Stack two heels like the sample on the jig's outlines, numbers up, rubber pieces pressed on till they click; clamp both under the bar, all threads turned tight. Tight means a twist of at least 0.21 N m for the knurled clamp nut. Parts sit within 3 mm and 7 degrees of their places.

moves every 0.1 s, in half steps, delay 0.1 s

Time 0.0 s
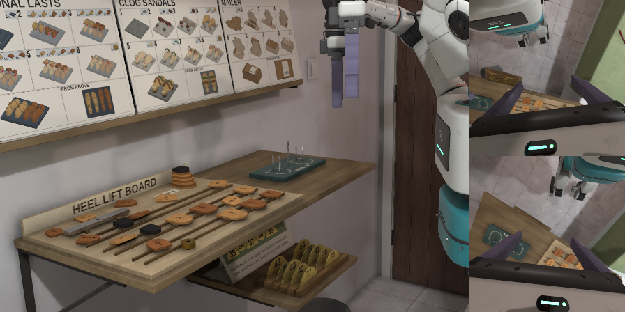C514 R566560627500600500480500402128e628515662 L557541535500600500480500402128e596504479

hold
L500500502
L500504508505498497500
L502510517512494492500
L504516528521490488500
L506520538528486484500
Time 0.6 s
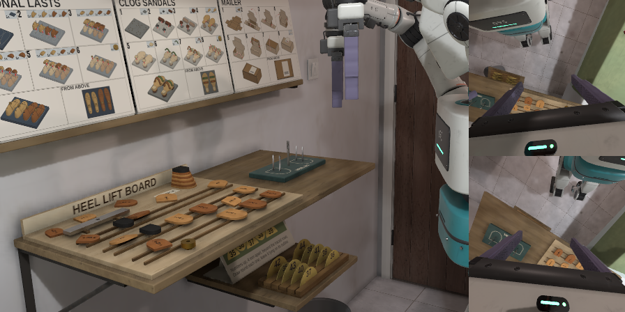C514 R566560627500600500480500402128e628515662 L557543538504600506483507402128e594506476

L509520549534482479500
L515514559540476470500e466532459
L518504564544470461500e460542452
L520490566548464452500e463548448
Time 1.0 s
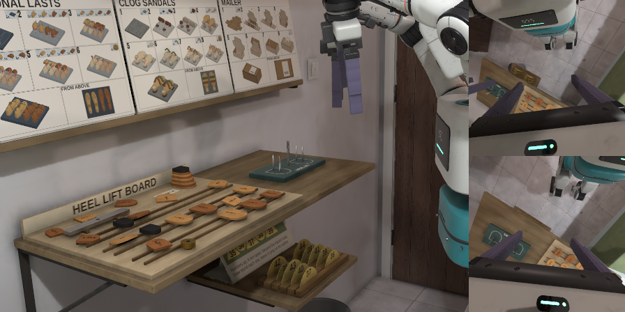C514 R566560627500600500480500402128e628515662 L561546551522589539508538408128e587513468

L517470568551458440500e466556443
L511450560552452428500e467564439
L496432546551448413500e472572434
L475418529548448400500e480580434
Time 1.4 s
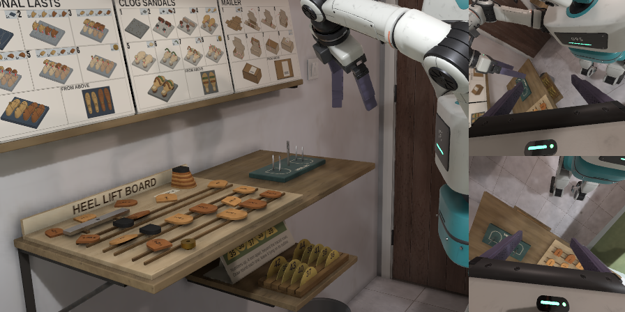C514 R566560627500600500480500402128e628515662 L563536565539549578563548439128e580526455

L451412509546448391500e489584434
L424416484544450381500e499588432
L399428458542456372500e509590434
L377454435541462366500e520590439
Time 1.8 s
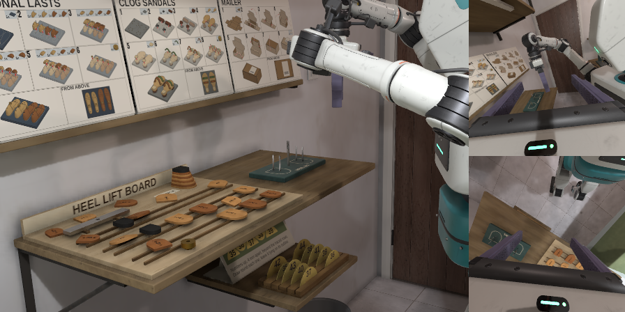C514 R566560627500600500480500402128e628515662 L550520564525496597597494475128e580545441

L364488415542466362500e534588442
L360526402542470362500e546586445
L368564394544474364500
L385600392543476366500
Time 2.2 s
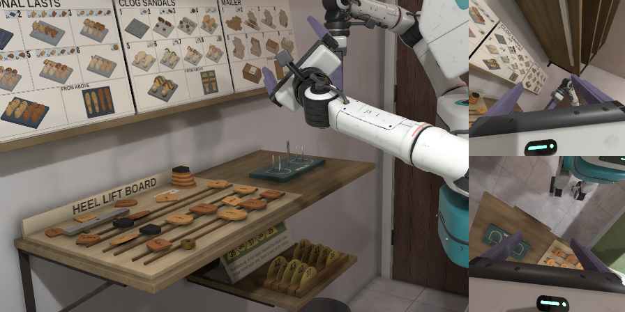C514 R566560627500600500480500402128e628516662 L520521544475464590547414479128e589563429

L410630393544478371500
L439648400544478379500
L467660410541478386500
L493662423537478394500
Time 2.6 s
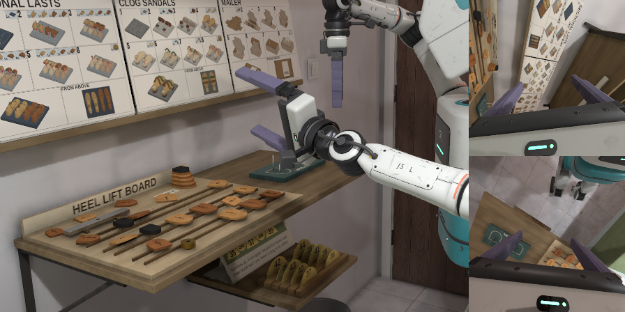C514 R566560627500600500480500402128e628516662 L502551521432484572464421449128e605574422

L517654434535478403500e567520487
L537642447530478415500e562508490
L549626458526478424500
L552608469522482433500
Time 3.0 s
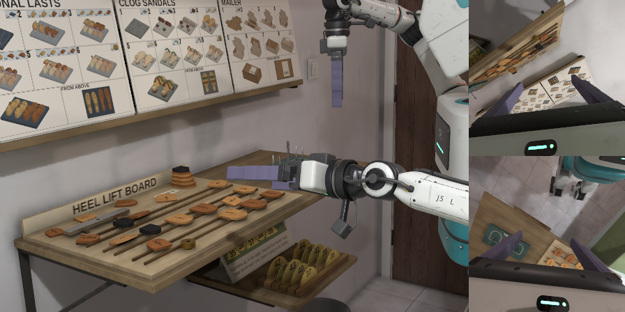C514 R566560627500600500480500402128e628516662 L508584507423521560437476426128e619578420

L551586477519484445500
L545568484514488458500
L535546490509490469500
L524528493504494481500
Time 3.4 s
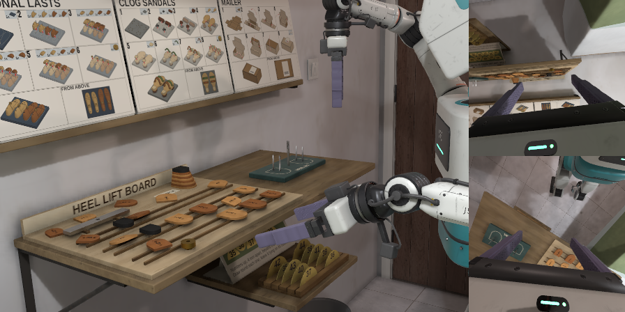C514 R566560627500600500480500402128e628515662 L519603502429544555445513418128e627578420

L511512496500498490500
L502504500
hold
hold
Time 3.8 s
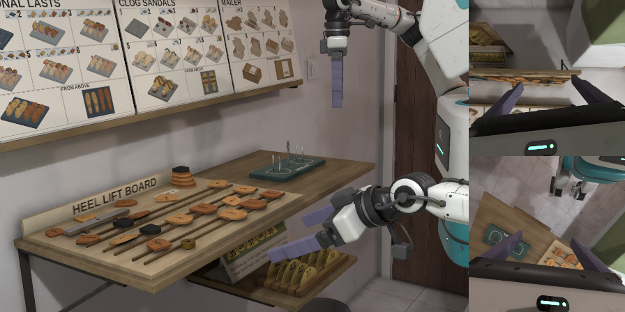C514 R566560627500600500480500402128e628515662 L521605501430547554446515417128e627578420

hold
R500494500 L500494500
R500480500e500482500 L500480500e502482500
R500464500e500464500 L500464500e502464500
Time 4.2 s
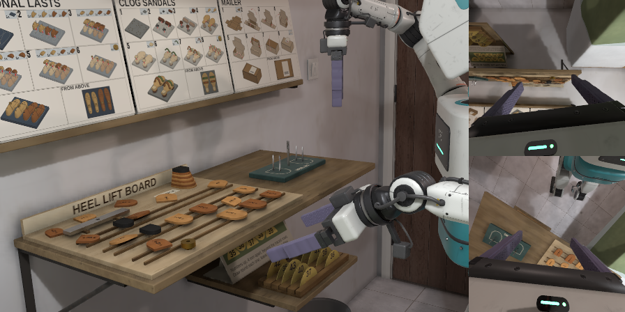C514 R566558627500600500480500402128e628514662 L520603501430547554446515417128e627576420

R500456500e500456500 L500454500e500456500
R500458500e500458500 L500456500e500458500
R500464500e500460502 L498464500e502460500
R500480500e502474502 L500480500e502472500
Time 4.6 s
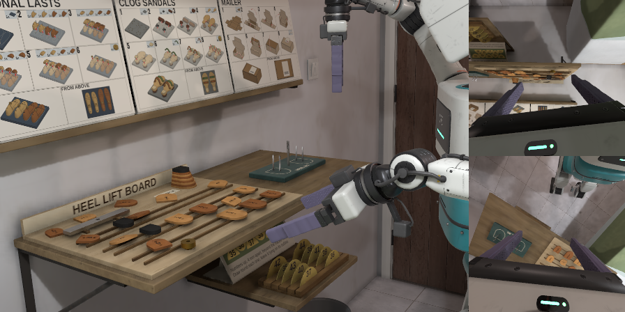C514 R566549627500600500480500402128e628504662 L520593501430547554446515417128e627567420

L500494500
hold
hold
hold
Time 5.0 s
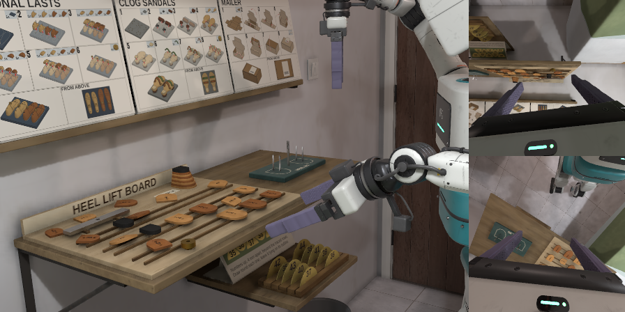C514 R566548627500600500480500402128e628503662 L520592501430547554446515417128e627566420

hold
B502500495
B505500485
B509500475
L499500504 B512500466
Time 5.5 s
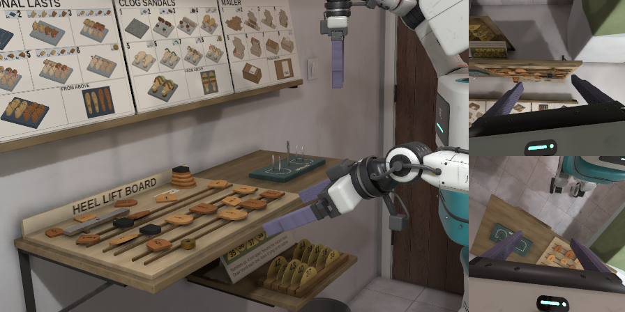C514 R567548630500600501476501403128e631503663 L516592507433547557442515420128e620566421

R500500502 B515499457
B518499448
R502500502 L500500502 B520499441
B522499435
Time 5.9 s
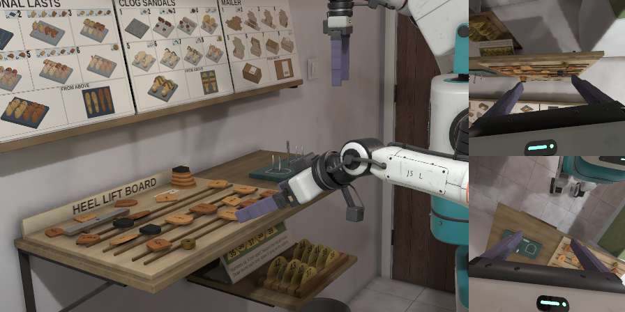C514 R572548642500600500463500407128e641503667 L505592527441547566432515428128e591566429

B524498430
L500500502 B526498426
B527498424
B527498423
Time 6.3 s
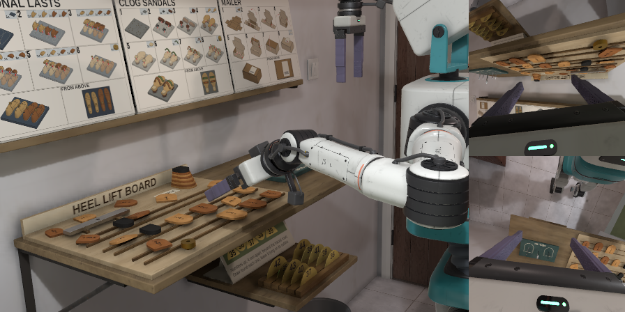C514 R583548661500600500443500418128e656503669 L492592563457547577418515445128e553565449

B526498423
R502500500 B525498425
B525499428
B524499433
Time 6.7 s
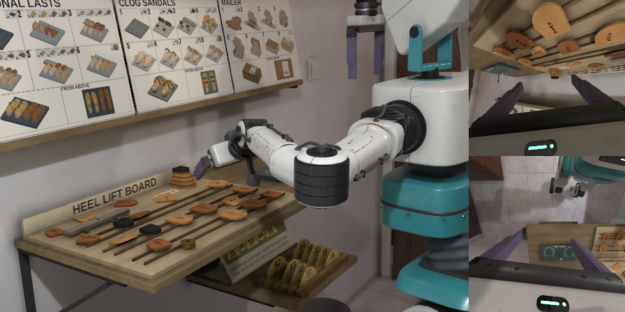C514 R601548678500600500424500435128e672503668 L488592608479547586406515468128e521565478

B521499438
B519499445
L501498496502500500500 B516499452
B514499461
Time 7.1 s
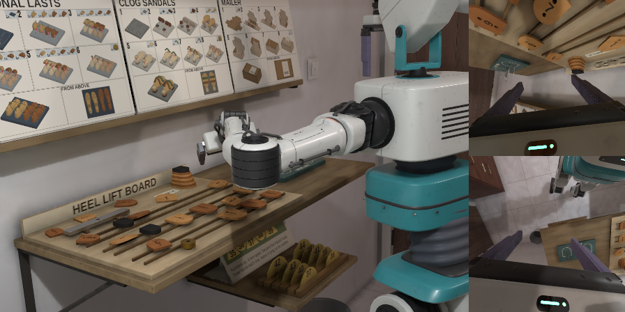C514 R615548687500600500414500450128e683503664 L491592638494547588402515485128e501566504

R498500500 B510500470
B507500480
R498498498 B503500490
L498500498
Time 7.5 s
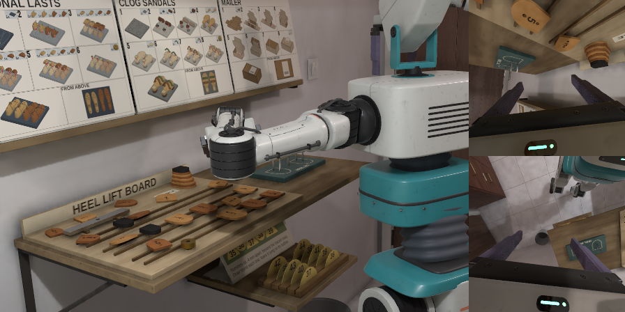C514 R621548690500600500410500455128e687503662 L494592649500547588402515492128e495566514

hold
hold
L500500500
hold
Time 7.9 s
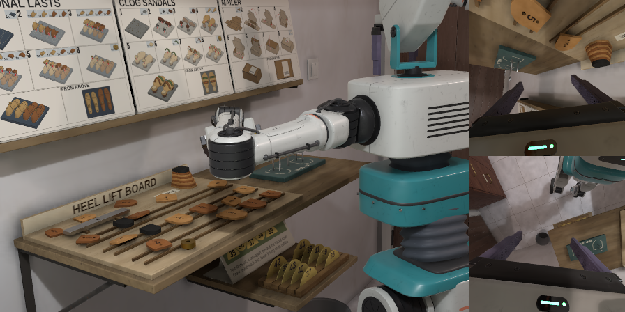C514 R621548690500600500410500456128e687503662 L494592649500547589402516492128e495566514

hold
R502500500 L500498498
R512502501e510512509 L499492485
R526502502e524522514 L499486467498500500496
R544502504 L501484443491496494500
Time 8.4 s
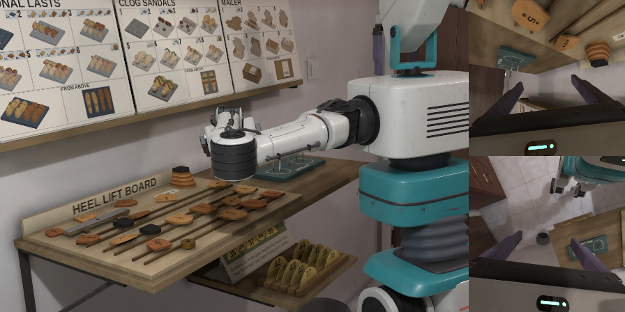C514 R623548690500600500410500455128e689506664 L494591645500547588402516492128e498567511

R560500506 L502490420482492488486
R567500505 L501508406467488482500
R562500506 L500524402456482476489
R548500505 L499532399451478474500e510490490
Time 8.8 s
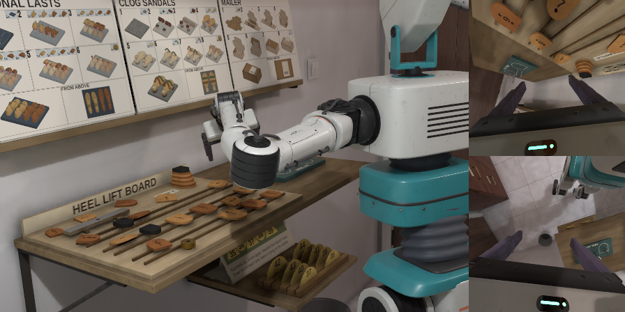C514 R639548692500600500410500456128e700512663 L494593622499569572407526474103e507567503

R534500504 L497534397449474474489e500488500
R516500502500500500500 L497532397448472478500
R504500501 L499532397447470480490
L497530397446468484500
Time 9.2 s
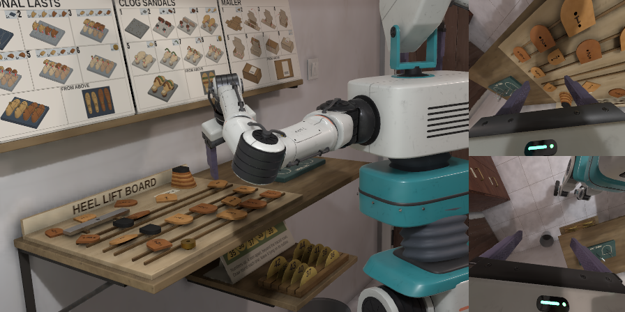C514 R642548692499600500410500456128e703514663 L493599602500589545418526448082e508563502

L498528395447466488491
L499526399451466491500e495478505
L499524407454470494497e492484506
L497524432466478496500
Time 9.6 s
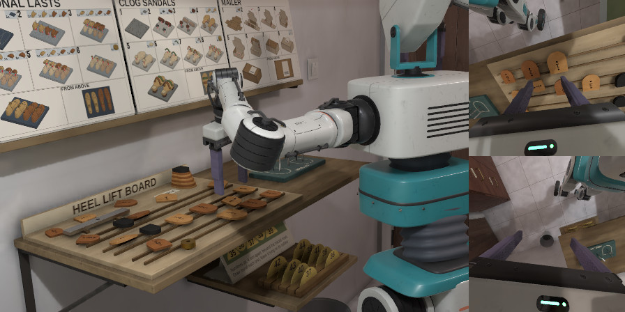C514 R642548692500600500410500456128e703514663 L493605579500600507437505423070e507558503

L497522460478486499500
L500514482
L501506496
hold
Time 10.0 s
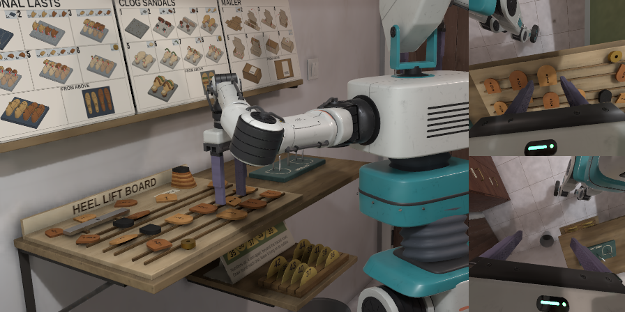C514 R642548692500600500410500456128e703514663 L493608575500600500440500420070e508556503

L498502500
hold
L500500500
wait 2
L500510500
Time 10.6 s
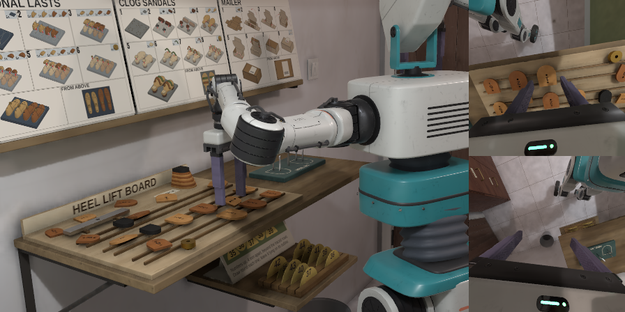C514 R642548692500600500410500456128e703514663 L493608575500600500440500420070e508556503

L500522498500498500500
L500530498
L500532500500498500500
L500528500
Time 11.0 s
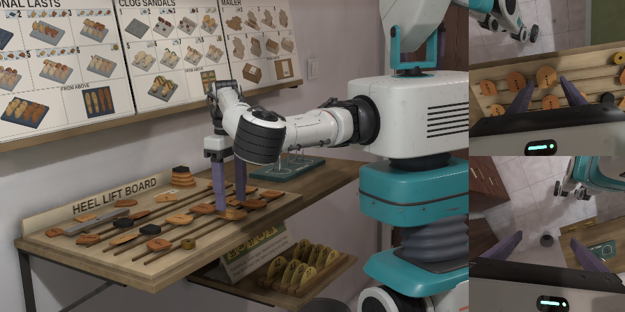C514 R642548692500600500410500456128e703514663 L493613575500600500441500419070e509555502

L500522500
L500514500
hold
hold
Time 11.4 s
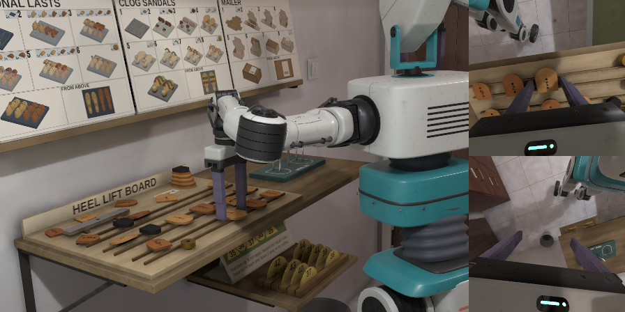C514 R642548692500600500410500456128e703514663 L493617575500600500441500419070e509555502

L500500500500500500484
hold
hold
hold
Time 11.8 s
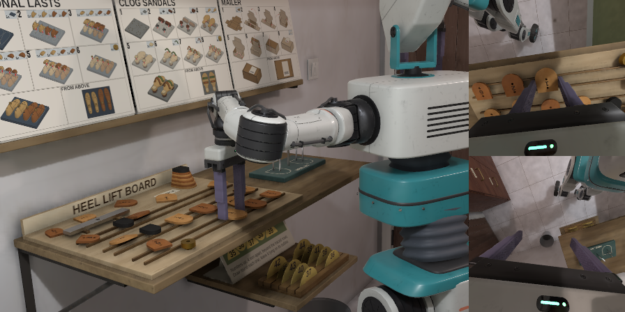C514 R642548692500600500410500456128e703514663 L493617575500600500441500419057e509555501

L500498500
L501486504
L505472515
L513474540502500500500
L522484567506500499500
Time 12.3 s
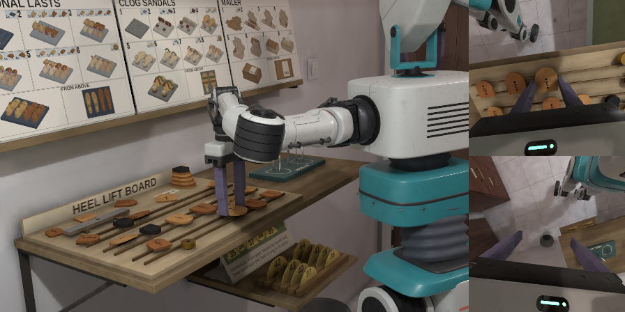C514 R642548692500600500410500456128e703514663 L494613579500600501441501419057e505555505

L527488586509500498500
L533486598511500498500
L534486602511500496500
L534486602512500494500
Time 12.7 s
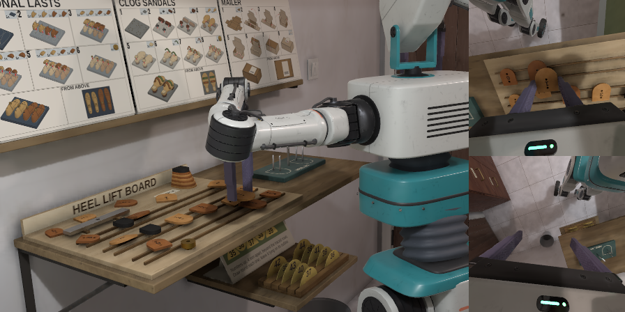C514 R642548692500600500410500456128e703514663 L500610597501600507441506419057e489558522

L536486603512500492500
L536486603510502492500
Re500500500 L534484602508502494500e463514606
L534484602508500494500e473508607
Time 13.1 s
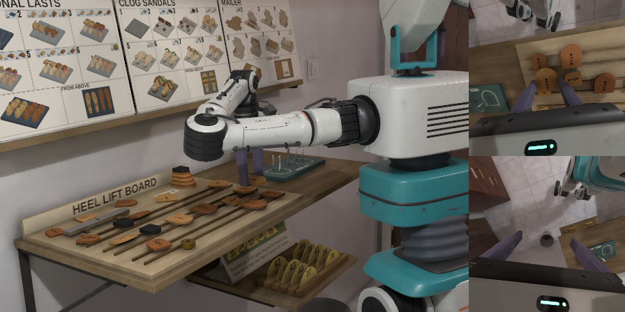C514 R642548692500600500410500456128e703514663 L508607620506599514442515420057e479562546

L534484600507500495500
L535488598505500497500
L535486598500500498500
L533486598496500501500
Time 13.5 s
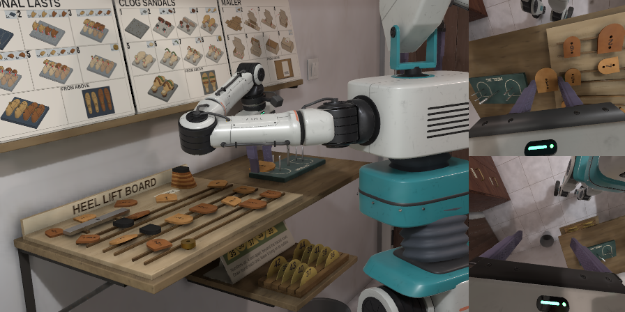C514 R642548692500600500410500456128e703514663 L516604642510598516442519421057e477564573

L531488597490500506500
Re500500502 L530488593488500509500e538468622
L529488589488502509500e547444607
L525488578488500509500e550444587
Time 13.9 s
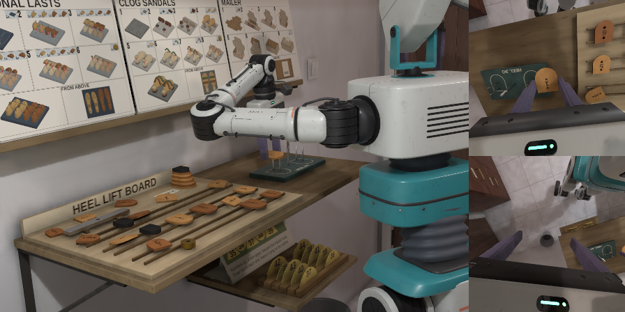C514 R642548692500600500410500456128e703514663 L524601666504600506441507419057e486557600

L516498555490500508500e541470563
L507508532495500505500e526488537
Re499494496 L501510515499500504500e511498515
hold
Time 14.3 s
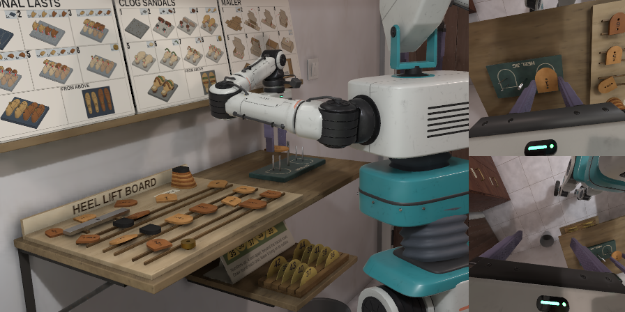C514 R642548692500600500410500456128e703513662 L527601674500600500441500419057e493552611

hold
hold
hold
L500508500
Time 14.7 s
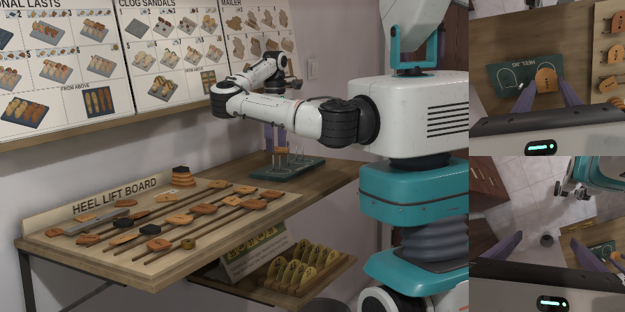C514 R642548692500600500410500456128e703513662 L527601675499600500441500419057e492552610

L502516498
L502518498
L500516500
L500518500
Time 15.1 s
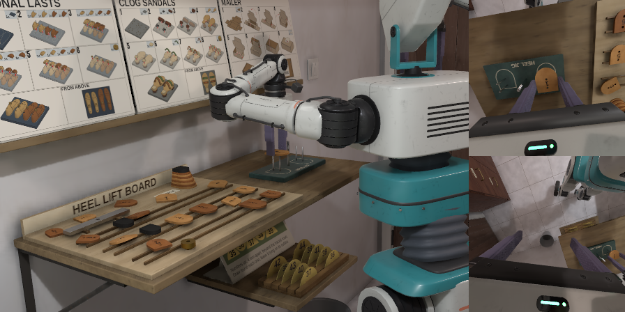C514 R642548692500600500410500456128e703513662 L527604674500600500441500419057e492554610

L500522500
L500534500
L500542500
L500540500
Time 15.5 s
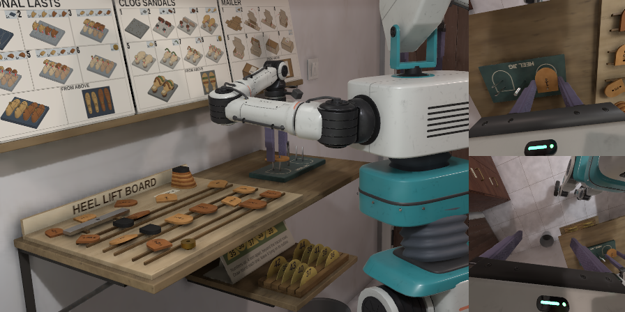C514 R642548692500600500410500456128e703513662 L527612674500600500441500419057e491558610

L500532500
L500524500
L498514500
L498506500
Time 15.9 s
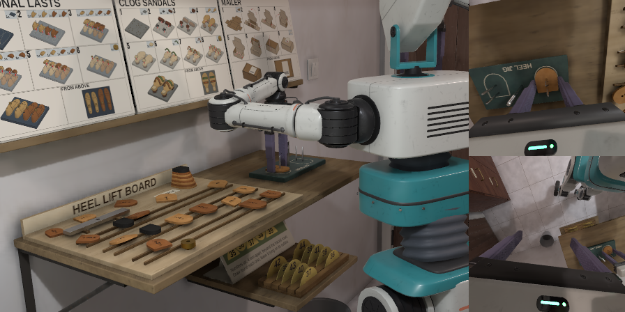C514 R642548692500600500410500456128e703513662 L527617674500600500441500419057e491561609

hold
L500502500
hold
L500502500500500500507
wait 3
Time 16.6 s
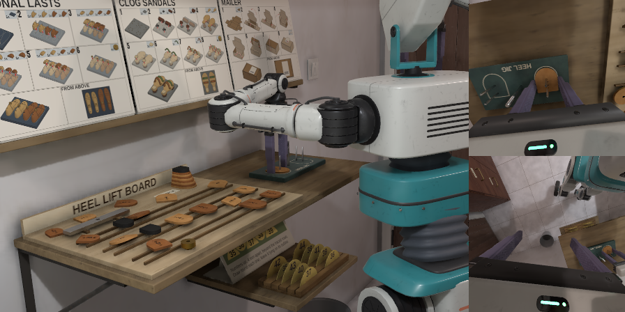C514 R642548692500600500410500456128e703513662 L527618674500600500441500419064e491561609

L500498500
L500482500
L500460500
L498434500502500498500
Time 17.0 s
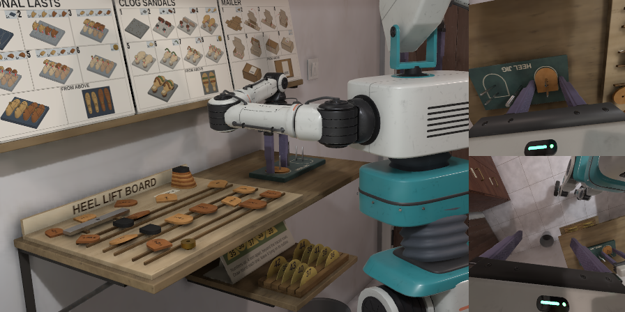C514 R642548692500600500410500456128e703513662 L527613674500600500441500419064e491559610

L491420496507498497500e493460484
L471434483511490496500
L452460466513484499503
L431486451510480502500
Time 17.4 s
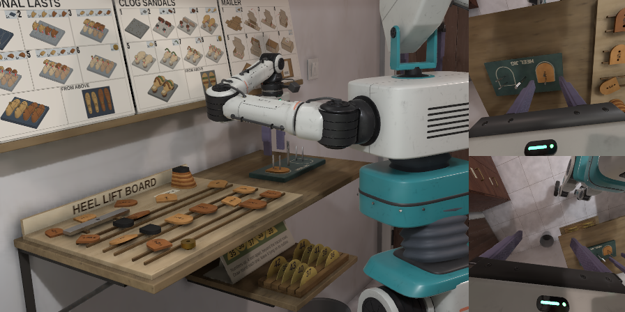C514 R642548692500600500410500456128e703513662 L523600672501600507446506416064e486553601

L417504442505476505505
L412512437501472506500
L410512436500472508507
L410512436500474510500e481504422
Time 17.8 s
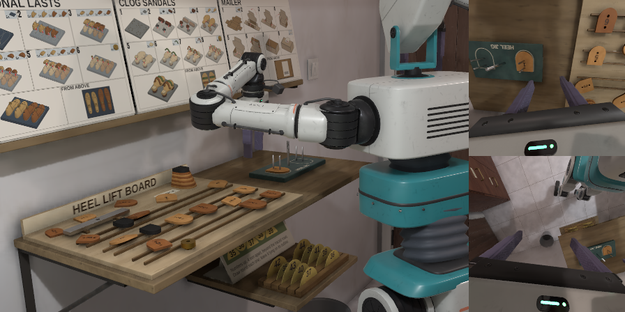C514 R642548692500600500410500456128e703513662 L504601659495599511462508408071e479556583

L410512436500474510500e487500423
L410512436501472513500
L410512434501472513503
L410512434499474512500
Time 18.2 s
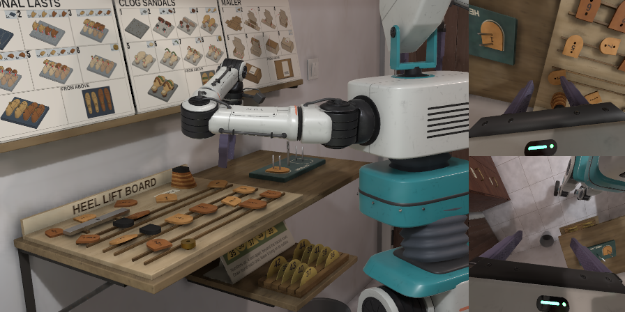C514 R642548692500600500410500456128e703513662 L484604644485598510482507402075e477558565

L410510436499474512500
L410510436501472513500
L410512434499472512503
L414514435495474511500
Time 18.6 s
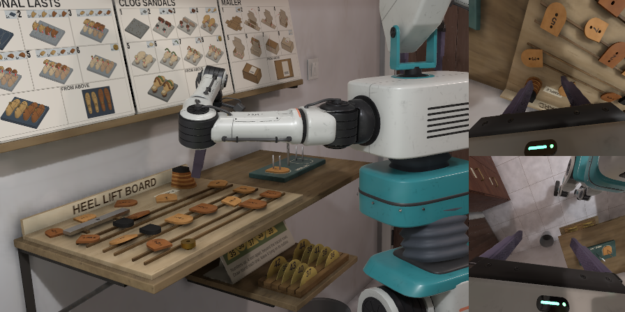C514 R642548692500600500410500456128e703513662 L461606628473596506505507400077e478560552

L423518443490476510500
L445526461488484508500
L468530478491492504500
L485520493
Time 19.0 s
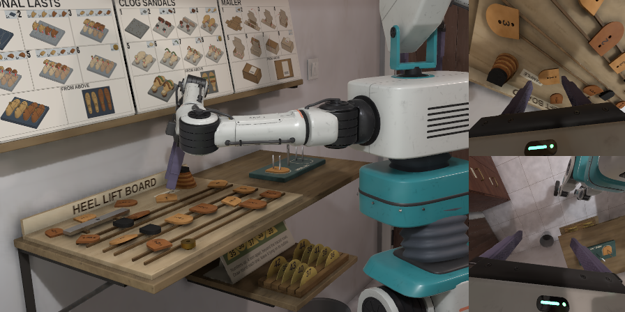C514 R642548692500600500410500456128e703513662 L449611619469595496517501401077e478561549

L496506499
L500502500500500502500
hold
hold
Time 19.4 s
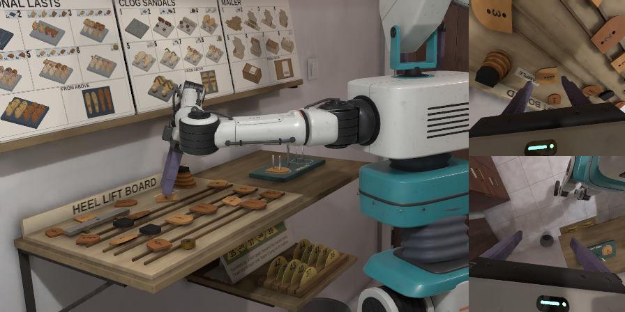C514 R642548692500600500410500456128e703513662 L447613619468595494518500402077e478562549

hold
L500508502
L498518502500498500500
L494522499
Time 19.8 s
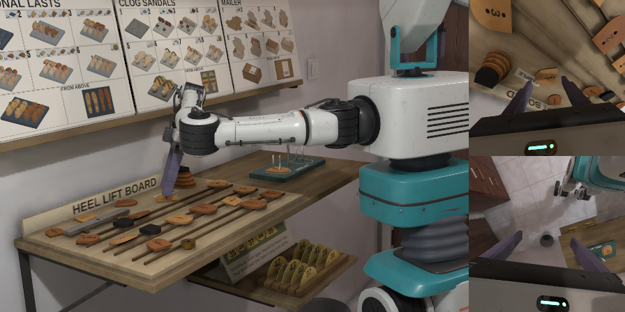C514 R642548692500600500410500456128e703513662 L447615619468594494518500402077e478562549

L492520498
L496512499
L498504500500500500485
hold
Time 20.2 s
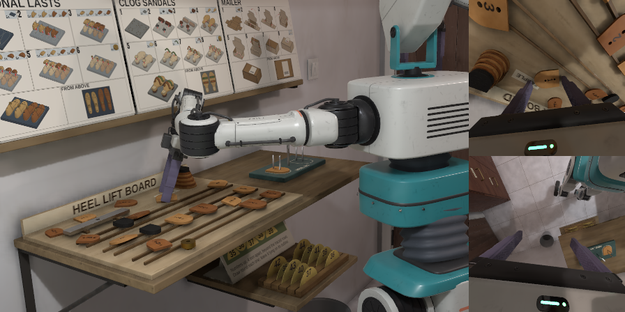C514 R642548692500600500410500456128e703513662 L446618619468594494519500402077e478562549

L500500500
hold
L502498500
L508484502
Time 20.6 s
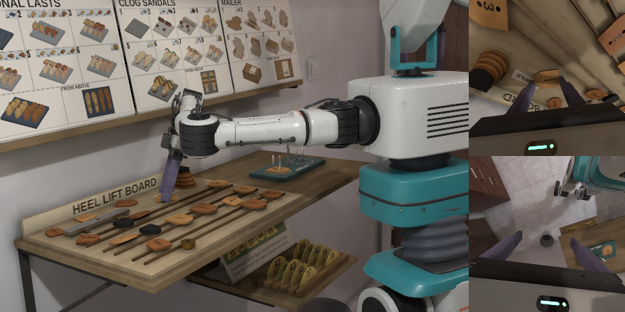C514 R642548692500600500410500456128e703513662 L446618619468594494519500402065e478562549

L515466506500502498500e501488504
L532450520501512496500e500484510
L551446536503526495500e497488512
L569460555506540491500e498488518
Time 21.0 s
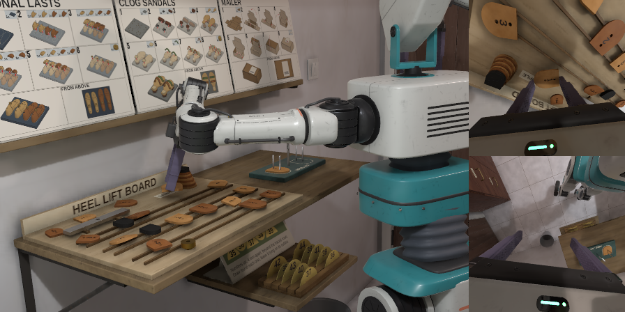C514 R642548692500600500410500456128e703513662 L453608623470595499508501400065e478560551

L580474570507552489500e496490526
L582482572505558489500
L584484573500558490500
L584486573498556491500
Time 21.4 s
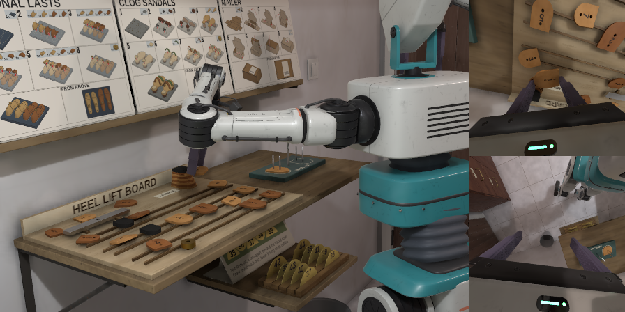C514 R642548692500600500410500456128e703513662 L474603641481597513461505408065e477558559

L582486570497556493500
L582484570497558493500
L584484571499558494500
L583484568501556496500e509484566
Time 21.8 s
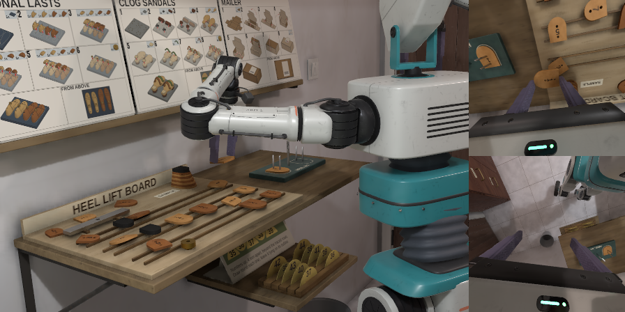C514 R642548692500600500410500456128e703513662 L491600654491598516429505430065e477556574

L583484568501556496500
L583482568500558498500
L583484568502558498500
R500500500 L580484570504556499500
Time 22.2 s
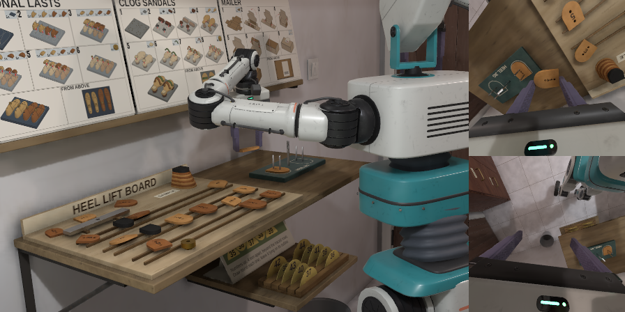C514 R642548692500600500410500456128e703513662 L512595671502598519404507473065e482554591

L581484568504556501500
L583484568506556501500e538484568
L582484570510556502500
L582482570512556501500
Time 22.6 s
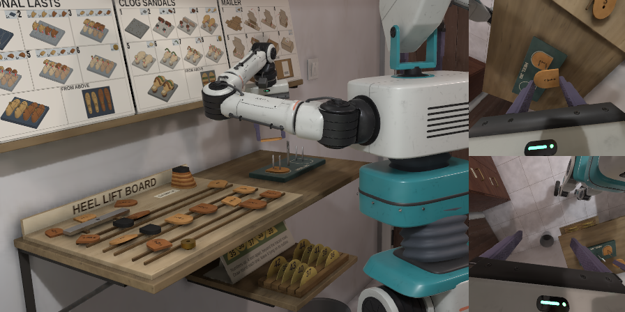C514 R642548692500600500410500456128e703513662 L528592685508598520401506511065e491551608

L583482568512556501500
L577490565514552501500
L570500561516548502500
L553524547514536501500
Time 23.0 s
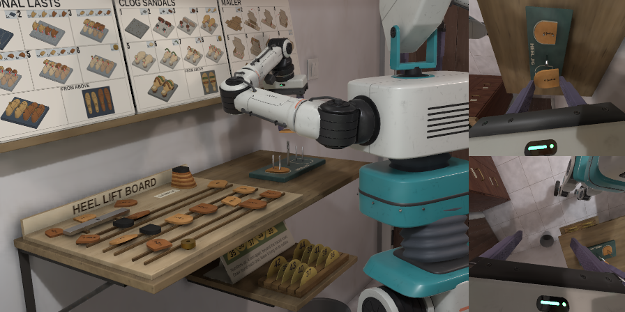C514 R642548692500600500410500456128e703513662 L546590699517595524414503550065e501551620

L533548528508520502500
L513554513504510501500e499524504
L503544503e491518494
L500524500
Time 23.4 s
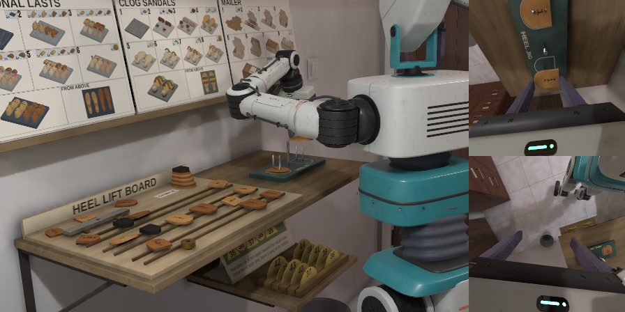C514 R642548692500600500410500456128e703513662 L550600703519595526420500559065e503556622

L500510500
L500500500
hold
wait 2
L498506500500498500500
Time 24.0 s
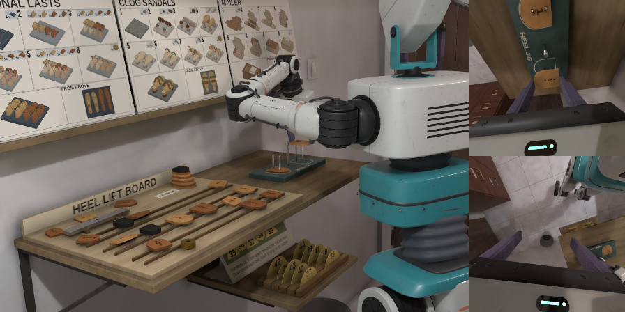C514 R642548692500600500410500456128e703513662 L550602703519595526419500559065e502557622

L498514498500496500500
L498518498
L498522500
L500532500
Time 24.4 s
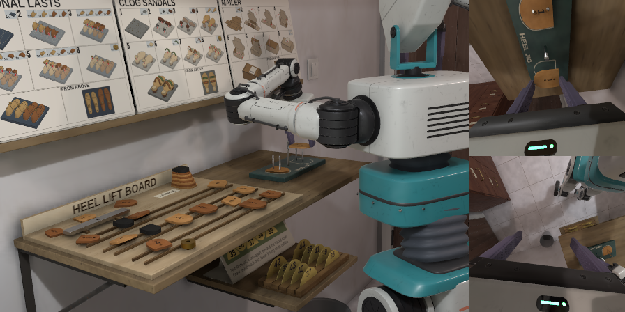C514 R642548692500600500410500456128e703513662 L550606703519595527418500558065e502559621

L498546500
L498544500
L498536500
L498524500
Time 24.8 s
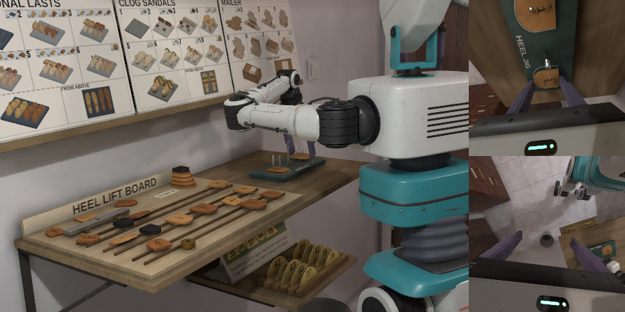C514 R642548692500600500410500456128e703513662 L550614703519595527418500558065e501564621

L498516500
L498508500500498500500
hold
hold
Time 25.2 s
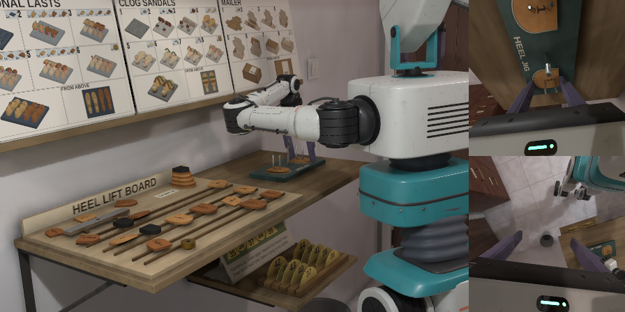C514 R642548692500600500410500456128e703513662 L550616703519594527418500557065e500565620

L498500500500500500507
hold
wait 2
L500500500
hold
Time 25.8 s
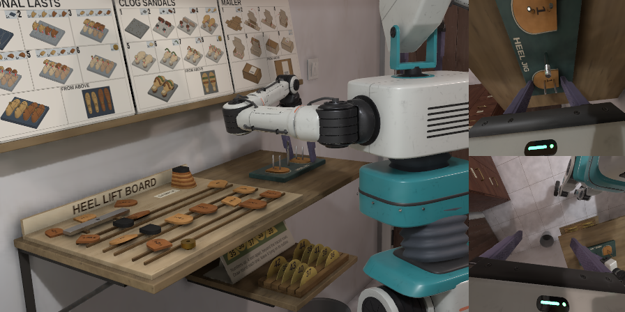C514 R642548692500600500410500456128e703513662 L550616703519594527418500557072e500565620

L502496498
L497482495
L492462490
L488436483
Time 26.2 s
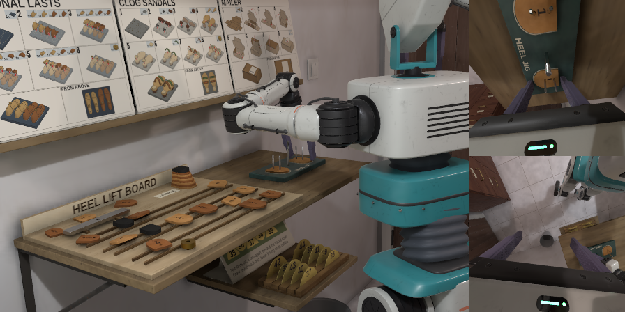C514 R642548692500600500410500456128e703513662 L549610701519594527418500557072e499563620

L485418476e489456487
L481412467498498500500e488448483
L477418458496494499500
L473444440492484498500
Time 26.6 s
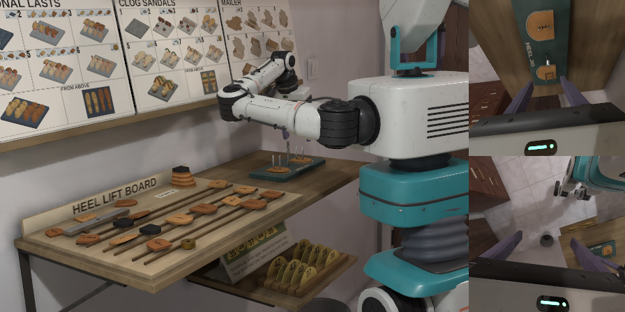C514 R642548692500600500410500456128e703514662 L545594695518595527417501555072e496554615

L468474423489472495500
L465502410487464495500
L463518403485460494500
L464524399483458494500
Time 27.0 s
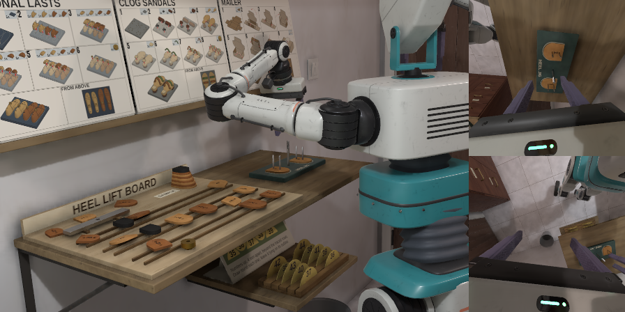C514 R642548692500600500410500456128e703514662 L537592675515596523405507532072e487554602

L464524399484458496500
L462524399484458498500e468504423
L462524399484456496497e474502418
L464524397484456496500
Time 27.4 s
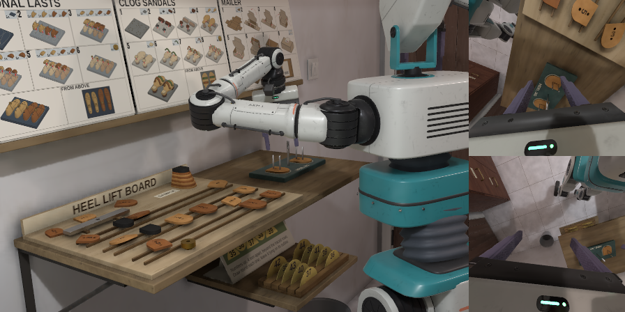C514 R642548692500600500410500456128e703513662 L527597650511598516401512493072e479555584

L464524397486458499500
L464522399486458499500
L464522399486456499500
L462524399485456501500
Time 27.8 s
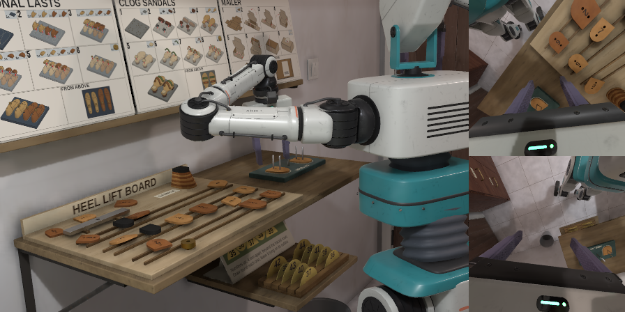C514 R642548692500600500410500456128e703513662 L520601631507599511407511464069e477557563

L462524399487456501500
L464522397489456502500
L464520399489456504500
L464520406489458504500
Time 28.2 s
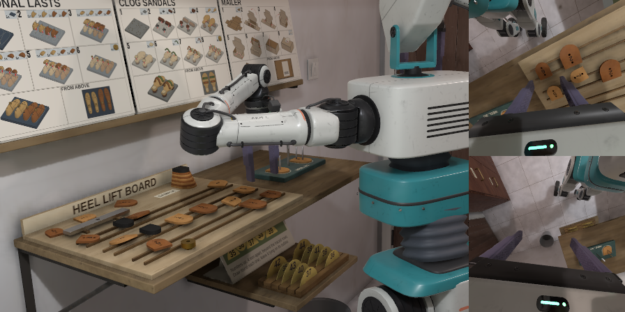C514 R642548692500600500410500456128e703513662 L512606608503600505425505435069e481560538

L469520413489462504500
L477522437493474503500
L486520464496484501500
L493514484
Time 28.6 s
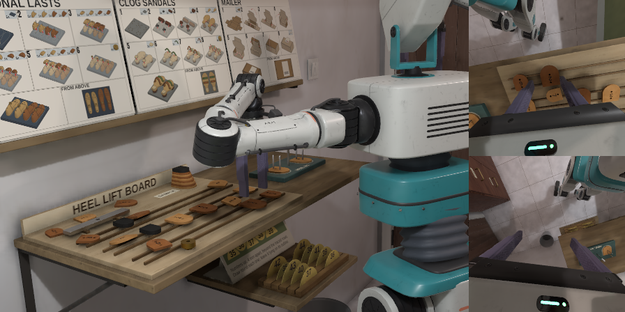C514 R642548692500600500410500456128e703513662 L506611594500600501441501420069e489561522

L497506495
hold
hold
hold
L500510500
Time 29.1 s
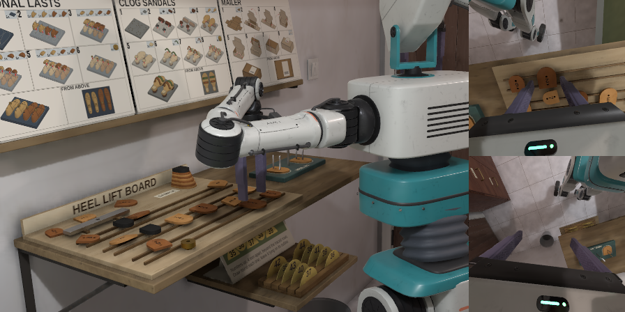C514 R642548692500600500410500456128e703513662 L506612593500600500441500419069e489561522

L500520498
L500524498
L500522498
L500514500
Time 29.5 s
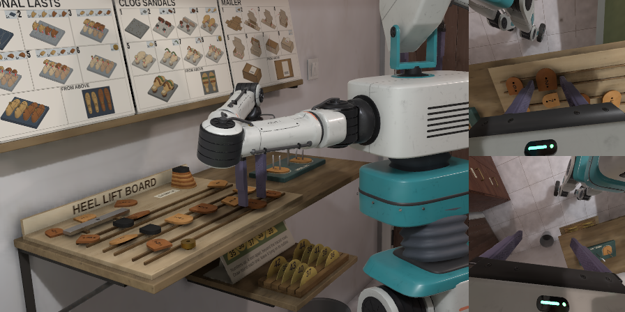C514 R642548692500600500410500456128e703513662 L506617593501600500441500419069e490561520

hold
L500502500
L500502500500500500483
L500500500
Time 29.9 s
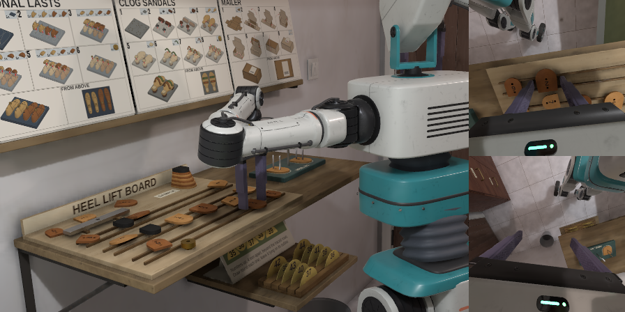C514 R642548692500600500410500456128e703513662 L506617593500600500441500419069e490561520

hold
hold
L500498500
L501484504
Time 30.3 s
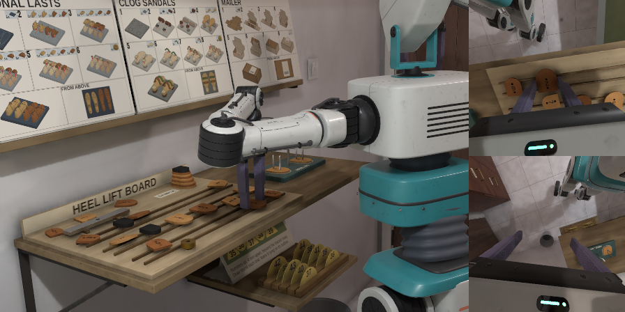C514 R642548692500600500410500456128e703513662 L506617593500600500441500419055e490561520

L505472515500500500497
L511474543
L517482570
L523486589
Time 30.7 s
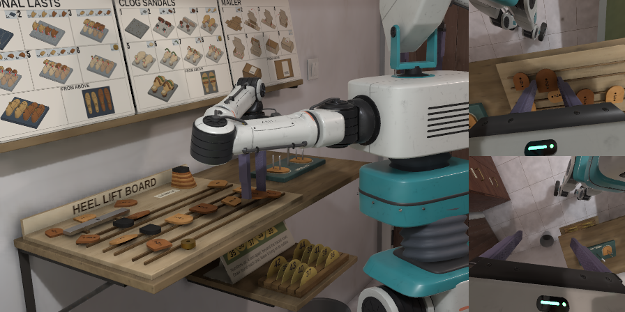C514 R642548692500600500410500456128e703513662 L508612602500600500441500419055e483561533

L526484600e460492628
L528484603e472488629
L526484602e486486622
L525484604502500500500
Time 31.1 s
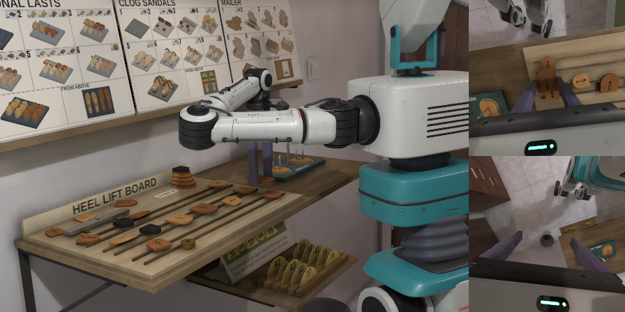C514 R642548692500600500410500456128e703513662 L515608627500600499441499419055e477559562

L525484604
L526484602
L525484604
L525484604
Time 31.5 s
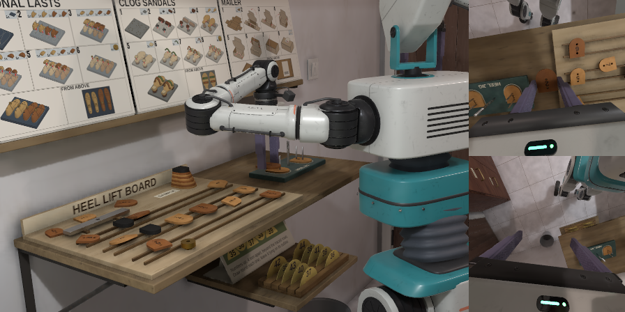C514 R642548692500600500410500456128e703513662 L520604648500600499441499419055e480556588

L526484602
L523486598e541480581
L521488589e541462563
L514498565
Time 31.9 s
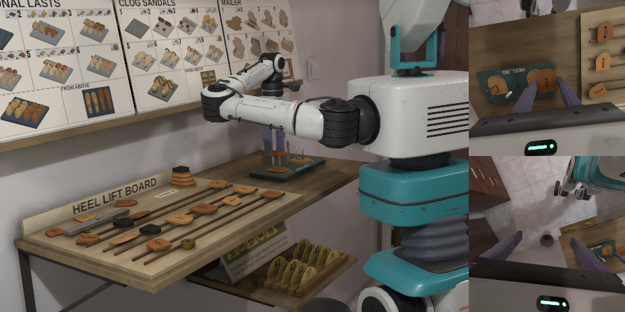C514 R642548692500600500410500456128e703513662 L527601671500600499441499419055e490551606

L508508539
L500508516
L499504504502498500500
hold
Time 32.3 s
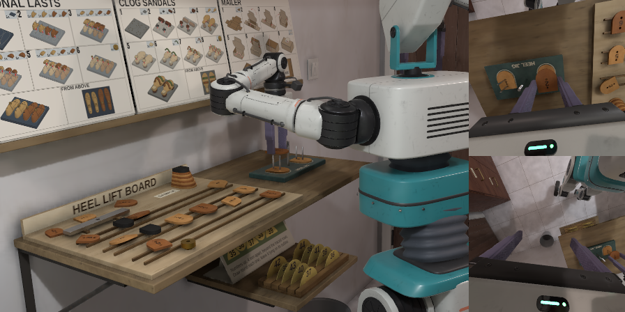C514 R642548692500600500410500456128e703513662 L527603674500600500442500419055e492550610

L500500500502500500500
hold
hold
hold
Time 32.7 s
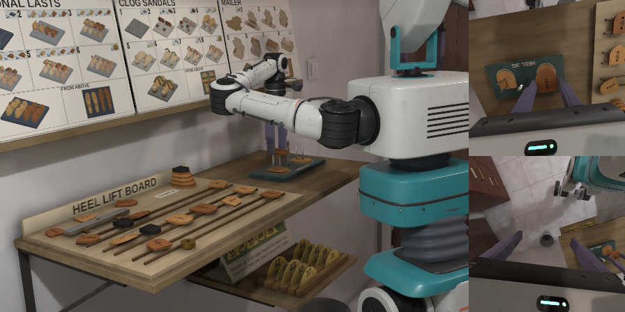C514 R642548692500600500410500456128e703513662 L527603674500600500441500419055e492550609

L500508502
L498516502
L498518500
L500518500
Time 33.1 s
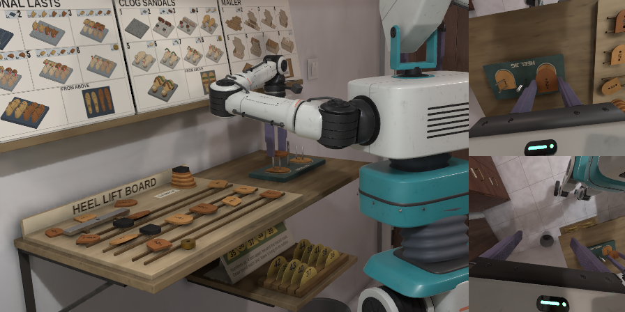C514 R642548692500600500410500456128e703513662 L527605674500600500441500419055e492552609

L500528500
L500538500
L498540500
L498532500
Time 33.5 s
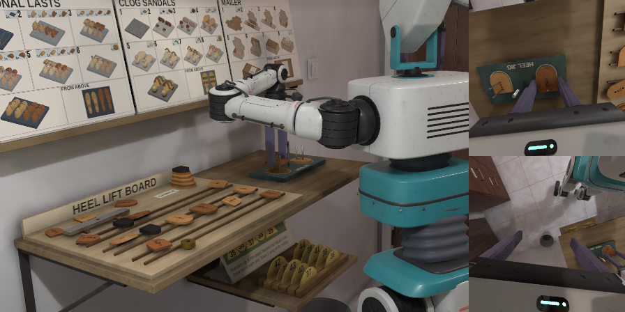C514 R642548692500600500410500456128e703513662 L527614674500600500441500419055e491555609

L500522500
L500514500
L500508500
hold
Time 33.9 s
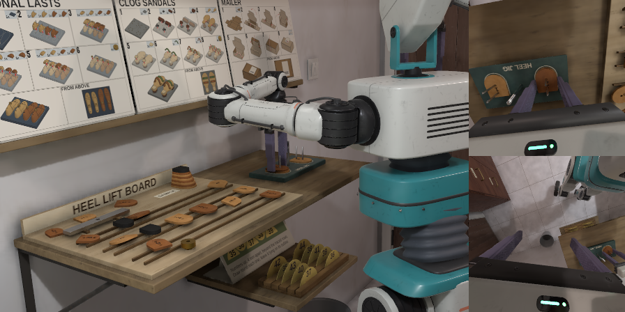C514 R642548692500600500410500456128e703513662 L527616674500600500441500419055e491557609

hold
L500502500498500500507
hold
hold
hold
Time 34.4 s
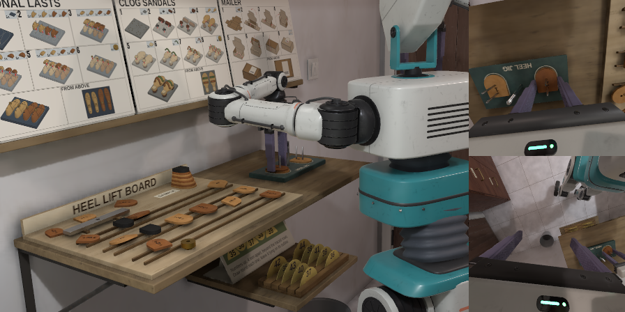C514 R642548692500600500410500456128e703513662 L527616674500600500441500419060e491557609

hold
hold
L500488500
L500470500e500482498
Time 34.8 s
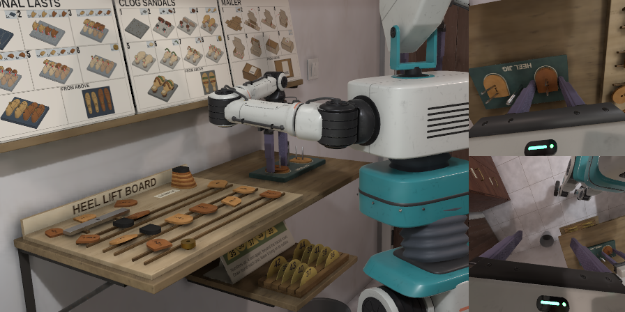C514 R642548692500600500410500456128e703513662 L527616674500600499441500419062e491557609

L497452495e499470494
L491436486
L477442464
L463468438
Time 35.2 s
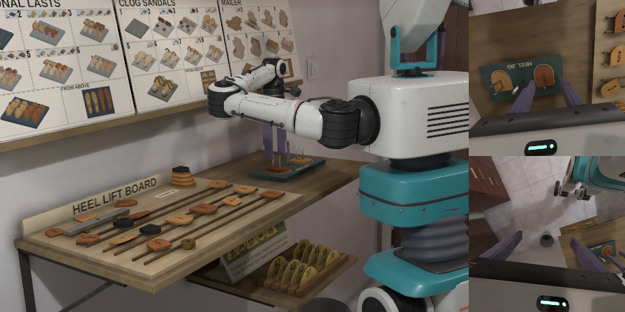C514 R642548692500600500410500456128e703513662 L525603670500600500441500419062e489551606

L451492419
L447504410
L445510407500500500503
L445510407
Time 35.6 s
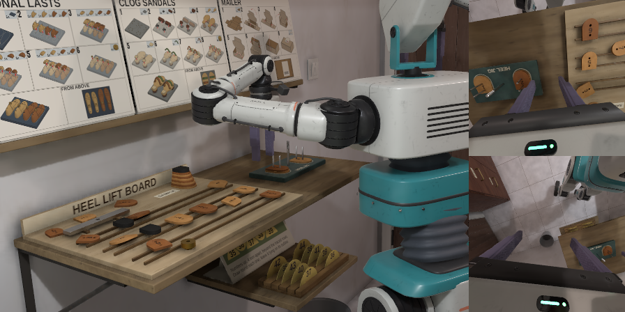C514 R642548692500600500410500456128e703513662 L513603651500600501441501419062e480553585

L446510405498500500500e479512395
L446510405e488510393
L445510407
L445510407
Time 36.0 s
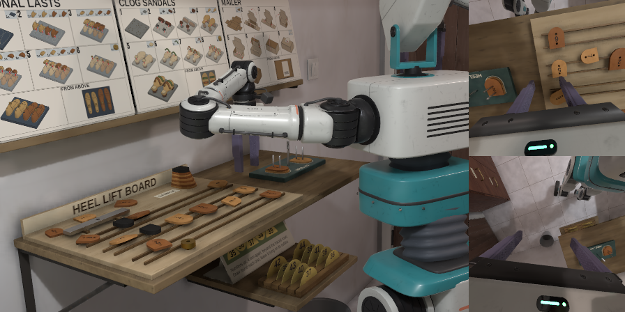C514 R642548692500600500410500456128e703513662 L499606628500600501441501419065e477557561

L445510407
L443508407
L443508407498500500503
L445510407
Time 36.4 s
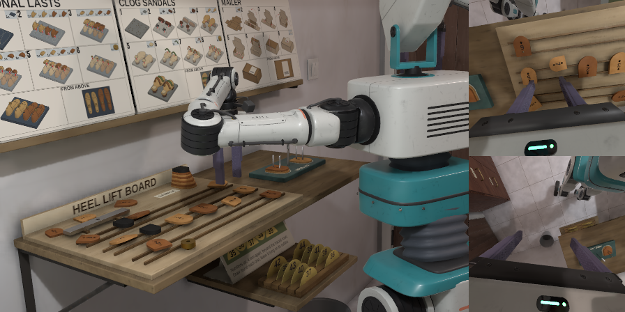C514 R642548692500600500410500456128e703513662 L488607609500600501441501419065e482560537

L447510410
L448508412
L459510429e537512445
Re500502500 L472516452e524514467
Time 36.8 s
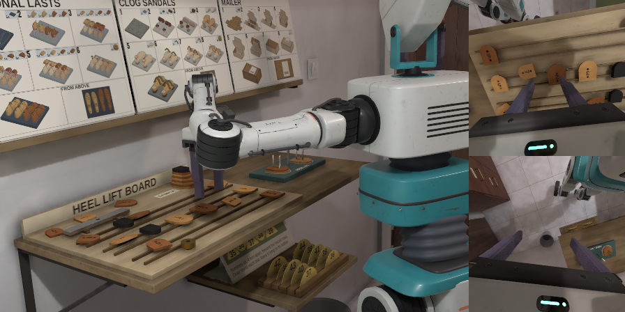C514 R642548692500600500410500456128e703513662 L476610590501600501441501419068e491563520

L483516476
L494508492
L500504500
hold
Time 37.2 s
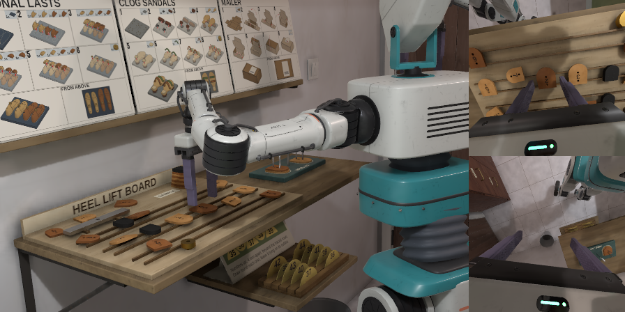C514 R642548692500600500410500456128e703513662 L475612588500600500441500419068e493564517

L500500500
hold
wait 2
L500510500
L500520500
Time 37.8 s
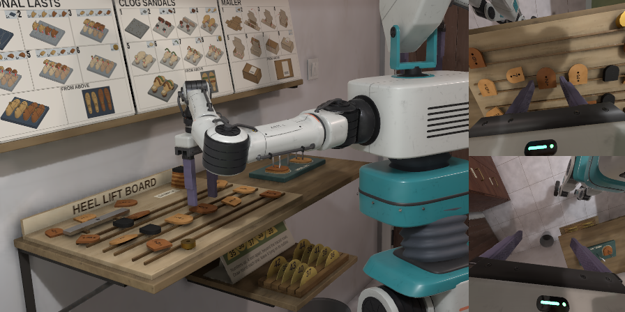C514 R642548692500600500410500456128e703513662 L475613588500600500441500419068e493564517

L500522500
L502520500
L502514500
L500506500
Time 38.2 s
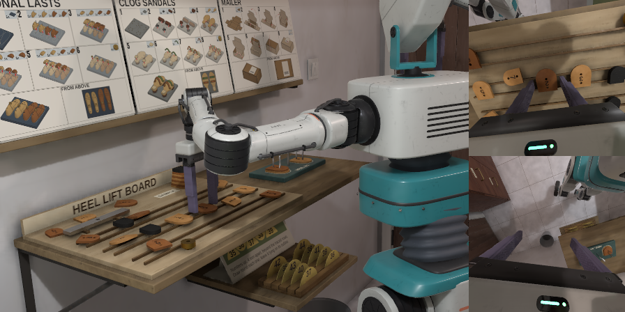C514 R642548692500600500410500456128e703513662 L475617588500600500441500419068e493564516

hold
hold
L500500500500500500484
hold
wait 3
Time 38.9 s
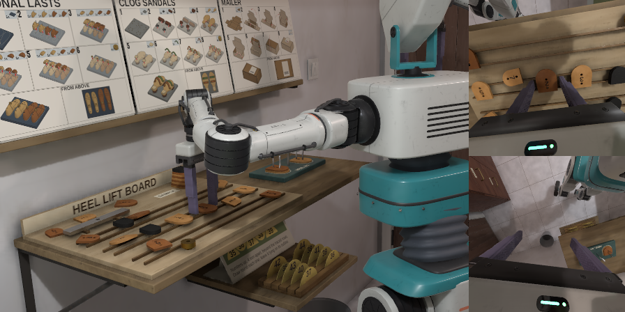C514 R642548692500600500410500456128e703513662 L475617588500600500441500419055e493564516

hold
L502492502
L503478505
L514472522
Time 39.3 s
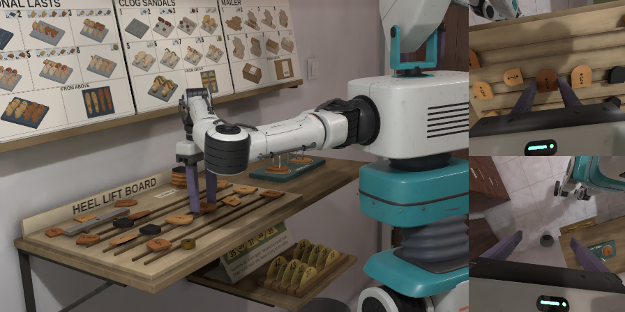C514 R642548692500600500410500456128e703513662 L475615588500600500441500419055e493564517

L529478546
L539482564
L548482577
L553482584
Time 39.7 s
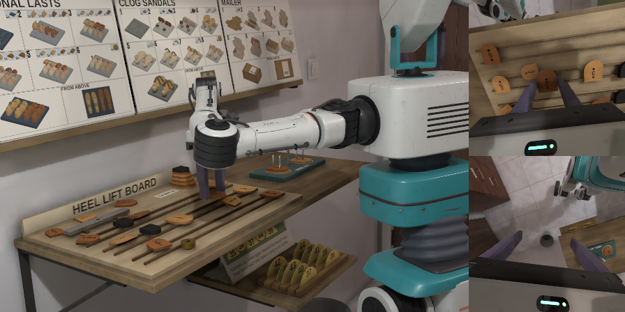C514 R642548692500600500410500456128e703513662 L484610601500600500441500419055e485562529

L554482586
L554482586
L552482586e476480595
L552482586e483478599
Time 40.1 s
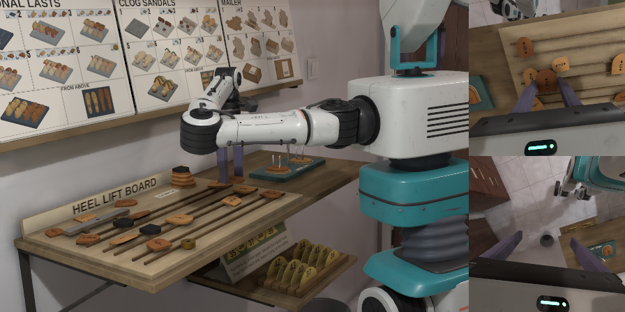C514 R642548692500600500410500456128e703513662 L496606621500600499441499419055e478558551

L554482586e491478601
L554482586
L552482586
L553482584
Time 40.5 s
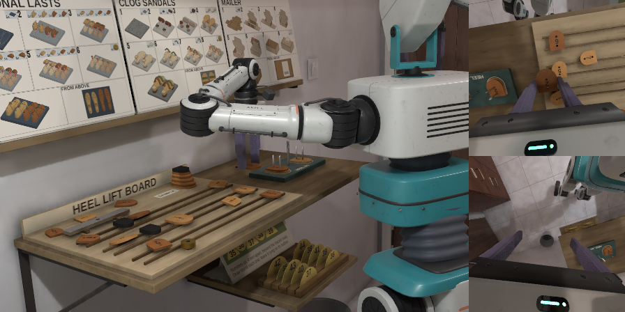C514 R642548692500600500410500456128e703513662 L509602642500600499441499419055e478554574

L553482584
L554482586
L554482586e537476591
L552482586
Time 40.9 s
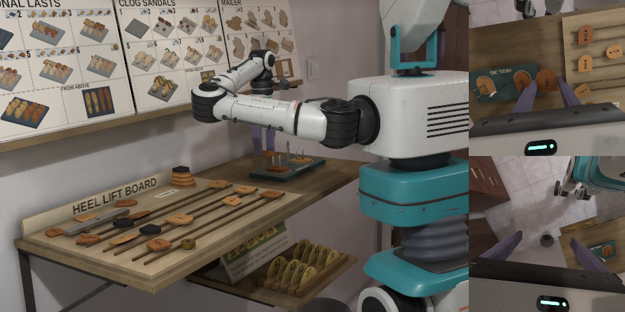C514 R642548692500600500410500456128e703513662 L520598659500600499441499419055e484549596

L552482586
L552482586
L552482586
L552482586
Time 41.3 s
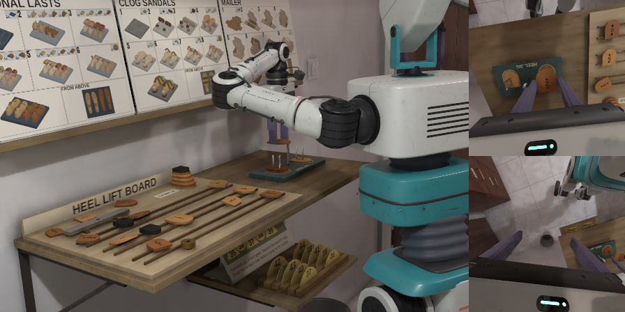C514 R642548692500600500410500456128e703513662 L532594678500600499441499419055e497546615

L552482586
L551486583
L548492579
L537512564e571494541
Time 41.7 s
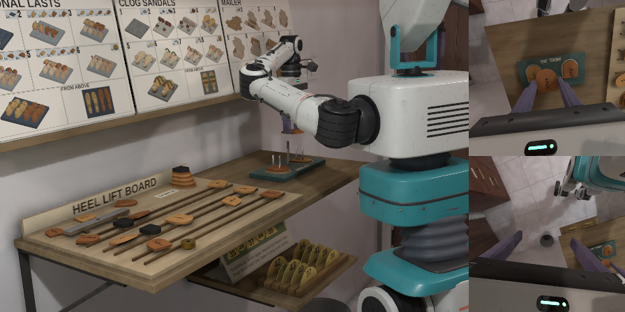C514 R642548692500600500410500456128e703513662 L545591698501600499441499419055e517543630

L523540544
L511552525
L502550511
L500534502
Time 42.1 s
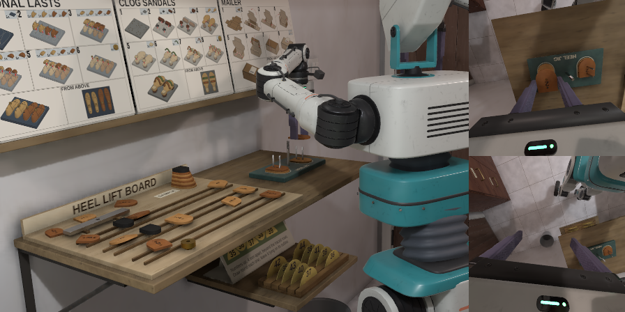C514 R642548692500600500410500456128e703513662 L548601703500600499441500419055e522547634

L500514500
L500504500
hold
L498500500
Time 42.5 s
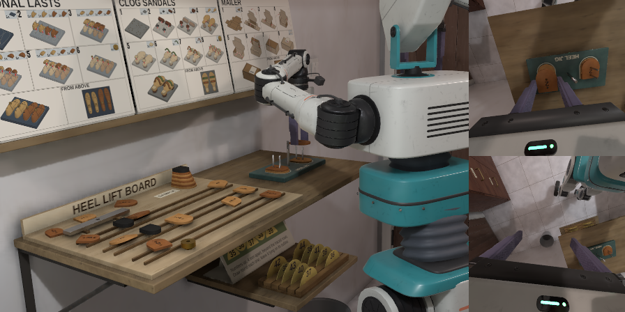C514 R642548692500600500410500456128e703513662 L548603703500600500441500419055e522548633

hold
hold
hold
L500506500
L502514498
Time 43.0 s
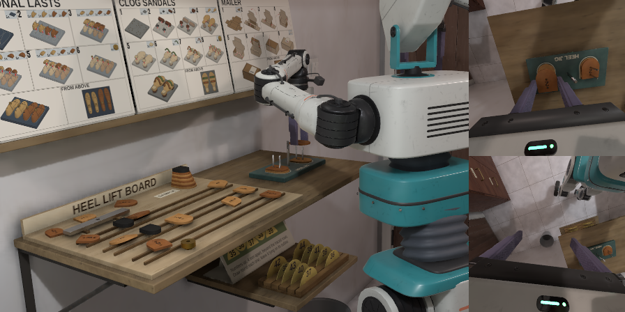C514 R642548692500600500410500456128e703513662 L548603703500600500441500419055e521548633

L502518498
L500518500
L500528500
L500540500
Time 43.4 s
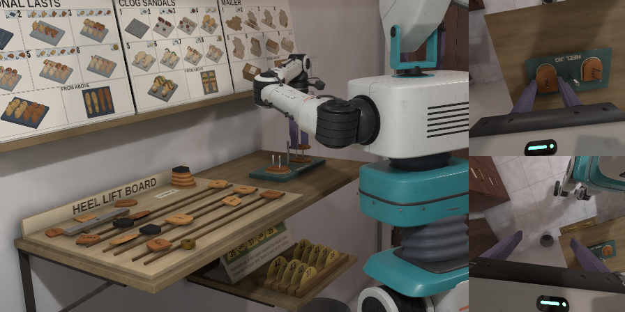C514 R642548692500600500410500456128e703513662 L548608702500600500441500419055e520551633

L498540500
L500534500
L500524500
L500516500
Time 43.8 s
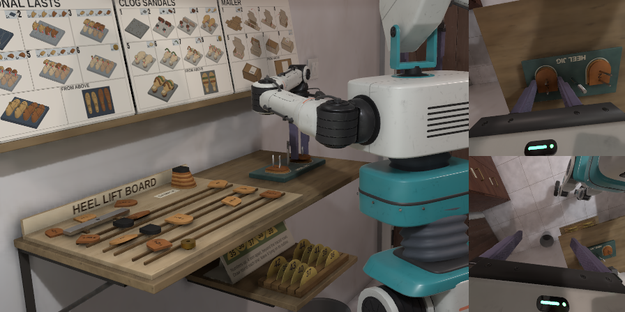C514 R642548692500600500410500456128e703513662 L548616702500600500441500419055e519555633

hold
hold
L500502500500500500507
hold
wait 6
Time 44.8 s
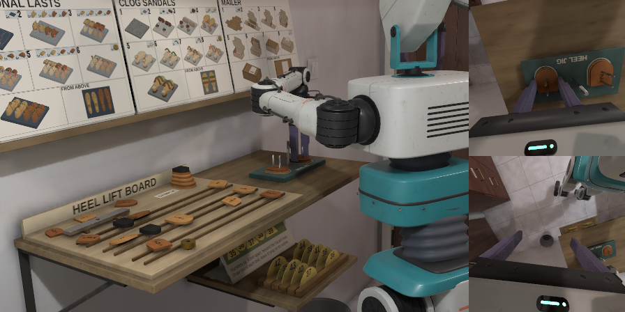C514 R642548692500600500410500456128e703513662 L548616702500600500441500419060e519556633

hold
hold
L500490500
L500472500
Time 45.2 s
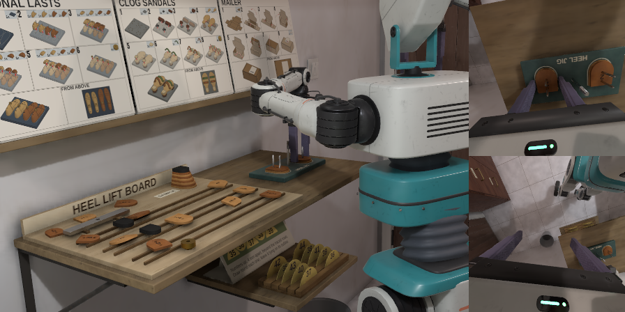C514 R642548692500600500410500456128e703513662 L548616702500600500441500419062e519555633

L500448502502500500500e505464497
L502422502504500499500e502458492
L497414495507500497500e491460488
L488422481505500497500e478462479
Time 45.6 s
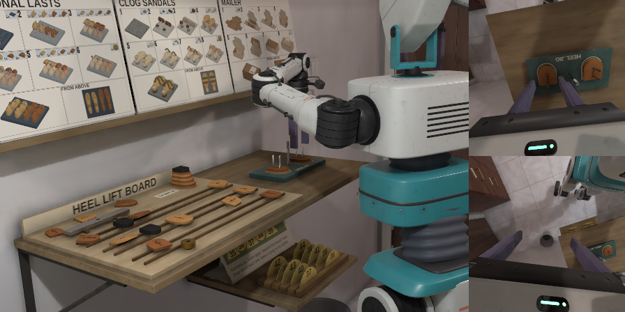C514 R642548692500600500410500456128e703513662 L547598702501600504441504419062e518547632

L474446461503500497500
L461476438502500498500
L449498420
L444508413500500498500
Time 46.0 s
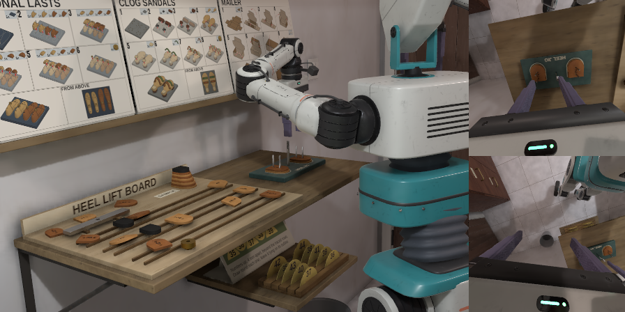C514 R642548692500600500410500456128e703513662 L538593687502600506441507419062e504545621

L444514411
L444514411e431512416
L444514411498500498500
L443514409
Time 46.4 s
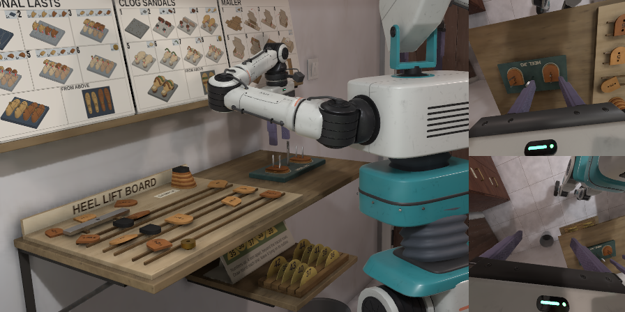C514 R642548692500600500410500456128e703513662 L527596670503600508442508419062e488548602

L443514411
L443514411500500500500
L444514411
L444512411500500500500
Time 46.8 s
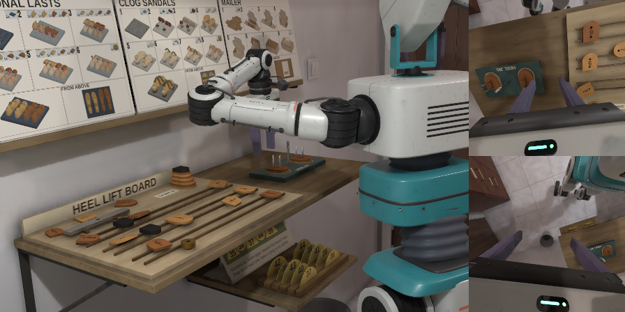C514 R642548692500600500410500456128e703513662 L514599650503600509442509419062e479553580

L443512411500500500500
L443514411500500500500
L442514413500500500500
L444512413502500502500
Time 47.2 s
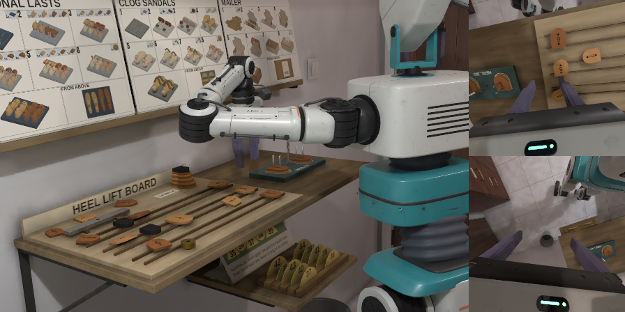C514 R642548692500600500410500456128e703513662 L501601631504599510442511419062e477558555

L444512411501500504503
L443512411
L442512413499500504500
L442512413499500504500e541514413
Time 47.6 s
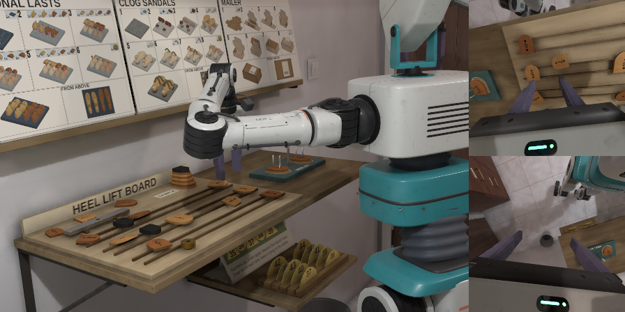C514 R642548692500600500410500456128e703513662 L486604608501599512441510420065e484561531

L442512413499500504500e543516420
Re500502500 L442510413499500506500e547518429
L443512411e549516437
L443512411495498503500e545512447
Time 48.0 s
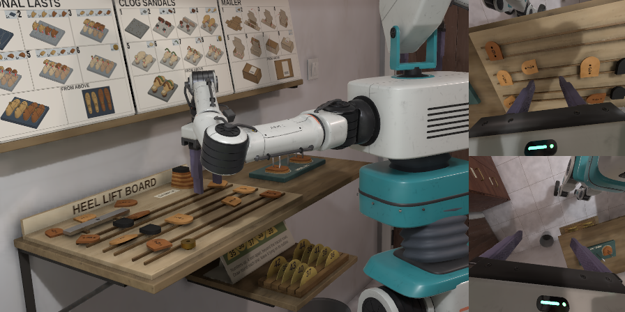C514 R642548692500600500410500456128e703513662 L473607588498599512441509420065e495565514

L444512411491498502500
L448512414486500499500e525486473
Re498500500 L459514429484500496500e516468485
L474518453486500497500e508470494
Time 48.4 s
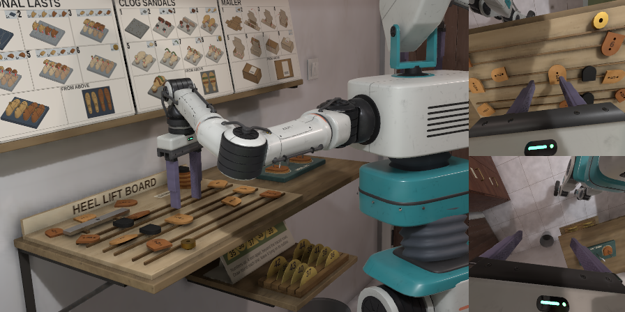C514 R642548692500600500410500456128e703513662 L463610571500600503441502419065e501562508

L485514476492500500500e500490500
L494508490496500501500e500500500
Le500500500
hold
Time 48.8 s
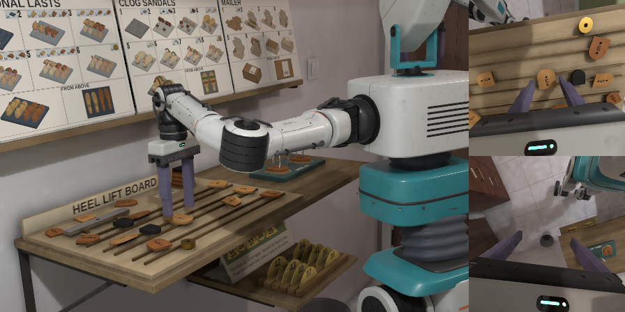C514 R642548692500600500410500456128e703513662 L462612569500600500441500419065e501560507

hold
hold
L500510502
L500520502
L500522502
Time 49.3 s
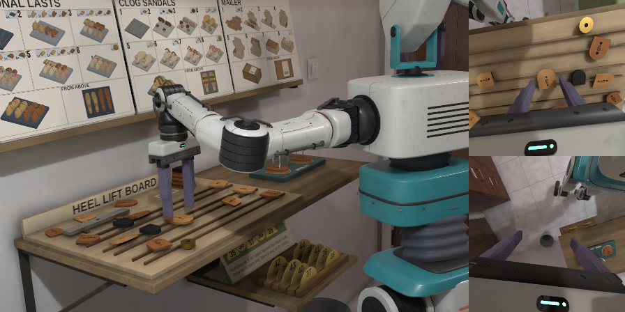C514 R642548692500600500410500456128e703513662 L462614570500600500441500419065e501560507

L500520500
L500514500
hold
L500502500
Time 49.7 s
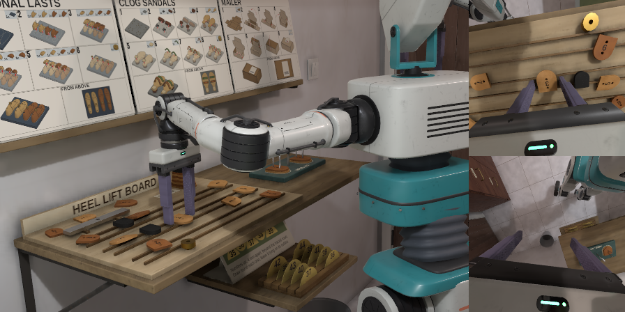C514 R642548692500600500410500456128e703513662 L462617570500600500441500419065e502560507

L500500500500500500485
L500500500
hold
hold
hold
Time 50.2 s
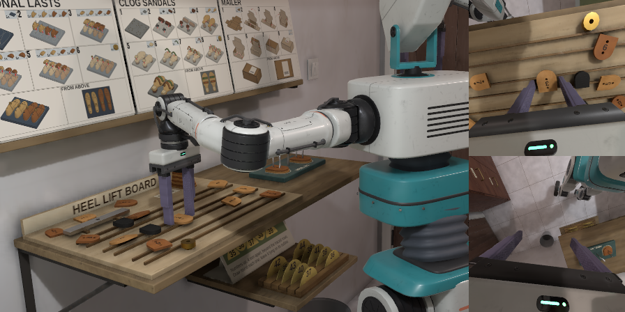C514 R642548692500600500410500456128e703513662 L462617570500600500441500419052e502560507

hold
L500498500500500500497
L503486505
L508474512
L519476533504500501500
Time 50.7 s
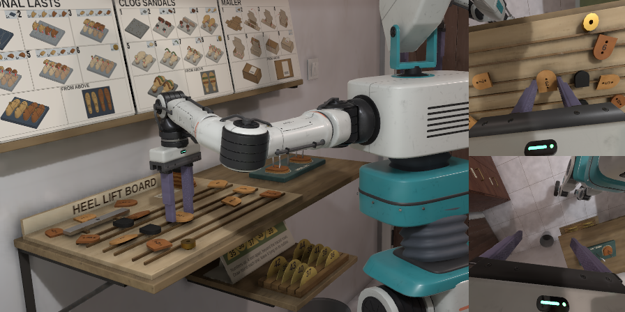C514 R642548692500600500410500456128e703513662 L462614571500600500441500419052e501560508

L531484554508500502500
L543488573506500501500
L549490583504500501500
L552490586504500499500
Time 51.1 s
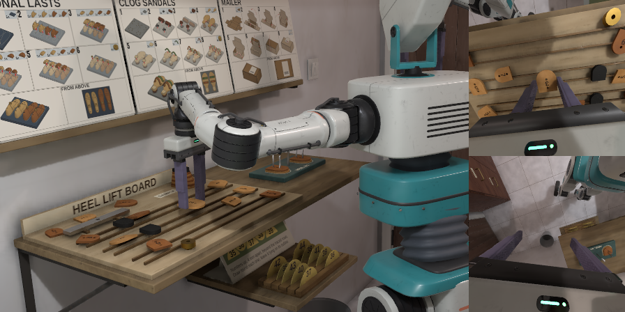C514 R642548692500600500410500456128e703513662 L473611588498600504441502419052e495560514

L554490586505500497500
L554490586505500497500
L554490588505500497500
L554490588505500497500
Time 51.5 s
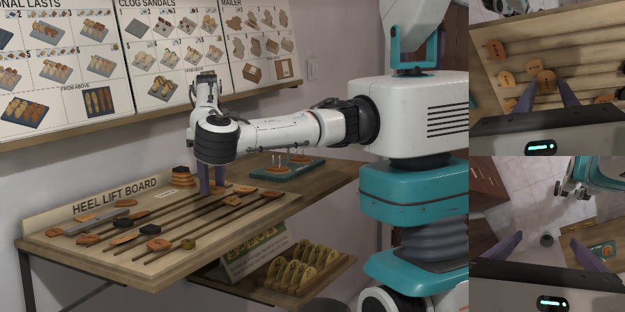C514 R642548692500600500410500456128e703513662 L484609606500600507441505419052e485560528

L554490586505500497500
L554490586505500497500
Re500500500 L552490586503500497500e473496590
L552488586503502497500
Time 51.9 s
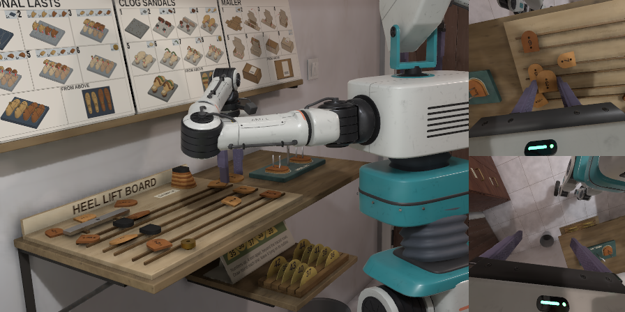C514 R642548692500600500410500456128e703513662 L497606627502600509442508419052e478561549

L554488586503502497500
L554490586503500497500
L552490586
L552490586500500498500
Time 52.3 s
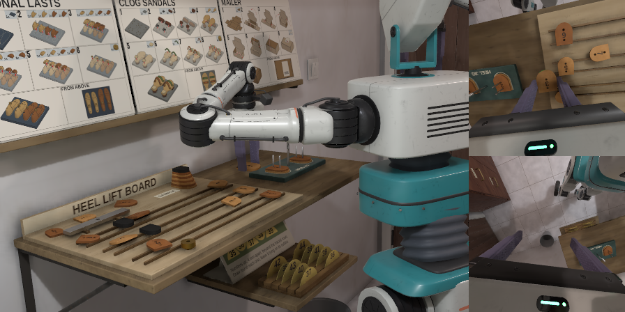C514 R642548692500600500410500456128e703513662 L508604644504599510441510420052e477560572

L552490586500500498500
L552490586
L553490584500500500500e533482596
L548490577493500503500
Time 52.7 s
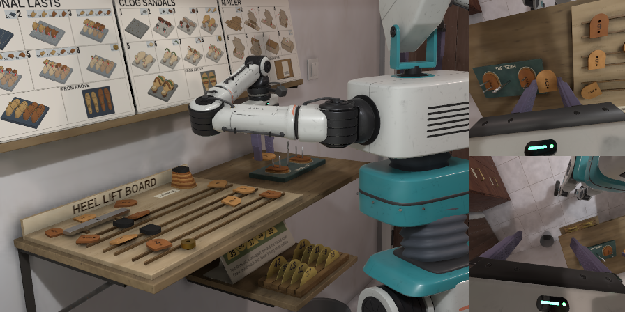C514 R642548692500600500410500456128e703513662 L521602665504600507442508419052e483557595

L540492567488500506500
L528502548490500506500e541474563
L517510526494500507500e525474533
L506508510497500503500e511486513
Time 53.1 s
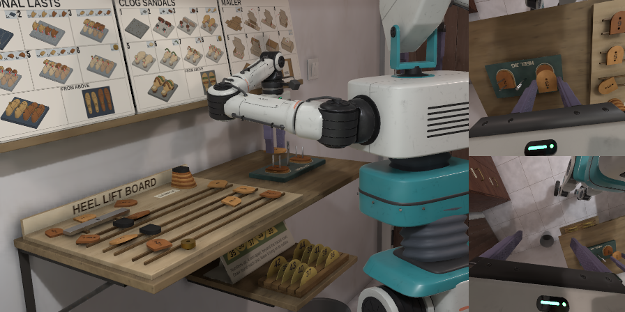C514 R642548692500600500410500456128e703513662 L527602674500600499441499419052e492552610

L502504502
hold
hold
hold
L500508500
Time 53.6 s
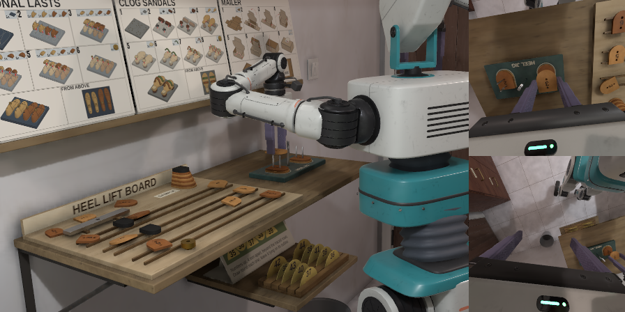C514 R642548692500600500410500456128e703513662 L527603674500600500441500419052e492551610

L500514500
L500516500
L500518500
L500526500
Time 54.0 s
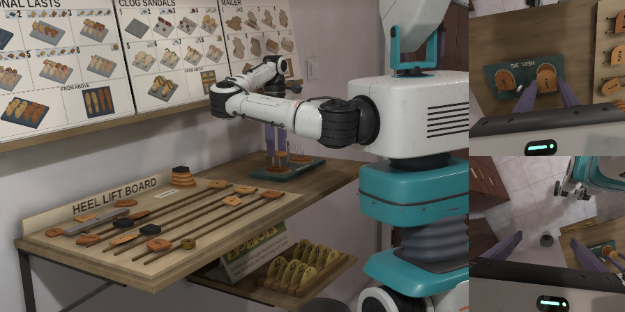C514 R642548692500600500410500456128e703513662 L527606674500600500441500419052e492553610

L500534500
L500534500
L498530500
L500522500502500500500
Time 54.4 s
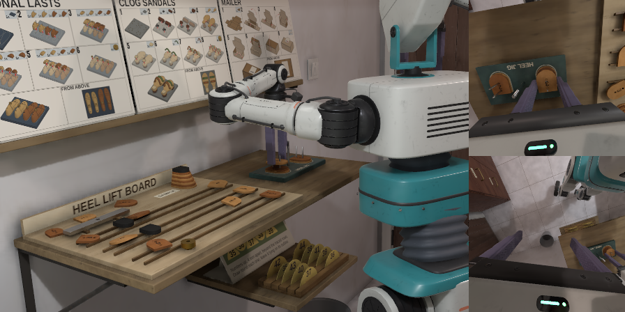C514 R642548692500600500410500456128e703513662 L527613674500600499441500419052e491557610

L500514500
hold
hold
L498504500500500500507
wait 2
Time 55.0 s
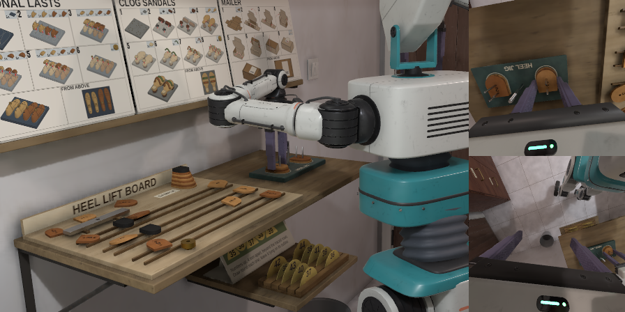C514 R642548692500600500410500456128e703513662 L527615674500600500441500419052e491558609

hold
hold
hold
L502488500
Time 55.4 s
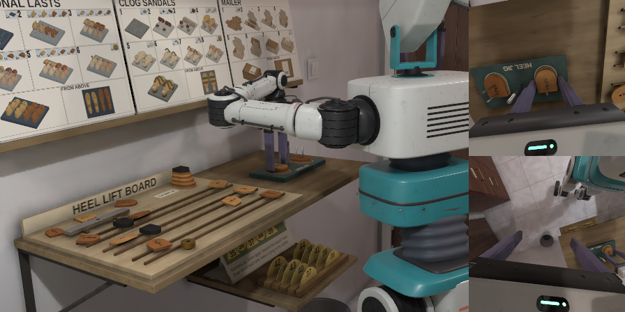C514 R642548692500600500410500456128e703513662 L527615674500600500441500419059e491558609

L502474500
L496456499500502500500
L489440493500508500500
L475444482500518500500
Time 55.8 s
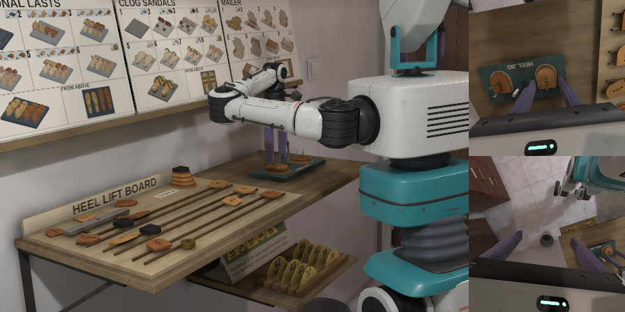C514 R642548692500600500410500456128e703513662 L525604673500600501438501422059e491554609

L458468468498530500500
L441492454498542500503e469500448
L429508445500552500500e461506427
L421516441500556500500
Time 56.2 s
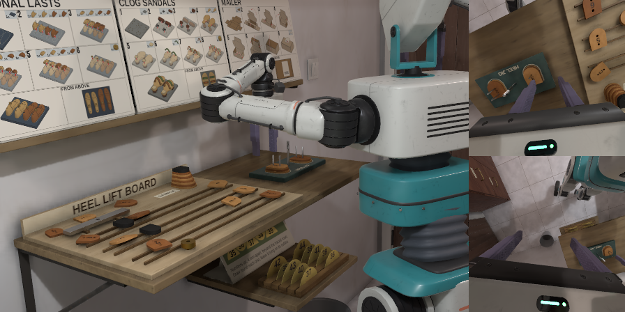C514 R642548692500600500410500456128e703513662 L511603663500600501415501448059e484553597

L421518441498558500500
L421518441498558502503
L421518441500558502500
L425518444500556500500
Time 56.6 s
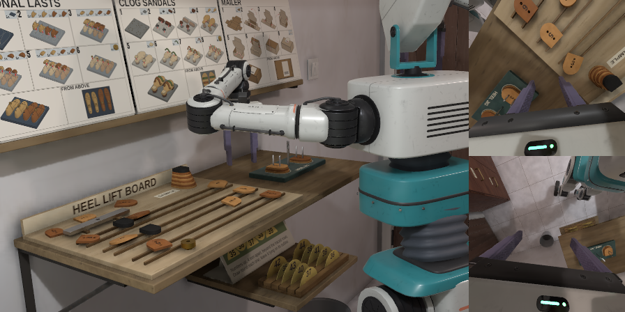C514 R642548692500600500410500456128e703513662 L494607649500600500401500490064e478558580

L428516447500552500500
L442516458500542502500
L463518473500526502500
L483518486498514502500
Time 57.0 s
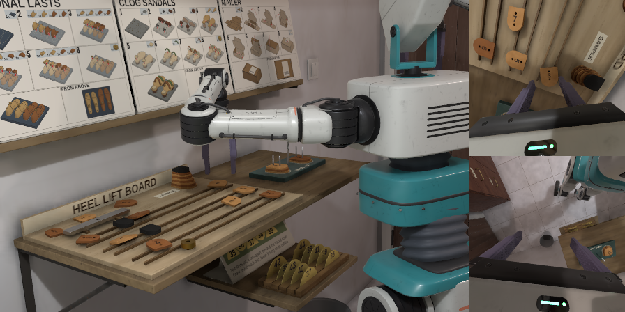C514 R642548692500600500410500456128e703513662 L483611641500600500401500517064e477560569

L493510496
hold
L500500500
hold
hold
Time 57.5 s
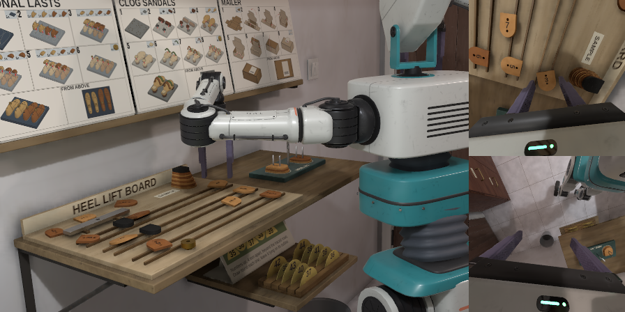C514 R642548692500600500410500456128e703513662 L482612641500600500402500518064e477561568

hold
L502510500
L502520500500498500500
L500524500
L500522500
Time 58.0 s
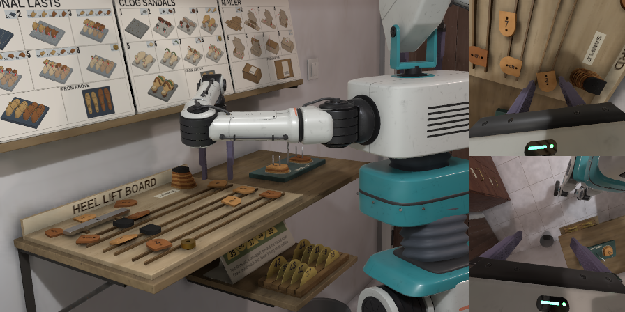C514 R642548692500600500410500456128e703513662 L482615641500600499401500517064e477562568

L500512500
L500506500500500500486
hold
hold
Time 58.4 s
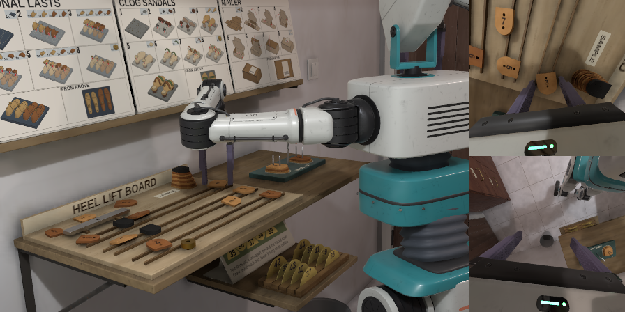C514 R642548692500600500410500456128e703513662 L482617641500600500401500517064e477562568

hold
hold
hold
L500496500500500500497e501492496
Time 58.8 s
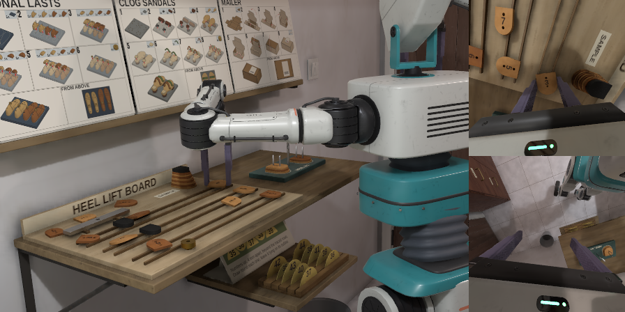C514 R642548692500600500410500456128e703513662 L482617641500600499401500517052e477562568

L500480500
L503462503502504500500
L519448517504516499500
L535442535509530498500
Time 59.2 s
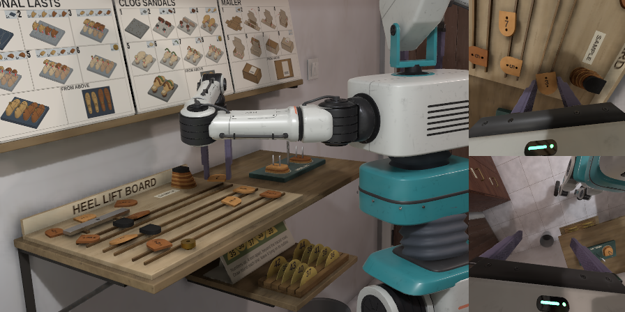C514 R642548692500600500410500456128e703513662 L485608644501600502403500526052e477559569

L553454555513546499500
L570470570514560501500
L575478575512566503500e512486564
L574480572507566504500e517480570
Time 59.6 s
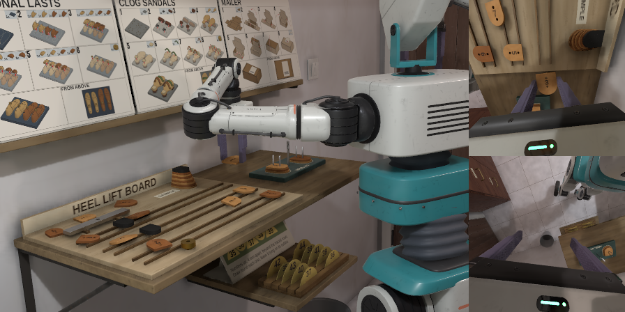C514 R642548692500600500410500456128e703513662 L498602657502599510421496561052e478557581

L574480570505566503500e524486582
L576480571503566505500e530486583
L574480572505566505500
L574480572505566505500
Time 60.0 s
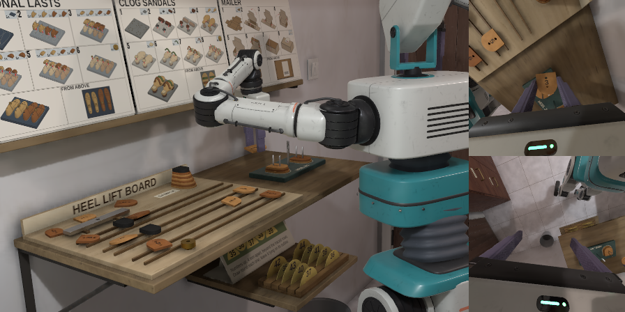C514 R642548692500600500410500456128e703513662 L517597675504599511468491594052e485553599

L574482570505566507500
L574480570505566507500
L574480570505564507500
L572480570505564507500
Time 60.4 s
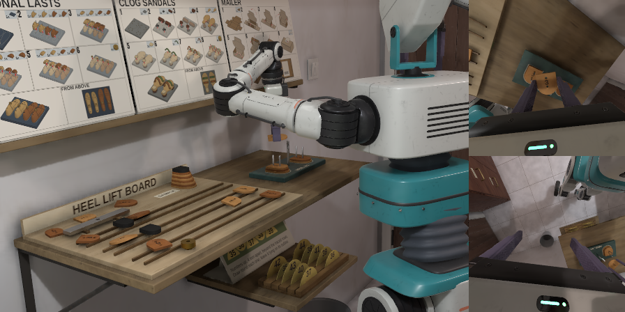C514 R642548692500600500410500456128e703513662 L534592690505599510519489598052e498550617

L571484568503564507500e576474563
L566496562500560508500
L547522546494544509500
L529548527490528508500
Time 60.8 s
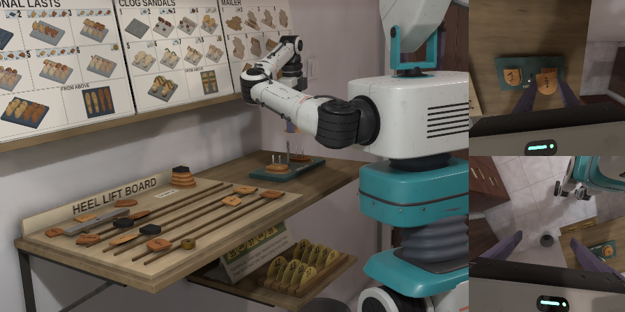C514 R642548692500600500410500456128e703513662 L546593701503600506553493584052e517547631

L511554513490514506500
L502546502493504503500
L498526498496500501500
L498510500
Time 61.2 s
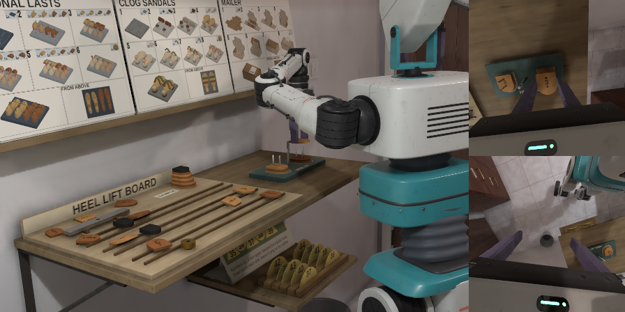C514 R642548692500600500410500456128e703513662 L548602703500600499559500581052e522551634

hold
L500500500502500500500
hold
hold
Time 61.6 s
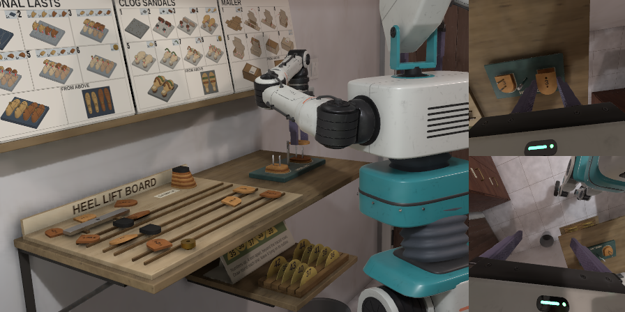C514 R642548692500600500410500456128e703513662 L548603703500600500559500581052e521551634

L500506500500498500500
L500514500
L498516500500498500500
L498518500
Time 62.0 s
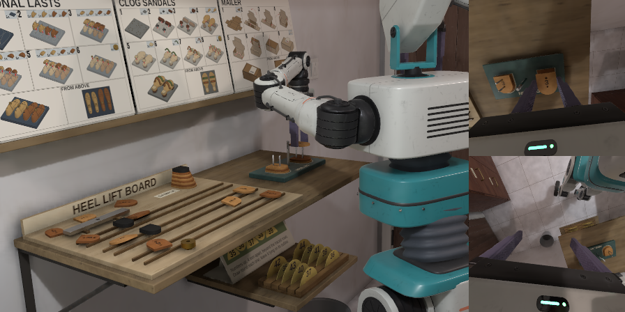C514 R642548692500600500410500456128e703513662 L548605703500600500558500581052e521552634

L500526500
L500536500
L498534500
L500528500
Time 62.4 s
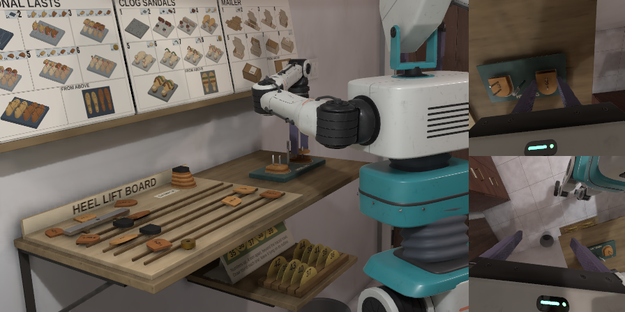C514 R642548692500600500410500456128e703513662 L548612703500600500558500581052e520556634

L500520500
L500514500
L500506500
hold
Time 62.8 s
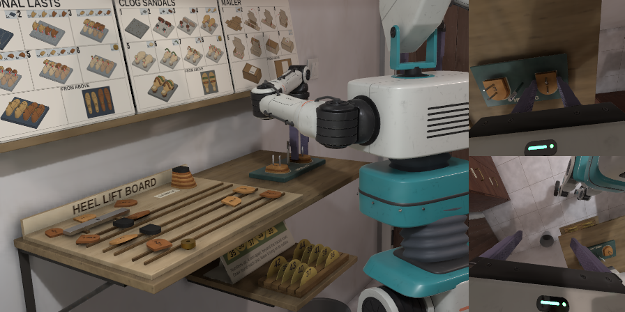C514 R642548692500600500410500456128e703513662 L548615703500600500558500581052e519558634

hold
L500502500500500500510
L500502500500500500507
hold
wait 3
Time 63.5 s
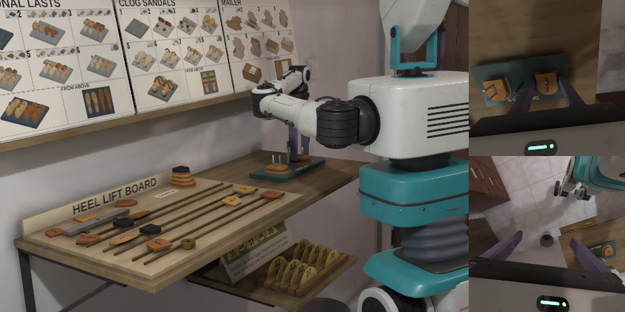C514 R642548692500600500410500456128e703513662 L548615703500600500558500581059e519558634

L500490500
L500472500
L500448500e506464499
L502424502505500497500
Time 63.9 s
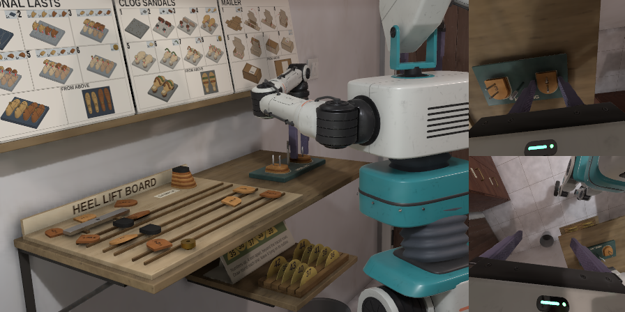C514 R642548692500600500410500456128e703513662 L548611702500600500558500581059e520554634

L496414499509496496500
L486422489513488495500
L471444473512476492500
L452474450506462491500
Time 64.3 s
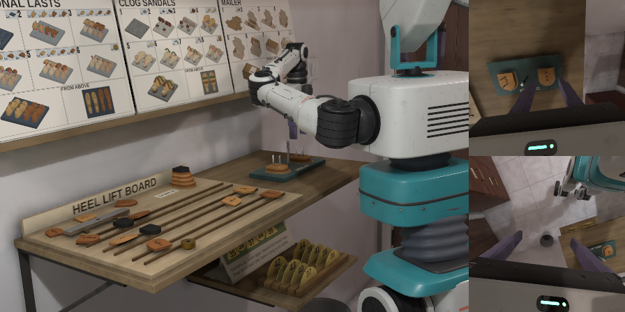C514 R642548692500600500410500456128e703513662 L546593701503600509552491585059e512548628

L439496435502452490500
L432508429498446489500e420514428
L431512427496444489500
L431514425494444490500
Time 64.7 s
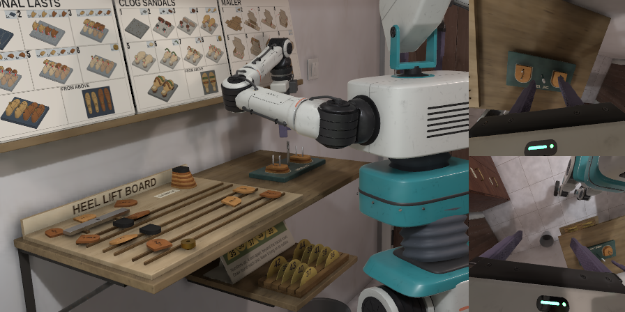C514 R642548692500600500410500456128e703513662 L530593685507599513511486598059e494551612

L430514422494444490500
L429514424494444490500
L429514424494444492500e460508417
L429514424494444492500
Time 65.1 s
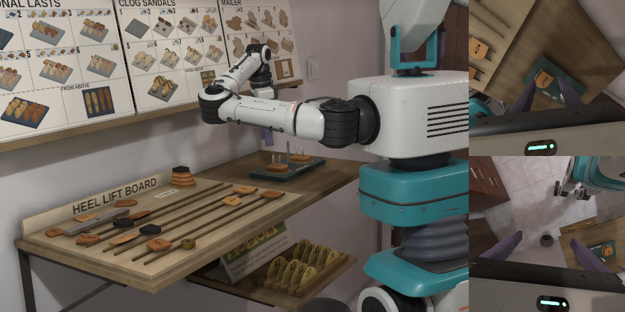C514 R642548692500600500410500456128e703513662 L514596668508599513467490594059e483554593

L431512425494444492503
L429512424493444494500
L429514424495444495500
L429514426495444495500
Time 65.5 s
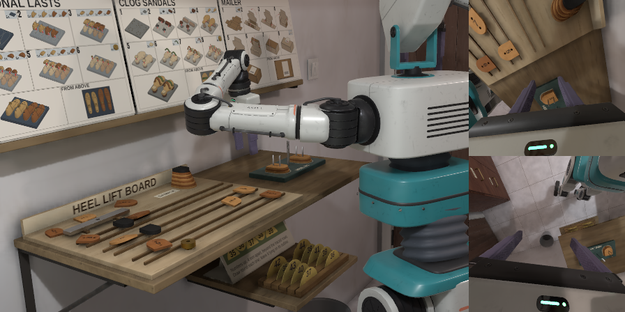C514 R642548692500600500410500456128e703513662 L498599651507599513429496571062e477557573

L429512426495444495500
L429512424495446495500
L429512424495446495500
L429512426497444497500
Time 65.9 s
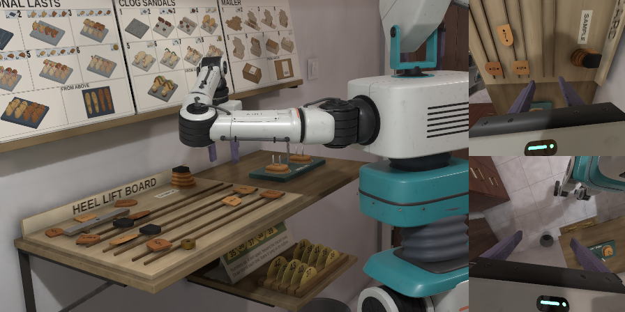C514 R642548692500600500410500456128e703513662 L484601636506599513408500539062e477560554

L429512426497444497500
L429512424495444497500
L427512424494444499500
L429512424496444499500
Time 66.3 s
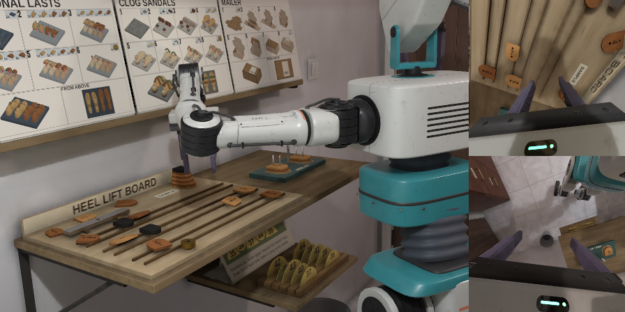C514 R642548692500600500410500456128e703513662 L466604617503599512400504491062e481561540

L429512424496444499500
L427512424494444499500
L430512422491444496500
L430512420485444494500
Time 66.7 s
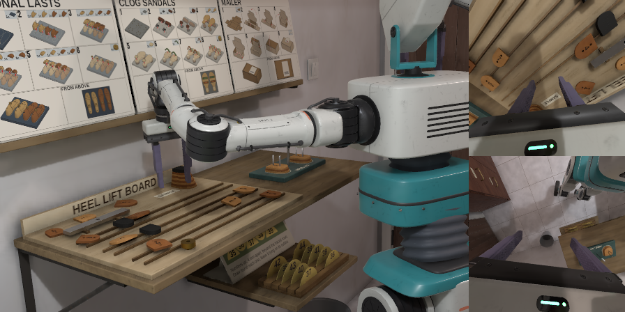C514 R642548692500600500410500456128e703513662 L450607600500600508414505449062e484561531

L434512423481446492500
L439512428480448489500
L452514442481458492500
L470518460487474495500
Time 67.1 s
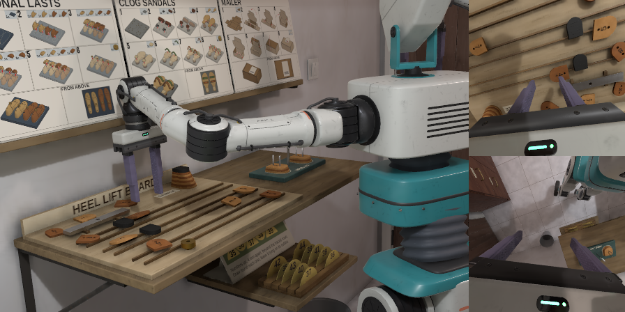C514 R642548692500600500410500456128e703513662 L437609586507600497438502422062e482561535

L486516480492488498500
L495508493496496499500
hold
hold
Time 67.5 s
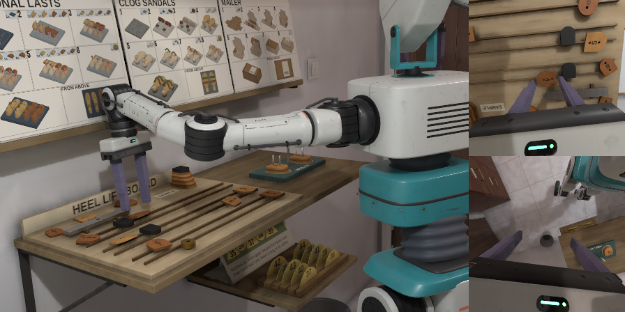C514 R642548692500600500410500456128e703513662 L434612581510599493445499416062e482561536

L500500502
hold
hold
hold
L502510500498500500504
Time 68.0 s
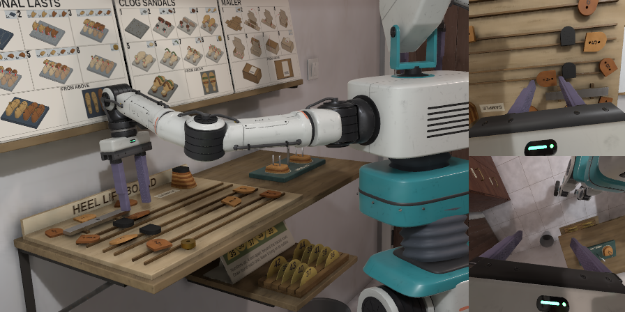C514 R642548692500600500410500456128e703513662 L434612582509599493445499416062e482561536

L502520500498502498500
L502524500498502498500
L502522498
L502514498
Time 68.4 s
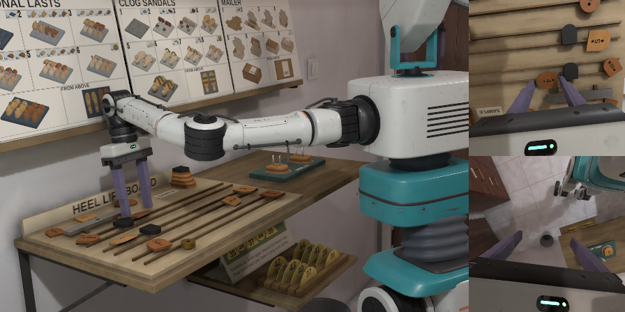C514 R642548692500600500410500456128e703513662 L435617582510599491444499417066e482562536

L500506500500500500488
L500502500
hold
hold
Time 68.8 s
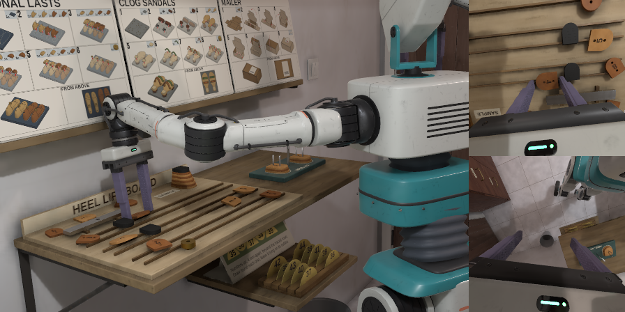C514 R642548692500600500410500456128e703513662 L435617582510599491444499417058e482562536

hold
hold
L500498500
L503486503
L510474510502504500500
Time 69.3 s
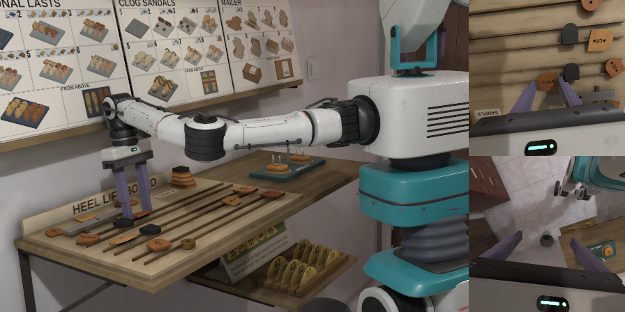C514 R642548692500600500410500456128e703513662 L435616582510599492444499417057e482562536

L524476528506514501500
L541484546511522505500
L556490560517528506500
L564490568519532506500
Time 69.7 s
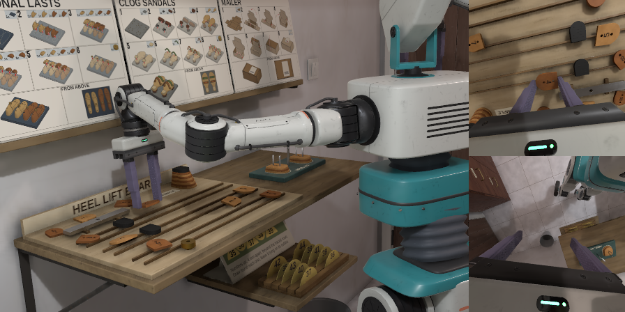C514 R642548692500600500410500456128e703513662 L444612591506600498432503427057e483561533

L567490573519534506500
L569490573516534504500
L569490573511534498500
L569490573509534498500
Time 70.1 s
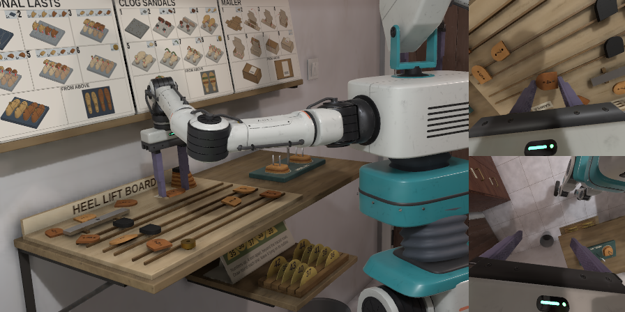C514 R642548692500600500410500456128e703513662 L461609609504600509414508450057e483561534

L570490570507534497500
L571490568505534497500
L570490570504534499500
L570490570506534499500e483500556
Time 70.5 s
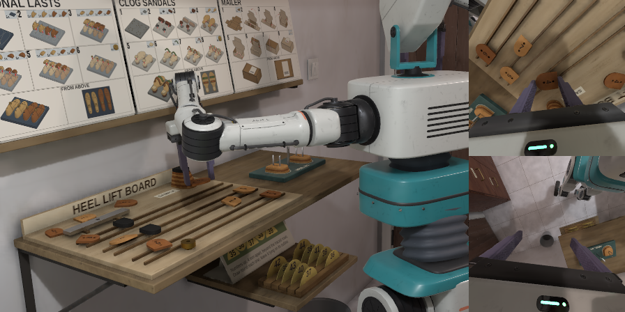C514 R642548692500600500410500456128e703513662 L475607623507599511404510472057e479562544

Re500498500 L570490570506534499500e487496558
L570490570506534501500
L570490570506536501500
L568490569506534501500
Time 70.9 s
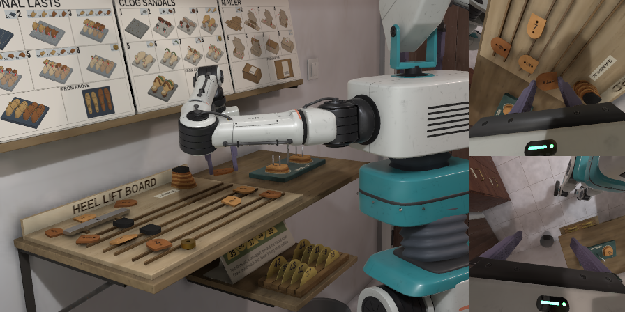C514 R642548692500600500410500456128e703513662 L491605638509599512400510500057e477562559

L568490569505534503500
L568490569505534503500
Re500502500 L570490570505534503500e508492580
L571490568505534503500e514488581
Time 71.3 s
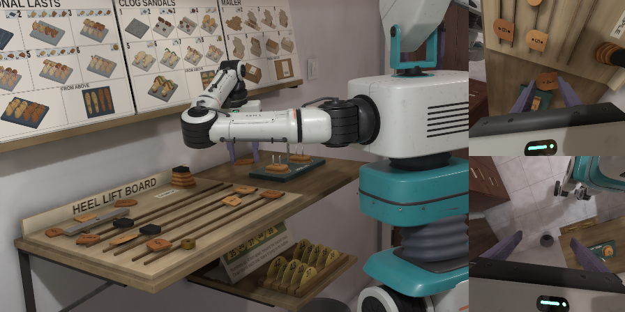C514 R642548692500600500410500456128e703513662 L507603654510599513404506526057e478562578

L569490567505532503500
L566490569505532505500
L563490564503532507500
L557494556501528506500
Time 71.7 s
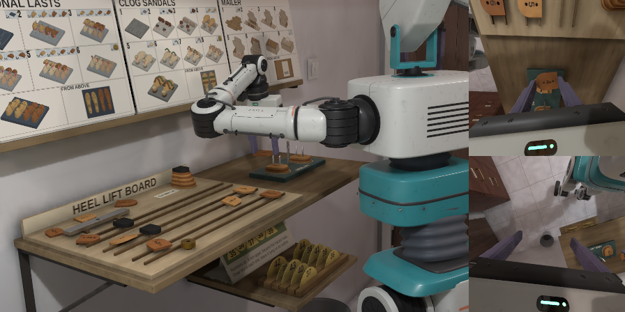C514 R642548692500600500410500456128e703513662 L522601668510599513413502550057e484560597

L540504540499520506500
L524510522497512505500
L508508508
L502504502
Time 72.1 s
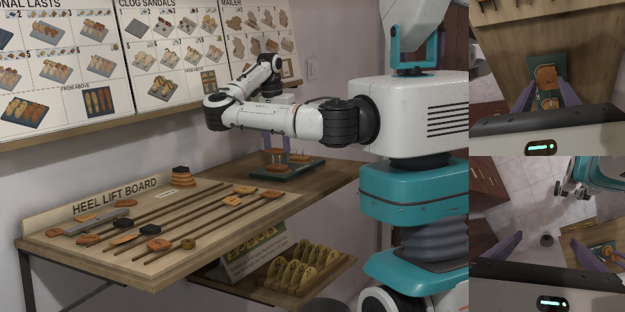C514 R642548692500600500410500456128e703513662 L528602674507599510419500559057e489559606

hold
hold
hold
L500506498
L498514498
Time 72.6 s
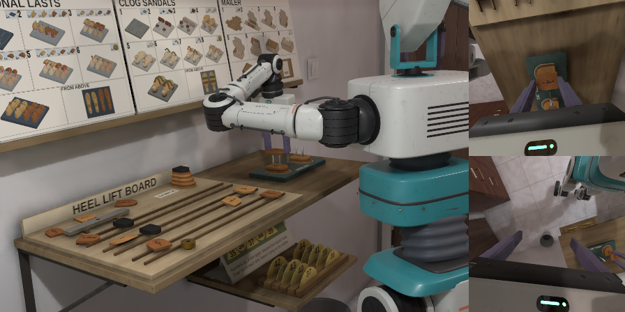C514 R642548692500600500410500456128e703513662 L528603674507599510419500559057e488560605

L498516500
L500516500
L500522500
L498530500
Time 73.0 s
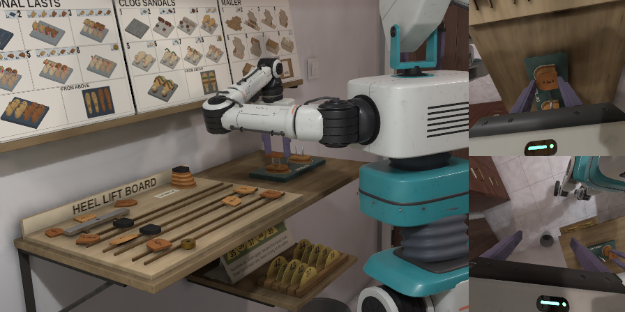C514 R642548692500600500410500456128e703513662 L528607674507599510419500559057e488562605

L498530500e495508493
L500526498500500500500
L500516498
L498512500
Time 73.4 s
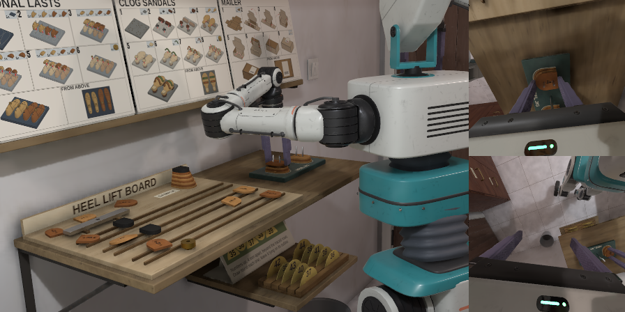C514 R642548692500600500410500456128e703513662 L528612674508599511419500559057e487564604

L498506500
hold
hold
L500500498500500500507
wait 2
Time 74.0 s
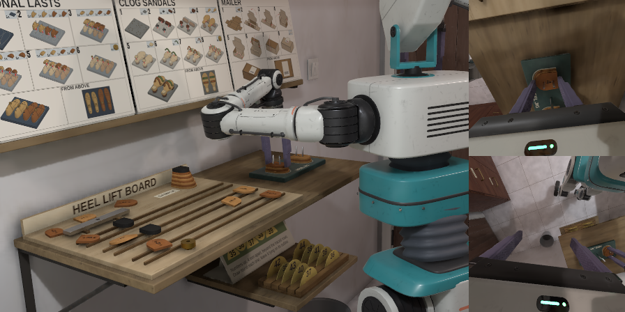C514 R642548692500600500410500456128e703513662 L528613674507599511419500559064e487564603

hold
L496494499
L491480496498496502500
L477476484497486503500
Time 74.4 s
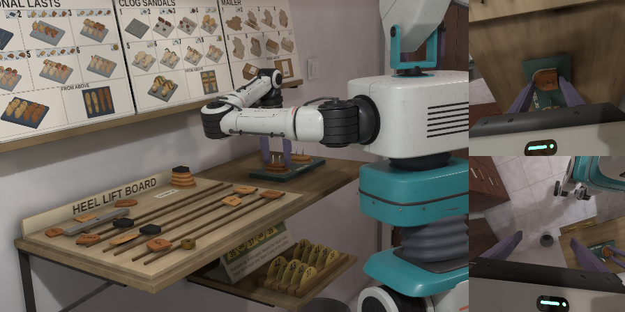C514 R642548692500600500410500456128e703513662 L526610673506599510417500556064e487563603

L458486470499472506500
L434496456498458510500
L418500448495446511500
L410502444497440514500
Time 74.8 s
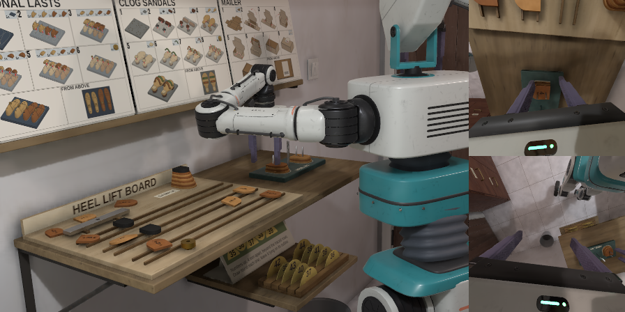C514 R642548692500600500410500456128e703513662 L511610663496600508403494524064e482562594

L409502442499440514500e479488438
L409500440503442515500e482490436
L409498442505442515500
L409500442507440516500
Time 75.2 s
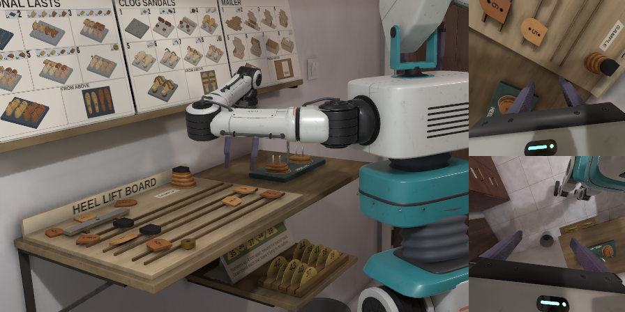C514 R642548692500600500410500456128e703513662 L493610652483598506403484484064e478561579

L409500442507440516500
L409500442511442517500
L409500440512444517500
L409498440514444518500
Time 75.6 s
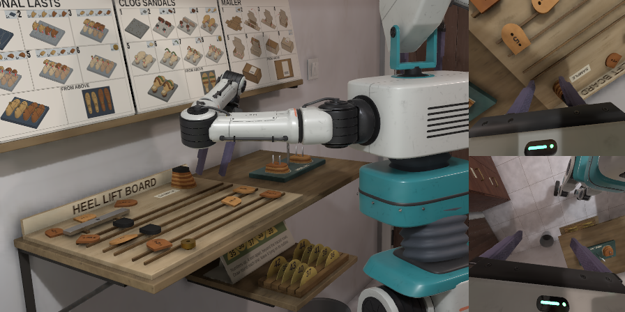C514 R642548692500600500410500456128e703513662 L472610639468595503423476441064e477562565

L409498442516444518500
L411500442518444519500
L411498442520446519500
L409498442522448519500
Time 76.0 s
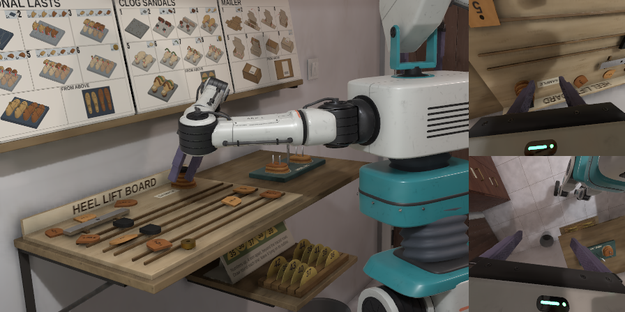C514 R642548692500600500410500456128e703513662 L449609624453589500464480409064e477563552

L409498442526448522500
L412500445526450520500
L417504450525456518500
L433510462519468515500
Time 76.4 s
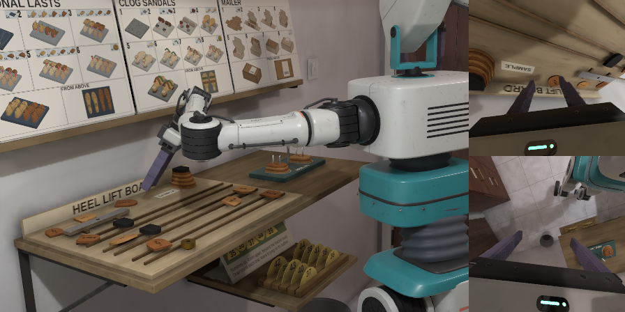C514 R642548692500600500410500456128e703513662 L432610614443582497498495400064e480563542

L454518477510484509500
L473518492
L490512498502498502500
hold
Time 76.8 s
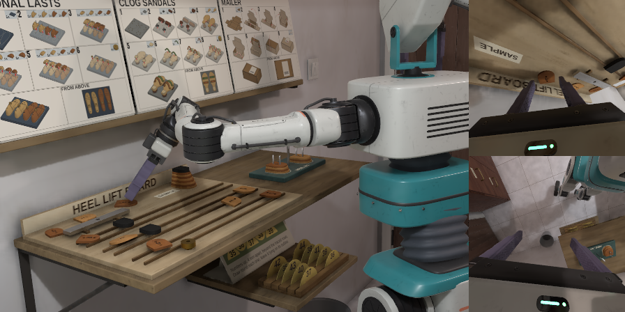C514 R642548692500600500410500456128e703513662 L425613611440580497506500400064e481563539

hold
hold
hold
L494508501500502500500
L486514499
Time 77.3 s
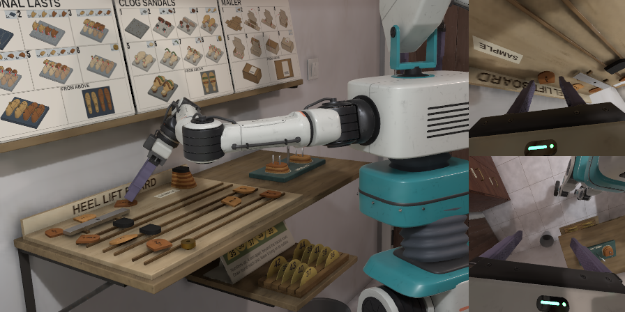C514 R642548692500600500410500456128e703513662 L424614611440580497505500400064e481563539

L484518498
L486518499
L492512500
hold
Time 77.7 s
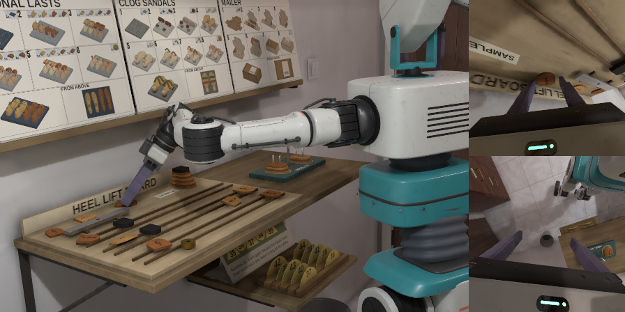C514 R642548692500600500410500456128e703513662 L421617610440580497505500400064e481564539

hold
L500500500500502500482
hold
hold
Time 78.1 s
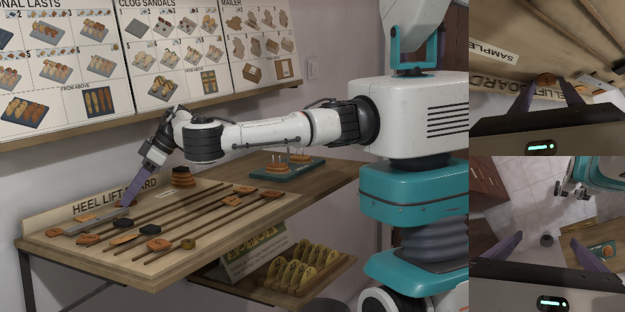C514 R642548692500600500410500456128e703513662 L421617610440580498504500400061e481564539

hold
hold
hold
L502496500
L510484500
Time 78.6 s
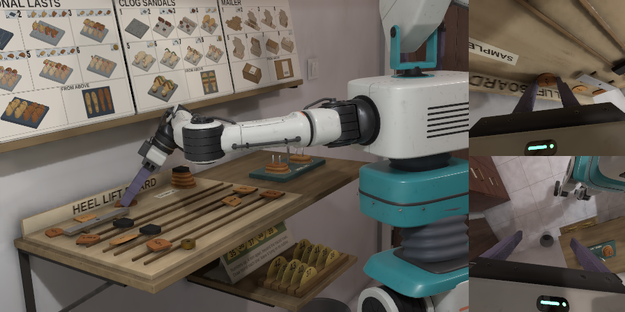C514 R642548692500600500410500456128e703513662 L422617610440580498504500400050e481564539

L522470501
L538450503
L552434504
L564430515498500498500
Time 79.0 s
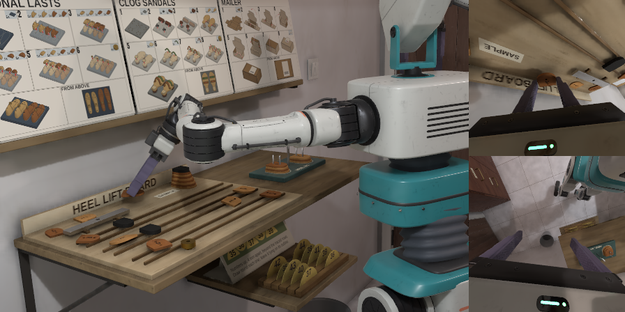C514 R642548692500600500410500456128e703513662 L431604611440580498504500400050e481563538

L574438527498504498500e491492529
Re500496500 L580460545498508498500e489490540
L583482560498512498500e488494553
L583492566498514498500e486496562
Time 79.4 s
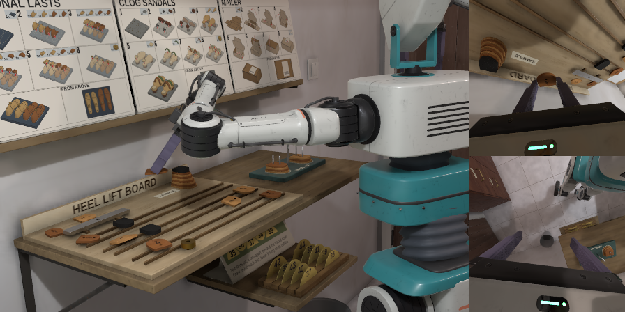C514 R642548692500600500410500456128e703513662 L447597620440580501498500400050e479561547

L583496568499514496500
L581498568501514496500
L581498568500514498500
L582496570500514498500e500484580
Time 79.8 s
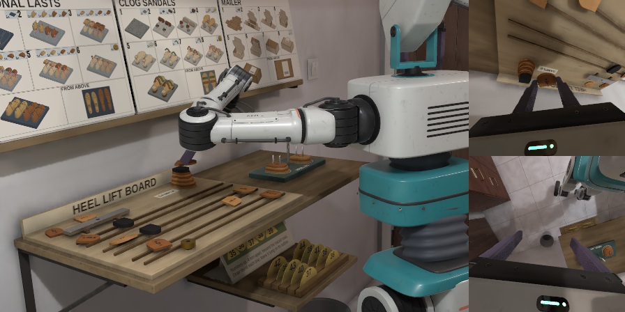C514 R642548692500600500410500456128e703513662 L465596635442581507487500401050e477561563

L582496570500514498500e505466577
L581496568500516498500e511452570
L581496568500516498500e517446570
L581496568500514498500e524444573
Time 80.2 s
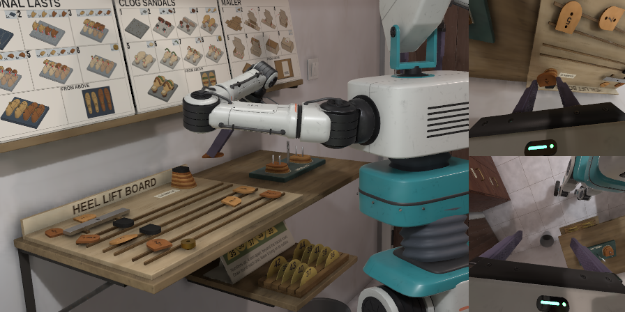C514 R642548692500600500410500456128e703513662 L486595652444582514475499403050e479551580

L583496568500514498500e532440573
L583496568500516498500e540436569
L581496568502516498500e544446566
L581496568502516500500e545468570
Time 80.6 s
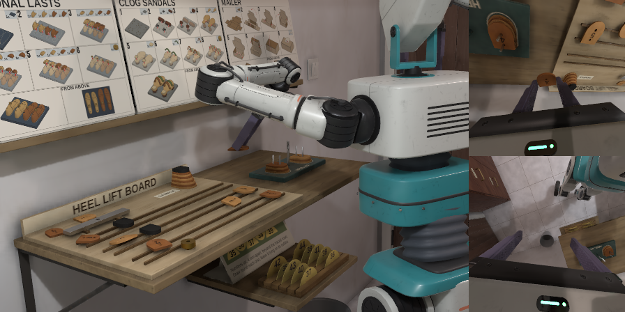C514 R642548692500600500410500456128e703513662 L502594666446582520466500406050e488538597

L581496568502516500500e547488572
L580496570502514500500e550492569
L581496568502514500500e557492566
L583496568502516500500e559494563
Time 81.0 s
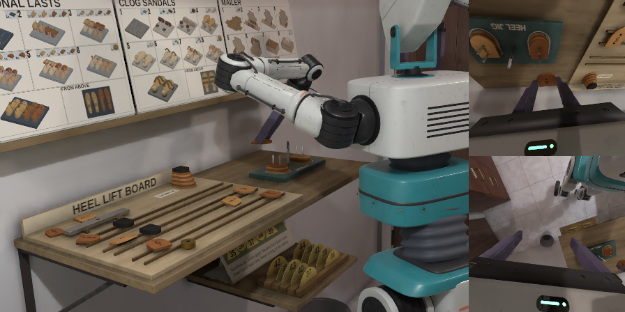C514 R642548692500600500410500456128e703513662 L521593681448581526456500410050e500535613

L583496568502516500500e562498559
L581496568502516500500e564498554
L579498567502514502500
L569512559502514502500
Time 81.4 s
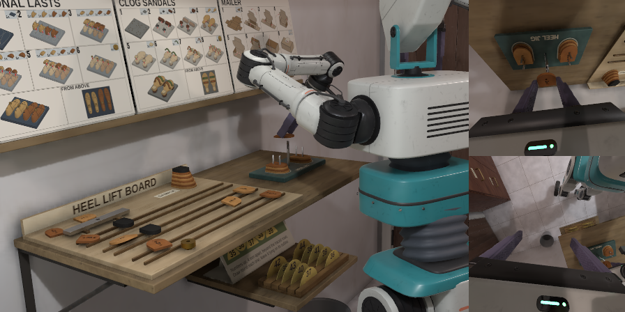C514 R642548692500600500410500456128e703513662 L539593696450581531446499416050e516535626

L555528547504512501500
L533536528
L514536511502502500500
L503524503500502500500
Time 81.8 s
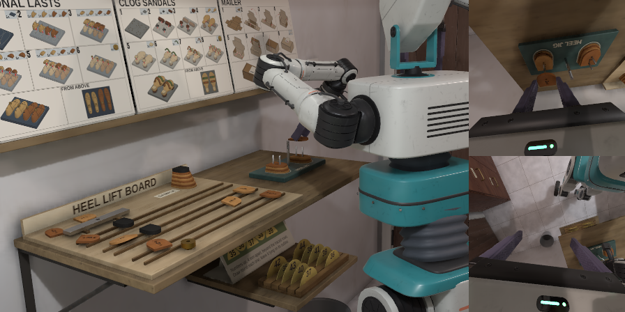C514 R642548692500600500410500456128e703513662 L548600703451580535442500419050e523539632

hold
hold
hold
hold
L500508502500502500500
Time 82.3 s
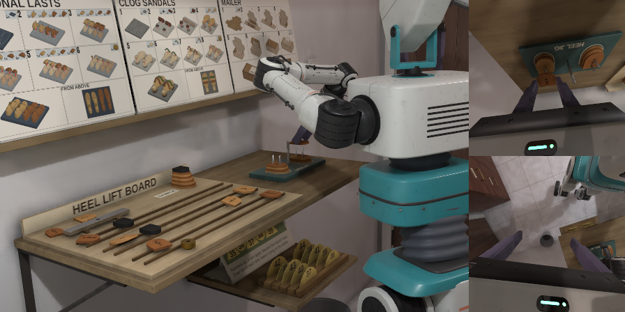C514 R642548692500600500410500456128e703513662 L548601703451580535441500419050e522540632

L500514500500504500500
L500516500
L500516500
L500522500e502504502
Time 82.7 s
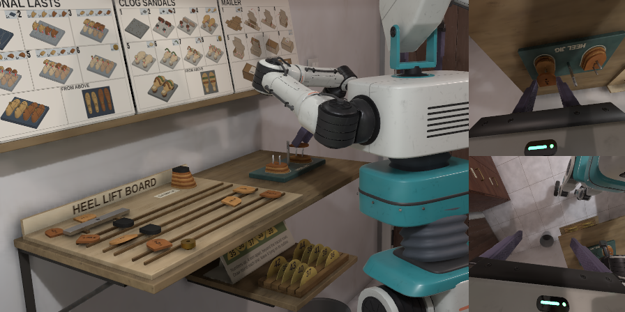C514 R642548692500600500410500456128e703513662 L548604703452580536440500420050e522542632

L500532500
L500530500
L500524500
L500518500
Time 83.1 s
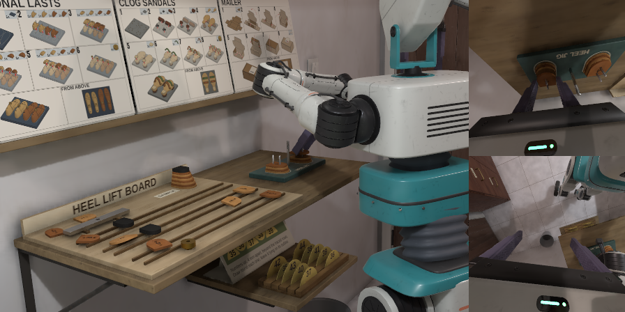C514 R642548692500600500410500456128e703513662 L548610703452580536440500420050e522544633

L500512500
L500506500
hold
hold
L500502500500500500510
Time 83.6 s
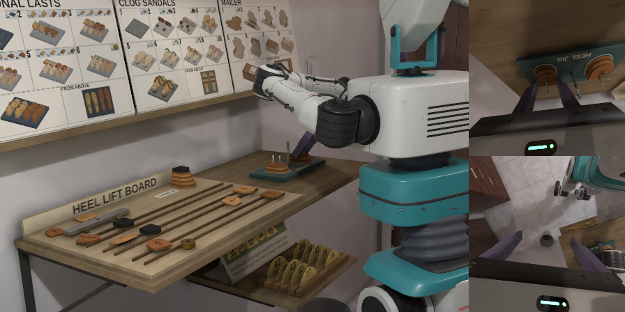C514 R642548692500600500410500456128e703513662 L548612703452580536440500420050e522545633

L500502500500500500507
hold
hold
L503492497
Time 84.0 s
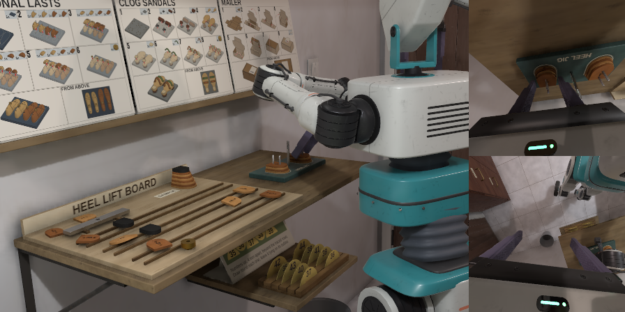C514 R642548692500600500410500456128e703513662 L548612703452580536440500420057e522545633

L512478492
L519464482
L524452467498500498500
L509456451495500495500e482468479
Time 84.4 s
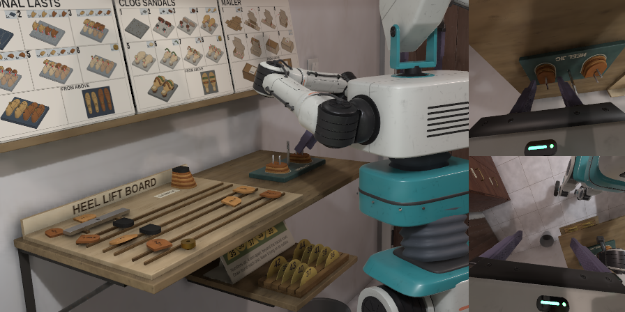C514 R642548692500600500410500456128e703513662 L552603697453581536439500420057e522541632

L485472439492500490500
L463492428491500488500
L448506422487498485500
L443512419486498482500
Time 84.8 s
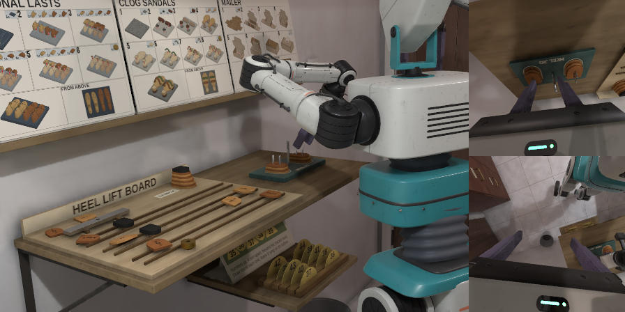C514 R642548692500600500410500456128e703513662 L545601683460586531440501420057e508539622

L441516419486498482500e419512426
L441516419487498485500e424510419
L441514417485500484500
L441512417486500482500
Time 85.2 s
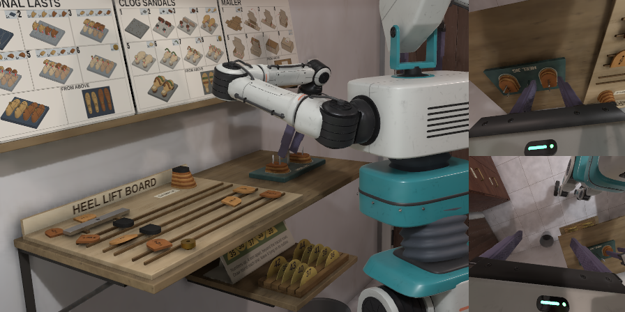C514 R642548692500600500410500456128e703513662 L532604665472593522440501420057e491542604

L441512419486498482500
L441512419485498484503
L441512419485498484500
L441512419487498485500
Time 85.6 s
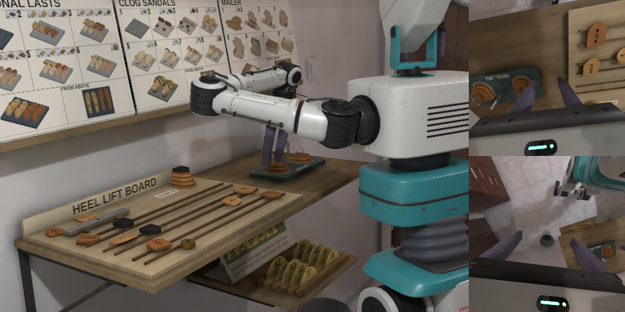C514 R642548692500600500410500456128e703513662 L518607647484598513441501420058e480548582

L441512419487500485500
L444510421487500485500
L447510426487498485500
L458512441488498489500
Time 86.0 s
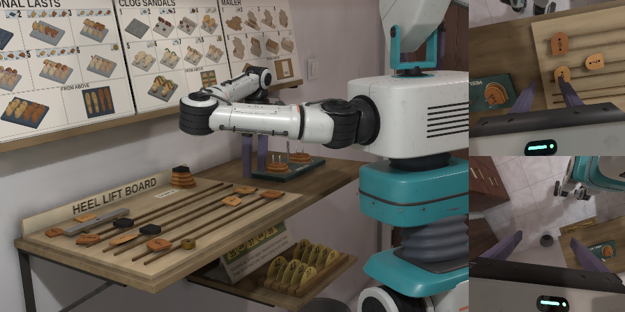C514 R642548692500600500410500456128e703513662 L504609628498600503441501419060e477555560

L472516461491500494500
L486514480497500497500
L495508493
hold
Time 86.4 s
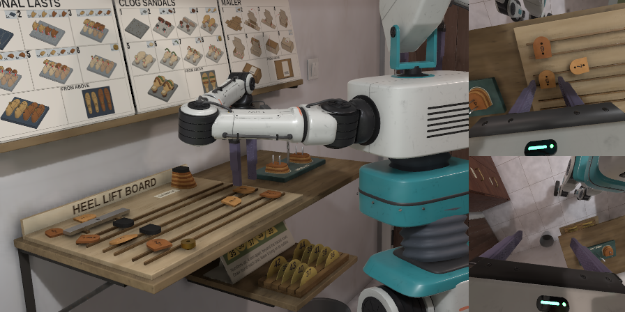C514 R642548692500600500410500456128e703513662 L502612624500600500441500419060e477557553

L500502502
hold
hold
hold
L500508500
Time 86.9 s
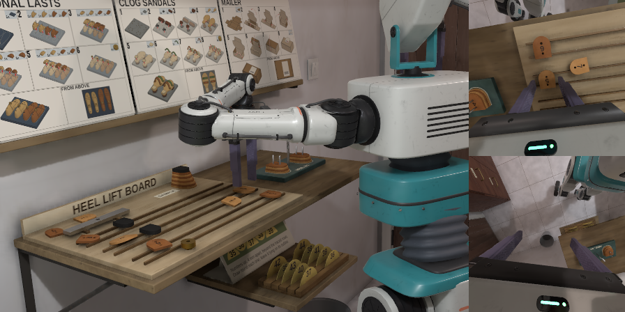C514 R642548692500600500410500456128e703513662 L502612624500600500441500419060e477557554

L500518500
L500522500
L500522500
L500514500
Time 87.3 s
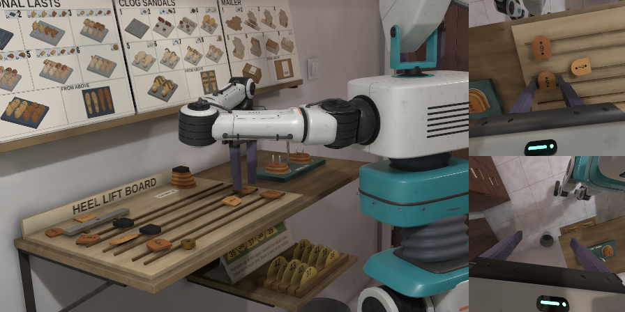C514 R642548692500600500410500456128e703513662 L502616624500600500441500419060e477558553

L500506500
hold
hold
L500500500500500500484
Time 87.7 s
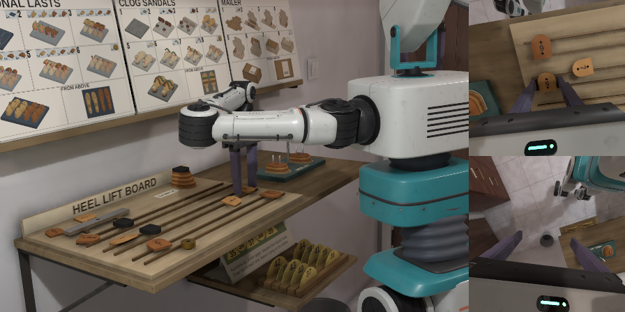C514 R642548692500600500410500456128e703513662 L502617624500600500441500419060e477558553

hold
hold
hold
L500496500
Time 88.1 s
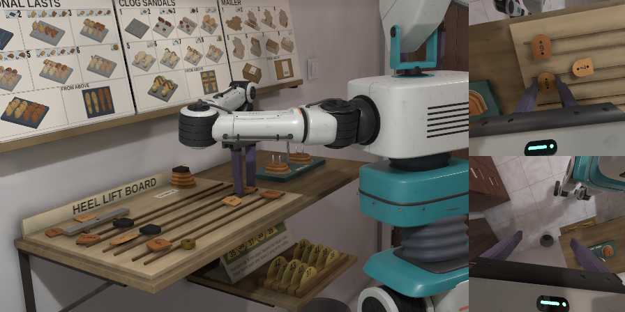C514 R642548692500600500410500456128e703513662 L502617624500600500441500419047e477558553

L501484504e501488506
L505472513
L519472535
L532476559
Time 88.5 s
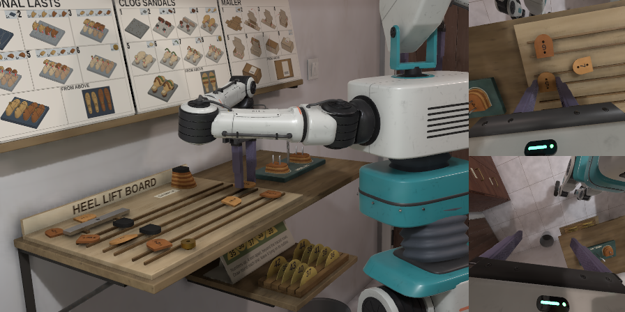C514 R642548692500600500410500456128e703513662 L504612628500600500441500419047e477555558

L537478578
L543478588
L547478591
L545476590e525472596
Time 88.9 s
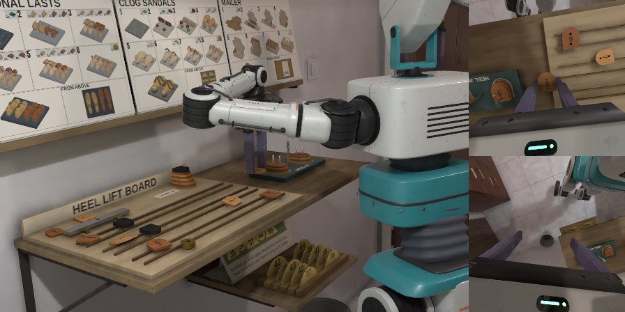C514 R642548692500600500410500456128e703513662 L513607647500600499441499419047e479551581

L545476590
L545478590
L542480584
L536482574
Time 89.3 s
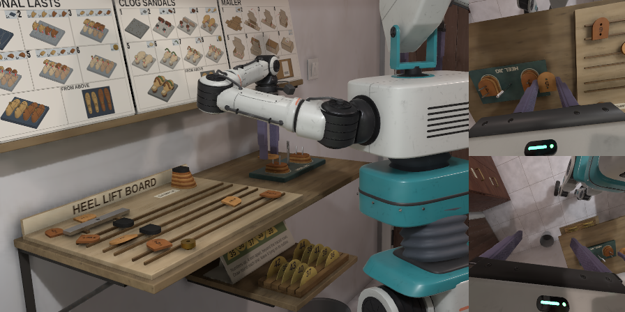C514 R642548692500600500410500456128e703513662 L524602668500600499441499419047e488546601

L525494553
L514508530
L506510512
hold
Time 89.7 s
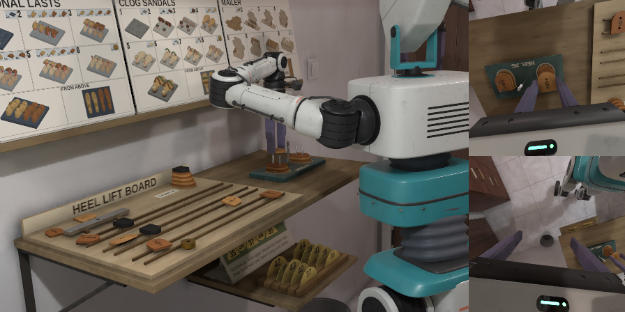C514 R642548692500600500410500456128e703513662 L527603674500600500441500419047e492546608

L500500500
hold
hold
L500508502
L500516502
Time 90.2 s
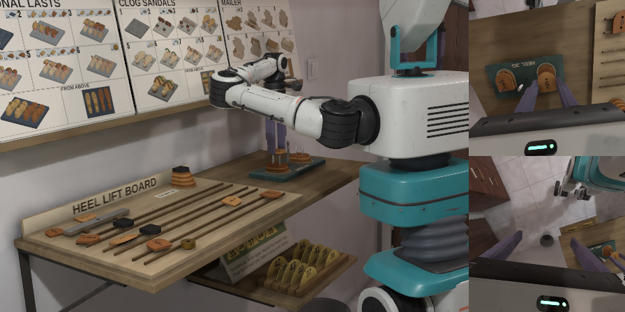C514 R642548692500600500410500456128e703513662 L527603674500600500441500419047e492546608

L500520500
L500520500
L500526500
L500530500e498508500
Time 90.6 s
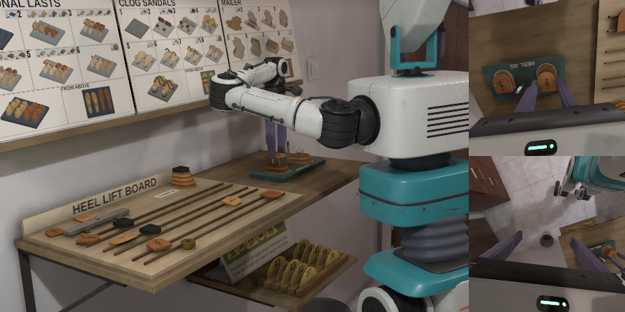C514 R642548692500600500410500456128e703513662 L527608674500600500441500419047e492548608

L500524500e498506500
L498516500e498504500
hold
hold
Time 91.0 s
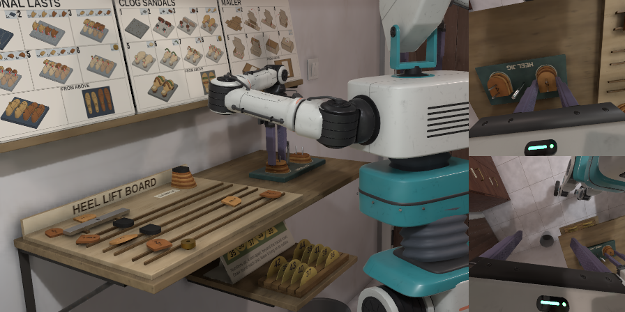C514 R642548692500600500410500456128e703513662 L527612674500600500441500419047e491549608

hold
L500500500500500500510
L500500500500500500507
hold
hold
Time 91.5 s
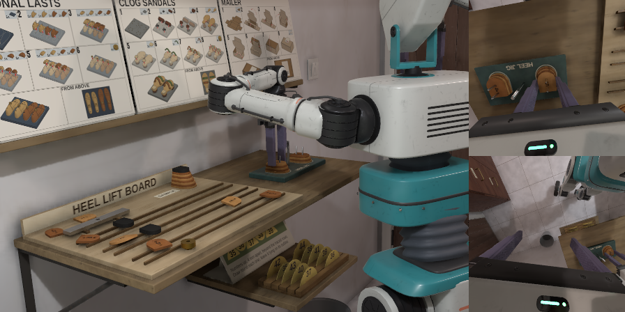C514 R642548692500600500410500456128e703513662 L527612674500600500441500419057e491549608

L500490500
L500472498
L492458490
L480452473
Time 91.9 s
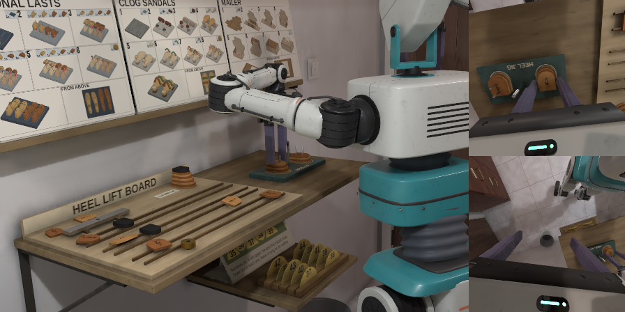C514 R642548692500600500410500456128e703513662 L526607673500600500441500419054e491547607

L466462451498500498500
L451484429
L441500417498502498503
L440504414499502496500e461510401
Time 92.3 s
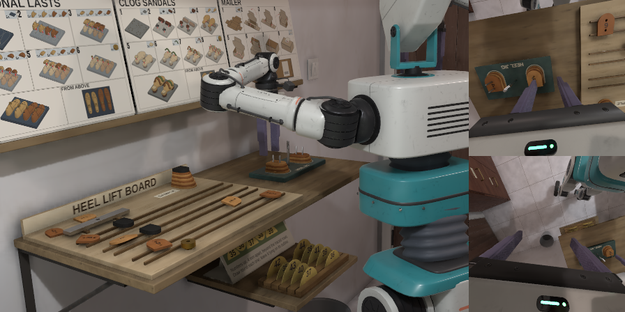C514 R642548692500600500410500456128e703513662 L518602662501600500441501419054e483547592

L440506414501502496500
L438506414503500497500
L438506414503500497500
L438506414505502497500
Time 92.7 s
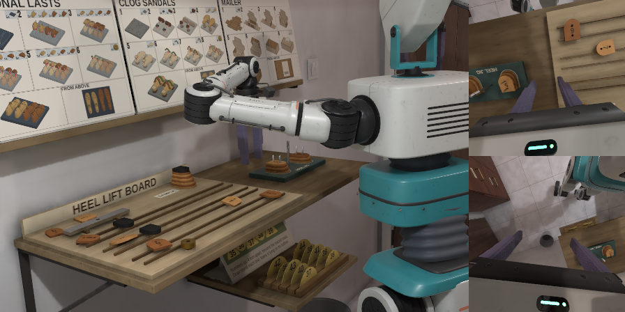C514 R642548692500600500410500456128e703513662 L502603640505600503440505420057e477552568

L439506416504502499500
L439506416506500499503
L437506416506500499500
L437506416506500501500
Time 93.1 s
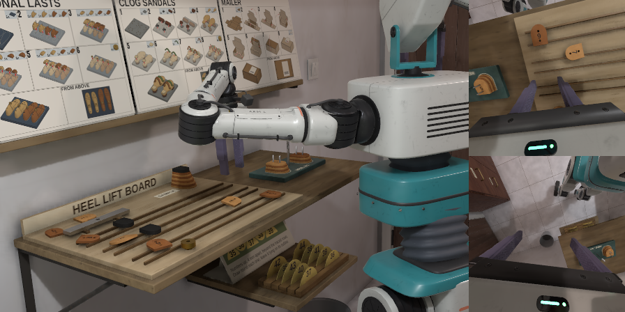C514 R642548692500600500410500456128e703513662 L488604621506599509440511421060e480558543

L437506416505500503500
L437504416507500506500
L435504415505500507500
L436506413503500507500e541526440
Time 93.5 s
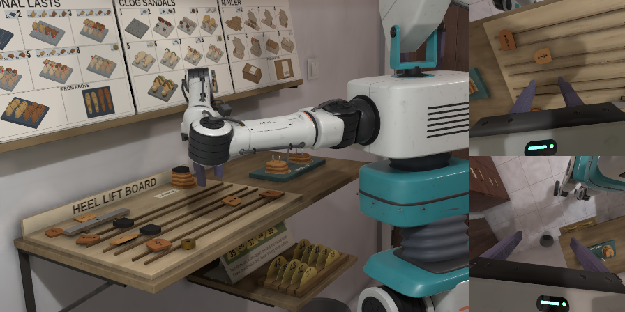C514 R642548692500600500410500456128e703513662 L474605602502599514439513422060e488564523

L436506413500500508503e539528447
L436506413498500508500e534522459
L436506413496500507504
L436506413494500509500
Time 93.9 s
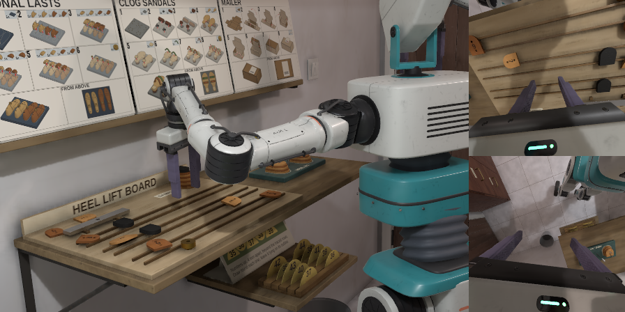C514 R642548692500600500410500456128e703513662 L459607583497599515438510422064e496569513

L436506411490500506500e522482474
L437506408484502498500e509458486
Re500500498 L439506408481502494500e495456503
L441506410481500492500e489462514
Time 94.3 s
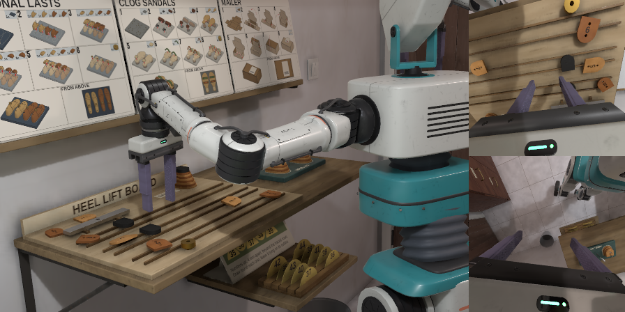C514 R642548692500600500410500456128e703513662 L447608564498600507437504422064e499562510

L442504413482500490503e478472524
L445504418484502488500e472478531
L456508434487500487500e476486531
L473516455490500490500
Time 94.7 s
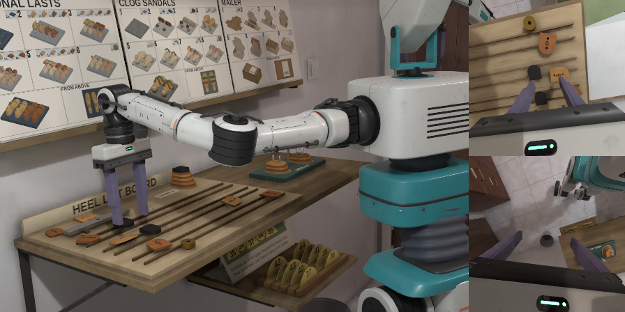C514 R642548692500600500410500456128e703513662 L434609544509599494437501422067e494557516

L487516476
L494508492496500499500
hold
hold
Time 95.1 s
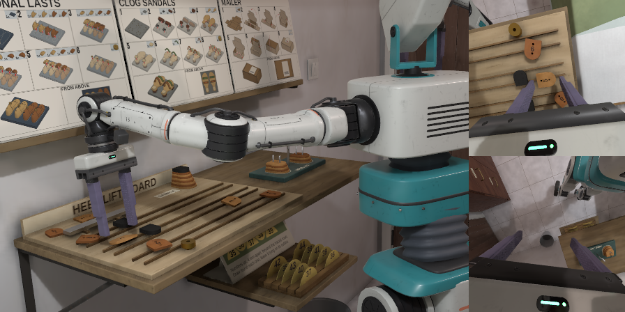C514 R642548692500600500410500456128e703513662 L432611541511599491437501422067e492558518

hold
hold
L502512502502500500500
L502522502502502498500
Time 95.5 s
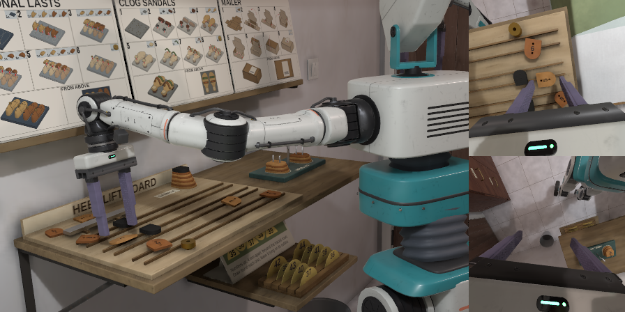C514 R642548692500600500410500456128e703513662 L432612541511599491437500422067e493558517

L502524500502502498500
L502522498
L502514498
L500506500500500500485
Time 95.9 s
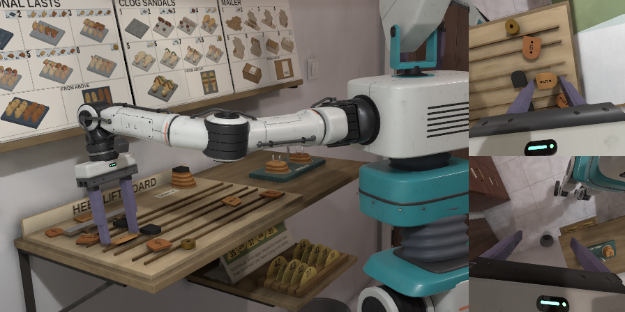C514 R642548692500600500410500456128e703513662 L432617541512599493436502423067e493558517

hold
hold
hold
hold
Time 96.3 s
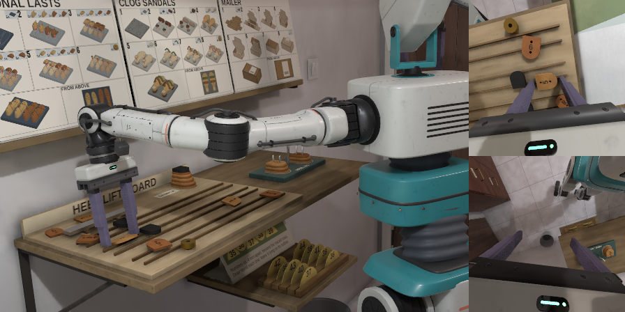C514 R642548692500600500410500456128e703513662 L432617541512599492436502423055e493558517

hold
L502498500
L505484505500498500500
L509472512500496502500
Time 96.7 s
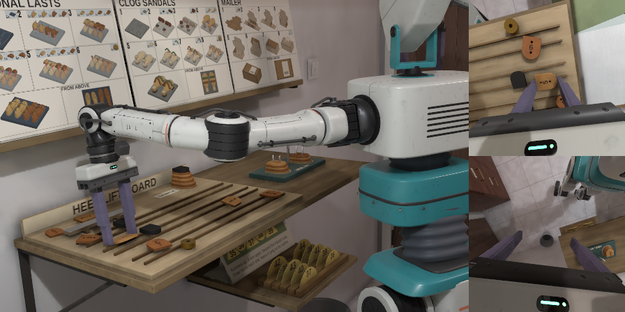C514 R642548692500600500410500456128e703513662 L433615542512599493437501422055e493557517

L523476536501490506500
L539484560502482509500
L554484584508476512500
L565484601511472513500
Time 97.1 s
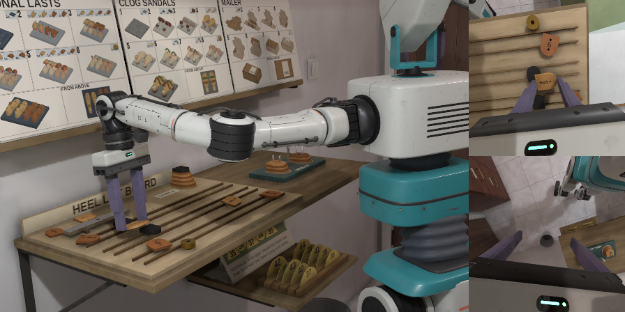C514 R642548692500600500410500456128e703513662 L443611557504600497449499414055e497557512

L571484609514470511500
L573484611515470507500e500512498
L573484609516470502500
L573484609515470497500
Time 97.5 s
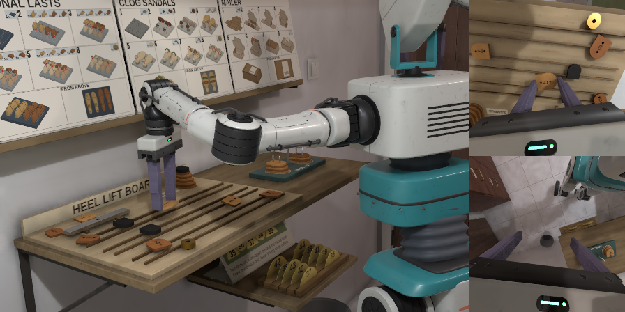C514 R642548692500600500410500456128e703513662 L459607581498600507471506405055e497558512

L575484610512470494500
L577484610510470490500
L577484610509470488500
L576484608507470489500
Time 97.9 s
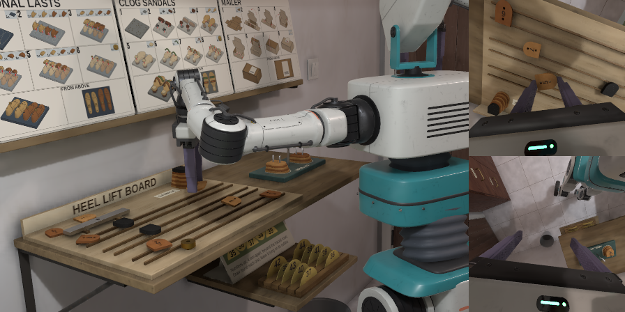C514 R642548692500600500410500456128e703513662 L474604602501599513491513401055e489559523

L576484606505472489500
L576484606503472488500
L576484606500470490500e463508615
Re500498500 L574484605498470489500e472500621
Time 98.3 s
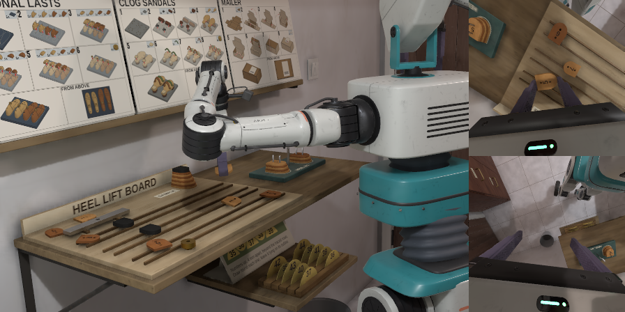C514 R642548692500600500410500456128e703513662 L494600628506599514517513402055e479562547

L577486604498470491500
L577484604497470493500
L575484603497470493500
L573484603497470495500e519478621
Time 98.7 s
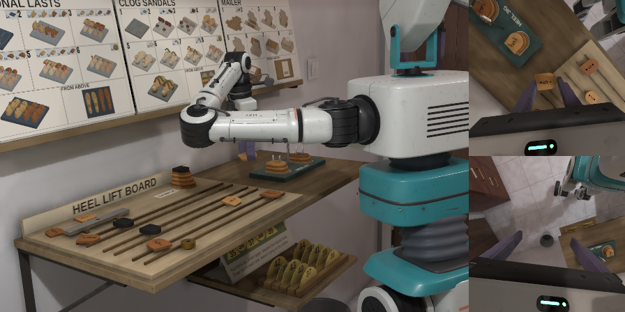C514 R642548692500600500410500456128e703513662 L509597648508599512537509408055e477560576

L573484603498470498500e530460612
L574484605498470498500e541460608
L572484605498470500500e553468609
L572484605498470502500e566472607
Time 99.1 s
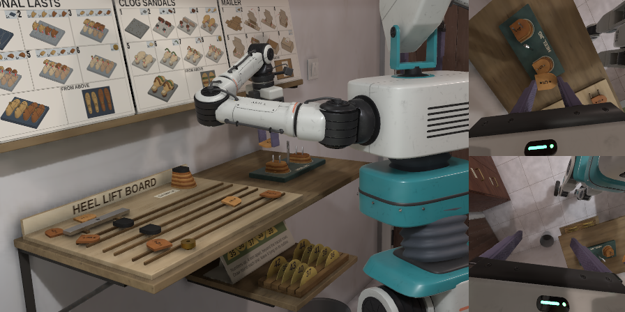C514 R642548692500600500410500456128e703513662 L525593671506599510558505419055e487552602

L573484603495470503500e581452601
L569486600492470506500e600448599
L561490590490472510500e613454588
L552496578490476510500e620466577
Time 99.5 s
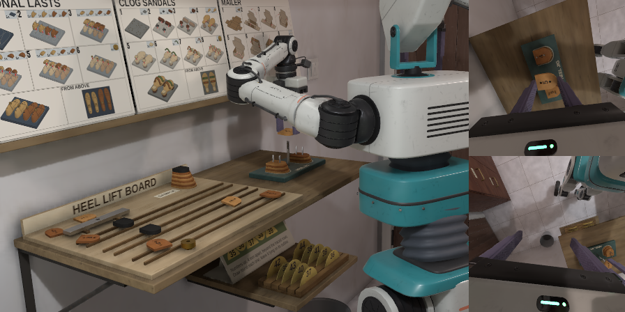C514 R642548692500600500410500456128e703513662 L543590695498600501576502435055e510542625

L539516560490482508500e607494562
L526544541488488508500e589518549
L512556521488494506500
L501552506491498504500
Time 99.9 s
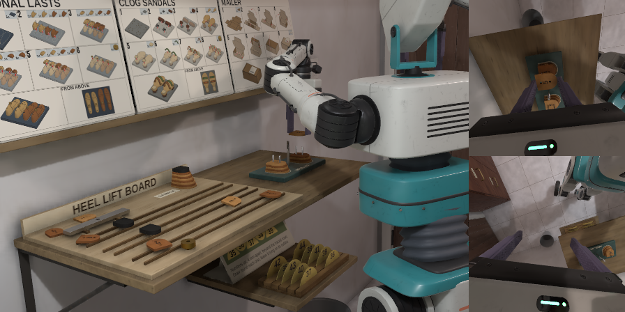C514 R642548692500600500410500456128e703513662 L548599702494599491581500441055e531544636

L496534501495500503500
L498514500
hold
hold
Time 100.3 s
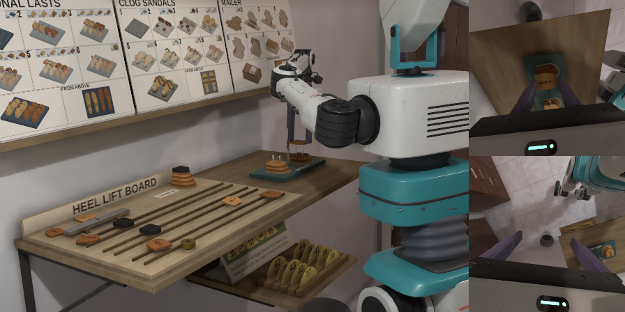C514 R642548692500600500410500456128e703513662 L548602702493599490581500441055e532546637

hold
L500508500
L500516498
L500520498
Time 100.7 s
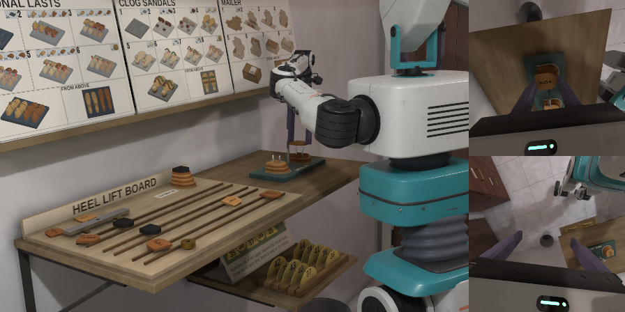C514 R642548692500600500410500456128e703513662 L548604702493599490581500441055e531547637

L500520500
L500526500
L500530500
L500526500
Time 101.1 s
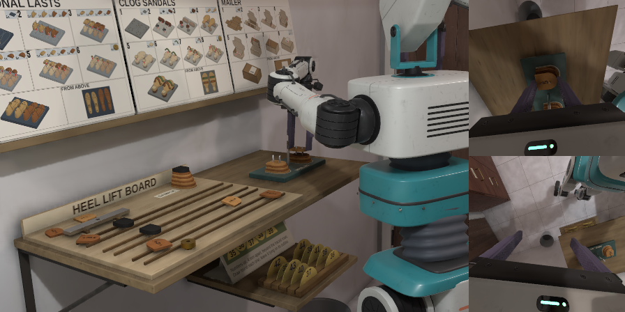C514 R642548692500600500410500456128e703513662 L548610702493599490581500441055e530550637

L500516500
L500506500
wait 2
L500502500500500500507
hold
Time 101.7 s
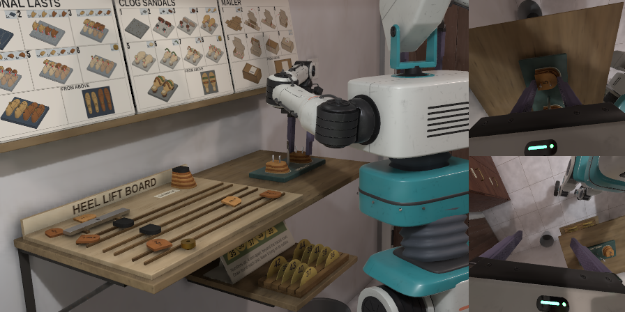C514 R642548692500600500410500456128e703513662 L548612702493599490581500441055e530551637

hold
hold
L500490500
L500472500
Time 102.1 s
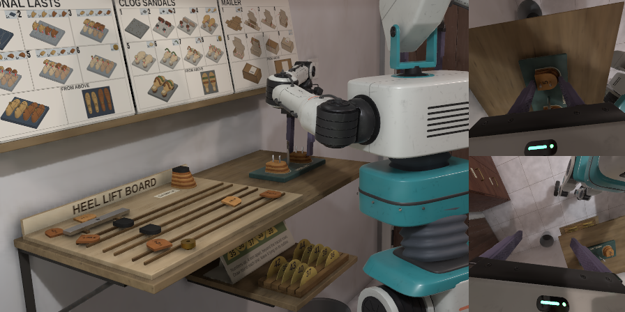C514 R642548692500600500410500456128e703513662 L548612702493599490581500441062e530551637

L500448502502500498500
L500424502505500497500
L497416495509504496500e483454484
L495424485513510495500e452452466
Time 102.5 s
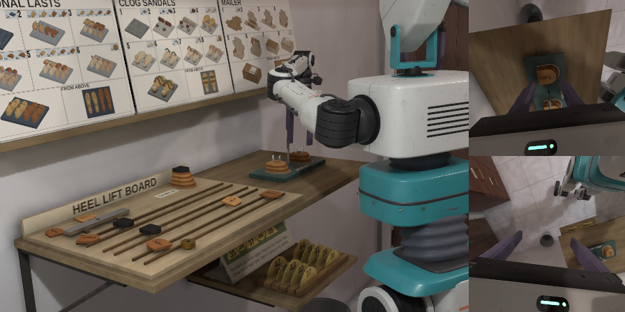C514 R642548692500600500410500456128e703513662 L548596702495600494580501440062e529543635

L490450463514520493500e420472455
L481482438512532492500e395496439
L474508418508542494500
L473522405501546494500
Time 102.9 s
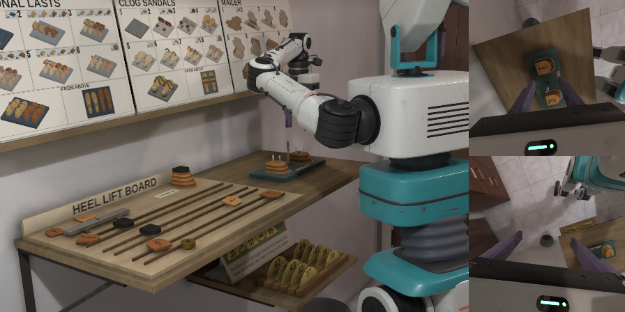C514 R642548692500600500410500456128e703513662 L544590689499600505564504424062e507541623

L473526402499548496497
L471526401497550497497
L470526401496550499500
L470526401496548501500
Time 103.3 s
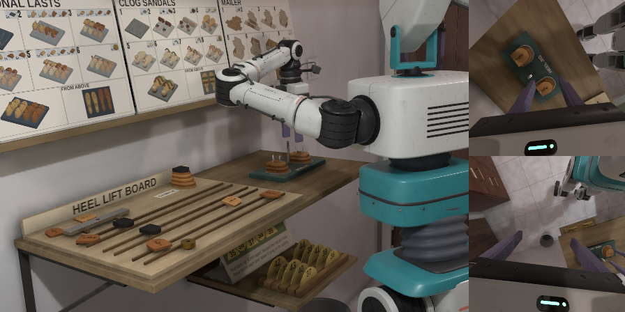C514 R642548692500600500410500456128e703513662 L537596667503600505532504405062e491547606

L470526401498548502500
L470526401498550500500e458518414
L470526401498550500500e463520409
L470526401500548502500
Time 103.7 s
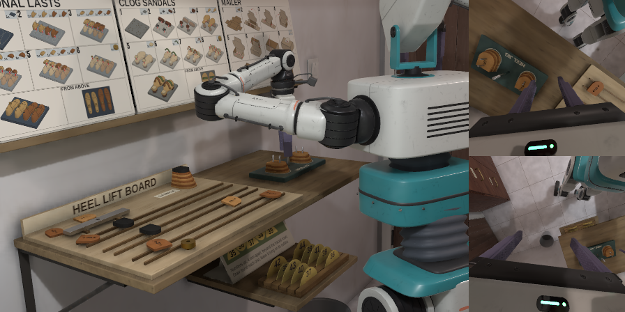C514 R642548692500600500410500456128e703513662 L530601645504600505495505400059e480552587

L470526401500548502500
L470524401500550502500
L469524405497548503500
L470524409495546505500
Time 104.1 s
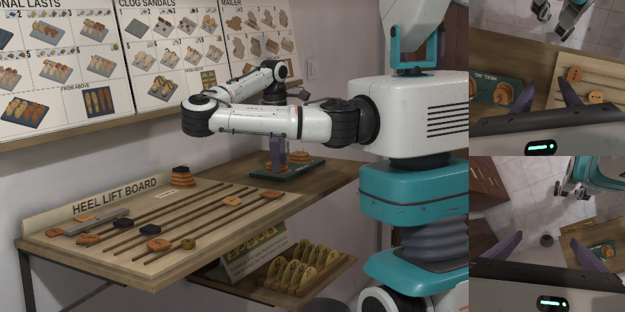C514 R642548692500600500410500456128e703513662 L523606624503600505459506409059e477557563

L476524425495538505500
L485524449493524505500
L490520473493512505500
hold
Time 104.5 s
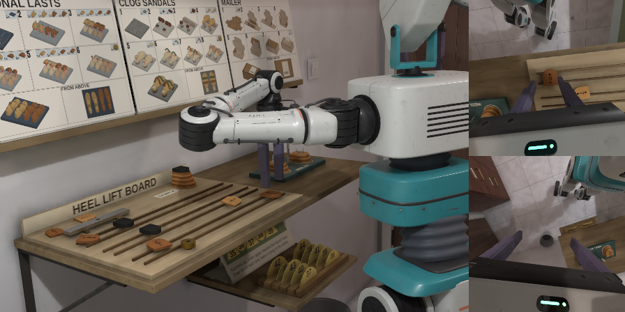C514 R642548692500600500410500456128e703513662 L519611612500600501441501419059e478560550

L498504498
hold
hold
hold
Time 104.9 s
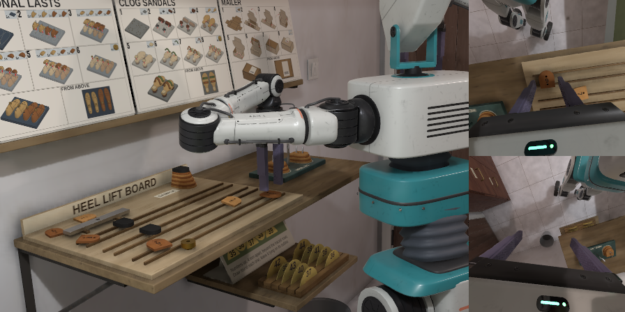C514 R642548692500600500410500456128e703513662 L519612611500600500441500419059e478560550

L502508500
L503518497
L501522496
L500522498
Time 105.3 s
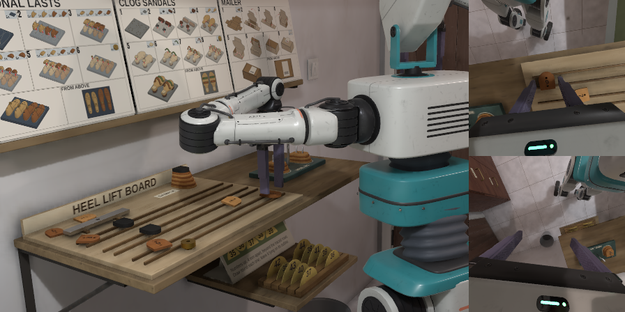C514 R642548692500600500410500456128e703513662 L519616611500600500441500419059e478560549

L500514502
L500506502
hold
hold
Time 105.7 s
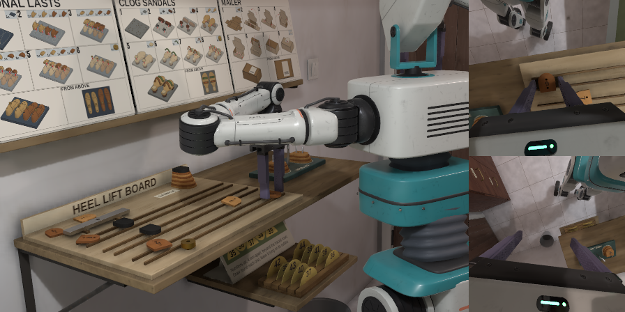C514 R642548692500600500410500456128e703513662 L519617611500600500441500419059e478561549

L500500500500500500483
hold
hold
hold
L500498500
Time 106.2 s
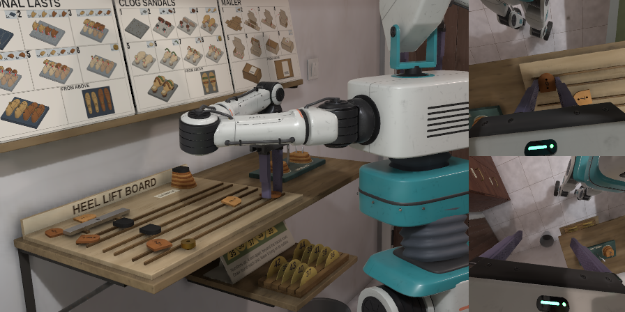C514 R642548692500600500410500456128e703513662 L519617611500600500441500419044e478561549

L499484504
L501472513500500500497
L505474534
L507480559
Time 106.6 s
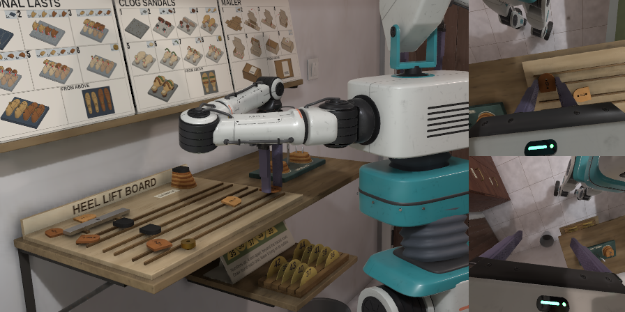C514 R642548692500600500410500456128e703513662 L520613615500600500441500419044e477560555

L510482580e495484591
L511482593
L511480597
L511480597
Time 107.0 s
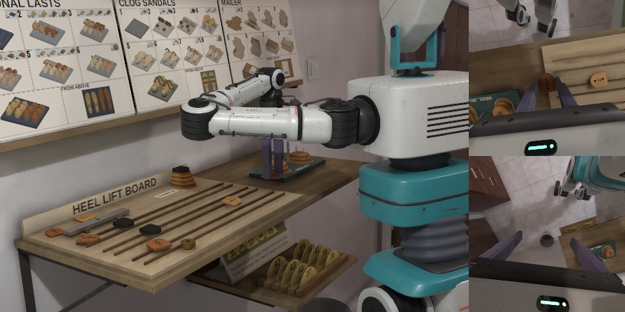C514 R642548692500600500410500456128e703513662 L522608634500600499441499419044e478557576

L511480597
L512482597
L512482597
L511480597
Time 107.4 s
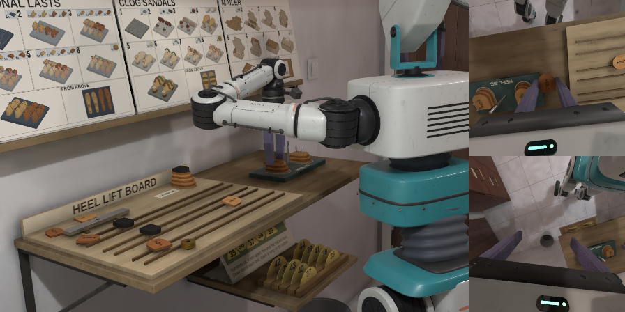C514 R642548692500600500410500456128e703513662 L525604656500600499441499419044e484555596

L508482588
L507486577
L503498556
L503508533e512498517
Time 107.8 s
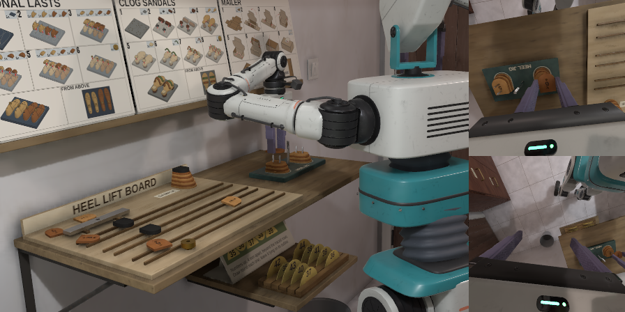C514 R642548692500600500410500456128e703513662 L527602673500600499441499419044e492553610

L501508515e503494503
L499504504e498498498
hold
hold
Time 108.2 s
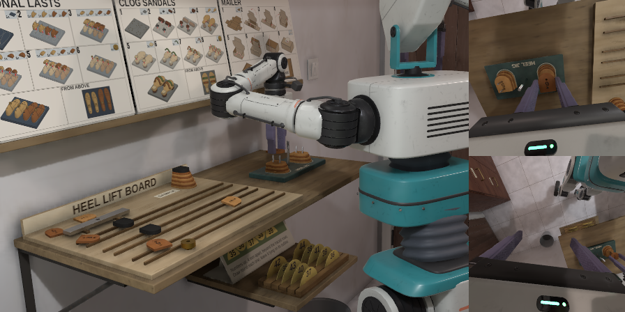C514 R642548692500600500410500456128e703513662 L527603674500600500441500419044e492552610

hold
hold
L500506498
L500514498
L500518500
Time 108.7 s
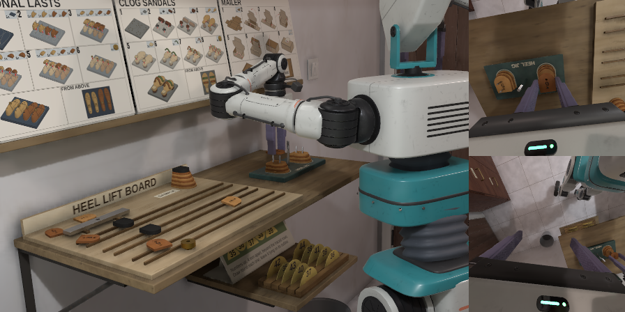C514 R642548692500600500410500456128e703513662 L527605674500600500441500419044e492553610

L500518500
L500520498
L500524500
L500522500
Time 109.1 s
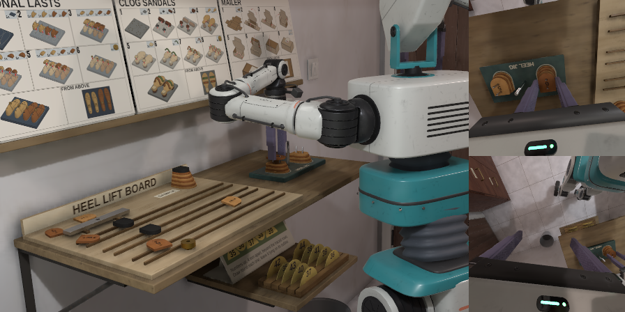C514 R642548692500600500410500456128e703513662 L527610674500600500441500419044e491555610

L500514500
L500506500
hold
hold
L500502500500498500507
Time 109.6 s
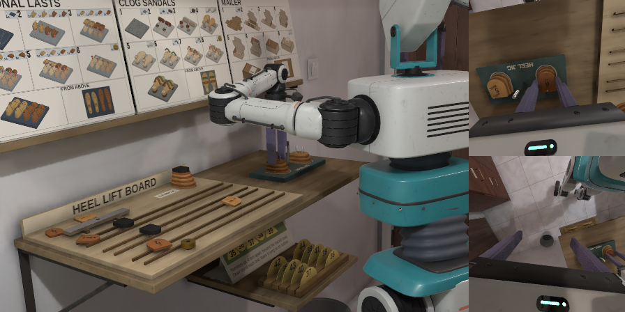C514 R642548692500600500410500456128e703513662 L527611674500600500441500419044e491556610

hold
hold
hold
L500500500
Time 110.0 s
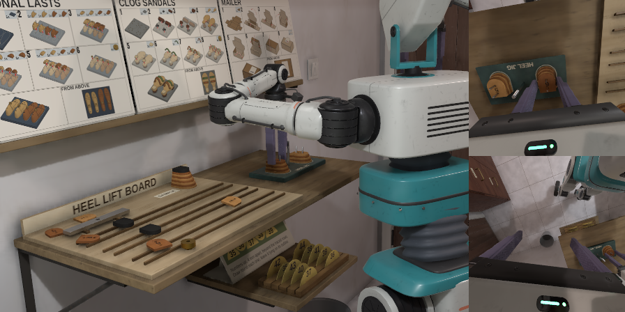C514 R642548692500600500410500456128e703513662 L527611674500600500442500419051e491556610

hold
L500488500
L500472500
L496458491502494498500
L487450475507486497500
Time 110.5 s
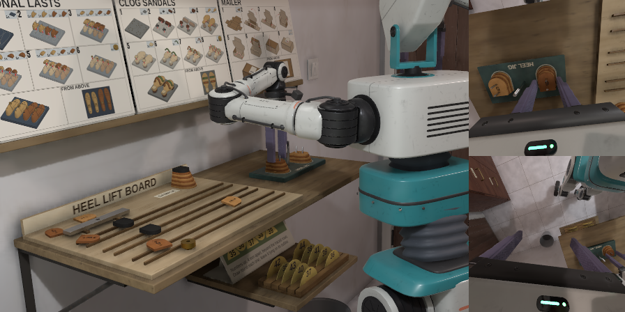C514 R642548692500600500410500456128e703513662 L527607674500600500442500419051e491554609

L474462451507472495500
L463484428505458495500
L456500414505452495500e455502399
L454506407503448497500
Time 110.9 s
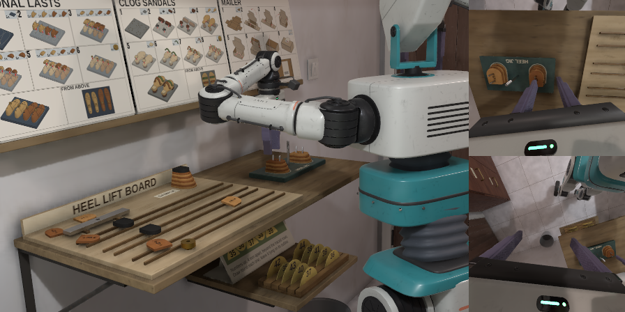C514 R642548692500600500410500456128e703513662 L521600661502600506464506407051e482553591

L452506405501448496500
L452506405499448496500
L452508405499446496500
L454508405500446498500
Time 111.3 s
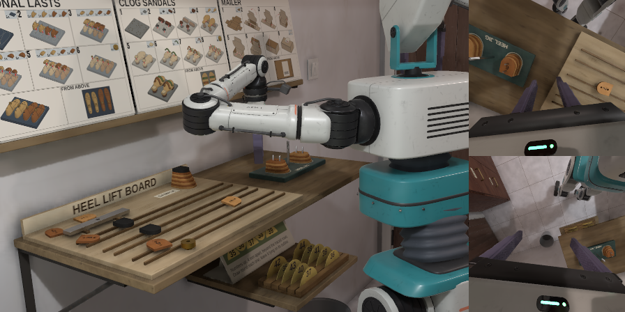C514 R642548692500600500410500456128e703513662 L508602638501600509510509401051e477556566

L454506407500448498503
L452506407501448496500
L452508407503448497500
L452506407503448497500
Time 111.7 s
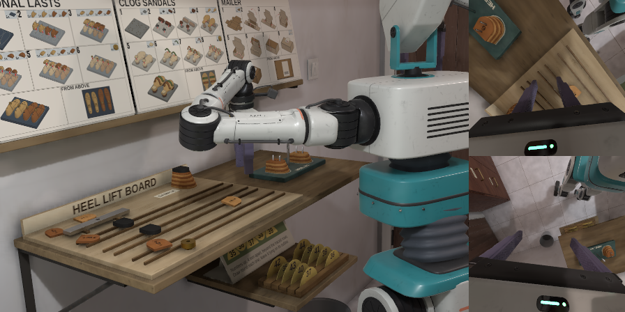C514 R642548692500600500410500456128e703513662 L499603619500599512544511411054e481560539

L452506407503448497500
L452506407502448498500
L452506407502448498500e566522409
L452506407504448499500
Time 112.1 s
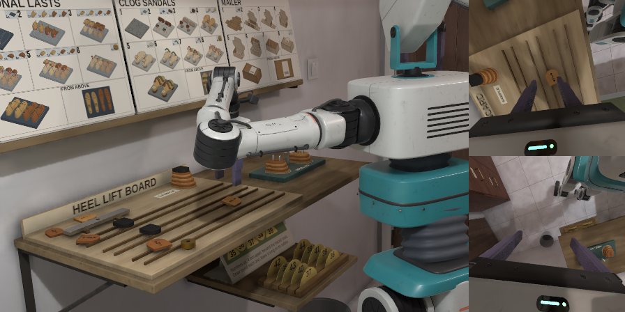C514 R642548692500600500410500456128e703513662 L488605598496599514576512436054e494564515

L452506407504448499500
L452506405502448498500e577498432
L450506404502448498500
L450506406502448498500
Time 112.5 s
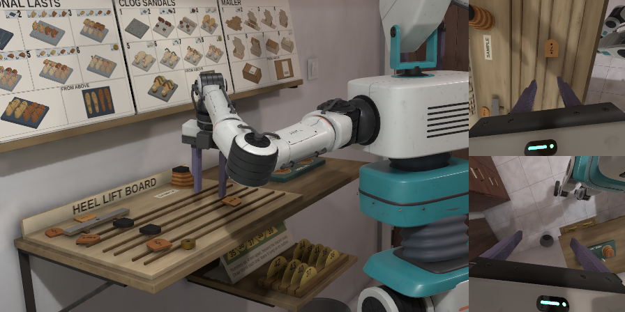C514 R642548692500600500410500456128e703513662 L477606577492598516595512473054e511565500

L452506407502448498503
L452506405502448498500e549508476
L452506405503448497500
L450508404505448497500
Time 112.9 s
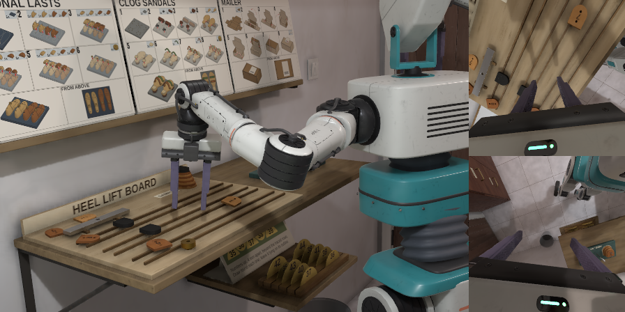C514 R642548692500600500410500456128e703513662 L466607556488598515599510513057e523567494

L454508407501450494500
L459506412496454489500e498488500
L467508429492462488500e487490505
L479514456494474490500
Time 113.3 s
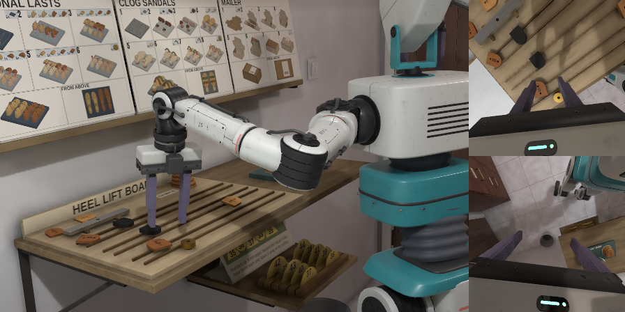C514 R642548692500600500410500456128e703513662 L455609534491599510586503551057e524565493

L488514479495488495500
L496508491497496497500
L500502500
hold
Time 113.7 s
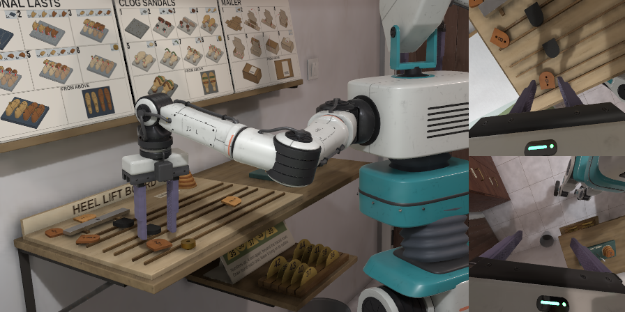C514 R642548692500600500410500456128e703513662 L454611531494600508583501556057e523564493

hold
hold
L500490500
Re500500502 L498482500498500498500e496478501
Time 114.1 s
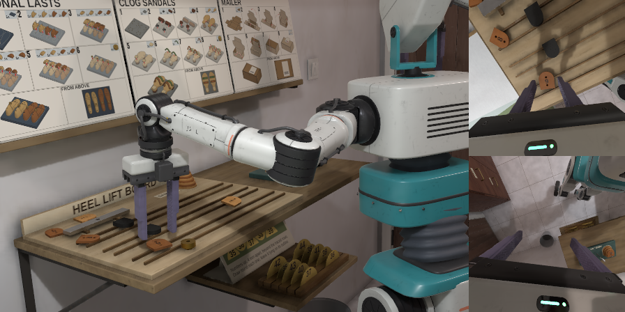C514 R642548692500600500410500456128e703513662 L454611532493600507583501556057e523564493

L498488502495500493500e486468507
L497500505492498488500e472470514
L497510505492498490500
L498518502495500493500e488478508
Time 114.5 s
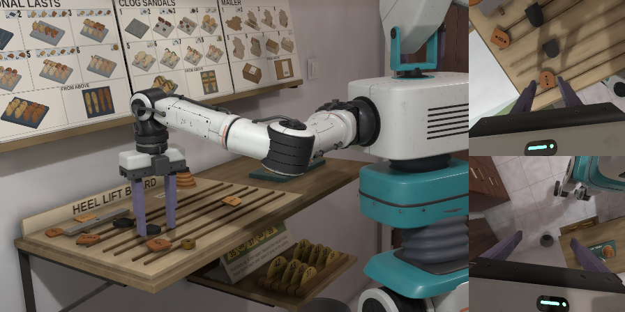C514 R642548692500600500410500456128e703513662 L453609532499600503582499557057e518558496

L500514500499500496500e497478503
L500506500e500484502
hold
hold
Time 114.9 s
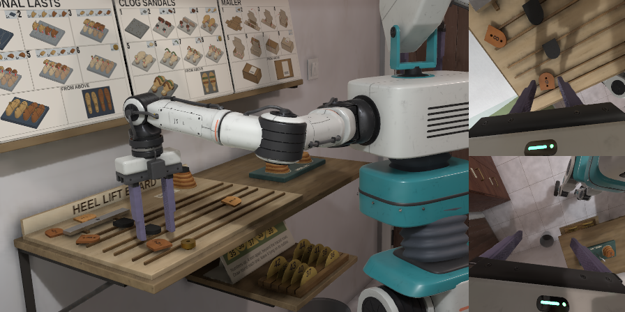C514 R642548692500600500410500456128e703513662 L453612532502600502582497557057e518554496

hold
L500506500508500508500
L498514502517498516500
L500520502513498513500
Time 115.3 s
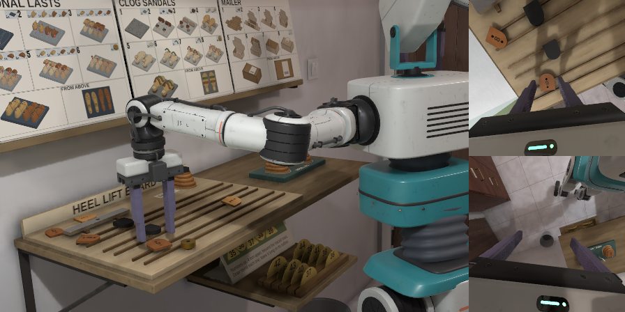C514 R642548692500600500410500456128e703513662 L453614532495599509582499557057e522557494

L500522502
L498516502
L498508502502500500500
hold
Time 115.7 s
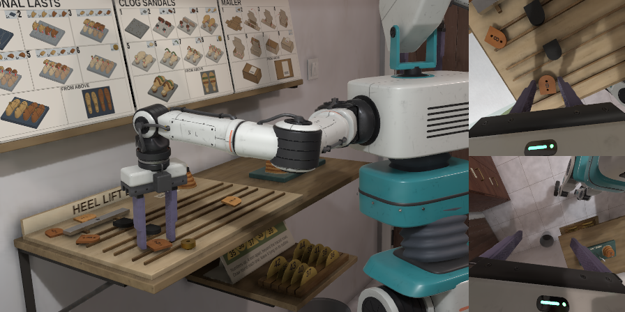C514 R642548692500600500410500456128e703513662 L453617533494599511582499557057e524558493

L500500498500500500500
L500500500500500500484
hold
hold
hold
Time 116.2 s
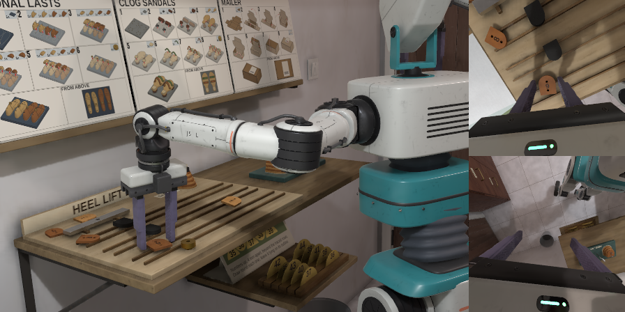C514 R642548692500600500410500456128e703513662 L453617533493599511582499557049e524558493

hold
hold
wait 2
L503484505498502500500
L508470512498506500500
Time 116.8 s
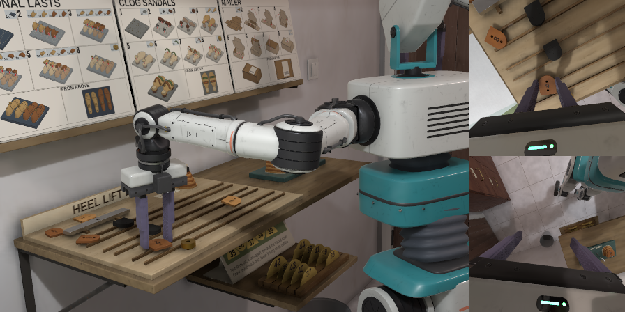C514 R642548692500600500410500456128e703513662 L453616533494599511582499557044e524558493

L521474536498518502500
L535484561498530502500
L546486585496540501500e482500508
L555486601496546501500e468502515
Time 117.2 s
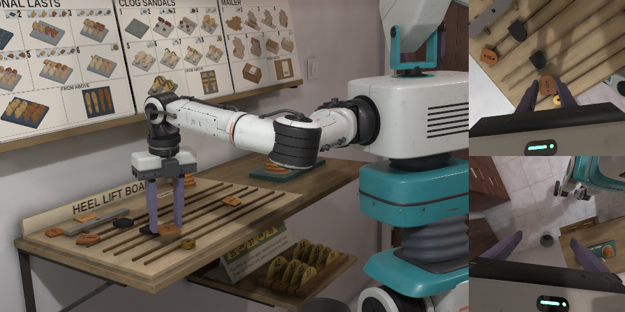C514 R642548692500600500410500456128e703513662 L462611549494599509594502534044e522557494

L559484610498550502500e458500521
L561484610498552502500e449504527
L563486611500552502500
L560484612504552501500
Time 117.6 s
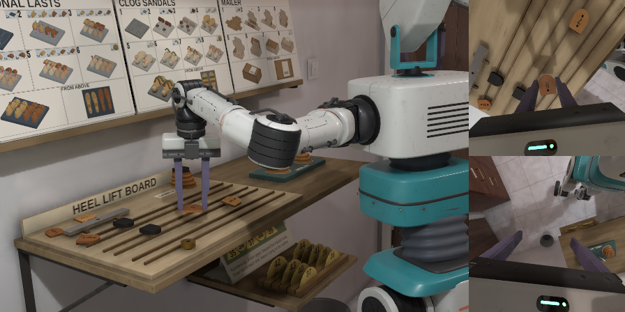C514 R642548692500600500410500456128e703513662 L476607573495599509600505494044e511557500

L560484612506552501500
L562484615508552502500
L562484615510552500500e426514573
L562484615513552499500
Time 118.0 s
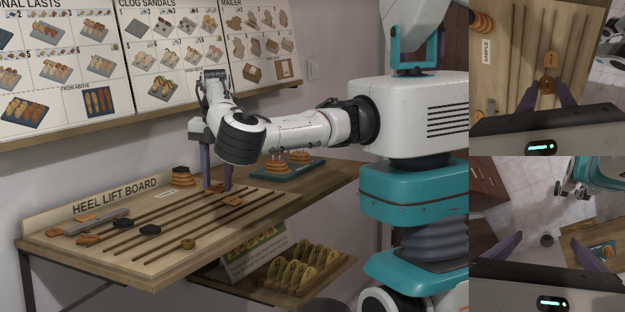C514 R642548692500600500410500456128e703513662 L490603599499599515589508456044e495558514

L564484615513552497500
L564484615511552496500
L564484613509552498500
L563482611509552498500
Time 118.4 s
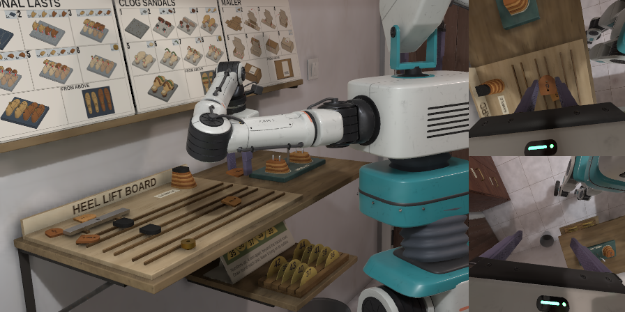C514 R642548692500600500410500456128e703513662 L504600624509597521564510424044e481561539

L563484611508552500500e468504632
Re502496500 L563484611508552502500e481498635
L563484611505550503500
L561484610507550506500
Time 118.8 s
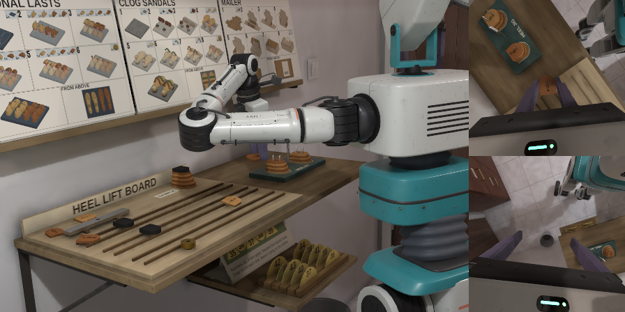C514 R642548692500600500410500456128e703513662 L518596649516597519529514405044e477561570

L561484610507550506500
L559484610507550506500
L559484610508550508500
L559484610508550510500e557476610
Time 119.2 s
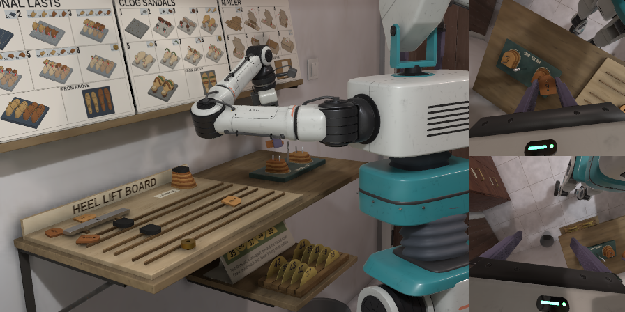C514 R642548692500600500410500456128e703513662 L531593670518597517495518402044e485560600

L557484610504550511500e574466614
L556486605497550514500e593462612
L550492596493546513500
L542498584491540510500
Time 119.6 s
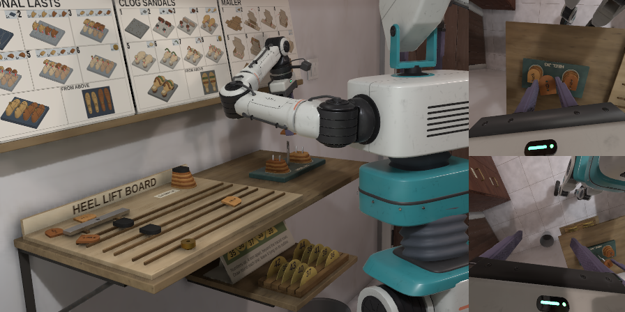C514 R642548692500600500410500456128e703513662 L544590693515599507457512411044e506552624

L529520560490530508500
L518548537488520506500
L506556520491510504500
L499548506491504504500
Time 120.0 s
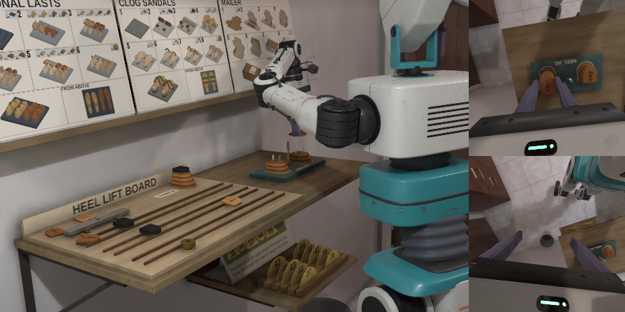C514 R642548692500600500410500456128e703513662 L549598702511599495442502419044e524551635

L496530499
L498512500
hold
hold
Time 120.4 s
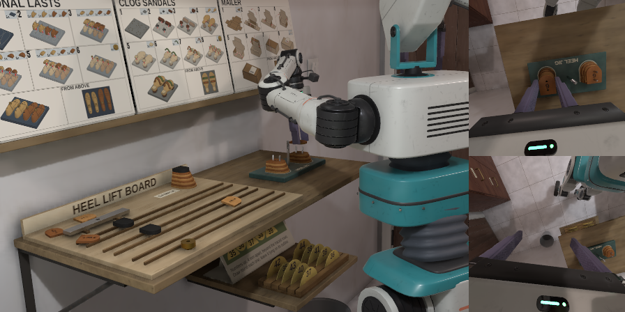C514 R642548692500600500410500456128e703513662 L549602702510599493441500419044e525553636

hold
L500508500500498502500
L500516498497496505500
L502518498
L502516500500498502500
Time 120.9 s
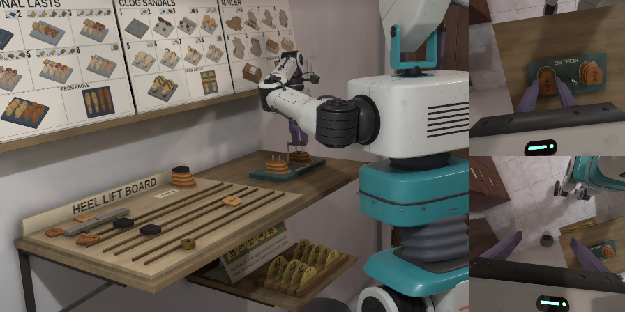C514 R642548692500600500410500456128e703513662 L549605702508599492443497418044e526554636

L500514500
L500518500
L500518500
hold
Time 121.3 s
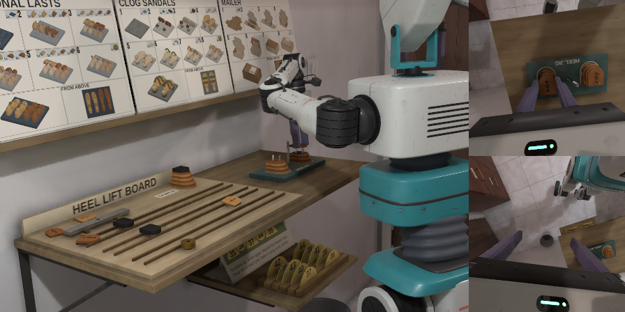C514 R642548692500600500410500456128e703513662 L549606702507599492443498418045e525555636

hold
hold
L500498500
L500488500
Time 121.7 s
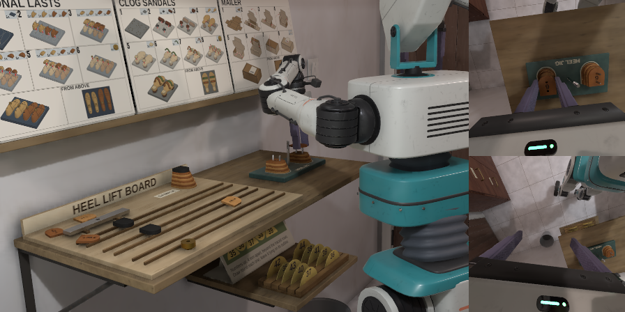C514 R642548692500600500410500456128e703513662 L549606702507599492443497418044e525555636

L500486500
hold
hold
hold
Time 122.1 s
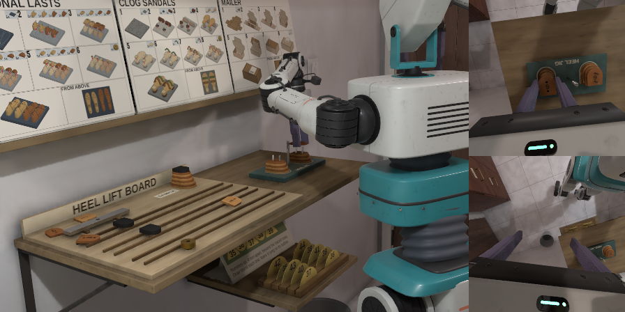C514 R642548692500600500410500456128e703513662 L549605702507599492443497418044e526554636

hold
L500504500502502500500
L502510500502504498500
L500512500
L500510500
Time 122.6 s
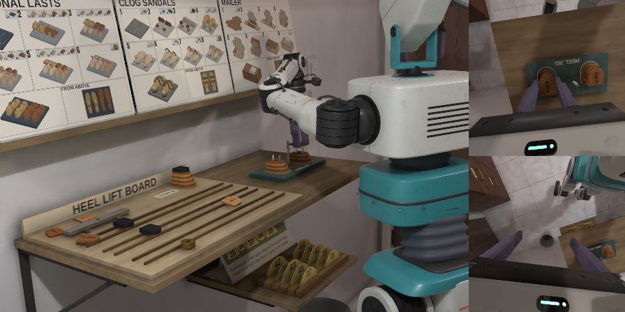C514 R642548692500600500410500456128e703513662 L549606702508599493442499419044e524555636

L500508500
L500510500
hold
hold
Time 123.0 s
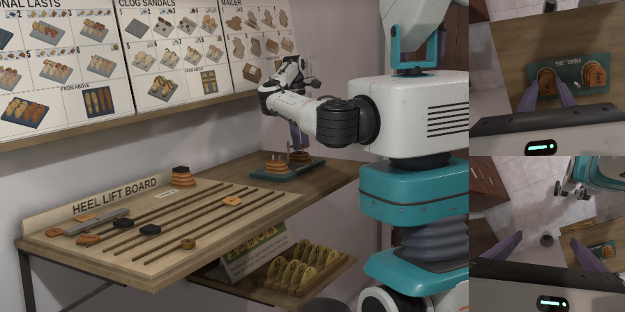C514 R642548692500600500410500456128e703513662 L549608702508599493442499419044e524557636

hold
L500504500
L500510500
L500512500
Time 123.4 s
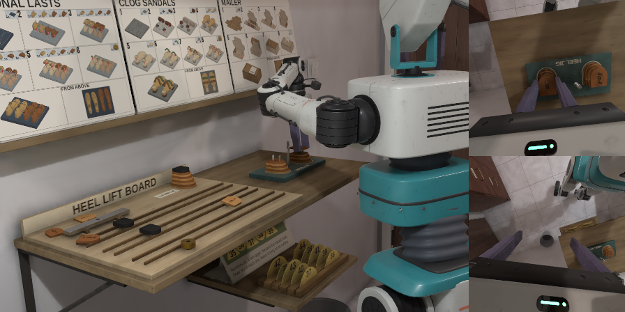C514 R642548692500600500410500456128e703513662 L549609702508599493442499419044e524557636

L500510500
L500506500
hold
hold
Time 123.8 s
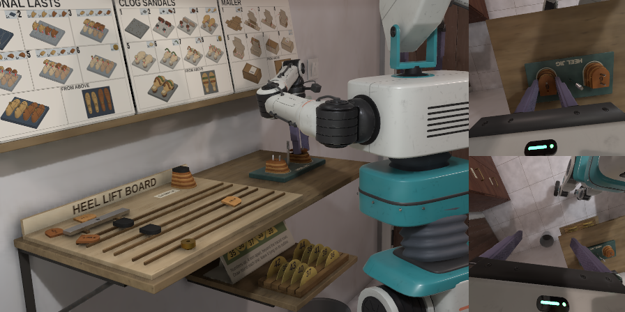C514 R642548692500600500410500456128e703513662 L549610702508599493442499419044e524558636

L500500500500500500510
L500500500500500500507
hold
hold
L500498500
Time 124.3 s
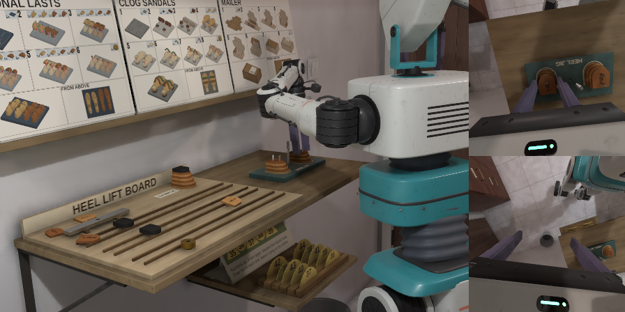C514 R642548692500600500410500456128e703513662 L549610702508599493442499419051e524558636

L498482502
L497462503502500500500e506470501
L495438505504500499500
L487422501508500500500
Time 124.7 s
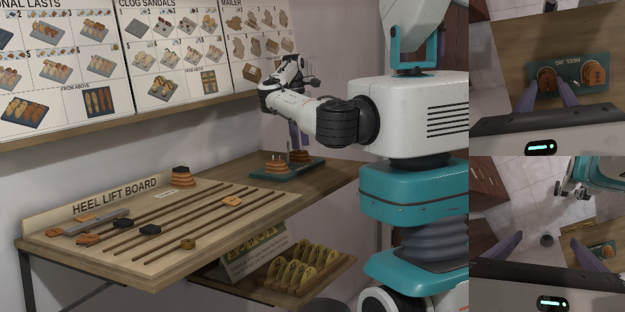C514 R642548692500600500410500456128e703513662 L548600702508600495442501419051e524553635

L470434487515500499500
L451458470519500498500
L435484452521502499500
L426504440520502503500e389520413
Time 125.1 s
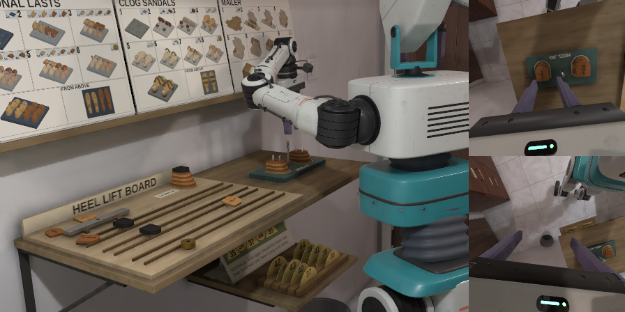C514 R642548692500600500410500456128e703513662 L539592696508599508441512420051e507551625

L421512433514502503500e406520411
L420512430507502504503
L419512432505502507500
L419514432504502509500
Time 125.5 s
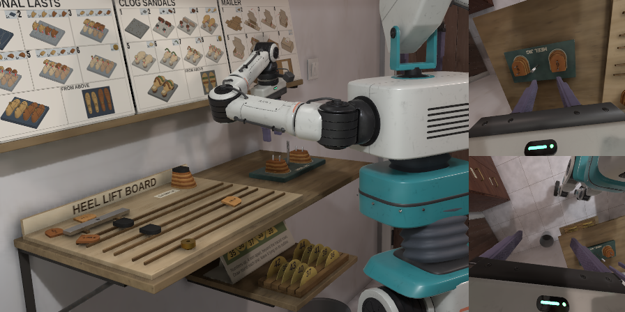C514 R642548692500600500410500456128e703513662 L518595680503598518439516422051e489556606

L420514430504502509500
L418514430502502509504
L418512430502502509500
L420512430502500511500e475506412
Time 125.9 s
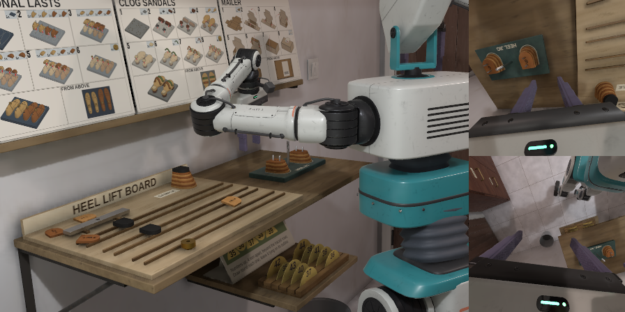C514 R642548692500600500410500456128e703513662 L500598664497598522437515424055e480560586

L420512430502500511500e482500410
L420512430500502510500
L420510430499502512500
L418510430499500512500
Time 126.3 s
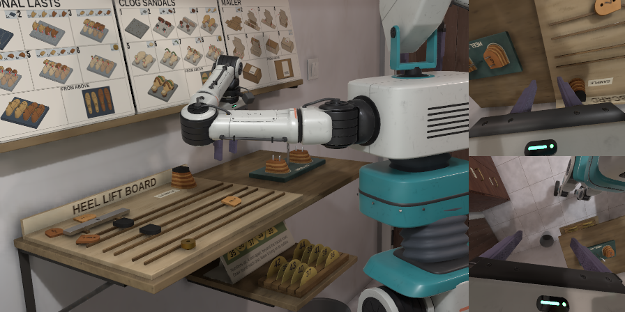C514 R642548692500600500410500456128e703513662 L484600650489597523435511425055e477561566

L418512430497500512500
L420512430497502512503
L420512430498502510500
L420512428498500508500
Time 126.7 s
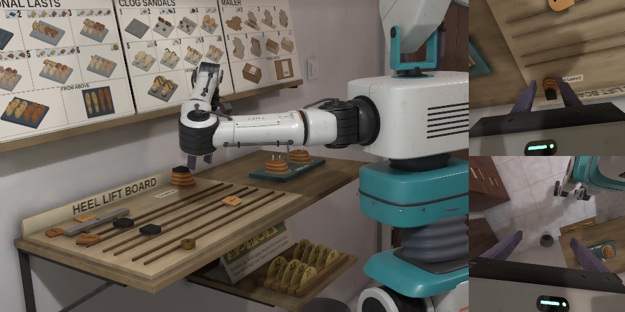C514 R642548692500600500410500456128e703513662 L463603633481596522434504425058e478562548

L420510430500500508500
L420510430502502509500
L419510432504502509500
L419512432506502510500
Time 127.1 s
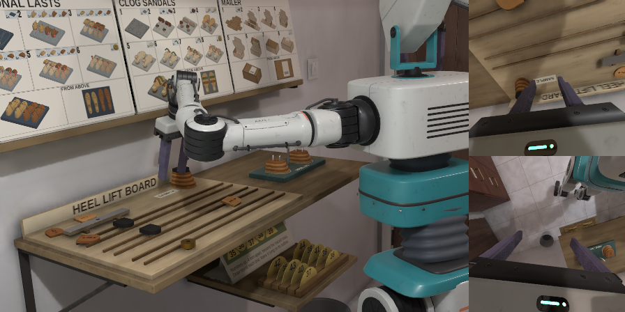C514 R642548692500600500410500456128e703513662 L447605619477594524433502426058e483561533

L422512431506502510500
L422510431506500510500
L419510432506500508500
L419510432506502508503e520500468
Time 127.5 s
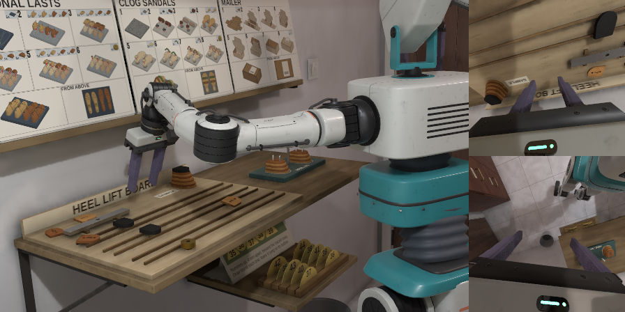C514 R642548692500600500410500456128e703513662 L427608602471591530431502427058e489559522

L419510432506502510500e516506475
L421510433506502510500
L425510433506502510500
L430510441504502509500
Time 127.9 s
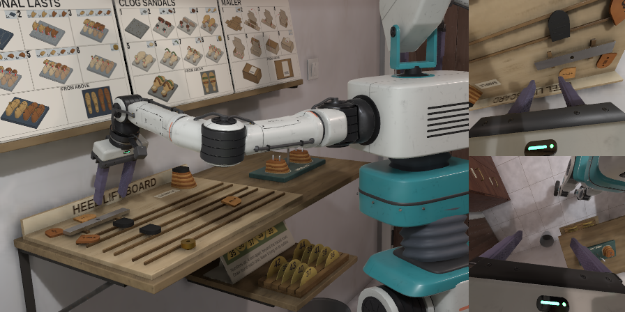C514 R642548692500600500410500456128e703513662 L411610589466588535430501429061e492560518

L446514459503500507500
L466516480
L483510492
L494504499502500502500
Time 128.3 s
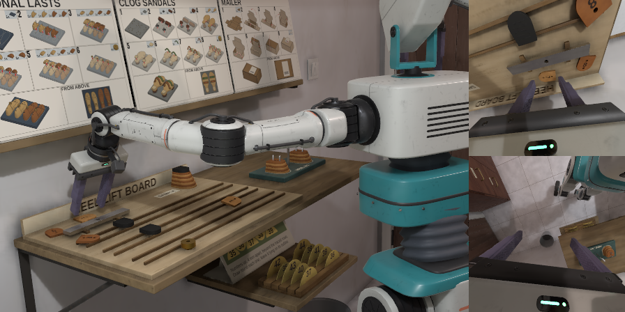C514 R642548692500600500410500456128e703513662 L403613583464586536430500429061e491560519

hold
hold
hold
L497508505500498500500
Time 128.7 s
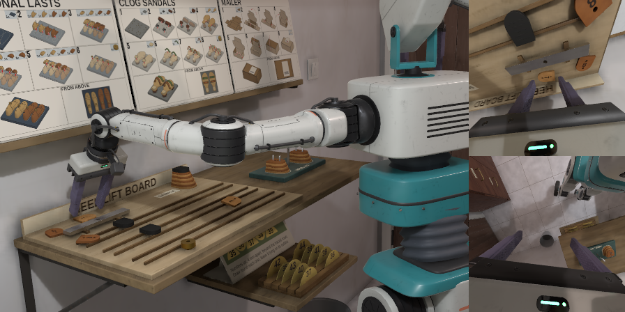C514 R642548692500600500410500456128e703513662 L403613583463586537430500429061e491560519

L494516509500496500500
L492520508
L492520506
L495512505
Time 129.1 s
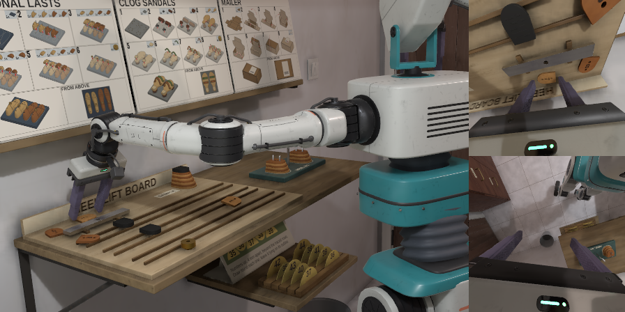C514 R642548692500600500410500456128e703513662 L401617585463586536431500428061e490560521

L498504502
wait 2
L500502500500500500485
hold
L500500500
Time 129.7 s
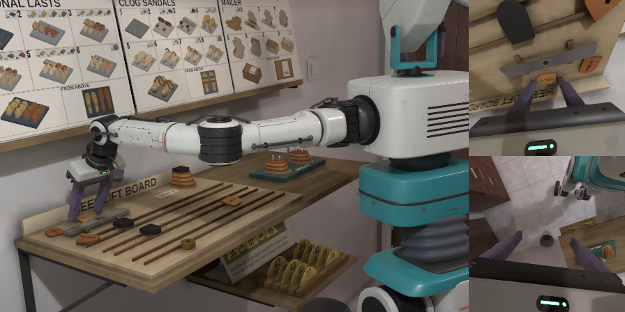C514 R642548692500600500410500456128e703513662 L401617585463586536431500428058e490561521

hold
L500496502
L505486503498502500500
L512474509498504500500
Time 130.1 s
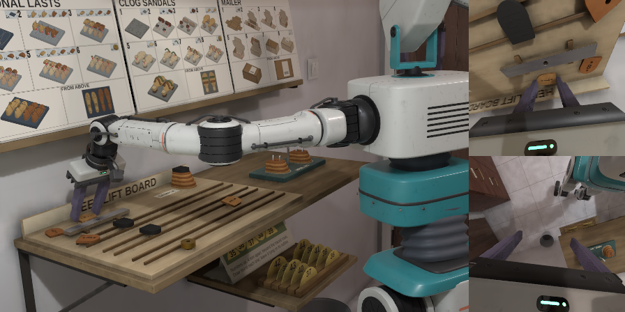C514 R642548692500600500410500456128e703513662 L401616585463586536430500428049e490560521

L533476524496510499500
L555486539495516497500
L572490553493522496500
L583492560493526496500
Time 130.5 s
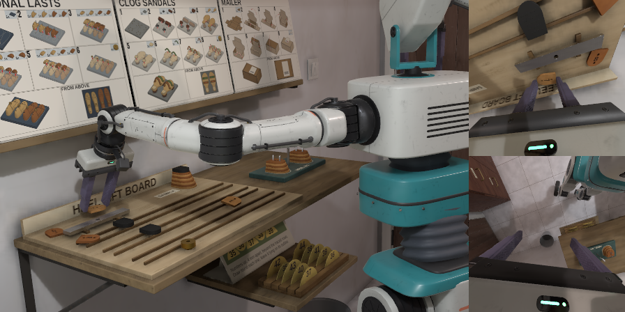C514 R642548692500600500410500456128e703513662 L410612592467587536424499435049e490560520

L586492563493528496500
L588492563495530497500
L588492565495530495500
L588490565495528495500e486508517
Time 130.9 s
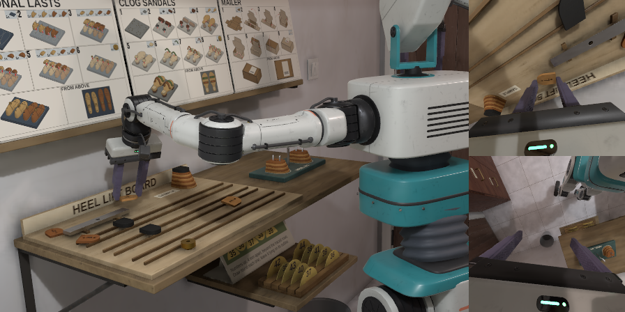C514 R642548692500600500410500456128e703513662 L432610607478590537411497455049e490560521

L588490565497530495500e485510521
L586490563497530495500
L588492563497530495500
L588492563498530498500
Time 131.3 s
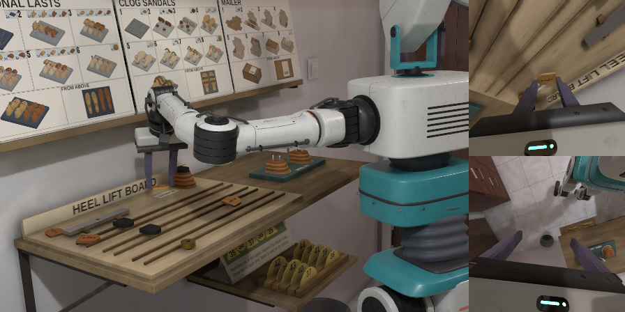C514 R642548692500600500410500456128e703513662 L452608622490592538403499477049e486561527

L586490565500528498500
L586490563501528496500
L588490563501530496500
L588490563501530496500
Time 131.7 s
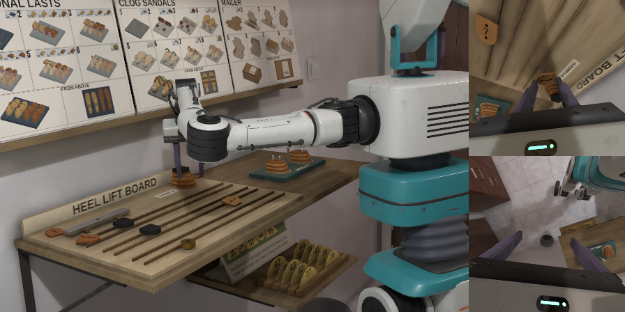C514 R642548692500600500410500456128e703513662 L472606636500592540400500499049e482561537

L586490563503528497500
L586488565505528497500
L588488563505528497500e486498562
Re500496500 L588490563505530497500e487496565
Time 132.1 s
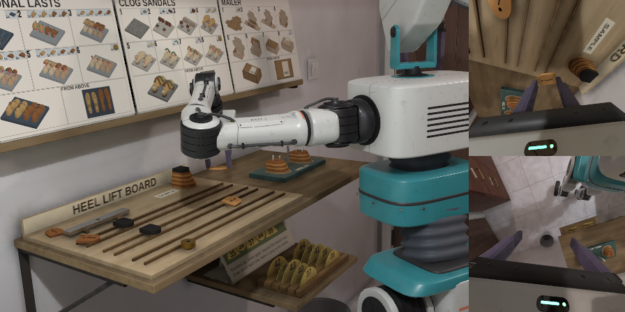C514 R642548692500600500410500456128e703513662 L489604648509591540402502518049e478562550

L586490563507530497500e493500568
L586488563507528497500e496500573
L586488565507528497500e499498578
L586488563509528498500e501502574
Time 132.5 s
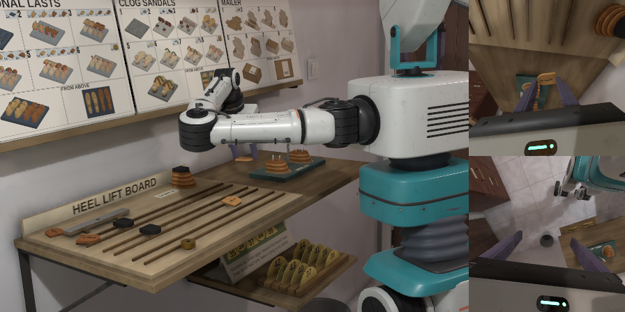C514 R642548692500600500410500456128e703513662 L511601664521589541410502543049e477561567

L581490560509524498500e505504567
L572492552509522498500e508500561
L551500536507516497500
L530508521504510499500
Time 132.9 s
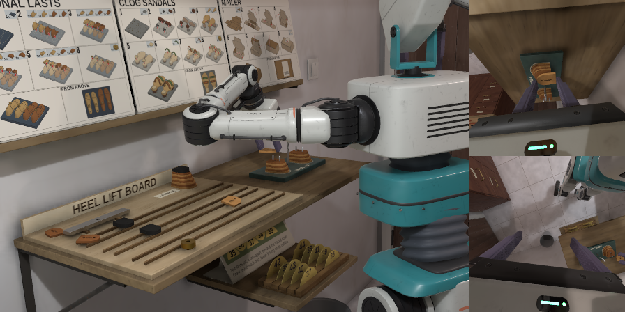C514 R642548692500600500410500456128e703513662 L526600675529586541418500557049e478562581

L514508511
L503504503
hold
hold
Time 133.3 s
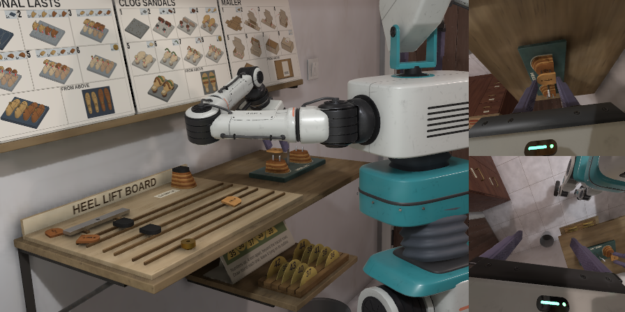C514 R642548692500600500410500456128e703513662 L528601676530586541419500559049e479563582

hold
L498508498
L497514497
L498514498
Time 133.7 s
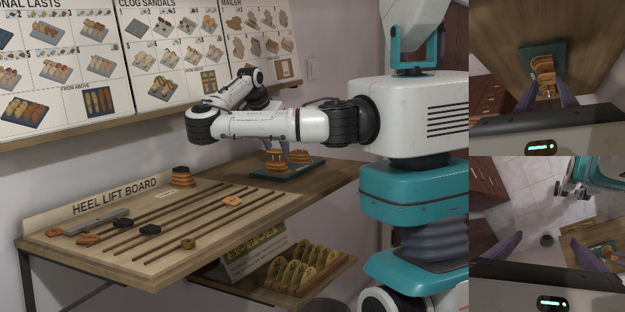C514 R642548692500600500410500456128e703513662 L528602676530586542419500559049e478563581

L500514498
L500518500
L500518500
L498516500
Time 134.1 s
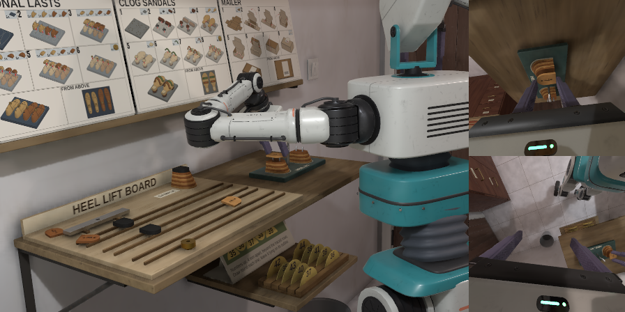C514 R642548692500600500410500456128e703513662 L528606676530586541419500559049e478565581

L498512500
hold
hold
L500502500
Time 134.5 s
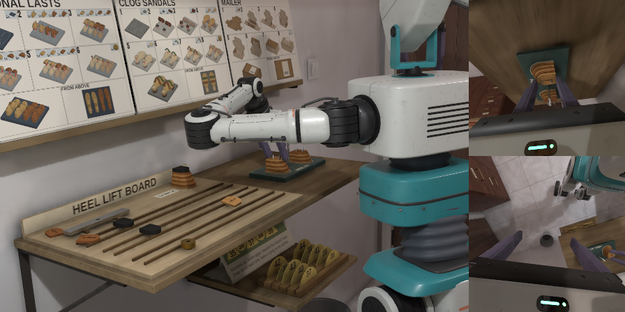C514 R642548692500600500410500456128e703513662 L528607676530586542419500559049e478565580

hold
L500500500500500500507
hold
hold
hold
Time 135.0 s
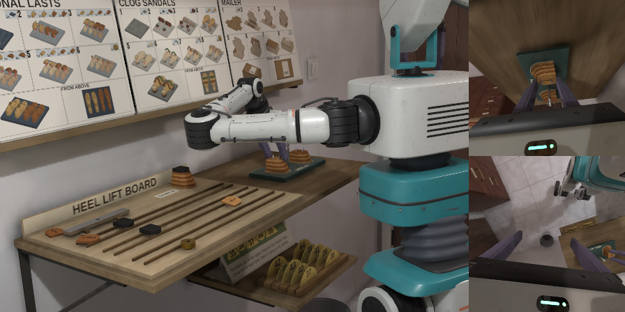C514 R642548692500600500410500456128e703513662 L528608676530586542419500559049e478565580

hold
hold
L498498498
L494488488498498500500
L487480476497492497500
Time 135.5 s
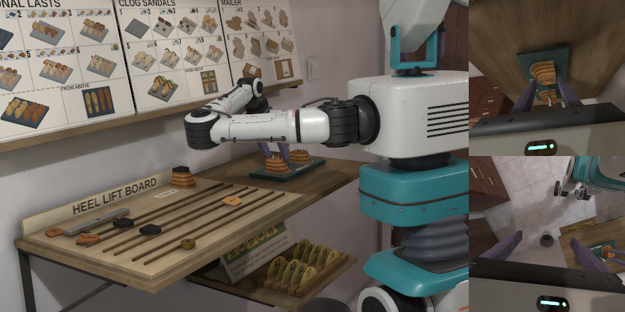C514 R642548692500600500410500456128e703513662 L528607675530586541419500558056e478565580

L478488454487476495500
L469498431477462493500
L464504418475452492500
L461508411473446494503
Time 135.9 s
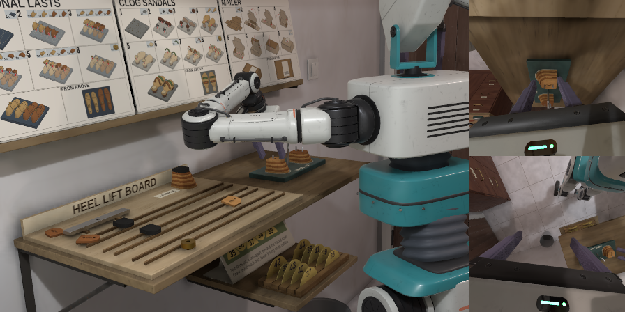C514 R642548692500600500410500456128e703513662 L521605661524590536406511533056e477563569

L461508409473444494500
L459508409475444494500
L459508409476442497500
L459508409476442499500
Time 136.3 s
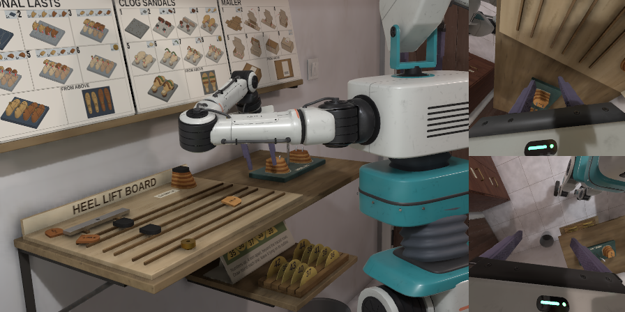C514 R642548692500600500410500456128e703513662 L513607643514595528402517493059e477561554

L459506409478442499500
L459506409479440501500
L460506407483440504503
L459506409485440505500
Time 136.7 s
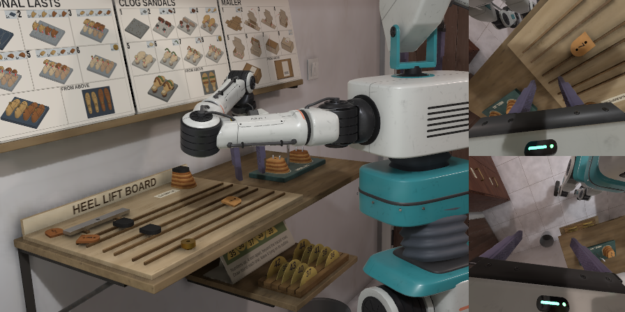C514 R642548692500600500410500456128e703513662 L502608620502599517419511443059e481561539

L462506413487442505500
L465508422488448506500
L474512443490462506500
L485516466493476505500e509504479
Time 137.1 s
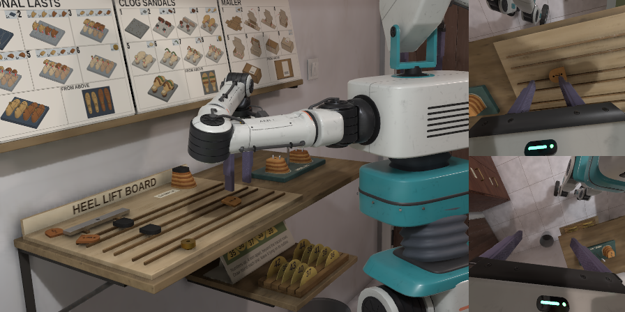C514 R642548692500600500410500456128e703513662 L495610603493599508446503416062e487560526

L493512486e502506490
L497504497e501502496
L500502500500500500500e498500500
Le500502500
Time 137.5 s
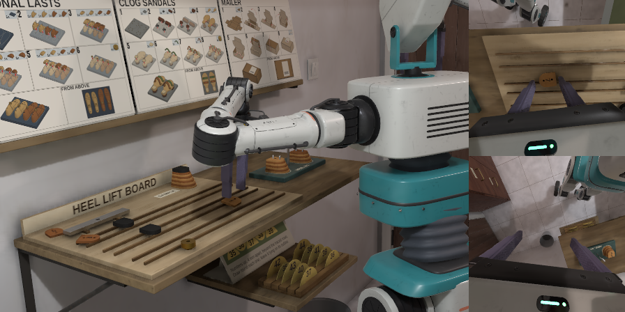C514 R642548692500600500410500456128e703513662 L494612601492599506450501413062e487561525

L500500500
hold
hold
L498510500
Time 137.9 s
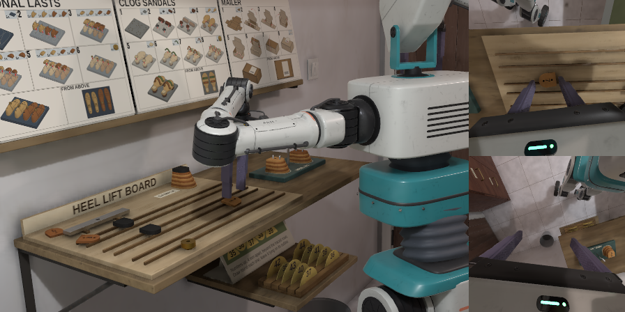C514 R642548692500600500410500456128e703513662 L494612601492599506451501413062e487561525

L498520500498502500500
L498522500
L498520500
L500514500
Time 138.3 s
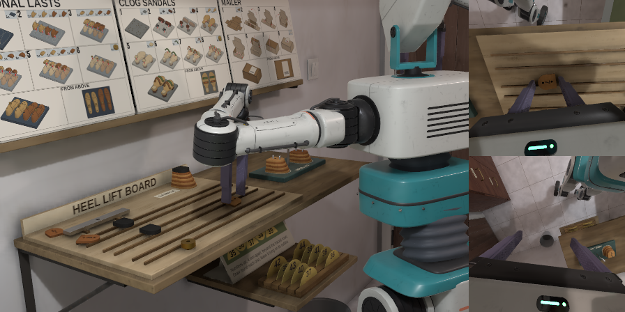C514 R642548692500600500410500456128e703513662 L494617601492600505450500414062e488561524

L500506502500500500484
hold
L500500500
hold
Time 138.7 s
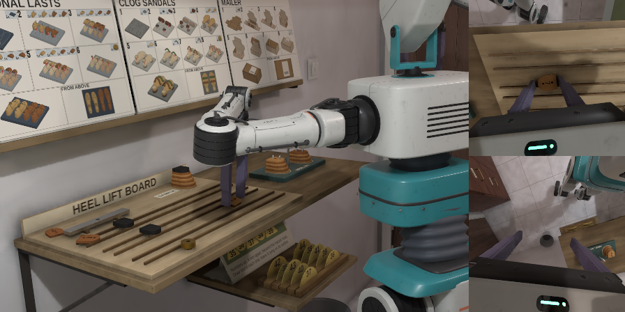C514 R642548692500600500410500456128e703513662 L493617602492600505450500414050e487561525

hold
hold
L500498500
L501484504500502500500
L507472514500506500500
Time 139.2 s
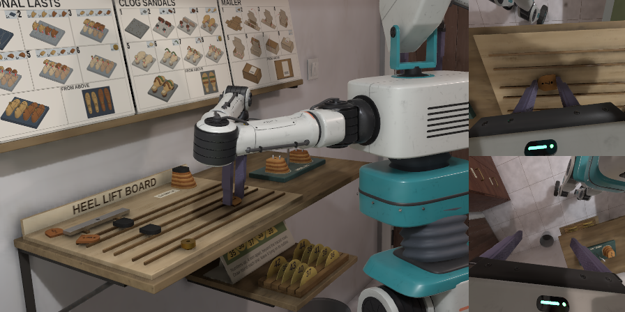C514 R642548692500600500410500456128e703513662 L494616602492600505449500414049e487561525

L518472537502516498500
L531478561502528498500
L541480579504536499500
L547478589507540497500
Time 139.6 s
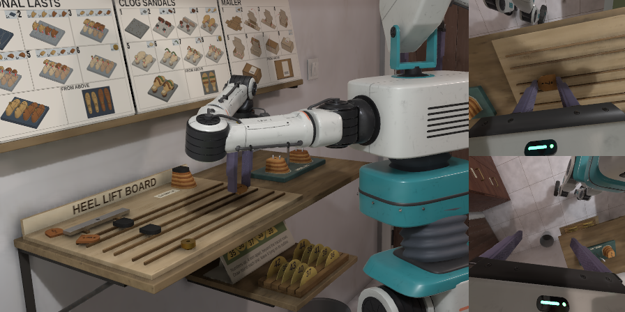C514 R642548692500600500410500456128e703513662 L501610617495599509431503428049e481561539

L548476593505542497500
L548478593504544499500e483486609
L549478591502544500500
L547478591502542500500
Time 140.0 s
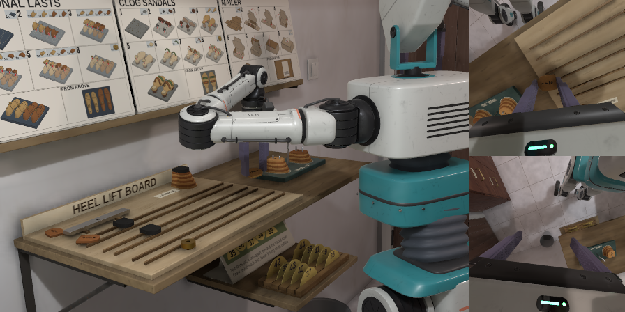C514 R642548692500600500410500456128e703513662 L513605637499599511411505455049e477558564

L547478591502542500500
L547478591502542500500
L549478591503542503500
L547478591503542503500
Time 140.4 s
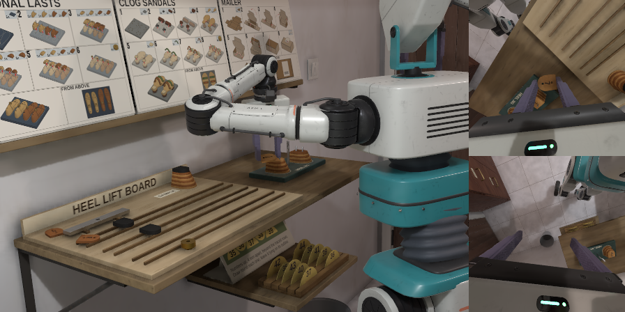C514 R642548692500600500410500456128e703513662 L522600655502599512402504483049e480556588

L547478591503542505500e539480591
L547478591503542505500e546474586
L545478590503542507500
L545478590501542506500
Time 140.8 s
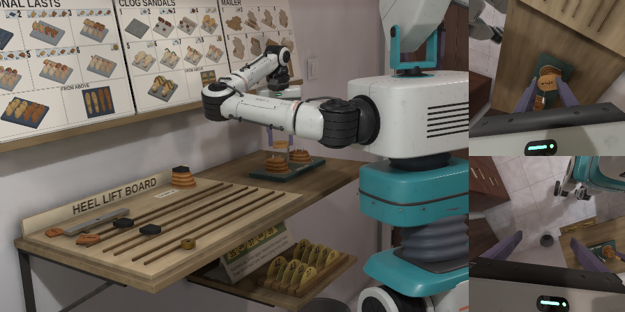C514 R642548692500600500410500456128e703513662 L534595678502599511402500520049e491551609

L545478590498542508500
L541480588495540511500
L539486581491538512500
L535492572487534511500
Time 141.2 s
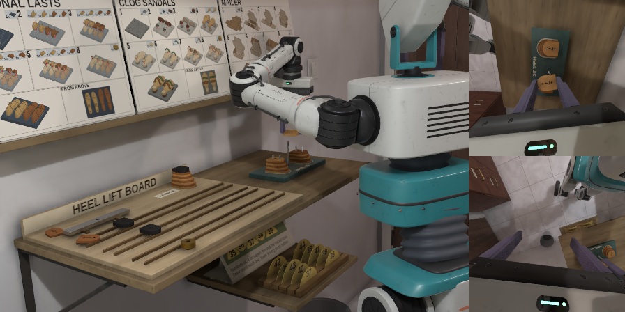C514 R642548692500600500410500456128e703513662 L543591694498600505411496546049e511546627

L525518553484526509500
L515544534484516507500
L504552517488508506500
L497546505493502505500
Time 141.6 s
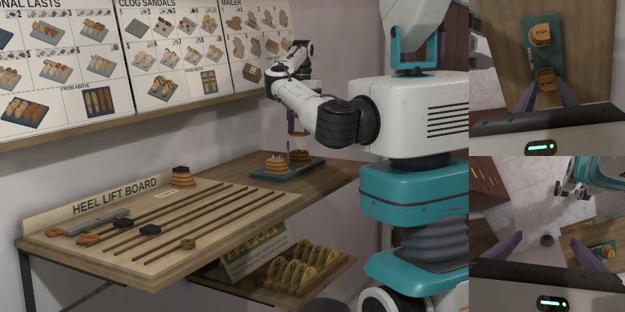C514 R642548692500600500410500456128e703513662 L548598702493600493419499559049e531547637

L496530499495500503500
L496512499
hold
hold
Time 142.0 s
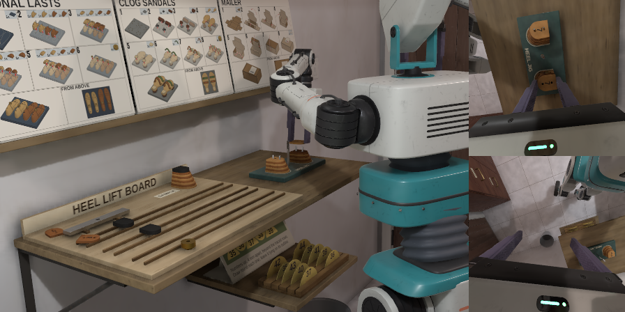C514 R642548692500600500410500456128e703513662 L547602702492599490419499559049e532549638

hold
L502508500
L504514501
L502516500
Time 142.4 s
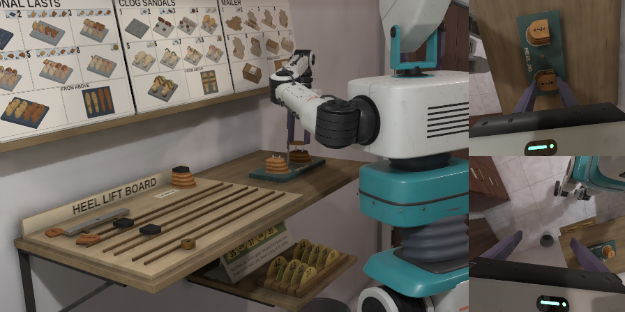C514 R642548692500600500410500456128e703513662 L547604702492599491419499559049e532550638

L500514500
L500516500
L500520500
L500518500
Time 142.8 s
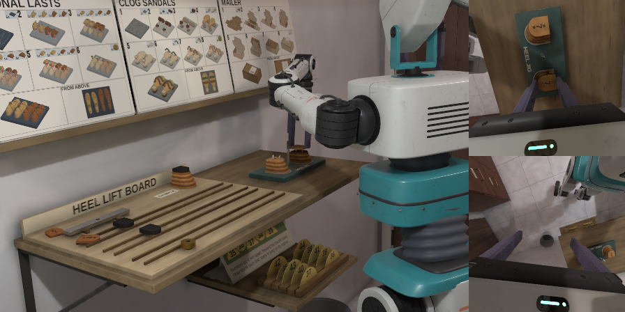C514 R642548692500600500410500456128e703513662 L547608702492599491419499559049e531553638

L500512500
hold
L500502500
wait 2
L500502500500500500507
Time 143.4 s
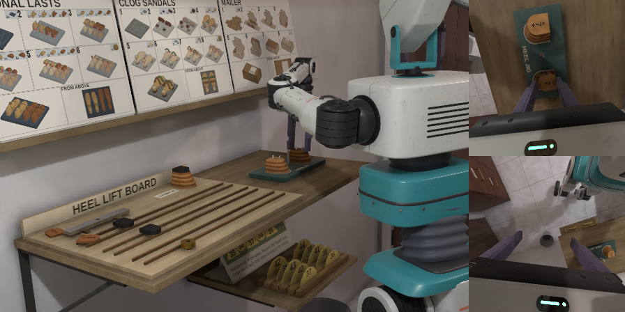C514 R642548692500600500410500456128e703513662 L547609702492599491419499559049e531553638

hold
hold
hold
hold
hold
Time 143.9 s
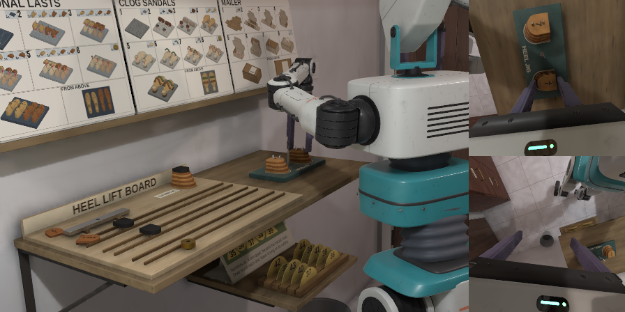C514 R642548692500600500410500456128e703513662 L547609702492599491419499559056e530553638

L500490500
L498472500e503478497
L492458492502496498500
L483452478507490497500
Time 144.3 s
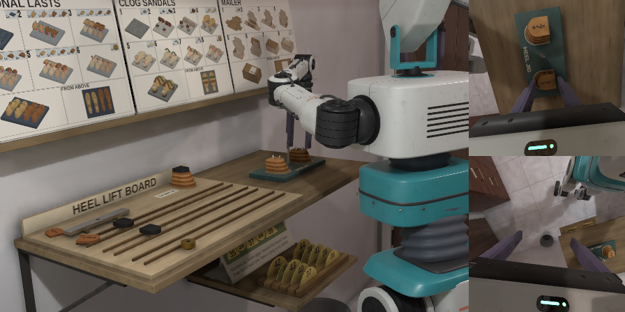C514 R642548692500600500410500456128e703513662 L547604702492599491418499558056e529550637

L466462461511484496500
L451482446515478495500
L443500434516474493500
L439506424514470491500e389518411
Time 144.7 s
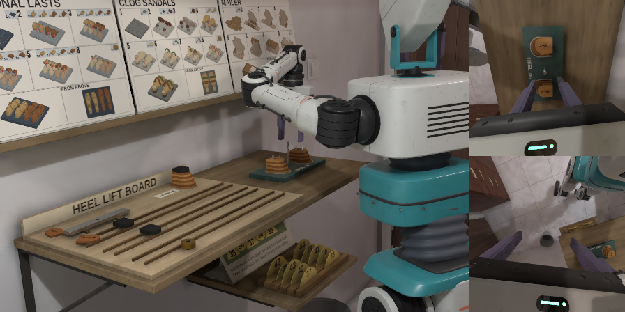C514 R642548692500600500410500456128e703513662 L535599688497600504409495541056e506550624

L436506422512468491500e403518406
L434506419506468491500e421516406
L433508419502470492500
L433508419499470496500
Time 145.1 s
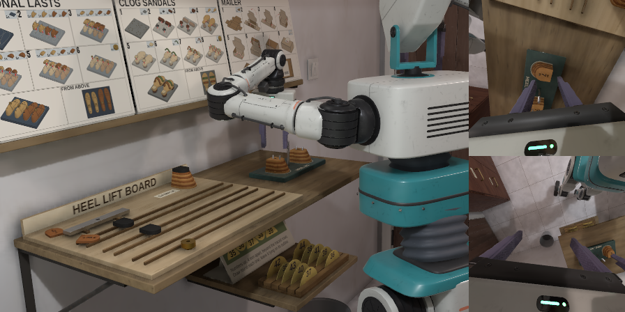C514 R642548692500600500410500456128e703513662 L522600673500600509402498521056e487554603

L433506417499468496500
L433506417499468496500
L433506419498468498500
L433508419498468498500
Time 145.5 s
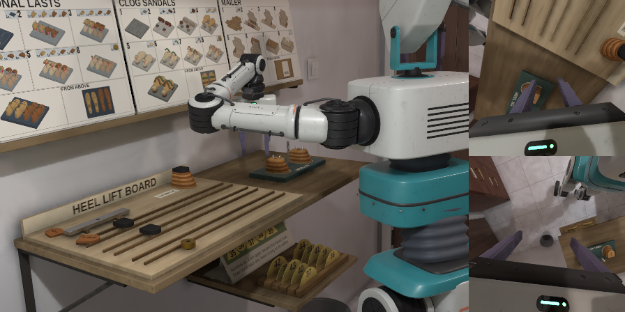C514 R642548692500600500410500456128e703513662 L505602652500599510400501493056e479557582

L433506419500470498500e486502400
L433506419500470498500
L433506419500470500497
L433506419500470500500
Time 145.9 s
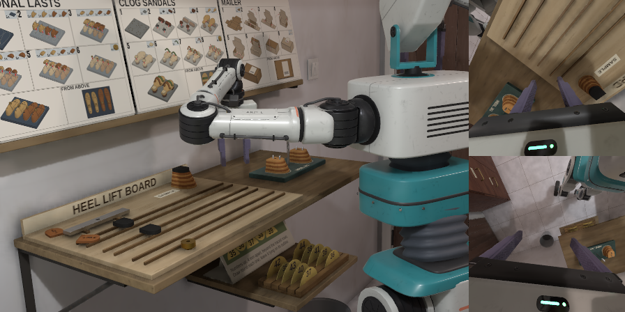C514 R642548692500600500410500456128e703513662 L490603634499599511405502470056e477559559

L432506421502468500500
L433506419500468500500
L433506419500470502500
L432506421500470502500
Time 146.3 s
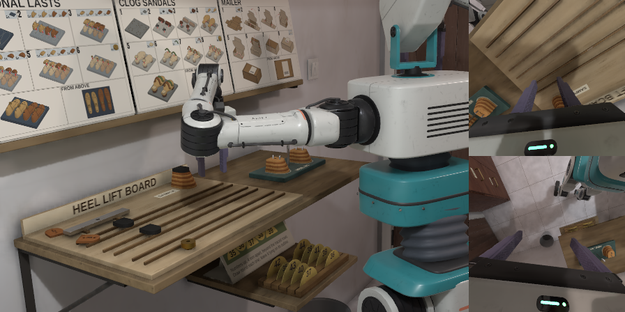C514 R642548692500600500410500456128e703513662 L476604618496599512413503450053e481560539

L433506419500468500500
L433506419500468500500
L433506419500470502500
L431506416498470502500e524504456
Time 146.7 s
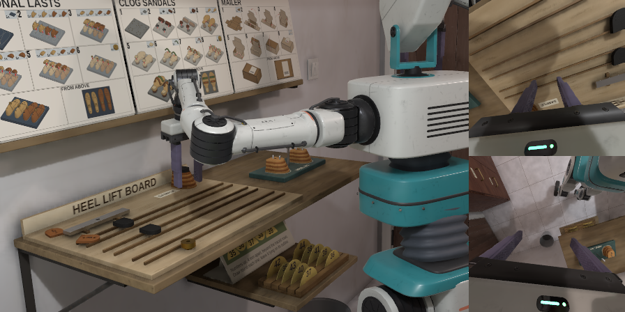C514 R642548692500600500410500456128e703513662 L461606600493599511428503431053e488561524

L433504417498468502500e521508464
L433504419498468502500
L433506419498468500500
L433506419498470500500
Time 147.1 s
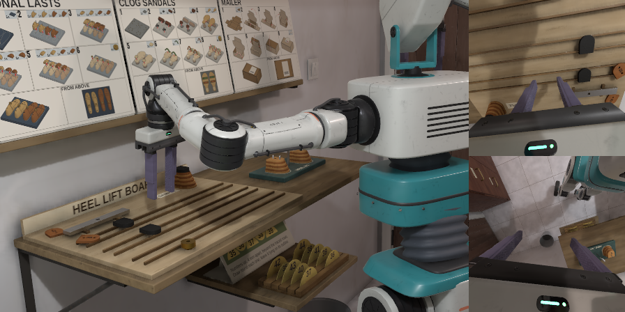C514 R642548692500600500410500456128e703513662 L443607580491599508449503414053e492562517

L433506417498470500500
L433506417498468500500
L433506419498468500500
L433506419500470500500e495504503
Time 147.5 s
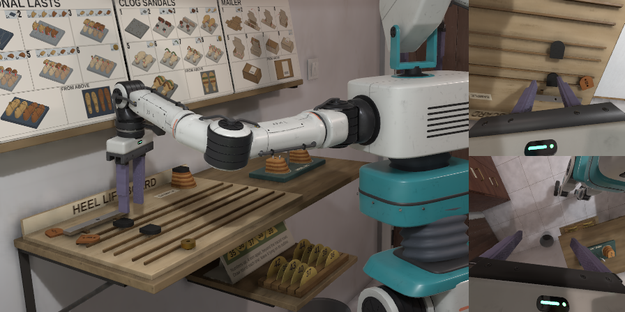C514 R642548692500600500410500456128e703513662 L428608561491599505471503404053e494561516

L434506419498470500500e488504516
L439504424494470492500
L451506437492476488500
L467514457494484488500
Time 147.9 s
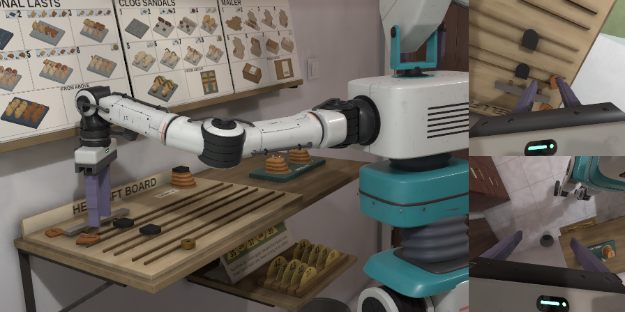C514 R642548692500600500410500456128e703513662 L417609547497600502490502401053e488561523

L481516475495490493500
L492510492
hold
hold
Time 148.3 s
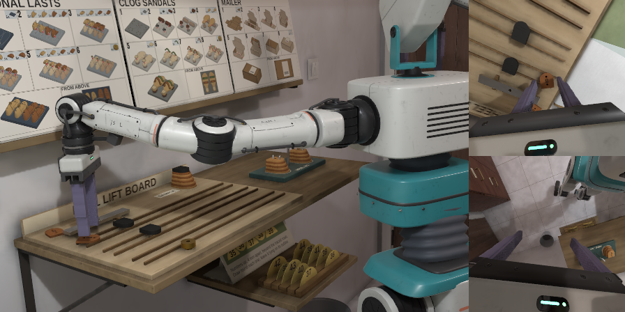C514 R642548692500600500410500456128e703513662 L415612543500600500494500400053e486561527

hold
hold
L500510500500502500500
L502520500
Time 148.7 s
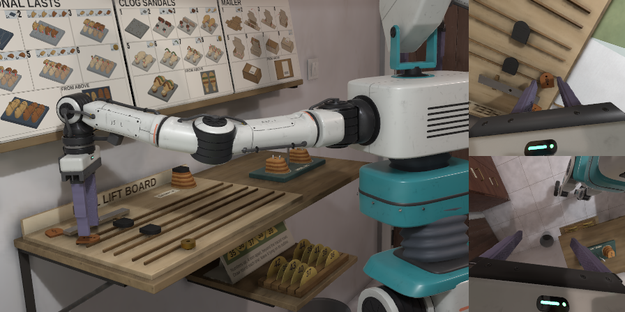C514 R642548692500600500410500456128e703513662 L415613543500600500494500400053e486561527

L502524500500502500500
L500522500
L500514500
hold
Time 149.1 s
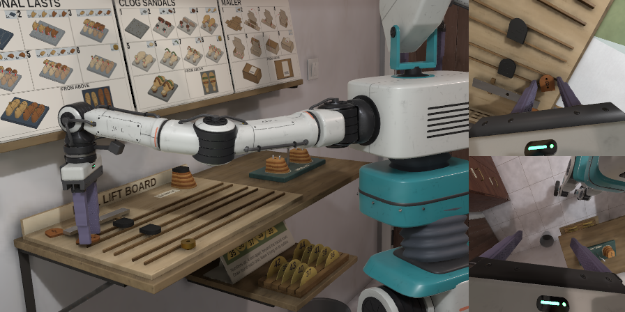C514 R642548692500600500410500456128e703513662 L415617543500600500493500400053e487561526

hold
L500500500500500500483
hold
hold
hold
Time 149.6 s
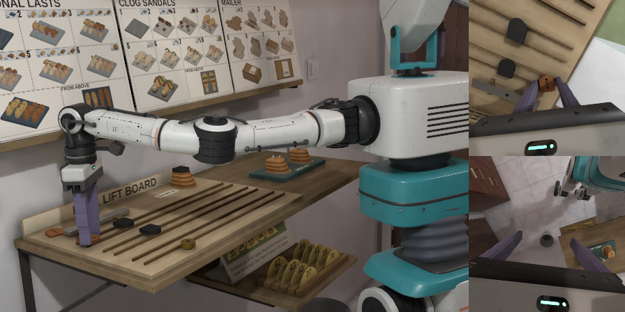C514 R642548692500600500410500456128e703513662 L415617543500600500493500400039e487561526

L500498502
L503486505
L508474510502502500500
L522478528503504505500
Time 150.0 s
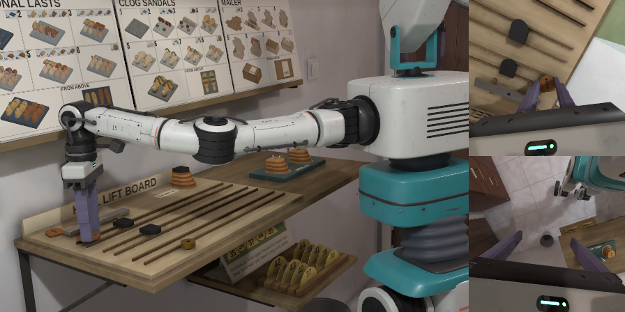C514 R642548692500600500410500456128e703513662 L416614545499600501492500400039e487561525

L538486550503506507500
L555492566503508505500
L564494576503508503500
L567494581504510501500e510506484
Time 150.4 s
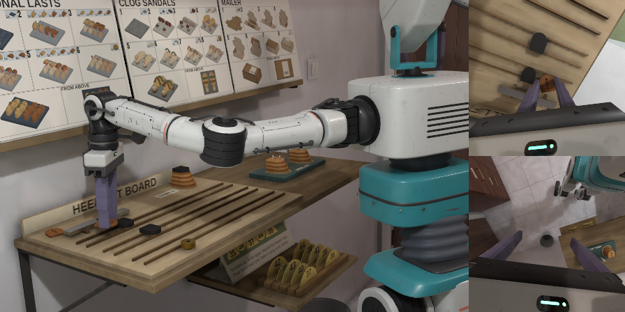C514 R642548692500600500410500456128e703513662 L429612560494600502486501401039e492560517

L567492581504510499500e503508495
L567492581505510497500
L567494581505510497500
L567492581505510497500
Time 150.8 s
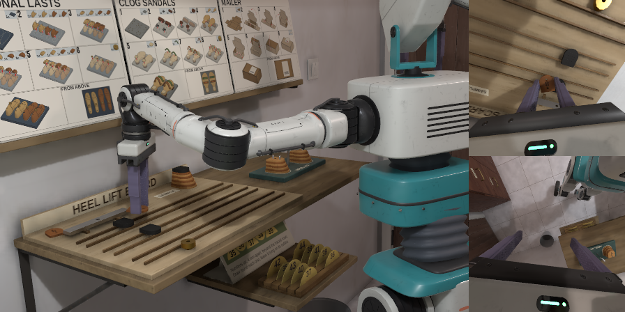C514 R642548692500600500410500456128e703513662 L444610578495600505479504402039e493561517

L567492581505510497500
L567494581504510499500
L567492581504510499500
L568492579503510497500
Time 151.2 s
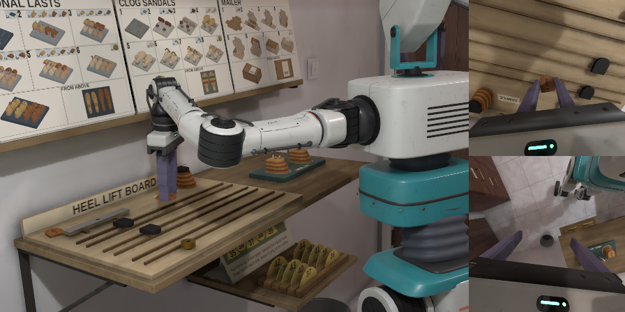C514 R642548692500600500410500456128e703513662 L459608596496600508471506404039e489561522

L568492579503510497500
L568492579503510497500
L568492579503510497500
L568494579503510497500
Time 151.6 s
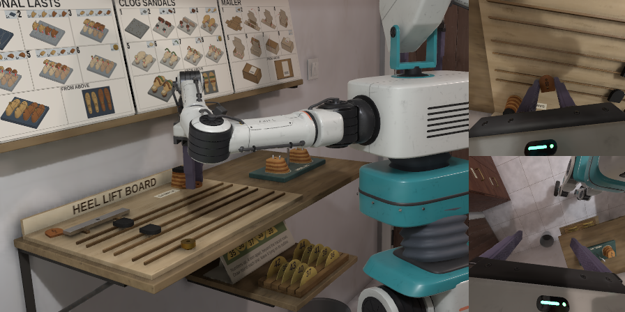C514 R642548692500600500410500456128e703513662 L472607611498600509465508407039e483561534

L566494579503510497500
L566492579503510497500e479494571
L568492579503510497500e482490576
L568492579503510497500e485492581
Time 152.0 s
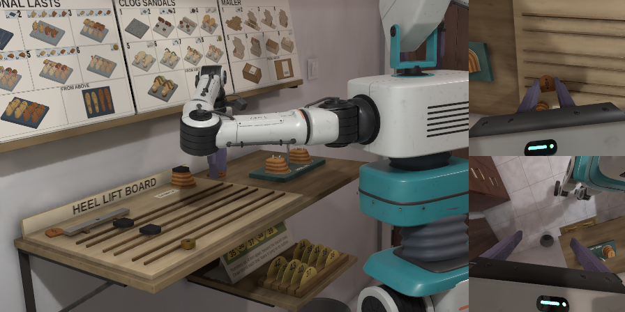C514 R642548692500600500410500456128e703512662 L488605629501599511458510410039e478560551

L566492579501510496500e490494588
L566492579500510498500e496492596
L566492579500510498500e503490595
L566492579500510498500
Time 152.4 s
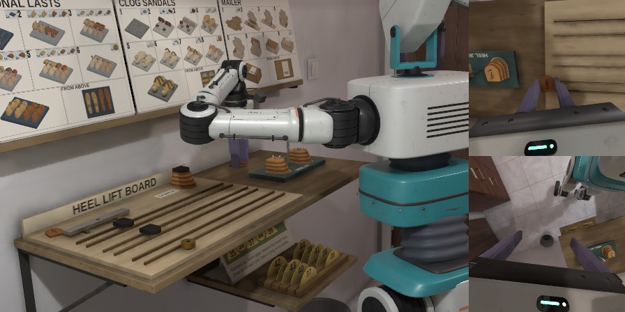C514 R642548692500600500410500456128e703513662 L505603649504599510451511414039e477558572

L566492577502510498500
L566494577502508500500
L564492576498508502500
L561492572493510505500
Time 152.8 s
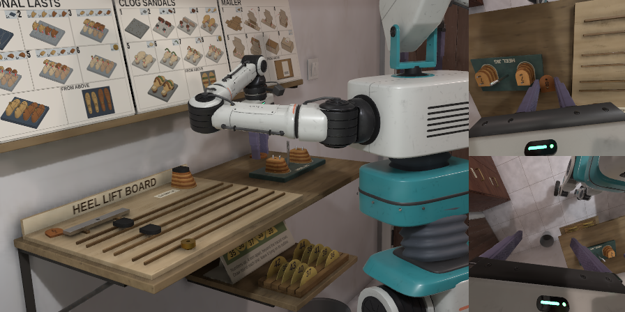C514 R642548692500600500410500456128e703513662 L518602664504600508446509417039e483556594

L553496564488508506500e549478591
L537504543490506506500
L521510523493504505500
L508510510
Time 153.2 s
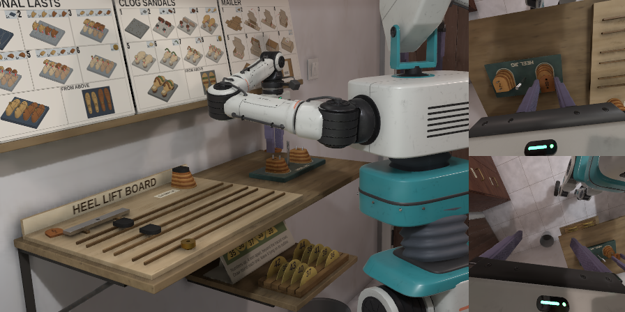C514 R642548692500600500410500456128e703513662 L527602674500600500441500419039e492553610

hold
hold
hold
hold
L500506498
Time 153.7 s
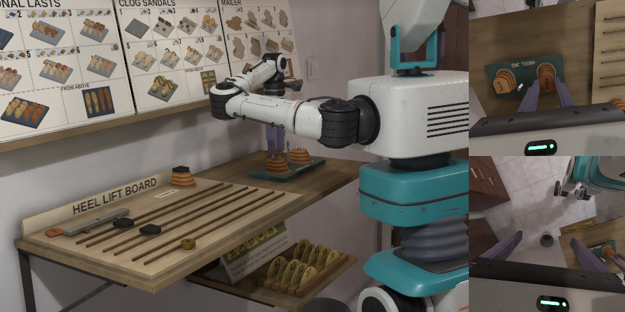C514 R642548692500600500410500456128e703513662 L527603674500600500441500419039e492553610

L500512498500502500500
L500514500
L502514500
L502512500
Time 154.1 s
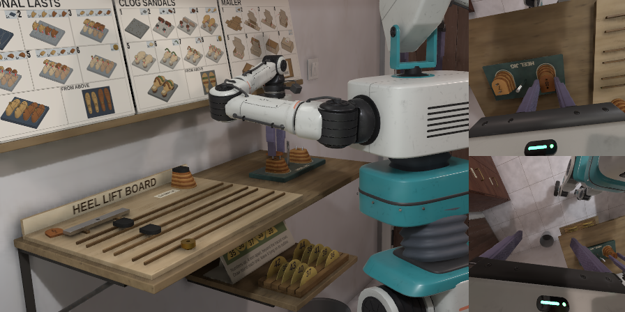C514 R642548692500600500410500456128e703513662 L527606674500600500440500420039e492555610

L500510500
L498510500
L498510500
hold
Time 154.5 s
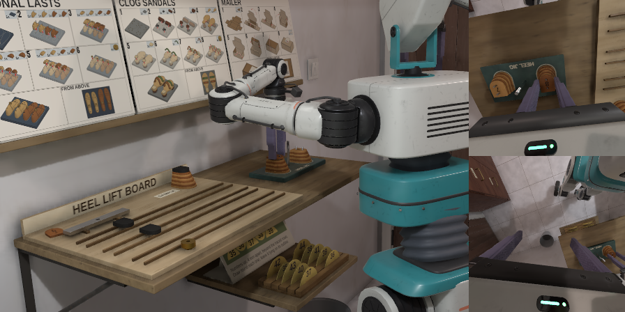C514 R642548692500600500410500456128e703513662 L527608674500600500440500420039e491556610

L500502500
hold
hold
L500502500500500500510
L500502500500500500507
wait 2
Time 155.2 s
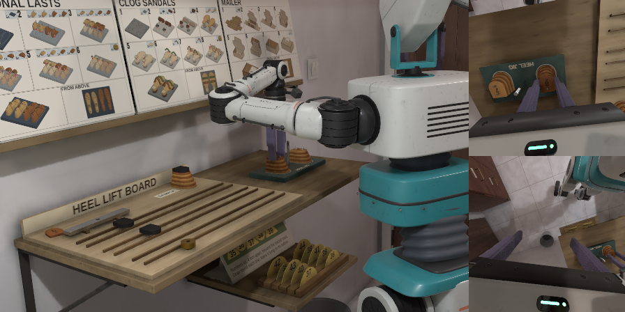C514 R642548692500600500410500456128e703513662 L527608674500600500441500420046e492556610

hold
hold
L498490498
L497472497
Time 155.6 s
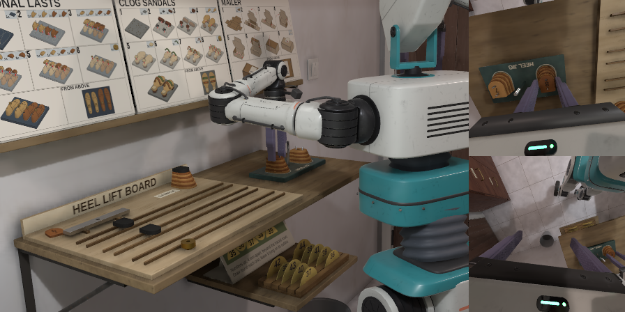C514 R642548692500600500410500456128e703513662 L527607674500600500441500420046e491556610

L486464489502500500500
L467472472503502503500
L445486454505504505500
L430496441505504505500
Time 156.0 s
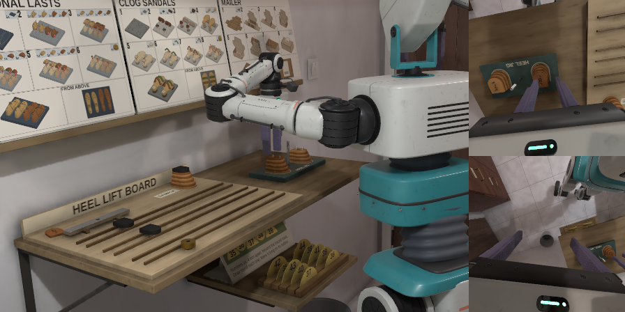C514 R642548692500600500410500456128e703513662 L520601668498600503439501421046e487554602

L421504433505504505500e459506411
L420508430507504506500e463508401
L420506430507504506500e470508397
L420506430505504505500
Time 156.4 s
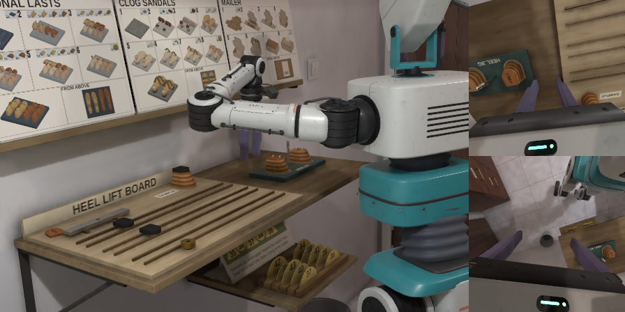C514 R642548692500600500410500456128e703513662 L502603653494599509437503423046e478556580

L417508432505504507500
L417508432505504507500
L420506430505504507503
L420506430506504508500
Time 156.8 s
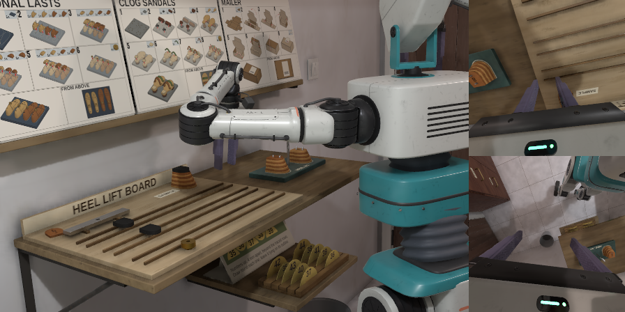C514 R642548692500600500410500456128e703513662 L483604637489599514434503425046e477559558

L418506430506504508500
L418506430505504507500
L419506432505502507500
L419506432506502508500
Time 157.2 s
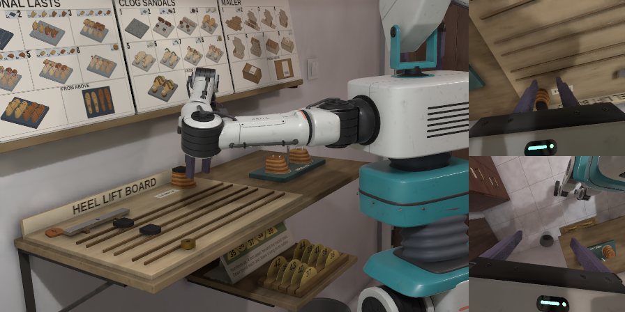C514 R642548692500600500410500456128e703513662 L465606622485597519432503427049e481561537

L418506430506504508500
L418506430506504508500
L420506430506504508500e528506449
L419506432506504508500e524508456
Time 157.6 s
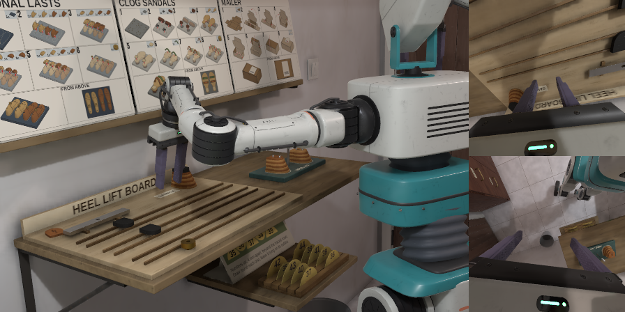C514 R642548692500600500410500456128e703513662 L446607606481595525429504430049e488562523

L419506432506504508500e523504464
L420506430504502509500e521502470
L418506430504502509500e518504477
L418506430506504508500e514504485
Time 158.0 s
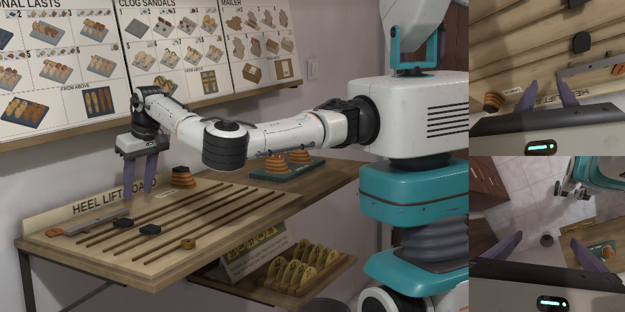C514 R642548692500600500410500456128e703513662 L428608591476593529427503432049e493562517

L420506430506504508500e508502494
L418504430506502510500e502504498
L419504432506504510503
L419506432504504509500
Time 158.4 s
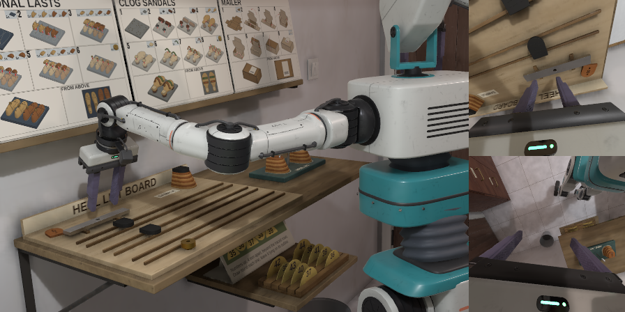C514 R642548692500600500410500456128e703513662 L410610575473589536424503434049e493563516

L421506433504502509500
L424506437504502509500
L436508450505502507500
L455512471
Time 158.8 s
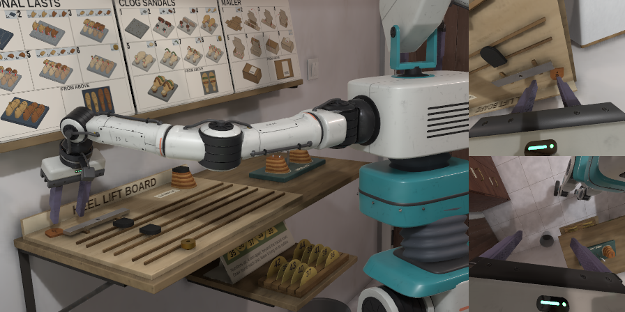C514 R642548692500600500410500456128e703513662 L393611561469586540423502436052e488563524

L474510490499500504500
L488506499
hold
hold
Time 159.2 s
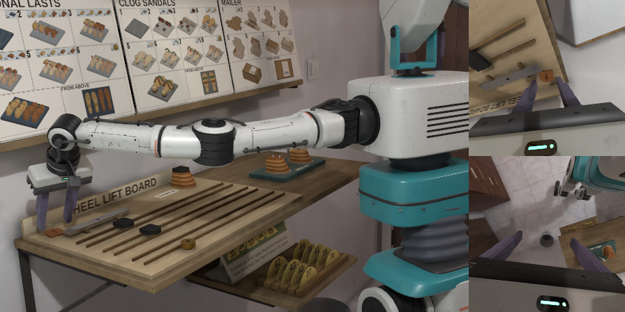C514 R642548692500600500410500456128e703513662 L390613560467586540423500436052e486562527

hold
hold
L495508505
L491516510
L491520512
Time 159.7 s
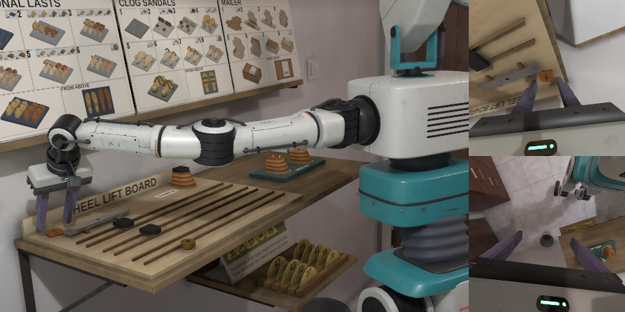C514 R642548692500600500410500456128e703513662 L389615561467586540423500436052e485562528

L492520508
L495512505
L497504503
L500502502
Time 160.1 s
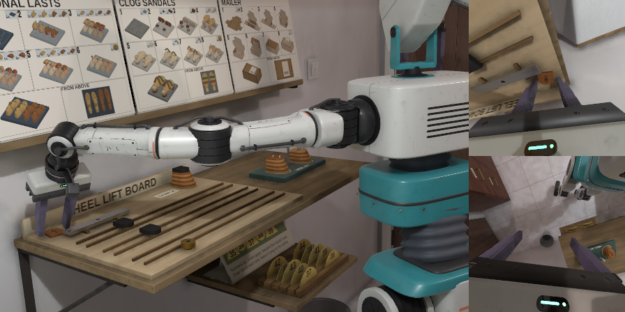C514 R642548692500600500410500456128e703513662 L388617563467586540423500436052e484562530

hold
hold
L500500500500500500484
hold
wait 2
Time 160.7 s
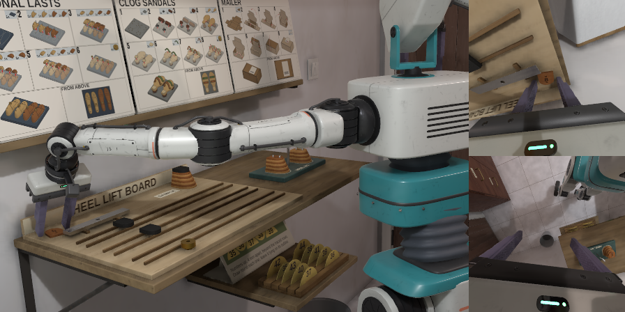C514 R642548692500600500410500456128e703513662 L388618563467586539423500436052e484562530

hold
hold
L500496500
L502482500
L507468504
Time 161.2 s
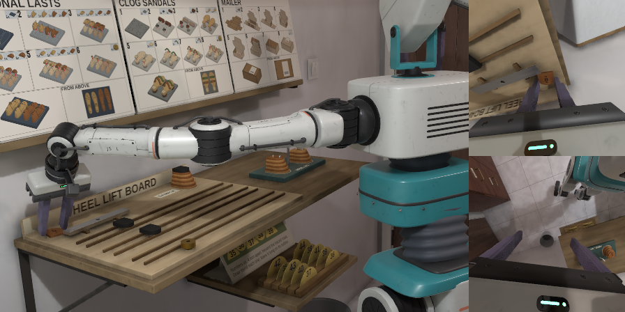C514 R642548692500600500410500456128e703513662 L388617563467586540423500436039e485562530

L524466514500496500500
L543474526500494500500
L565488540500494500500e543510436
Re500504500 L581498549500492498500e545512439
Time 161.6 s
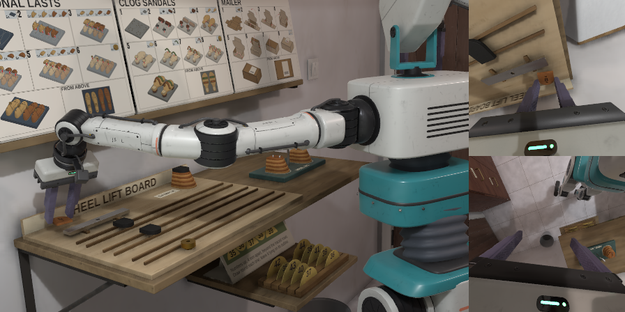C514 R642548692500600500410500456128e703513662 L395610567465586538425499434039e491563519

L588504553502492498500e543508448
L590504556502492498500e536500459
L590506556500492498500e530500470
L590506556501492496500
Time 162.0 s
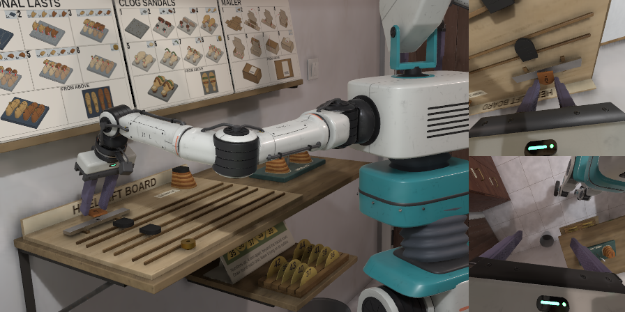C514 R642548692500600500410500456128e703513662 L414611578462585535430499428039e500564509

L590504556501492496500
L590504556500492498500
L588504553500492498500e507500495
L588504553500492498500e497502503
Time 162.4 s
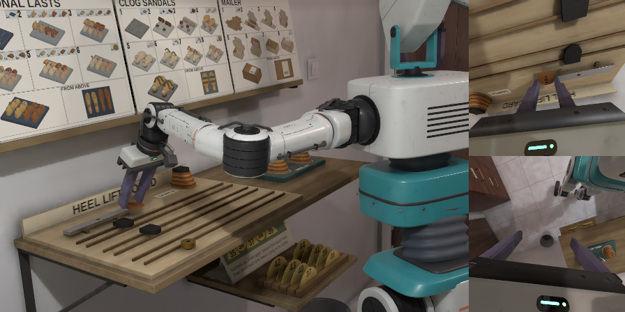C514 R642548692500600500410500456128e703513662 L434612590460586533436499423039e503563506

L582504552500492498500e490498510
L576506546500494498500e487498513
L554512533500496498500
L532516522500496500500
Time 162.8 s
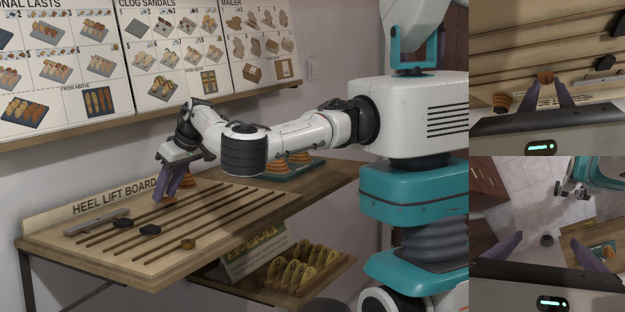C514 R642548692500600500410500456128e703513662 L453613601458586530441500420039e500563509

L514516509
L504510501
L500506500
hold
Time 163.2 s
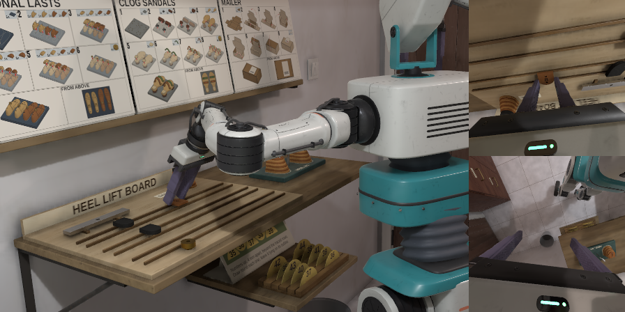C514 R642548692500600500410500456128e703513662 L455615603458586530441500419039e500562509

hold
hold
L500500500500500500511
hold
hold
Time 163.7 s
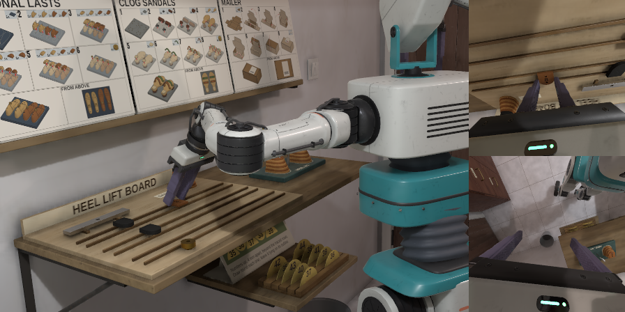C514 R642548692500600500410500456128e703513662 L454616603458586530441500419043e499562509

hold
L500494500498500498500
L500482498495500493500
L500478498491500486500
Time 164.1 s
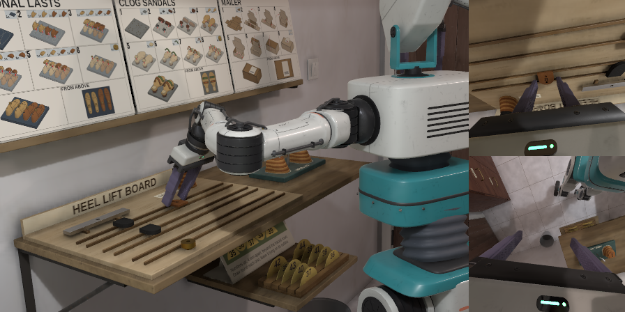C514 R642548692500600500410500456128e703513662 L454614602460587529441500419050e498562510

L502486498485500478500
L504492499482500473500
L504496499480500473500
L505498497480500473500
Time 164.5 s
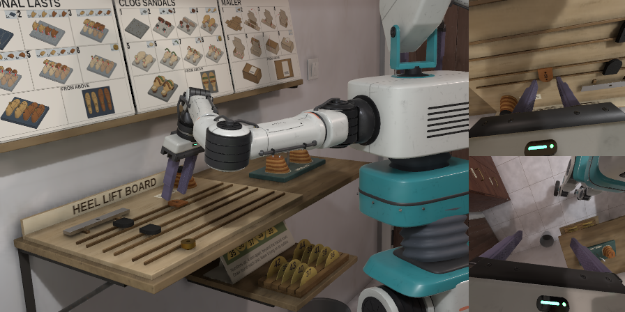C514 R642548692500600500410500456128e703513662 L455611602475595519441500419050e490562520

L505498497480500473500
L505502497481500475500
L502508498485500478500
L502510498489500485500
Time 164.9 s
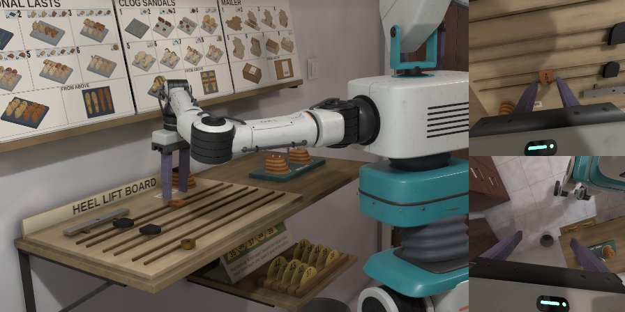C514 R642548692500600500410500456128e703513662 L456612602495600504441500419050e484561531

L500506498493500494500
L500502498498500500500
hold
hold
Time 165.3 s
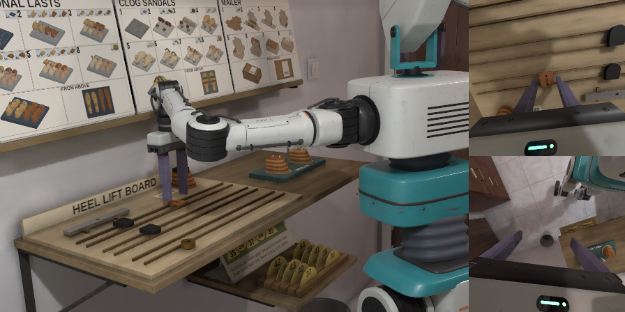C514 R642548692500600500410500456128e703513662 L456613601500600500441500419050e483561533

hold
L500508502
L500516500
L500518500
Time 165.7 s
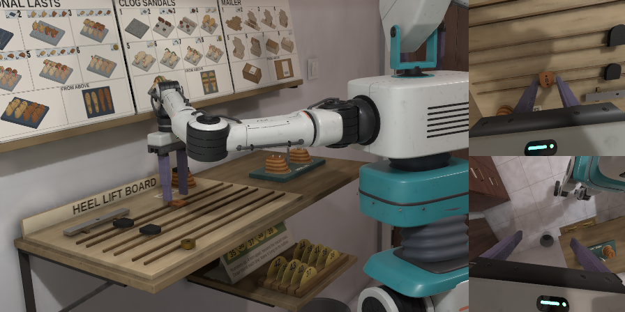C514 R642548692500600500410500456128e703513662 L456615601500600500441500419050e483561533

L498518500
L500512500
L500504500500500500486
hold
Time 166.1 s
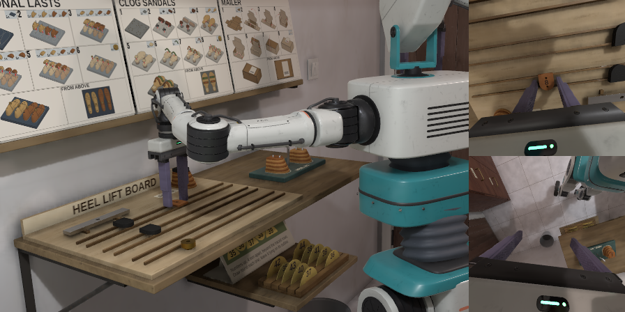C514 R642548692500600500410500456128e703513662 L456617601500600500441500419050e483561532

hold
hold
hold
L503486505500504500500
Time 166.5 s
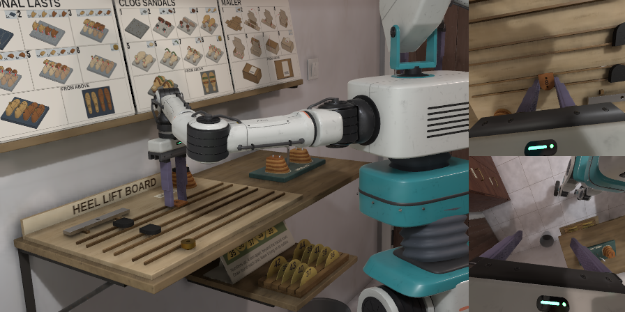C514 R642548692500600500410500456128e703513662 L456617601500600500441500419039e483561532

L509472512500510500500
L528472531504526501500
L545478553508544502500
L556482568509558504500
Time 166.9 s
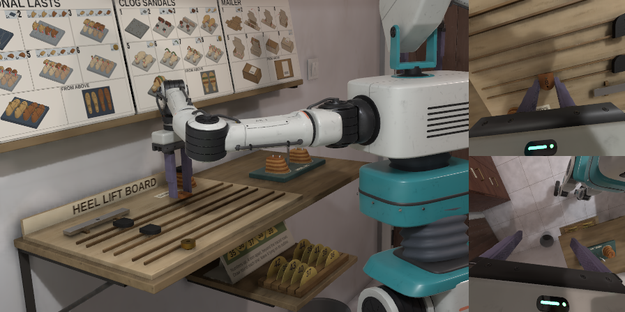C514 R642548692500600500410500456128e703513662 L462612608499600503426502433039e482561536

L563482576511564505500
L566482577510566502500
L569482575506566501500e485494558
L567482575503564503500e487488567
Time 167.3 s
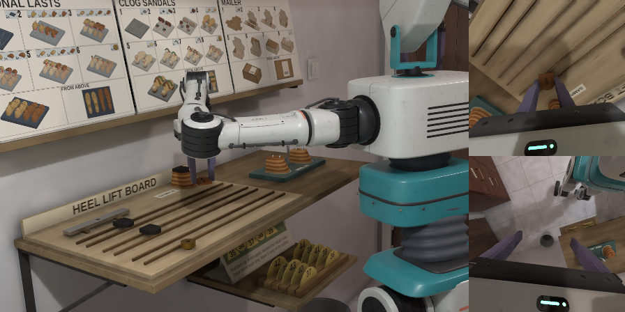C514 R642548692500600500410500456128e703513662 L477607625500600510403502478039e479561546

L566482577503564505500
L567482575505566503500
L567482575505566503500
L567484575503564505500
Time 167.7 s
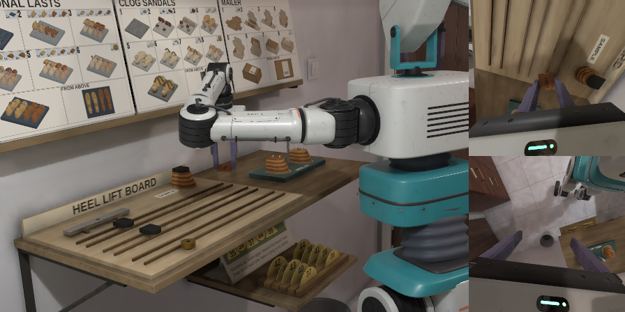C514 R642548692500600500410500456128e703513662 L494603644502599512406498534039e477559563

L567484575503564505500
L567482575505564503500
L567480575505566505500
L565482574505566507500e522484583
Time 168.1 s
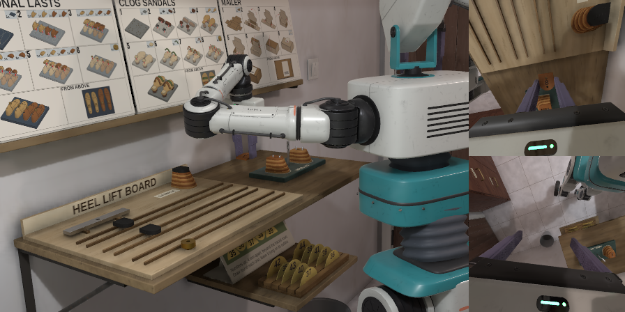C514 R642548692500600500410500456128e703513662 L507599659505599512430494572039e479557584

L565482574505564505500e527480578
L567482575507564506500
L567482575506564508500
L565482574506564510500
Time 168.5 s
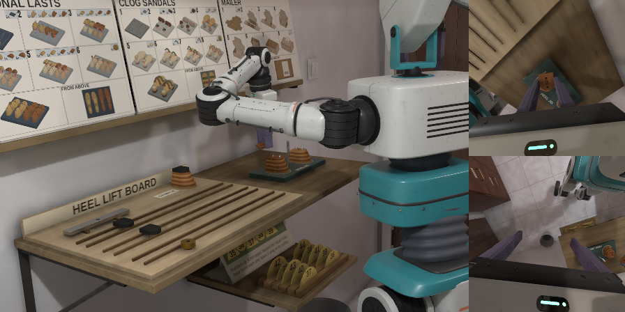C514 R642548692500600500410500456128e703513662 L522595675506599513474489596039e487553603

L565482574506566510500
L565482574504566509500
L565482574504564509500
L563488572502562509500
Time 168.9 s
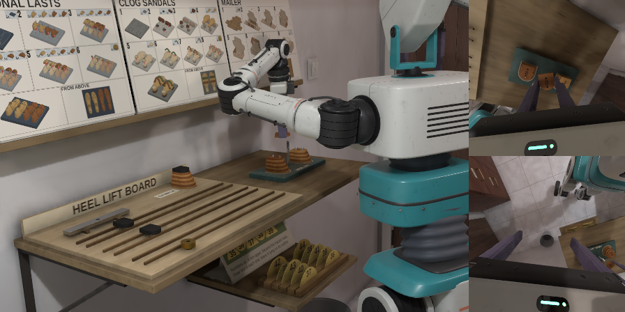C514 R642548692500600500410500456128e703513662 L539591694506599512531487594039e502550620

L557496564498558510500e584478562
L543524547491544510500e577492550
L526548529490528510500e561508539
L509556512490514506500
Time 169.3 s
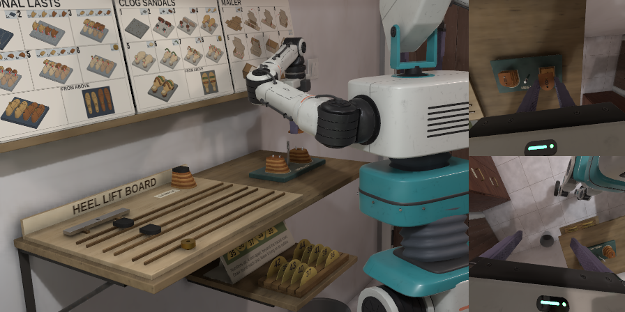C514 R642548692500600500410500456128e703513662 L547596702502600504557496582039e519548632

L499544504493504503500
L498526500496500501500
hold
hold
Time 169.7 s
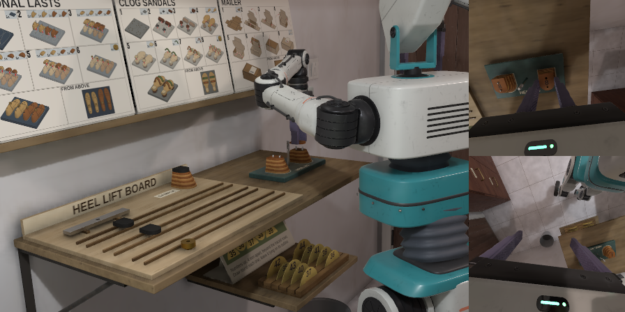C514 R642548692500600500410500456128e703513662 L548603703500600499559500581039e522551634

hold
hold
L500510498497500493500
L503518497492500488500
L503520497492500490500
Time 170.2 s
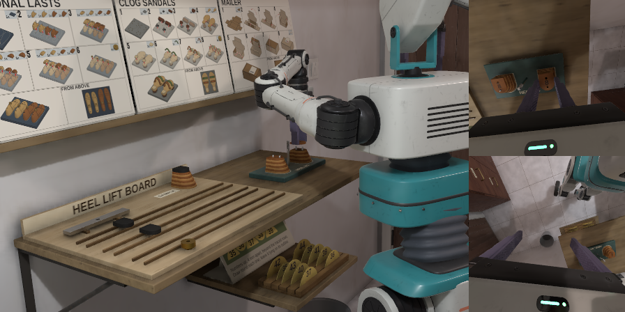C514 R642548692500600500410500456128e703513662 L548604702504600498559499581039e522553634

L504516499497500493500
L502516498
L503516497
hold
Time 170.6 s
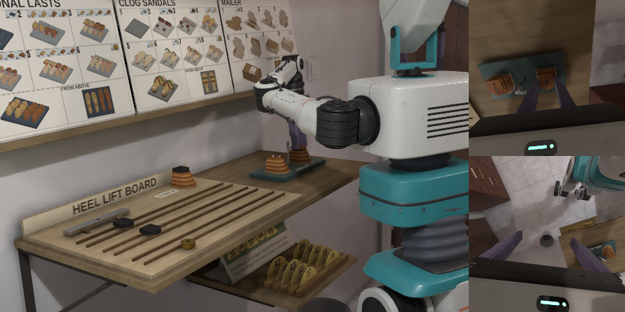C514 R642548692500600500410500456128e703513662 L548608702508600496559498581039e521555634

hold
L503502497498500500500
hold
hold
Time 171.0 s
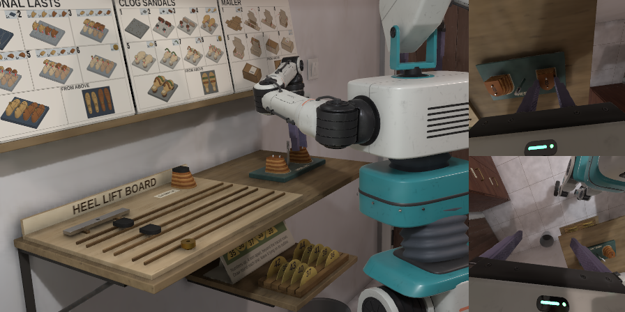C514 R642548692500600500410500456128e703513662 L548608702507600496558499581039e521555634

L503502497498500500507
hold
hold
L500500498
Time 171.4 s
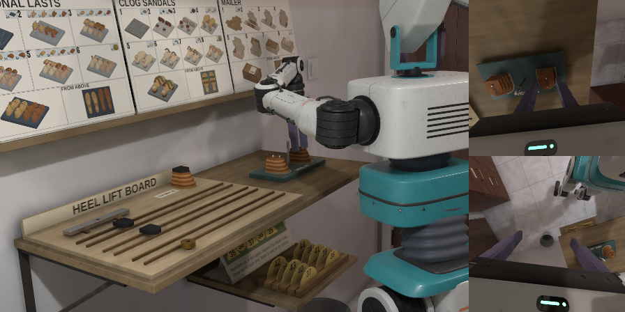C514 R642548692500600500410500456128e703513662 L548608702508600495559499581046e522555635

L498488500
L500470500
L499452496502498500500
L492436488506492499500
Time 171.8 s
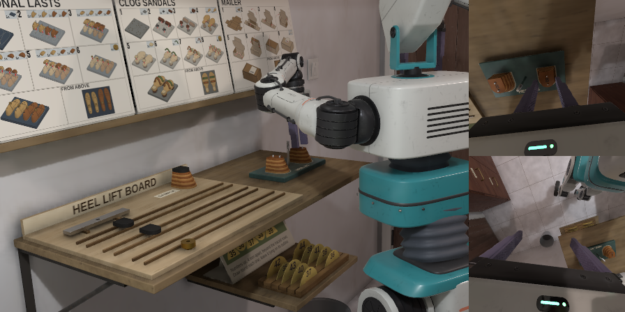C514 R642548692500600500410500456128e703513662 L548600701508600497557498582046e522552634

L478442470509480496500
L461466448510466494500e407492440
L451490429508454494500e395508422
L446502416504448493500e400520416
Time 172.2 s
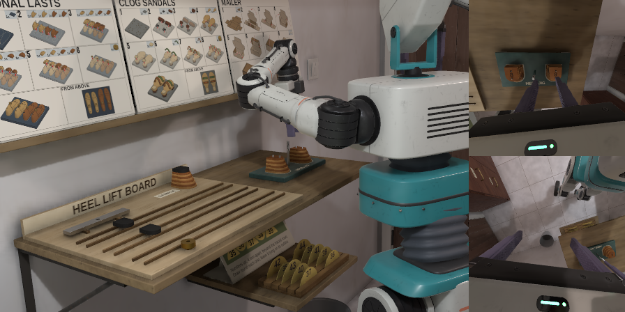C514 R642548692500600500410500456128e703513662 L539594689511599507532490594046e504550622

L443508411500448492500e413524412
L443510409495446493500e430520414
L443510409493446494500e442512413
L441510410493448494500
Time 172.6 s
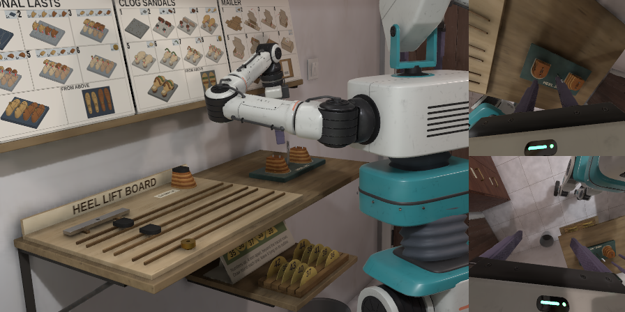C514 R642548692500600500410500456128e703513662 L528595671512599510496490599046e487554602

L441510410493448494500
L441510408493446494500
L441510408493446496500
L441510408493446496500
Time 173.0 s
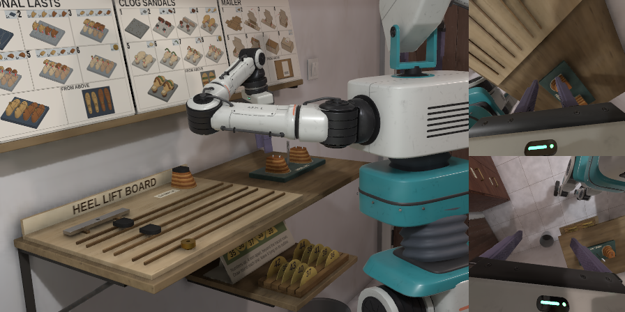C514 R642548692500600500410500456128e703513662 L514597652511599512456494590046e478557580

L441510410495446495500
L441510410497448495500
L441508410497448497500
L441508410497446497500
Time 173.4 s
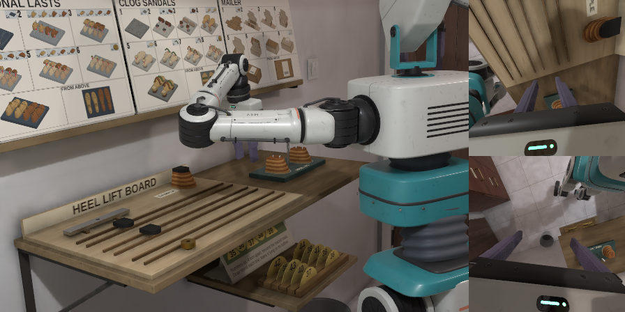C514 R642548692500600500410500456128e703513662 L499599629508599515420497560046e477559554

L441508410497446497503
L440508412498448498500
L440508412500448498500
L441508410498448500500e543506409
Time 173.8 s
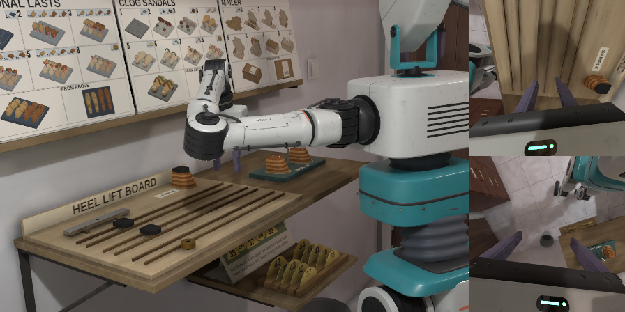C514 R642548692500600500410500456128e703513662 L487601612504598517404499527049e485560530

L441508410498448500500e545510420
L440508412500448500500e549510429
L439508410500448500500
L439508410498446500500
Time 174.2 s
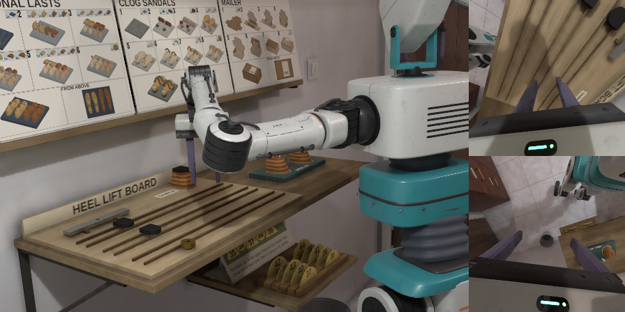C514 R642548692500600500410500456128e703513662 L473603592498598518401500487049e496562513

L439508410498446500500
L441508410498448500500e540502462
L441508408495448497500e528502476
L443508407489448493500e517484488
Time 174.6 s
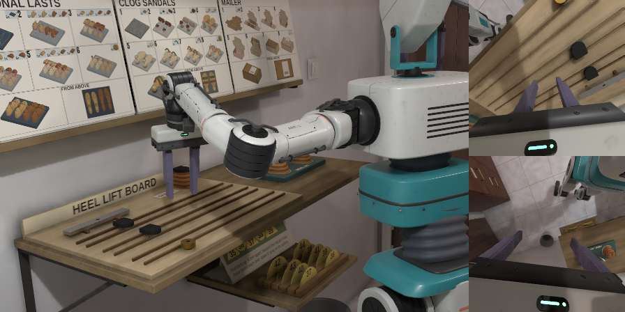C514 R642548692500600500410500456128e703513662 L460604571493599514415501448049e505563504

L447510410486450491500e507472495
L451514419486452491500e497476503
L463520438488464491500
L479530464492480492500
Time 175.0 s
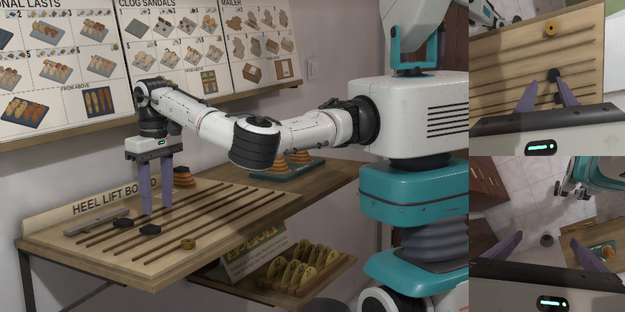C514 R642548692500600500410500456128e703513662 L449608554498600503438501422049e506558504

L491528486495492497500
L497514495
hold
hold
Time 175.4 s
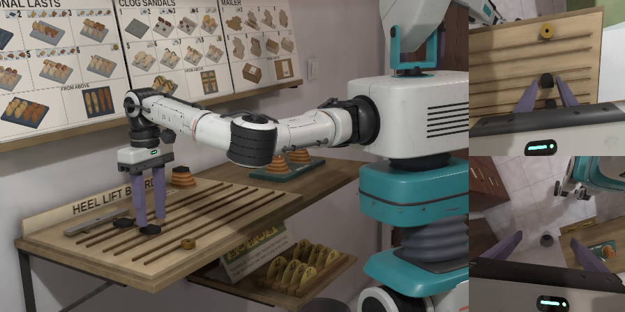C514 R642548692500600500410500456128e703513662 L448611552500600500441500419049e505558504

hold
hold
L502510500
L504520499500498500500
L502522498
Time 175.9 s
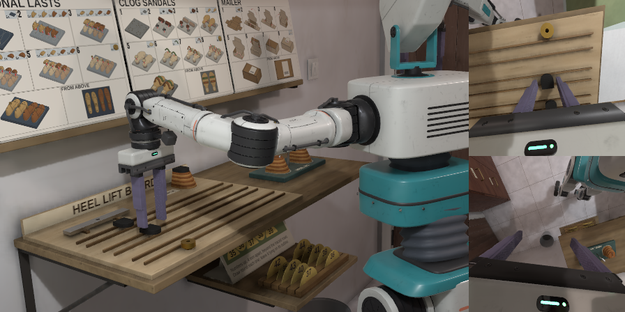C514 R642548692500600500410500456128e703513662 L449613552500600500441500419049e506558504

L500520500
L500514502
hold
hold
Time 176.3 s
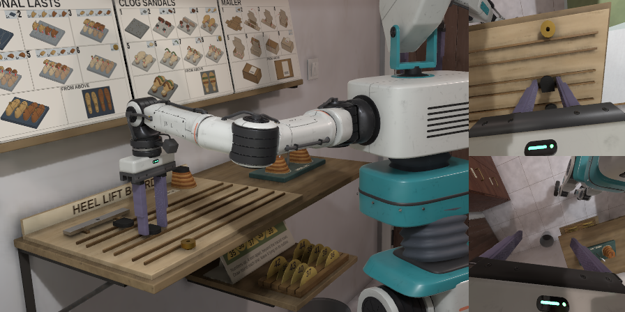C514 R642548692500600500410500456128e703513662 L449616552500600500442500419049e506558504

L500500500500500500484
hold
hold
hold
L502498500
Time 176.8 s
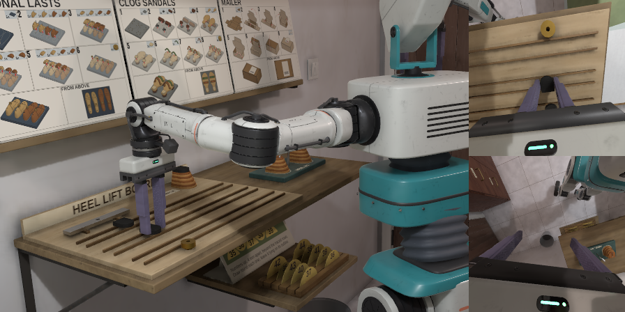C514 R642548692500600500410500456128e703513662 L449616552500600500442500419036e506558504

L503486505
L509474512
L523476536
L537484562502500500500
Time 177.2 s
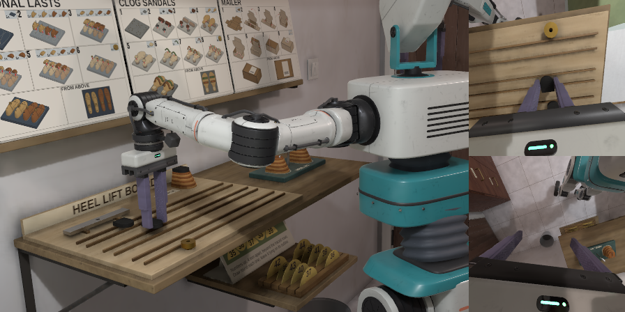C514 R642548692500600500410500456128e703513662 L451612556500600500442500419036e505557504

L547490581503500503500
L554492588504500501500e477506519
L557490591506500499500e472510524
L557490593506500499500e466506533
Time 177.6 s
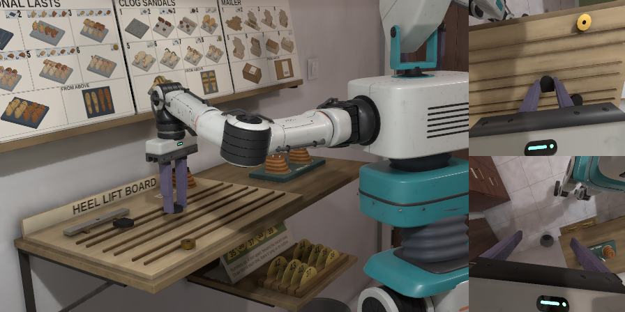C514 R642548692500600500410500456128e703513662 L464610577498600504442502419036e501558508

L558490595506502499500e463504537
L559492594508502500500e461506544
L557490593509500498500
L557490593509500496500
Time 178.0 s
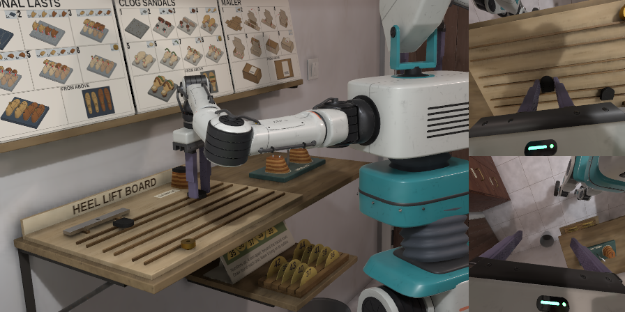C514 R642548692500600500410500456128e703513662 L476608595498600508441505419036e492560519

L559492594507500495500
L559490594507500495500
L559490594508500494500
L559490594506500493500
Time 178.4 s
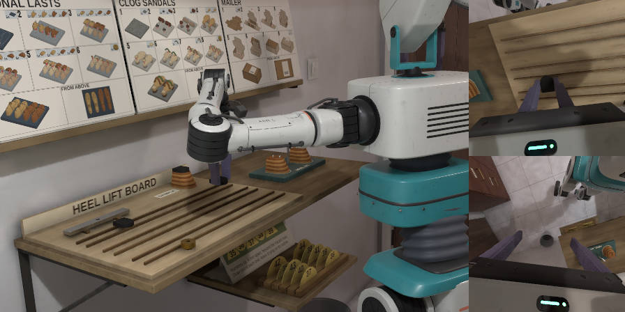C514 R642548692500600500410500456128e703513662 L489606616501599513442511420036e482561536

L559490592505502495500
L559490594505502495500e477500599
Re502496500 L559490592503500495500e484496603
Re498500500 L559490592e494496607
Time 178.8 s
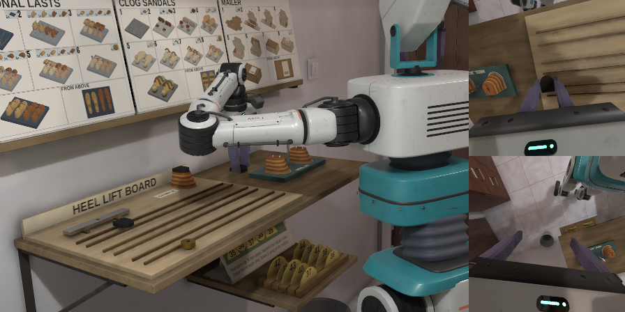C514 R642548692500600500410500456128e703512662 L505603639506599515442515420036e477562560

L557490591501500496500e502498607
L557490591e511492605
L556492589496500501500e523490616
L554490586488500506500e537482625
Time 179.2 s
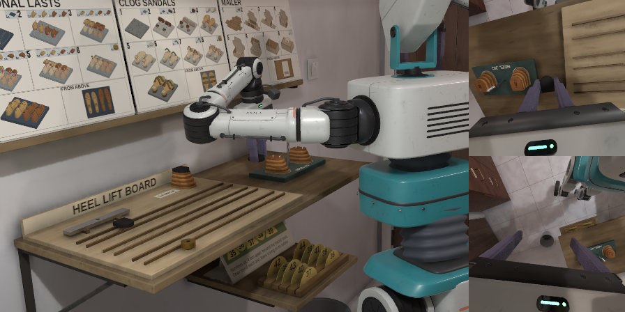C514 R642548692500600500410500456128e703513662 L516601657507599513442514420036e479560585

L553492582486500507500e550468622
L549494573486500507500e554460603
L533502551490500506500e544470570
L518510531495502505500e528482539
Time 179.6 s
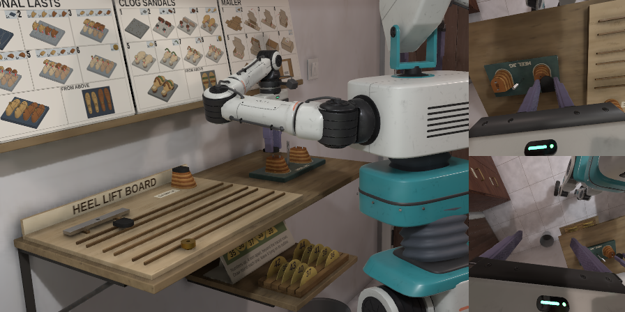C514 R642548692500600500410500456128e703513662 L526601673501600501442502419036e491553608

L507508514497502503500
hold
hold
L498500500502500498490
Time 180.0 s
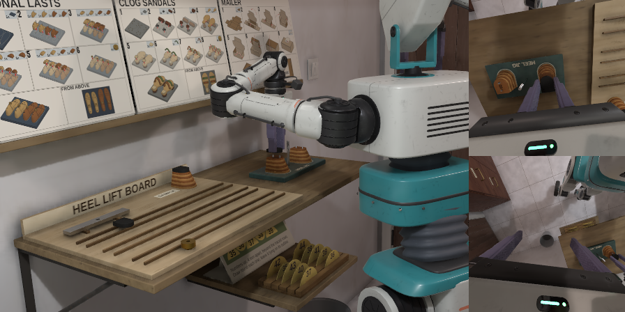C514 R642548692500600500410500456128e703513662 L527602674500600500441499419036e493552610

L498500500502500498490
L500502500500500500490
hold
hold
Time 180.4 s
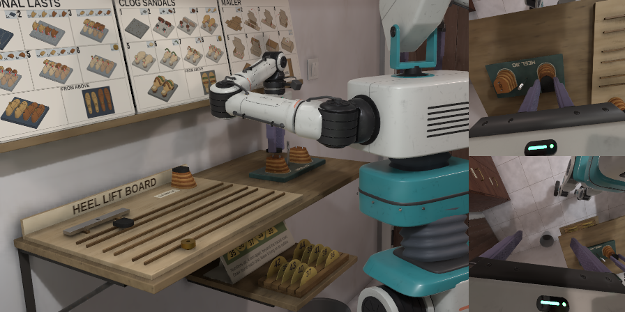C514 R642548692500600500410500456128e703513662 L527602675500600500441500419035e492552610

hold
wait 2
L500508498
L500516498
L500516498
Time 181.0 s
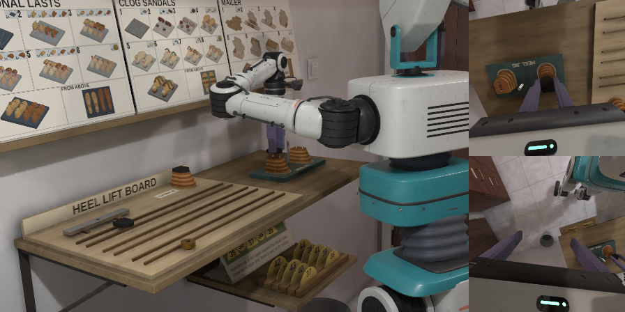C514 R642548692500600500410500456128e703513662 L527604674500600500441500419035e492553610

L502514500
L502514500
L500516500
L500520500
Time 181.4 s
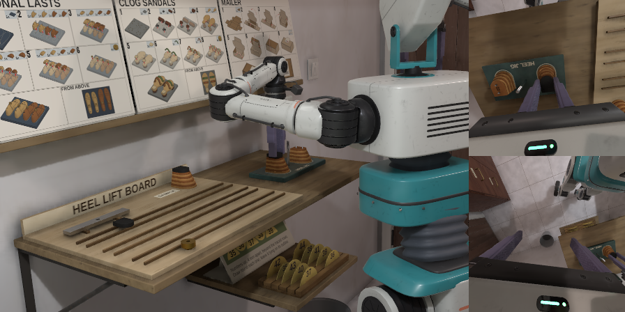C514 R642548692500600500410500456128e703513662 L527605674500600501441500419036e492554610

L500526500
hold
hold
L500514500
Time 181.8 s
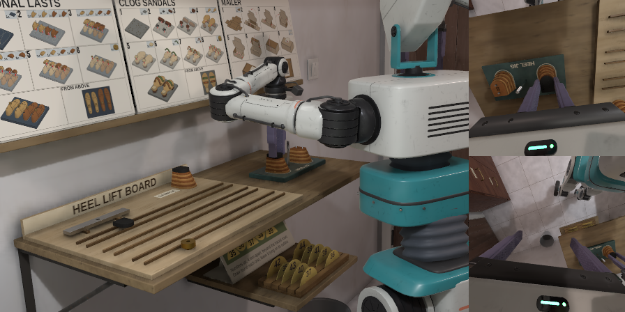C514 R642548691500600500410500456128e703513662 L527606674499600501441501419036e492554610

L500506500
L500498500
L500494500
hold
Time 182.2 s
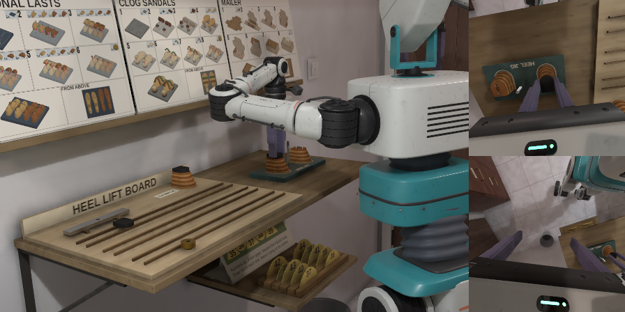C514 R642548692500600500410500456128e703513662 L527606674500600500441500419036e492554610

hold
L500492500500500500510
L500492500500500500506
hold
L500498498
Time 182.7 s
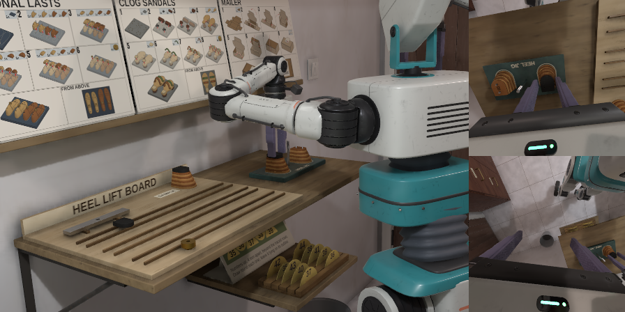C514 R642548692500600500410500456128e703513662 L527604674500600501441501419046e492554610

hold
hold
hold
hold
L498494498
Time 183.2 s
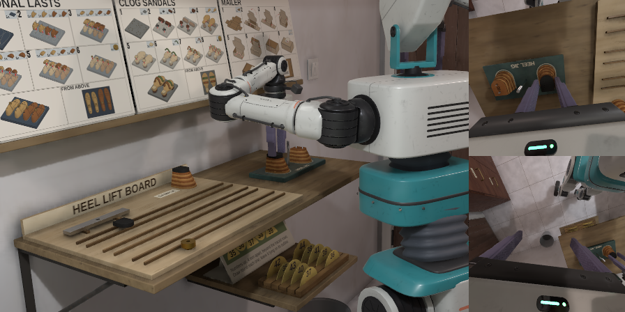C514 R642548692500600500410500456128e703513662 L527605674500600500441500419042e492554610

L494480492
L482476479
L464488461505500497500
L448500441509500496500e453504417
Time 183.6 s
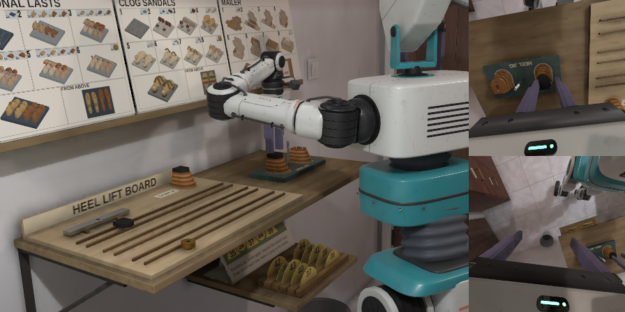C514 R642548692500600500410500456128e703513662 L521601668501600503441503419042e488553604

L437506428509500496500
L432506423507500497500
L430508420504500499500
L430506420
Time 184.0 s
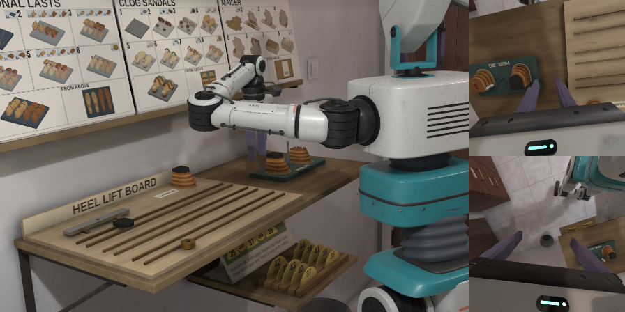C514 R642548692500600500410500456128e703513662 L508602653503600509441509420042e478556580

L429506418500500500500
L429506418500500502503
L428506420502500502500
L428506420502500502500
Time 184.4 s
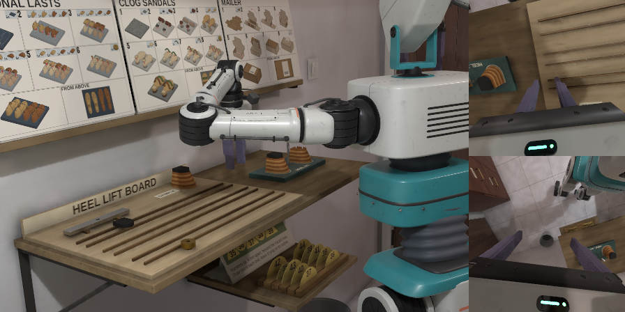C514 R642548692500600500410500456128e703513662 L492604635502599511441510420044e477559557

L428506420499500504500
L428506420499500504500
L428506420499500504500
L429506418499500504500
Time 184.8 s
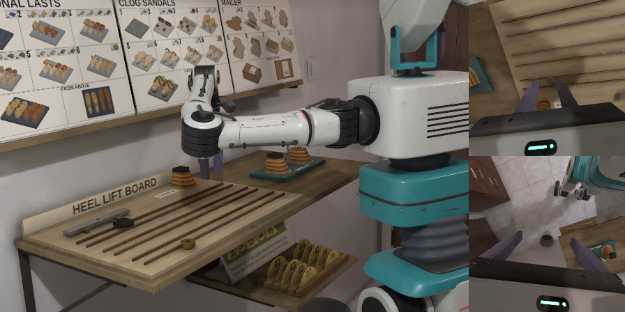C514 R642548692500600500410500456128e703513662 L475605616500599511440509420045e481561538

L429506418499500506500
L428506420497498505503
L428506420497498505500
L427506417e524506458
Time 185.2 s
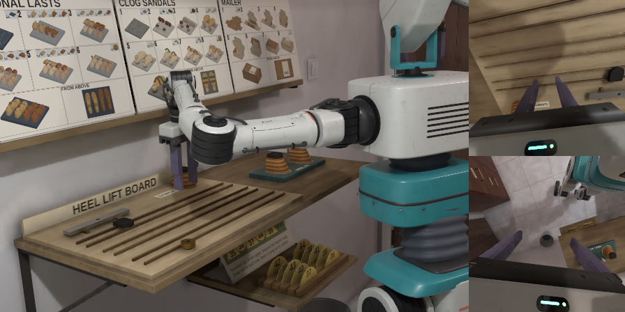C514 R642548692500600500410500456128e703513662 L459606598496599510441506420045e488561524

L427506415497500503500e520508466
L429506418497500505500e516504473
L428506420497500505500e515502479
L432506421494500501500
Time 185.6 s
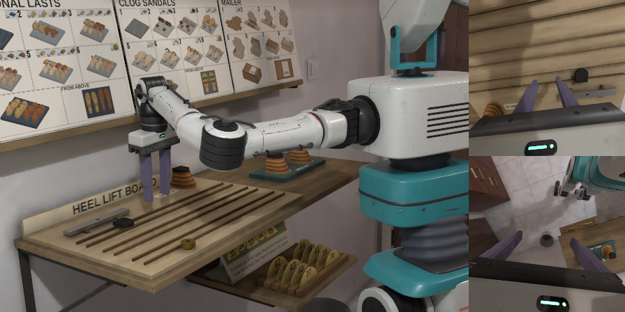C514 R642548692500600500410500456128e703513662 L443608580494599509440504420048e492562518

L436506422489500495500
L447510436487500493500
L467516457489498493500
L485514478493500496500
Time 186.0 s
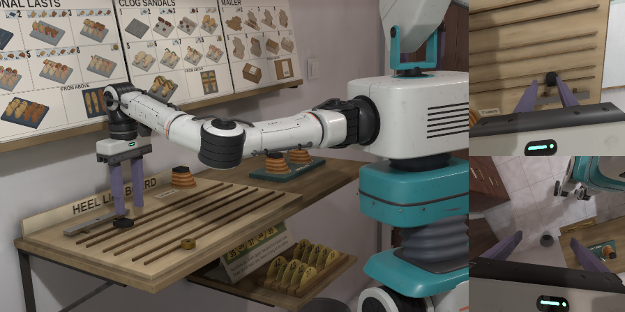C514 R642548692500600500410500456128e703513662 L431610566500600502441501419048e490561521

L494508492496500499500
hold
hold
hold
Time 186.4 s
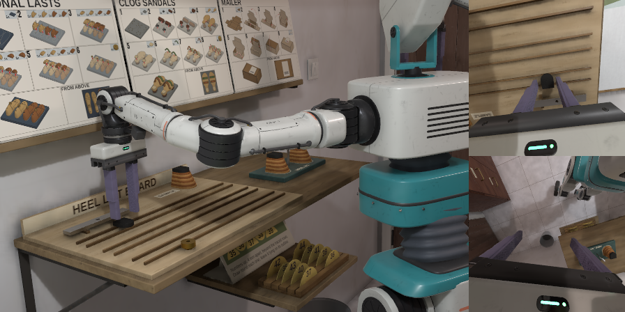C514 R642548692500600500410500456128e703513662 L431611565500600500441500419048e489561521

hold
L500510500
L500520500500498500500
L500522500
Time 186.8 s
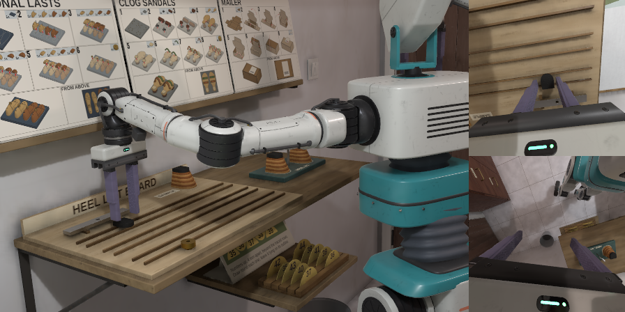C514 R642548692500600500410500456128e703513662 L431613565500600500441500419048e490561521

L500520500
L502514500
L500506500
hold
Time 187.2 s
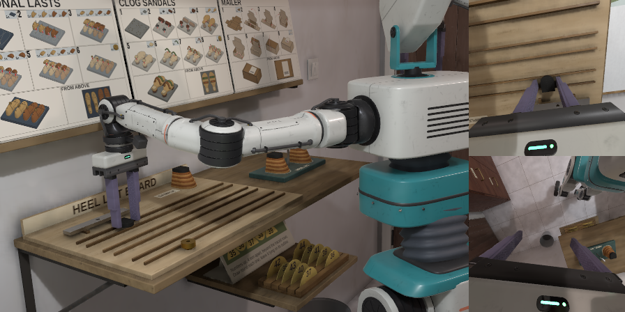C514 R642548692500600500410500456128e703513662 L431616565500600500441500419048e490561520

L500500500
L500500500500500500485
hold
hold
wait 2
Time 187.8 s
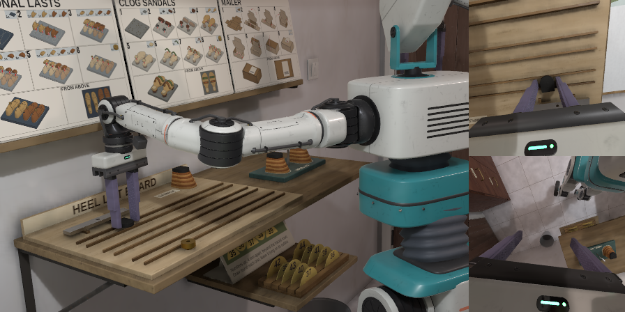C514 R642548692500600500410500456128e703513662 L431616565500600500441500419037e490561520

hold
L500496500
L502482500
L503464503
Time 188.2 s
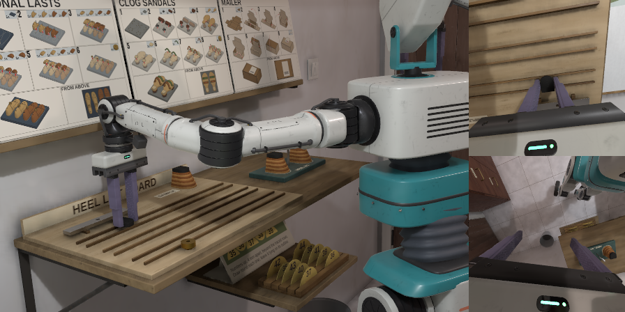C514 R642548692500600500410500456128e703513662 L431615565500600500441500419036e490561521

L514452518
L529448535
L547462556
L561482574
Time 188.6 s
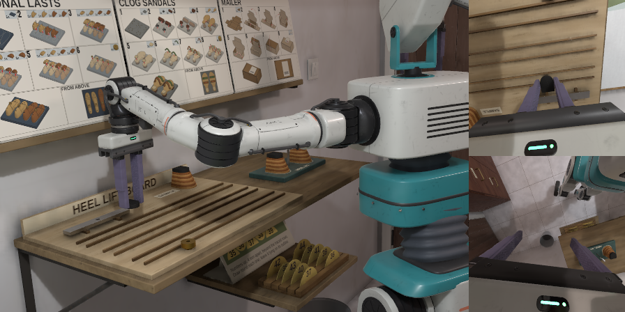C514 R642548692500600500410500456128e703513662 L439604574499600500442500419036e489561523

L566492581
L567494581
L569494582
L569492582
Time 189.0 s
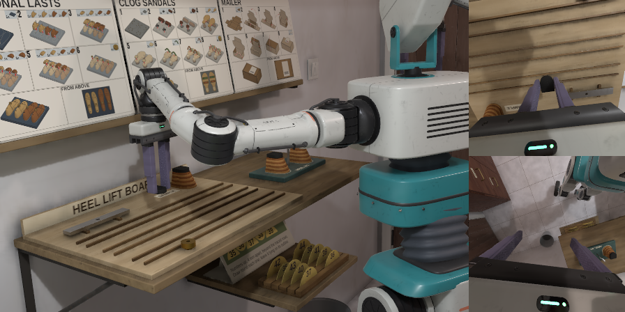C514 R642548692500600500410500456128e703513662 L454603593499600500442499419036e486561528

L567492581
L567494581
L569494584
Re500500502 L567494581e479492563
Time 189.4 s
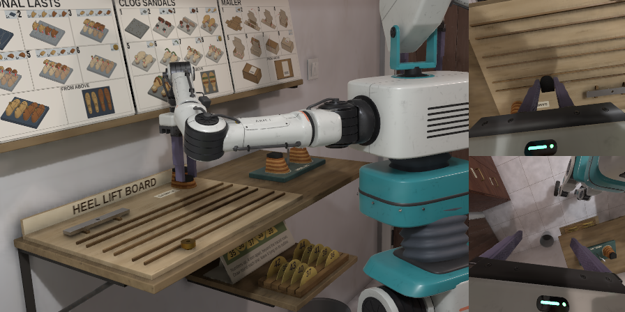C514 R642548692500600500410500456128e703513662 L468601609499600500442499419036e481561540

L567494581e481490565
L567492581e485488575
L567494581
L567492583
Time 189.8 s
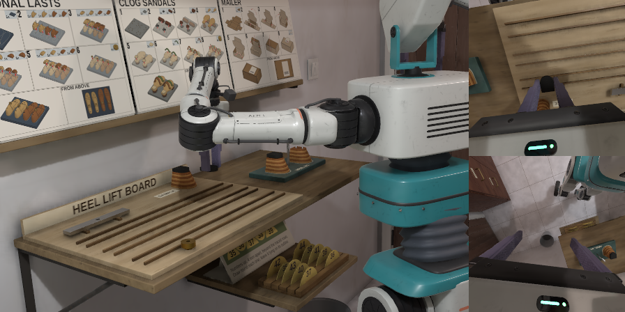C514 R642548692500600500410500456128e703513662 L485599629500600499442499419036e477558557

L567492581
L567494581e503486585
L567494581e510474582
L567492581e518464584
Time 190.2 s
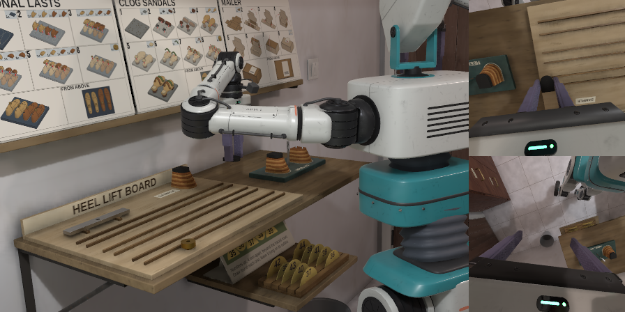C514 R642548692500600500410500456128e703513662 L498598645500600499442499419036e478554577

L567492581e524466583
L566492581e530474585
L567492581e536482586
L567492581e542484584
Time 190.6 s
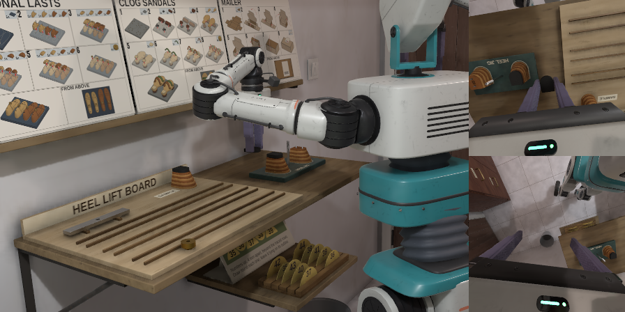C514 R642548692500600500410500456128e703513662 L514596663500600499442499419036e485548597

L567494581
L567494581
L567492581
L567492581
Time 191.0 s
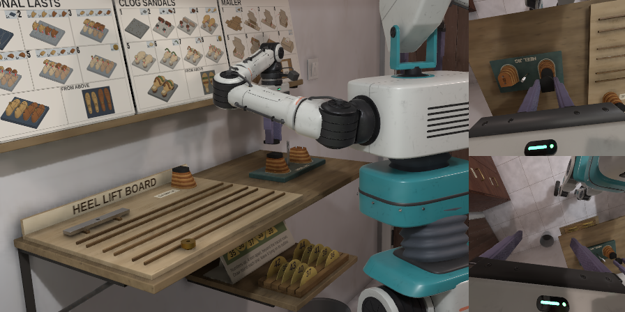C514 R642548692500600500410500456128e703513662 L531595683500600499442499419036e498546616

L567494583
L566496581
L558508571
L544524557e565502538
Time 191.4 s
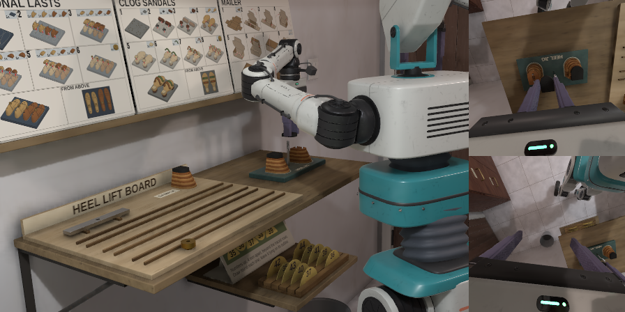C514 R642548692500600500410500456128e703513662 L545596700500600499441499419036e517545631

L525536534
L511536517
L501524504
L500508502
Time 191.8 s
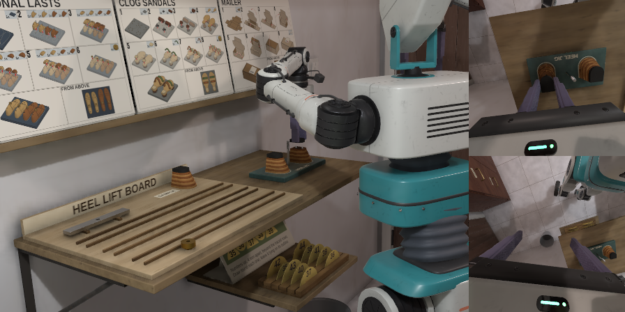C514 R642548692500600500410500456128e703513662 L548602703500600499441500419036e522547634

hold
L500500500502500500490
L498500500500500500490
L498502500500500500490
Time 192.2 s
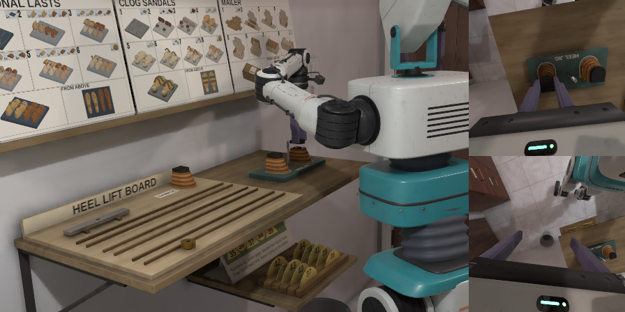C514 R642548692500600500410500456128e703513662 L547602703500600500442500419036e522547633

hold
L500500500
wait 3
L502508498
L503514497
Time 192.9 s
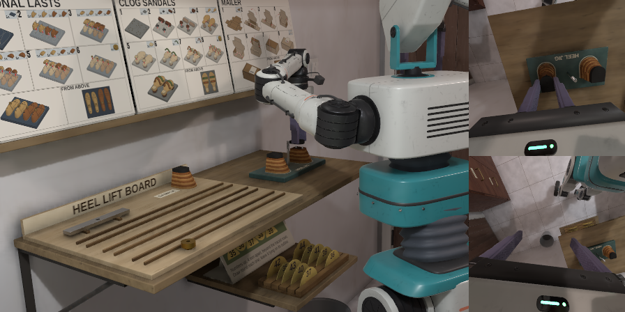C514 R642548692500600500410500456128e703513662 L548602703500600500441500419036e522548633

L502516498
L500514500
L500514500
L500514500
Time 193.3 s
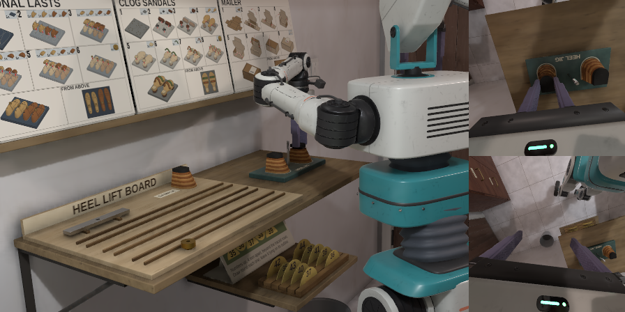C514 R642548692500600500410500456128e703513662 L548605703500600500441500419036e521549633

L500520500
L500524500
L500524500
hold
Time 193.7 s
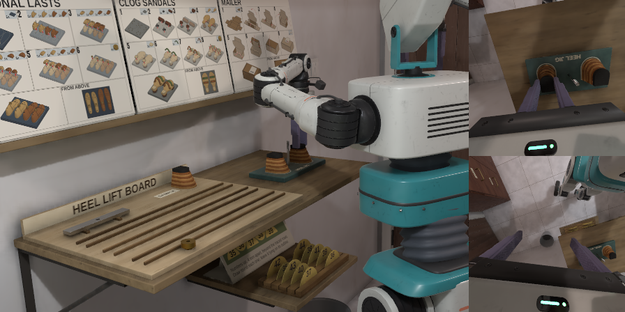C514 R642548691500600500410500456128e703513662 L548606703500600501442501419036e521550633

hold
L500514500
L500504500
L500498500
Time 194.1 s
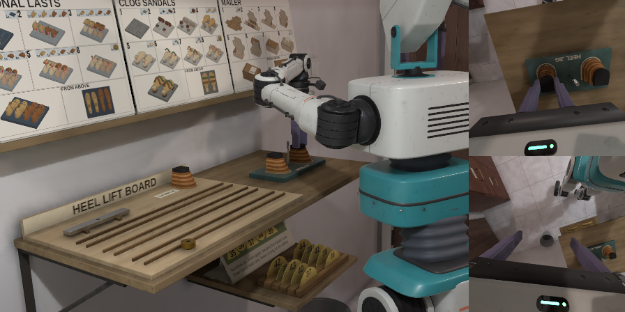C514 R642548692500600500410500456128e703513662 L548606703500600501442500419036e521550633

L500494500
L500492500
hold
hold
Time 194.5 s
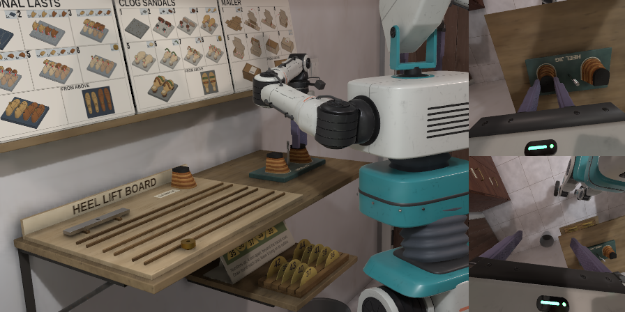C514 R642548692500600500410500456128e703513662 L548606703500600500441500419036e520550633

L500492500500500500510
L500492500500500500507
hold
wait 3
L500494500
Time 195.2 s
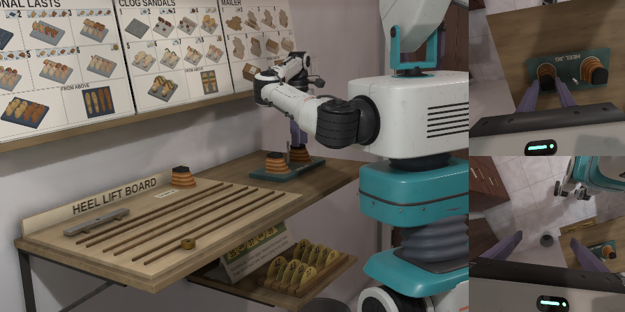C514 R642548692500600500410500456128e703513662 L548604703500600501441501419043e521549633

L498476500
L492458492502504500500
L479450477504508499500
L460460460507514497500e434480456
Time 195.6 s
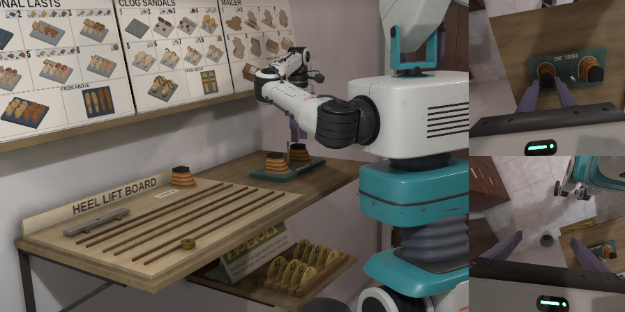C514 R642548692500600500410500456128e703513662 L547598701500600502440501420043e518545631

L440482441508520500500e412492439
L430498429506524501500e408506427
L427504426503524503500e419512426
L427504426502524502497e428512422
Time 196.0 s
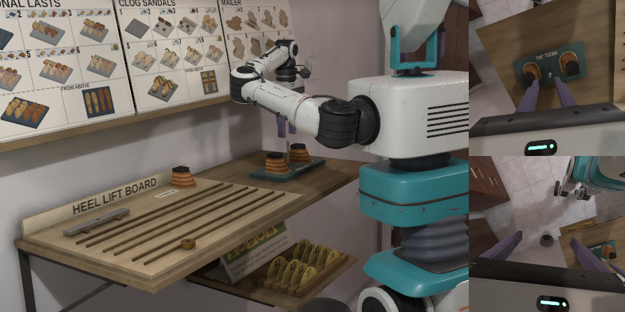C514 R642548692500600500410500456128e703513662 L531594686500600508426506433043e498545615

L425504423502526502497
L425504423501526504500
L425506423501526506500
L425504423503526507500
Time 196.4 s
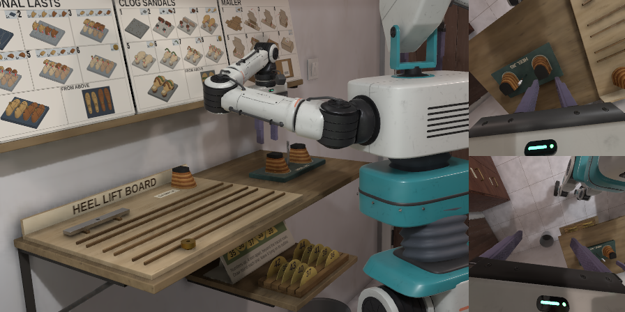C514 R642548692500600500410500456128e703513662 L516595671499599511416505447040e485549596

L425504425503524505500
L425502425503524507500e473512405
L425504425500526508500e480510407
L425504425500526508500e487516407
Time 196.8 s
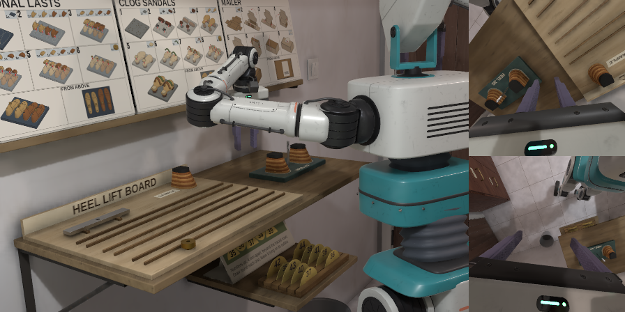C514 R642548692500600500410500456128e703513662 L497595652496599515406501467040e478552574

L425502425500524508500e494514410
L425502425500524508497
L427502426500524510497
L425504423500524510500
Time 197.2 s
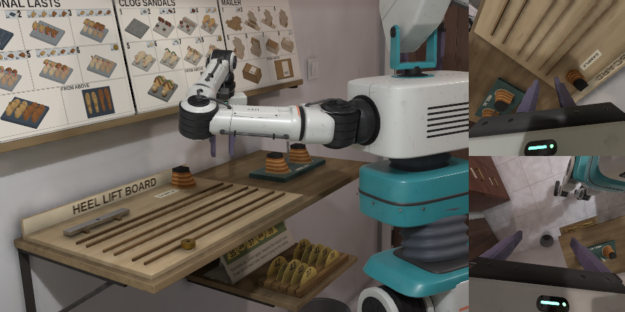C514 R642548692500600500410500456128e703513662 L482596638493598517401496483040e477556554

L425504423500524510500
L425502425499524512500
L425502425497524514500
L423502425495524511500
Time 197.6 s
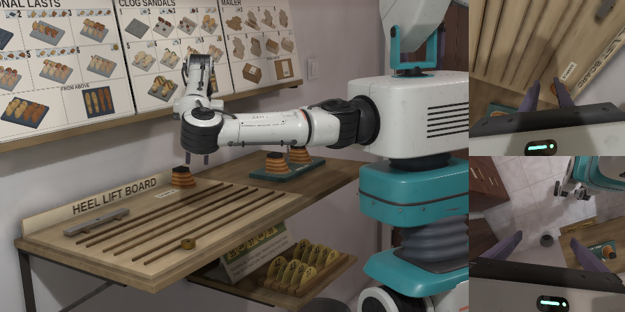C514 R642548692500600500410500456128e703513662 L465597621489598519401488502037e481560537

L425502423495524511500
L425504423495524511500
L425504423495524511500
L423502423493524511500
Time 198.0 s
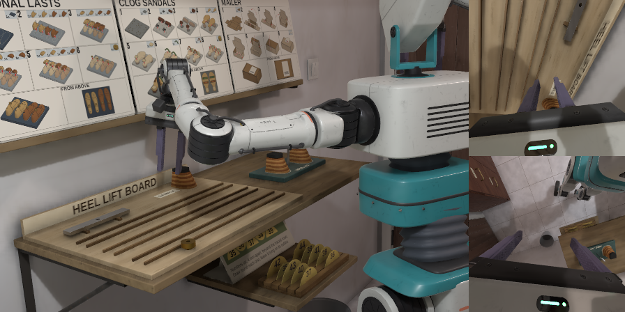C514 R642548692500600500410500456128e703513662 L446597601484597519405480523037e486562526

L425502423491524510500e514508476
L425504425491524510497e510508482
L425504423492524508500e507504487
L427506426492524506500e503500495
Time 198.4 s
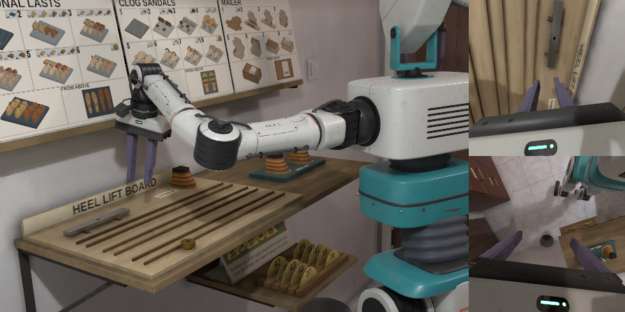C514 R642548692500600500410500456128e703513662 L429598584481597517412476542037e489563523

L428510428492524506500e498500500
L435526442493520505500e497500503
L451548464493514503500e497498505
L469558485494508501500e495498505
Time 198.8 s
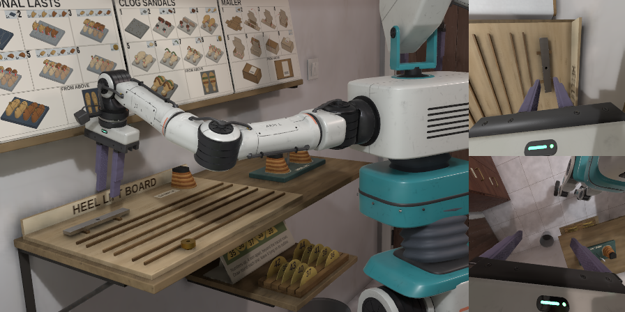C514 R642548692500600500410500456128e703513662 L415604571482597515420476556034e488562523

L484552498494502499500e494500509
L493534505497500497500
L497516503
hold
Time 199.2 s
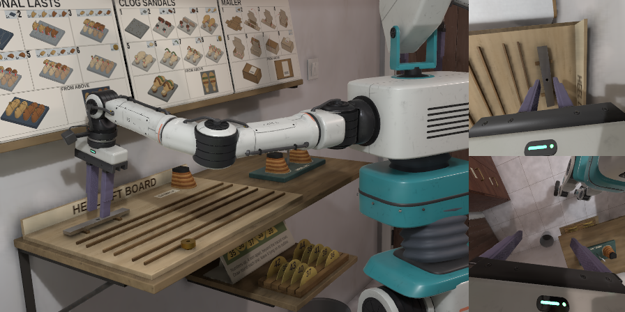C514 R642548692500600500410500456128e703513662 L413612571484598512421479557034e487562525

hold
hold
hold
L500510502
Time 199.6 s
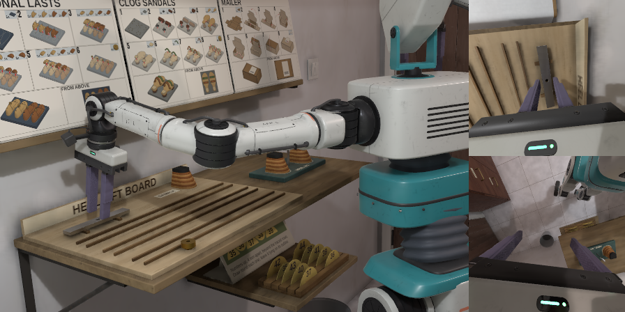C514 R642548692500600500410500456128e703513662 L413612571483598512421479557034e487562525

L498520502
L498522502
L498520502
L498512502
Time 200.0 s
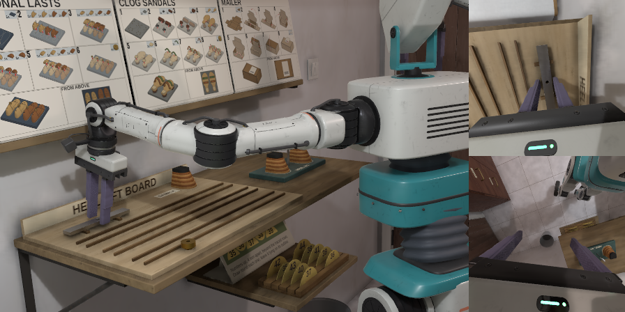C514 R642548692500600500410500456128e703513662 L412617572483598512421479557034e487562525

L498506502
L500502502
hold
hold
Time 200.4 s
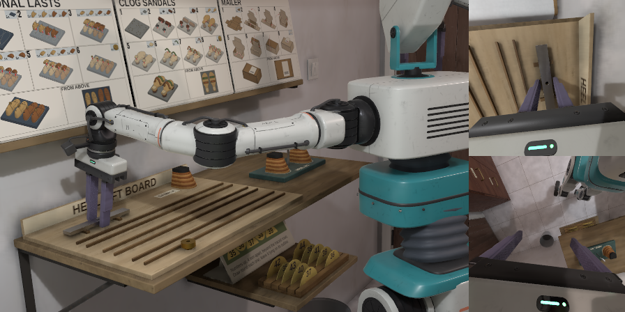C514 R642548692500600500410500456128e703513662 L412618572483598512421479557034e487562525

L500500500500500500466
hold
hold
hold
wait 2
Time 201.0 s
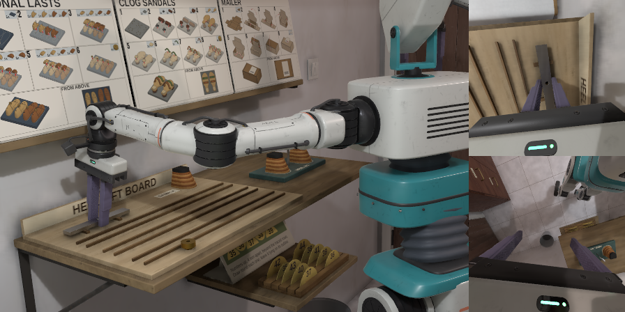C514 R642548692500600500410500456128e703513662 L412618572483598512421479557027e487562525

L500496500
L504482499
L512466503
L527460516
L544462533
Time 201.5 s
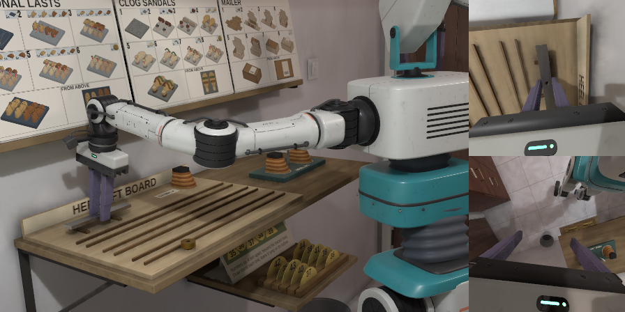C514 R642548692500600500410500456128e703513662 L417611575483598512421479557027e488562524

L560474553
L571484568
L574488572
L576488573
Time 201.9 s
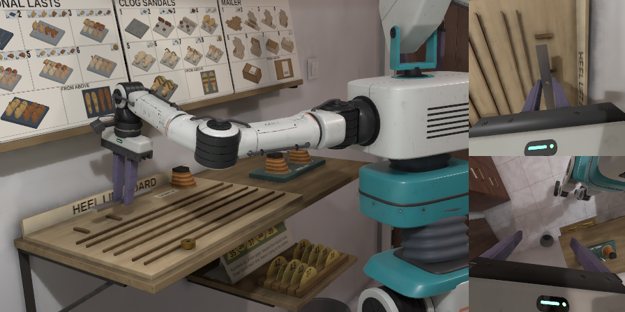C514 R642548692500600500410500456128e703513662 L430608587483598512421479557027e488562523

L576488573
L574488572
L574488572
L576488573
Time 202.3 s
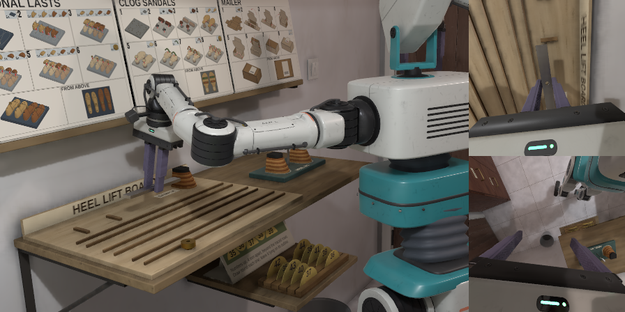C514 R642548692500600500410500456128e703513662 L447605603483598512421479557027e485562528

L576488573
L574488572
Re502500500 L574486572e479486557
L574488572
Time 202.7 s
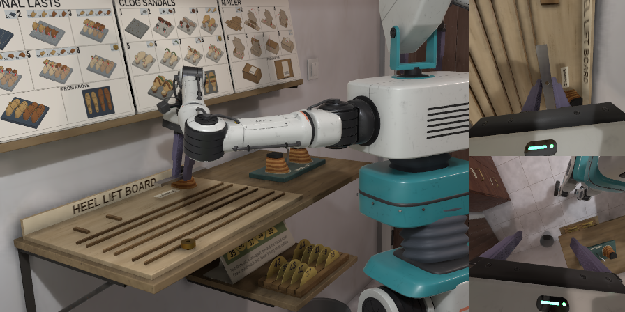C514 R642548692500600500410500456128e703513662 L466603621483598512421479557027e481560540

L574486572
L576490571
L574488572
L574488572
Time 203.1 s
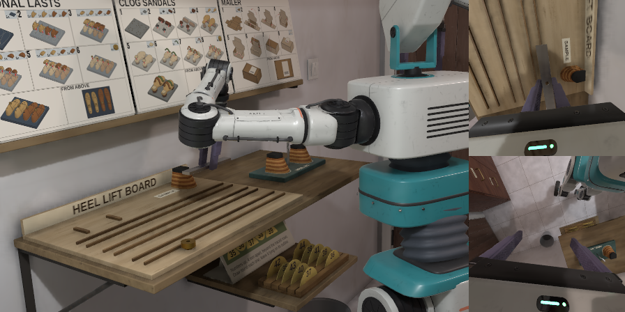C514 R642548692500600500410500456128e703513662 L482600637483598512421479557027e477556557

L574488570
L574486570
L574486572
L574488572e518478590
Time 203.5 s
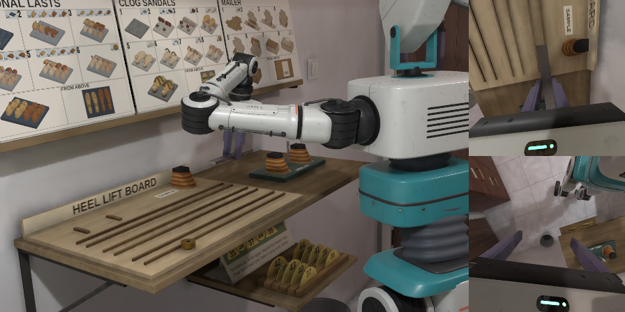C514 R642548692500600500410500456128e703513662 L497598651483598512421479557027e478553578

L574488572e525474588
L574486572
L574486570
L574488570
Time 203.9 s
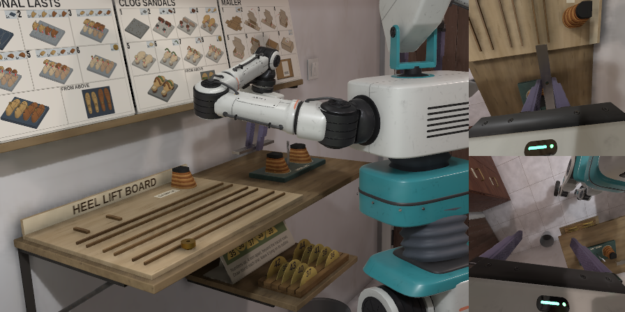C514 R642548692500600500410500456128e703513662 L514596667483598512421480557027e486548598

L574488572
L574486572
L569488567
L560490559e555486556
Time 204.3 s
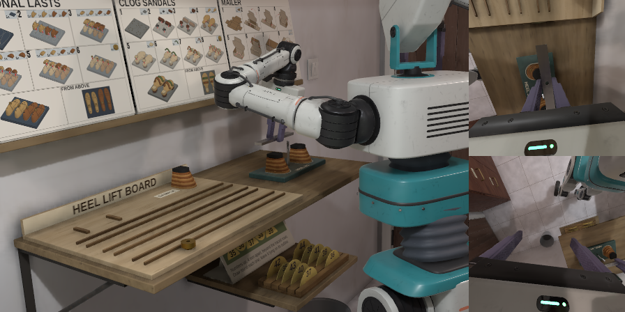C514 R642548692500600500410500456128e703513662 L530594683483598511421480557027e499546616

L543500543e540490538
L525508524
L510508510
hold
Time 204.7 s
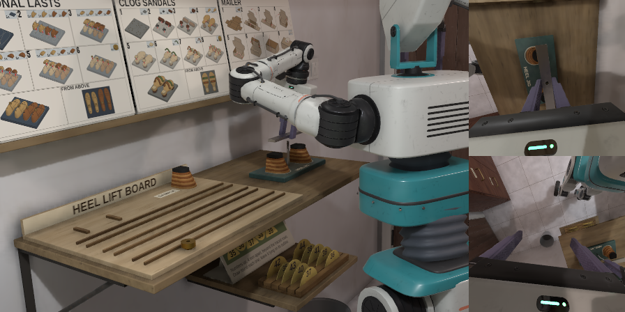C514 R642548692500600500410500456128e703513662 L537595690483598512421479557027e505545622

hold
hold
hold
L500506498
L501512496
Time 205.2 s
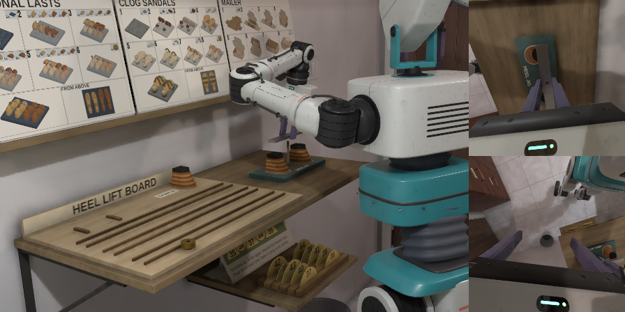C514 R642548692500600500410500456128e703513662 L537596689483598512421479557027e505545622

L501512496
L502508498
L502508498
L500506500
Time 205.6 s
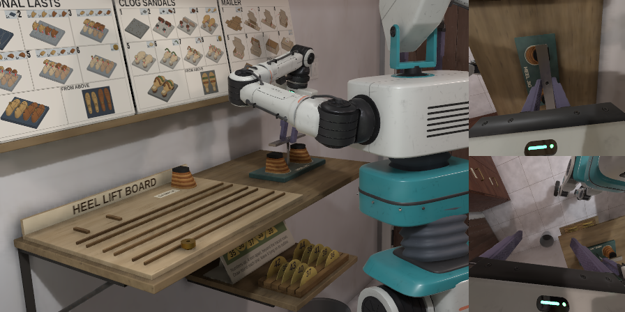C514 R642548692500600500410500456128e703513662 L537598689483598512421479557027e504547622

L500504500
L500500500
hold
hold
L500506500
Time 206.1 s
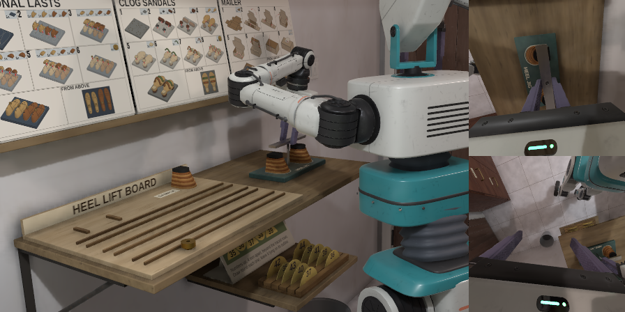C514 R642548692500600500410500456128e703513662 L537599689483598512421479557027e504547622

L500516500
L500520500
L500516498
L500512498
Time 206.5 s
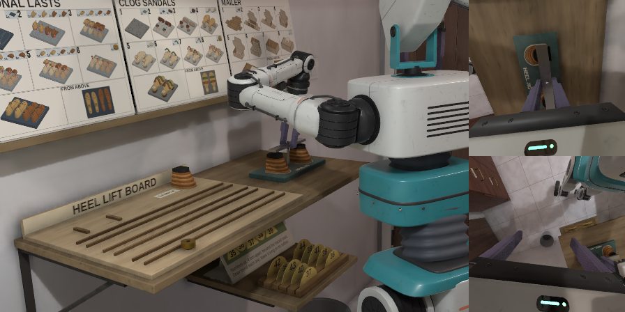C514 R642548692500600500410500456128e703513662 L537603689483598512421479557027e503549622

L500508500
L500504500
hold
hold
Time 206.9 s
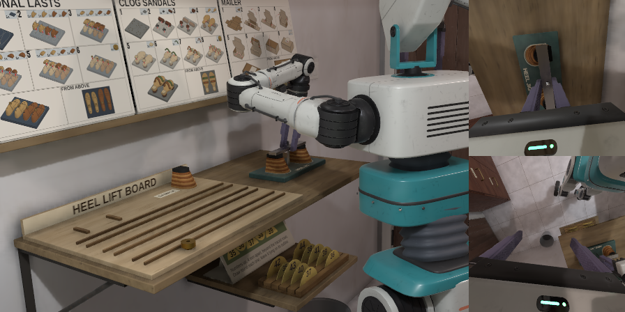C514 R642548692500600500410500456128e703513662 L537604689483598512421479557027e503550622

L500500500500500500510
L500500500500500500507
hold
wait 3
L500490498
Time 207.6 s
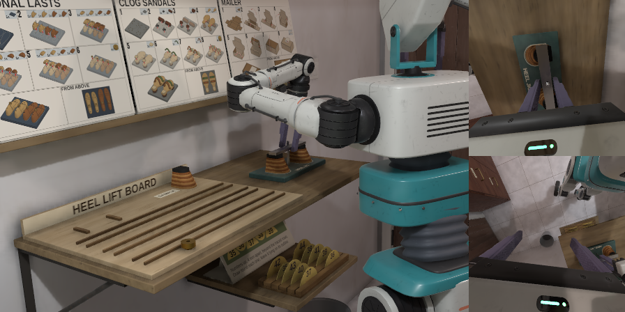C514 R642548692500600500410500456128e703513662 L537604689483598512421479557034e503550622

L499474496
L493466484503496497500
L487472466506490493500
L476484443506484491500e451496446
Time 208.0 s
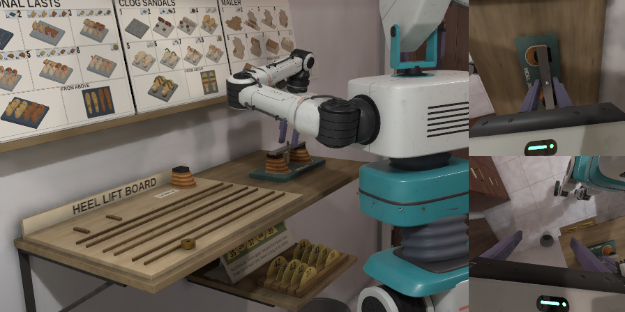C514 R642548692500600500410500456128e703513662 L536598685485598514418480554034e500548618

L467498421506478491500e440504429
L464506408504474491503e439512418
L461510403500474490500e444514413
L461510403498474491500
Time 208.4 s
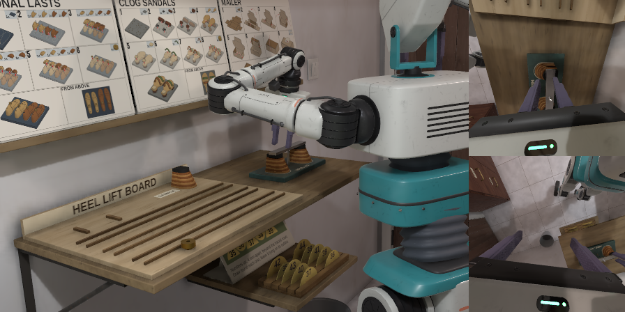C514 R642548692500600500410500456128e703513662 L529598669489598516410483539034e486550600

L461510403500472492500
L459510402500472492500
L459510402498474491500
L461510403497474493500
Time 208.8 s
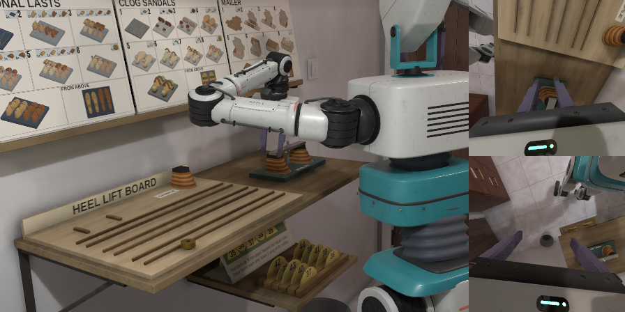C514 R642548692500600500410500456128e703513662 L519600647492598516403489520037e478554577

L461510403499472494500
L461510403499472494500
L459510402499474494500
L458508404499474494503
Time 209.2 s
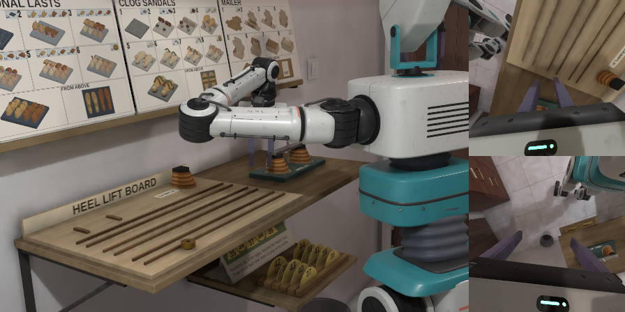C514 R642548692500600500410500456128e703513662 L511602626494599515400494499037e478558550

L460508405499472494500
L460510405501472494500
L460510405501474494500e568524376
Re500502500 L458508404503474497500e577530390
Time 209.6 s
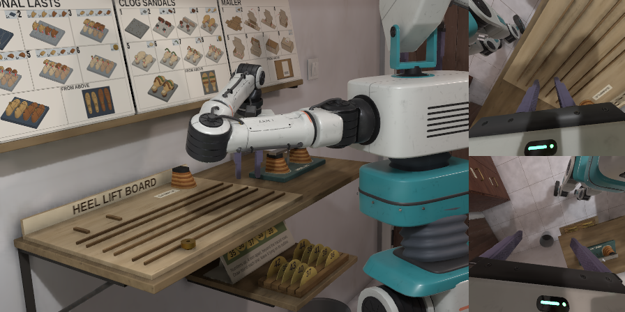C514 R642548692500600500410500456128e703513662 L500605602495599516403500476040e490562521

L458508404502474498500e586532401
L458508404502474498500
L458510406502472498500e598508424
L458508406500472500503
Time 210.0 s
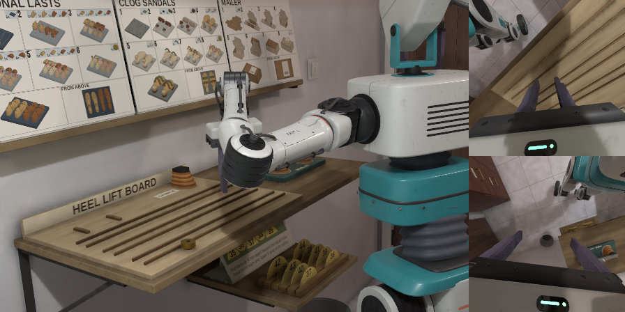C514 R642548692500600500410500456128e703513662 L491607580494598518410503456040e511568500

L456506404500472502500
L456508404500472502500
L459510402498472502500
L459510402494472499500e549506485
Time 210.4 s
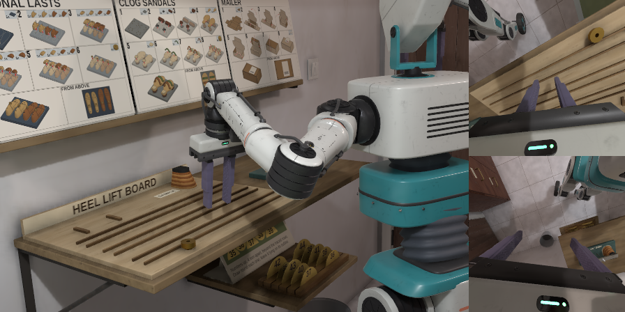C514 R642548692500600500410500456128e703513662 L481608559490598517422502438043e529570491

L459508400487472493500e520496494
L463508403484474488500
L466510408485476486500e498456498
L472512426486480489500e498448498
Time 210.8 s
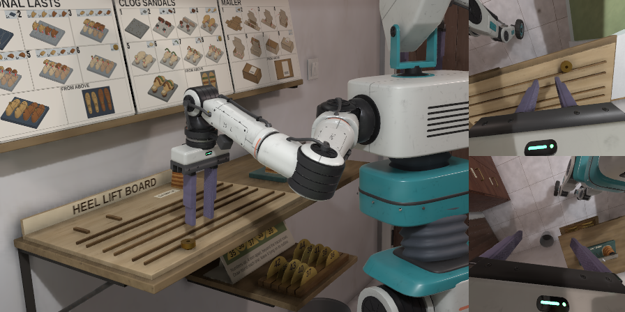C514 R642548692500600500410500456128e703514662 L474610540494600508434502425043e533566490

L482514453488486491500
L489514475
L496510491496498499500
hold
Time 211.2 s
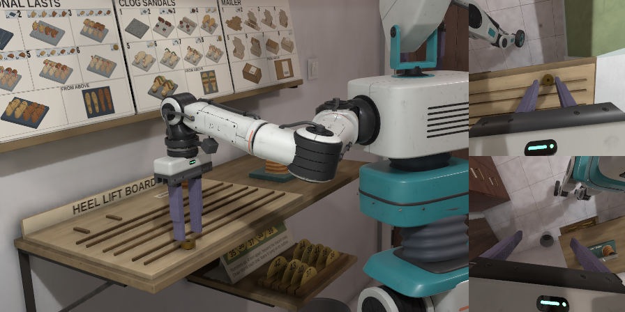C514 R642548692500600500410500456128e703513662 L470613530500600501441501419043e532562490

hold
hold
hold
L500510500
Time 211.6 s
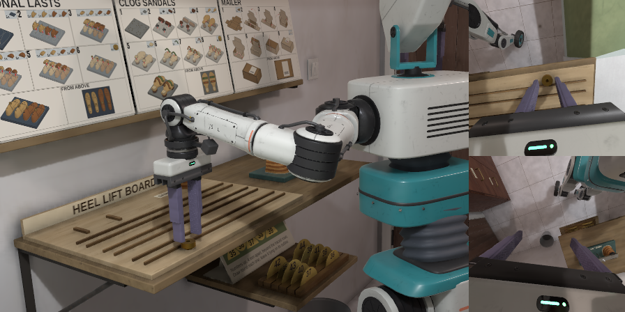C514 R642548692500600500410500456128e703513662 L470613530500600500441500419043e532561490

L500520500
L500522500
L500520500
L502514500
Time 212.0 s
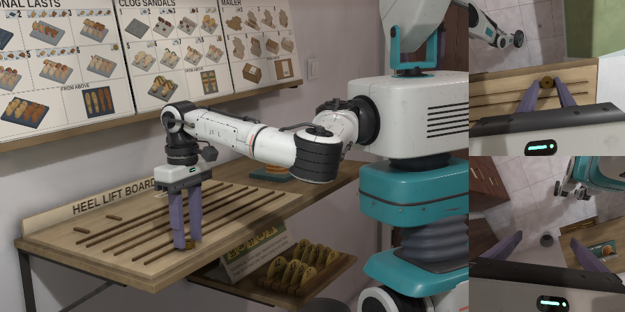C514 R642548692500600500410500456128e703513662 L470618530500600500441500419043e532562490

L500506500
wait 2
L500500500500500500460
L500500500500500500460
L500500500500500500460
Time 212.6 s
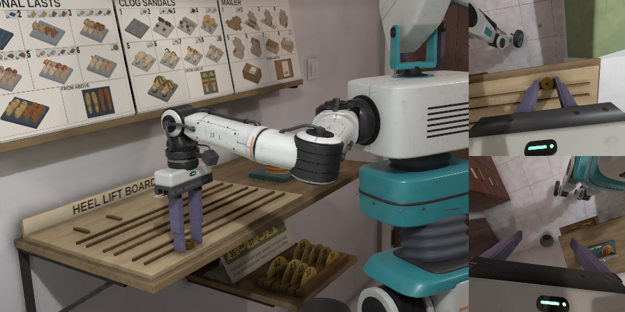C514 R642548692500600500410500456128e703513662 L470618530500600500441500419043e533563490

hold
L500500500500500500465
hold
L500496500
L502482502
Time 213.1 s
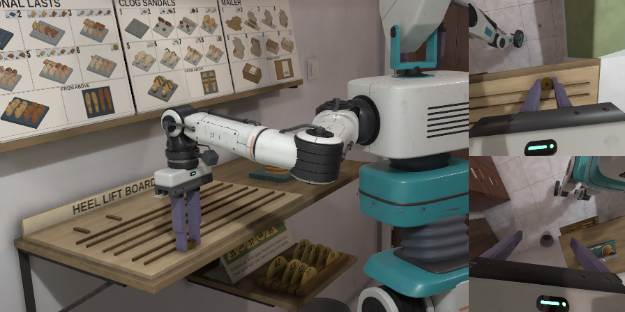C514 R642548692500600500410500456128e703513662 L470618530500600500441500419031e533562490

L505466507500498500500
L510462529503496503500
L519466552505492505500
L528476576507488506500e489508502
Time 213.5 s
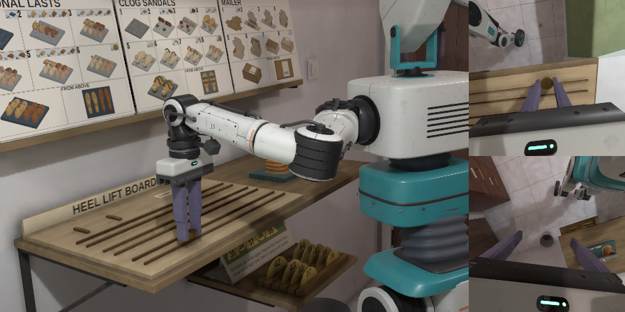C514 R642548692500600500410500456128e703513662 L473611536497600502444500417031e532561490

L534484592509486504500e480510508
L539488597510486500500e469502511
L541488600507486495500e453492516
L541488600505484495500e439488525
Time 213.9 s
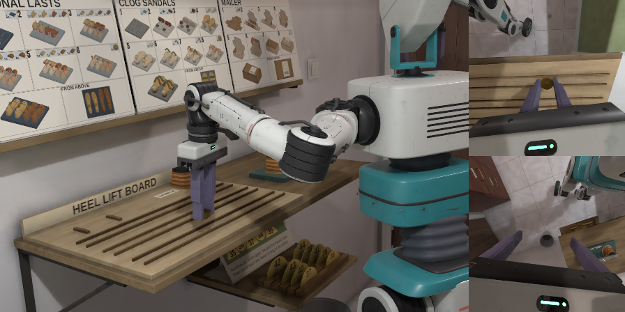C514 R642548692500600500410500456128e703513662 L480608555495600506452503412031e524561493

L539488597505484495500e433486534
L539488597506486493500e427488541
L541490600508486494500e423496550
L541488600508486494500
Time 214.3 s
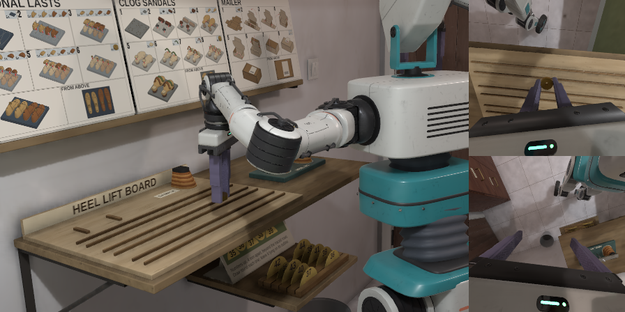C514 R642548692500600500410500456128e703513662 L490605579498600510464508407031e508559502

L541488598508486492500
L543488600510484490500
L541488600509484490500
L541488598507486489500
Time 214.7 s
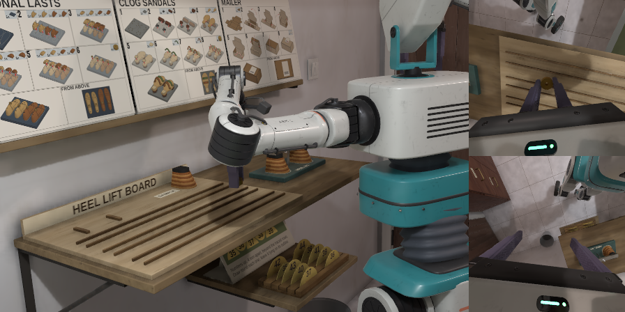C514 R642548692500600500410500456128e703513662 L499603599502599515475515404031e491558520

L541488598507486489500
L541488598507486489500
L541488598504486491500
L541488598502486490500e469508618
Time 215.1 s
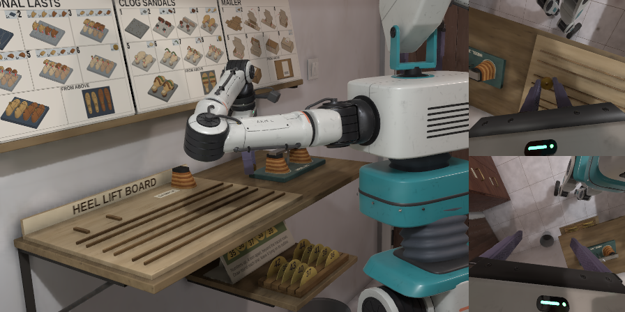C514 R642548692500600500410500456128e703513662 L508600620509598518487519403031e479562545

Re502496500 L541486598502484492500e482500615
L542488596501484494500e490500615
L540488595499486494500e500500615
L538488595499486496500e509496611
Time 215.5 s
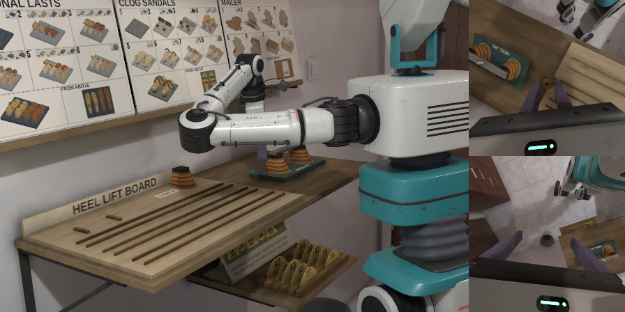C514 R642548692500600500410500456128e703513662 L519597645513597519501519402031e477562572

L537488597500486498500e521488603
L538488595496486501500
L538488593491484504500
L536490592488484508500e553456607
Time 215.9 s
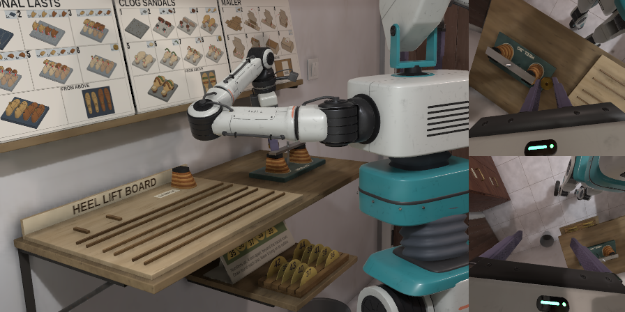C514 R642548692500600500410500456128e703513662 L528594666510598515512513402031e484559598

L534490592486486509500e564438597
L532488585486486509500e574438589
L528490576488486509500e577454577
L518500555492490508500e561480557
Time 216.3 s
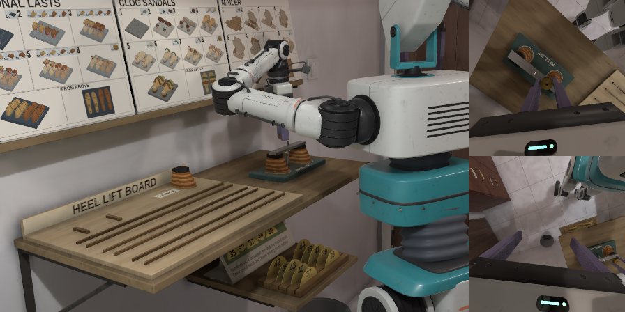C514 R642548692500600500410500456128e703513662 L535593683504600504521503402031e501547619

L509508533495496505500
L501508513498498502500
hold
L498502500
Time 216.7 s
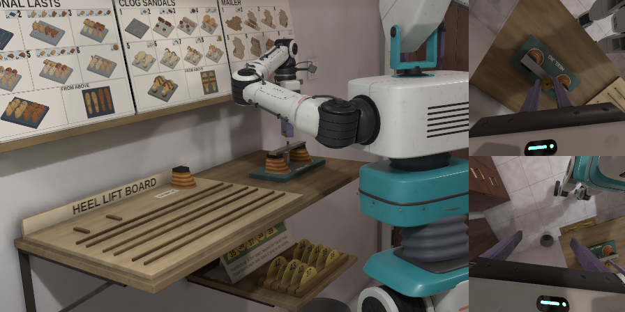C514 R642548692500600500410500456128e703513662 L537594689500600500525500403031e506546623

hold
hold
hold
L502504500
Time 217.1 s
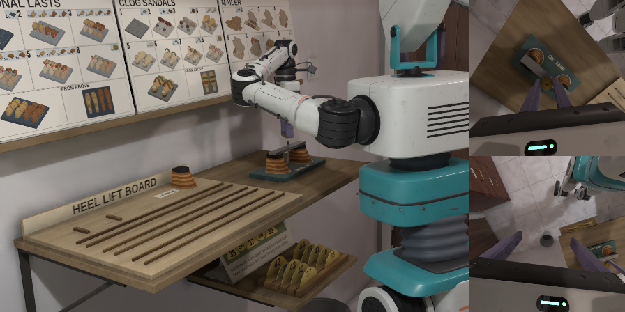C514 R642548692500600500410500456128e703513662 L537594689500600500525500403031e506546623

L504510499
L502512498
L500512500
L500510500
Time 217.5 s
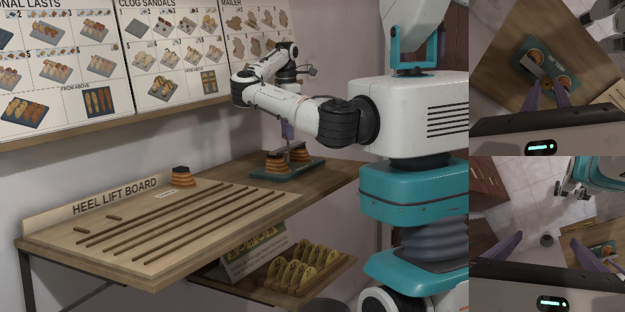C514 R642548692500600500410500456128e703513662 L537597689500600500525500403031e505548623

L500508500
hold
hold
hold
L500504500
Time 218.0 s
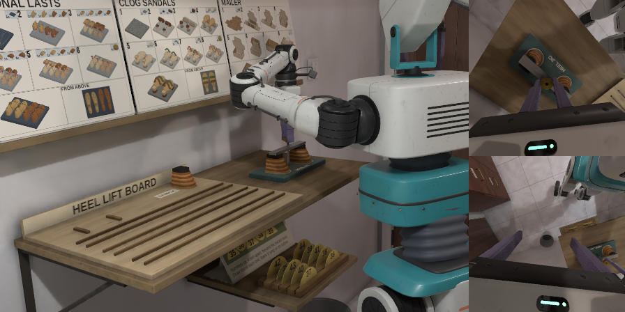C514 R642548692500600500410500456128e703513662 L537598689500600500525500403031e505548623

L500510500
L500512500
L500510500500508500500
L500506500500544500500
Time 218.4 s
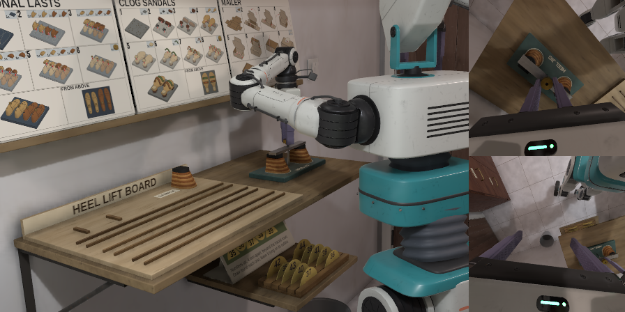C514 R642548692500600500410500456128e703513662 L537600689500600500522500403031e505550623

L502502500500582500500
L502500500500600500500e500502500
L502500500500602500500
L502500500500602500500
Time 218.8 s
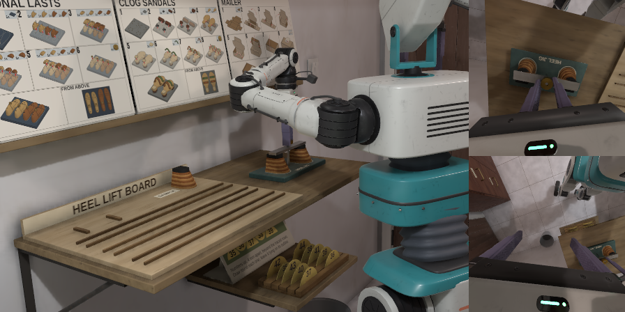C514 R642548692500600500410500456128e703513662 L537600689500600500454500411031e505551623

L500500500500602500500e500502500
L500500500500602500500
L500500500500602500500
L500500500500602500500e498500498
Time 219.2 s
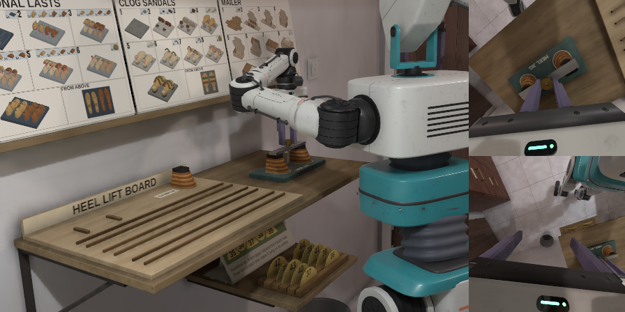C514 R642548692500600500410500456128e703513662 L537600689500600500402500480031e505551624

L500500500502602500500
L500500500500602500500
L500500500500602500500
L500500500500602500500e498500498
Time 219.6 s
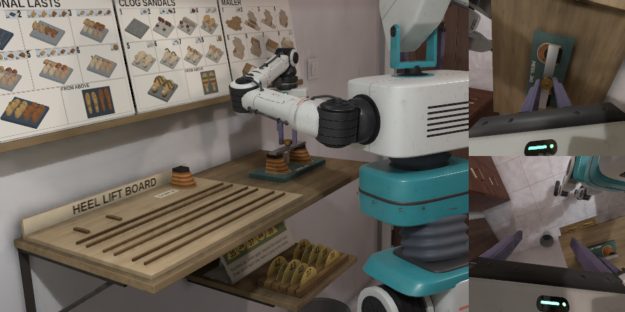C514 R642548692500600500410500456128e703513662 L537600689500600500412500547031e505552624

L500500500500602500500
L500500500500602500500
L500500500500602500500
L500500500500602500500e498500498
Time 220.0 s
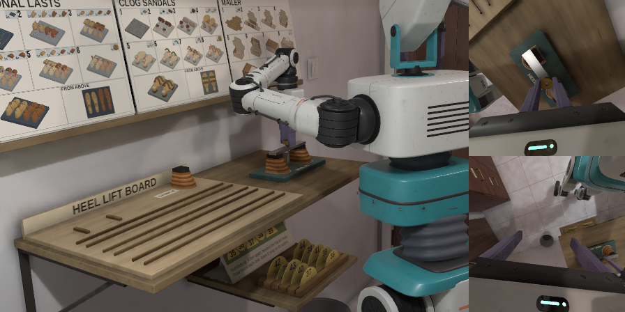C514 R642548692500600500410500456128e703513662 L537600689500600500471500596031e505553624

L500500500500602500500
L500500500500602500500
L500500500500602500500e498500498
L500500500500602500500e499484496
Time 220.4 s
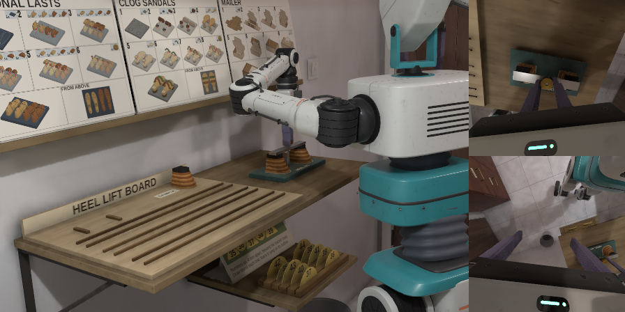C514 R642548692500600500410500456128e703513662 L537600689500600500548500588031e505553624

L500500500500602500500e499482496
L500500500500602500500
L500498500500602500500
L500498500500602500500e500498500
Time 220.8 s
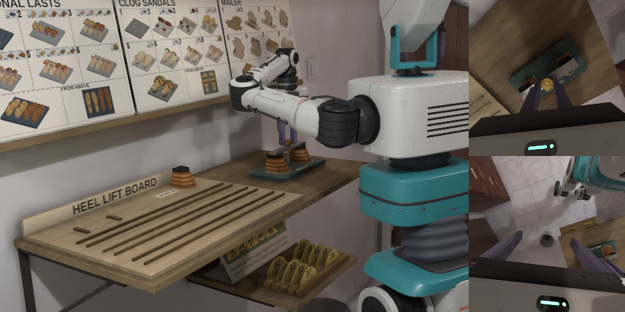C514 R642548692500600500410500456128e703513662 L537600689500600500598500518031e505551623

L500498502500596500500
L500498502500558500500
L500498500500518500500
hold
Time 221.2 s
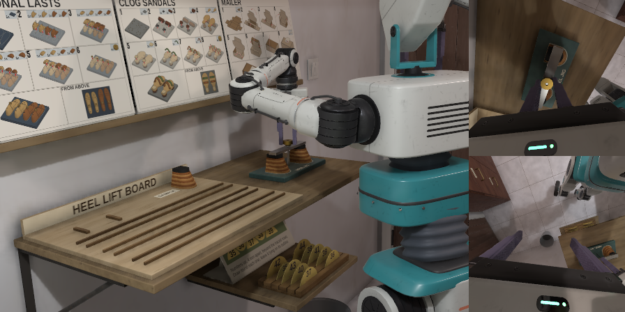C514 R642548692500600500410500456128e703513662 L537600689500600500598500483031e505551623

hold
L500500500500502500510
L500500500500502500509
hold
hold
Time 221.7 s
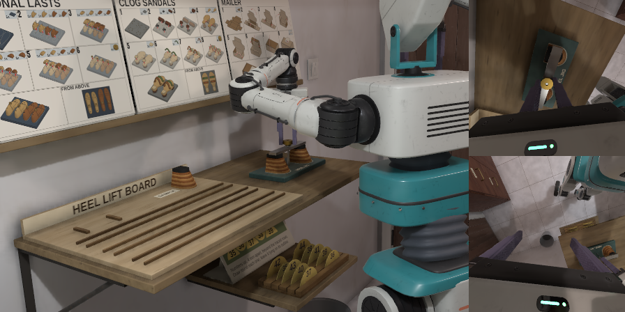C514 R642548692500600500410500456128e703513662 L537600689500600500598500482031e505551623

hold
hold
hold
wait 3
L500500500500492500500
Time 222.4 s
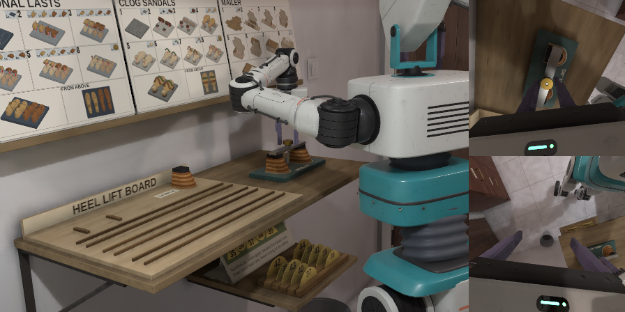C514 R642548692500600500410500456128e703513662 L537600689500600500598500482040e505551623

L500500500500456500500
L500500500500418500500e500492498
L500500500500402500500
L500498502500398500500
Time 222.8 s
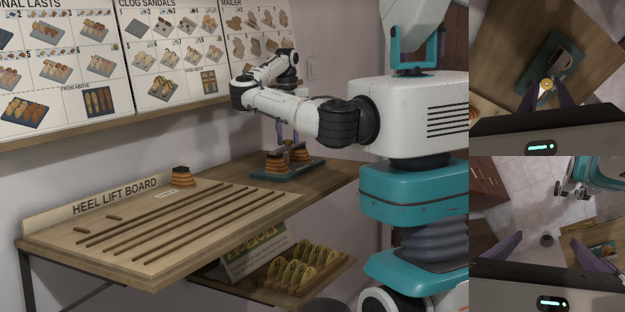C514 R642548692500600500410500456128e703513662 L537600689500600500594500534040e505550623

L500498502500398500500
L500500500500400500500
L500502500500400500500e498492498
L500500500500398500500
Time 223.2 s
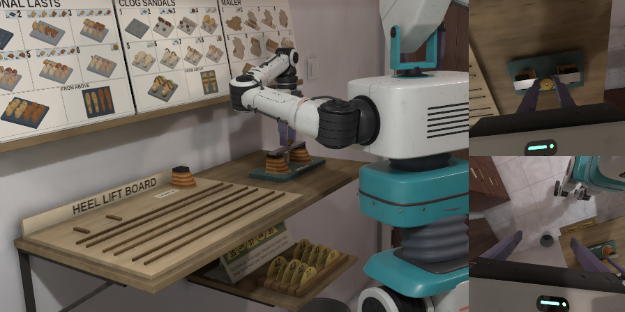C514 R642548692500600500410500456128e703513662 L537600689500600500543500590040e505550623

L500498500500398500500
L500500498500398500500
L500502500500398500500e500492498
L500500500500400500500
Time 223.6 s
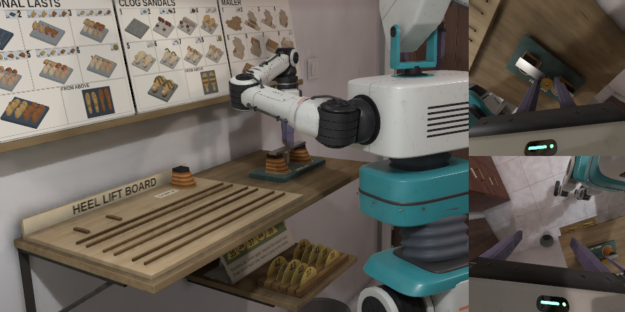C514 R642548692500600500410500456128e703513662 L537600689500600500466500594040e505549623

L500498500500400500500
L500500500500398500500
L500502500500398500500e500496500
L500500500500400500500
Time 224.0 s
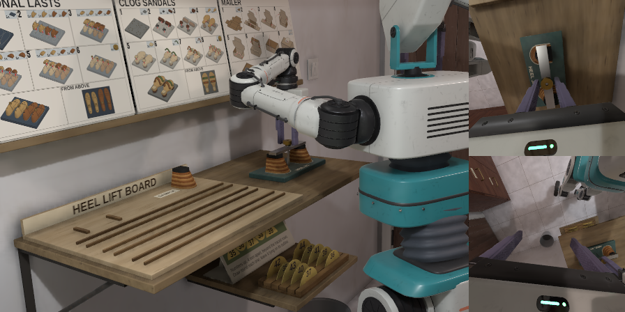C514 R642548692500600500410500456128e703513662 L537600689500600500409500542040e505548623

L500498500500400500500
L500500500500398498500e500492498
L500500500500398498500
L500500500500398500500
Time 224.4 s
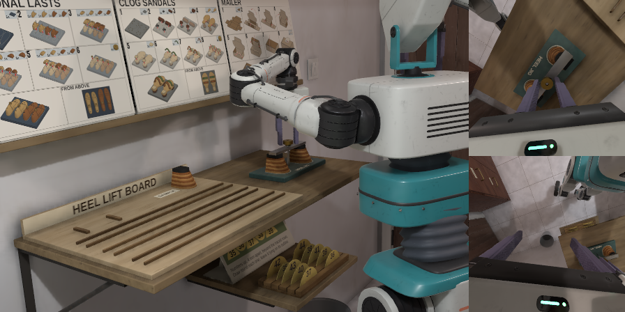C514 R642548692500600500410500456128e703513662 L537600689500600500406500466040e505547622

L500500500500398500500e500492498
L500500500500400500500
L500500500500400498500
L500500500500398498500e500494500
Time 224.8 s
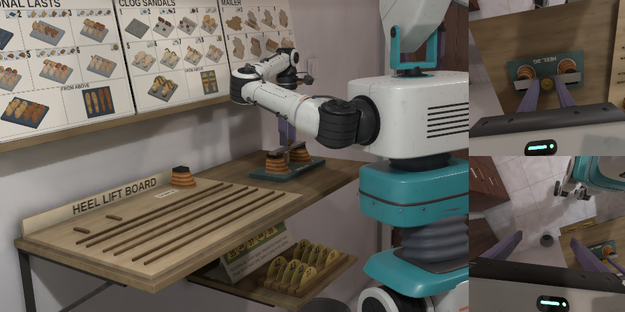C514 R642548692500600500410500456128e703513662 L537600689500600500457500410040e505545622

L500500500500398500500
L500500500500406500500
L500500500500442500500
hold
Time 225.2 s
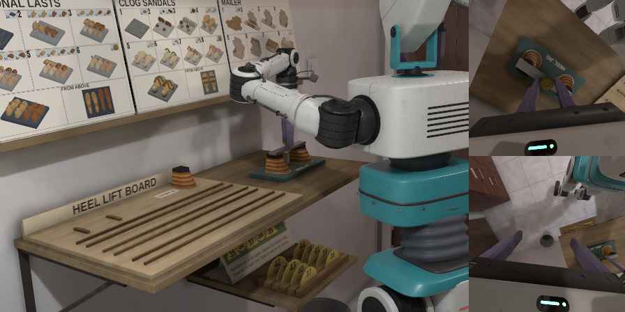C514 R642548692500600500410500456128e703513662 L537600689500600500521500402040e505544622

hold
hold
L500500498500500500460
hold
L500500500
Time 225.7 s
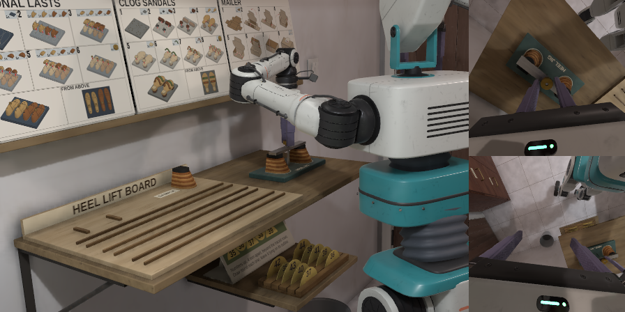C514 R642548692500600500410500456128e703513662 L537600689500600500522500402040e505544622

hold
hold
hold
L500500500500524500500e500494498
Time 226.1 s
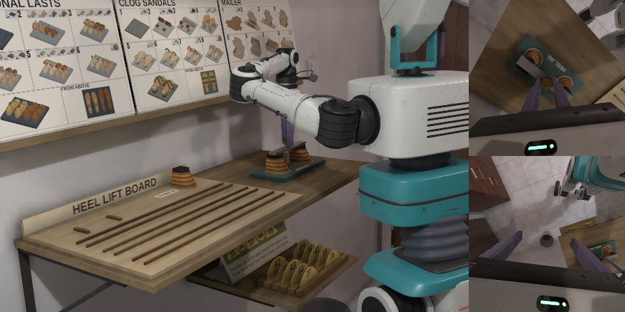C514 R642548692500600500410500456128e703513662 L537600689500600500519500402029e505544622

L500500500500566500500
L500500500500592500500
L500500500500600500500
L500500500500602500500e500504502
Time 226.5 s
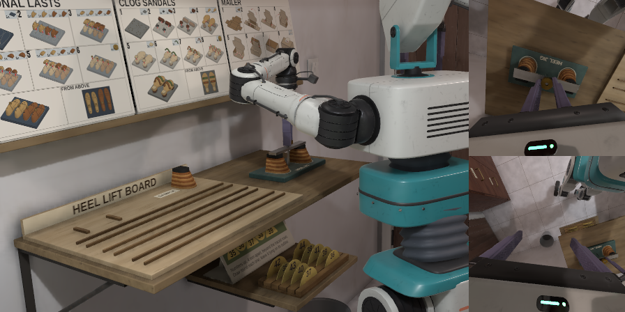C514 R642548692500600500410500456128e703513662 L537600689500600500451500413029e505546622

L500500500500602500500
L500500500500602500500
L500500500500602500500
L500500500500600500500e502502502
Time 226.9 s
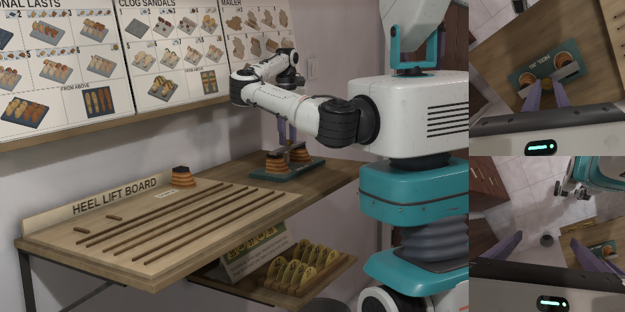C514 R642548692500600500410500456128e703513662 L537600689500600500407500464029e505547622

L500500500500600500500
L500500500500602500500
L500500500500602500500e502500502
L500500500500602500500
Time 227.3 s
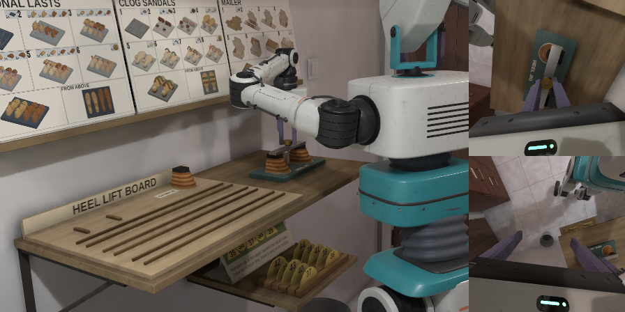C514 R642548692500600500410500456128e703513662 L537600689500600500408500540029e505548622

L500500500500602500500
L500500500500600500500
L500500500500600500500e500500500
L500500500500602500500
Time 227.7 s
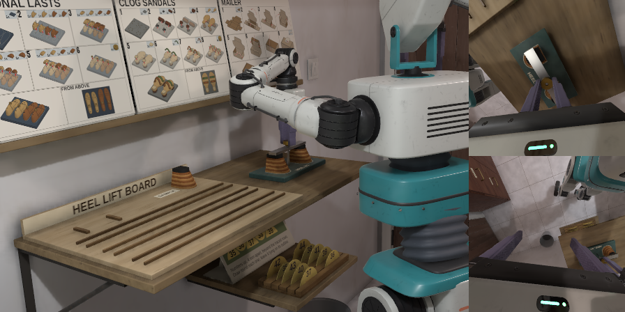C514 R642548692500600500410500456128e703513662 L537600689500600500463500593029e505549623

L500500500500602500500
L500498500500602500500
L500498500502602500500e500498500
L500498500502602500500
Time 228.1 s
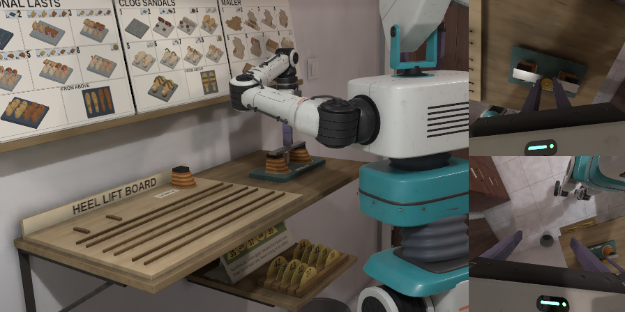C514 R642548692500600500410500456128e703513662 L537600689500600500540500592029e505550623

L500498500500600500500
L500498500500600500500
L500498500502602500500e498500500
L500498500500602500500
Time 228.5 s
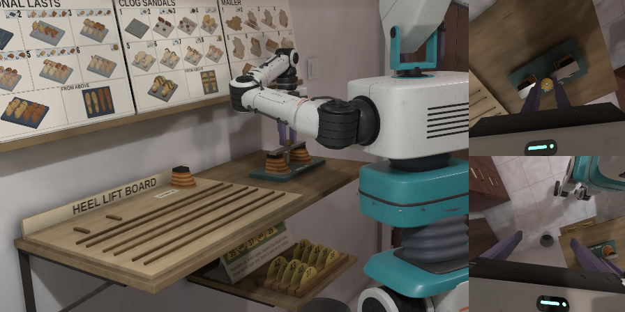C514 R642548692500600500410500456128e703513662 L537600689500600500593500537029e505551623

L500498500500602500500
L500498500500578500500
L500498500500536500500
hold
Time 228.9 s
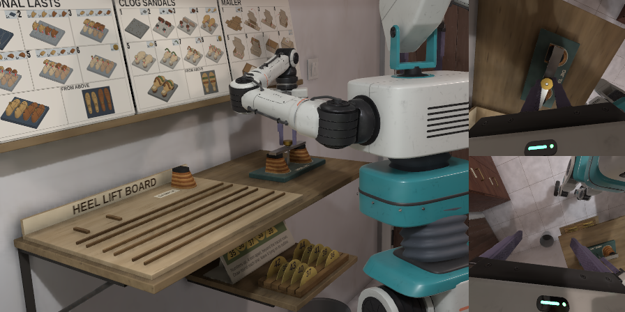C514 R642548692500600500410500456128e703513662 L537600689500600500598500483029e505552623

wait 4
L500496500
hold
hold
L500496500500500500511
hold
hold
hold
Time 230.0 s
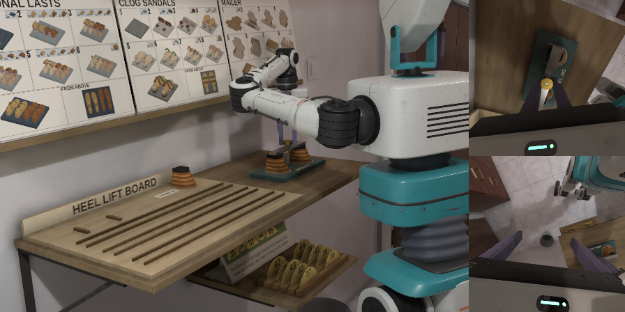C514 R642548692500600500410500456128e703513662 L537600689500600500598500482040e505551623

hold
hold
L500502500500478500500e498494498
L500502500500436500500
L500500500500406500500
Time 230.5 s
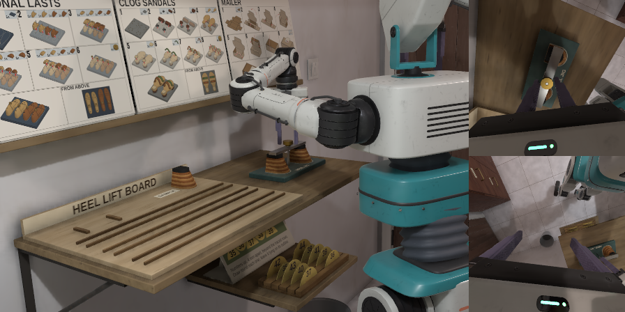C514 R642548692500600500410500456128e703513662 L537600689500600500600500496040e505550623

L500500500500400500500
L500500500500400500500e499490496
L500500498500398500500
L500498500500398500500
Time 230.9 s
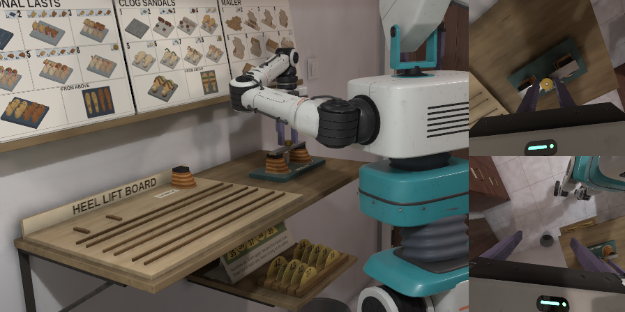C514 R642548692500600500410500456128e703513662 L537600689500600500567500574040e505549623

L500500500500398500500
L500500500500398500500
L500500500500400500500e499490496
L500500500500400500500
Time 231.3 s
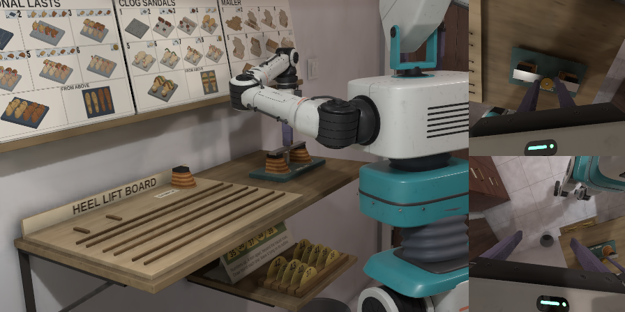C514 R642548692500600500410500456128e703513662 L537600689500600500495500600040e505549623

L500500500500398500500
L500500500500398500500
L500500500500398500500
L500500500500400500500e500490498
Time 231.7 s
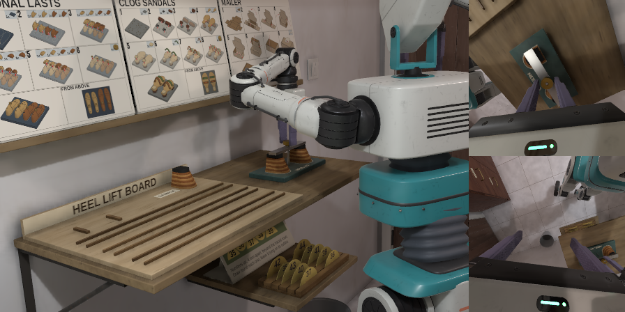C514 R642548692500600500410500456128e703513662 L537600689500600500432500574040e505549623

L500500500500400500500
L500498500500398500500
L500500500500398498500
L500500500500398498500e498494498
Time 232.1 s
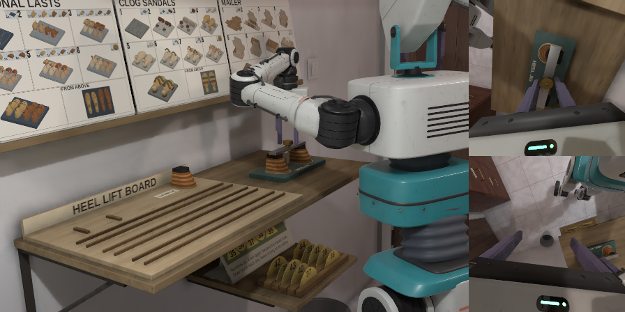C514 R642548692500600500410500456128e703513662 L537600689500600500400500504040e505547622

L500500500500400500500
L500500500500400500500
L500500500500398500500e500492498
L500500500500398500500
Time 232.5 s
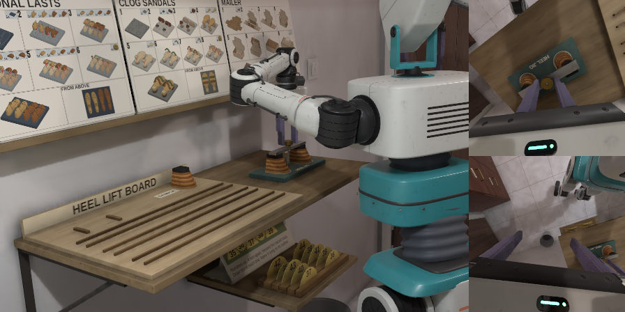C514 R642548692500600500410500456128e703513662 L537600689500600500426500433040e505546622

L500500500500400498500
L500500500500400498500e499492496
L500500500500398500500
L500500500500398500500
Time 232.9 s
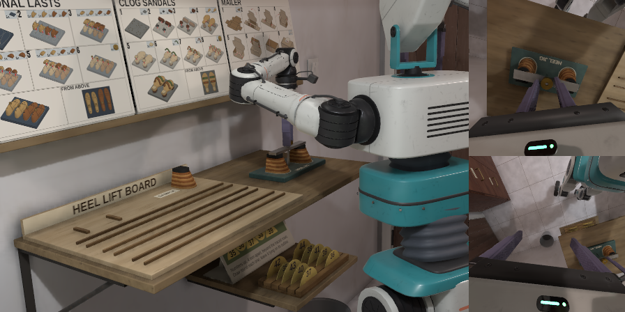C514 R642548692500600500410500456128e703513662 L537600689500600500495500400040e505544622

L500500500500398500500
L500500500500422500500e501488496
L500500500500464500500
hold
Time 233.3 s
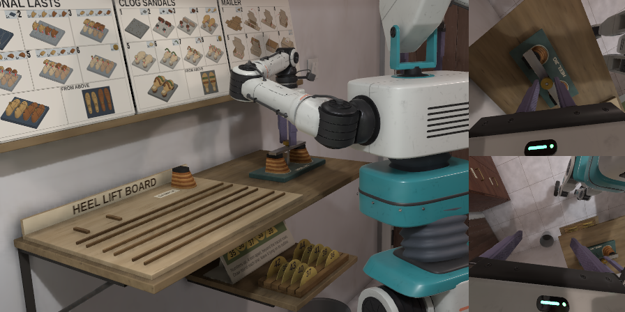C514 R642548692500600500410500456128e703513662 L537600689500600500556500417040e505542621

hold
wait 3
L500502500
hold
hold
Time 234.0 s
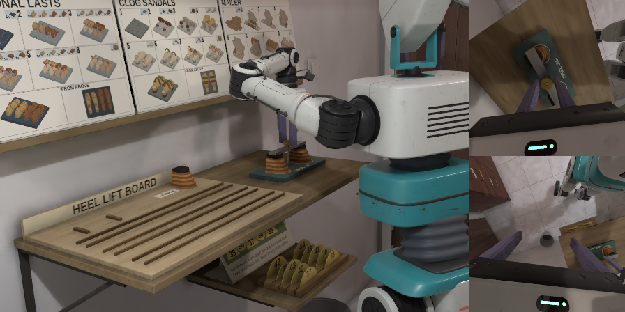C514 R642548692500600500410500456128e703513662 L537600689500600500557500418040e505542621

hold
L500500500500500500460
hold
hold
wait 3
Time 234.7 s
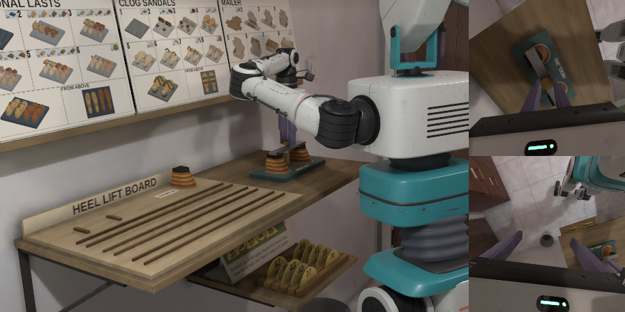C514 R642548692500600500410500456128e703513662 L537600689500600500557500418029e505542621

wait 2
L500500500500524500500
L500500500500566500500
L500500500500592500500
L500500500500600500500
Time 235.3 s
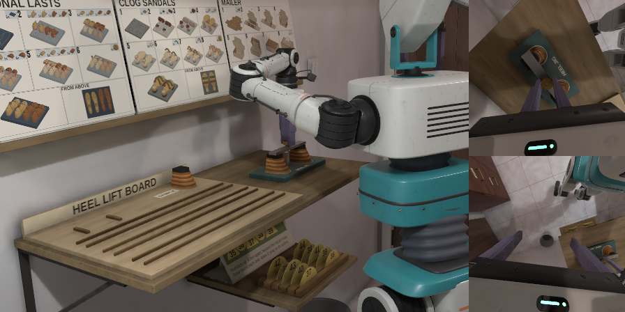C514 R642548692500600500410500456128e703513662 L537600689500600500527500404029e505544622

L500500500500602500500e498504500
L500500500500600500500
L500498500500600500500
L500498500500602500500
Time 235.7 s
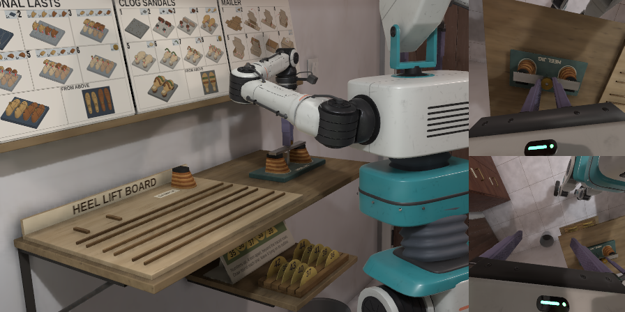C514 R642548692500600500410500456128e703513662 L537600689500600500452500413029e505546622

L500498500500602500500e500502500
L500498500500602500500
L500498500500602500500
L500498500500602500500
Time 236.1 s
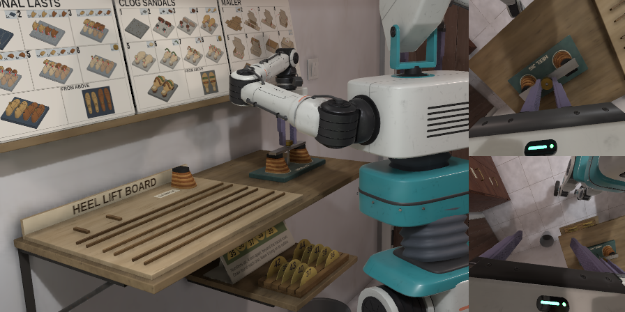C514 R642548692500600500410500456128e703513662 L537600689500600500404500473029e505547622

L500498500500600500500e500502500
L500498500500600500500
L500498500500602500500
L500498500500602500500e500502500
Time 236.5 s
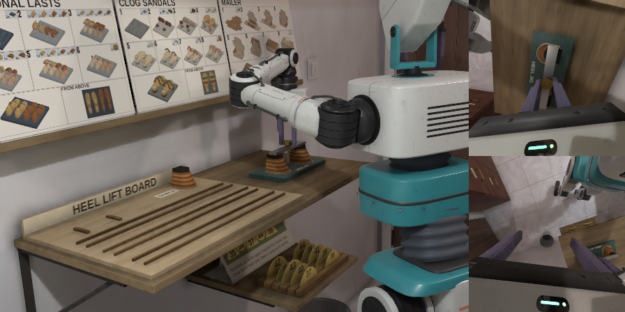C514 R642548692500600500410500456128e703513662 L537600689500600500413500549029e505549623

L500498500500602500500
L500498500500602500500
L500498500500602500500e500502500
L500498500500600500500
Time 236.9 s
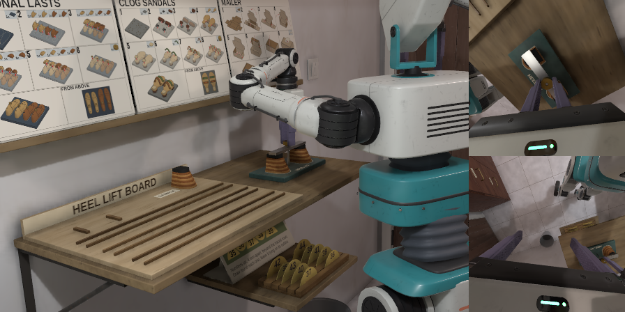C514 R642548692500600500410500456128e703513662 L537600689500600500483500598029e505549623

L500498500500600500500
L500498500500602500500e500502500
L500498500500602500500
L500498500500602500500
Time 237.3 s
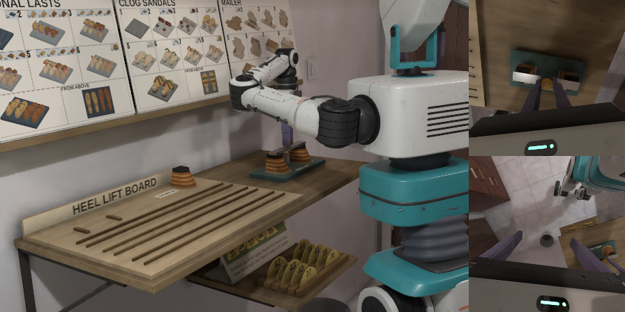C514 R642548692500600500410500456128e703513662 L537600689500600500549500587029e505550623

L500498500500602500500e500496498
L500498500500602500500
L500498500500600500500
L500498500500600500500
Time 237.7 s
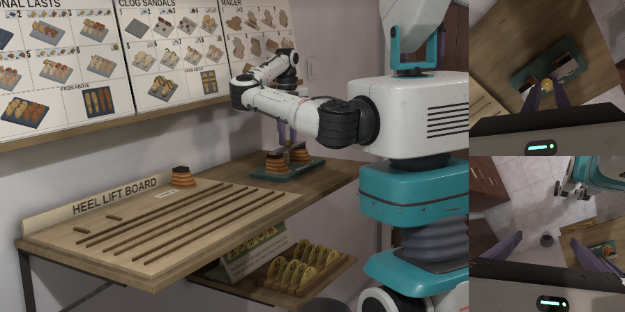C514 R642548692500600500410500456128e703513662 L537601689500600500596500527029e505551623

L500498500500578500500
L500498500500536500500
L500498500500510500500
hold
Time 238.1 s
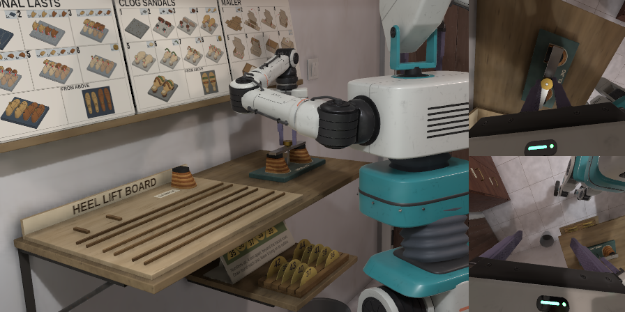C514 R642548692500600500410500456128e703513662 L537601689500600500598500482029e505551623

hold
L500498500500498500511
hold
hold
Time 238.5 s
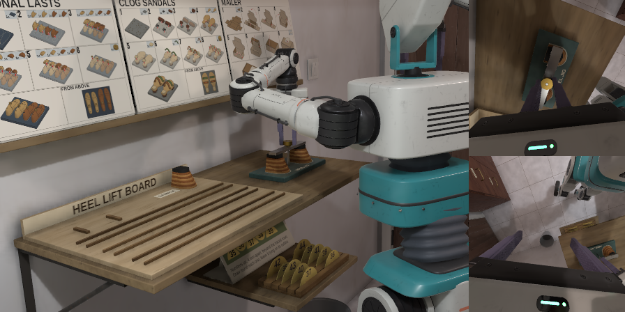C514 R642548692500600500410500456128e703513662 L537600689500600500598500482040e505551624

hold
L500500498
hold
L500500500500478500500
L500500500500436500500e498494498
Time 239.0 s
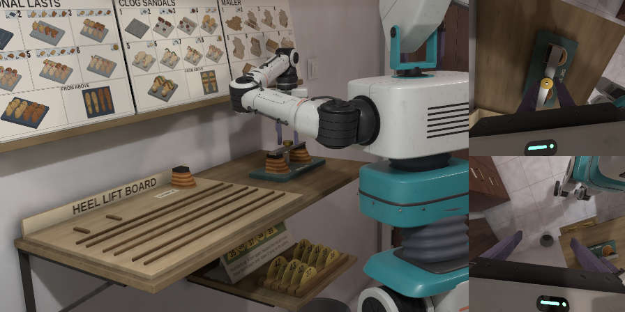C514 R642548692500600500410500456128e703513662 L537600689500600500599500489040e505551623

L500500500500408500500
L500500500500400500500
L500500500500398500500e500492498
L500500500500398500500
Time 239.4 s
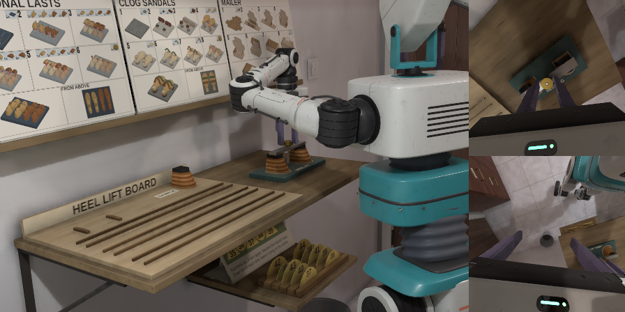C514 R642548692500600500410500456128e703513662 L537600689500600500580500560040e505550623

L498500500500398500500
L500500500500398500500
L500500500500398500500e500496500
L500500500500400500500
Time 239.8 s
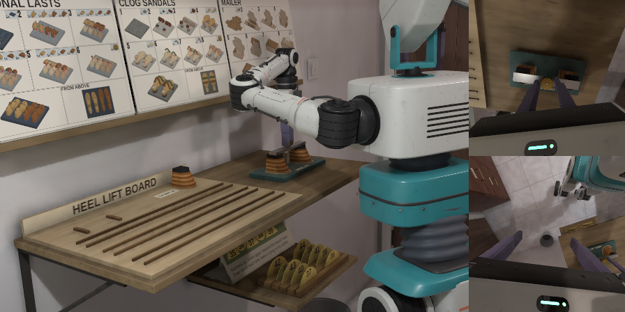C514 R642548692500600500410500456128e703513662 L537600689500600500504500600040e505550623

L500500500500400500500
L500500500500398500500e500492498
L500500500500398500500
L500500500500400500500
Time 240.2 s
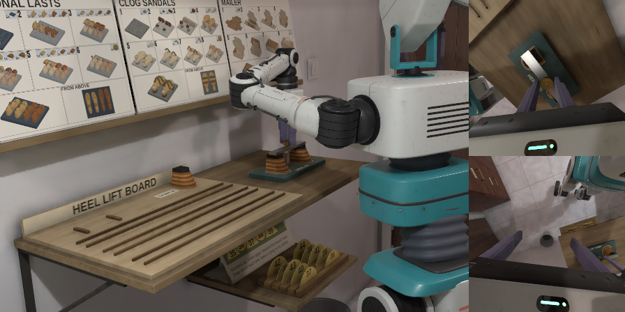C514 R642548692500600500410500456128e703513662 L537600689500600500440500580040e505548623

L500500500500400500500
L500500500500398500500e500492498
L500500500500398500500
L500498500500398500500
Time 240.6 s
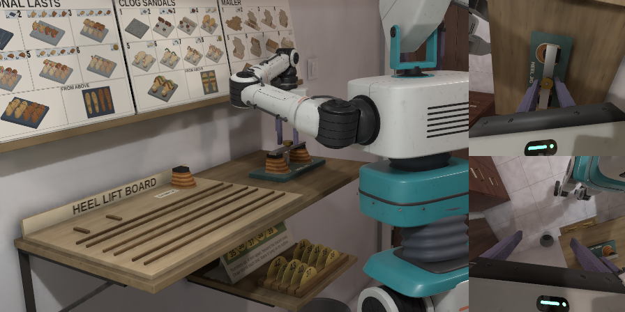C514 R642548692500600500410500456128e703513662 L537600689500600500401499514040e505547622

L500500500500398498500e500494500
L500500500500400498500
L500500498500400500500
L500500498500398500500e500492498
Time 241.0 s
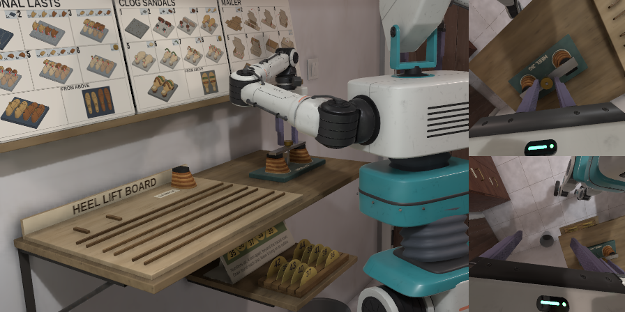C514 R642548692500600500410500456128e703513662 L537600689500600500426500433040e505547622

L500500500500398500500
L500500500500400500500
L500500500500400500500e500492498
L500500500500398498500
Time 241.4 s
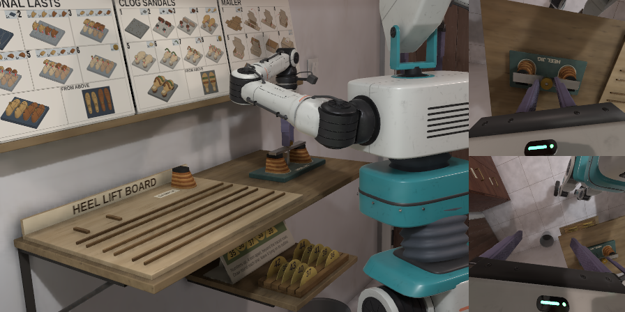C514 R642548692500600500410500456128e703513662 L537600689500600500495500400040e505545622

L500500500500398498500
L500500500500400500500e502490498
L500500502500422500500
L500500500500464500500
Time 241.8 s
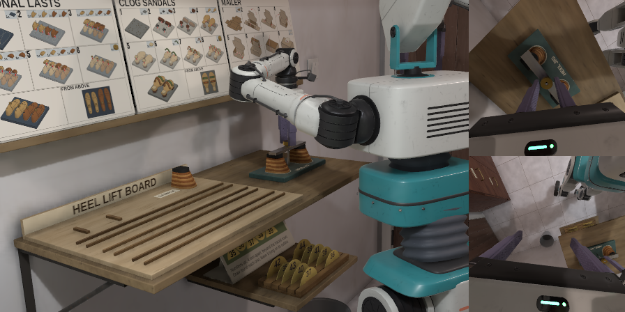C514 R642548692500600500410500456128e703513662 L537600689500600500554500416040e505543622

L500500500500492500500
L500500500
hold
L500500500500500500460
L500500500
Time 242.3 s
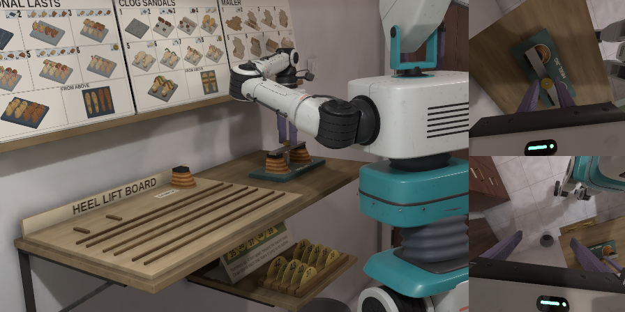C514 R642548692500600500410500456128e703513662 L537600689500600500557500418040e505543622

hold
hold
hold
hold
L500500500500524500500
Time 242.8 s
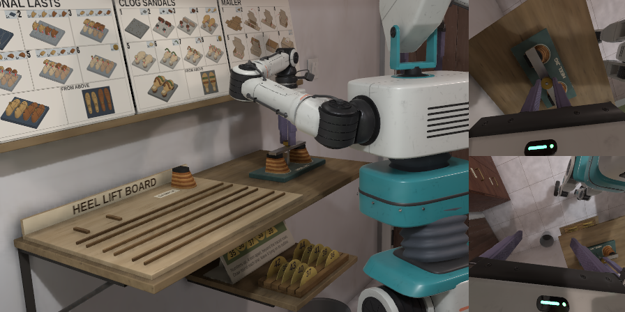C514 R642548692500600500410500456128e703513662 L537600689500600500557500418029e505543622

L500500500500566500500
L500500500500592500500e498504500
L500500500500600500500
L500500500500602500500
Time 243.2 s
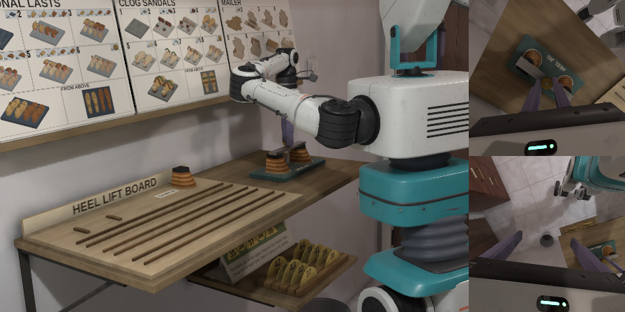C514 R642548692500600500410500456128e703513662 L537600689500600500498500400029e505544622

L500500500500602500500
L500500500500602500500e500502500
L500500500500602500500
L500500500500600500500
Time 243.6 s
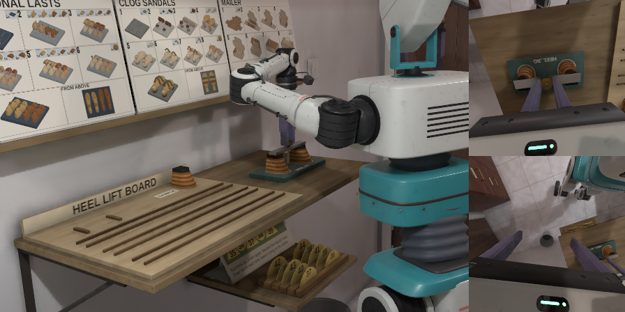C514 R642548692500600500410500456128e703513662 L537600689500600500428500431029e505546622

L500500500500600500500
L500500498500602500500e500504502
L500500498500602500500
L500500498500602500500
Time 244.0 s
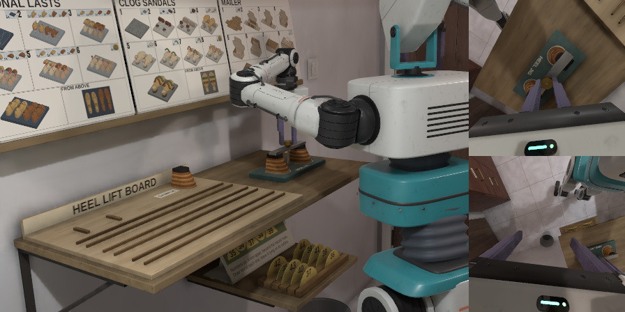C514 R642548692500600500410500456128e703513662 L537600689500600500400500502029e505548622

L500500500500602500500e500500500
L500500500500602500500
L500500500500600500500
L500500500500600500500
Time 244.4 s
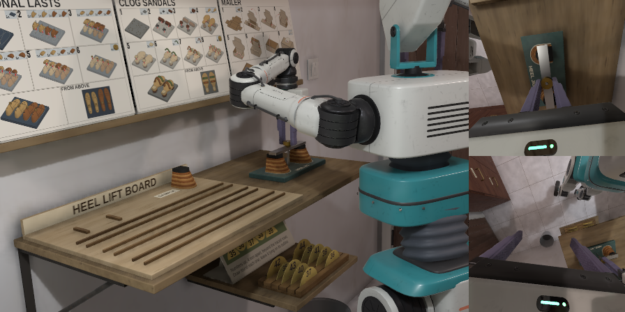C514 R642548692500600500410500456128e703513662 L537600689500600500430500572029e505549623

L500498500500602500500e500502500
L500498500500602500500
L500498500500602500500
L500498500500602500500e500502500
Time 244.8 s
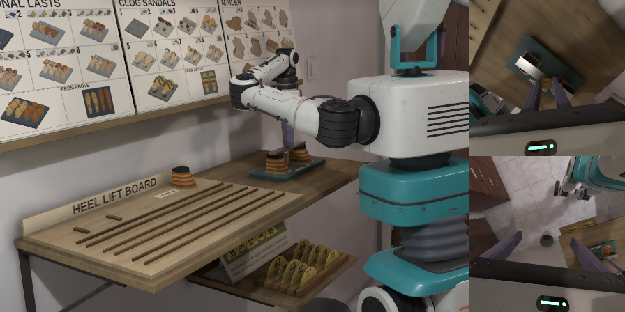C514 R642548692500600500410500456128e703513662 L537600689500600500502500600029e505550623

L500498500500602500500
L500498500500600500500
L500498500500600500500e500502500
L500498500500602500500
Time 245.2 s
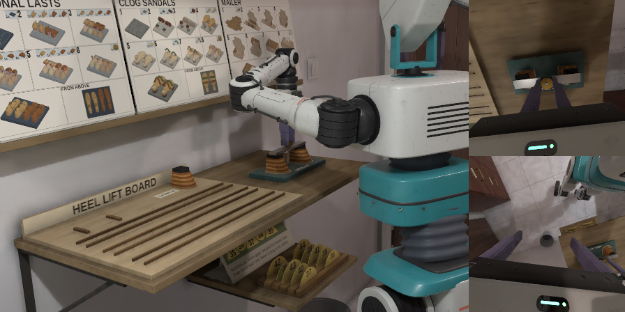C514 R642548692500600500410500456128e703513662 L537600689500600500572500570029e505550623

L500498500500602500500
L500498500500602500500e500496498
L500498500500602500500
L500498500500578500500
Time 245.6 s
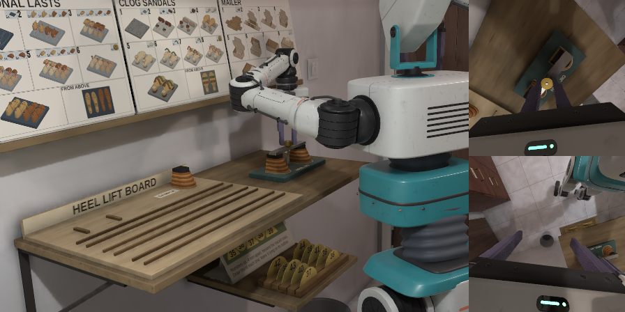C514 R642548692500600500410500456128e703513662 L537600689500600500600500491029e505551623

L500498500500536500500
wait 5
L500496500
hold
hold
L500496500500500500511
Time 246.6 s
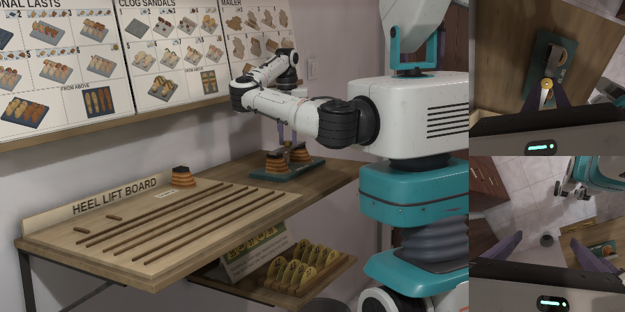C514 R642548692500600500410500456128e703513662 L537600689500600500598500482029e505551623

hold
hold
hold
L500502500500476500500
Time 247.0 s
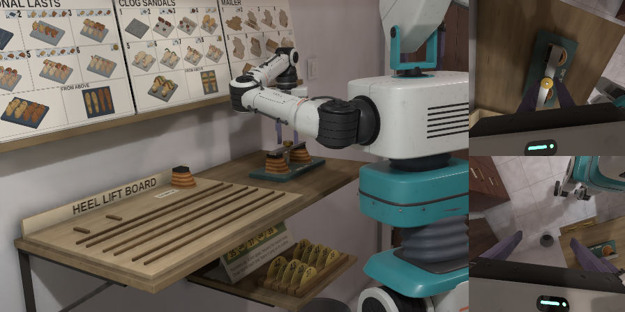C514 R642548692500600500410500456128e703513662 L537600689500600500599500485040e505551623

L500502500500436500500
L500500500500408500500e498494498
L500500500500400500500
L500500500500398500500
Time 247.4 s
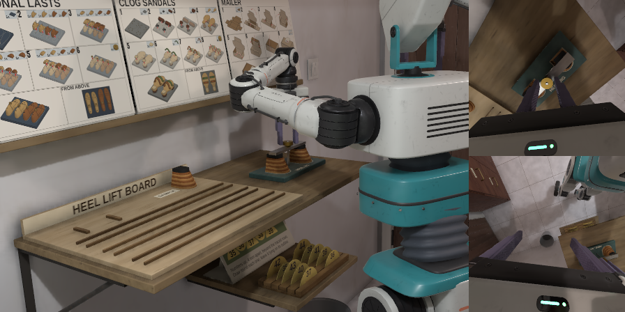C514 R642548692500600500410500456128e703513662 L537600689500600500590500543040e505550623

L500502500500398500500
L500500500500398500500e500492498
L500500498500400500500
L500500500500400500500
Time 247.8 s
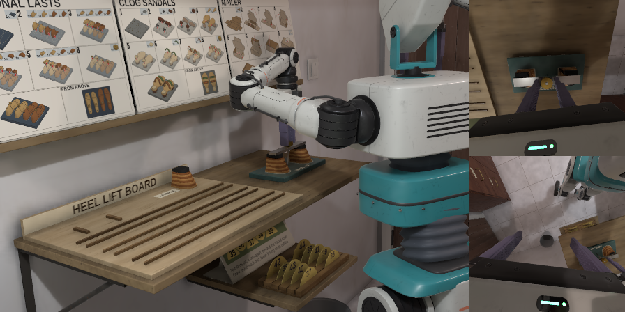C514 R642548692500600500410500456128e703513662 L537600689500600500533500594040e505549623

L500500500500398500500
L500500500500398500500e500496500
L500500500500400500500
L500500500500398500500e500492498
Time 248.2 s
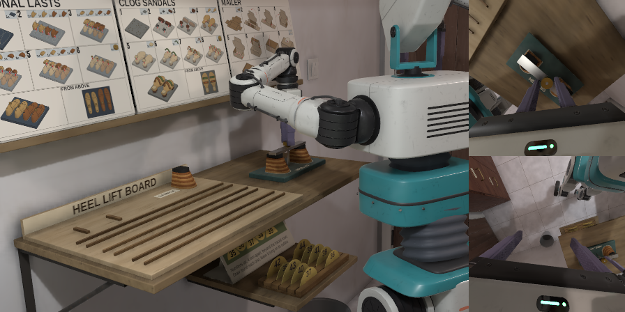C514 R642548692500600500410500456128e703513662 L537600689500600500448499586040e505549623

L500500500500398498500
L500500500500400498500
L500500500500400500500e502492500
L500500500498398500500
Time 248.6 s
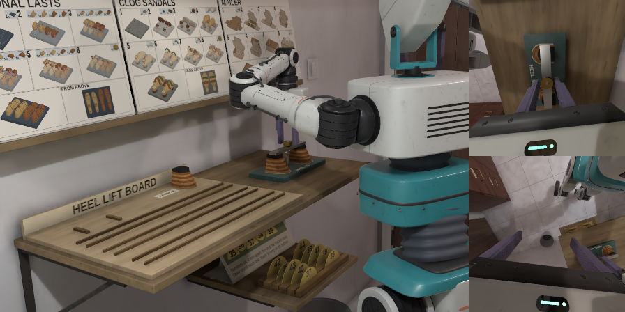C514 R642548692500600500410500456128e703513662 L537600689500600500406500534040e505548622

L500498500500398500500
L500500500500398500500
L500500500500398500500e500492498
L500500500500400498500
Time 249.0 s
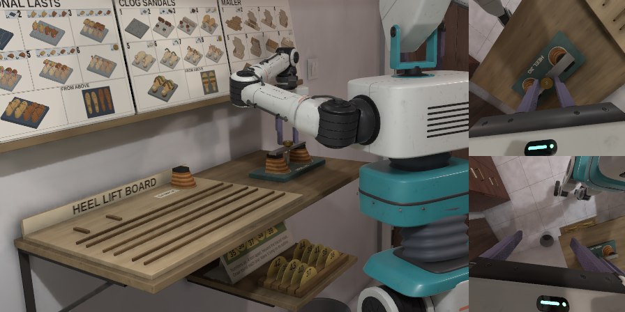C514 R642548692500600500410500456128e703513662 L537600689500600500410500456040e505547622

L500500500500400498500
L500500498500398500500e500492498
L500500500500398500500
L502500500500400500500
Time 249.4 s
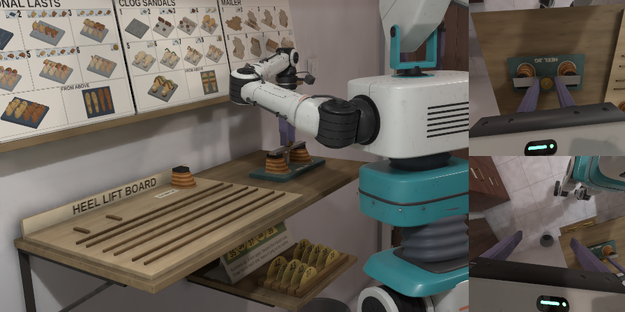C514 R642548692500600500410500456128e703513662 L537600689500600500467500406040e505545622

L500500500500400500500e502488498
L500500500500398500500
L500500500500398498500
L500500500500422500500
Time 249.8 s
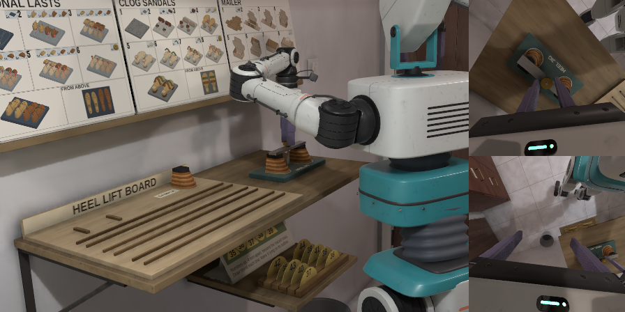C514 R642548692500600500410500456128e703513662 L537600689500600500543500410040e505544622

L498500500500464500500
L500500500
hold
hold
hold
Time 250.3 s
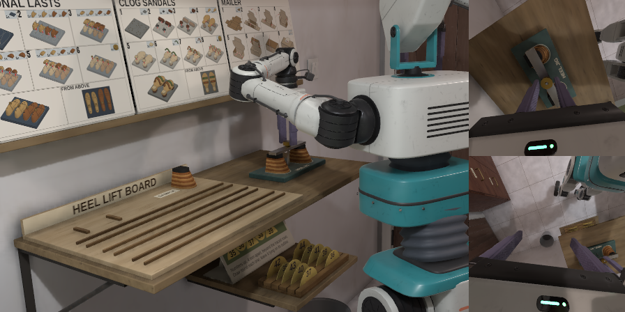C514 R642548692500600500410500456128e703513662 L537600689500600500557500418040e505544622

hold
L500502500
hold
hold
hold
L500500500500500500460
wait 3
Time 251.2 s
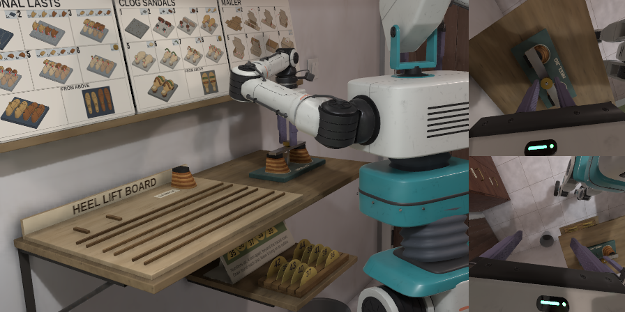C514 R642548692500600500410500456128e703513662 L537600689500600500557500418037e505544622

hold
hold
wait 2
L500500500500522500500
L500500500500562500500e500500500
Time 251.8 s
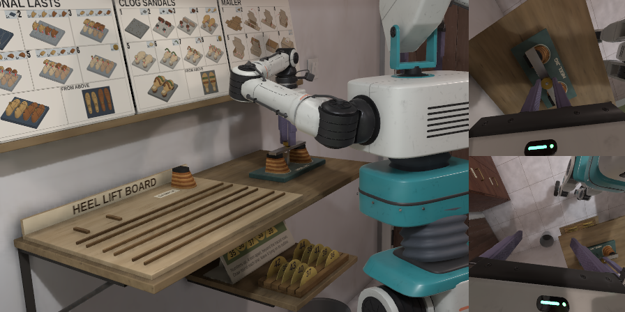C514 R642548692500600500410500456128e703513662 L537600689500600500555500416029e505544622

L500500500500590500500
L500500500500598500500
L500500500500598500500
L500500500500598500500e500502500
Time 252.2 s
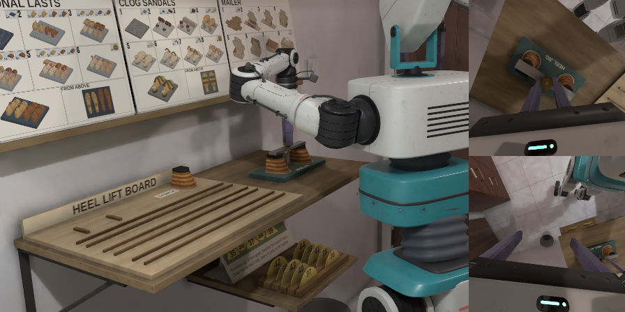C514 R642548692500600500410500456128e703513662 L537600689500600500481500402029e505546622

L500500500500600500500
L500500500500600500500
L500498500500598500500
L500498500500598500500e500502500
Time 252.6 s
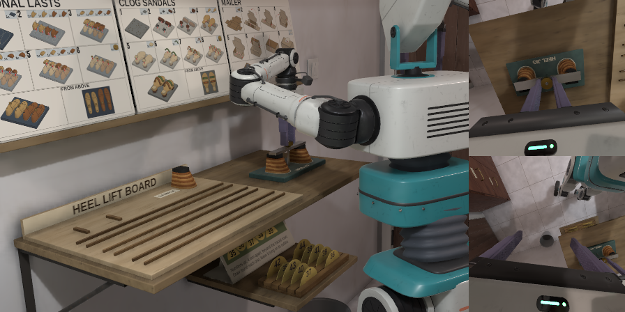C514 R642548692500600500410500456128e703513662 L537600689500600500424500435029e505547622

L500498500500598500500
L500498500500598500500
L500498500500600500500e500502500
L500498500500600500500
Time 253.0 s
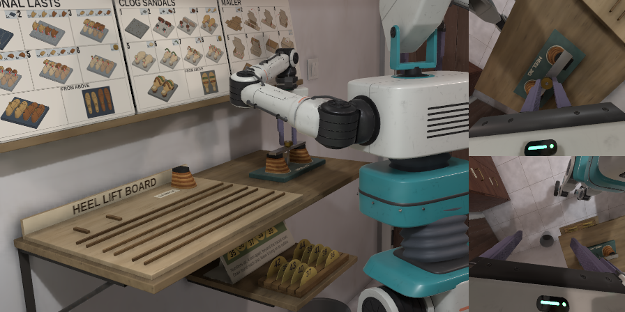C514 R642548692500600500410500456128e703513662 L537600689500600500400500505029e505548622

L500498500500598500500
L500498500500598500500
L500498500500598500500e500500500
L500498500500600500500
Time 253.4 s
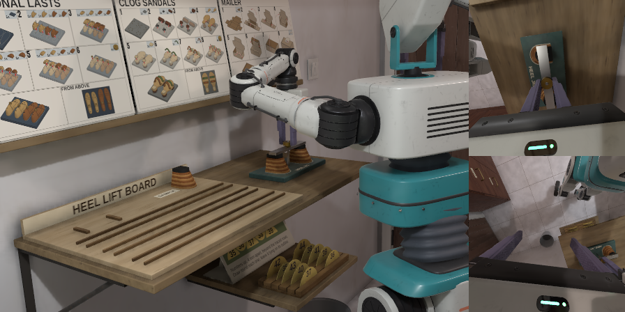C514 R642548692500600500410500456128e703513662 L537600689500600500432500573029e505549623

L500498500500600500500
L500498500500598500500
L500498500500594500500e500500500
L500498500500588500500
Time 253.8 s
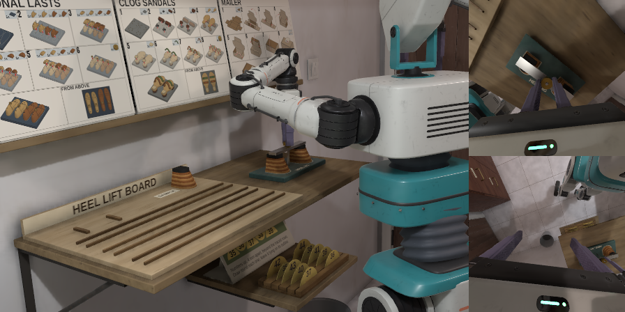C514 R642548692500600500410500456128e703513662 L537600689500600500510500600029e505550623

L500498500500580500500
L500498500500574500500
L500498500500566500500e500494498
L500498500500558500500
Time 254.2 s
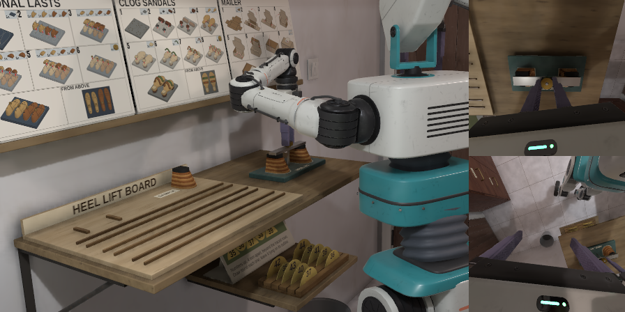C514 R642548692500600500410500456128e703513662 L537601689500600500557500582029e505550623

L500498500500552500500
L500498500500544500500
L500498500500536500500
L500498500500530500500
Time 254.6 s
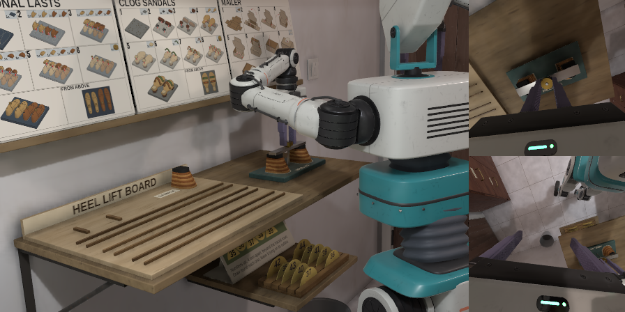C514 R642548692500600500410500456128e703513662 L537601689500600500581500558029e505550623

L500498500500522500500
hold
hold
hold
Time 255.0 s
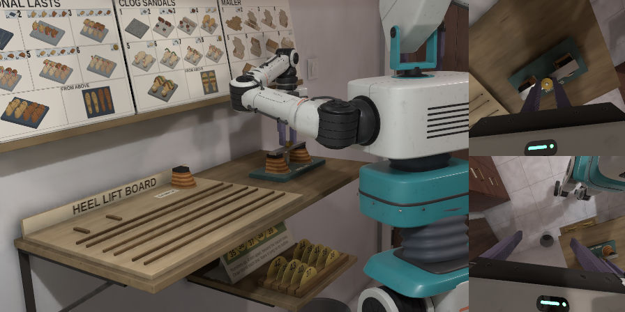C514 R642548692500600500410500456128e703513662 L537601689500600500587500549029e505551623

hold
L500496498
hold
hold
hold
L500496498500504500521
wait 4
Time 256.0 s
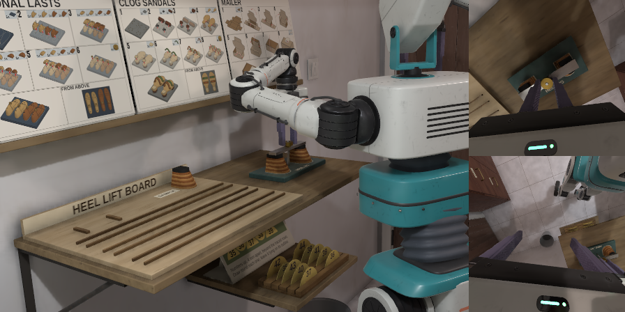C514 R642548692500600500410500456128e703513662 L537600689500600500588500548050e505550623

L500502500500500500500
L500494500
L500478500
L502458498e507468497
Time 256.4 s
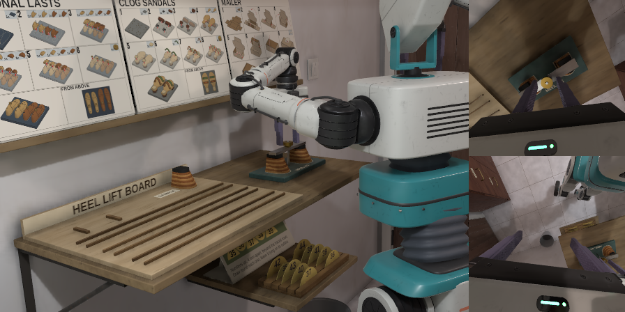C514 R642548692500600500410500456128e703513662 L537599689500600500588500548050e505549623

L507444495500500500503e511450496
L522444485500500500513e510448492
L544458469e505454487
L558472460500500500512e503468488
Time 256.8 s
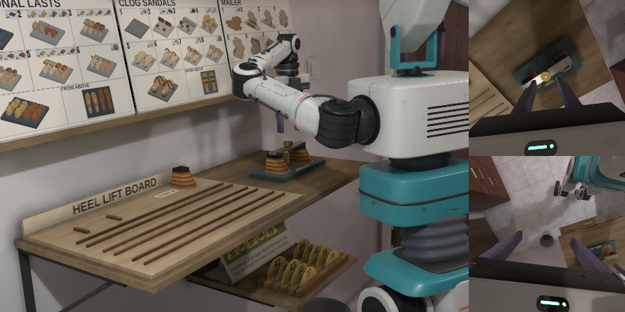C514 R642548692500600500410500456128e703513662 L541587686500600500588500548063e507538621

L562480455e503482495
L555484459498500498505e505486497
L542488471
L524494483
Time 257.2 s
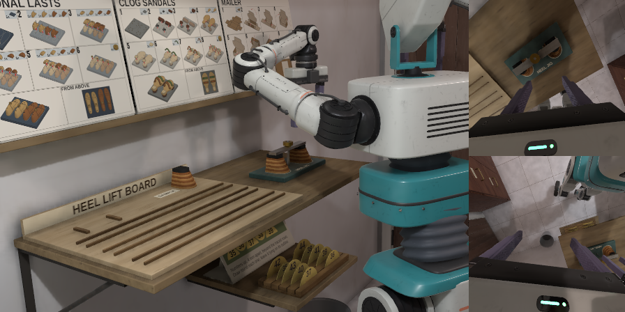C514 R642548692500600500410500456128e703513662 L553583677500600500588500548080e508535620

L510498494500500500500
hold
hold
hold
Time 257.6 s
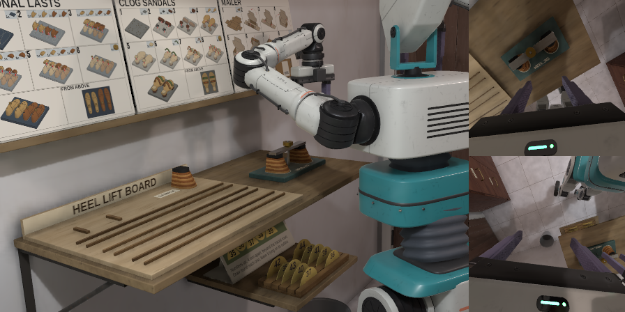C514 R642548692500600500410500456128e703513662 L556583675500600500588500548080e508535620

hold
hold
hold
L500502500
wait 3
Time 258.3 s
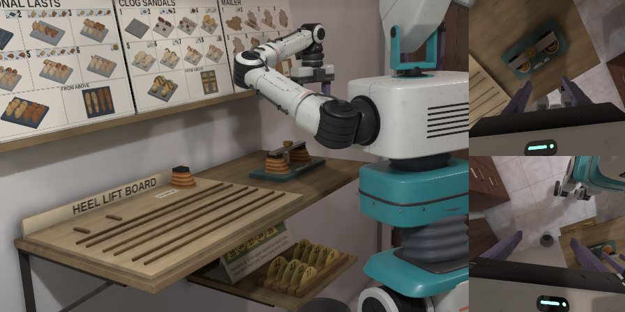C514 R642548692500600500410500456128e703513662 L556583675500600500588500548080e508535620

hold
hold
hold
hold
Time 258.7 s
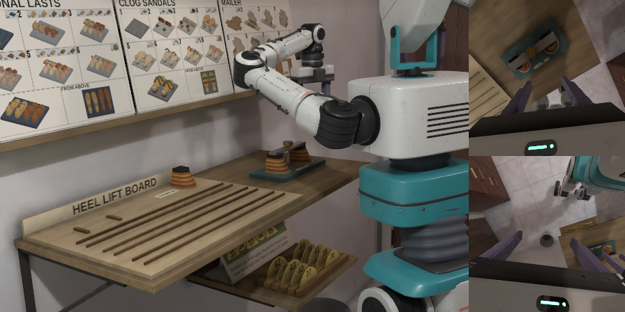C514 R642548692500600500410500456128e703513662 L556583675500600500588500548080e508535620

hold
hold
hold
hold
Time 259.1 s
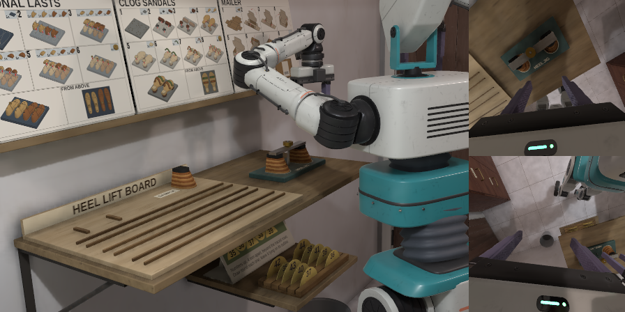C514 R642548692500600500410500456128e703513662 L555583675500600500588500548080e508535620

done
